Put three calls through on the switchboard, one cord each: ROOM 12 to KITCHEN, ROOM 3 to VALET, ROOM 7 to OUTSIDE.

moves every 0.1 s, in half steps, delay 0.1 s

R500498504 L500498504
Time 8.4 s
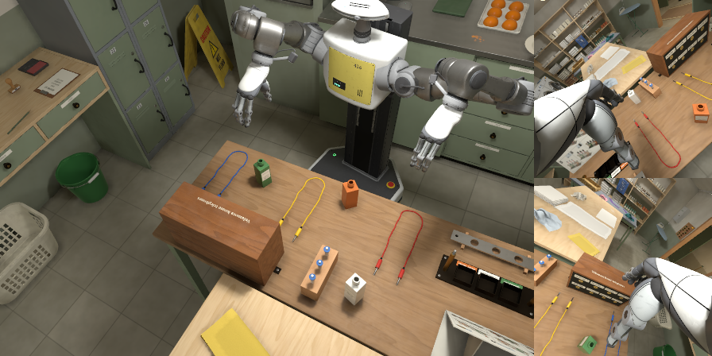C552 R468721481500600500435500424104t509490633i525612635m507613635r489613631e462704578 L591738444500600500565500576104t509510633i525388635m507387635r489387631e672739494

B502497500
B507490500
B515479500
B522469500
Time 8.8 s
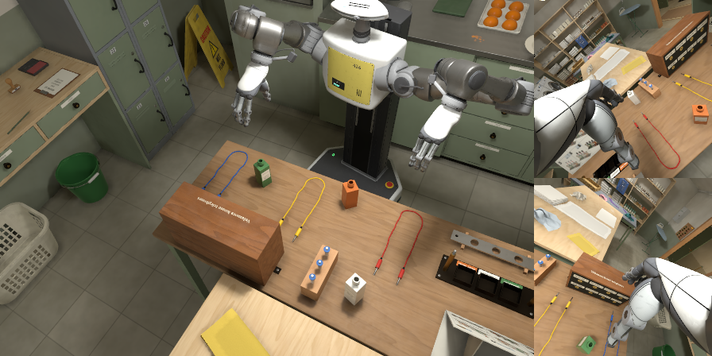C552 R465720482499600500435500424104t509490633i525612635m507613635r489613631e457704579 L587738444499600500565500576104t509510633i525388635m506387635r489387631e667738495

B528460500
B533454500
B537449501
B538447501
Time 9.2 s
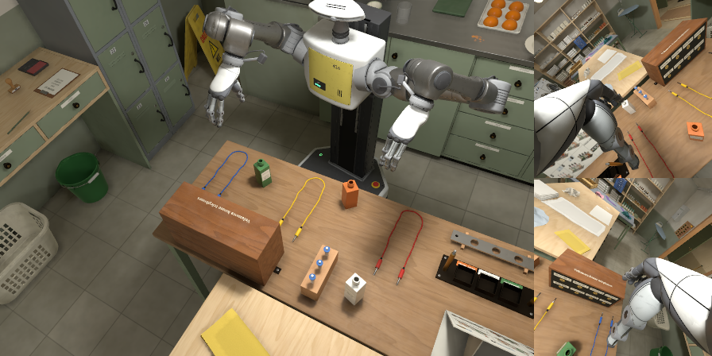C552 R440721484500600500435500424104t509490633i525612635m507613635r489613631e434704581 L563738446500600500565500576104t509510633i525388635m507387635r489387631e644738497

B538447500
B537448500
B534452500
B529458500
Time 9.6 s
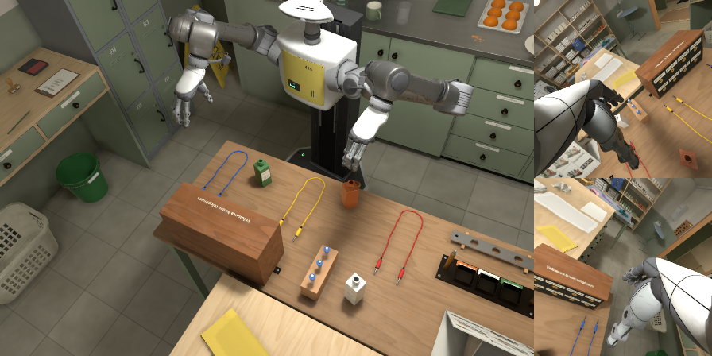C552 R417721485500600500435500424104t509490633i525612635m507613635r489613631e414704582 L539738448500600500565500576104t509510633i525388635m507387635r489387631e624739498

B524467500
B517476500
B510487500
hold
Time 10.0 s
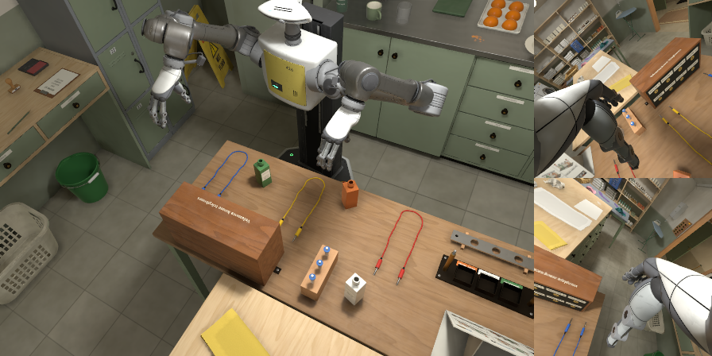C552 R400721487500600500435500424104t509490633i525612635m507613635r489613631e395704584 L523738450500600500565500576104t509510633i525388635m507387635r489387631e605739500

hold
hold
hold
hold
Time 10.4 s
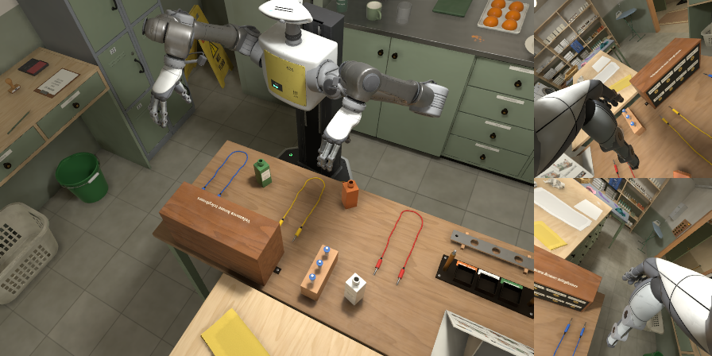C552 R402720487500600500435500424104t509490633i525612635m507613635r489613631e395704584 L524738449500600500565500576104t509510633i525388635m507387635r489387631e605739500

hold
hold
hold
hold
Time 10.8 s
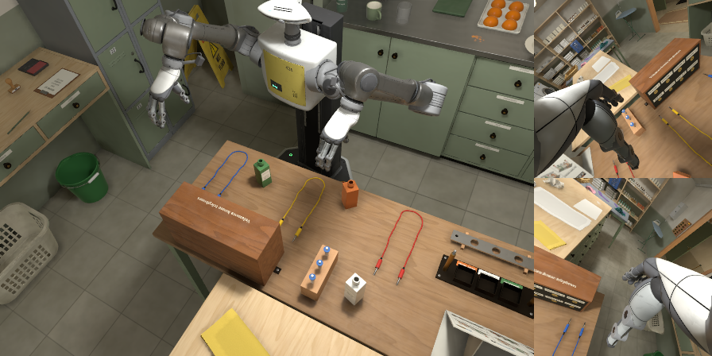C552 R401721487500600500435500424104t509490633i525612635m507613635r489613631e394704584 L523738449500600500565500576104t509510633i525388635m507387635r489387631e605739500

hold
hold
Li499500500m500505500r500501500
Li496500500m499530495r499519501
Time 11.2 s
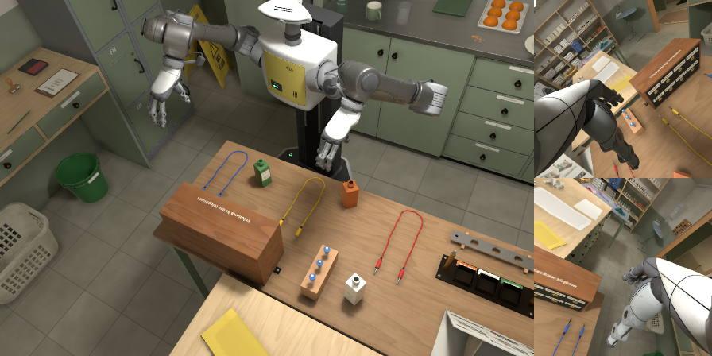C552 R401721487500600500435500424104t509490633i525612635m507613635r489613631e394704584 L523738449500600500565500576104t509510633i525388635m507388635r489387631e605738500

Li493500500m499557473r499551488
Li493500500m500556454r500567456
Lm501534452r501549446
Lm500511471r502520457
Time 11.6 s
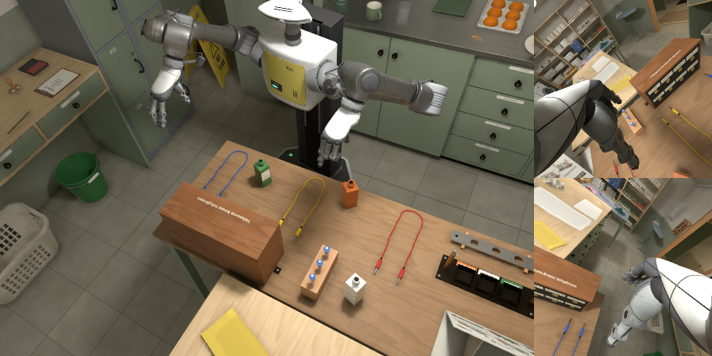C552 R401721487500600500435500424104t509490633i525612635m507613635r489613631e394704584 L524738449500600500565500576076t509510633i518389635m505448601r488450605e605739500

Lm501502489
Lm500500497r501501493
Lr500499495
Ri499500500m500496500 Lm500500499
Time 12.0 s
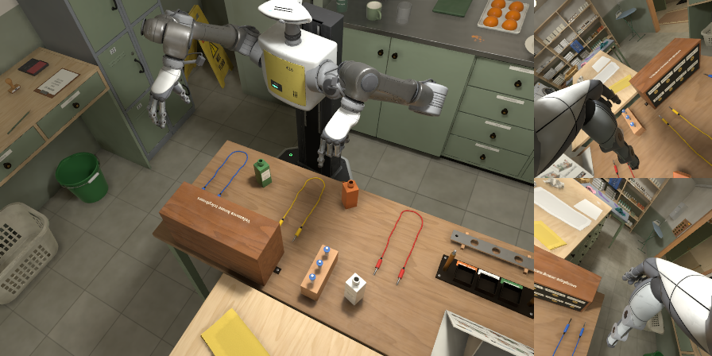C552 R401721487500600500435500424104t509490633i525612635m507613635r489613631e394704584 L523738449500600500565500576074t509510633i517388634m506453581r490458574e605739500

Ri497500500m499475496r499483501
Ri494500500m499446477r499454491
Ri493500499m500443458r500434460
Rm501463454r501450443
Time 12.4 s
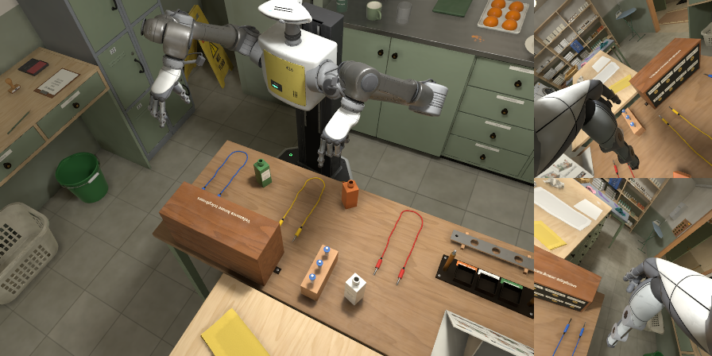C552 R401721487500600500435500424080t509490633i519612635m505561614r488566621e394704584 L523738449500600500565500576074t509510633i517388634m506453581r489457572e605739500

Rm501486471r502477451
Rm501496488
Rm500499493
Rr500500498
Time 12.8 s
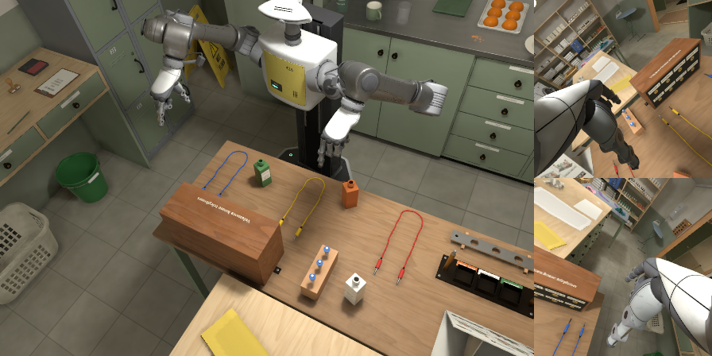C552 R401721487500600500435500424073t509490633i517612634m507547585r489543573e394704584 L523738449500600500565500576074t509510633i517388634m506453581r489457572e605739500

hold
hold
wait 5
L499496502
L494494498497496503500
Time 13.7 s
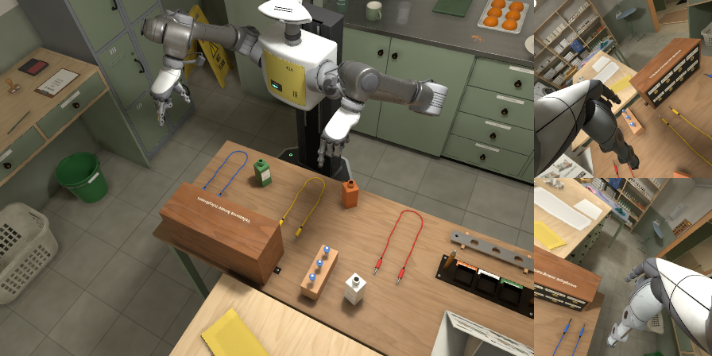C552 R401721487500600500435500424074t509490633i517612634m506547580r489543571e394704584 L523738449500600500565500576074t509510633i517388634m506453581r489457572e605739500

L488492493491492505500
L482488486488490508500
L475482481484488513500e496496498
L471476477481486516500e495498496
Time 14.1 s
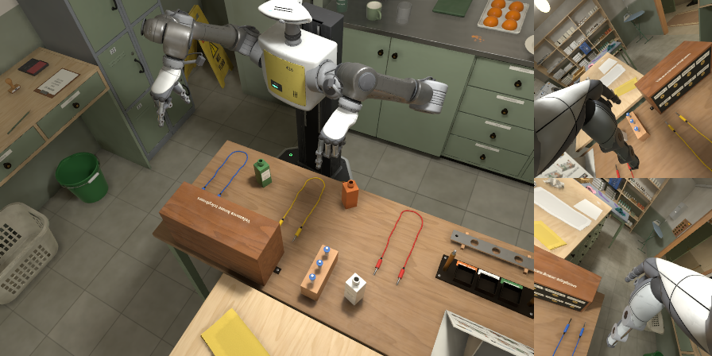C552 R401721487500600500435500424074t509490633i517612634m506547580r489543571e394704584 L520736445495600492559509580074t509510633i517388634m506453581r489457572e605737501

L465472475478486521500e495498496
L459466474475486524500e496494498
L453458478470488526500e496494498
L447450482466492529500e497492501
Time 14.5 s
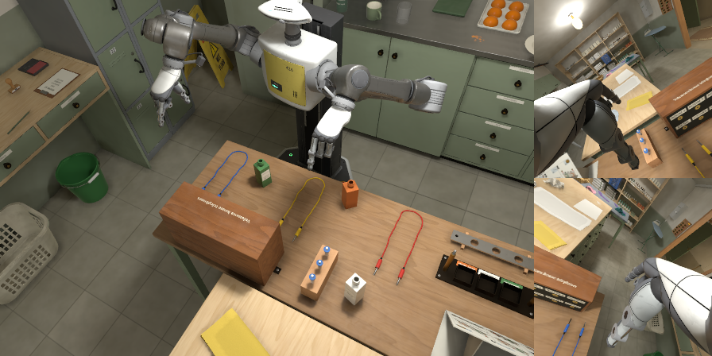C552 R401721487500600500435500424074t509490633i517612634m506547580r489543571e394704584 L511729439481595474548532582074t509510633i517388634m506453581r489457572e604735501

L444446490462500530500e497494501
L441442495457510526500e499496502
L443442502450518516500e499494502
L445446508442528504500e501494503
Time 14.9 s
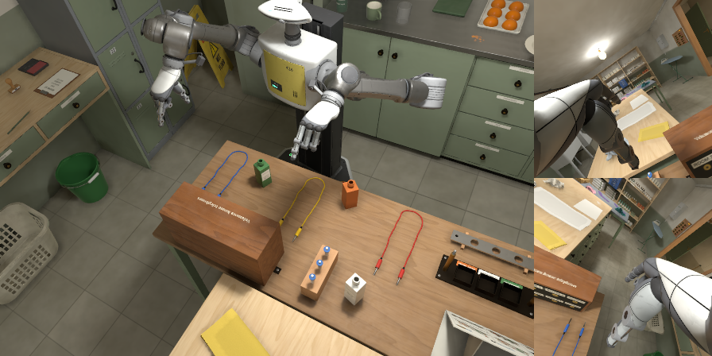C552 R401721487500600500435500424074t509490633i517612634m506547580r489543571e394704584 L500718435466581453543558569074t509510633i517388634m506453581r489457572e604733502

L450456512430536486500e503494503
L456468512416540468500e506498507
L463480515401542451500e508500508
L468502519390542435500e508502508
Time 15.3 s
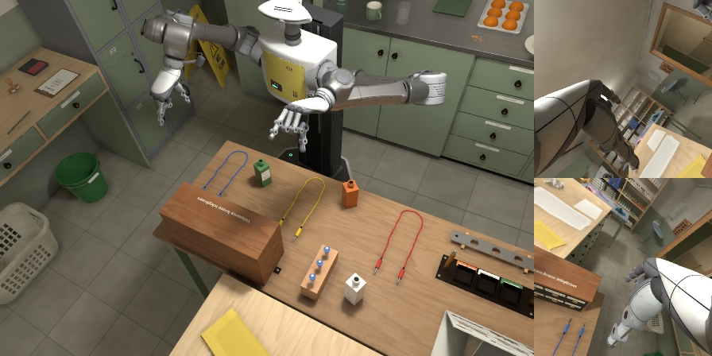C552 R401721487500600500435500424074t509490633i517612634m506547580r489543571e394704584 L489709436460549423570571510074t509510633i517388634m506453581r489457571e605731505

L471520527381544427500e507506505
L470542535373546419500
L470566546368550415500
L472592558367558413500
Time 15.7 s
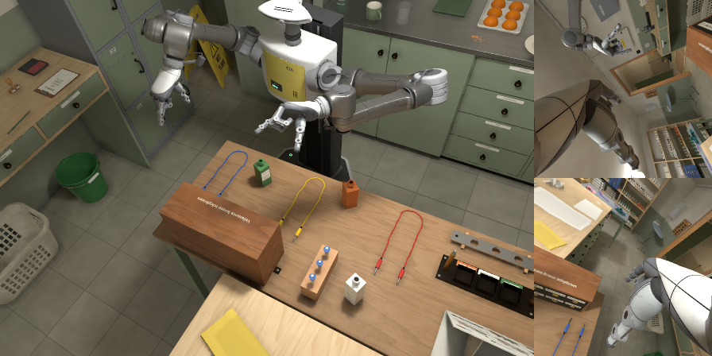C552 R401721487500600500435500424074t509490633i517612634m506547580r489543571e395704584 L482715442446498416584499446074t509510633i517388634m506453581r489457571e607732506

L471606575369568418500
L472618590375578420500
L471612603385588429500
L475596602397588436500e462514452
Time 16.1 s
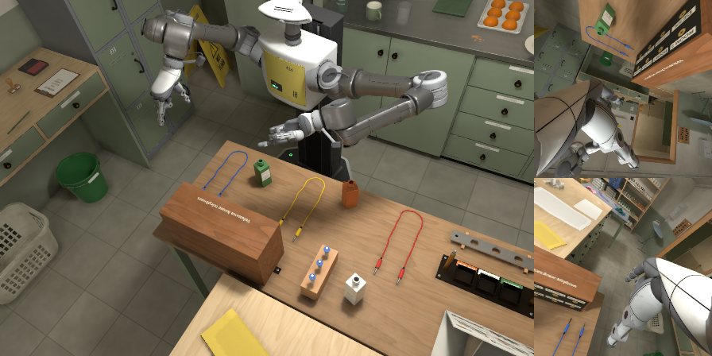C552 R401721487500600500435500424074t509490633i517612634m506547580r489543571e394704584 L474737462406483470529415457074t509510633i517388634m506453581r489457571e605734503

L480578596409586443500e452502448
L487568590410586441500e443484450
L497564575412584440500e437472454
L511548548422574442500e438464461
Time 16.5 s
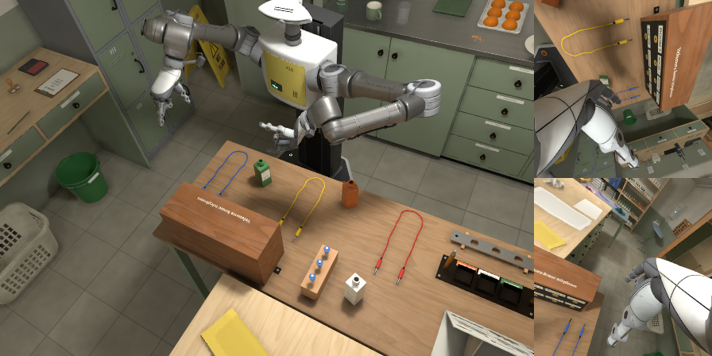C552 R401721487500600500435500424074t509490633i517612634m506547580r489543571e394704584 L472751479403514521487401506074t509510633i517388634m506453581r489457571e600734496

L522536524430564445500e442460472
L531526504436556445500e446458480
L536512491440548445500e448456485
L537498483446542447500e452454491
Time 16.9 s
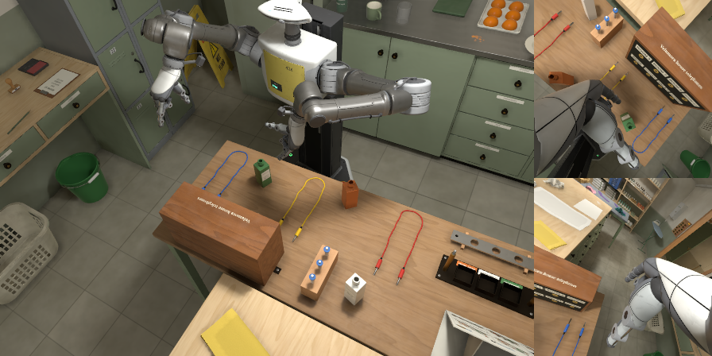C552 R401721487500600500435500424074t509490633i517612634m506547580r489543571e395704584 L480761483438568538466432565074t509510633i517388634m506453581r489457571e587724491

L538486477450534449500e456452497
L539476475455526451500e460454503
L538468477460520455500e465456507
L535464478467516460500e471460507
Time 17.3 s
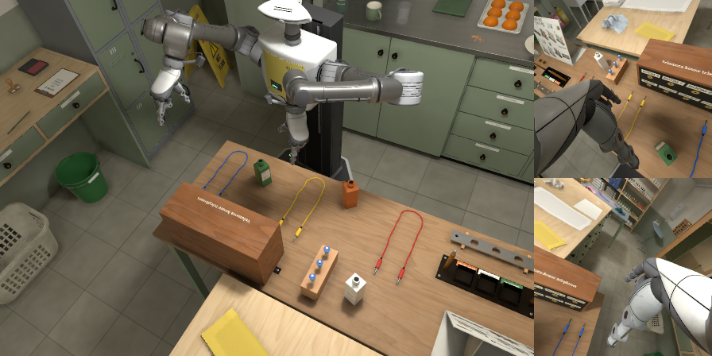C552 R401721487500600500435500424074t509490633i517612634m506547580r489543571e395704584 L489759476472594521465469588074t509510633i517388634m506453581r489457571e580715492

L532462481471512464500e473464508
L526464485475508470500e477470508
L519468491479504476500e480476507
L515472495484502481500e485480505
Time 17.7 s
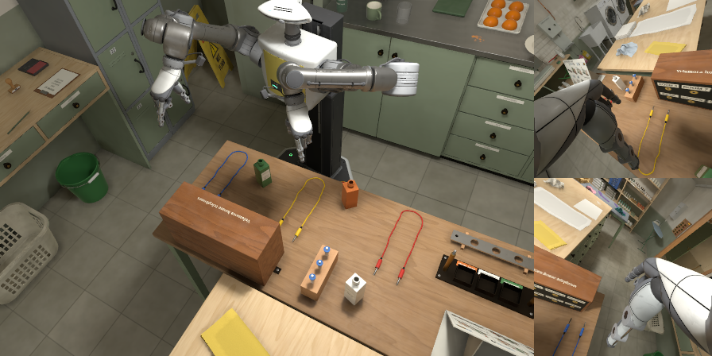C552 R401721487500600500435500424074t509490633i517612634m506547580r489543571e395704584 L496752472492599506466491594074t509510633i517388634m506453581r489457571e578710493

L512480498490502487500e488486504
L506488500494502493500
hold
hold
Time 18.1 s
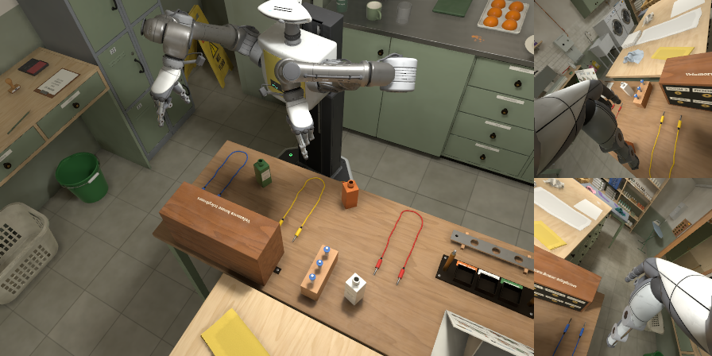C552 R401721487500600500435500424074t509490633i517612634m506547580r489543571e395704584 L498749470500600500467500594074t509510633i517388634m506453581r489457571e576707495

hold
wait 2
L500496506
L499496508
hold
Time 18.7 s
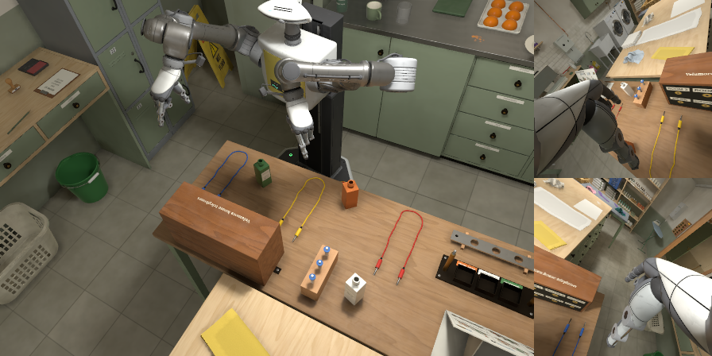C552 R401721487500600500435500424074t509490633i517612634m506547580r489543571e394704584 L498749471500600500467500594074t509510633i517388634m506453581r489457571e576707495

hold
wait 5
R503510514497508497500t501505501i500491502 Lt501495501i500508502
R507524525494516493500t501508501i499488502 Lt501492501i499512502
R509538536491524490500t502511500i500486501 Lt502489501i500514501
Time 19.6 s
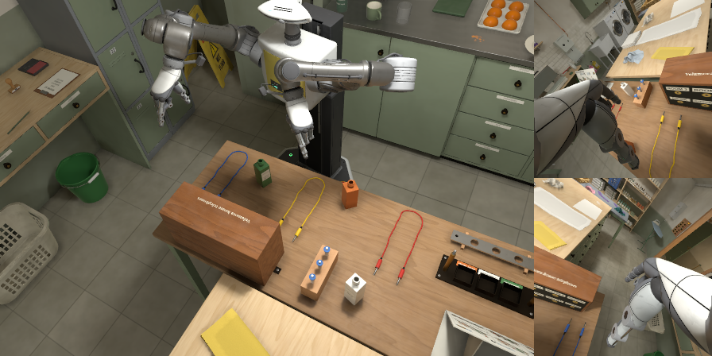C552 R401721487501600500434500425072t509491633i517611634m506547580r489543571e394704584 L498749471500600500467500594072t509509633i517389634m506453581r489457571e576707495

R510548543491528485500t502511500i500488499 Lt502489500i500511500
R513552547489532485500t502510499i500490495 Lt502491499i500509496
R515554547489534485500t502509496i500490492 Lt502491496i500509493
R515554547489534485500t502510493i499491490 Lt502491493i500510490
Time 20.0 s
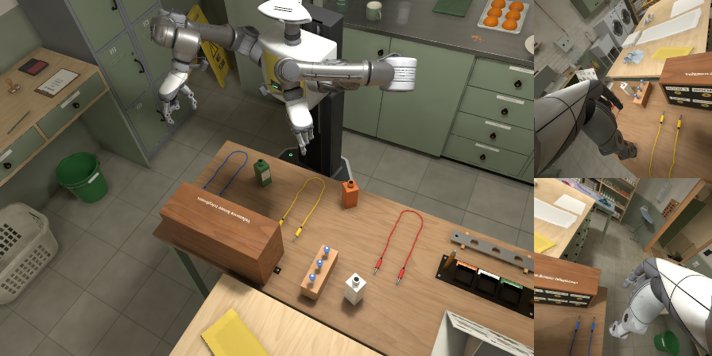C552 R404733496509599490418502442047t511506634i517591633m506547580r489543571e384707593 L498749471500600500467500594048t511494634i516408634m506453581r489457571e576707495

R515554547490532483500t502510490i500491492 L498500504t503490491i500507493
R515554547492534484500t502510492i500490496 L488512514t502493493i500504495
R515554547492534484500t502510495i501490499 L471526527t501496495i500503497
R515554547491534485500t502508498i501495500 L455542540t501498497
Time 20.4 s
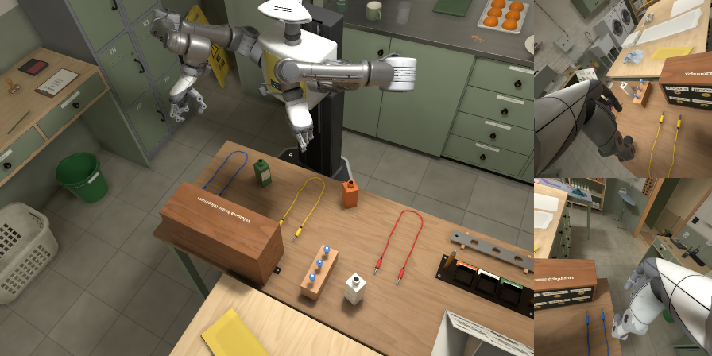C552 R408744505516596478407508464028t514519623i517579624m506547580r489543571e378710599 L496751472500600500467500594032t514483624i517417625m506453581r489457571e573706494

R513554547489532485500t501506499i501495500 L445554549
R515554547489532485500t501504500 L439562553t500499501i500501500e423478488
R515554547490534483500t500504500i500497500 L438564555t500496503i501506499m500500498r500500499
R518554546490534483500t499499500i500495499 L438564557t500499500i500500501m500500499r500499500
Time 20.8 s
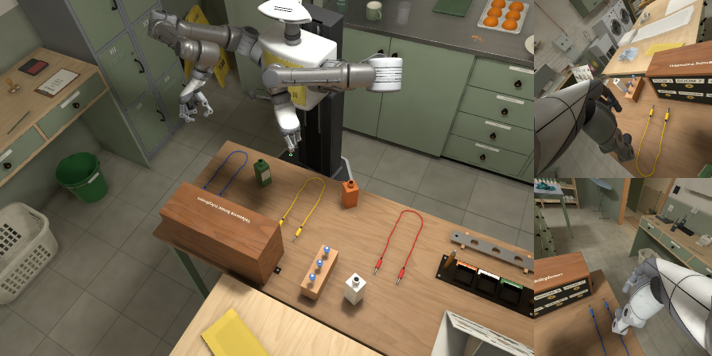C552 R411756513520592466402516485018t516526622i518573624m507547580r489543571e373714603 L485763482500600500467500594030t514482623i517419623m506453581r489457571e558702491

R518556546491534485500t500509497i502486495m500500497r500501497 L440564557r500499500
R518556546491534485500t500502500i500500499m500499500r500501500 L438564555i499496501m500500501r500500501
R518554546489532485500i499504501m500500501r500500501 L439564553t500500499e391498496
R520554547489532485500 L439564553e389502502
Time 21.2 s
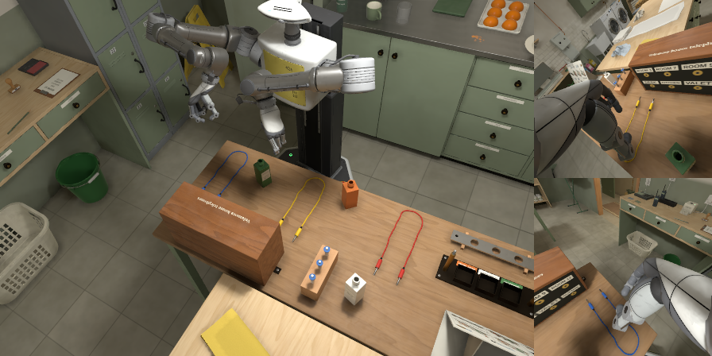C552 R415768522520586453404527508009t517531621i519566622m507547579r489544570e370717605 L471777493500600500467500594029t515481622i516419624m506453580r489456572e536700489

R520554547490534483500 L442564552
R520556547492534484500 L457568541
R518556544491534485500 L473566528
R519554543491532485500e494518493 L488558512
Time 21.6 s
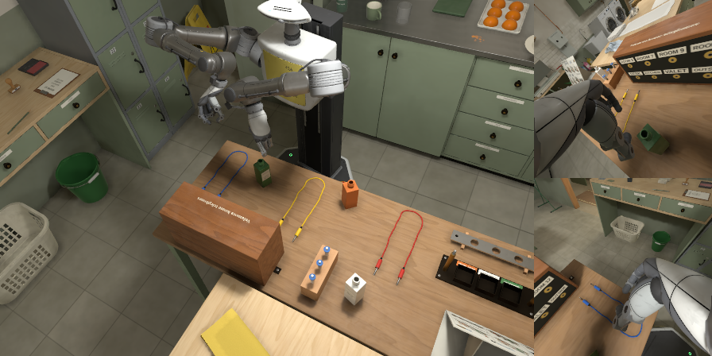C552 R418778530517580443411537525014t516529622i518572624m507547580r489543572e369721604 L461789502501600500467501594029t515480622i516418624m506453580r489457572e520702490

R520550541491530485500 L498546504
R517540533492524488500 L501526503
R513528525495518491500
R507514514 L502498501500498500500
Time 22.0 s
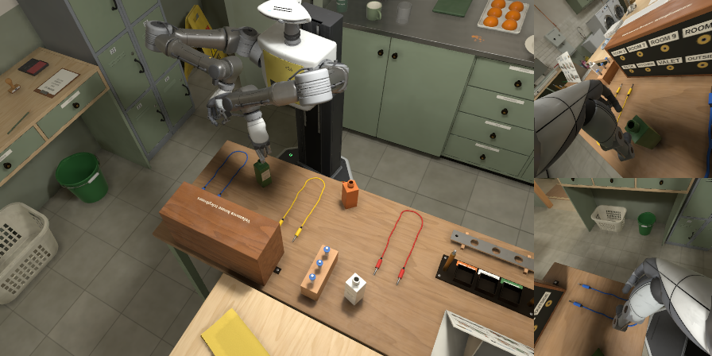C552 R421789538511574433423549541014t516529622i518572624m507547580r489543572e367725602 L459800503500600500467500594029t515480622i516418624m506453580r489457572e512707488

hold
R502500501
hold
hold
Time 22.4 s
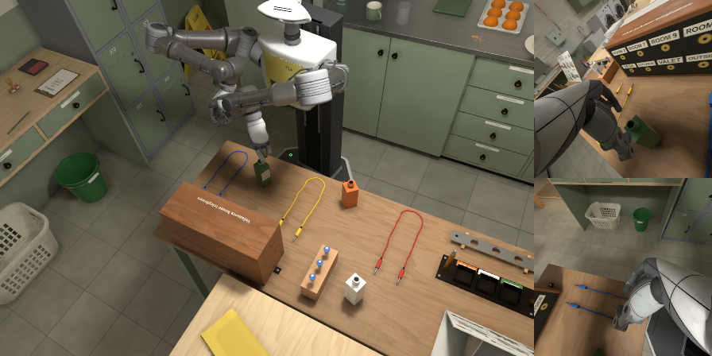C552 R422791539511574433425550543014t516529622i518572624m507547580r489543572e367725602 L459800503500600500466500594029t515480622i516418624m506453580r489457572e513707488

hold
R501496503 L502498501
R503496503 L503498499
hold
hold
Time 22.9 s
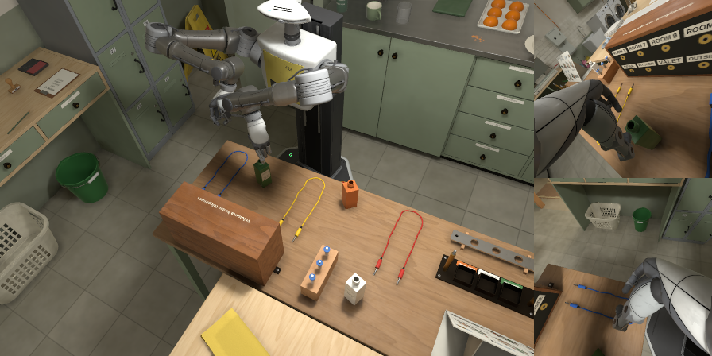C552 R422790540511574433425550543014t516529622i518572624m507547580r489543572e367725602 L460800503500600500466500594029t515480622i516418624m506453580r489457572e513707488

hold
L504512502
L504526500
R502498501500502500500 L505534498
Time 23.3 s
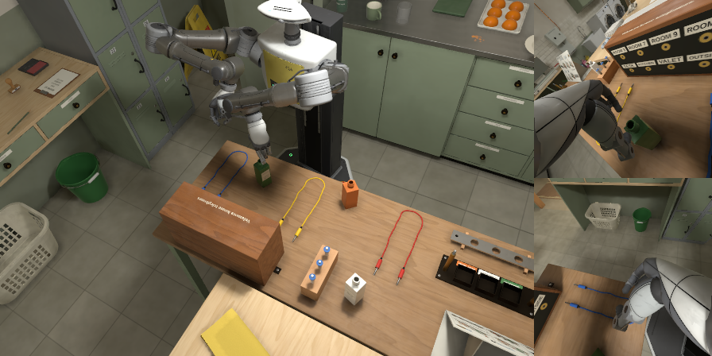C552 R422790540511574433425550543014t516529622i518572624m507547580r489543572e367725602 L460802503500600500466500594029t515480622i516418624m506453580r489457572e512708487

L503534499e483516495
L502530501
L503524503
L503514503
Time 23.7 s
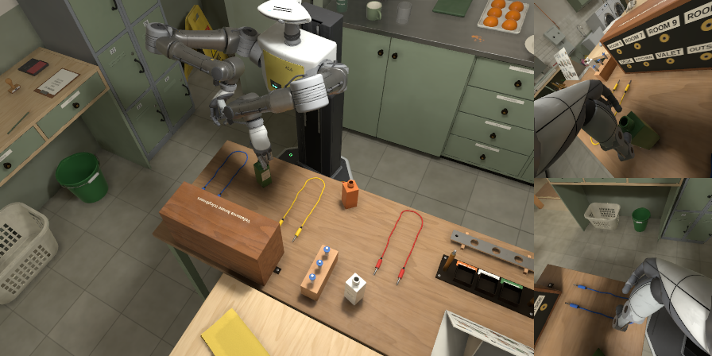C552 R422790539510574433425550543014t516529622i518572624m507547580r489543572e368725602 L460809502500600500466500594029t515480622i516418624m506453580r489457572e509711486

hold
hold
Lt500499500
Lt501495500i501504500
hold
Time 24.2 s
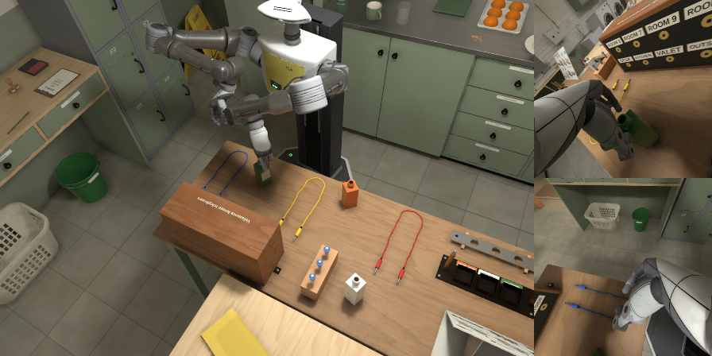C552 R422790539510574433425550543014t516529622i518572624m507547580r489543572e368725602 L460810502500600500466500594028t515480622i516418624m506453580r489457572e509712486

hold
Lt500496500i500505500
Lt500496500i500506500
Lt501496500
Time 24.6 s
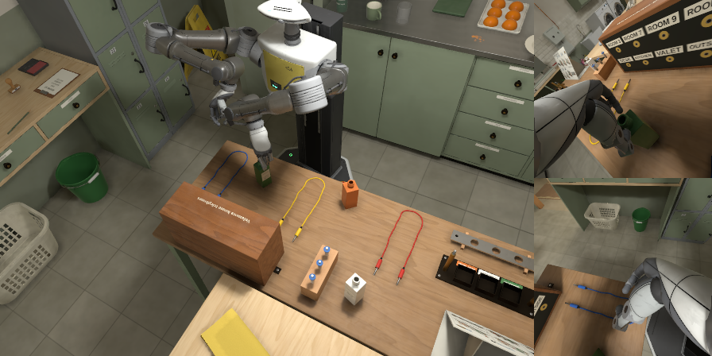C552 R422790539510574433425550543014t516529622i518572624m507547580r489543572e368725602 L460810502500600500466500594020t516474622i517424624m506453580r489457572e509712486

Lt501496500i501506500
Lt501496500i501506500
Lt501496500i501506499
Lt501495500i501506499
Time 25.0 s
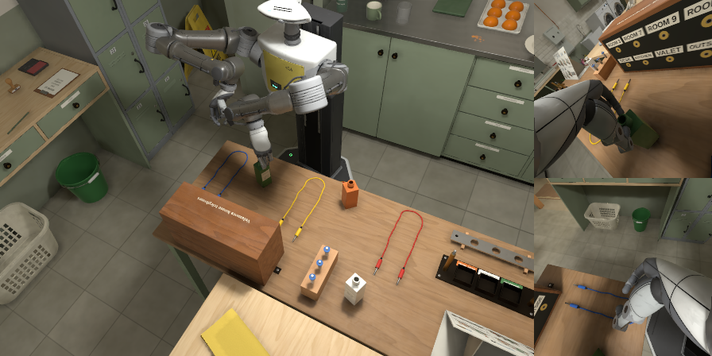C552 R422790539510574433425550543014t516529622i518572624m507547580r489543572e368725602 L460810502500600500466500594012t516469622i518431624m507453580r489457572e509712486

Lt500499500i500501499
Lt500497499i500504498m500500499r500500499
Lt500495498i500506497m500500497r500500497
Lt500492498i501508497
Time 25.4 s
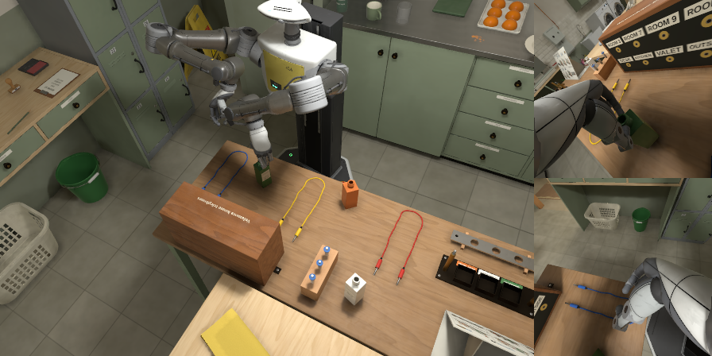C552 R422790539510574433425550543014t516529622i518572624m507547580r489543572e368725602 L460810502500600500466500594010t517468622i518432623m507453579r489457571e509712486

Lt500493498m500500497r500500497
Lt500492498m500500497r500500497
Lt500493498m500500497r500500497
Lt500493498m500500497r500500497
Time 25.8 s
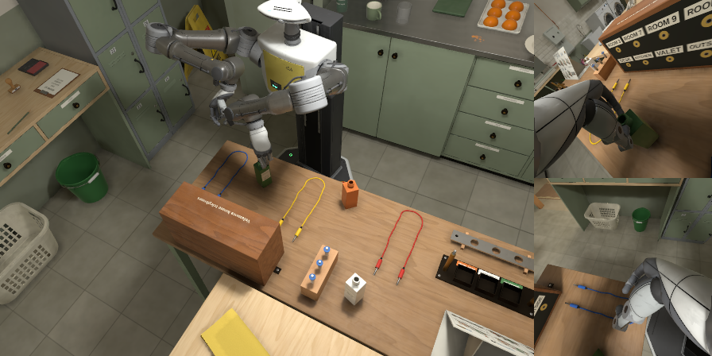C552 R422790539510574433425550543014t516529622i518572624m507547580r489543572e368725602 L460810502500600500466500594009t517468622i518433623m507453576r489456567e509712486

L502494501t500493498m500500497r500500497
L500474500
L500448500t500493498m500500497r500499497
L501424503
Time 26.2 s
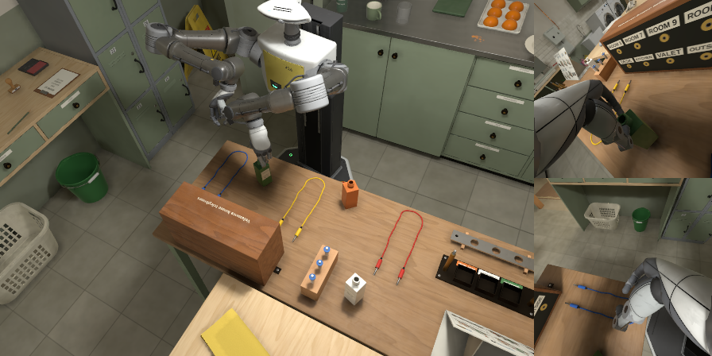C552 R422790539510574433425550543014t516529622i518572624m507547580r489543572e368725602 L460805502500600500466500594009t517467622i518433623m507453572r489456564e511709487

L501408503t500493498m500500497r500499498
L501398503e547456522
L502398501t500493498m500499498r500499498e545456523
L502398501e541462521
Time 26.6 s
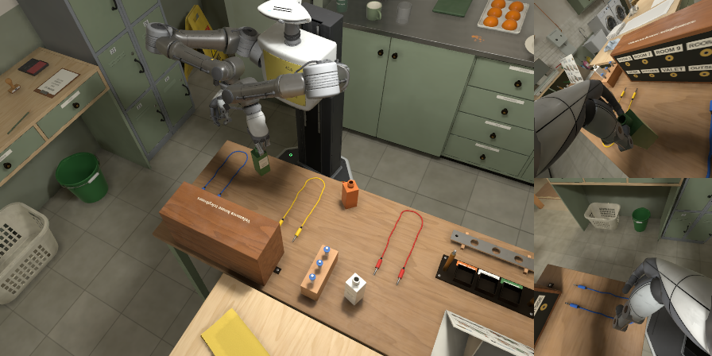C552 R422790539510574433425550543014t516529622i518572624m507547580r489543572e368725602 L460784502500600500466500594009t517467622i518433623m507452569r489455561e521700491

L499398502e537468522
L499400502e534472523
L502400501e531470526
L501400498t500493498r500499500e530458536
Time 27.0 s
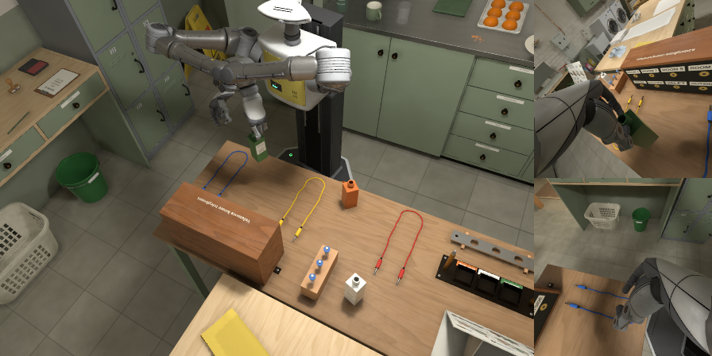C552 R422790539510574433425550543014t516529622i518572624m507547580r489543572e368725602 L460763502500600500466500594009t517467622i518433623m507452568r489454560e529693496

L498406490t500493498e526454547
R501500503 L486430462t500493498e514470534
L477460430t500493498e500494506
L470484410t500493498e487512484
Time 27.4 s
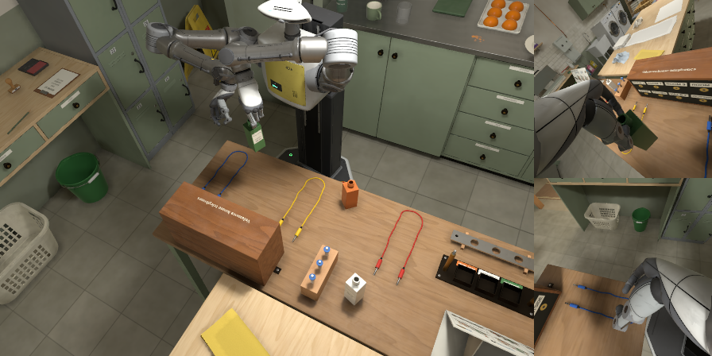C552 R422790540510574433425550543014t516529622i518572624m507547580r489543572e368725602 L458748494500600501466500594009t517467622i518433623m507452568r489454560e533687503

L469498403t500493498e479522476
L468502405t500493498e476524475
L469500407t500493498e472524478
L469500407t500493498e468524478
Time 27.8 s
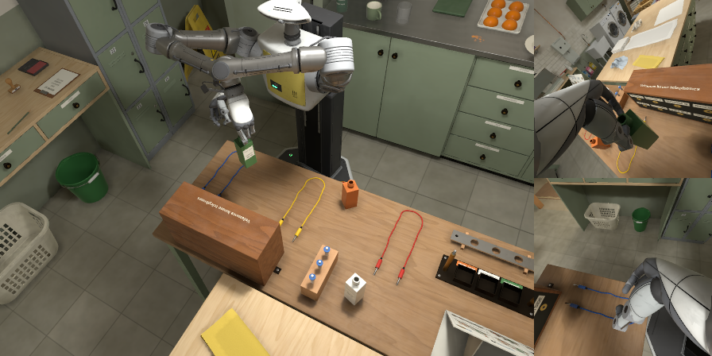C552 R422791539510574433425550544014t516529622i518572624m507547580r489543572e368725602 L452748476501600501466499594009t517467622i518433623m507452568r489454560e530690499

L469502407t500493498e465526479
L467502406t500493498
L466502404t500493498
L468502405t500493498
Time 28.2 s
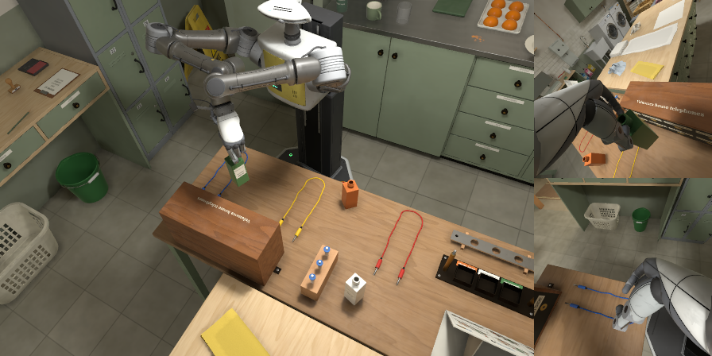C552 R422791539510574433425550543014t516529622i518572624m507547580r489543572e368725601 L444748454501600501466499594009t517467622i518433623m507452568r489454560e521696494

R501498503 L469502407t500493498
L470506410t500493498
L472514417t500493498
L481532447t500493498
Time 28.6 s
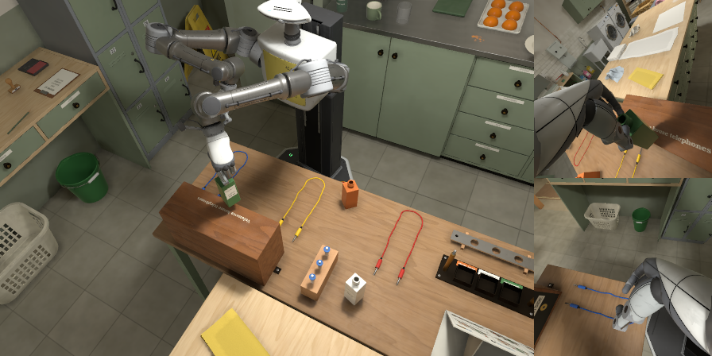C552 R422790539510574433425550543014t516529622i518572624m507547580r489543572e368725602 L438749435501600501466499594009t517467622i518433623m507452568r489454560e510704491

L491544479t500493498
L498538499t500493498
L501524503t499493498
L501512503t499493498
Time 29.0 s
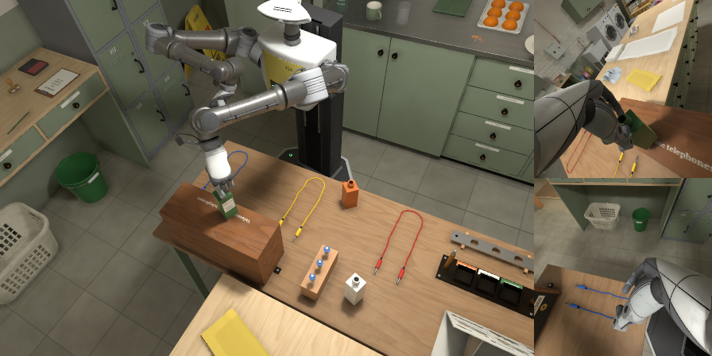C552 R422790539510574433425550543014t516529622i518572624m507547580r489543572e368725602 L436757432500600500466500594009t517467622i518433623m507452568r489454560e509707489

Lt500494498i501505498
Lt500498500i500502500
Lt500501500i500499500
hold
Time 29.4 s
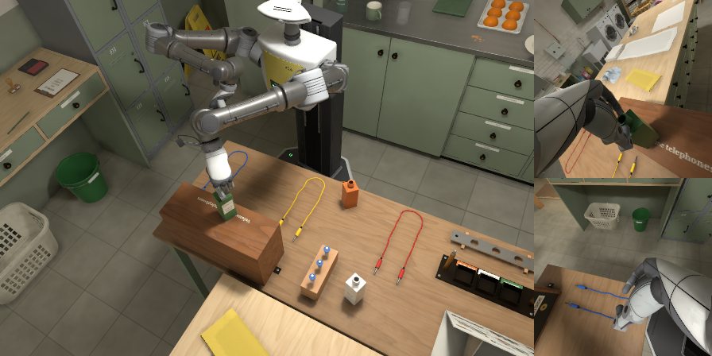C552 R422790539510574433425550543014t516529622i518572624m507547580r489543572e368725602 L436757431500600500466500594010t517468622i518432624m507452568r489454560e509707489

Lt500501500
Lt500501500i500499500
Lt500503500i500497500
Lt499507500i499491500m500501503r500501503
Lt498510500i498489500m500501507r500502506
Li499491500m500502508r500503507
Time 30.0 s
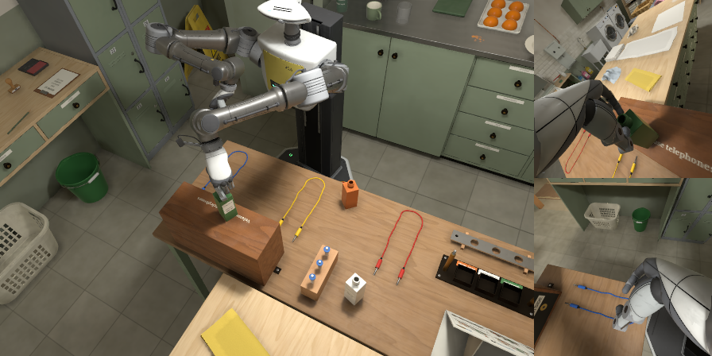C552 R422790539510574433425550543014t516529622i518572624m507547580r489543572e368725602 L436757431500600500466500594016t516472622i518428624m507452569r489454561e509707489

Li499495500m500500507r500502507
Lm500500505r500501505
L503496503
L503488503m500500502r500500502
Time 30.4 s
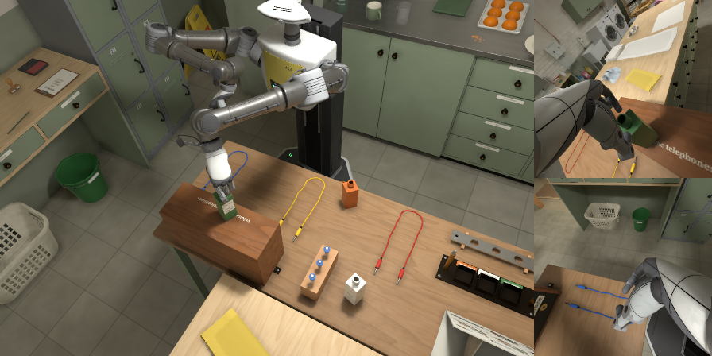C552 R422790539510574433425550543014t516529622i518572624m507547580r489543572e368725602 L436757431500600500466500594028t515480622i516419624m507453578r489457569e509707489

R500500500 L501476503
R493508486502500505500 L501464503
R485518468506500511500 L501452503t500498500i500502500
R476530447508500516500 L501438503t501495500i501505500
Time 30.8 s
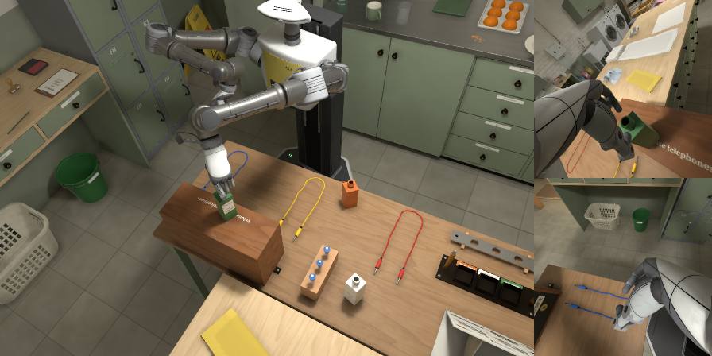C552 R421791538509574434424549544014t516529622i518572624m507547580r489543572e368726601 L436753432500600500466500594028t515480622i516419624m507453580r489457571e509706490

R469538433511500520500 L501424503t501492500
R464542425512498522500 L502410505499500502500t501496500i501505500
R463544422513498525500 L505410509500498504500t501496500i501505500
R463544422511500526500 L514444523500488511500t500499500i500501500
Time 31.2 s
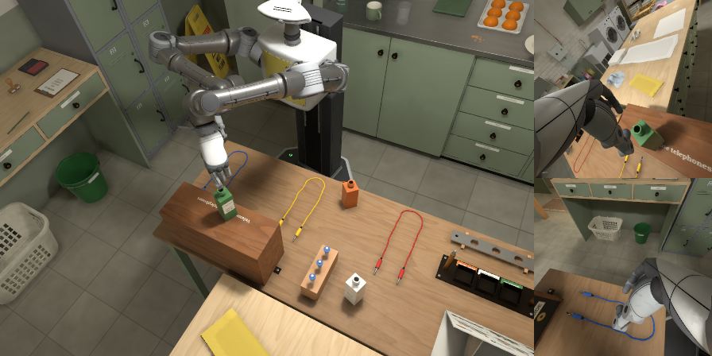C552 R413800523498581441418532547014t516529622i518572624m507547580r489543572e374731586 L437735432499600500466499594019t516474622i518424624m507453580r489457571e505701495

R463544422511500526500 L522490535501480520500t500496500i500504499m500500499r500500499
R465546423512500524500 L529536540501474524500t500498500i500502500m500500501r500499500
R467548423512500524500 L530568543501474524500
R471554434511500522500 L529584545503474525500t500496499i501505499m500500499r500500499
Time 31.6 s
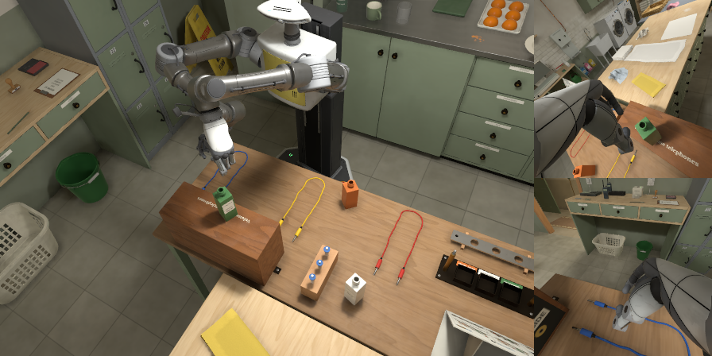C552 R405810507483585449414513549014t516529622i518572624m507547580r489543572e383737573 L440736438485599499453494588014t516471622i518428623m507453580r489456571e518699492

R475560451508500516500 L528588546503474525500t500499500i500501500m500499500r500501500
R484564472504500510500 L528588546503474523500
R490564487 L526586547503474523500i499498501m500500501r500500501e547520480
R497554497498498504500 L526586547505474526500t500501500e544520483
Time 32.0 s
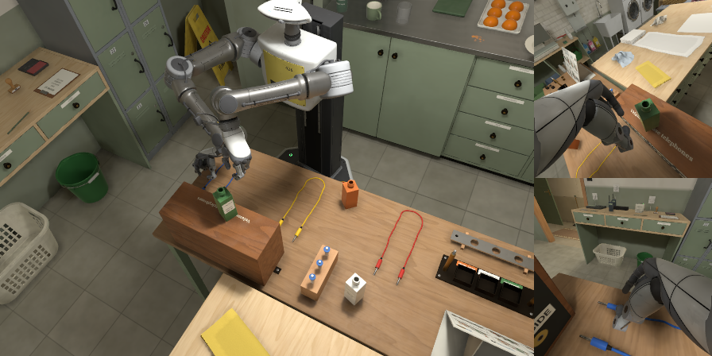C552 R400822497475585455413501550014t516529622i518572624m507547580r489543572e388743566 L445752446470595496441485579012t516469622i518429623m507453580r489457571e529702488

R499544502 L528586548505474526500
R501524503 L528586546503474523500t500501500
L527586546503474523500
L524586547503474525500
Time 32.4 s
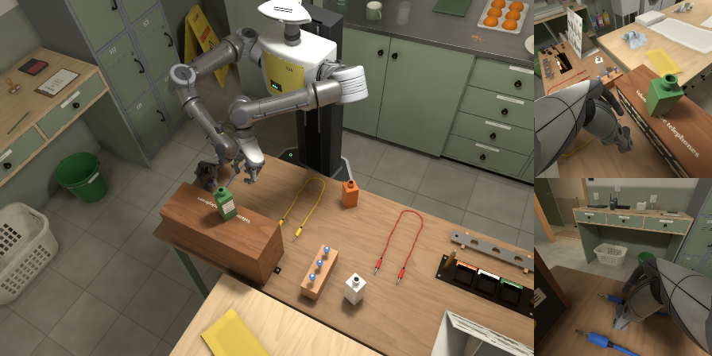C552 R400831496474585454413500549014t516529622i518572624m507547580r489543572e389750563 L450772456453587489430470565013t516470622i518428624m507453580r489457571e541707484

L526586547503474525500
L525582545503476523500e510522487
L524578542502478520500
L518562535502480516500
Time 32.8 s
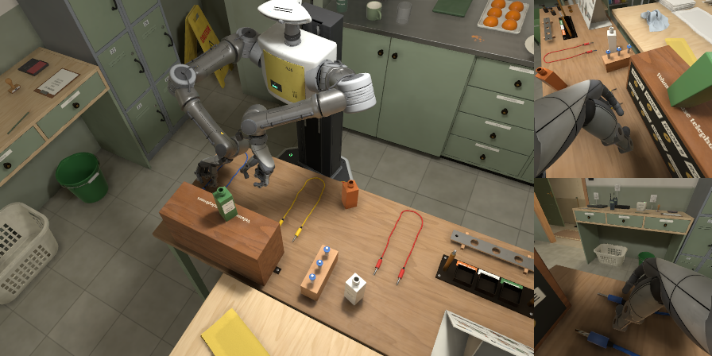C552 R400831496474585454413500549014t516529622i518572624m507547580r489543572e389750564 L454788463441579481426458553013t516470622i518428624m507453580r489457571e544711482

L513542527502486512500
L507520516501494507500
L504506506501498503500
hold
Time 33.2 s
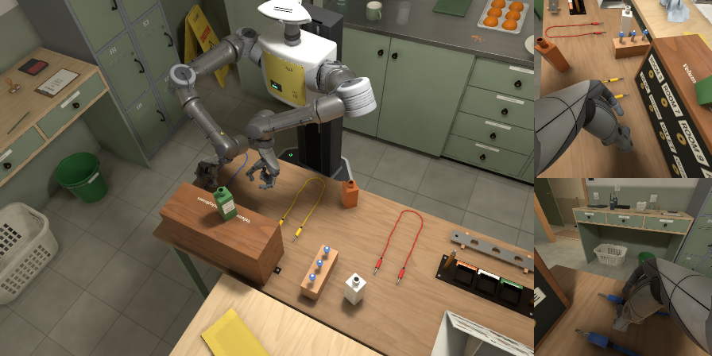C552 R400831496474585454413500549014t516529622i518572624m507547580r489543572e389750564 L457798468436573476426450545013t516470622i518428624m507453580r489457571e544714480

hold
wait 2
L498498504
R498498504
L498496504
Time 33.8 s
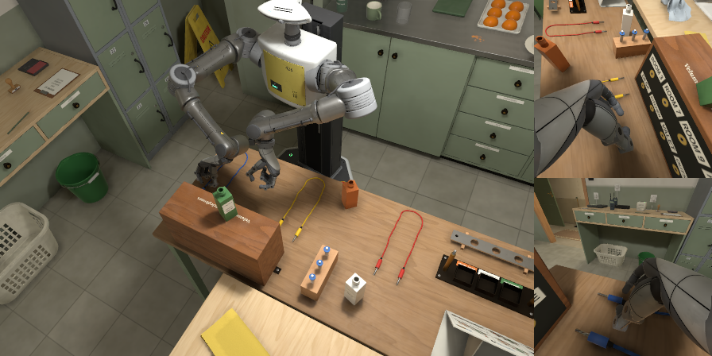C552 R400831496474585454413500549014t516529622i518572624m507547580r489543572e389750564 L457798468436573476426450544013t516470622i518428624m507453580r489457571e544714480

L498496504
hold
hold
R497500501
R493502501500502500500
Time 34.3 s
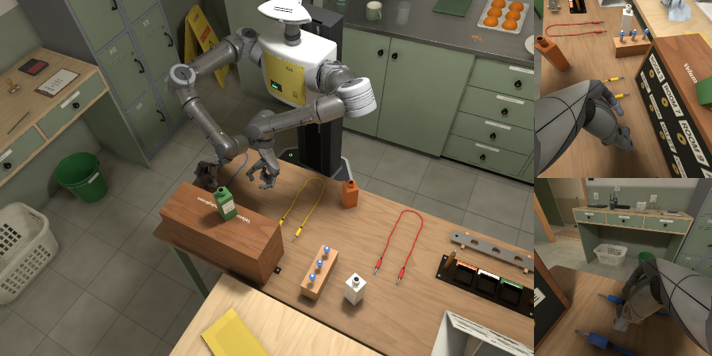C552 R400831497474585454413500549014t516529622i518572624m507547580r489543572e388749564 L457798468436573476426450544013t516470622i518428624m507453580r489457571e544713480

R491504501
R491504501
R492506499
R492504499
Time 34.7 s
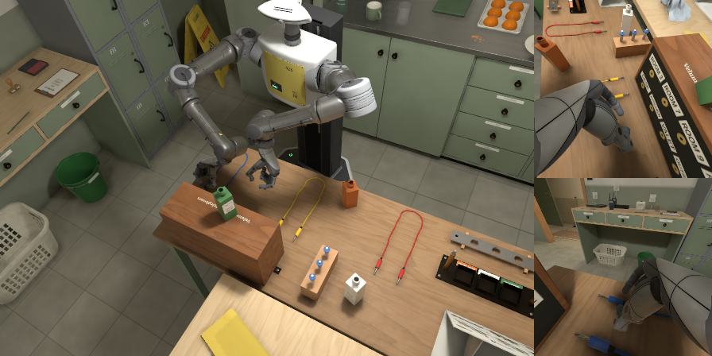C552 R398832496474585454413500550014t516529622i518572624m507547580r489543572e388751564 L457798468436573476426450544013t516470622i518428624m507453580r489457571e544713480

R491504501498502499500
R489504500
R489506500
R491506501
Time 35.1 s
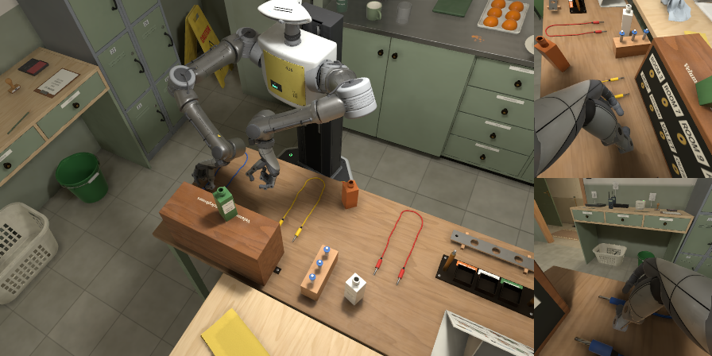C552 R396834495473585454414500550014t516529622i518572624m507547580r489543572e388751564 L457798468436573476426450544013t516470622i518428624m507453580r489457571e544713480

R491504501
R492504499500502500500
R496506500
R499510502
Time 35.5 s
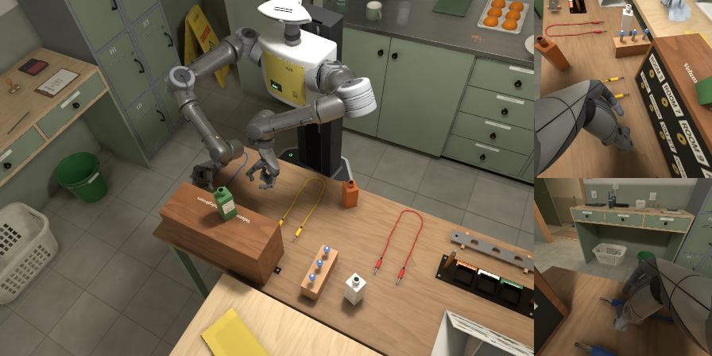C552 R394835495473585454414500551014t516529622i518572624m507547580r489543572e387753564 L457798468436573476426450544013t516470622i518428624m507453580r489457571e544713480

R498510504
R498510504
R501510503
R501510503
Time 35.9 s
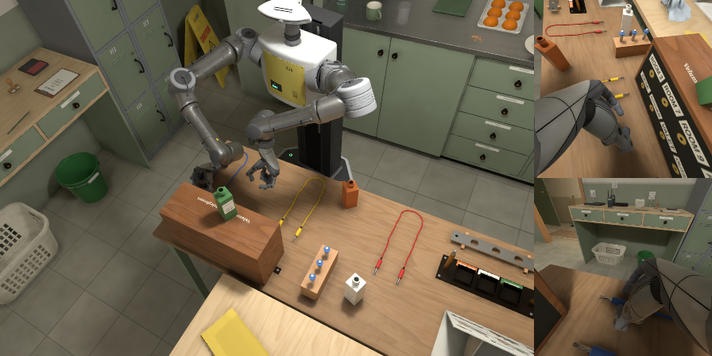C552 R394838495473585454414500551014t516529622i518572624m507547580r489543572e387754564 L457798468436573476426450544013t516470622i518428624m507453580r489457571e544713480

R499510502
R499510502
R500510504
R499498502
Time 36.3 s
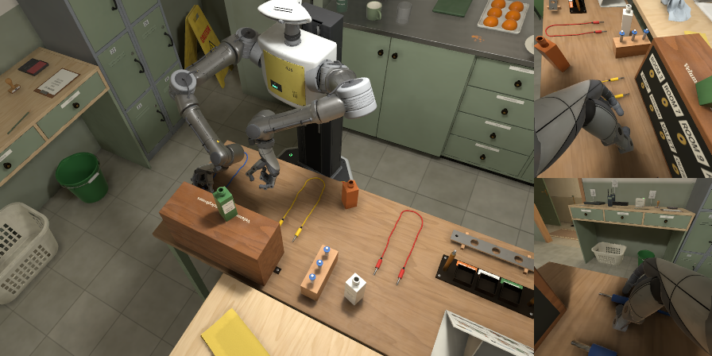C552 R394840494473585454414500551014t516530622i518572623m507547580r489543572e388756563 L457798468436573476426450544013t516470622i518428624m507453580r489457571e544713480

R500498504
hold
hold
hold
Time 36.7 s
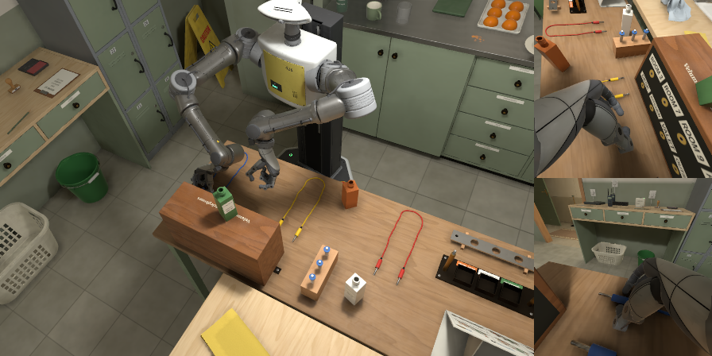C552 R394840495473585454414500551014t516529622i518572624m507547580r489543572e388756563 L457798468436573476426450544013t516470622i518428624m507453580r489457571e544713480

R499498502
hold
Rt501504500i501496500
R500498504500498500500t501505500i501495500
hold
Rt501505500i500495500
Rt501505500i500495500
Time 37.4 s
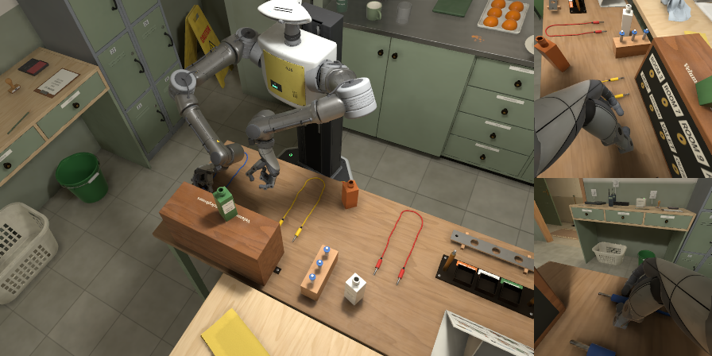C552 R394840495473585454414500550007t517534622i519568624m507547580r489543572e388756564 L457798468436573476426450544013t516470622i518428624m507453580r489457571e544713480

Ri500495500
Rt501505500i501495500
Rt500505498i501494497r500500499
R499484502498500495500t501516494i503484491m500500497r500500497
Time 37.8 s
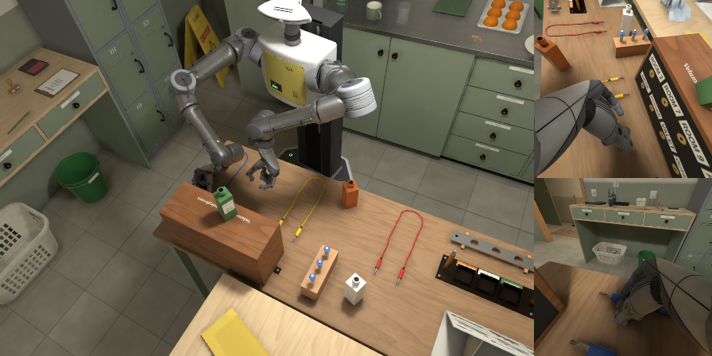C552 R394840495473585454414500550002t518538622i519564624m507547580r489543572e388755564 L457798468436573476426450544013t516470622i518428624m507453580r489457571e544713480

R498464504494500489500t503525488i505476484
R496448505490500483500t503527487i506475484m500500496r500500497
R492444508486500477500t503527487i506475484m500500497r500500497
R488456508484500472500t503527487m500500497r500500497
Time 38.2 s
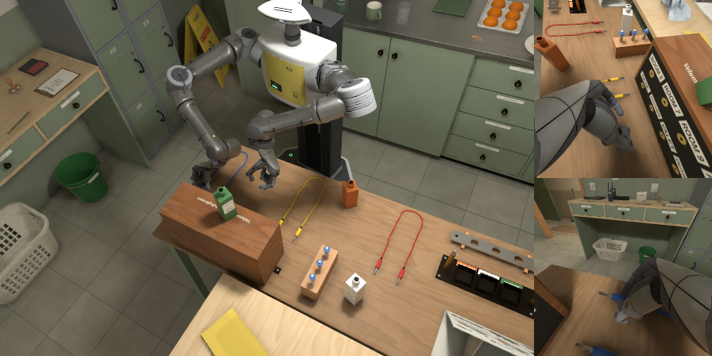C552 R394834495479585451414508550000t518540622i519562623m507547577r489543569e384752567 L457798468436573476426450544013t516470622i518428624m507453580r489457571e544713480

R485474511481500468500t503527486m500500497r500500497
R482486512481500468500t503527486m500500497r500500497
R481490514481500468500t503527486m500500497r500501497
R482492512481500468500t503527486m500500497r500501497
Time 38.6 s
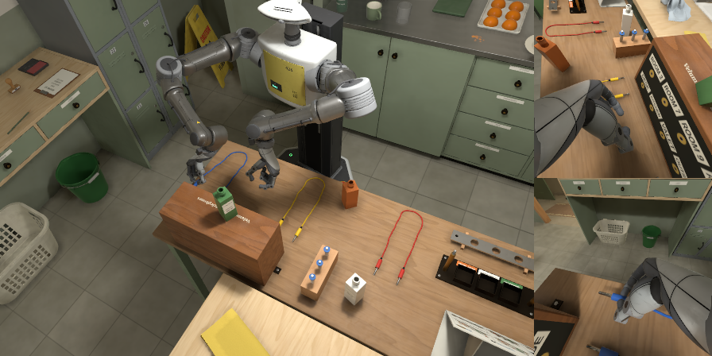C552 R391827496499579439419536547000t518540622i519562623m507547573r489544564e370750583 L457798468436573476426450544013t516470622i518428624m507453580r489457571e544714480

R484494513481500468500t503527486m500500497r500501497
R484494513481498468500t503527486m500500497r500501498 L487502510497500497500
R483494515481498468500t503527486m500501498 L464508520496498490500
R481494514481500466500t503527486m500501498r500502499 L436516534490496483500
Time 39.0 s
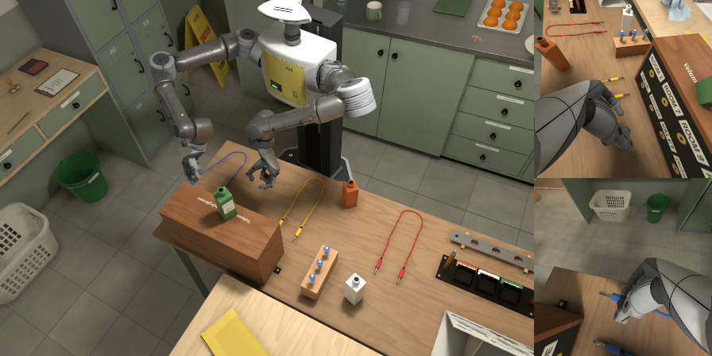C552 R389826498514570430429556542000t518540622i519562623m507547569r489545561e363753594 L456798469437573475425451545013t516470622i518428624m507453580r489457571e542713480

R479494513481500466500t503527486m500501499 L413524544488496478500
R482494512481500468500t503527486 L401528550485496474500e319506536
R484494513481500468500t503527486 L398530553485494472500e319516551
R486494512481498468500t503527486 L401528552485494472500
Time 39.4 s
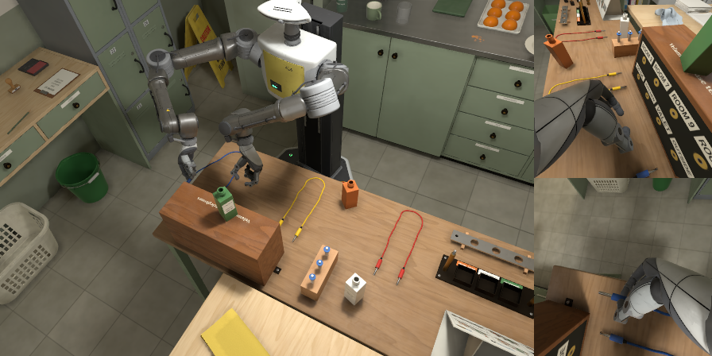C552 R386824499529555422444576533000t518540622i519562623m507548568r489547560e357760608 L440803476450580468418467546013t516470622i518428624m507453580r489457571e512713484

R486496512481498468500t503527486 L401530552485496472500
R487496510480500470500t503527486 L404536549485496474500
R487496510480500470500t503527486 L412546546486496477500
R491496507483500473500t503527486 L433554535489498485500
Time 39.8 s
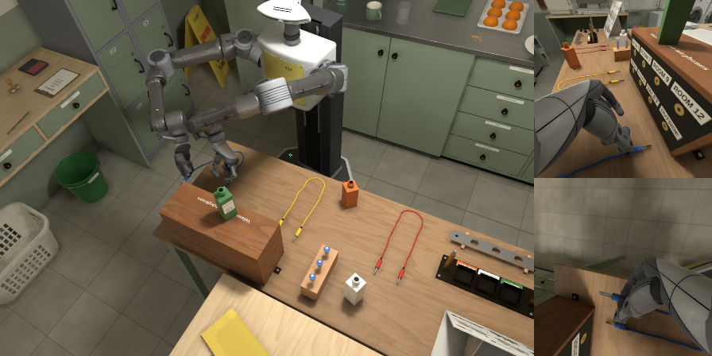C552 R383823501540536416463590522000t518540622i519562623m507548568r489547560e354768620 L419811486469585457411490544013t516470622i518428624m507453580r489457571e479721498

R493496506489500480500t503527486 L461564521493500491500
R501496503492500488500t503527486 L484564507
Rt503527486 L498558499
Rt503527486 L504538500499500502500
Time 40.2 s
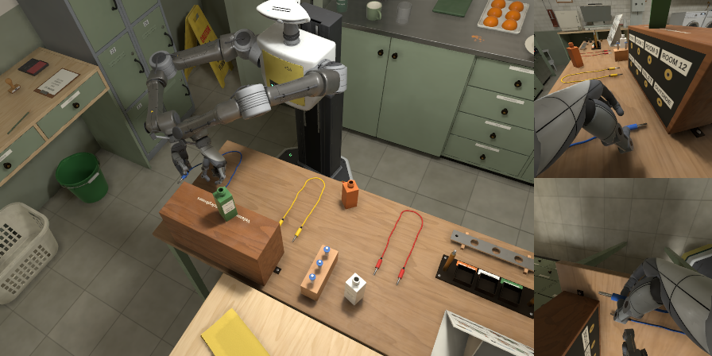C552 R381822502544522413478597513000t518540622i519562623m507548568r489547560e353776627 L409825491477585452410500543013t516470622i518428624m507453580r489457571e462737507

R502498501t503527486 L504514502
Rt503527486
Rt503527486
Rt503527486
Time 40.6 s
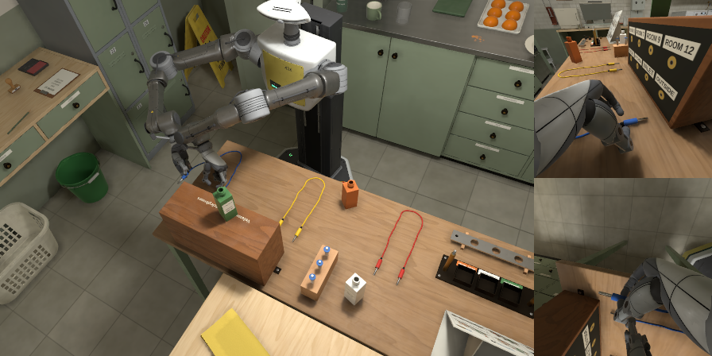C552 R381822502544521413478597513000t518540622i519562623m507548568r489547560e353776627 L409828491477585452410500543013t516470622i518428624m507453580r489457571e462738507

Rt503527486
Rt503527486
R507496499t503527486i505475485 L505500498
R508496497t503527486 L508500497
Rt503527486
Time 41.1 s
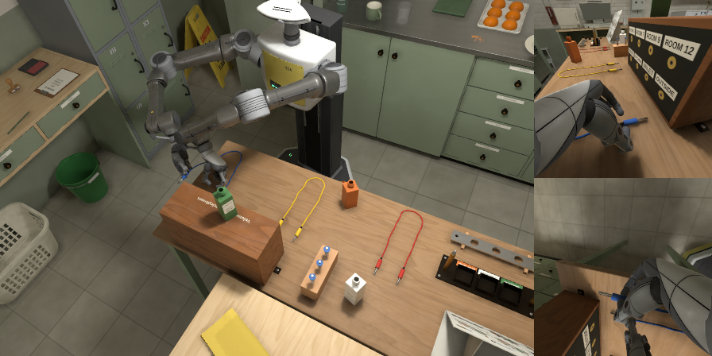C552 R381822502544521413478597513000t518540622i519562623m507548568r489547560e353776626 L409829491477585452410500543013t516470622i518428624m507453580r489457571e462738507

Rt503527486
Rt503527486i505475484
Rt503527486
Rt503527486
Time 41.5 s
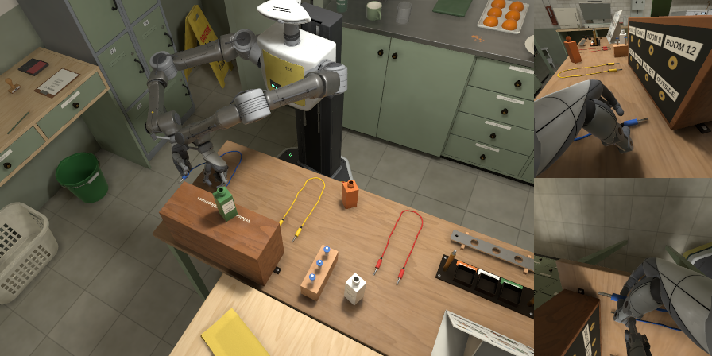C552 R382822502544521413478597513000t518540622i519562623m507548568r489547560e353776626 L410829491477585452410500543013t516470622i518428624m507453580r489457571e462738507

Rt503527486 L506506492500504500500
Rt503527486 L513520479500508500500
Rt503527486 L516532472500510500500
Rt503527486 L515536474500510500500
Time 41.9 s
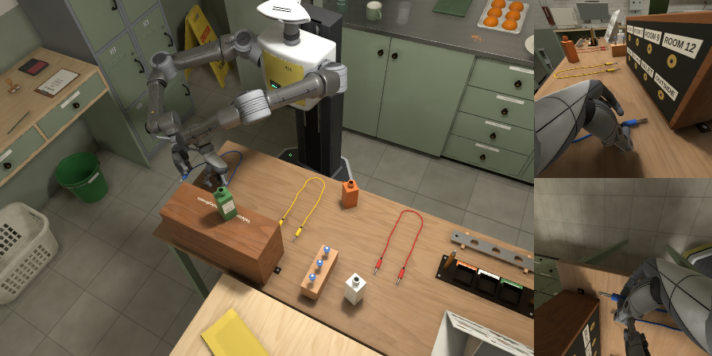C552 R382822502544521413478597513000t518540622i519562623m507548568r489547560e353776626 L411832488476585453412500547013t516470622i518428624m507453580r489457571e463739505

Rt503527486 L511536483500508500500t500497500i500504500
Rt503527486 L508532492t501496500i501505500
Rt503527486 L505522498t501496500i501505500
Rt503527486 Lt501496500i501506500
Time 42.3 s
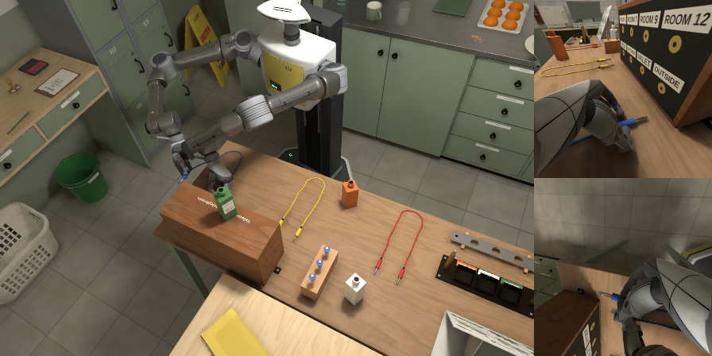C552 R382822502544521413478597513000t518540622i519562623m507548568r489547560e353776626 L412839485474585454414501551009t517468622i518432624m507453580r489457571e464743503

Rt503527486 Lt501496501i501505500
Rt503527486 L502498501t500496501i500506500
Rt503527486 L502498501t501495500i500506500
Rt503527486 Lt500498499i500502499
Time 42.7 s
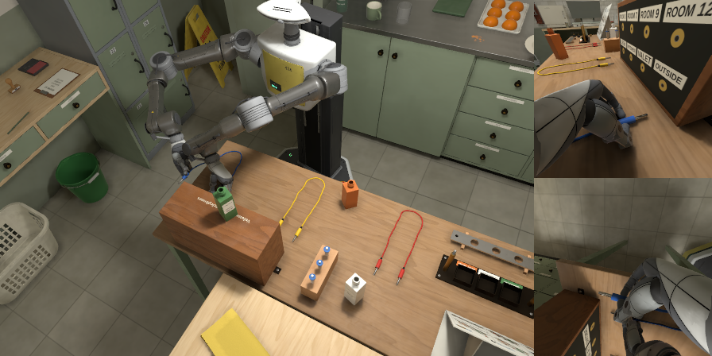C552 R382822502544521413478597513000t518540622i519562623m507548568r489547560e353776626 L412840485474585454414501551003t517464623i519437624m507453580r489457571e464744503

R508494497501500503500t503527486 L502486501t501488495i502511493m500500499r500500498
R518486492502500505500t503527486 L503464499t502479490i504521486m500500497r500500497
R531474487505500509500t503527486 L511440494503500503500t503472486i506526482m500500496r500500497
R542464483508500512500t503527486 L526422485507500509500t503473487r500500497e545436475
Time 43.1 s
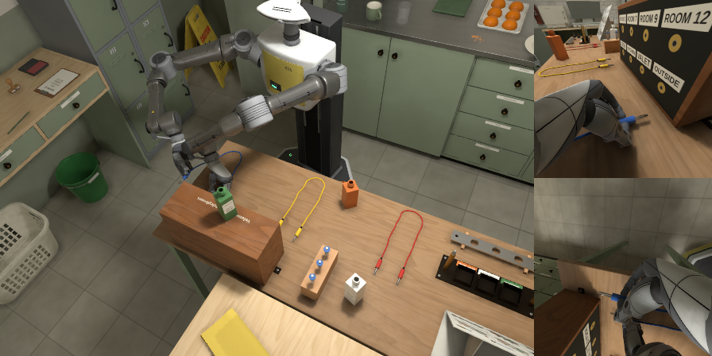C552 R383820501543523413476596514000t518540622i519562623m507548568r489547560e353773623 L412835485473585454414500551000t518462622i520439623m507453578r489457569e466738502

R550456478509500515500t503527486 L545424469513500516500t503473487m500500497r500500497e575428455
R556450474510500517500t503527486e513442436 L567438454518500525500t503473487i505524484m500500497r500500497e548462468
R560450471510498517500t503527486e518442430 L579456444521500528500t503473487m500500497r500500497e629452423
R558448470510498517500t503527486i505476485 L583462439524500531500t503473487m500500497r500499497
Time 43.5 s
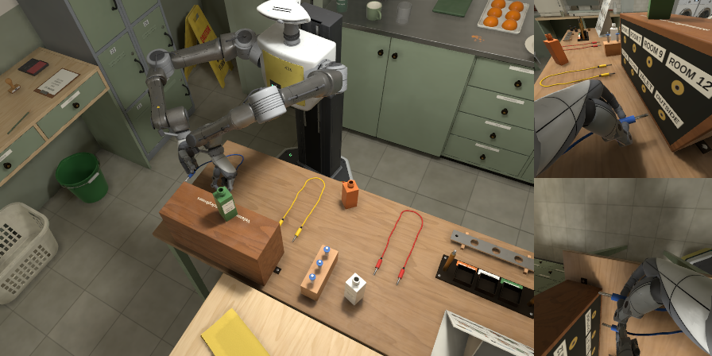C552 R392813497541532414467593519000t518540622i519562623m507548568r489547560e355764615 L420823479465585460414488550000t518462622i519439623m507453575r489456566e479726495

R558450470512500518500t503527486 L584464437524500531500t503473487m500500497r500499497
R559450472512500518500t503527486 L583468441523500529500t503473487m500500497r500499497
R556450474510500517500t503527486 L581468445523500529500t503473487m500500497
R556450474510500517500t503527486 L581472445523498529500t503473487m500499498r500499498
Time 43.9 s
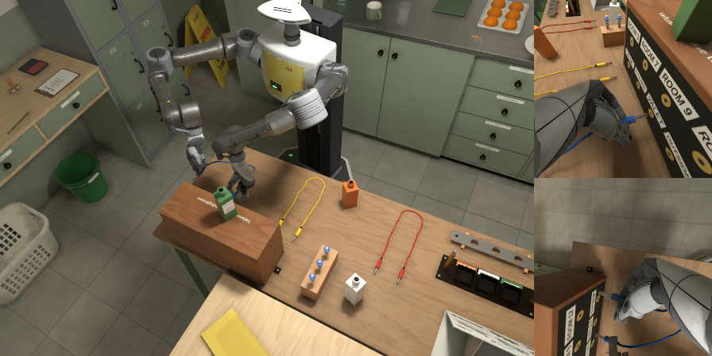C552 R403803490537543418456586525000t518540622i519562623m507548568r489547560e360752601 L436815467446580474420461546000t518461622i519439623m507453571r489455562e512721480

R559450472510500517500t503527486 L573490448519498527500t503473487m500499498e637520478
R559450472510500517500t503527486 L562516454516500524500t502473487m500499499r500498499
R554454475509500515500t503527486 L543540470513500516500t502473487m500499499
R544458477507500514500t503527486 L524558484508500508500t502473487
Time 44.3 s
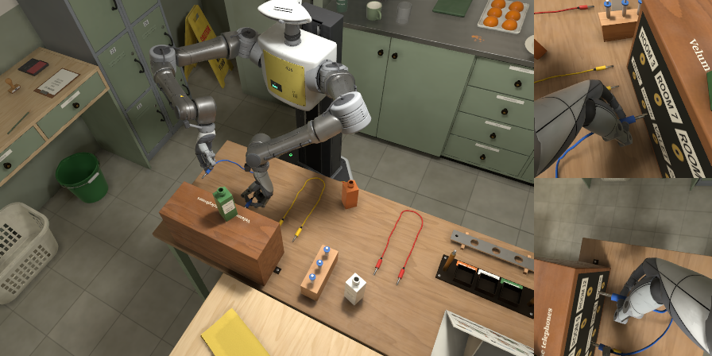C552 R417792484530555422444577532000t518540622i519562623m507548568r489547560e372739584 L452814456430570485431438537000t518461622i519439623m507452568r489454560e545726474

R535466484506500511500t503527486 L508562497t502473487
R525474491505500509500t503527486 L501554503t502473487
R517482496t503527486 L500536504t502473487
R509490499t503527486 Lt502473487
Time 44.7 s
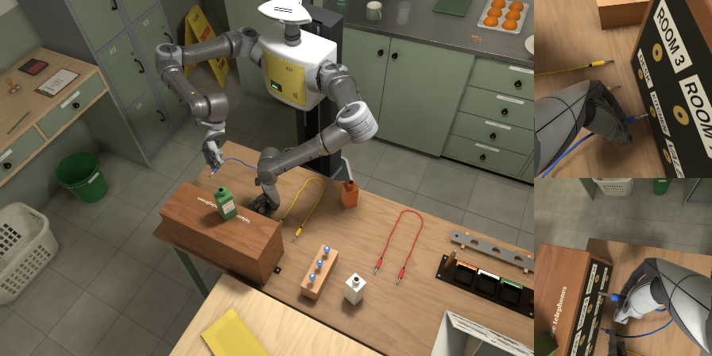C552 R423787480526560424439571535000t518540622i519562623m507548568r489547560e379734578 L453826454428569487432436536000t518461622i519439623m507451568r489453560e544731472

Rt503527486 L500500504499500502500t502473487
Rt503527486 Lt502473487
Rt503527486 Lt502473487
Rt503527486 Lt502473487
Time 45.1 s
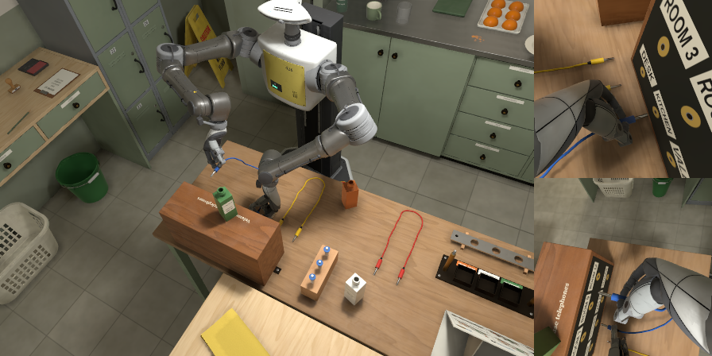C552 R424786480525560424439571536000t518540622i519562623m507548568r489547560e380733577 L454828454428568487433435536000t518461622i519439623m507451568r489453560e544732472

Rt503527485 Lt502473487
R496498505t503527485 L498498506t502473487
R495498507t503527485 Lt502473487
Rt503527486 Lt502473487
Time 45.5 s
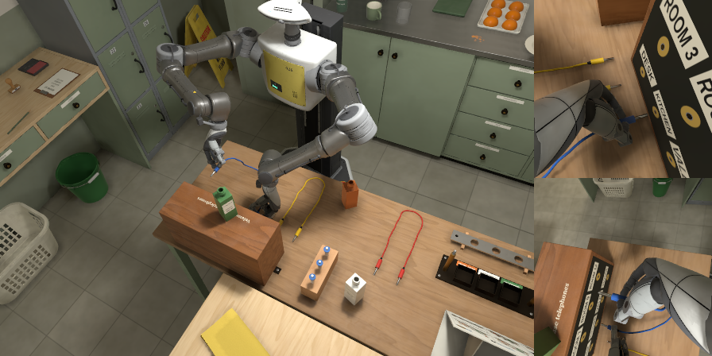C552 R424786480525560424439571536000t518540622i519562623m507548568r489547560e379733578 L453828454428568487433436536000t518461622i519439623m507451568r489453560e543732472

Rt503527486 L498498504t502473486
Rt503527485 Lt502473486
Rt503527485 Lt502473486
Rt503527485 L500498500t502473486
Rt503527485 L498496495497498501500t502473486
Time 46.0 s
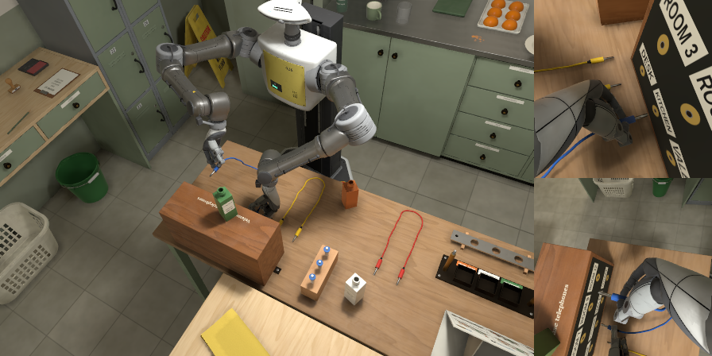C552 R424786480526560424439571535000t518540622i519562623m507548568r489547560e379733578 L453828455428568487433436536000t518461622i519439623m507451568r489453560e543733472

Rt503527485 L495496491t502473486e485498500
Rt503527485 L495498491497498501500t502473486
Rt503527485 L495498491t502473486
Rt503527485 L495498491t502473486
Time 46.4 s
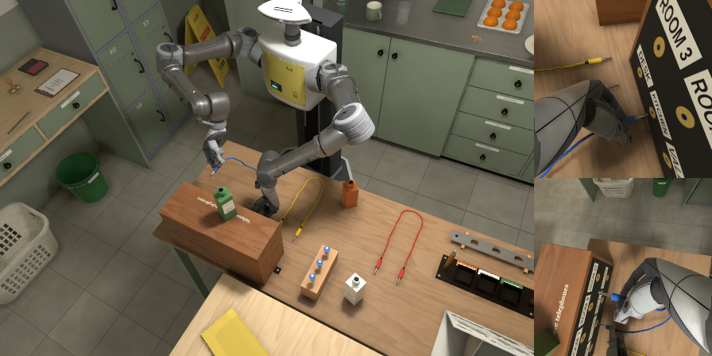C552 R424786480526560424439571535000t518540622i519562623m507548568r489547560e379733578 L452828452428567485433436536000t518461622i519439623m507451568r489453560e542732472

Rt503527485 L494496493t502473486
Rt503527485 L494496493t502473486
Rt503527485 L494496493t502473486
Rt503527485 L493498495t502473486
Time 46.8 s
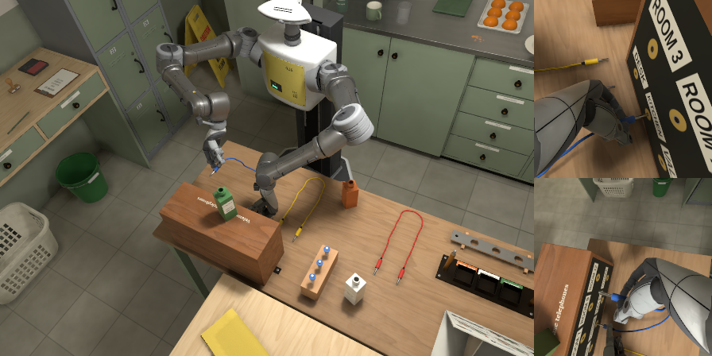C552 R424786480526560424439571535000t518540622i519562623m507548568r489547560e379733578 L451828450428567485433436536000t518461622i519439623m507451568r489453560e541732472

Rt503527485 L496498498t502473486
Rt503527485 L498498499t502473486
Rt503527485 Lt502473486
Rt503527485 Lt502473486
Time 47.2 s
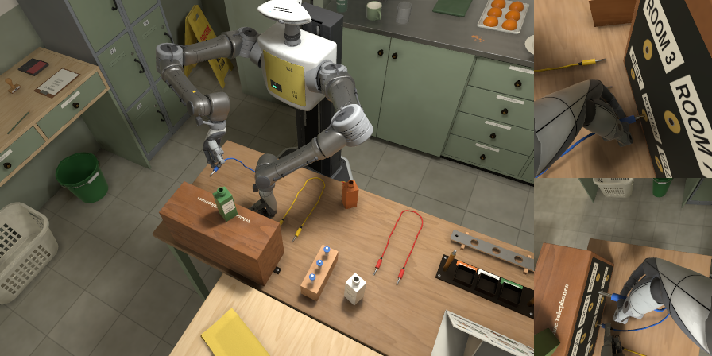C552 R424786480526560424439571535000t518540622i519562623m507548568r489547560e379733578 L450828449428567485433436536000t518461622i519439623m507451568r489453560e541733471

Rt503527485 Lt502473486
Rt503527485 L496498498t504467481i507530478
Rt503527485 L492496488t504465480i507531477
Rt503527485 L488496482t504464479i508532476
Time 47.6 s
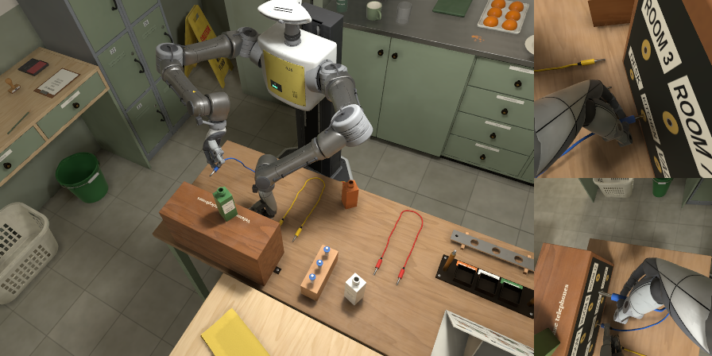C552 R424786480526560424439571535000t518540622i519562623m507548568r489547560e379733578 L450828448428567485433436536000t518461622i519439623m507451568r489453560e540733471

Rt503527485 L485498479t504464479
R499500502t503527485 L486498477t504465479
Rt503527485 L485498474t504465479
Rt503527485 L485498479t504465479
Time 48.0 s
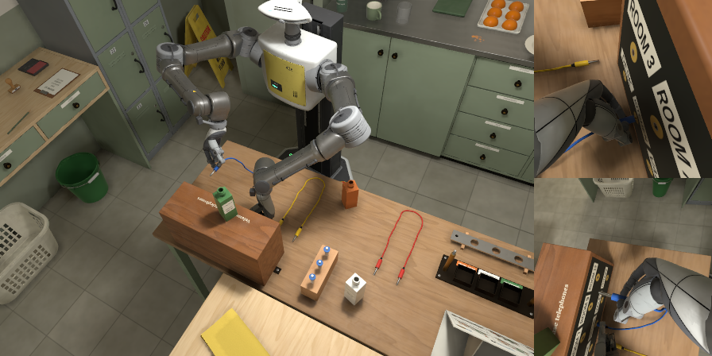C552 R424786480525560424439571535000t518540622i519562623m507548568r489547560e379734578 L447828444428568485432436536000t518461622i519439623m507451568r489453560e538735471

Rt503527485 Lt505465480i508532475
Rt503527485 Lt505465480
Rt503527485 Lt505465480
Rt503527485 Lt505465480i508533475
Rt503527485 Lt505466480
Rt503527485 L491498485t505466480
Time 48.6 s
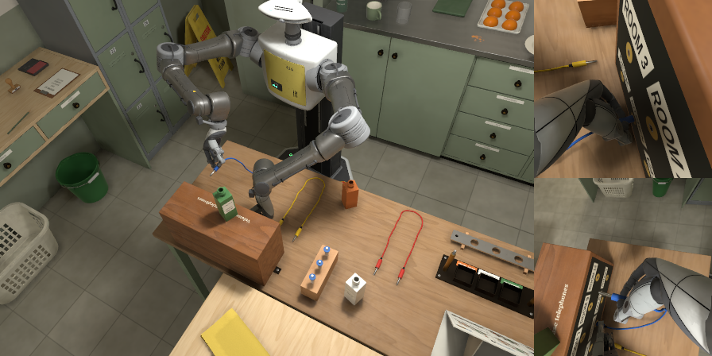C552 R424786481525560424439571535000t518540622i519562623m507548568r489547560e379734578 L447828444428568485433436536000t518460622i519438623m507451568r489453560e538735471

Rt504527485 L490498483t505466480
Rt504527485 L492498488t502481492i504519490
Rt504527485 L499498502t500499500i500501500
R489500495504498502500t504527485 L501498507t500501500i500499500
R472496490509496504500t504527485
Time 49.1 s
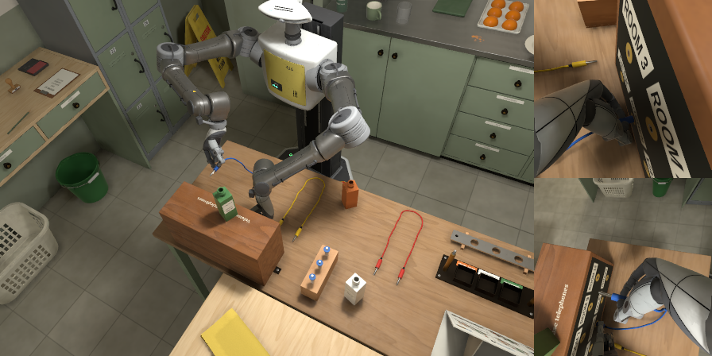C552 R424786480526560424439571535000t518540622i519562623m507548568r489547560e379734577 L447828444428567485433436536000t518460622i519438623m507451568r489453560e538735471

R462502487511496505500t504527485 Lt500501500i500499500
R460520486510496506500t504527485
R469538487508498506500t504527485 L506490507t499504500i499496500m500500501
R481550494506498502500t504527485 L518480508t499506500i499495500m500501506r500502505
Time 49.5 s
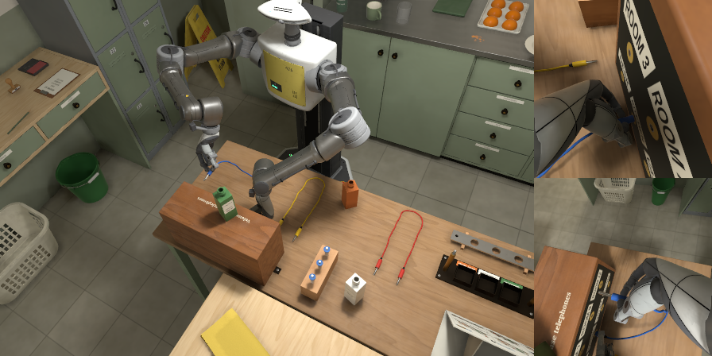C552 R416789476525567430435565539000t518540622i519562623m507548568r489547560e380736575 L447828444428567485433436536003t518463622i519435623m507451568r489453560e539734471

R493556501502500501500t504527485 L527464513t499505500i499495500m500502508
R500556504t504527485 L527450518t500502500i500498500m500502508r500501506
R500552504t504527485 L522436524501500503500t500503500i500498500m500500506r500501506e535470515
R500546504t504527485 L515424532503500508500i500498500m500500504r500501505e543472516
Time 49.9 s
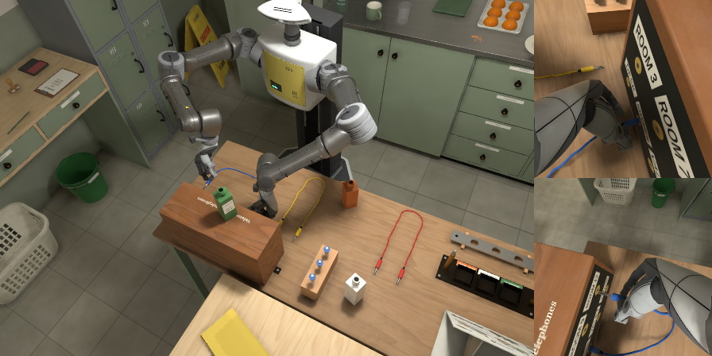C552 R414801476525569432434564540000t518540622i519562623m507548568r489547560e379742574 L453820447427567485433435536010t517468622i518430623m507454576r489455566e547729473

R498532504t504527485i505476486 L509430536508500516500m500499503r500501504e550482514
Rt504527485 L503450534513500525500
R501500503t504527485 L500468530516498530500
Rt503527485 L499472530515498532500
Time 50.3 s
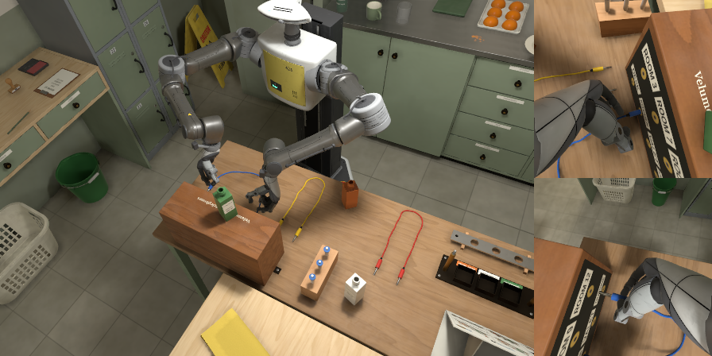C552 R414807476525568432434564540000t518540622i519562623m507548568r489547560e379745574 L454807453419557489442425531013t516470622i518428623m507453580r489456571e559727476

Rt503527485 L496472531515498532500
Rt503527485 L496472531515500532500
Rt503527485 L497474529516500530500
Rt503527485 L497474529514500529500
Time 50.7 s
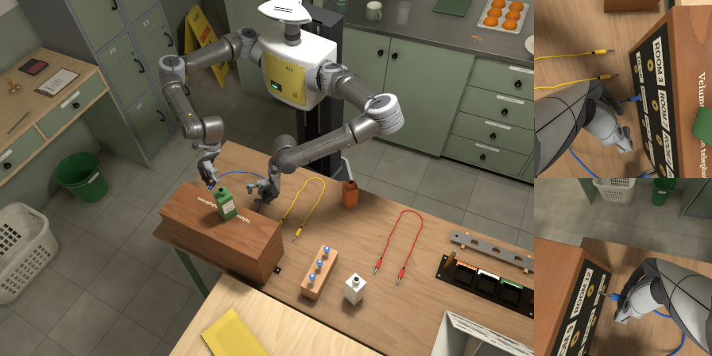C552 R414807476525568432434564540000t518540622i519562623m507548568r489547560e379745574 L453801459408539492461411522014t516470622i518428623m507453580r489456571e569731478

Rt503527485 L498478525513498527500
Rt503527485 L498482521509498521500
Rt503527485 L498488514505500513500
Rt503527485 L499494508
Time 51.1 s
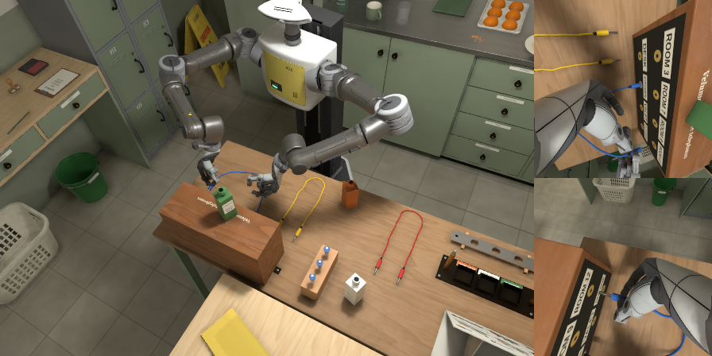C552 R414807476525568432434564540000t518540622i519562623m507548568r489547560e379745574 L452796463403523493476404514014t516470622i518428623m507453580r489456571e575733480

Rt503527485
Rt503527485
Rt503527485
Rt503527485
Rt503527485
Rt503527485 L500498504
Rt503527485
Rt503527485
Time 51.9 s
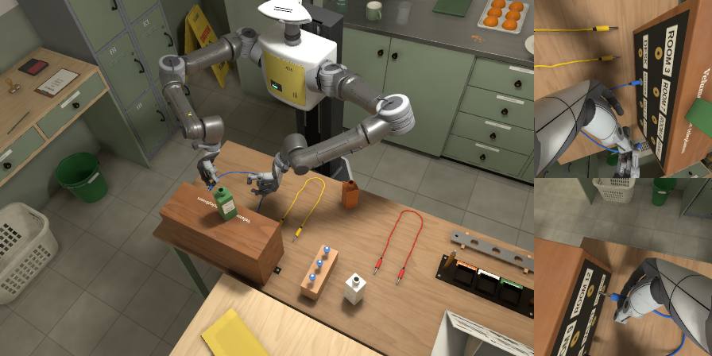C552 R414807476525568432434564540000t518540622i519562623m507548568r489547560e379745574 L452796464403522494478403513014t516470622i518428623m507453580r489456571e575733480

Rt503527485
Rt503527485
R501496503t503527485
R501496498494498504500t503527485
R499498493486498507500t503527485
R493498491489498506500t503527485
R491498490t503527485
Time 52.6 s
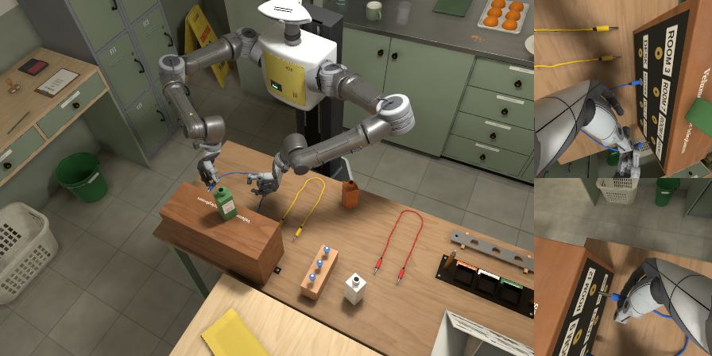C552 R414807474524565428432564536000t518540622i519562623m507548568r489547560e379744574 L452796464403522494478403513014t516470622i518428623m507453580r489456571e575733480

R491498490t503527485
R493498491t503527485
R494498493t503527485
R495498496t503527485
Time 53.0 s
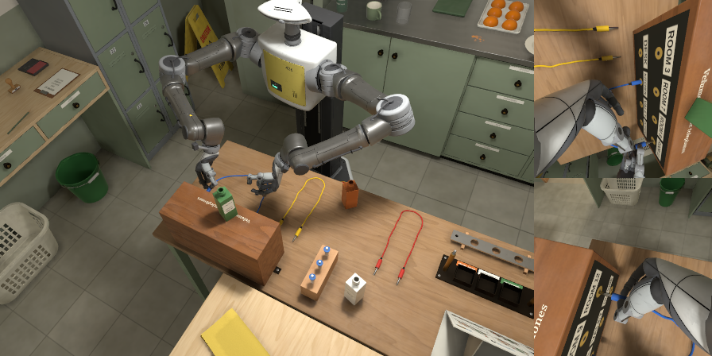C552 R412807472524565428432564535000t518540622i519562623m507548568r489547560e380745573 L452796464403522494477403513014t516470622i518428623m507453580r489456571e575733480

Rt503527485
Rt503527485
R501498503t503527485
Rt503527485
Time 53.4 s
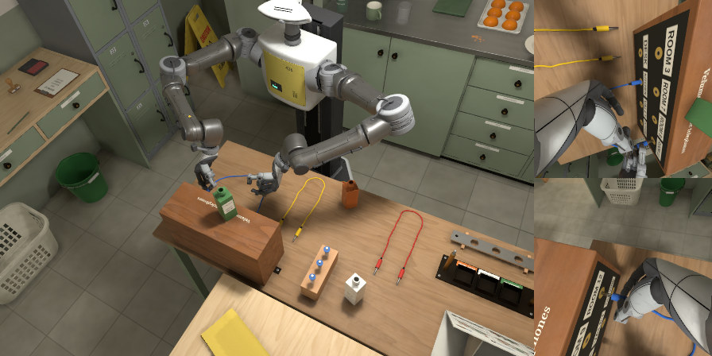C552 R412807471524565428432564535000t518540622i519562623m507548568r489547560e380745573 L452796464403522494477403513014t516470622i518428623m507453580r489456571e575733480

R500498500t504531482i506472482
R493498491t504534479i507469478
R488498482t505536478i508468477
R485496479t505536477
R485498479t505536477 L498500504
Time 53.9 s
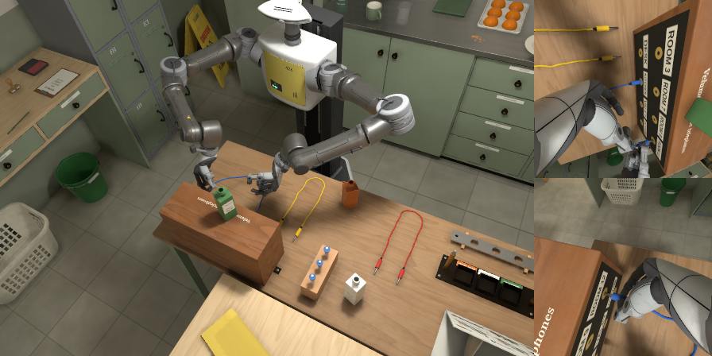C552 R411807469524565428432564535000t518541622i519562623m507548568r489547560e381746572 L452796464403522494478403513014t516470622i518428623m507453580r489456571e575733480

R483498478497502501500t505535477
R484500476t505535477
Rt505535477
Rt505535480i508466475
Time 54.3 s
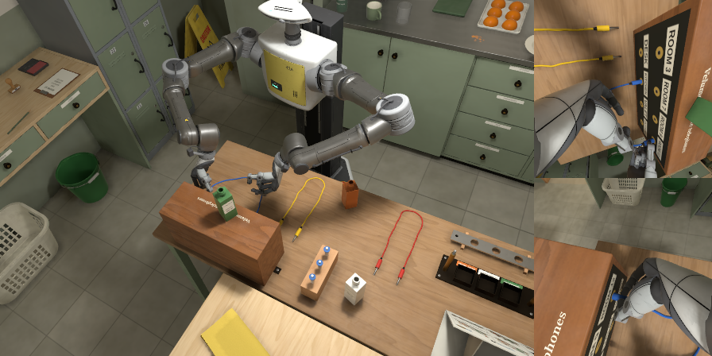C552 R409806465523565428432564535000t518541622i519563623m507548568r489547560e382747570 L452796464403522494478403513014t516470622i518428623m507453580r489456571e575733480

R488500488t504534479
Rt504534479
R489500489t503527486i506472483
R496498498t501510497i502489496
R502498505t500499500i500500501
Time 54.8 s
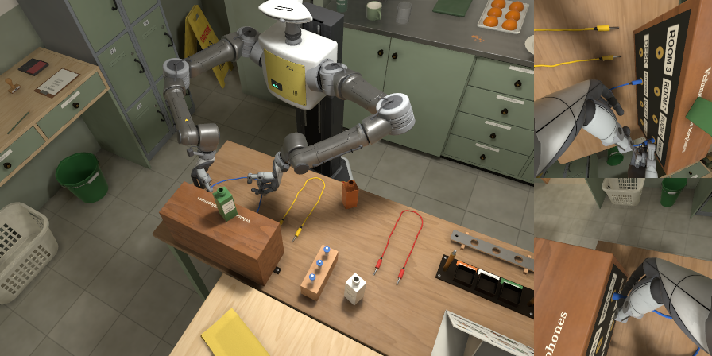C552 R409806465523565428432564535000t518541622i519563623m507548568r489547560e383747569 L452796464403522494478403513014t516470622i518428623m507453580r489456571e574734479

R504498506i500501500
hold
Rt500500499i500501499
R501494507t500498500i500503500 L500496506
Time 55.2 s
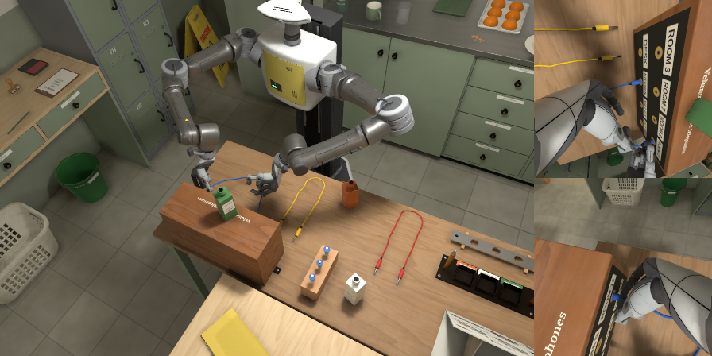C552 R409806466523565427432564535001t518539622i519565624m507548568r489547560e382746570 L452796464403522494477403513014t516470622i518428623m507453580r489456571e575733479

R498484516t499494500i499505500m500499504r500499503 L492496510496500494500
R495470528t499494500i499505500m500499506r500499506 L483494515493500486500e460476492
R496450535i499502500m500500507 L475490520488500478500
R499438539t500497500i500501500m500500507r500499506 L466488525484500472500
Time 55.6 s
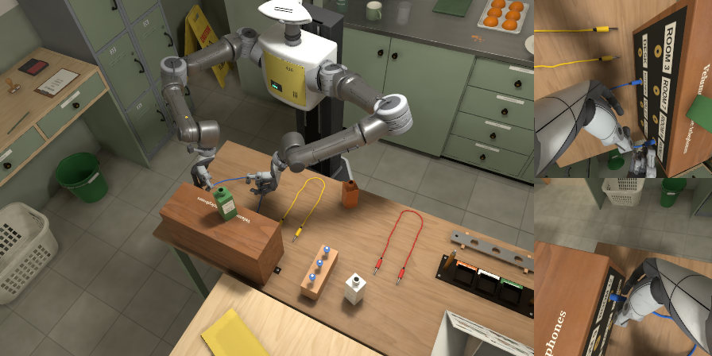C552 R409803468523565427431564535008t517535622i518570623m507547571r489546563e380744572 L450796465404526494473405515014t516470622i518428623m507453580r489456571e571731479

R490436550502500501500t499496500i500501500m500500506r500498505 L463488526483500469500
R474444563503500503500r500498504 L461488525481500468500
R451464573504500506500r500499503 L461488525481498466500
R433486578504500506500m500500501e458482571 L461488527481498466500
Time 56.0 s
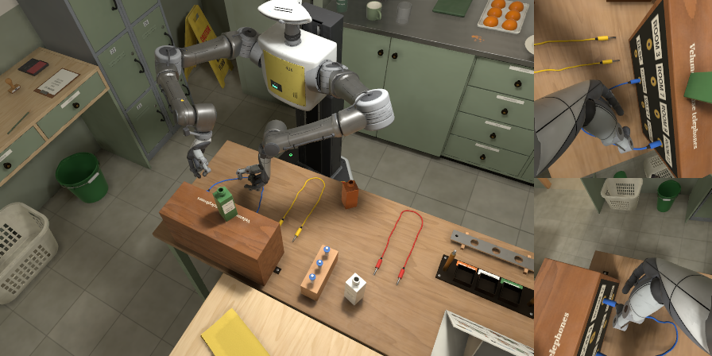C552 R405790480521566428431562536013t516530622i518572624m507547579r489544570e373735584 L443795470412547489452417528014t516470622i518428623m507453580r489456571e550720478

R425498582504502506500m500500501 L458488528481500468500
R425500582504502506500 L461490527481500468500e390462520
R426500580506502507500 L463490528483498469500e390464526
R426500580506502507500 L461490527483498469500e387470531
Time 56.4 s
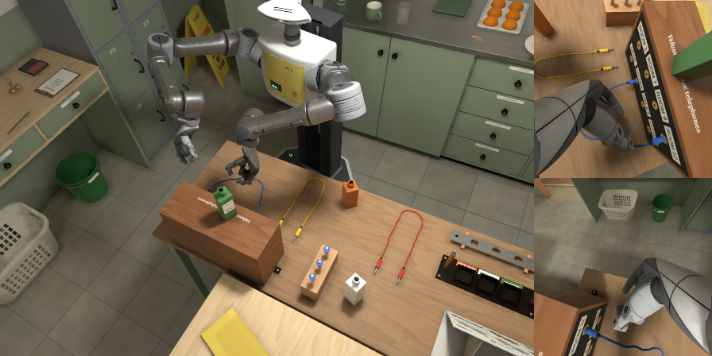C552 R392790494518568429428559538014t516529622i518572624m507547580r489544571e367733597 L436794474424562482436433537014t516470622i518428623m507453580r489456571e534714480

R428500581504502506500 L461490527481500468500
R426500580504502506500 L461492525481500468500
R429498577506502507500 L461492525483500469500
R434498570506502507500 L463492526483500469500
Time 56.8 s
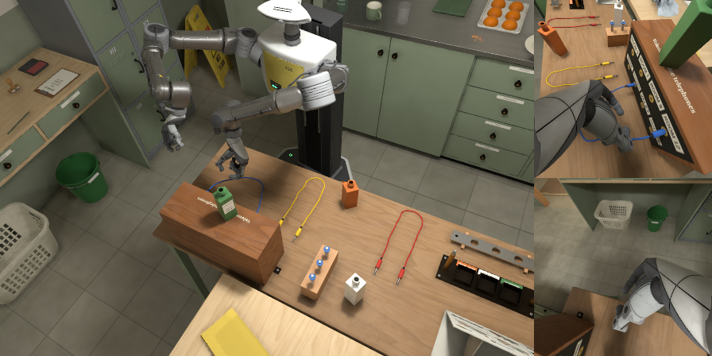C552 R376790511514571431426554540014t516529622i518572624m507547580r489544571e360733615 L428792479440575473423454544014t516470622i518428623m507453580r489456571e512708487

R448500557 L463492526481500468500
R464500539503500503500 L463494526481500468500
R485498522 L465494522482500471500
L468494519483500473500
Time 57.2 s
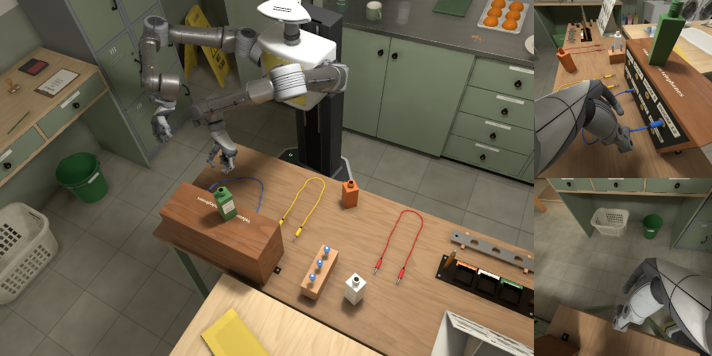C552 R363790524511573433425551542014t516529622i518572624m507547580r489544571e357733629 L420791484461584461414483549014t516470622i518428623m507453580r489456571e487708500

L475496518488500478500
L484496513491500485500
L493498506494500493500
hold
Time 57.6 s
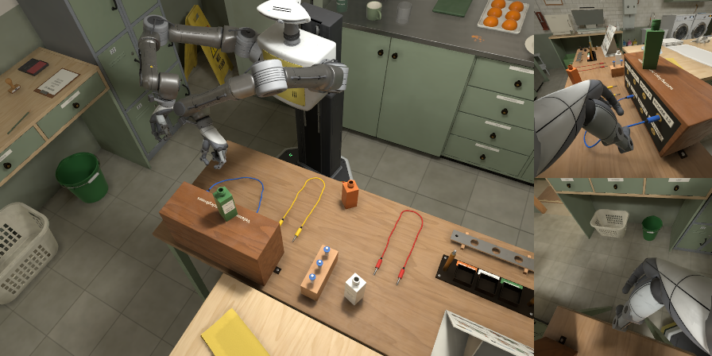C552 R363790524511573433425550542014t516529622i518572624m507547580r489544571e357733629 L415791487474585454413500550014t516470622i518428623m507453580r489456571e478710507

hold
R503498499
hold
L502498501
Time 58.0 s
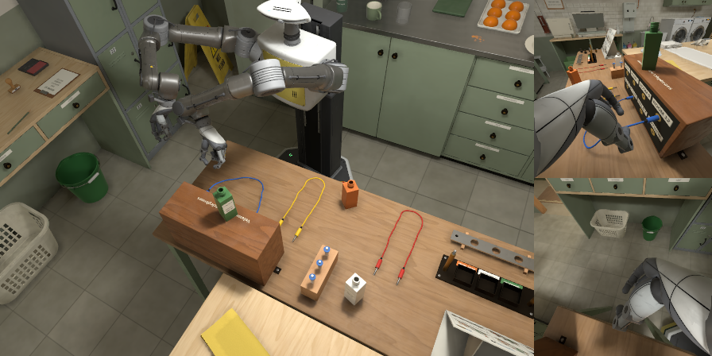C552 R363790524511573433425550542014t516529622i518572624m507547580r489544571e357733629 L415791487474585454413500550014t516470622i518428623m507453580r489456571e478710507

R504498500 L504498500
R505498498 L505498498
hold
hold
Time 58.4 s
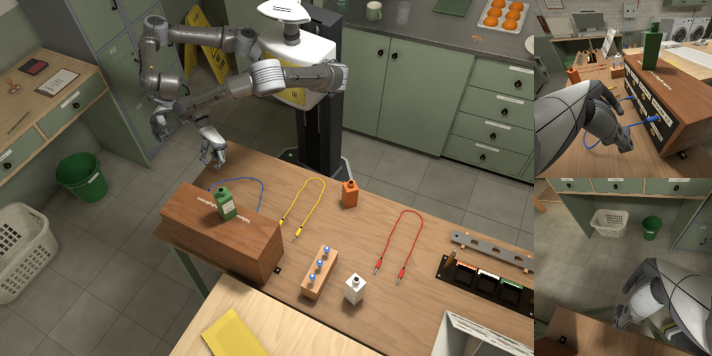C552 R363791524511573433425550542014t516529622i518572624m507547580r489544571e357733629 L415791487474585454413500550014t516470622i518428623m507453580r489456571e478710507

hold
hold
B499505500
B497515500
B495527500
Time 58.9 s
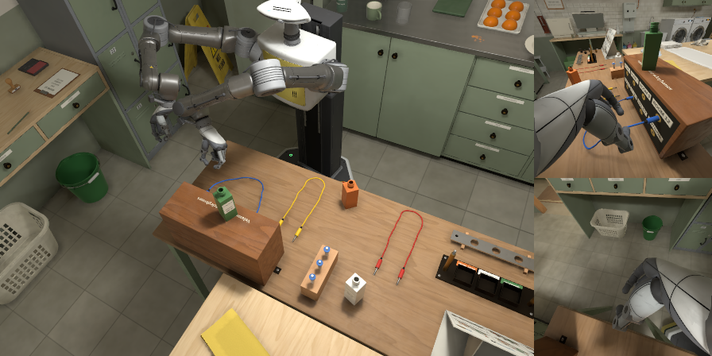C552 R364791523512573433425551542014t516529622i518572624m507547580r489544571e360733627 L416791486474585454413501550014t516470622i518428623m507453580r489456571e480710506

B492537500
B490546500
B489554500
B488560500
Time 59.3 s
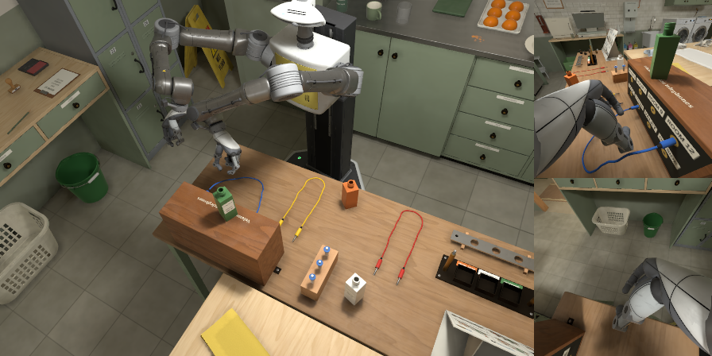C552 R379790515511573433425550542014t516529622i518572624m507547580r489544571e371733621 L431791478474585454413500549014t516470622i518428623m507453580r489456571e492710499

L502498501 B487564500
B486567500
B486568500
B486566500
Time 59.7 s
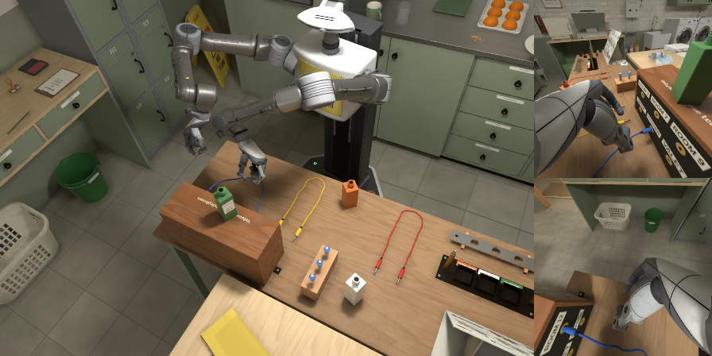C552 R403791501511573433425550542014t516529622i518572624m507547580r489544571e394733608 L455791464474585454413500550014t516470622i518428623m507453580r489456571e515710487

B487563500
B488558500
B490552500
B492543500
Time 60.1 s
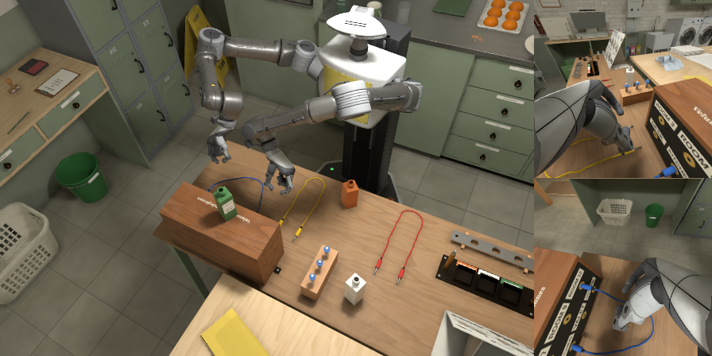C552 R427790489511573433425550542014t516529622i518572624m507547580r489544571e418733595 L479791452474585454413500550014t516470622i518428623m507453580r489456571e539710474

B493533500
B495523500
B497512500
hold
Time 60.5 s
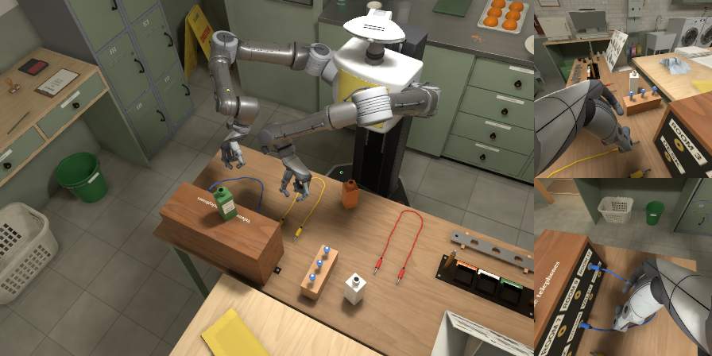C552 R439790482511573433425550543014t516529622i518572624m507547580r489544571e432733588 L490791445473585454413500550014t516470622i518428623m507453580r489456571e552710466

hold
hold
hold
hold
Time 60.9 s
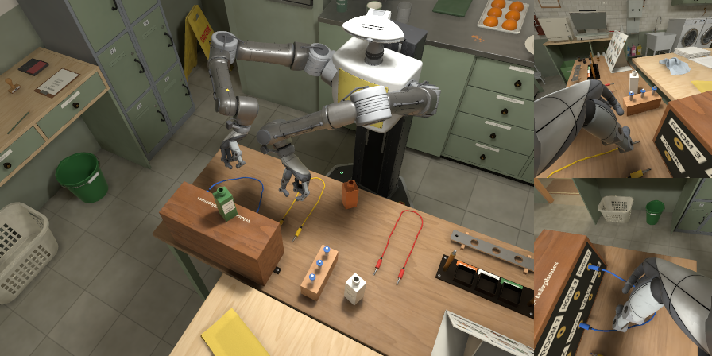C552 R438791483511573433425550542014t516529622i518572624m507547580r489544571e432733587 L489791446474585454413500550014t516470622i518428623m507453580r489456571e553710466

hold
hold
hold
R503514499 L504522502
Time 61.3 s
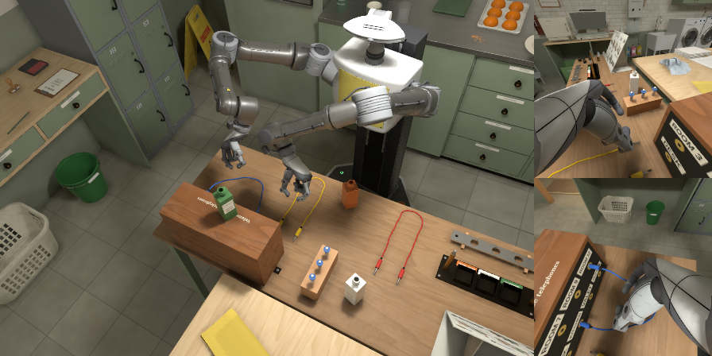C552 R438791482511573433425550542014t516529622i518572624m507547580r489544571e432733587 L490791445474585454413500550014t516470622i518428623m507453580r489456571e553710466

R505530498 L506550500
R506536496 L505578498
R503530497 L504594500
R504516500 L506600502
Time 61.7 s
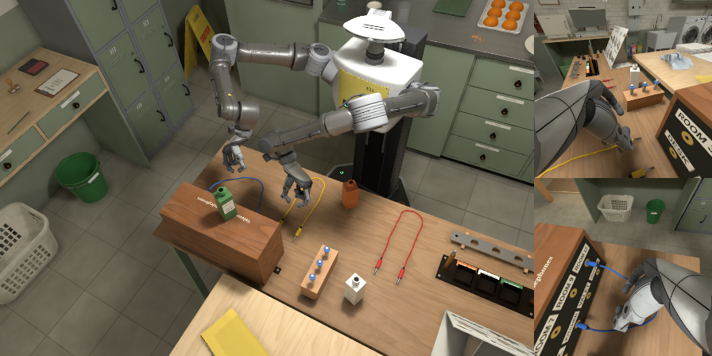C552 R439796482511573433425550542014t516529622i518572624m507547580r489544571e432736586 L490803445474585454413500550014t516470622i518428623m507453580r489456571e550715464

R504504502 L506596502
R504498502 L506584502
L506574502
L504560500
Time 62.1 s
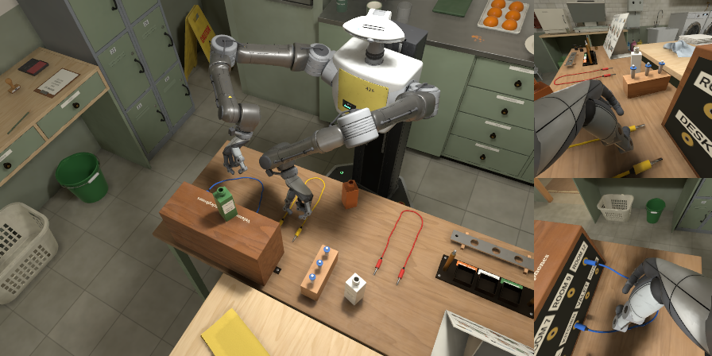C552 R439798482511573433425550542014t516529622i518572624m507547580r489544571e432737586 L491822446474585454413500550014t516470622i518428623m507453580r489456571e544727463

L502548501
L502526501
L504508502
hold
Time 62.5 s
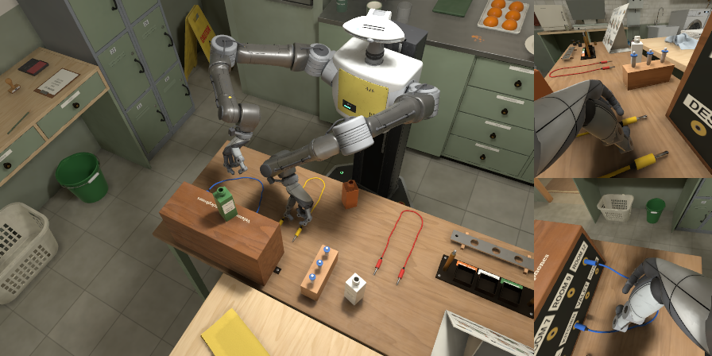C552 R439798482511573433425550542014t516529622i518572624m507547580r489544571e432737586 L491831446474585454413500550014t516470622i518428623m507453580r489456571e541735462

hold
hold
hold
L508508486500498500500
L513520475
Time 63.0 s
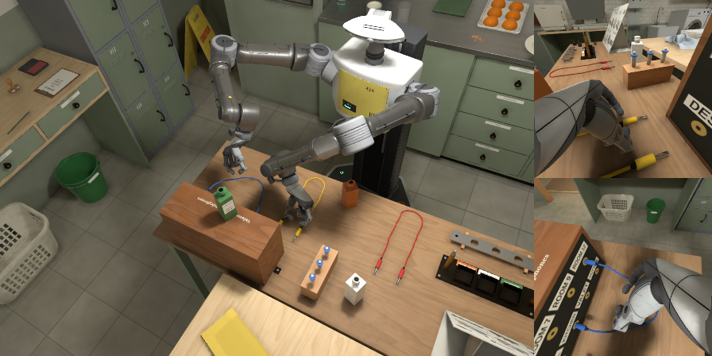C552 R439798482511573433425550542014t516529622i518572624m507547580r489544571e432737586 L491832445474585454413500549014t516470622i518428623m507453580r489456571e541735462

L513528473
L510530480t500499500i500501500
L506528490t501495500i500504500
L505524498
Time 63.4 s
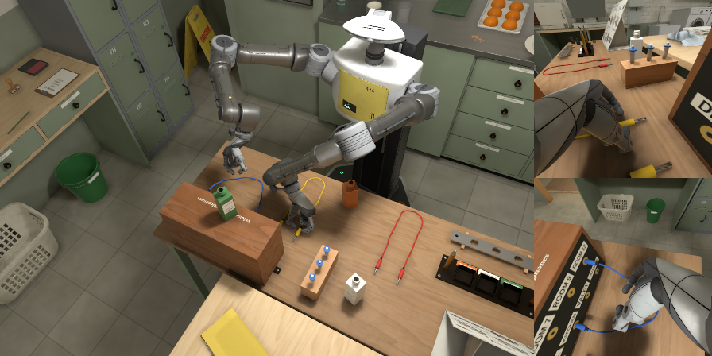C552 R439798482511573433425550542014t516529622i518572624m507547580r489544571e432737586 L493838440474585454413500549012t516469622i518429623m507453580r489456571e542740459

L504512502t501495500i501505500
Lt501495500i501505500
hold
Lt501496500i500505500
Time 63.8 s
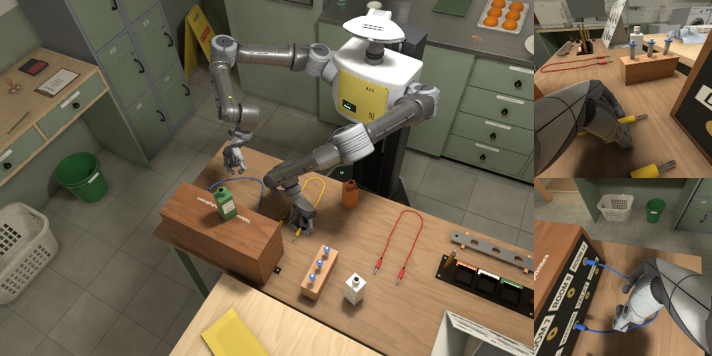C552 R439798482511573433425550542014t516529622i518572624m507547580r489544571e432737586 L493840440474585454413500549003t517463622i519435624m507453580r489456571e541741459

Lt500499500i500505500
L503496499501500503500t500495499i500505498
L503478499503500508500t502485494i503514492m500500497r500500498e510480496
L504456500507500514500t503474488i505522485r500500497
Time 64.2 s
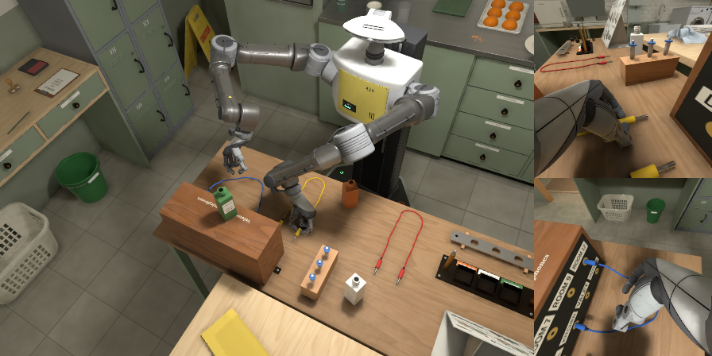C552 R439798482511573433425550542014t516529622i518572624m507547580r489544571e432737586 L493839440473585454413499549001t518462622i519437624m507453580r489456571e542741459

L510444498511500520500t503473486i505524484m500500496r500500497
L513448495515500526500t503472486i505525484m500500497r500500497
L516464492518500529500t503473486m500500497r500500497
L517480490519500532500t502477489i504521488m500500497r500500497
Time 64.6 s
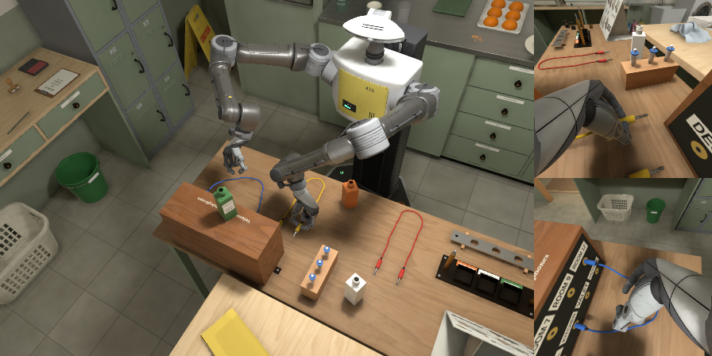C552 R439798482511573433425550542014t516529622i518572624m507547580r489544571e432737586 L494829440460583461414481548000t518460622i519438623m507453575r489456567e551731454

L519490491519500532500t502483492i503516491m500500497r500500497
R505498498501502503500 L521492491517500531500t501487495i502512495m500500497r500499497
R520502489504502506500 L521492491517500531500t501487495m500500497r500499497
R538508477506502511500 L521492491519500532500t501486494i502513494m500500497r500499497
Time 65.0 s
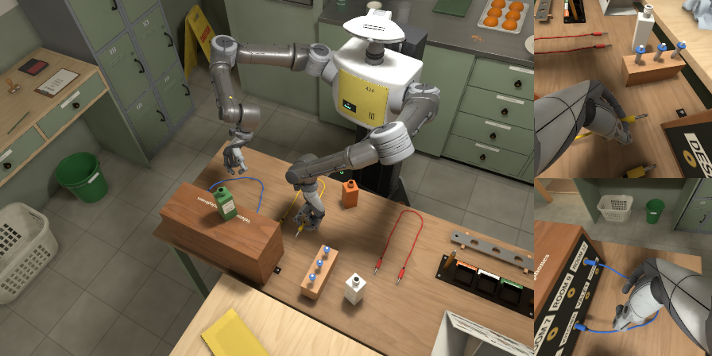C552 R439798481510574433424549543014t516529622i518572624m507547580r489544571e432736586 L496827438442576472422456544000t518460622i519438623m507452572r489456563e566727445

R559516462511502515500 L522494489519500532500t502484493i503515492m500500497
R574522451513504521500 L520494489519500534500t502481491i504517490m500499498r500499498
R582524443514504523500 L519494491519500534500t502481491i503518490r499498499e575512470
R585524442514504523500 L519494491519500532500t502478489i504520488m500499499
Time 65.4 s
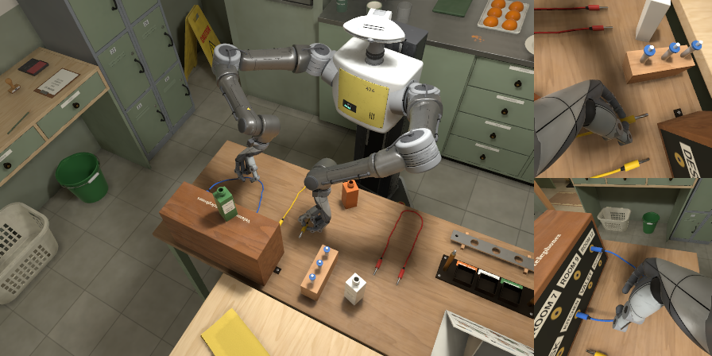C552 R451803473500579439420537548014t516529622i518572624m507547580r489544571e436735569 L499825436425563481435433536000t518460622i519438623m507452568r489454560e582728437

R586526444514504523500e570500367 L520494493517502531500t503475487i505522486
R585526446513504525500 L518494492517500531500t503473486i505525484
R583526446513504525500 L518494494517500533500t503472485i506525483
R580528447514504523500 L518494494517500533500t503472485
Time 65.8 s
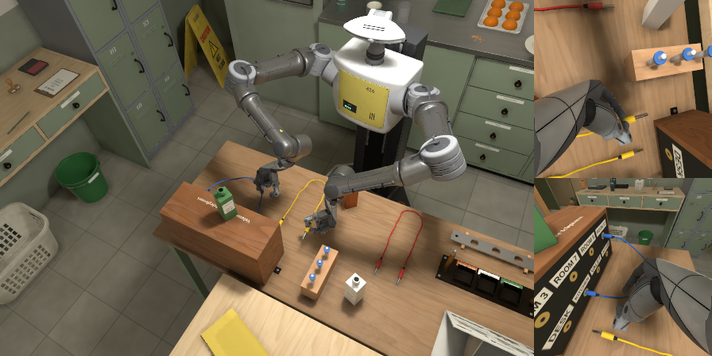C552 R468808461484584448417517553014t516529622i518572624m507547580r489544571e450735542 L502824435412546488452416526000t518460622i519438623m507451568r488453560e598731432

R571538454511504520500 L516496493517502531500t503472485
R556550463509502515500 L513496495516502528500t503472485
R535558478505500509500 L512496498514500523500t503472485
R516560492502500505500 L506496500510500517500t503475486i505523485e528514496
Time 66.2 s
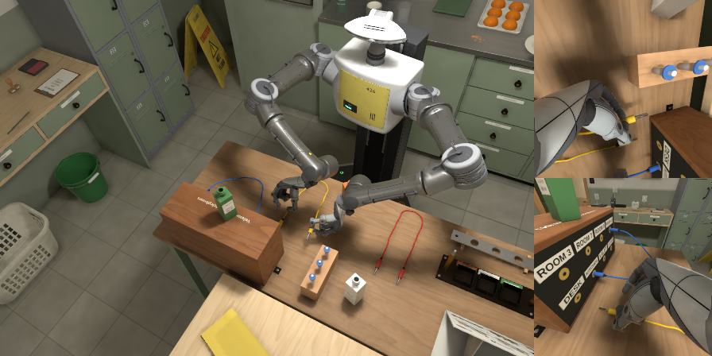C552 R482819451471585456417501556014t516529622i518572624m507547580r489544572e470743519 L505822433404526493473405514000t518460623i519438623m507451567r488453560e616739428

R504552500 L503496503t502480490i504518489m500500499r500500499
R501542503 Lt501485493i503513493
R500524504500500500500 Lt501487494i502511494
Lt501487494
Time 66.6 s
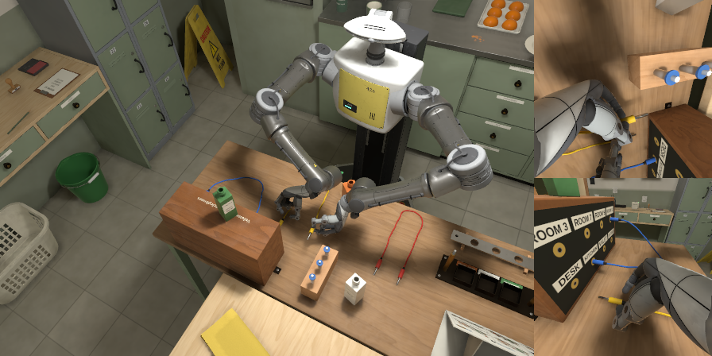C552 R482828451470585456417499556014t516529622i518572624m507547580r489544572e472748517 L506822433403522494477403512000t518460622i520438623m507451567r488453559e617739428

Lt501487494m500500501r500500501
Lt501487494i502512494
Lt501486494
Lt501486494i503513494
L498498504t501485494
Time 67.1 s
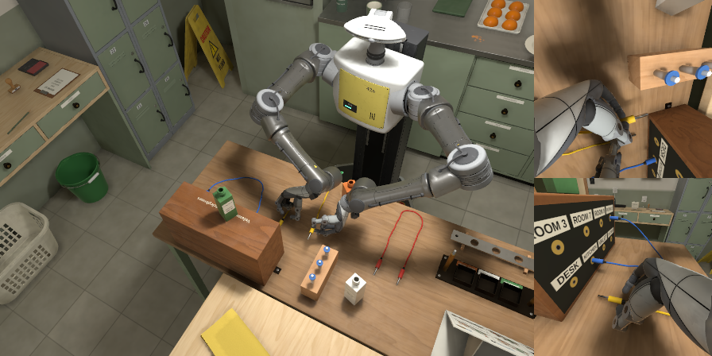C552 R482828451470585456417499556014t516529622i518572624m507547580r489544571e472749516 L506822433403523494477403512000t518460622i519438623m507451568r488453560e617739428

R498498504 L496500505t501484493i503514493
Lt501483492i501515492
Lt501483492i501516492
R498498504 L500498504t501483492
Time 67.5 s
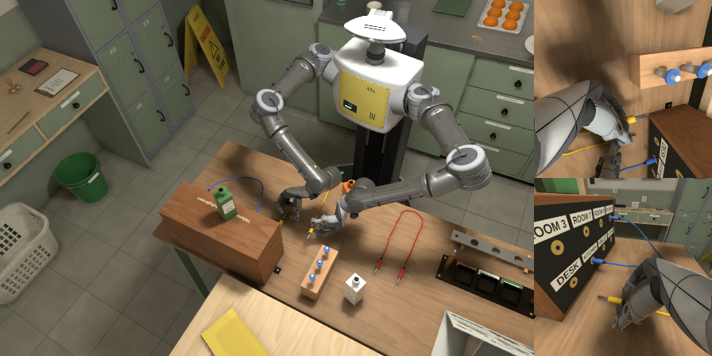C552 R482828451470585456417499556014t516529622i518572624m507547580r489544571e472749516 L505822433403523494477403512000t518460622i519438623m507451568r488453560e617739428

Lt501484493i503515493
Lt501486494i502512494
Lt501486494
R493504501500498500500 Lt501486494
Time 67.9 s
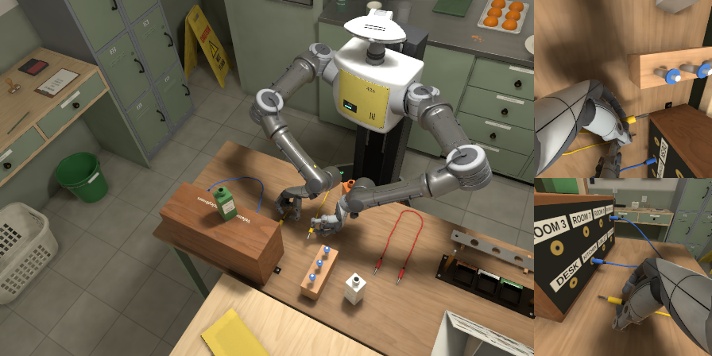C552 R482828451470585456417499556014t516529622i518572624m507547580r489544572e472749517 L505822433403523494477403512000t518460622i519438623m507451568r488453560e617739428

R478518502500492500500 Lt501486494
R467532501498490499500 Lt501486494
R468538500498490499500 Lt501486494
R476538501t500502500i500497500 Lt501486494
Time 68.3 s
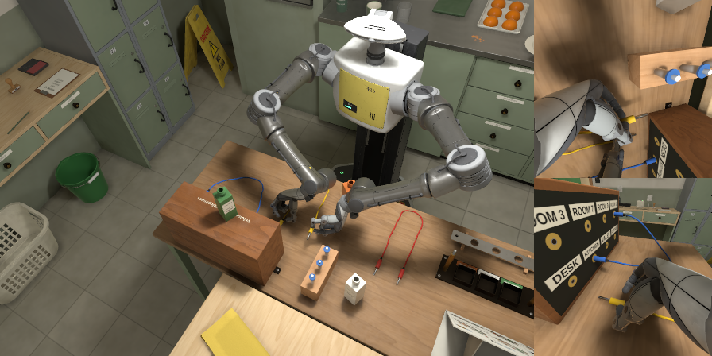C552 R477835451473585454414500551014t516529622i518572624m507547580r489544572e468752519 L505822433403523494477404512000t518460623i519438623m507451568r488453560e617739428

R487534501500496500500t501504500i501495500 Lt501486494
R495524502 Lt501486494
Rt501504500i501495500 Lt501486494
Rt500504500i500495500 Lt501486494
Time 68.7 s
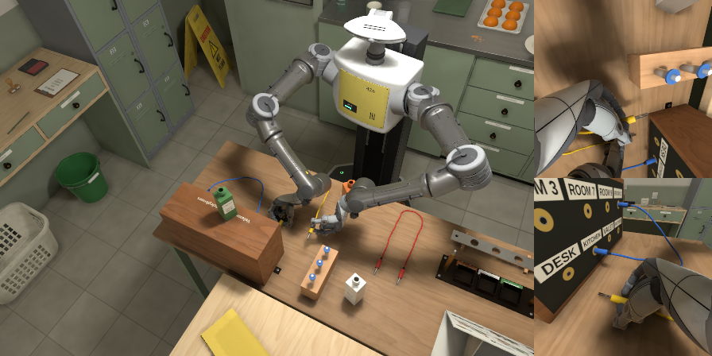C552 R475840450474585454413500549008t517533622i519567624m507547580r489544571e468755519 L505822433403523494477403512000t518460623i519438623m507451568r488453560e617739428

R501498503t501504500i500495500 Lt501486494
Rt500504500i500495500 Lt501486494
Rt500501500i500495500 Lt501486494
R501488503t501508498i502491496m500500499r500500499 L498494506t501486494
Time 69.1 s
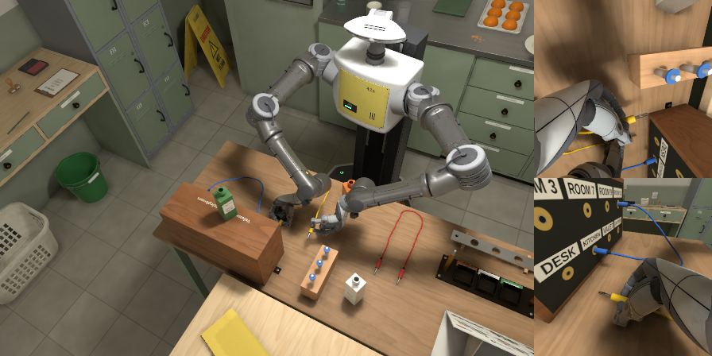C552 R475840450474585454413500549003t517536622i519563624m507547580r489544571e468755519 L505822433403523494477403512000t518460623i519438623m507451568r488453560e617739428

R501466503t502518493i504482489m500500497r500500497 L489486511497500497500t501486494
R491442505497500497500t503528487i506475482m500500496 L481476516494500493500t501486494
R478422512495500491500t503526487r500500497 L472466521494500489500t500486494
R460420518492500484500t503527487i506475484m500500497r500500497 L463458526493500486500t500486494
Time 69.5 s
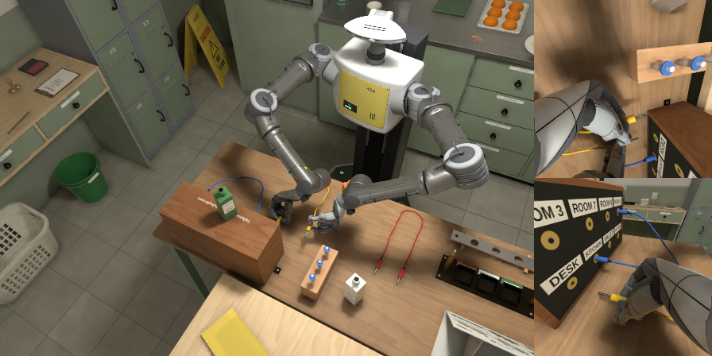C552 R473830451476585453413503549000t518538621i519560623m507547576r489544568e464748522 L502818435404527493473405515000t518460623i519438623m507451568r488453560e612736429

R440436525489500474500t503527487i505476484m500500497r500500497 L458452528492500484500t500486494
R425454530487500469500t503527487m500500497r500500497 L455450529490500483500t500486494e435454521
R421464530486500466500t503527487m500500497r500501497 L454448528490502483500t500486494
R422466531484500465500t503527487m500500497r500501497 L454448528490502483500t500486494
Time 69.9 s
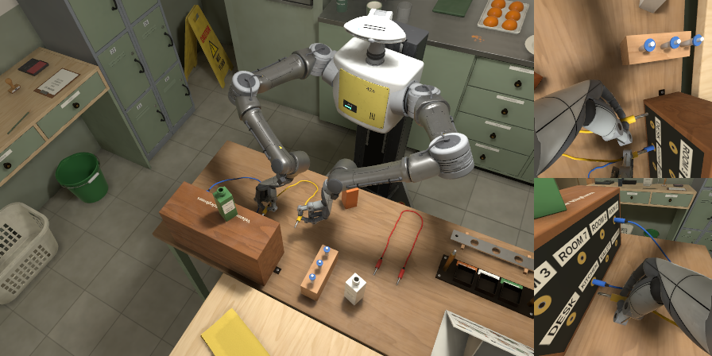C552 R460819456494583445416525548000t518538622i520560623m507547573r489544565e448742541 L493808440408538492461410521000t518460623i519438623m507451568r488453560e600726433

R424468531484500465500t503527487m500500497r500501497 L455448529489500485500t500486494
R424468531484500465500t503527487m500500497r500501497 L457448530489500485500t500486494
R422472531484500465500t503527487m500501497 L455448529490500483500t500486494
R428486529485500468500t503527487r500501498 L456448527490500483500t500486494
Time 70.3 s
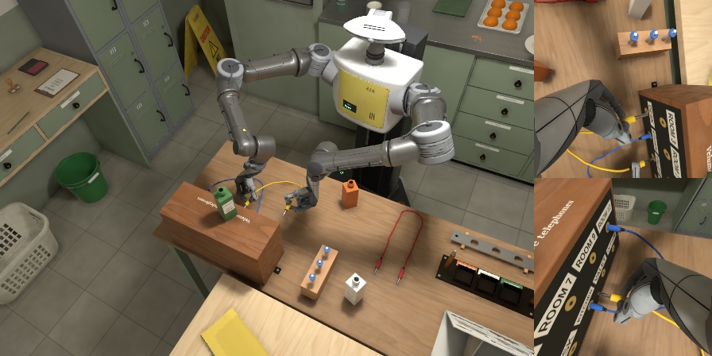C552 R445812461514576436426551544000t518538622i520560623m507548569r489545561e435744563 L484798446413548489451418528000t518460623i519438623m507451568r488453560e588719439

R438512524487500473500t503527487r500501499 L456450527489500485500t500486494
R456540518491500481500t503527487 L461454525491500485500t500486494i502512495
R478558511494500489500t503527487 L466458520492500488500t500486494
R494562504t503527487 L473466517493500491500t500486494
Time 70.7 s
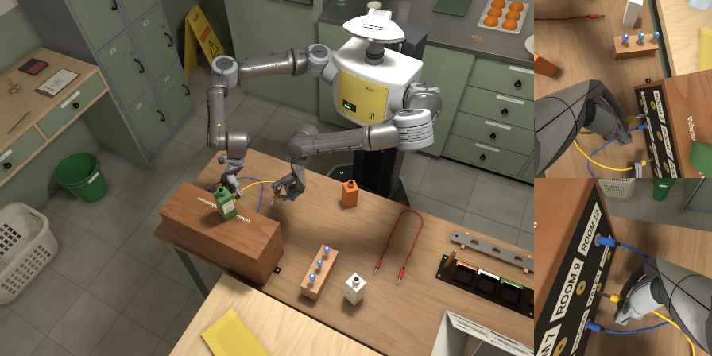C552 R435819465525568431435564540000t518538622i520560623m507548568r489546560e431753573 L475789451419557485442426533000t518460623i519438624m507451568r488453560e576714447

R502556501t503527487i505475483 L482474512494500493500t500486493
R504540502t503527487 L490482509498500495500t500486493
R504518502t503527487 Lt500486493
Rt503527487 Lt500486493
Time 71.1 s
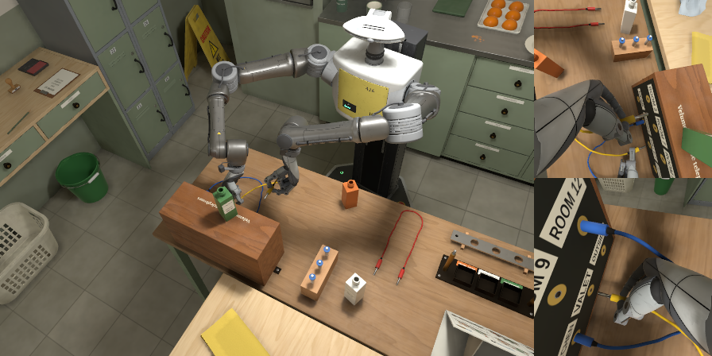C552 R434828465525568431435564540000t518538622i519560623m507548568r489546560e430757572 L472786453422560484439429535000t518460622i519438624m507451568r488453560e572712450

Rt503527487 L504498500499500502500t500486493
Rt503527487 Lt500485493
Rt503527487 Lt500485494
Rt503527487 Lt500485494
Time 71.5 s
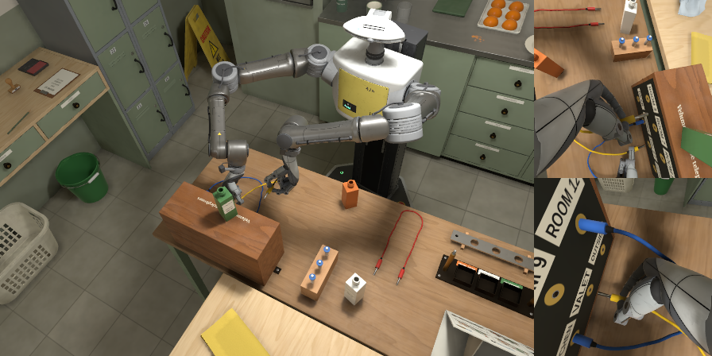C552 R435828465525568431435564540000t518538622i519560623m507548568r489546560e430757572 L472786453421559484439429535000t518460622i519438624m507451568r488453560e572712450

Rt503527487 Lt500486493
R504496500t503527487 L505498498t500485493
R505496498t503527487 L506498496t500485493
Rt503527487 L506498496t500486493
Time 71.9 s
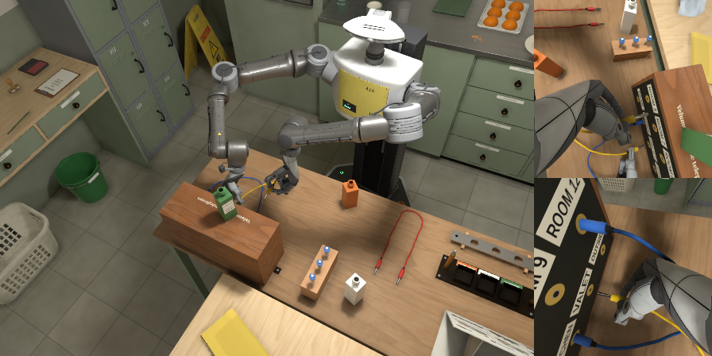C552 R435828465525568431435564540000t518538622i519560623m507548568r489546560e430757572 L472786453421559484439429535000t518460623i519438624m507451568r488453560e572712450

Rt503527487 Lt500486493
Rt503527487 Lt500486493
Rt503527487 Lt500485493
Rt503527487 L504498502t500485494
R499498497497500501500t503527487 Lt500485494
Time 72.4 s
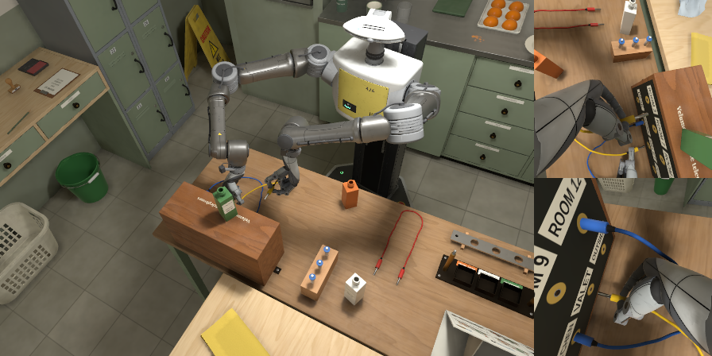C552 R435828465525568431435564540000t518538622i519560623m507548568r489546560e430757572 L472786452421559484439429535000t518460622i519438624m507451568r488453560e573712449

R496500494497500503500t503527487 Lt500485493
R493500491t503527487 Lt500485493
R493498486t503527487 Lt500486493
R493498486t503527487 Lt500486493
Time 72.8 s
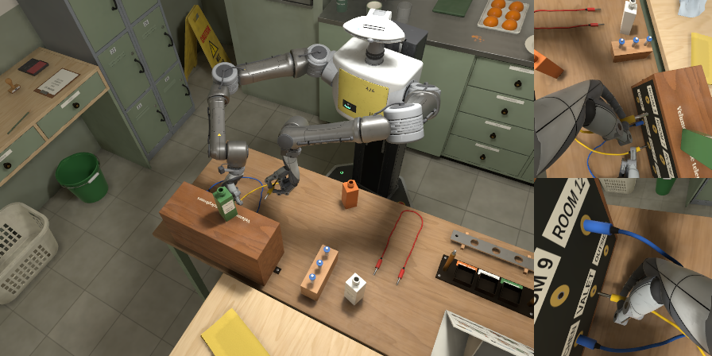C552 R433828463524567430434564539000t518538622i519560623m507548568r489546560e431758571 L472786452421559484439429535000t518460623i519438624m507451568r488453560e573712449

R496498488t503527487 Lt500486493
R497498492t503527487 Lt500485493
R499496493t503527487 Lt500485493
R500496496t503527487 Lt500485493
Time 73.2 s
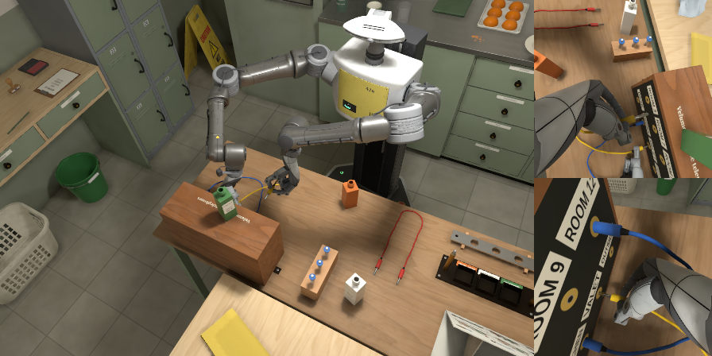C552 R432828461524567430434564539000t518538622i519560623m507548568r489546560e431759569 L472786452421559484439429535000t518460622i519438624m507451568r488453560e573712449

Rt503527487 Lt500486493
R503498499t503527487 Lt500486493
Rt503527487 Lt500486493
Rt503529486i506473482 Lt500485494
R497498492t504534481i507469476 Lt500485494
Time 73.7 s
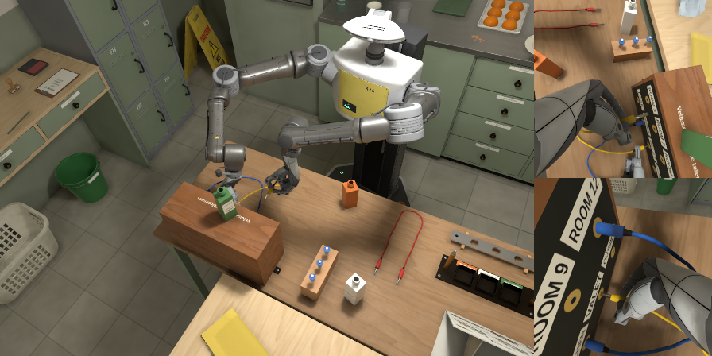C552 R431828460524567430434564539000t518538622i519560623m507548568r489546560e431759569 L472786452421559484439429535000t518460622i519438624m507451568r488453560e573712449

R491498481t505535480i508469475 Lt500485494
R490498476t505536480i508468475 Lt500485493
R488498476t505535480i508468474 Lt499486493
R488498476t505535480 Lt499486493
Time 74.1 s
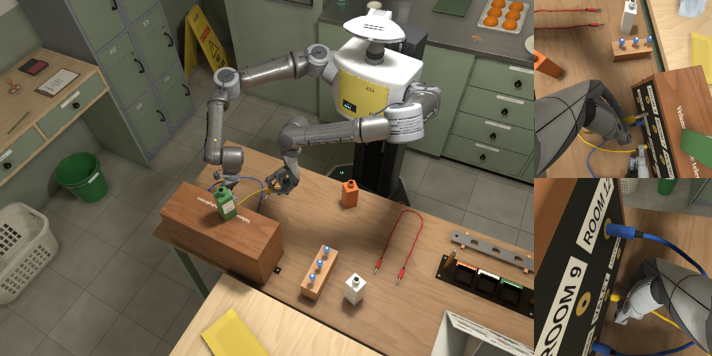C552 R429828456524568430434564539000t518539622i519561623m507548568r489546560e432760565 L472785453421559484439429535000t518460623i519438624m507451568r488453560e573712449

R487498475t505535480 Lt499485493
R491498481t505535480 Lt499485493
R493498486497502501500t505535480i508468475 Lt499486493
Rt505535480 Lt499486493
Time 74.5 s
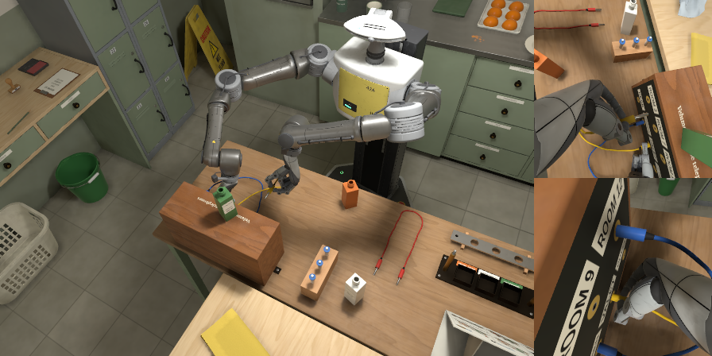C552 R428828455524568431434564539000t518539622i519561623m507548568r489546560e433761563 L473785453421559484439429535000t518460623i519438624m507451568r488453560e572712449

Rt505535480 Lt499486493
Rt504531484i507471480 Lt499485493
R499498493t501514495i502487493 Lt499485493
R504498502t500499500i500499500 L500502496t499485493
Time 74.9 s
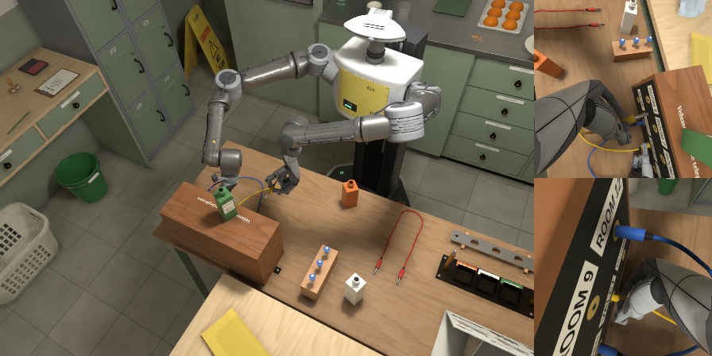C552 R428828455524567430434564539000t518539622i519560623m507548568r489546560e433761563 L472785453421559484439429535000t518460622i519438624m507451568r488453560e572712449

R507498505i500501500 Lt499485493
Lt499485493
Rt500500499i500501500 L507494488500502494500t499485493
R506496502t500499500i500502500 L507496468501502487500t499485493
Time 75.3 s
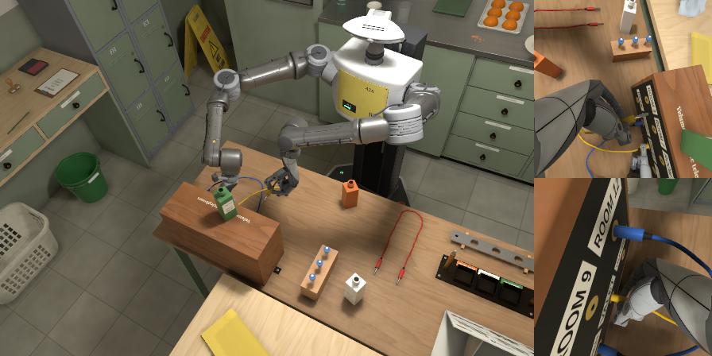C552 R429828455524567430434564539003t517536622i519563623m507548568r489546560e432760564 L472786451422561484438430535000t518460622i519438624m507451568r488453560e572713449

R502486512t499496500i499504500 L505510457502502486500t499485493e490518494
R497470523 L504530454502502486500t499485493
R497448529t500498500i500503499m500500501r500499501 L503544471t499485494
R503432529i500502500m500499506r500498505 L503552486500502496500t499485494
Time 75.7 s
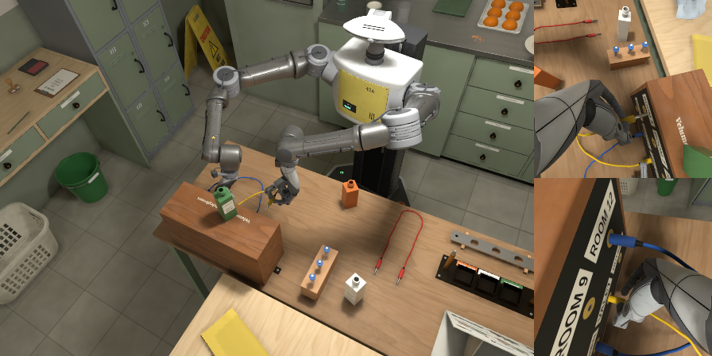C552 R428824458524567430434564539008t517533622i518566623m507548568r489546560e432759567 L473790443428568486432435535000t518460622i519438624m507451568r488453560e571715448

R512412529m500498508r500499506e498452525 L503556497t499485493i502512494
R516396528m500498508r500499506 L504558502t499485493
R518388529t500500501i500501501m499500506r500499506 L506550502t499486493
R518388529501500498500t500498501i500502501m499501504r500499505 L504542502t499486493
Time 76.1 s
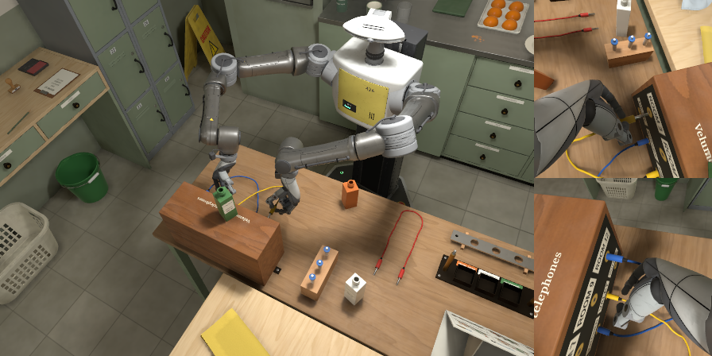C552 R430806464523567429434564539008t517533622i518568623m507546576r489544567e431749574 L473802442429569487432436536000t518460623i519438624m507451568r488453560e568721446

R520404534496500490500t499497500i499504500m500500502 L502526501t499485493
R523428540487500479500i499503500m500500502r500500502 Lt499485493
R520466541481500473500 Lt499485493
R517500537479502467500t500499500 L504496502t499485493
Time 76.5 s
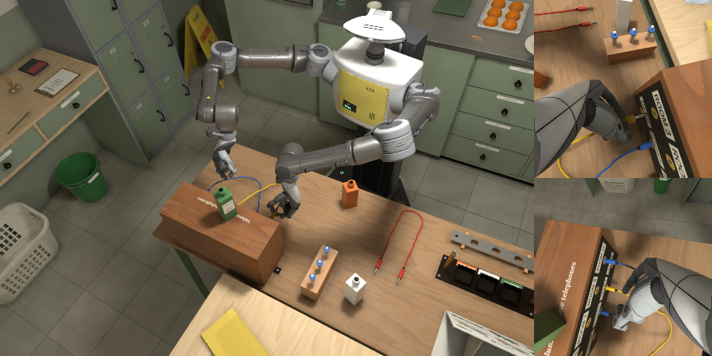C552 R434787472530558424443575534013t516530622i518572624m507546580r489544571e430742587 L473807442429569487432436536000t518460622i519438624m507451568r488453560e567724445

R516524535480502466500 Lt499485493
R516530530477500467500 Lt499485493
R516532530477500467500 Lt499485493
R516530530479502467500 Lt499485493
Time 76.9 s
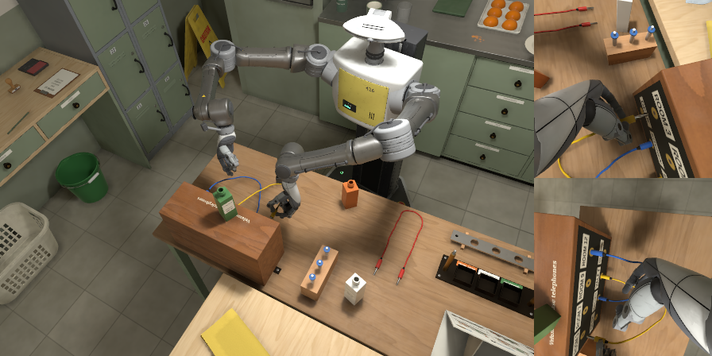C552 R438792478541537417463590522013t516530622i518572624m507547580r489544571e428752601 L473807442429569487432436536000t518460622i519438624m507451568r488453560e567724445

R513526525483502473500 Lt499485493
R510518517486500481500e500528530 Lt499485493
R509510510492500488500e500518515 Lt499485493
Lt499485493
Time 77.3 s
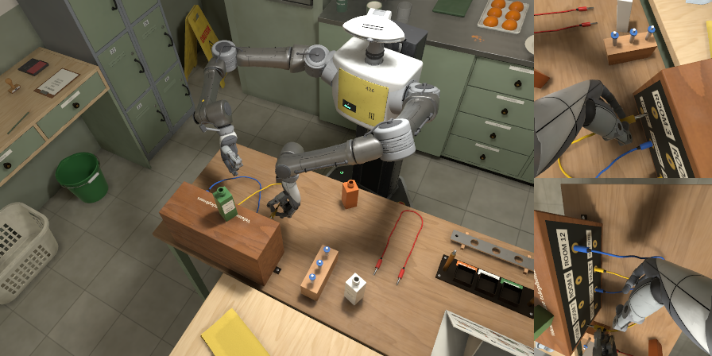C552 R440796482544523413476596514013t516530622i518572624m507547580r489544571e428757608 L473807442429569487432436536000t518460622i519438624m507451568r488453560e567724445

Lt499485493
Lt499485493
Lt499485493
R502498501 L500494500503500499500t499485493
L497488497508502497500t499485493
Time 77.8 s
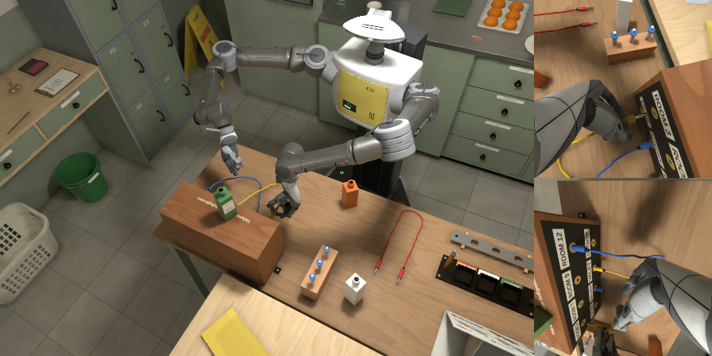C552 R440796482544522413478597513013t516530622i518572624m507547580r489544571e428758609 L472807442429569487432436536000t518460622i519438624m507451568r488453560e567724445

L498490490t499485493
L495494485t498485493
L495498487t498485493
L496498490t498485493
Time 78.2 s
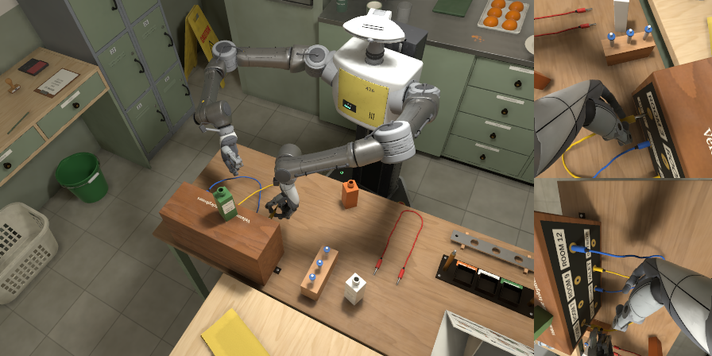C552 R440796482544522413478597513013t516530622i518572624m507547580r489544571e428758609 L471806440430570490431436534000t518460623i519438624m507451568r488453560e567725444

L499498491t498485493
L499498491500500500500t498485493
L500498494t498485493
L501498498t498485493
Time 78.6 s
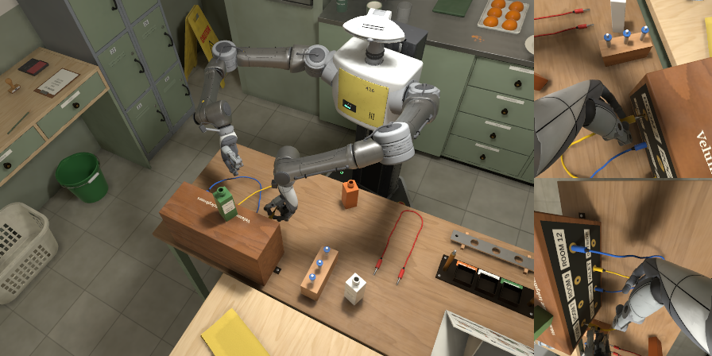C552 R440796482544522413478597513013t516530622i518572624m507547580r489544571e428758609 L470806438430571490431436534000t518460623i519438624m507451568r488453560e567727444

Lt498485493
Lt498485493
Lt498485493
Lt498485493
L502498496t499482491i503515492
L495498487t499481491i503516492
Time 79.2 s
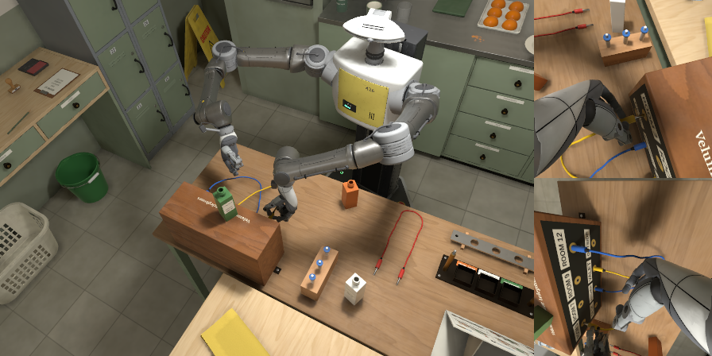C552 R440796482544522413478597513013t516530622i518572624m507547580r489544571e428758609 L470806438430571490431436534000t518460622i519438624m507451568r488453560e567727444

L492498482t499481491
L493498484t499480490i503518490
L498498490t500476487i504521487
L499498491t501472485i505525484
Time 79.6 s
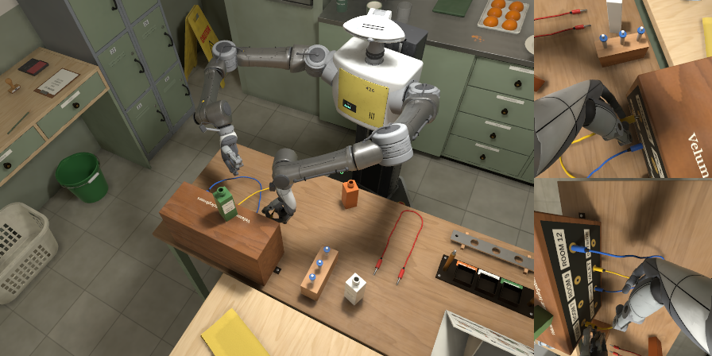C552 R440796482544522413478597513013t516530622i518572624m507547580r489544571e428758609 L468806436430571490431436534000t518460622i521438624m507451568r488453560e566728444

Lt501469482i502527481
L499498493t503466480i505530478
L498498490t503463477i507533475
L493498484t503463477
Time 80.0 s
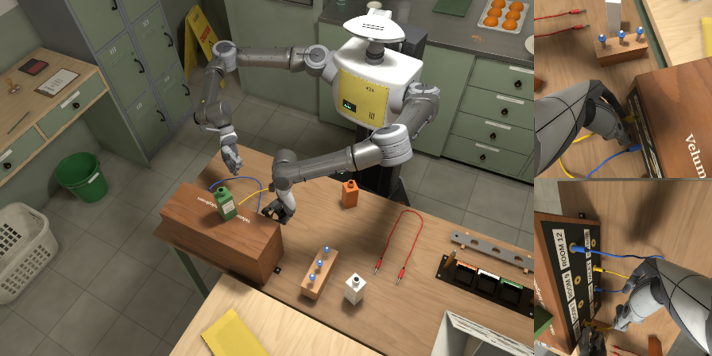C552 R440796482544522413478597513013t516530622i518572624m507547580r489544571e428758609 L468806435430571490431436534000t518460622i519438624m507451568r488453560e566728444

L490498476t503464477
L489500474t503465477i508534474
L490500476t503465477
Lt505465478
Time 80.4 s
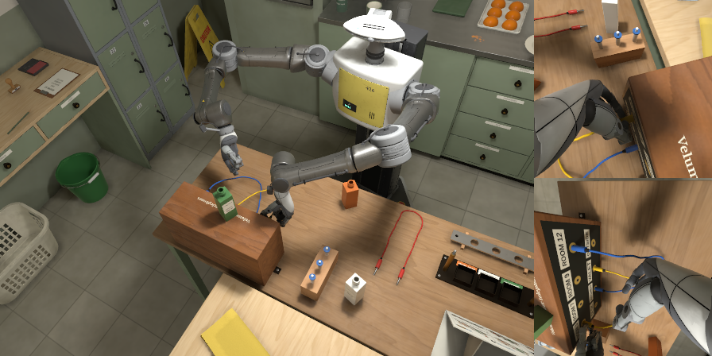C552 R440796483544522413478597513013t516530622i518572624m507547580r489544571e428758609 L467806433430571490431436534000t518459622i519437624m507451568r488453560e564730444

Lt505465478
Lt505465478
L496498483t505465478
L497498486t503477489i505523487
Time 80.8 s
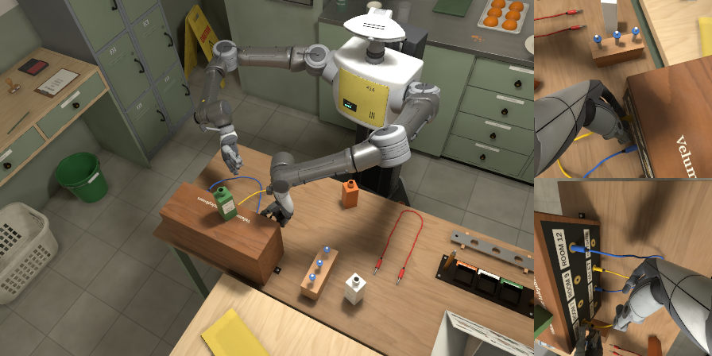C552 R440796483544522413478597513013t516530622i518572624m507547580r489544571e428758608 L466806432430571490431436535000t518458622i519436623m507451568r488453560e564731444

L502498496t500496498i501505498
L505498504t500501500i500499500
R504498500
Lt500501500i500499500
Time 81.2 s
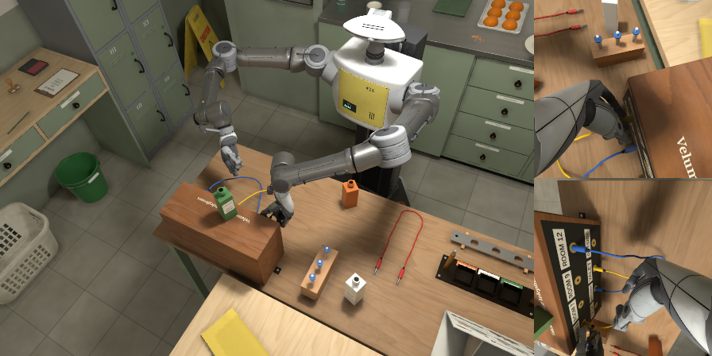C552 R440796482545522413478597513013t516530622i518572624m507547580r489544571e428758608 L467806432430570490431436534000t518460622i519435624m507451568r488453560e565729444

L503498503t500501500i500499500
R507496499501500503500 L509494504t499504500i499496500
R516494492503500508500 L520482504t499508500i499494500m500501505r500502504
R531492483508500516500 L534466506m500501506r500501505
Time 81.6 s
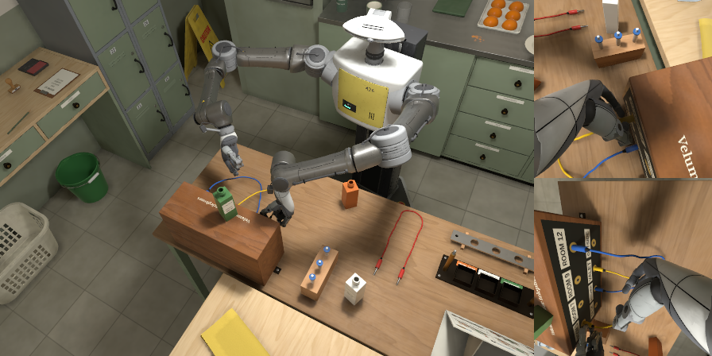C552 R441796481544524413475596514013t516530622i518572624m507547580r489544571e428757608 L468804433430570490431436535006t517463622i518431624m507452568r489453561e566728444

R545490475514500523500 L550452505t499504500i500499500m500500506r500501506e541464495
R553488470518498529500 L565446505t500503500i500499500m499500507r501501506
R554488468519498532500 L584452500498500499500t500503500i500499500r501501505
R555490466519500532500 L597462495495500496500i500499500m500501505r501502504
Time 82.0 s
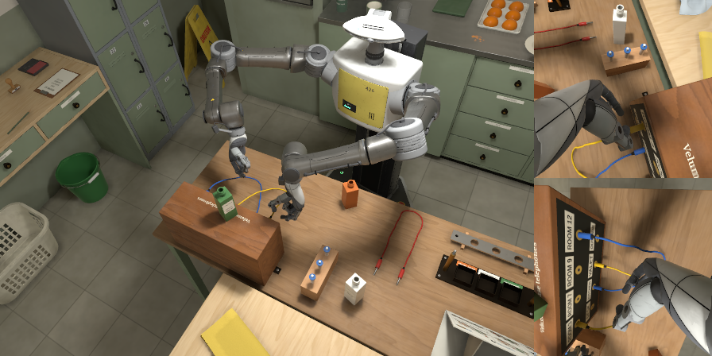C552 R450795476538541417458587524013t516530622i518572624m507547580r489544571e428749595 L481795434430570489431436535012t516469622i518428624m507452577r489455569e579719442

R555490466519502532500 L607478488493500495500m500500502
R555490466519500534500 L610490485493498495500m500500502r500501502
R555488466519500534500e530450400 L613496482493498495500m500500501e587480493
R557490467519500532500 L613496482492498494500
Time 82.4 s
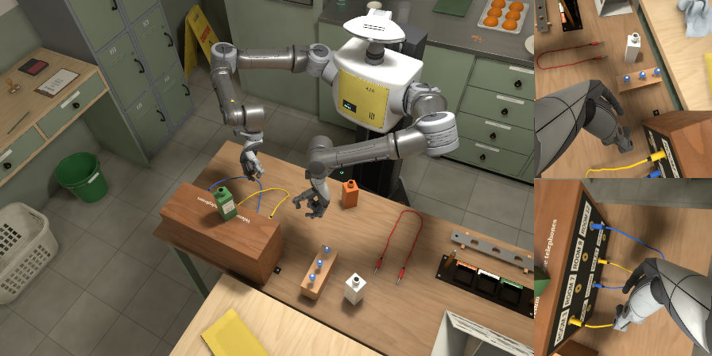C552 R460794469526559424439571534013t516530622i518572624m507547580r489544571e432739577 L503792431431571485429440538014t516470622i518428624m507453580r490457571e598714440

R555490466519500532500 L613494484492498494500
R555490466519500532500 L613496484492498494500
R555490466519500532500 L613496482492498494500
R556492469517500531500 L611496483492496494500
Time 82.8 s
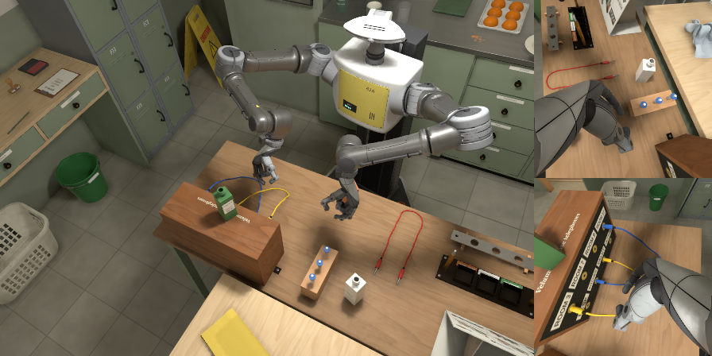C552 R471793462511574433425550543013t516530622i518572624m507547580r489544571e443730556 L527791427434572480427445541014t516470622i518428624m507453580r490457572e619712440

R556492469517500531500 L608496484492496494500e592506512
R554492468517500533500 L596496488493498495500e585508514
R554492468517500533500 L576496490493498495500
R553494470517500531500 L551498493
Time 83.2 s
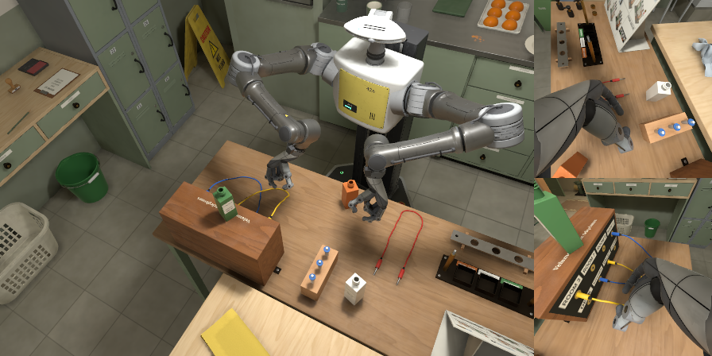C552 R482791455493582443416526547013t516530622i518572624m507547580r489544571e459724537 L547790424436572475425449542014t516470622i518428624m507453580r490457572e638714443

R549496470517500531500 L522498498
R543494474515500528500
R534494481511500522500e574490453 L498498504
R524496490507500514500e555488471
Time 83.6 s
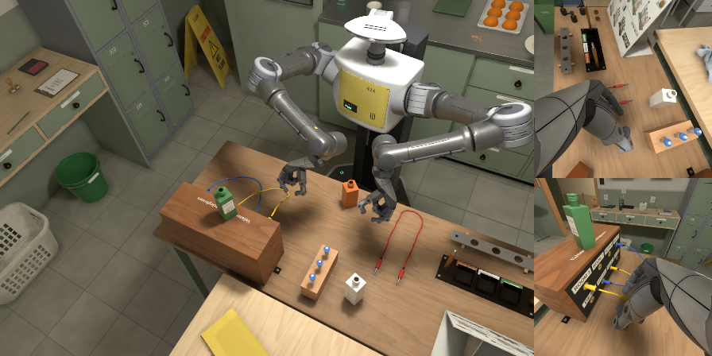C552 R490791450478585452413505549013t516530622i518572624m507547580r489544571e472722526 L550791423437573474425449542014t516470622i518428624m507453580r490457572e641715443

R512498498
hold
hold
hold
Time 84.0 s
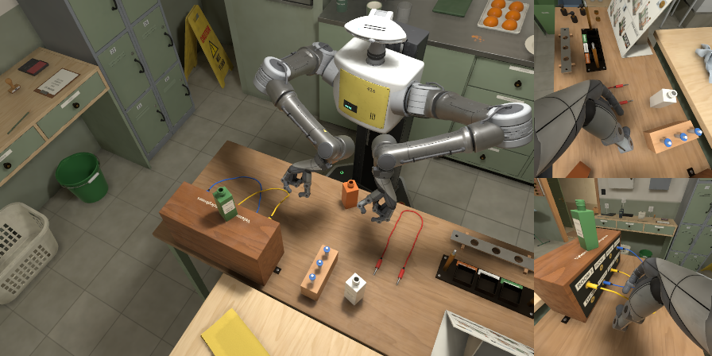C552 R492791449474585454413500549013t516530622i518572624m507547580r489544571e479720522 L550791423437573474425450542014t516470622i518428624m507453580r490457572e641715444

R501498503
R501498503 L500498504
R498498504 L500496506
L498496506
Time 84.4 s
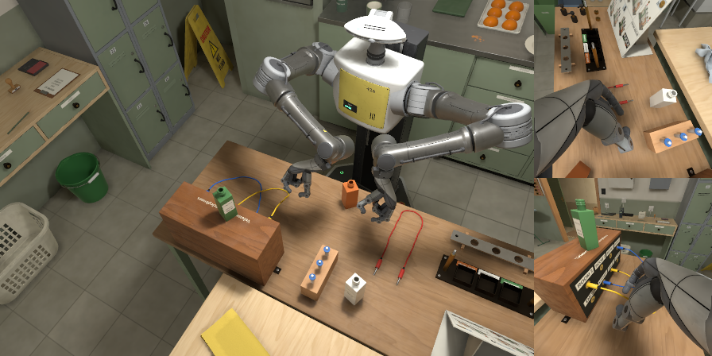C552 R492791449474585454413500549013t516530622i518572624m507547580r489544571e479720522 L550791423437573474425449542014t516470622i518428624m507453580r490457572e641715443

hold
hold
hold
B500501500
B499507500
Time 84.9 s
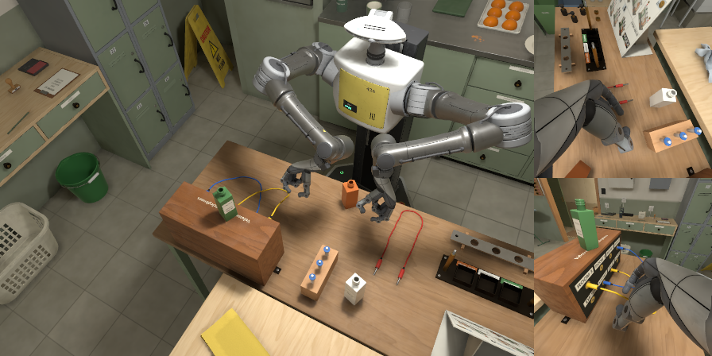C552 R492791449474585454413500549013t516530622i518572624m507547580r489544571e479720522 L549790423437573474425449542014t516470622i518428624m507453580r490457572e641715443

B497516500
R504498502 B495526500
B494536500
B492544500
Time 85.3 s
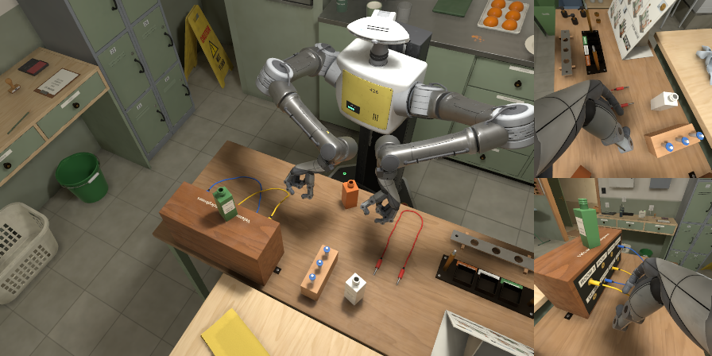C552 R498791446475585454413501549013t516530622i518572624m507547580r489544571e488720517 L556790420437573474424450542014t516470622i518428624m507453580r490457572e650715438

B491551500
B490556500
B490561500
B489563500
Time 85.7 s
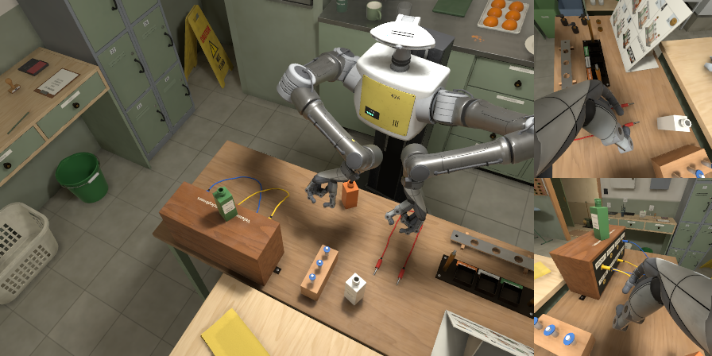C552 R517791434474585454413500549013t516530622i518572624m507547580r489544571e508720505 L575790408437573474425450542014t516470622i518428624m507453580r490457572e670715426

B489565500
B488565500
B489563500
B490558500
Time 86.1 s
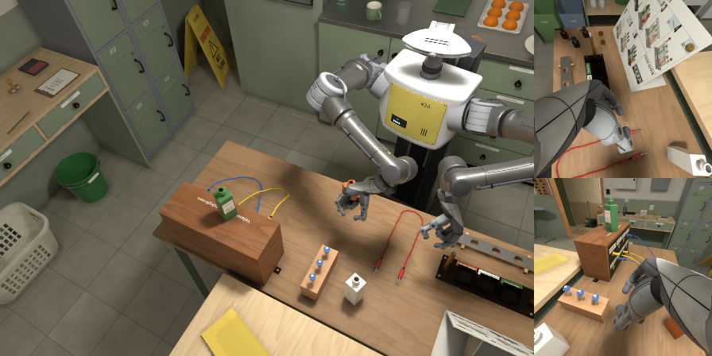C552 R538791422474585454413500549013t516530622i518572624m507547580r489544571e526720495 L596790396437573474425449542014t516470622i518428624m507453580r490457572e687715416

B491554500
B491548500
B493540500
B494532500
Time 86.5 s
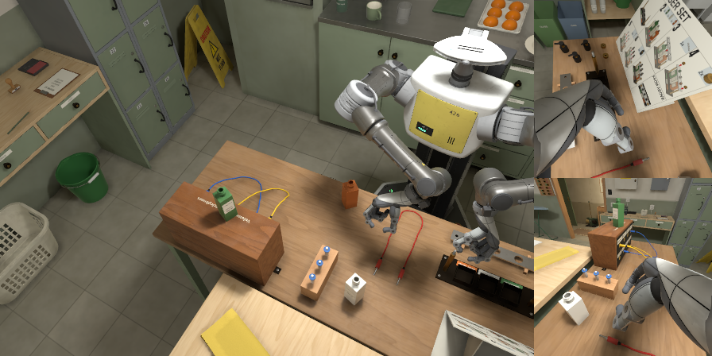C552 R560791409474585454413500549013t516530622i518572624m507547580r489544571e549720481 L618791383437573474425449542014t516470622i518428624m507453580r490457572e711715402

B496523500
B498513500
hold
hold
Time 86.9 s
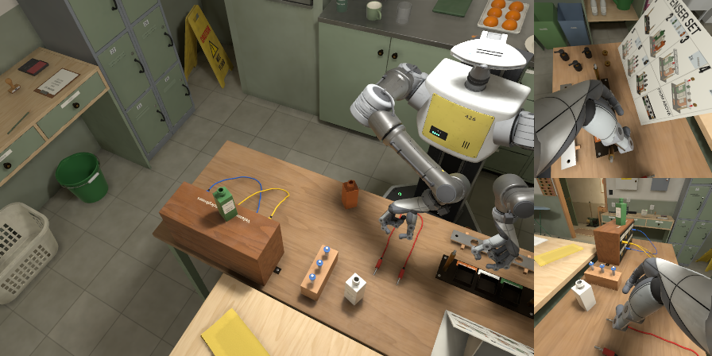C552 R568791404474585454413500549013t516530622i518572624m507547580r489544571e555720478 L626790378436573474425449542014t516470622i518428624m507453580r490457572e716714398

hold
hold
hold
hold
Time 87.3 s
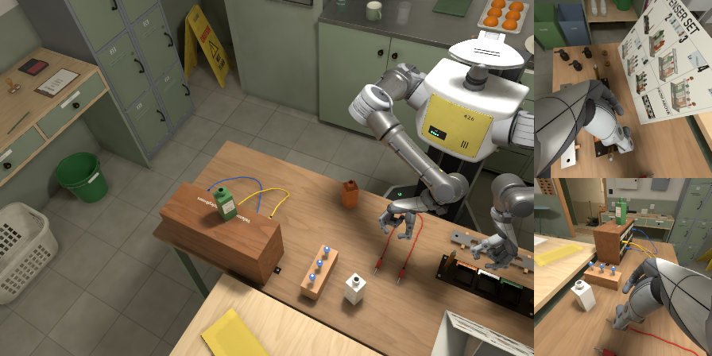C552 R567791405474585454413500549013t516530622i518572624m507547580r489544571e555720478 L625790379437573474425450542014t516470622i518428624m507453580r490457572e716715399

hold
hold
hold
hold
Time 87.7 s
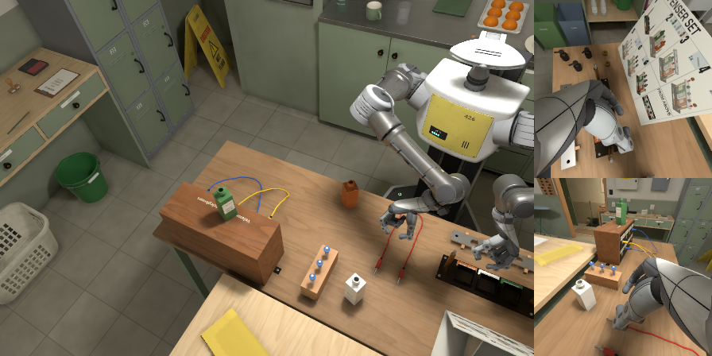C552 R567791404474585454413500549013t516530622i518572624m507547580r489544571e555720478 L625790378437573474425449542014t516470622i518428624m507453580r490457572e716715399

R500522504 L503514503
R502548505 L505530504
R502578505 L503536503501500498500
R502594505 L503530503
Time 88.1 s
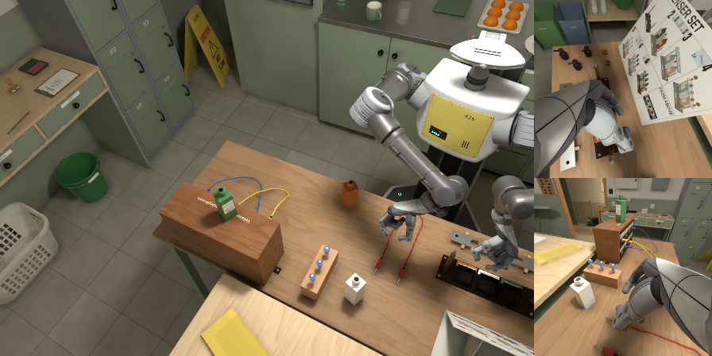C552 R568797405474585454413500549013t516530622i518572624m507547580r489544571e555726475 L626795379437573474425450542014t516470622i518428624m507453580r490457572e715716397

R501600507 L502516505
R501594507 L502504505
R501584507
R500574504
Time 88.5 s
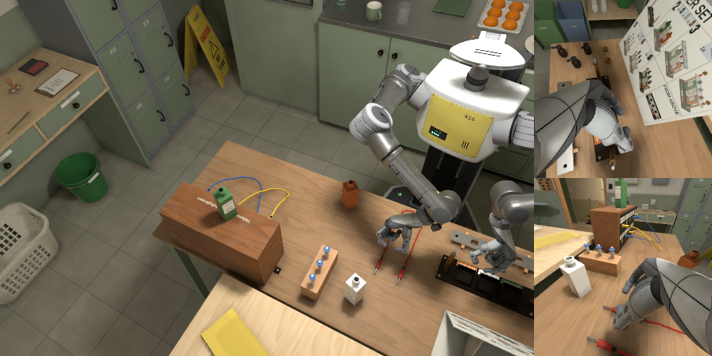C552 R568818405474585454413500549013t516530622i518572624m507547580r489544571e555738470 L626798379437573474424450542014t516470622i518428624m507453580r490457572e715717397

R500562504
R500548504
R500526504
hold
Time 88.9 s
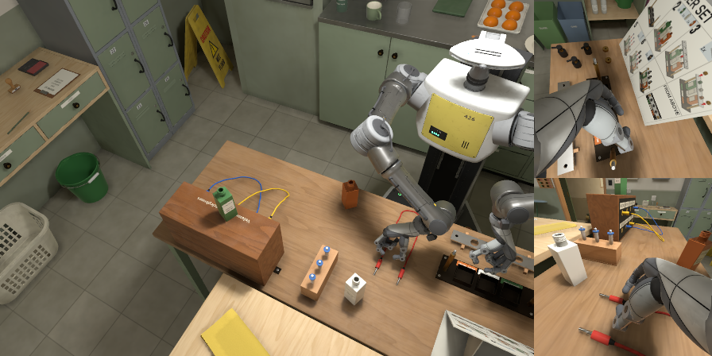C552 R568831406474585454413500549013t516530622i518572624m507547580r489544571e556745468 L626798379437574475424450542014t516470622i518428624m507453580r490457572e715717397

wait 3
R499498502
hold
hold
R482508501499502502500
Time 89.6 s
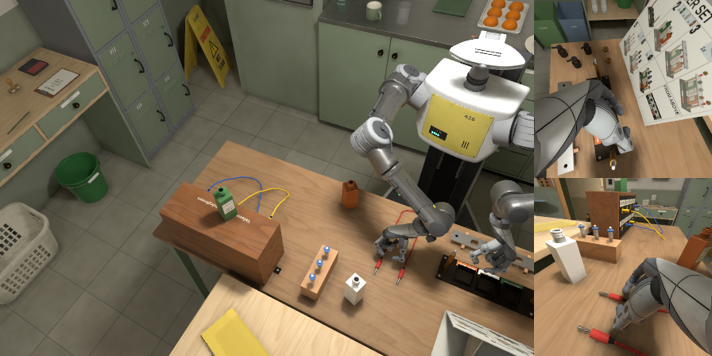C552 R568831406474585454413500549013t516530622i518572624m507547580r489544571e555745468 L626798379437573474424450542014t516470622i518428624m507453580r490457572e715717397

R468518500499504502500
R466526499
R474530500500502500500t500501500i500498500
R487530501498502499500t501504500i501495500
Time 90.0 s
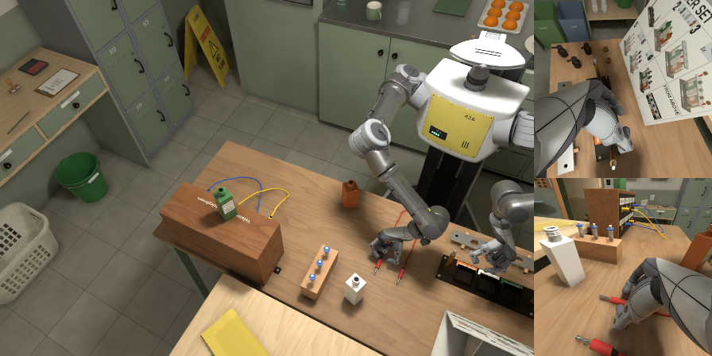C552 R563835405473585454414500550013t516530622i518572624m507547580r489544571e554747468 L626798379437573474424450542014t516470622i518428624m507453580r490457572e715717397

R495524502
R498514504t501504500i501495500
Rt500504500i500495500
Rt501504500i500495500
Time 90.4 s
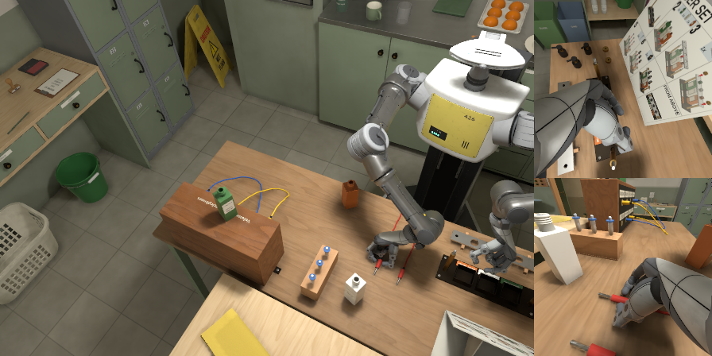C552 R561840405473585454414500551006t517534622i519567624m507547580r489544571e553751468 L626798379437573474424450542014t516470622i518428624m507453580r490457572e715717397

Rt500504500i500495500
R501498503t501504500i501495500
R501494503t500504498i501494497
R499476502496500494500t501515494i503485491m500500497r500500497
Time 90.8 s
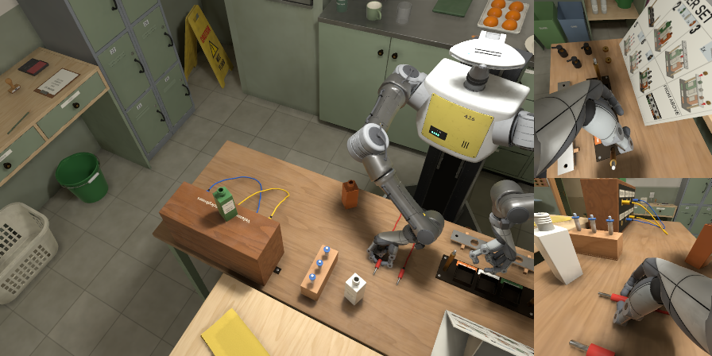C552 R561840405473585454414500551002t517537622i519563625m507546580r489544571e553751468 L626798379437573474424450542014t516470622i518428624m507453580r490457572e715717397

R497456503493500486500t503525489i505476484
R492444508487500479500t502521491i504481488m500500496r500500497
R489448511485500474500t501515495i502486493m500500497r500500497
R484462513482500471500t501512496i502489495m500500497r500500497
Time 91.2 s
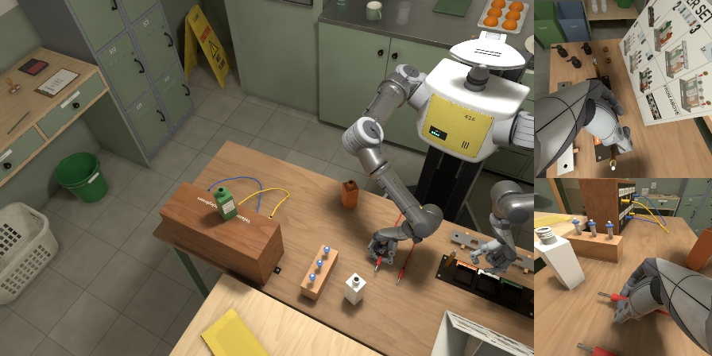C552 R561831405482584448415513551000t518538621i519561623m507547576r489544568e544744475 L626798379437573475424450542014t516470622i518428624m507453580r490457572e715717397

R481480514481500468500t501513495i502488494m500500497r500500497
R479490513481500468500t501515494i503486492m500500497r500500497 L499498502
R479492513481500468500t501516493i503484491m500500497r500501497 L496498505498500499500
R479492515481500468500t501517493i503483491m500500497r500501497 L478498512496498494500
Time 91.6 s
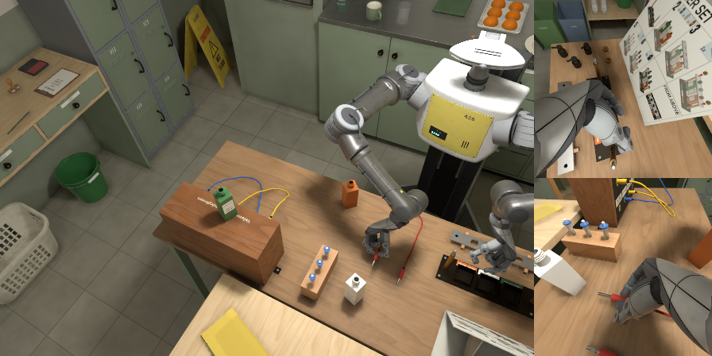C552 R558827407500578437421538547000t518538622i519561623m507547573r489544564e530744487 L626798379437573474424450542014t516470622i518428624m507453580r490457572e715717397

R478492517481500468500t502519492i502482489m500500497r500501497 L453498524494498489500
R476494516481500466500t501514494i497488493m500501497 L425496536491496481500e360466494
R479494515481498466500t502515494i498487493r500501498 L406496544488496476500e327464504
R479494515481498468500t502518492i502484491r500502499 L398496549485496472500e313474518
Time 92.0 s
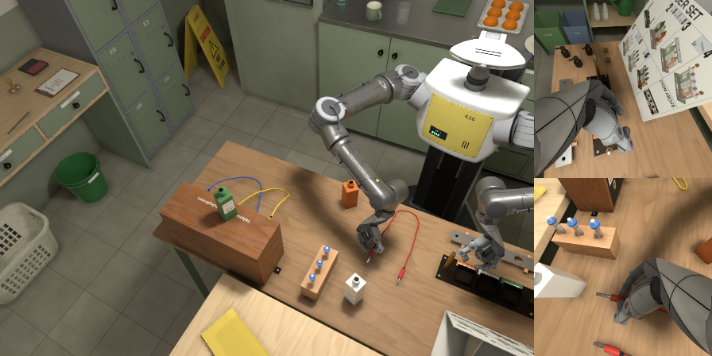C552 R555826409515569429431559542000t518538622i520561623m507547569r489545561e521747498 L618798383443577471420458543014t516470622i518428624m507453580r490457572e698713395

R481494516481500468500t503520491i504482489m500501499 L398498549485496474500e318490531
R483494515481500468500t503523490i505479487 L398500549485494474500e326502543
R481494514481498468500t503525488i505477485 L398502549487494475500e335514553
R481494514481498468500t503527487i505476484 L401512546487496475500e346526558
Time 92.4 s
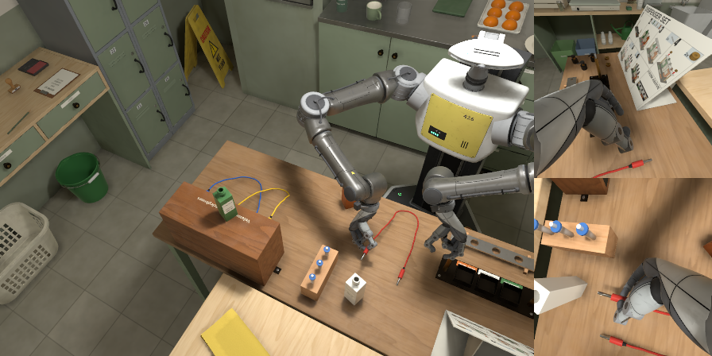C552 R550824411531551419449580531000t518539622i519561623m507548568r489547560e510755516 L594798393463584459411482542014t516470622i518428624m507453580r490457572e652710405

R481496514481500468500t503526487 L411524543488496478500
R484496513482500471500t503526487 L432542533492498484500
R487496510481500473500t504526487 L457556519493500491500
R492496508486500477500t504526487 L482564508495500496500
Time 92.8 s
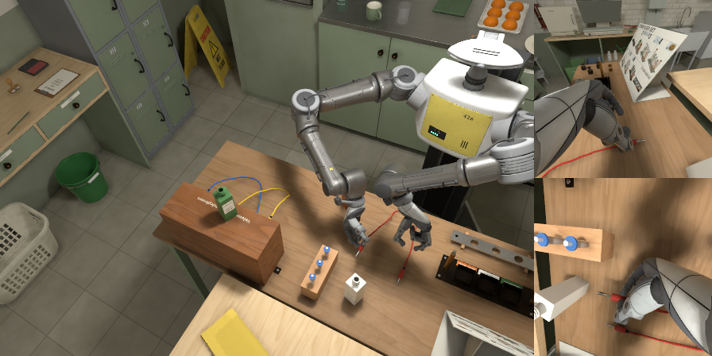C552 R546822413540532414468593520000t518539622i520561623m507548568r489547560e505763529 L577805401478585452409499540014t516470622i518428624m507453580r490457572e629719414

R496496505490500483500t504526487 L497568503
R498496504t503524489i504478486 L502570501
Rt502519492i503482490m500501499r499500499 L502570501
R502498501498498499500t502514495i502488494m500501498 L502560501
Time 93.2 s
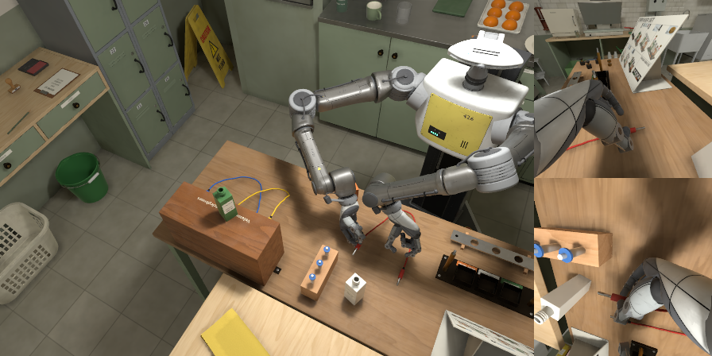C552 R545822414542522412478596514000t518539622i520561623m507548568r489547560e505767534 L575820401479584451408501540014t516470622i518428624m507453580r490457572e623729414

Rt502512496i502489495m500501499 L504548502
L504526502
Rt502512495m500499501 L504508502
hold
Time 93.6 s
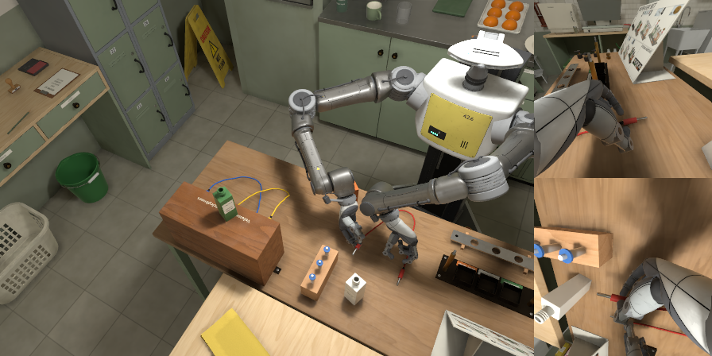C552 R545822414543522412478597513001t518539622i520562624m507550566r488547559e504768534 L575828401479584451409500540014t516470622i518428624m507453580r490457572e621733413

hold
hold
hold
R504500500 L503498499
R507500499 L505498498
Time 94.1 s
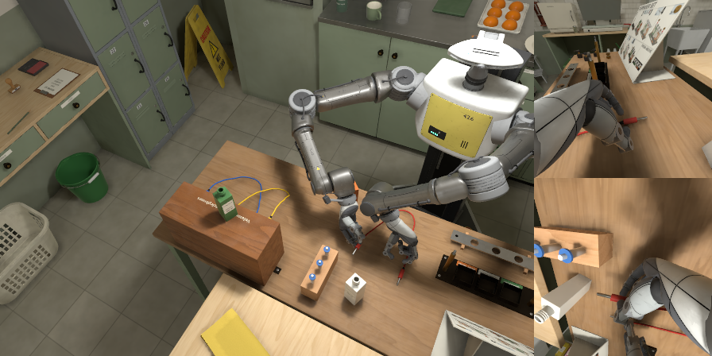C552 R545822414543522412478597513000t518539622i520562624m507548567r488547559e504768534 L575828401479584451409500540014t516470622i518428624m507453580r490457572e621733413

hold
hold
hold
L510514487500504500500
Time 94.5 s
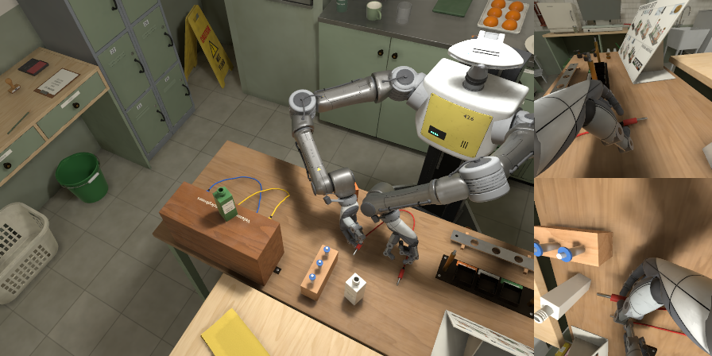C552 R545822414543522412478597513000t518539622i520562624m507548567r488547559e505768534 L575828401478584451409500540014t516470622i518428624m507453580r490457572e621733413

L520530473501508498500
L521538470503510499500
L519538475502508501500t500498500i500502500
L512534486t501495500i501505500
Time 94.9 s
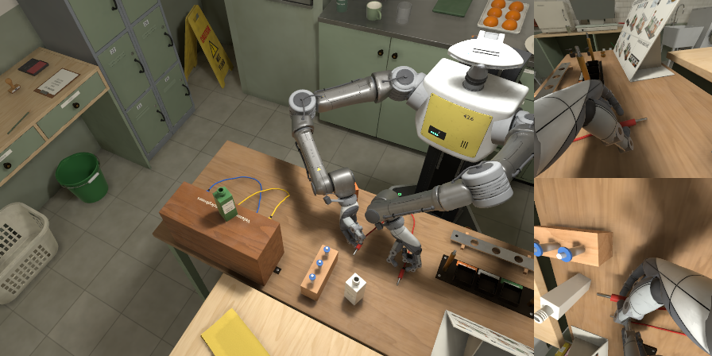C552 R546822414543522412478597513000t518539622i520562624m507548567r488547559e505768534 L578835396476585453411500545014t516470622i518428624m507453580r490457572e623736410

L506530496t501495500
L502516501t501495500i501505500
Lt501495500i500505500
Lt501495500i500505500
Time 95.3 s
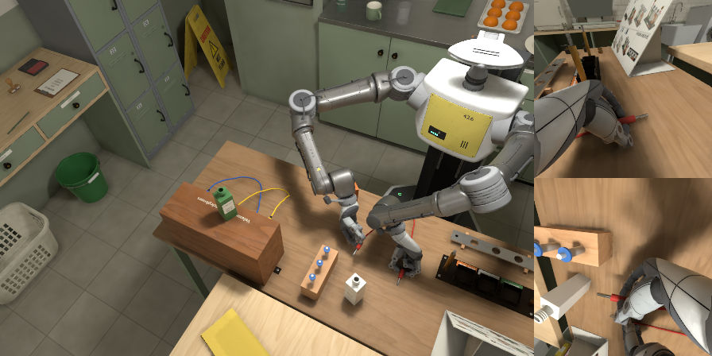C552 R545822414543522412478597513000t518539622i520562624m507548567r488547559e505768534 L579840395476585453411500546004t517464622i519434624m507453580r490457572e623740409

Lt501495500i500505500
Lt501495499i501505498
R502496501 L503496499t502485494i503515492m500500497r500500497
R499486502501500503500 L503476499t503476488i505524485
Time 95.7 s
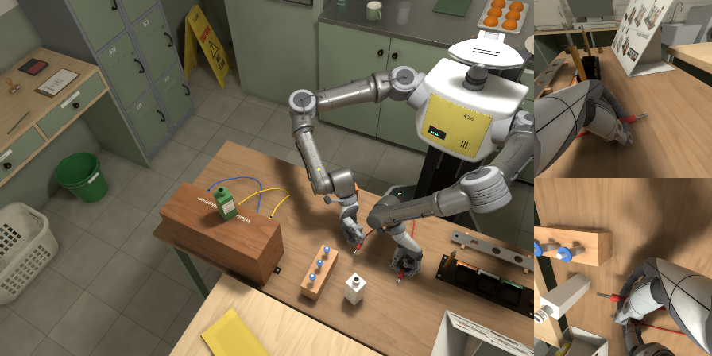C552 R545822414543522412478597513000t518539622i520562624m507548567r488547559e504768534 L579840395476585453411500546000t518461623i519436624m507453579r490457571e623740409

R494474504503500503500 L502452501t503473486i505526483m500500496r500500497
R489460506505500504500 L504424502502500505500t503472486i505526483m500500497r500500497e526442500
R484448508504498506500t504512495r500500501 L502408501506502511500t503472486m500500497r500500497
R479440509504498506500t504512495 L500406500511502520500t503472486m500500497r500500497
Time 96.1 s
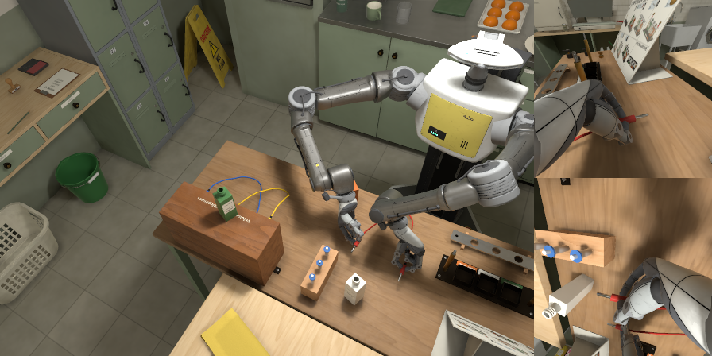C552 R542815415543525413475596515000t518539622i520562624m507548567r488547559e504763535 L579826395472585455412496547000t518460622i519438623m507453575r490457567e629728409

R477434508506498507500t504512495 L498414499515500528500t503473486m500500497r500500497
R475434509506498507500t504512495e502462505 L499420497517500533500t503473486m500500497r500499497
R475432509506496507500t504514494i501487493m500500501e502462505 L499424497519500534500t503473486m500500497r500499497
R475432509506496507500t504512495i501489494e503462508 L498426499519502532500t503473486m500500497r500499497
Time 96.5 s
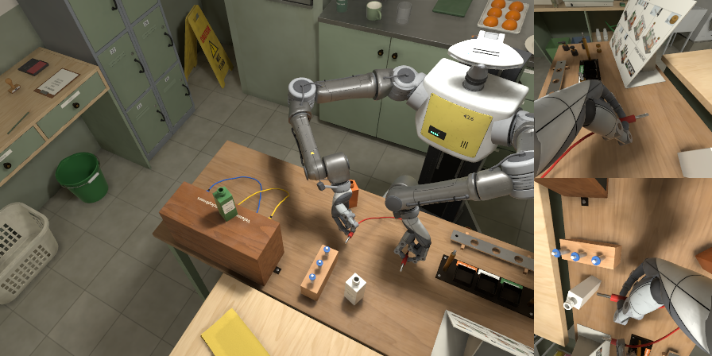C552 R537801417543531415470594519000t518539622i520562624m507548567r488547560e504755538 L577809395454582465415471545000t518460622i519438623m507453571r490456563e645717403

R476432510506498507500t504512495e504470502 L496426498517502531500t503473486m500500497
R476432510506498507500t504512495e504472500 L496426498517502533500t503473486m500499498r500499498
R475432509506498507500t504513495i501487494e504470500 L496426498519500534500t503473486r499498499
R475434509506496507500t504512495i501488494e506470502 L498430499519500534500t503473486m500499499
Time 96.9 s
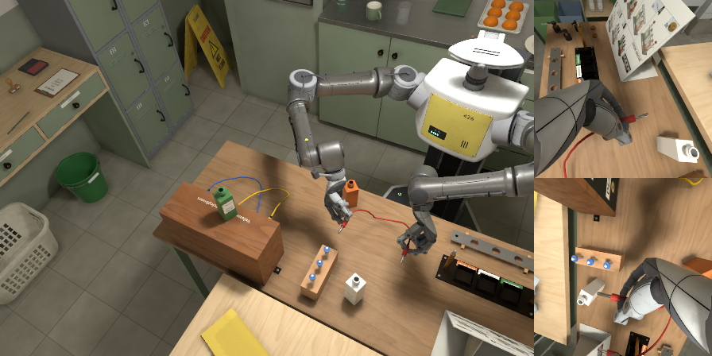C552 R531788419543537417466591522000t518539622i519562624m507548568r488547560e505747539 L575793395436572475425447540000t518460622i519438623m507452568r489454560e662712399

R476432510505496509500t504512495i501489494 L498430499519502534500t503473486
R476432510505498509500t504512495 L497428501519502534500t503473486
R476434510506498507500t504512495 L496428500517502533500t503473486
R479442509505498504500t504512496 L496432500517502531500t503473486
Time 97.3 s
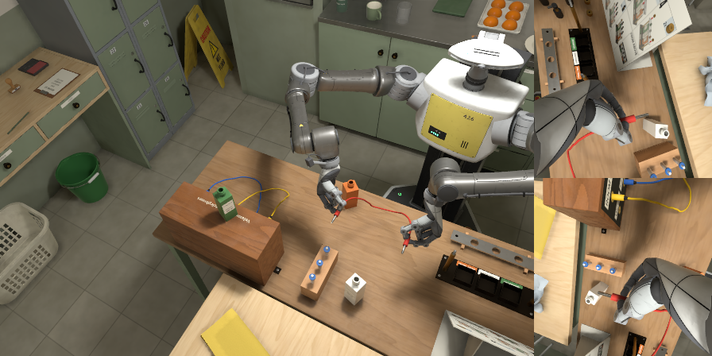C552 R526776421543541420461589525000t518539621i519562624m507548568r488547560e506742540 L573780395421560483439428533000t518460622i519438623m507452568r489453560e674712396

R482450508504498506500t504512496 L496438500516502530500t503473486
R487462505t504511496 L496448498513502525500t503473486e542506493
R492472503501500503500t504512496 L500462500510500517500t503473486
R495484502t504512495 L499478502504500510500t503473486
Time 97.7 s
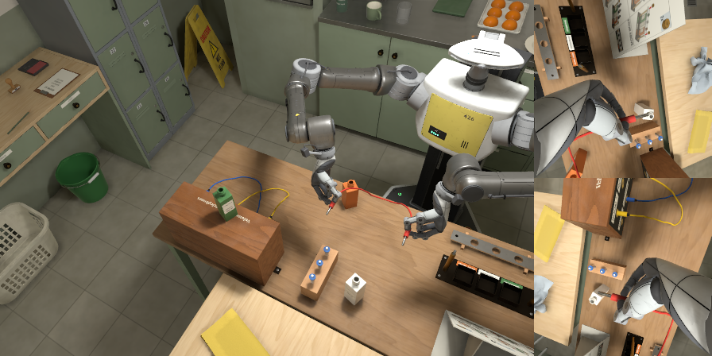C552 R522766422542545421458587527000t518539622i519562624m507548568r488547560e508737540 L572766395411544490455414525000t518460622i519438623m507452568r489453560e687713395

R499494502t504512495 L501494503t503473486
Rt504512495 Lt503473486
Rt504511496 Lt503473486
Rt504511496 Lt503473486
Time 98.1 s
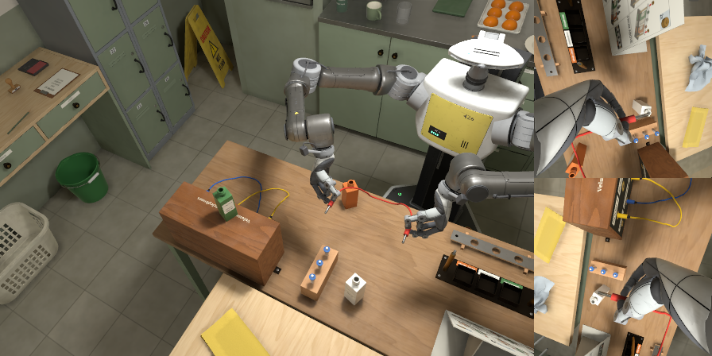C552 R522766422542545421458586527000t518539622i519562624m507548568r488547560e508736539 L572766395410542490457413525000t518460622i519438623m507452568r489453560e688713394

Rt504512496 Lt503473486
R503498503t504512496 Lt503473486
R500498504t504512496 L501498503t503473486
Rt504512495 Lt503473486
Rt504511495 Lt503473486
Rt504511495 L503500503t503473486
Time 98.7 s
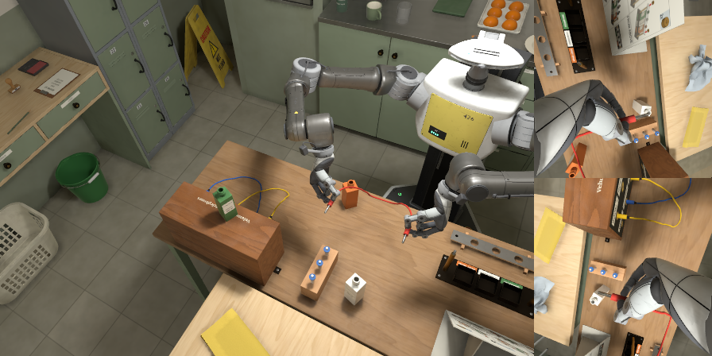C552 R521766423542545421458587527000t518539622i519562624m507548568r488547560e508736540 L572766396410542490456413525000t518460622i519438623m507452568r489453560e687713394

Rt504511496 Lt503473486
Rt504512496 Lt503473486 B500498500
Rt504512496 Lt503473486 B501493500
Rt504512496 Lt503473486 B503484500
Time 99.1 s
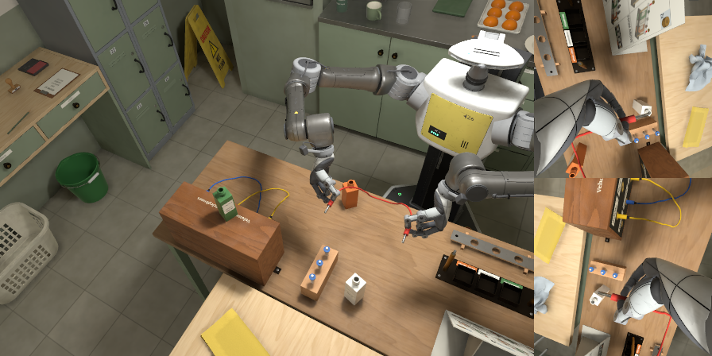C552 R521766423542545421458586527000t518539622i519562624m507548568r488547560e508736540 L572766396410542490457413525000t518460622i519438623m507452568r489453560e687713395

R498498504t504512496 Lt503473486 B505475500
Rt504512496 L493498506t503473486i505525484 B506467500
Rt504512495 Lt503473486 B507460500
Rt504511495 Lt503473486 B509453500
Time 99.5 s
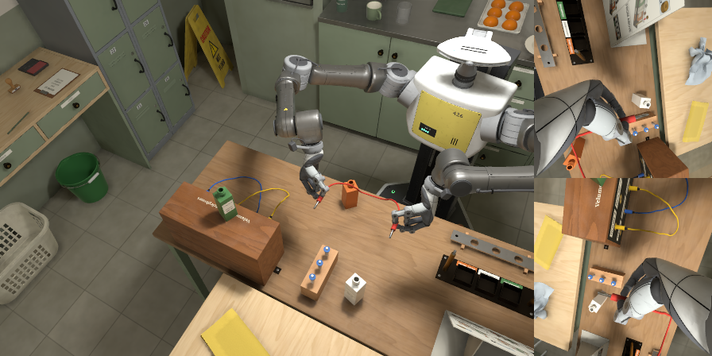C552 R509766430542545421458586527000t518539622i519562624m507548568r488547560e495737547 L559766403410542490457413525000t518460622i519438623m507452568r489453560e675713402

Rt504511495 Lt503473486 B510447500
Rt503511496 Lt503473486 B511441500
Rt503512496 Lt503473486 B512437500
Rt503512496 Lt503473486 B513433500
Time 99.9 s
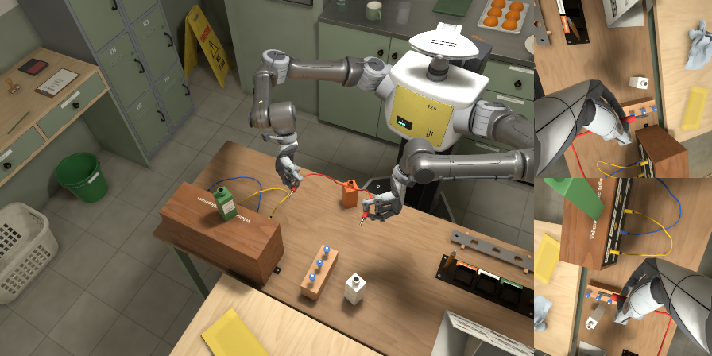C552 R491765440542545421457586527000t518539621i519562624m507548568r488547560e480736556 L542766413410542490457413525000t518460622i519438623m507452568r489453560e660713410

Rt503512496 Lt503473486 B513430500
Rt503512496 Lt503473486 B513428500
Rt503512496 Lt503473486 B513428500
Rt503511495 Lt503473486 B513429500
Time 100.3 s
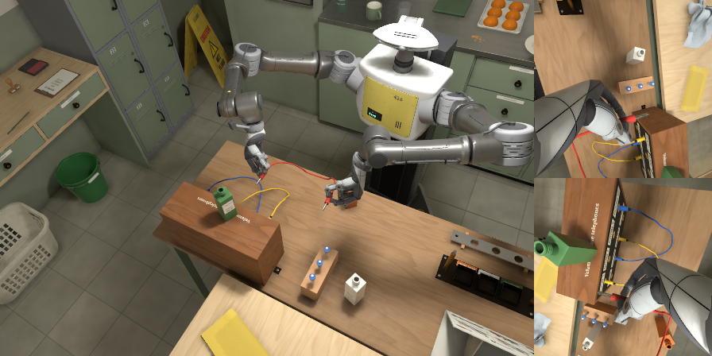C552 R462766457542545421458586527000t518539622i519562624m507548568r488547560e448736574 L512766430410542490456413525000t518460622i519438623m507452568r489453560e628713429

Rt503511495 Lt503473486 B513430501
Rt503511495 Lt503473486 B513433500
Rt503511496 L504498500t503473486 B512436500
Lt503472486 B511441500
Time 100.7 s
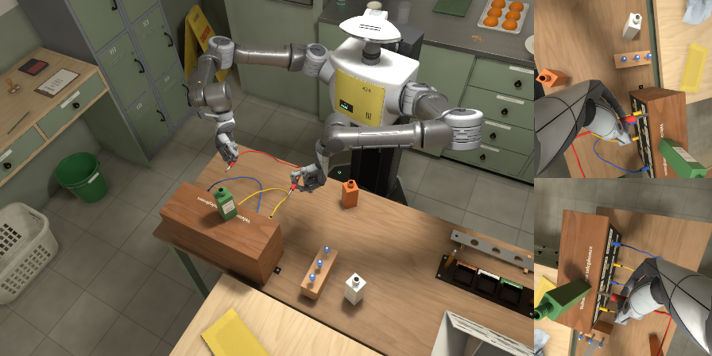C552 R439766470542545421458587527000t518539621i519562624m507548568r488547560e429736585 L489766443410542490456413525000t518460622i519438623m507452568r489453560e608713440

Lt503472486 B510446500
Lt503473486 B508453500
Lt503473486 B507459500
Lt503473486 B506466500
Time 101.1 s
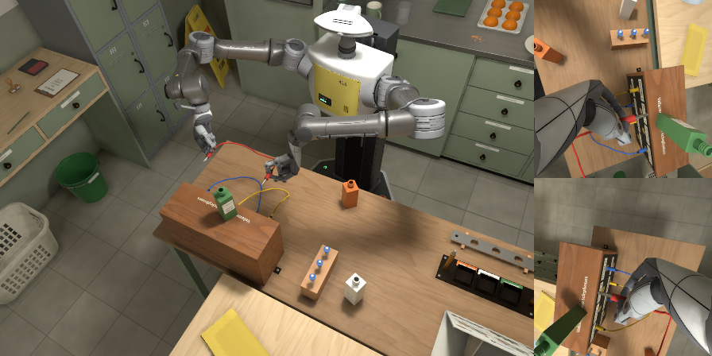C552 R420766481542545421458587527000t518539621i519562624m507548568r488547560e408736597 L470766454410543490456414525000t518460622i519438623m507452568r489453560e588713452

Lt503473486 B505475500
Lt503473486 B503483500
Lt503473486 B502492500
Lt503473486
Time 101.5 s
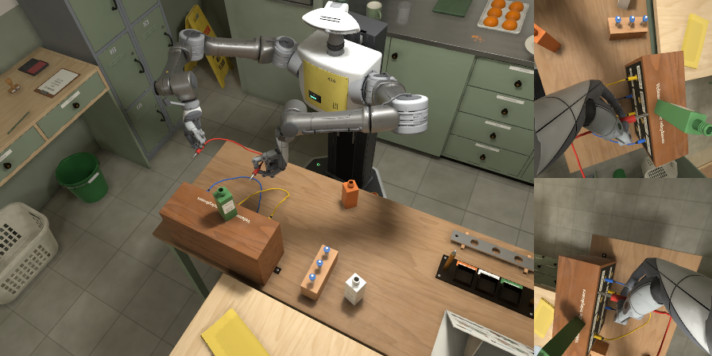C552 R411766486542545421458587527000t518539621i519562624m507548568r488547560e398736603 L462766459410543490456414525000t518460622i519438623m507452568r489453560e579713458

Lt503473486
Lt503473486
Lt503473486
Lt503473486
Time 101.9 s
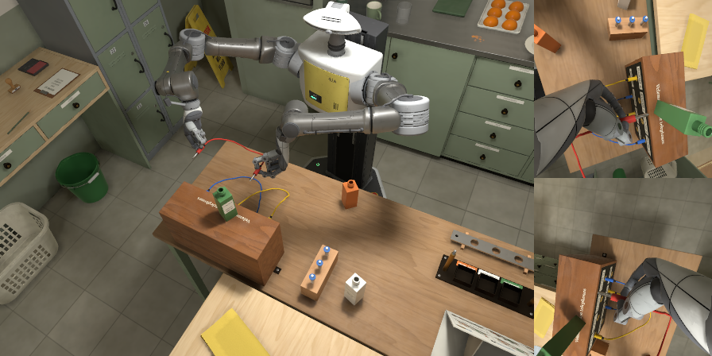C552 R412765486542545421457586527000t518539621i519562624m507548568r488547560e398736603 L462766459410542490456413525000t518460622i519438623m507452568r489453560e578713458

Lt503472486
Lt503472486
Lt503473486
Lt503473486
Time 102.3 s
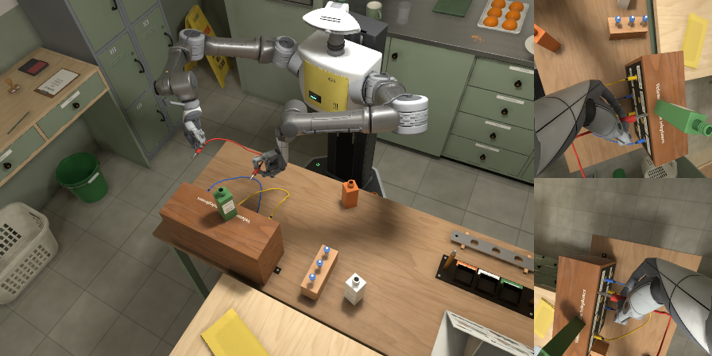C552 R412766486542545421458586527000t518539621i519562624m507548568r488547560e398736603 L462766459410542490456413525000t518460622i519438623m507452568r489453560e578713458

Lt503473486
R499504502 L501502503t503473486
R496526500 L502510501t503472486
R489552500 L502520501t503472486
R483576499 L502530501t503473486
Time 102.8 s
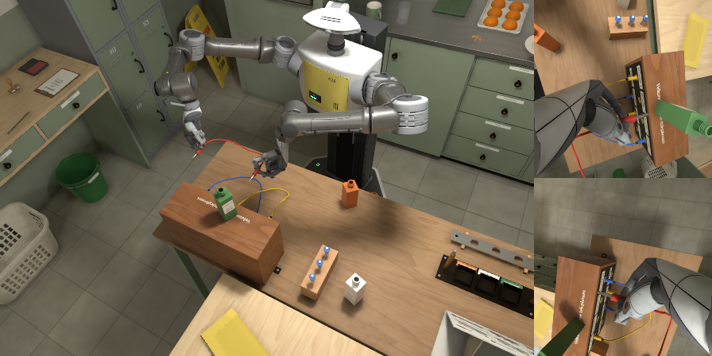C552 R411768486542545421457586527000t518539621i519562624m507548568r488547560e398738603 L462767459410542490456413525000t518460622i519438623m507452568r489453560e578713458

R478592500 L499538502t503473486
R476602501 L499546502t503473486
R476604501t503512495i502488494 L502550501t503472485
R478604500 L502554501t503472485
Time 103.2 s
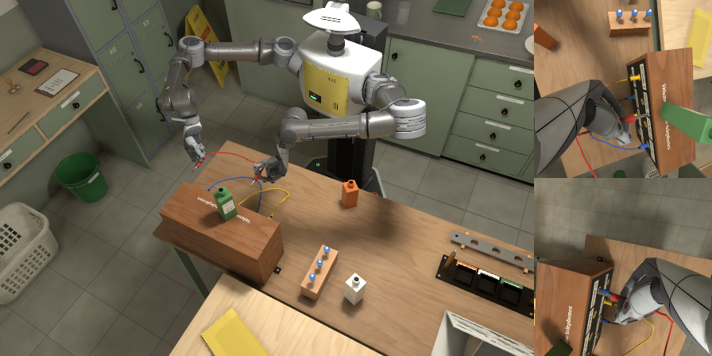C552 R406789485543545422458587527000t518539621i519562624m507548568r488547560e395749604 L462776459410542490456413525000t518460622i519438623m507452568r489453560e576717455

R486602497e495548491 L502556501t503473485
R499594491t503515494i503485492 L502552501t503473486e482518492
R512584488t504518493i504482491 L502550501t503473486e483516493
R522568483t504520491i504480488 L502542501t503473486
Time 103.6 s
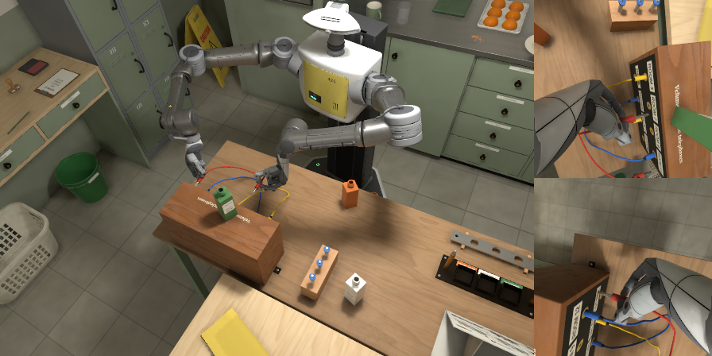C552 R403808484543545422458587527000t518539621i519562624m507548568r488547560e394757603 L461787459410542490457413525000t518460622i519438623m507452568r489453560e574720454

R532558481t504522490i505479487 L502534501t503472486
R540546477t504519491i504482489 L504524502t503472486
R543542479t503514494i502487493m500501499r500500499 L504516502t503473486
R540536482t503511496i502489495 Lt503473485
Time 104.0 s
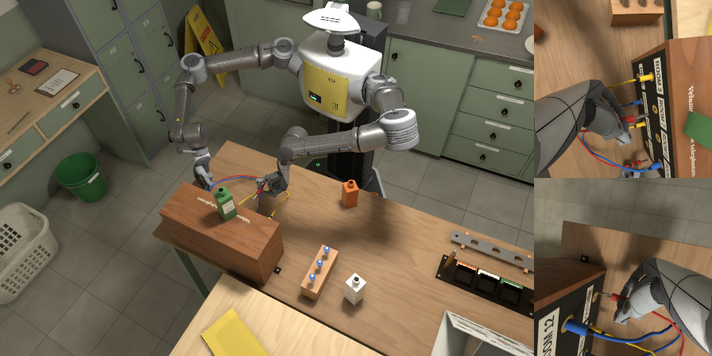C552 R409821480542545421458587527000t518539622i519561623m507548568r488547560e395763597 L461795459410542490457413525000t518460622i519438623m507452568r489453560e571722453

R532528485t503512496 L501502503t503472485
R518512492 Lt503472485
R505502498 Lt503473486
Lt503473486
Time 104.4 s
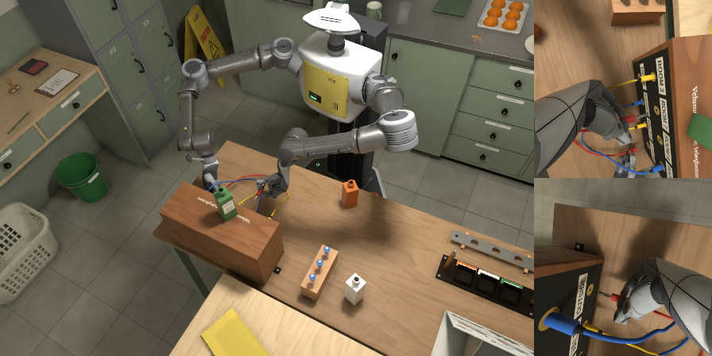C552 R415828476542545421458587527001t518539622i519562624m507549567r488547559e396765593 L461796459410542490456413525000t518460622i519438623m507452568r489453560e571723453

Lt503472486
R502498501503498499500 Lt503472485
R498498495505498498500 Lt503472485
R495498491506498496500 Lt503472485
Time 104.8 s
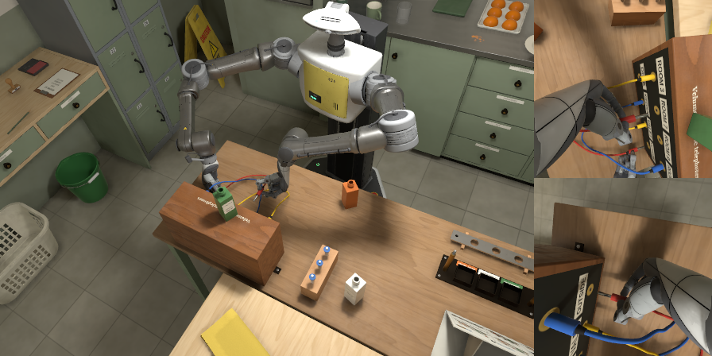C552 R415828476543546422458586528001t518539622i519562624m507549567r488547559e396765592 L461796459410542490456413525000t518460622i519438623m507452568r489453560e571723453

R496496490 L502498501t503473485
R495498491 Lt503473485
R497496492500500500500 Lt503472485
R497498492 Lt503472486
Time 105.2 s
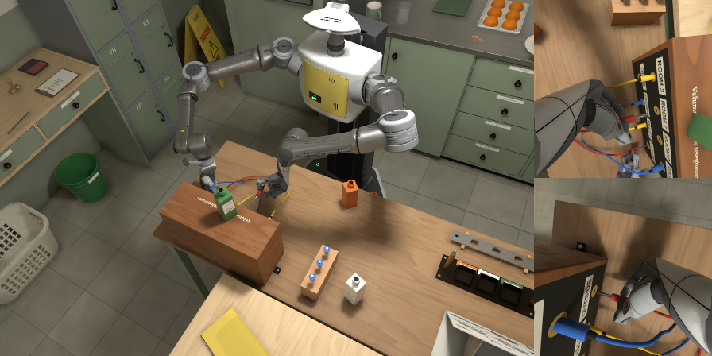C552 R414828474545547424459586529001t518539622i519562624m507549567r488547559e396766590 L461796459410542490456413525000t518460622i519438623m507452568r489453560e571723453

R497498492 Lt503472486
R497498492 Lt503472485
R495496491 Lt503472485
R496496494 Lt503472485
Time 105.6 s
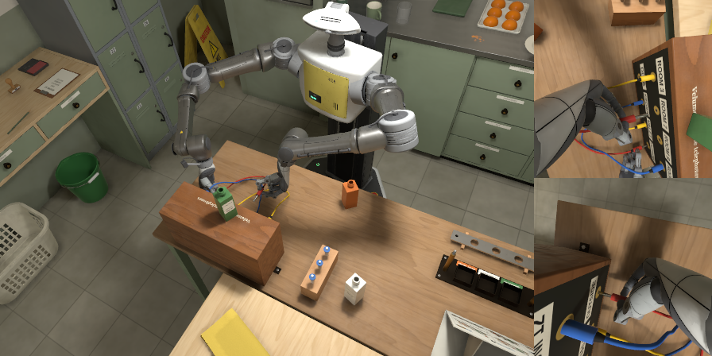C552 R413828472545547424459586529001t518539622i519562624m507549567r488547559e397767588 L461796459410542490456413525000t518460622i519438623m507452568r489453560e571723453

R499498497 Lt503472485
Lt503472485
Lt503472485
Lt503472485
R501498498t503515494i503486492m500499501r500500501 Lt503472485
R496498490t503516493i503484491 Lt503472485
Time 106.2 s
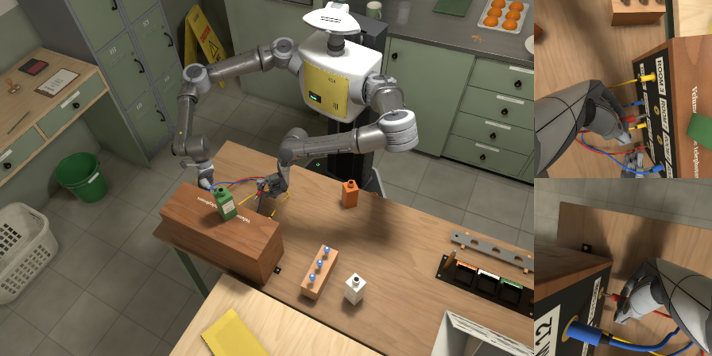C552 R412828471544547424459586529001t518539622i519562624m507549567r488547559e397767587 L461796459410542490456413525000t518460622i519438623m507452568r489453560e571723453

R492498482t503517493i503483491 Lt503472485
R493498484t503518493 Lt503472485
R496498490t504522490i504479488 Lt503472485
Rt504525488i501475484 Lt503472485
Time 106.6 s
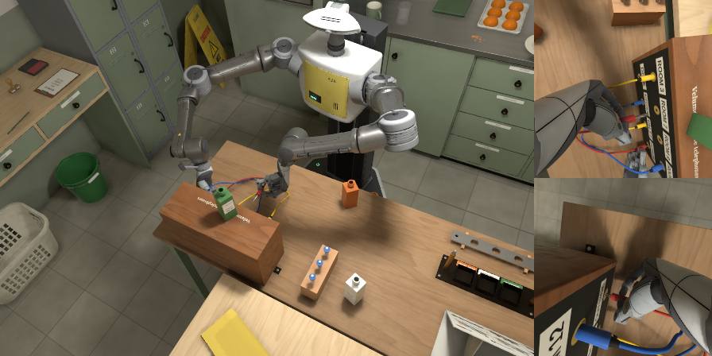C552 R411828469545547424459586530000t518539622i524562624m507548568r488547560e398768584 L461796459410542490456413525000t518460622i519438623m507452568r489453560e571723453

R499496493t505528485i502472481 Lt503472485
Rt505532482i506470478 Lt503472485
R499498493t506535479i508468475 Lt503472485
R495500487t506536479 Lt503472485
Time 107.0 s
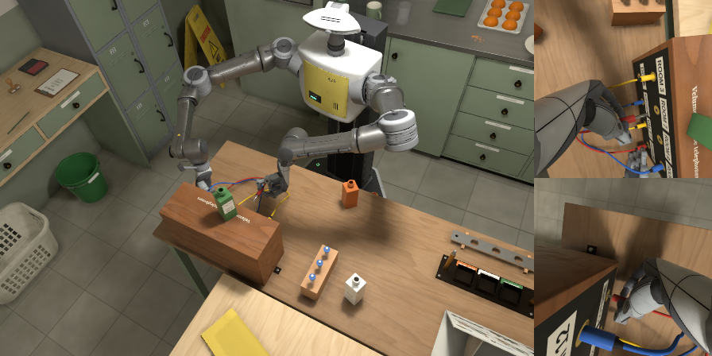C552 R410827468544547424459586529000t518539622i519561624m507548568r488547560e398768584 L461796459410542490456413525000t518460622i519438623m507452568r489453560e571723453

R491498479t506535479 Lt503472485
R488498476t506535479 Lt503472485
R490500476t506535479 Lt503472485
R495500485t506535479 Lt503472485
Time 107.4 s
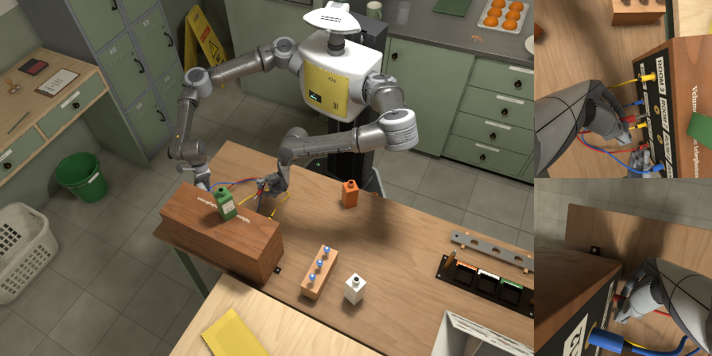C552 R409827465545547424459586529000t518540622i519562623m507548568r488547560e399769581 L461796459410542490456413525000t518460622i519438623m507452568r489453560e571723453

Rt504535479i508466474 Lt503472485
Rt504535479 Lt503472485
Rt504535479 Lt503472485
R498500490t502524488i505476485 Lt503472485
R501498498t500506498i501494497 Lt503472485
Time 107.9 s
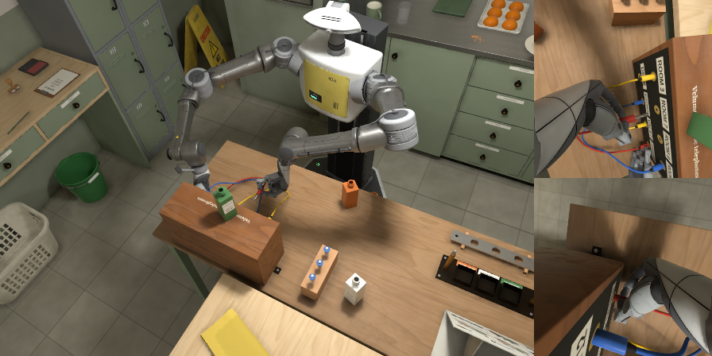C552 R409827465545547424459586529000t518540622i519562623m507548568r488547560e399769581 L461795459410542490456413525000t518460622i519438623m507452568r489453560e571723453

R505498504t500499500i500501500 Lt503472485
Lt503472485
Rt500499500i500502501 L502494501499502497500t503472485
R506496502t500499500 L496486498497502492500t503472485
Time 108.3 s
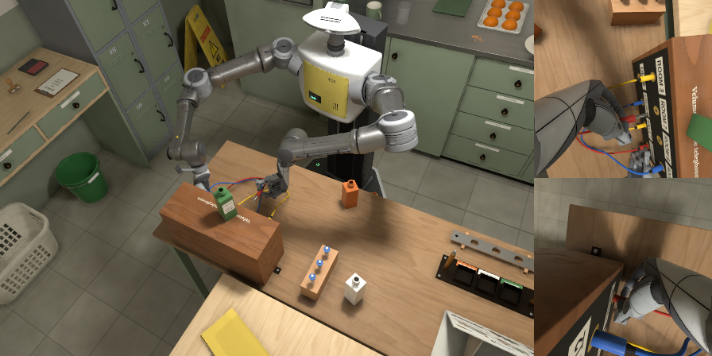C552 R408827465544547424459586529001t518538622i519563623m507548568r488547560e399769582 L461796458410543490456414525000t518460622i519438623m507452568r489453560e571723453

R504494506t499496500i499504500 L489478495495502485500t503472485
R495488517t499494500i499506500m500499504r500498504 L480468492492502477500t503472485
R484480533t499496500i499506499m500499506r501497507 L475464487490504472500t503472485
R475472544i500503500m500500506r501497507 L472472489489504469500t503472485
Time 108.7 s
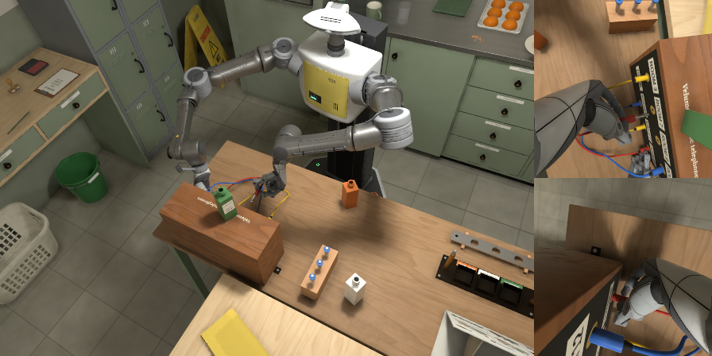C552 R408826467544547424459586529008t517534622i518568624m507548570r488546562e398767585 L458791456416553490446421529000t518460622i519438623m507452568r489453560e563719455

R474464552t500498500i500501500m500500507r501499506 L474492489488502471500t503472485
R477452560497500497500t500497500i500501500m500500506r500500504 L482522492491502479500t503472485
R487440564493502495500m500499505r500500503e487472568 L489546495495500487500t503472485e453516504
R505426561490504492500t500498500m500500502 L497560497t503472485e464524498
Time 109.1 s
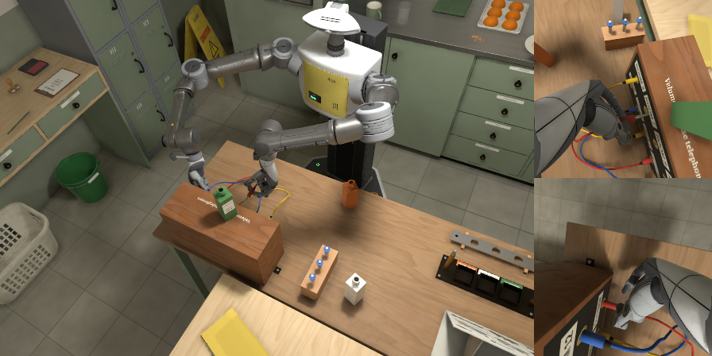C552 R403819477544546423460587529011t517532622i518571624m507547577r489544569e395764594 L454792455426566488434433535000t518460622i519438623m507452568r489453560e554718458

R521416554488504488500m500500501r500500501 L503558499498500499500t503472485e476526495
R531416552486504486500m500500501 L506552500t503472485
R531418550485504485500 L504540502500500500500t503472485
R530420547485504485500 L502520501t503472485
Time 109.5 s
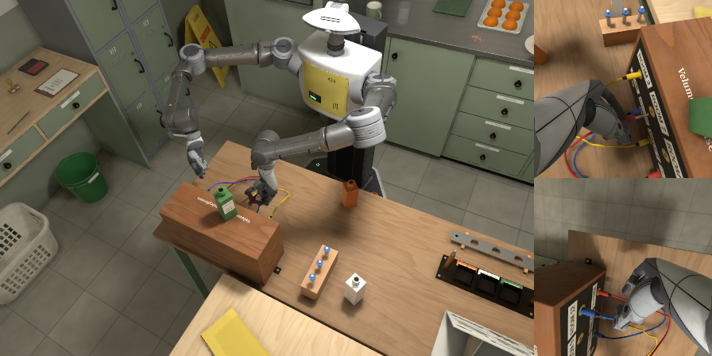C552 R406801490544534417469592522013t516530622i518572623m507547580r489544571e393756614 L453805454428568487432436536000t518460622i519438623m507452568r489453560e548723457

R526426543486502488500 Lt503472485
R521442533489502491500 L504498502t503472485
R517462522492500492500 Lt503472485
R511480509 Lt503472485
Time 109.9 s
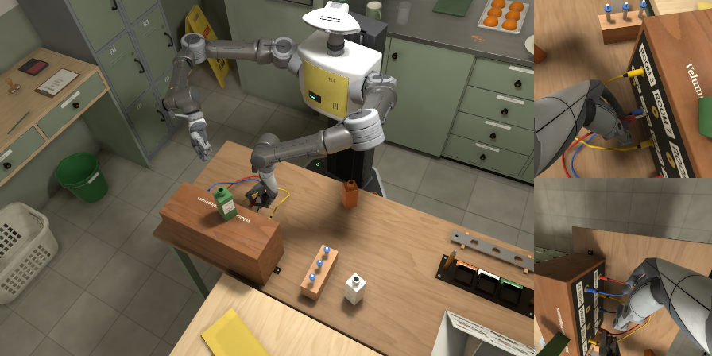C552 R411787498544523413476596514013t516530622i518572623m507547580r489544571e394753625 L453807454428568487432436536000t518460622i519438623m507452568r489453560e548724457

Lt503472485i505525485
R503498499500500500500 Lt503472485
Lt503472485
Lt503472485
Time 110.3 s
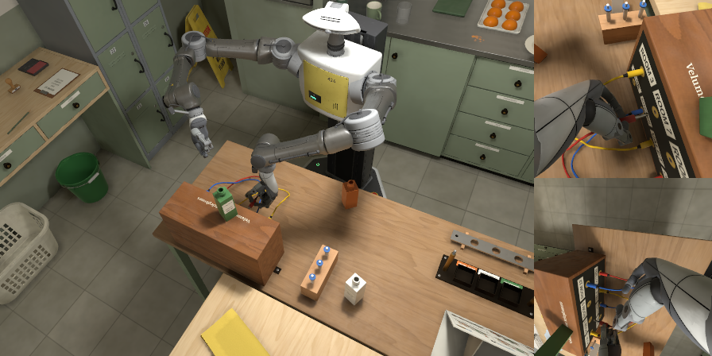C552 R411786499545522413478597513013t516530622i518572623m507547580r489544571e394753625 L453807454428569487432436536000t518460622i519438623m507452568r489453560e548724457

Lt503472485
Lt503472485
L503498499t503472485
Lt503472485
Lt503472485
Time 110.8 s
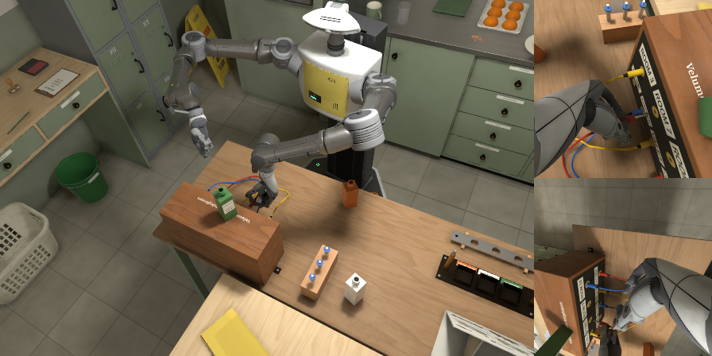C552 R411786499545522413478597513013t516530622i518572623m507547580r489544571e394753625 L453807454428568487432436536000t518460622i519438624m507452568r489453560e548724457

Lt503472485
Lt503472485
Lt503472485
L502496496t503472485
L497494492499498502500t503472485
L496494490499496502500t503472485
L496496490t503472485
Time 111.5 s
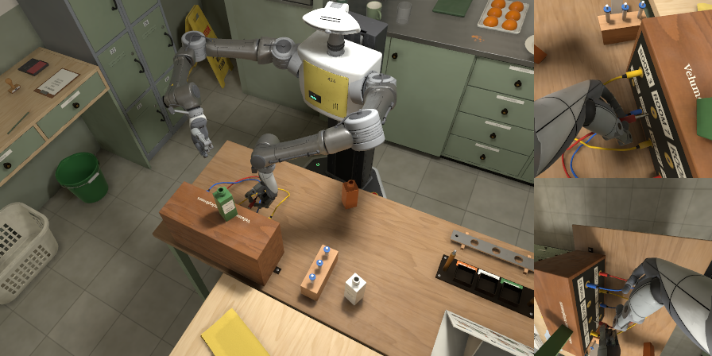C552 R411786499545522413478597513013t516530622i518572623m507547580r489544571e394753625 L453806453428568486432436536000t518460622i519438624m507452568r489453560e548724457

L498498490t503472485
L498498490t503472485
L498498490t503472485
L498498490t503472485
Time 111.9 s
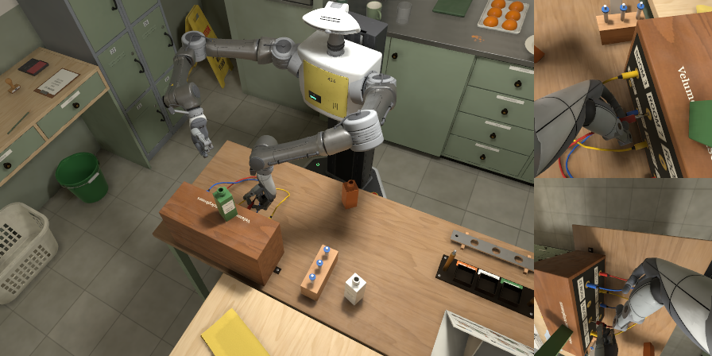C552 R411786499545522413478597513013t516530622i518572623m507547580r489544571e394753625 L451806451428568485432436535000t518460622i519438624m507452568r489453560e547725457

Lt503472485
Lt503472485
Lt503472485
Lt503472485
L503498499t503471484i506526483
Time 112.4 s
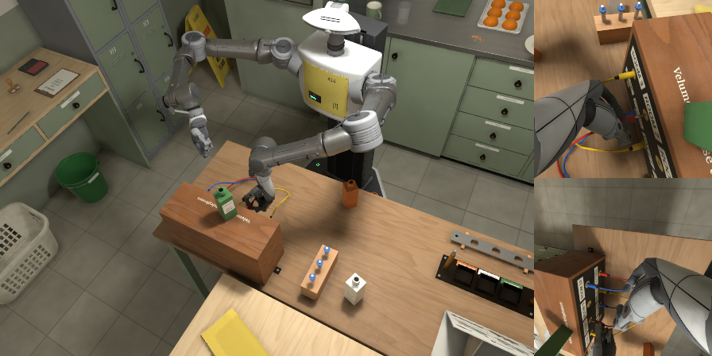C552 R411786499545522413478597513013t516530622i518572623m507547580r489544571e394753625 L450806450428568485432436535000t518460622i519438624m507452568r489453560e547725457

L499498491t504465479i507532477
L492498482t504464478i507532476
L488498476t505464478i508533476
L489500474t504464478i507533475
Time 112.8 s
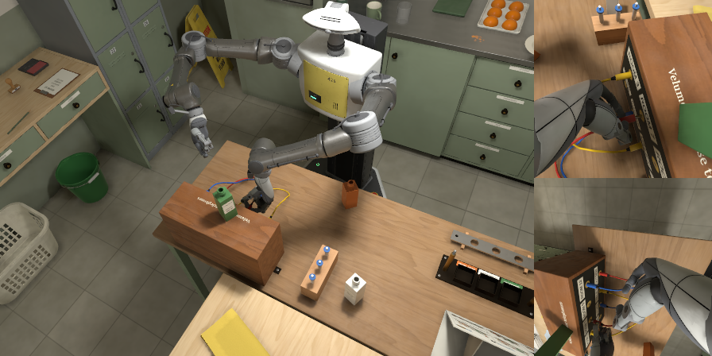C552 R411786499545522413478597513013t516530622i518572623m507547580r489544571e394753625 L449806447428568486432436535000t518459622i519437623m507452568r489453560e546726457

L491500475t504465478
L490498472t504465478
L490498476t504465478
Lt505465479i508533475
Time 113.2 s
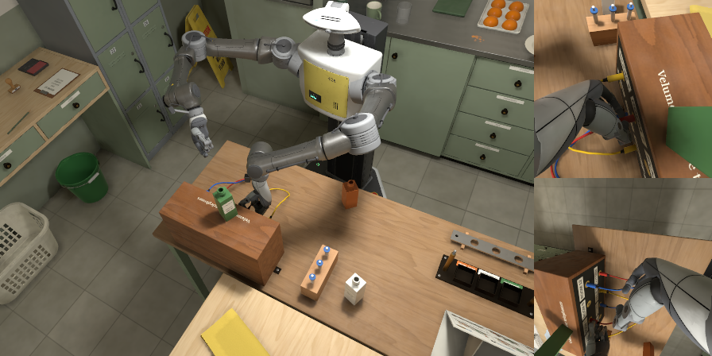C552 R411786499545522413478597513013t516530622i518572623m507547580r489544571e394754625 L447806444428568486432436535000t518459622i519437623m507452568r489453560e545728456

Lt505465479
Lt505465479
Lt504468481i507531478
L499498491t501485493i503516492
L504498500t500501500i500501500
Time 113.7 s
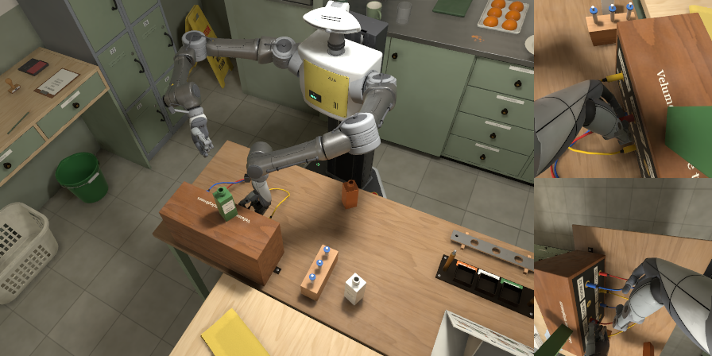C552 R411786499545522413478597513013t516530622i518572623m507547580r489544571e394754625 L447806444428568485432436535000t518459622i519437623m507452568r489453560e545728456

L505498504i500499500
R504498502t500499500i500501500 Li500499500
R505492519502500505500t499496500i499504500 Lt500500499i500499500
R509486541506500511500t499492500i499508500 Lt500501500i500499500
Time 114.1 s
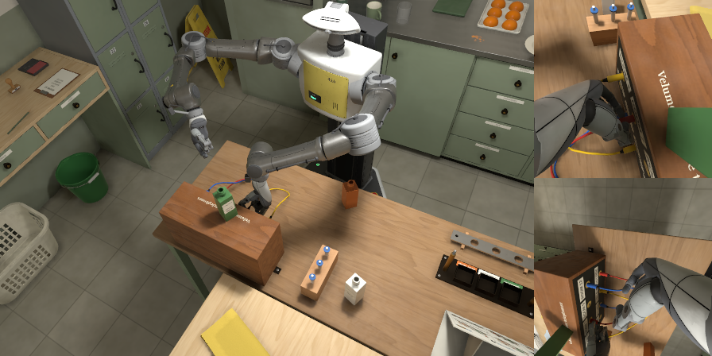C552 R411786499545522413477597513014t516530622i518572623m507547580r489544571e394754625 L447806444428568485432435535002t518461622i519435623m507452568r489453560e545728456

R512484544507500514500t498490500i498510500 L513486505t499506500i499495500m500501502r500501502
R510488534506500511500t498491501i499508501 L525472508t499507500i499494500m500501506r500502505
R509490525505500509500 L531454513t499505500i499496500m500502508r501503507
R508490523505500509500 L530440517i500499500m500501508r501502507e525464508
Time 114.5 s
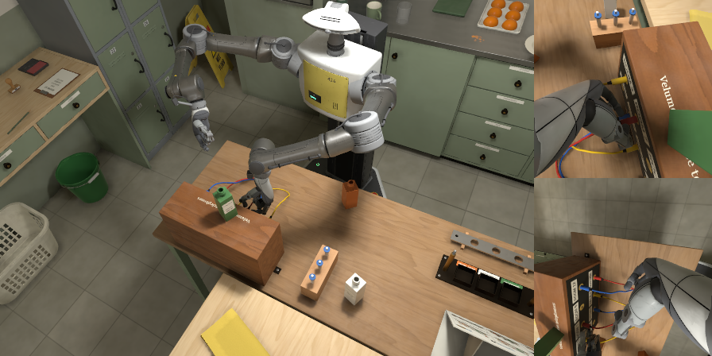C552 R412784507542530414469593518030t514518623i516583624m507547580r489544571e396748632 L451801446428568485432436535010t517467622i518429623m507453573r489456565e549724456

R507492525505498509500 L520424519498508495500t500504500i500498500m500500506r500501506
R506492526505498509500 L512418518494518489500t499507500i499494500m500499504
R507490525505500509500 L502428510491524485500t498510500i499491500r500500502
R508490523505500509500 L496442500490530483500t498510500i499491500
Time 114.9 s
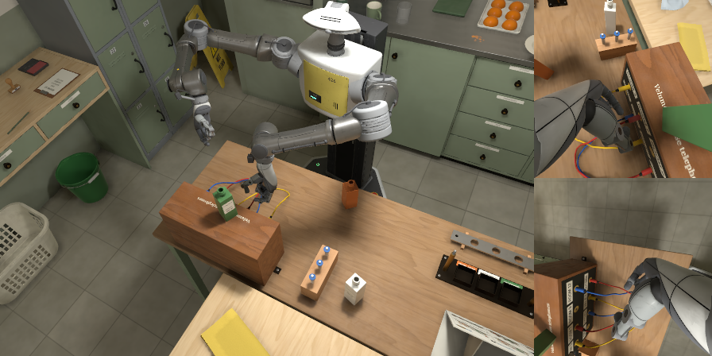C552 R413783512541535416464591520031t514518623i516583624m507547580r489544571e397746634 L454787449430571489432440542016t516472622i517425623m507453579r489457571e553717459

R505492524506500507500 L493454495490532483500m500500501
R507492525506500507500 L493458495490532483500
R507490525505500509500 L493456497490532483500
R507490525503500508500 L494454498488532482500
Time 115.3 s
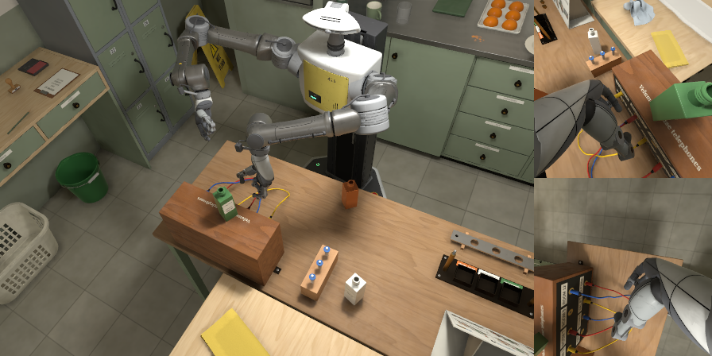C552 R414781518538541417458588524031t514518623i516583624m507547580r489544571e399743639 L452777449440580500438454564028t515480622i517418624m507453580r489457571e551713462

R509492525505500509500 L494456498488532482500
R508492527505500509500 L493456497488532482500
R507490525505498509500 L493456495490532483500
R507490525505498509500 L493456497490532483500
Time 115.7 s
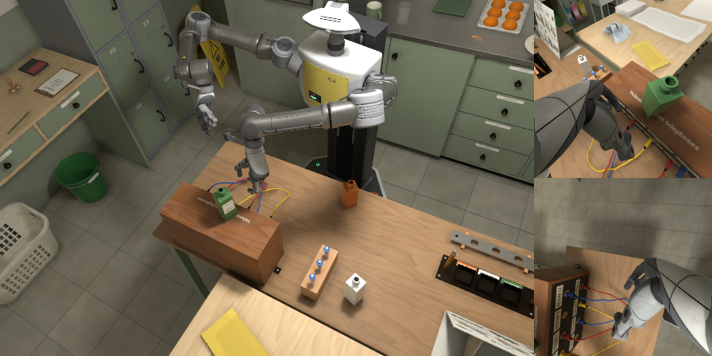C552 R415780523536545418454585526031t514518623i516583624m507547580r489544571e400741641 L451769448451587505448466579029t515480622i517418624m507453580r489457571e549710465

R508490523505500509500e507486509 L493456497488532482500
R508492523506500507500e506486511 L493456497488532482500
R507492525504500506500 L494456498490532483500
R507492525503500508500 L492456499490532483500
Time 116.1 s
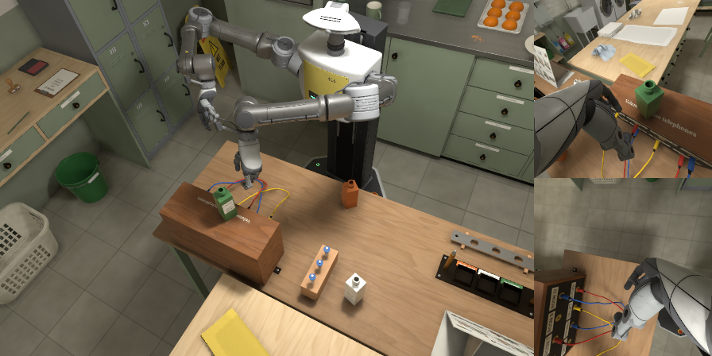C552 R416779528533550420449581529031t514518623i516583624m507547580r489544571e402738646 L449759448467594509467480592029t515480622i517418624m507453580r489457571e545707469

R508490523505500509500 L492456499488532482500
R508490523505500509500 L494456500488532482500
R508492523506500507500 L494458500489532485500
R508492523506500507500 L494458500489532485500
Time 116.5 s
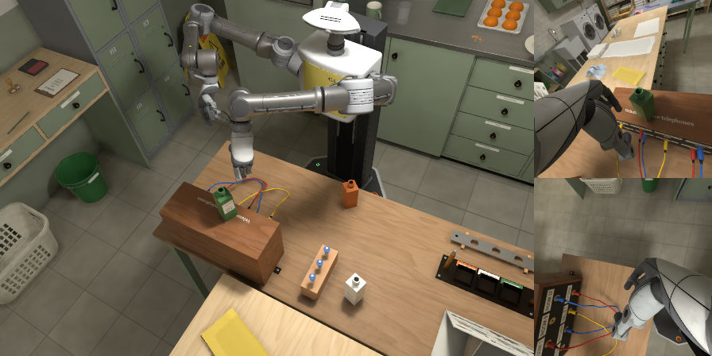C552 R416778533530554421444577532031t514518623i516583624m507547580r489544571e403737648 L448752447480598508485489598029t515480622i517418624m507453580r489457571e542705472

R508492518504500506500 L493458497488532482500
R507494516502500505500 L493458497488532482500
R505494513 L482460480489530485500
R506494511503498503500 L471466455493524486500
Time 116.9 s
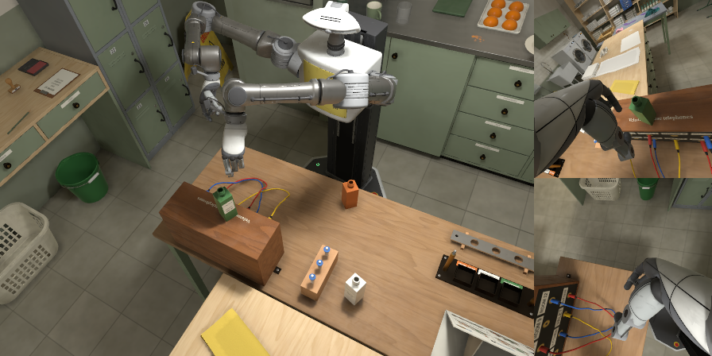C552 R417777537528557423442574533031t514518623i516583624m507547580r489544571e405735651 L445742445495600502510498599029t515480622i517418624m507453580r489457571e537703476

R505496509502498505500 L463486437495516491500
R503496508502500505500 L462510430
R504496510503500503500 L473530445
R506494511503500503500 L488538471
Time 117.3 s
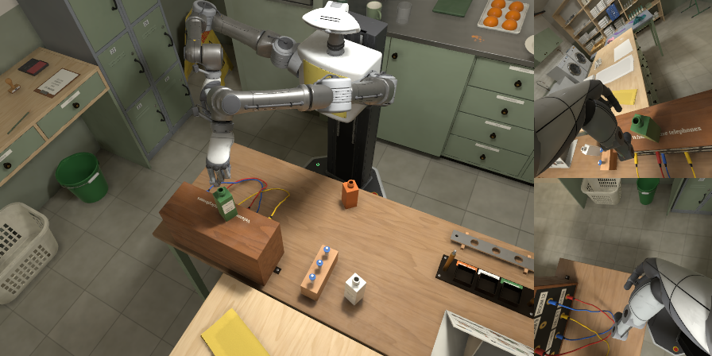C552 R417776539527559424439572534031t514518623i516583624m507547580r489544571e405735652 L438742434500600501518499598029t515480622i517418624m507453580r489457571e528708478

R507494509 L501530492
hold
L504502500
hold
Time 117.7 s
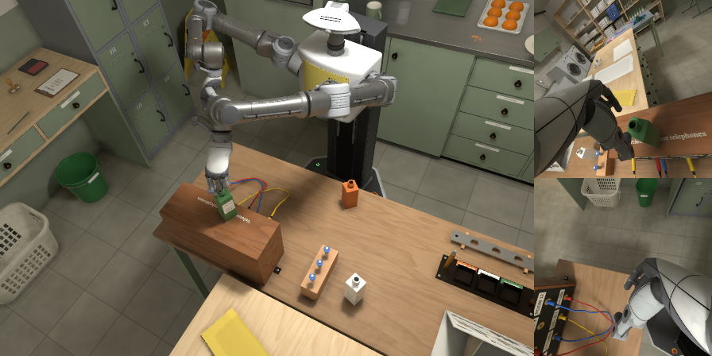C552 R418776540526560424438571535031t514518623i516583624m507547580r489544571e406734653 L437747431499600500517500598029t515480622i517418624m507453580r489457571e526711477

hold
hold
L506498502
hold
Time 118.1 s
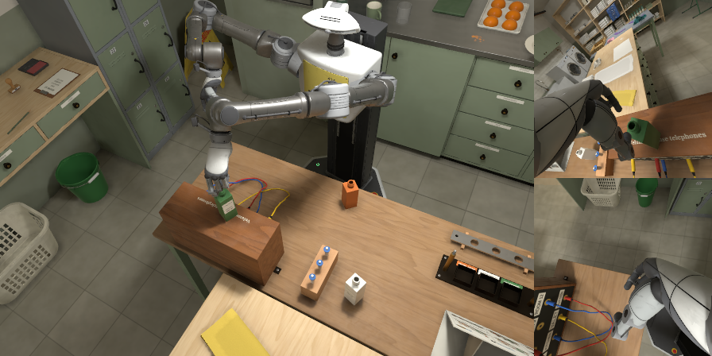C552 R417776540526560424439571535031t514518623i516583624m507547580r489544571e406735653 L436747431500600500517500598029t515480622i517418624m507453580r489457571e526712477

R504498500
hold
hold
L502512501
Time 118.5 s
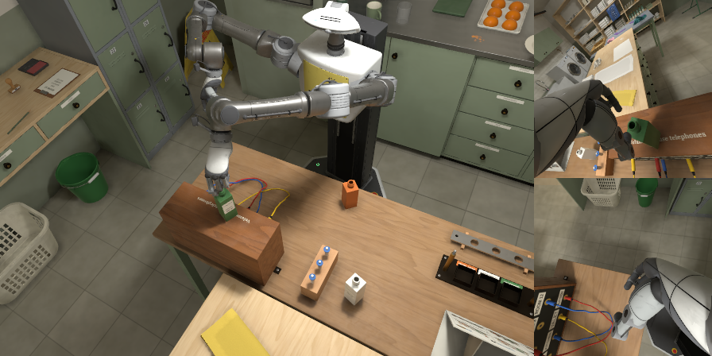C552 R417776540526560424439571535031t514518623i516583624m507547580r489544571e406735652 L437747431499600500517500598029t515480622i517418624m507453580r489457571e526711477

L502526501
L502534501
L502532501
L504530502
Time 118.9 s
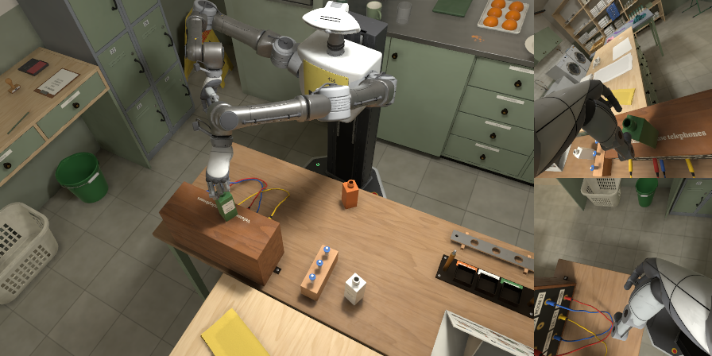C552 R418776540526560424439571535031t514518623i516583624m507547580r489544571e406735652 L436752431499600500517500599029t515480622i517418624m507453580r489457571e527713475

L504524502
L504514502
hold
hold
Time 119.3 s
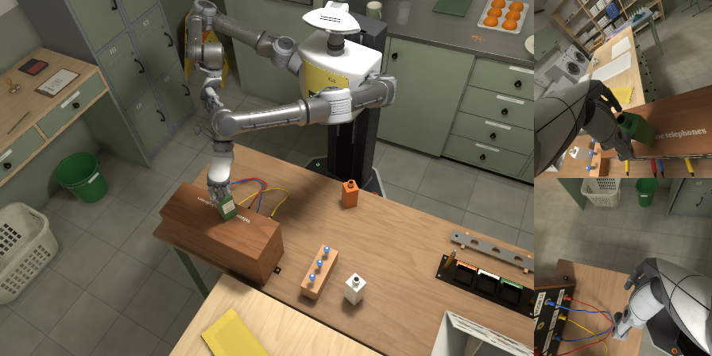C552 R418776540526560424439571535031t514518623i516583624m507547580r489544571e406735653 L436757432499600500517500598029t515480622i517418624m507453580r489457571e527714474

Lt500498500i500502500
Lt501495500i501505500
hold
Lt501496500i501505500
Lt500496500i500505500
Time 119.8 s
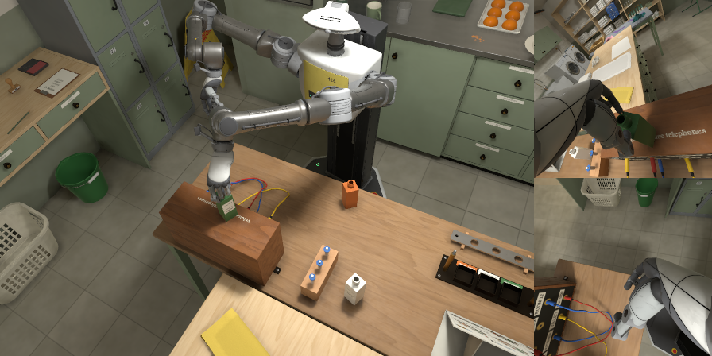C552 R418776540526560424439571535031t514518623i516583624m507547580r489544571e406735653 L436757432499600500517500598021t515475622i518423623m507453580r489457571e527714474

Lt501496500i500505500
Li500505500
Lt501496500i501505500
Lt501496500i501505500
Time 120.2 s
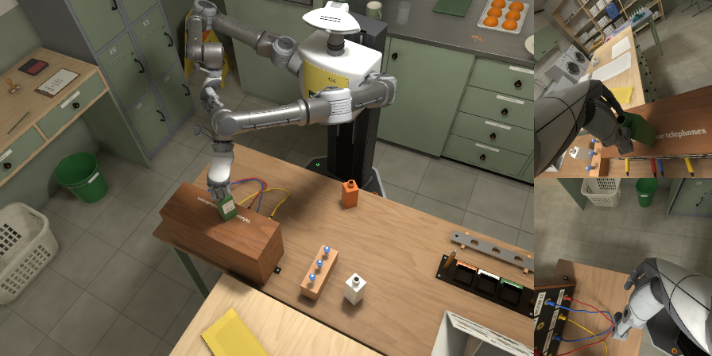C552 R418776540526560424439571535031t514518623i516583624m507547580r489544571e406735652 L436757432499600500517500598014t516471622i518429624m507453580r489457571e527714474

Lt501496500i501505500
Lt500496500i500505500
Lt500499500i500501499
Lt500497499i500504498m500500499r500500499
Lt500494498i501506497m500500496r500500497
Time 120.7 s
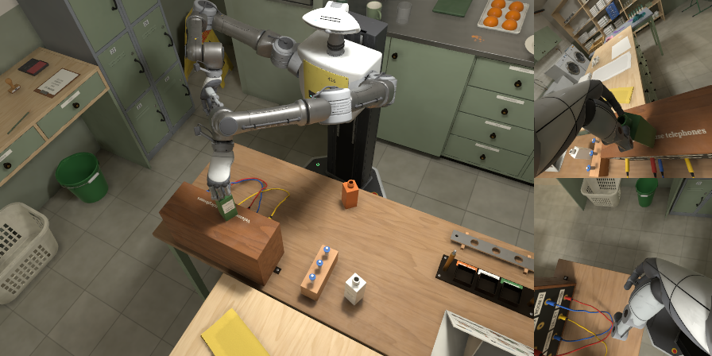C552 R418776540526560424439571535031t514518623i516583624m507547580r489544571e406735652 L436757432499600500517500598010t517469622i518432624m507453580r489457571e527714474

Lt500493498i501507497
Lt500492498i501507497m500500496r500500497
Lt500492498i501507497m500500497r500500497
Lt500493498m500500497r500500497
Lt500493498m500500497r500500497
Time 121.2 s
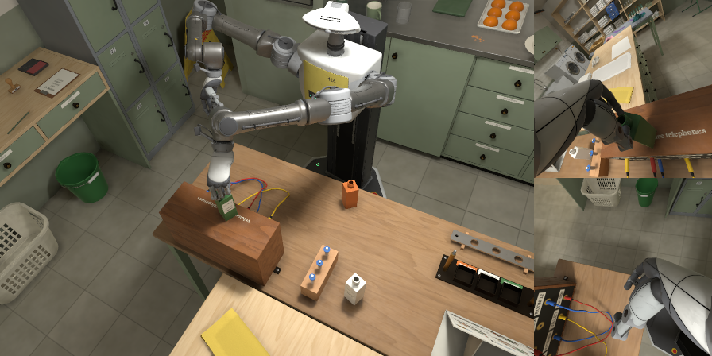C552 R418776540526560424439571535031t514518623i516583624m507547580r489544571e406735653 L436757432499600500517500598009t517468622i518433623m507453575r489457567e527714474

L506494500t500493498m500500497r500499497
L507474505
L509452515t500493498m500500497r500499497
L521452543500498500500e512466518
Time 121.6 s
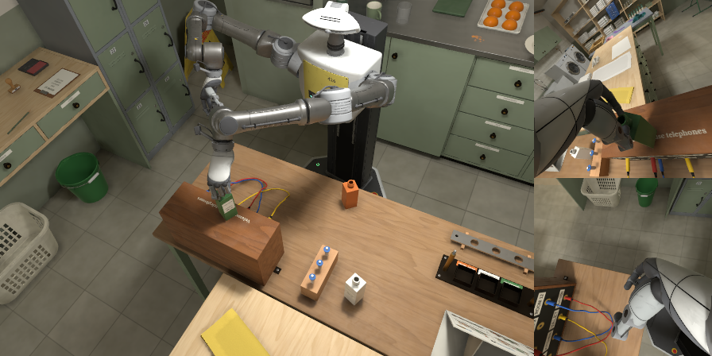C552 R417776540526560424439571535031t514518623i516583624m507547580r489544571e406735653 L436755432499600500517500598009t517468622i518433623m507453571r489456563e527714474

L536466571
L545482590500498500500t500493498m500499498r500499499
L547492595500496500500t500493498
L545498594t500493498r500498499
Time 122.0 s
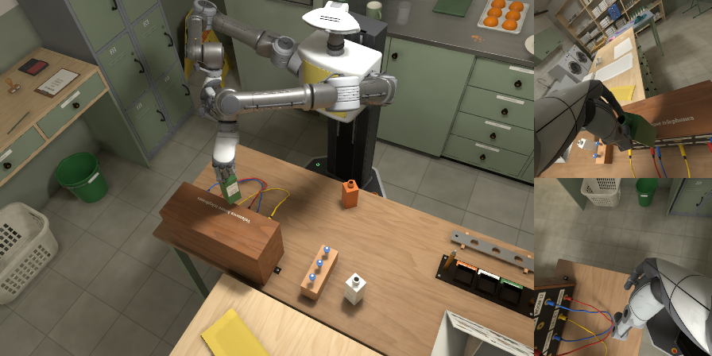C552 R418776540526560424439571535031t514518623i516583624m507547580r489544571e406734653 L443748447499600499516501599009t517468622i518433623m507452569r489455561e537702477

L543498596503496499500t500493498
L543498596t500493498
L545498596t500493498
L546498597501496498500t500493498e514472523
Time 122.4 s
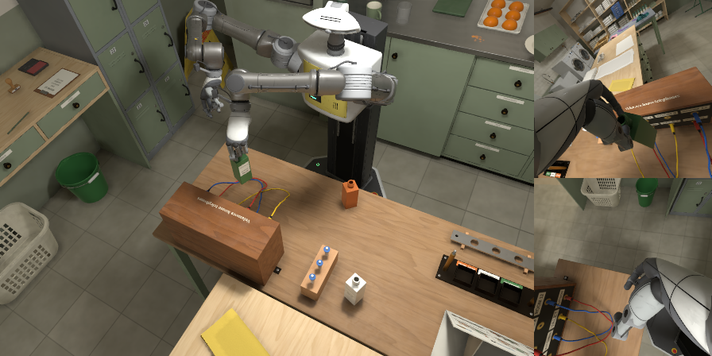C552 R417776540526560424439571535031t514518623i516583624m507547580r489544571e406735652 L451748467498600499514501599009t517468622i518433623m507452568r489453560e543696479

L546498597t500493498e510472528
L544498598503496499500t500493498e506474526
L545498596t500493498e505476526
L545500596501496498500t500493498
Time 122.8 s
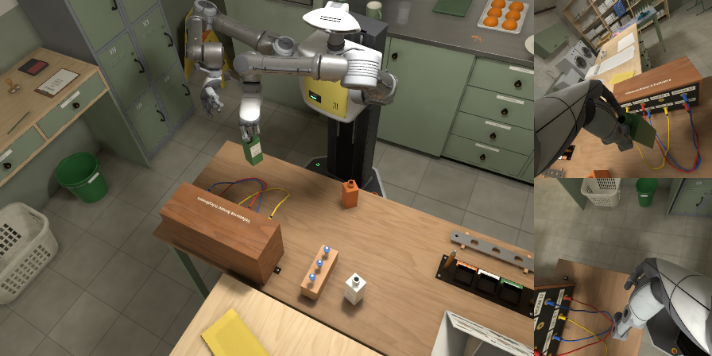C552 R418776540526560424439571535031t514518623i516583624m507547580r489544571e406735652 L460748487498600499511501599009t517468622i518433623m507452568r489453560e547689485

L544504594t500493498
L536526580t500493498
L529552560503498499500t499493498
L517578531t499493498
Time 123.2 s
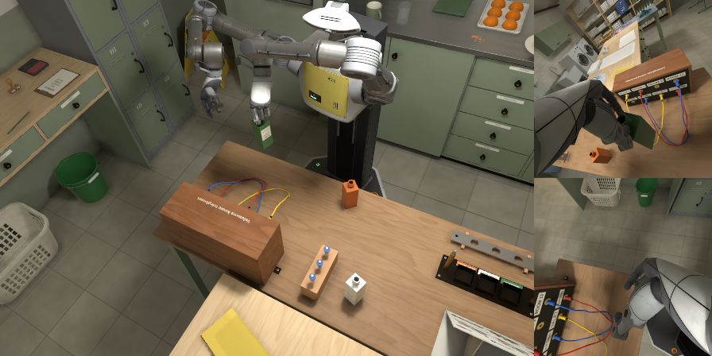C552 R418776540526560424439571535031t514518623i516583624m507547580r489544571e406735652 L467750503499600499510502600009t517467622i518433623m507452568r489453560e546686489

L507588509t499493498e467522491
L502592501t499493498e463526491
L504592502t499493498e462530488
L506592502t499493498e458534487
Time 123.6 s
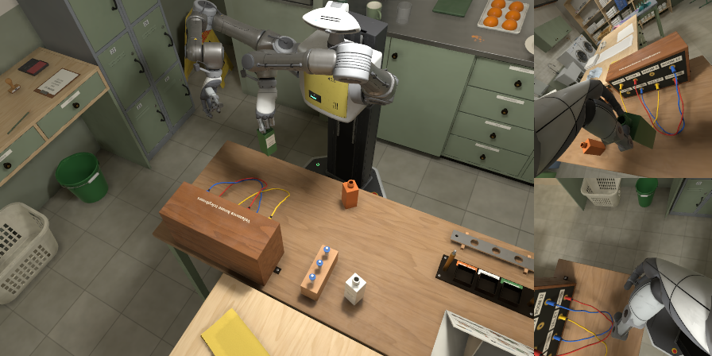C552 R417776540526560425439571535031t514518623i516583624m507547580r489544571e406735652 L469770507499600500509500600009t517468622i518433623m507452568r489453560e538692488

L504592502t499493498e457538489
L502592501t499493498e454540492
L503590499t499493498
L502584501t499493498
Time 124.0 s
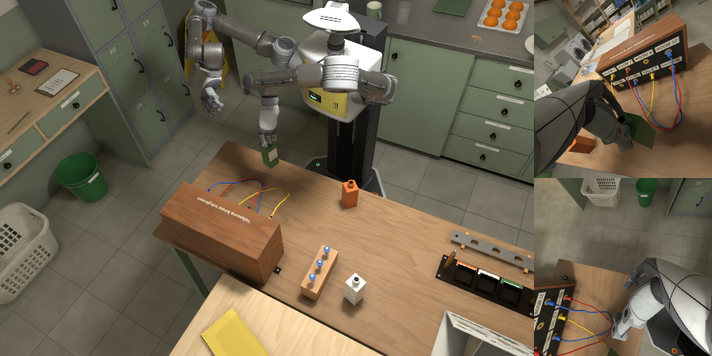C552 R418776540526560424439571535031t514518623i516583624m507547580r489544571e406735652 L469790507499600500509500600009t517468622i518433623m507452568r489453560e529699486

L502578501500500500500t499493498
L497560503t499493498
L493544501t499493498
L495530502t499493498
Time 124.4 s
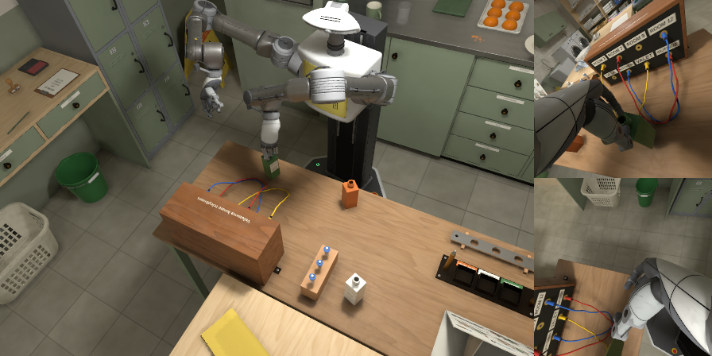C552 R417776540526560424439571535031t514518623i516583624m507547580r489544571e406735652 L468804507500600500509500600009t517468622i518433623m507452568r489453560e523706485

L499520502t499493498
L502510501t499493498
Lt499495499i501506498
Lt500498500i500502500
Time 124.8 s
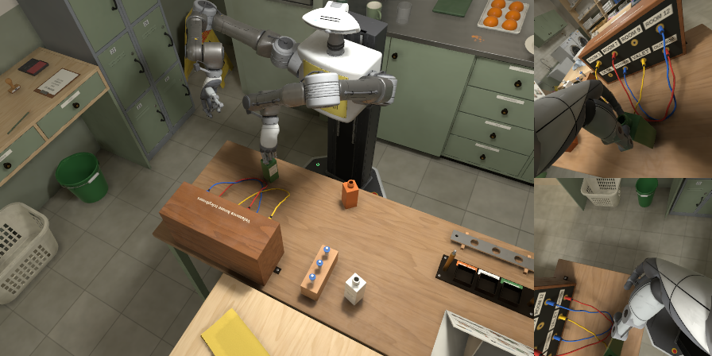C552 R417776540526560424439571535031t514518623i516583624m507547580r489544571e406735652 L467810507500600500509500600009t517467621i518433623m507452568r489453560e519709485

Lt500501500i500499500
hold
Lt500501500i500499500
Lt500501500i500499500
Lt500503500i500497500
Lt499507500i499492500m500501504r500501503
Lt498510500i498489500m500501507r500501505
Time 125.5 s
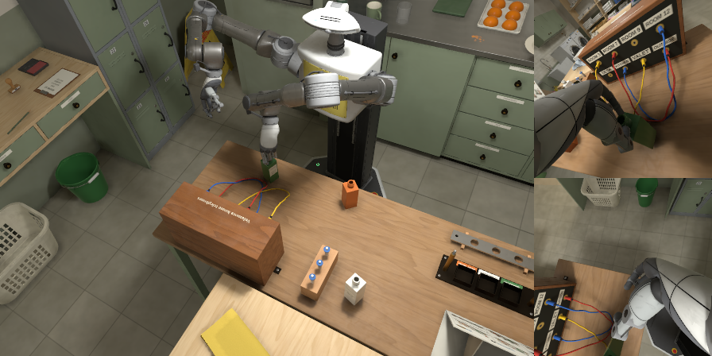C552 R418776540526560424439571535031t514518623i516583624m507547580r489544571e406735652 L467810507499600500509500600014t516471622i518430623m507452568r489453560e519709485

Lt499509500i499490500m500502508r500501506
Lt499505500m500500507r500501506
Li500498500m500500505r500501505
L504496500m500499504r500502504
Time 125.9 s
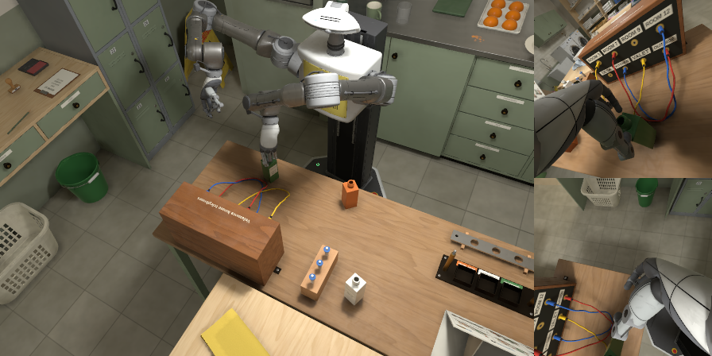C552 R418776540526560424439571535031t514518623i516583624m507547580r489544571e406735652 L467810507500600500509500600028t515480622i517419624m507454576r489455567e519709485

L504488500r500501503
L502476501r500501502
L502464501e513480505
L504454502t500499500i500502500
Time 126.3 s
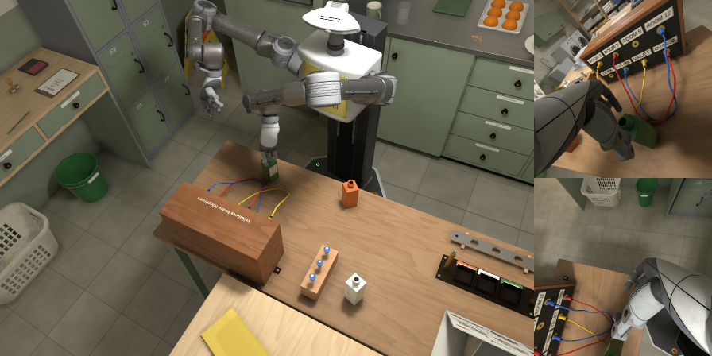C552 R417776540526560424439571535031t514518623i516583624m507547580r489544571e406735652 L467807507499600500509500600029t515480622i517418624m507453580r489456571e521708485

L504440502t501496500i501505500
L504426502
L505416504t501496500i501505500
L509412510t500502500i499496500
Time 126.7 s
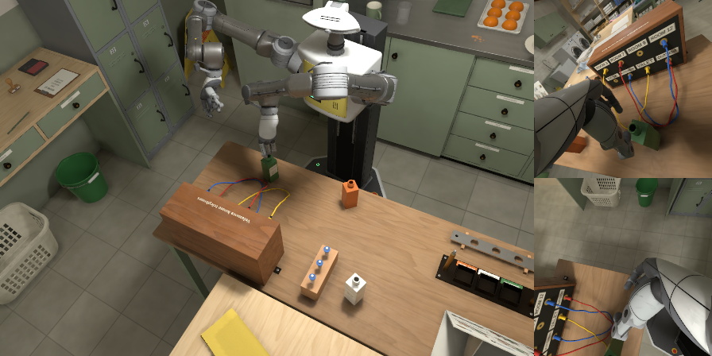C552 R417776540526560424439571535031t514518623i516583624m507547580r489544571e406735652 L467795508499600500509500600024t515477622i517422624m507453580r489457571e527701486

L515412521t499506501i499493501e535458519
L523414533
L527420544t499504501
L528432546
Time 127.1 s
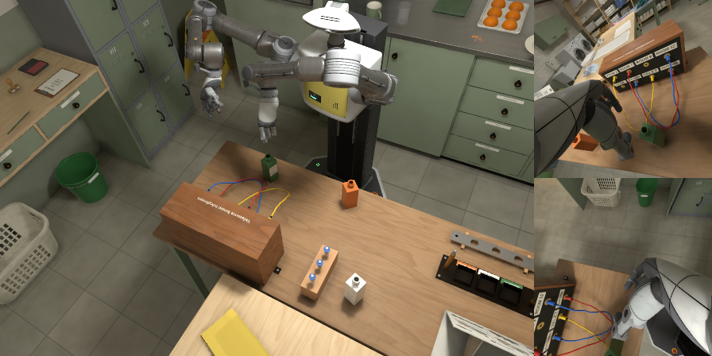C552 R418776540526560424439571535031t514518623i516583624m507547580r489544571e406734652 L470775513499600500509500600031t514482623i517417624m507453580r489457571e536690491

L525450539
L519466527
L511482515
hold
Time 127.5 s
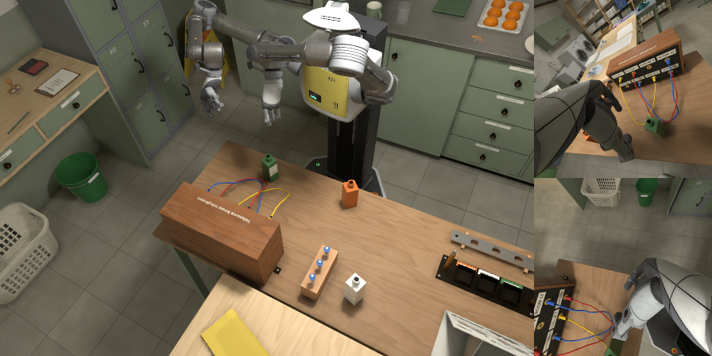C552 R418776540526560424439571535031t514518623i516583624m507547580r489544571e406735652 L474766520499600500509500600032t514482623i517417624m507453580r489457571e539686494

hold
L503498499
hold
hold
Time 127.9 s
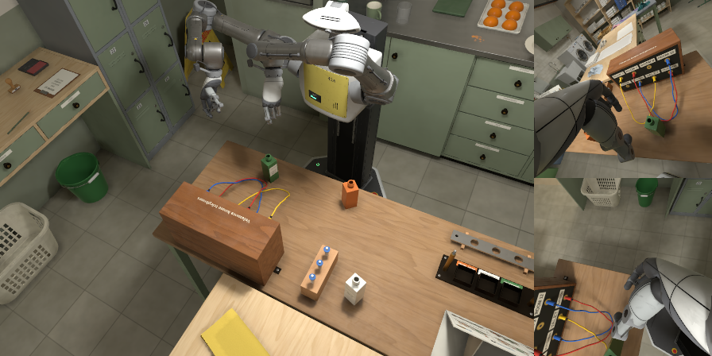C552 R417776540526560424439571535031t514518623i516583624m507547580r489544571e406734652 L474765520499600500509500600032t514482623i517417624m507453580r489457571e539686494

hold
hold
hold
hold
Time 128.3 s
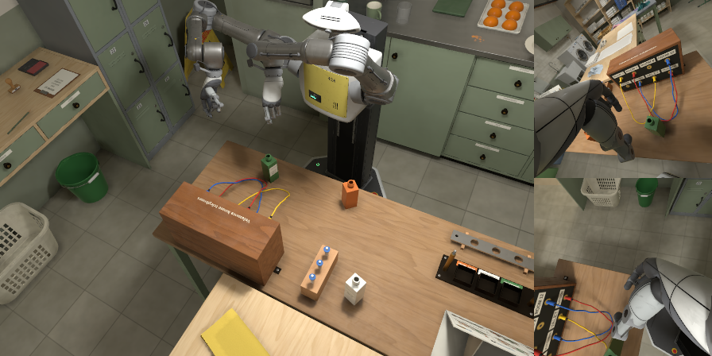C552 R418776540526560424439571535031t514518623i516583624m507547580r489544571e406734652 L474765520499600500509500600032t514482623i517417624m507453580r489457571e539686494

hold
hold
hold
hold
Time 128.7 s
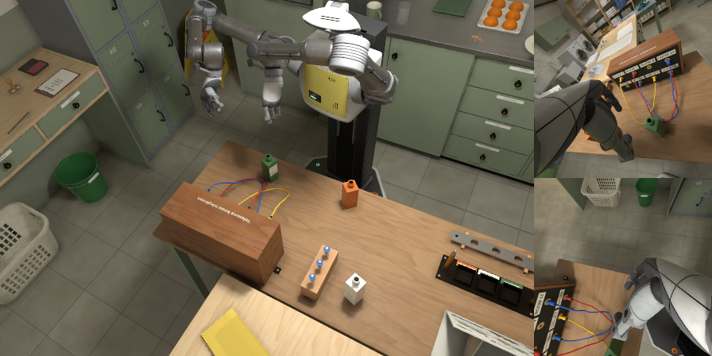C552 R418776540526560424439571535031t514518623i516583624m507547580r489544571e406734652 L474765520499600500509500600032t514482623i517417624m507453580r489457571e539686494

done
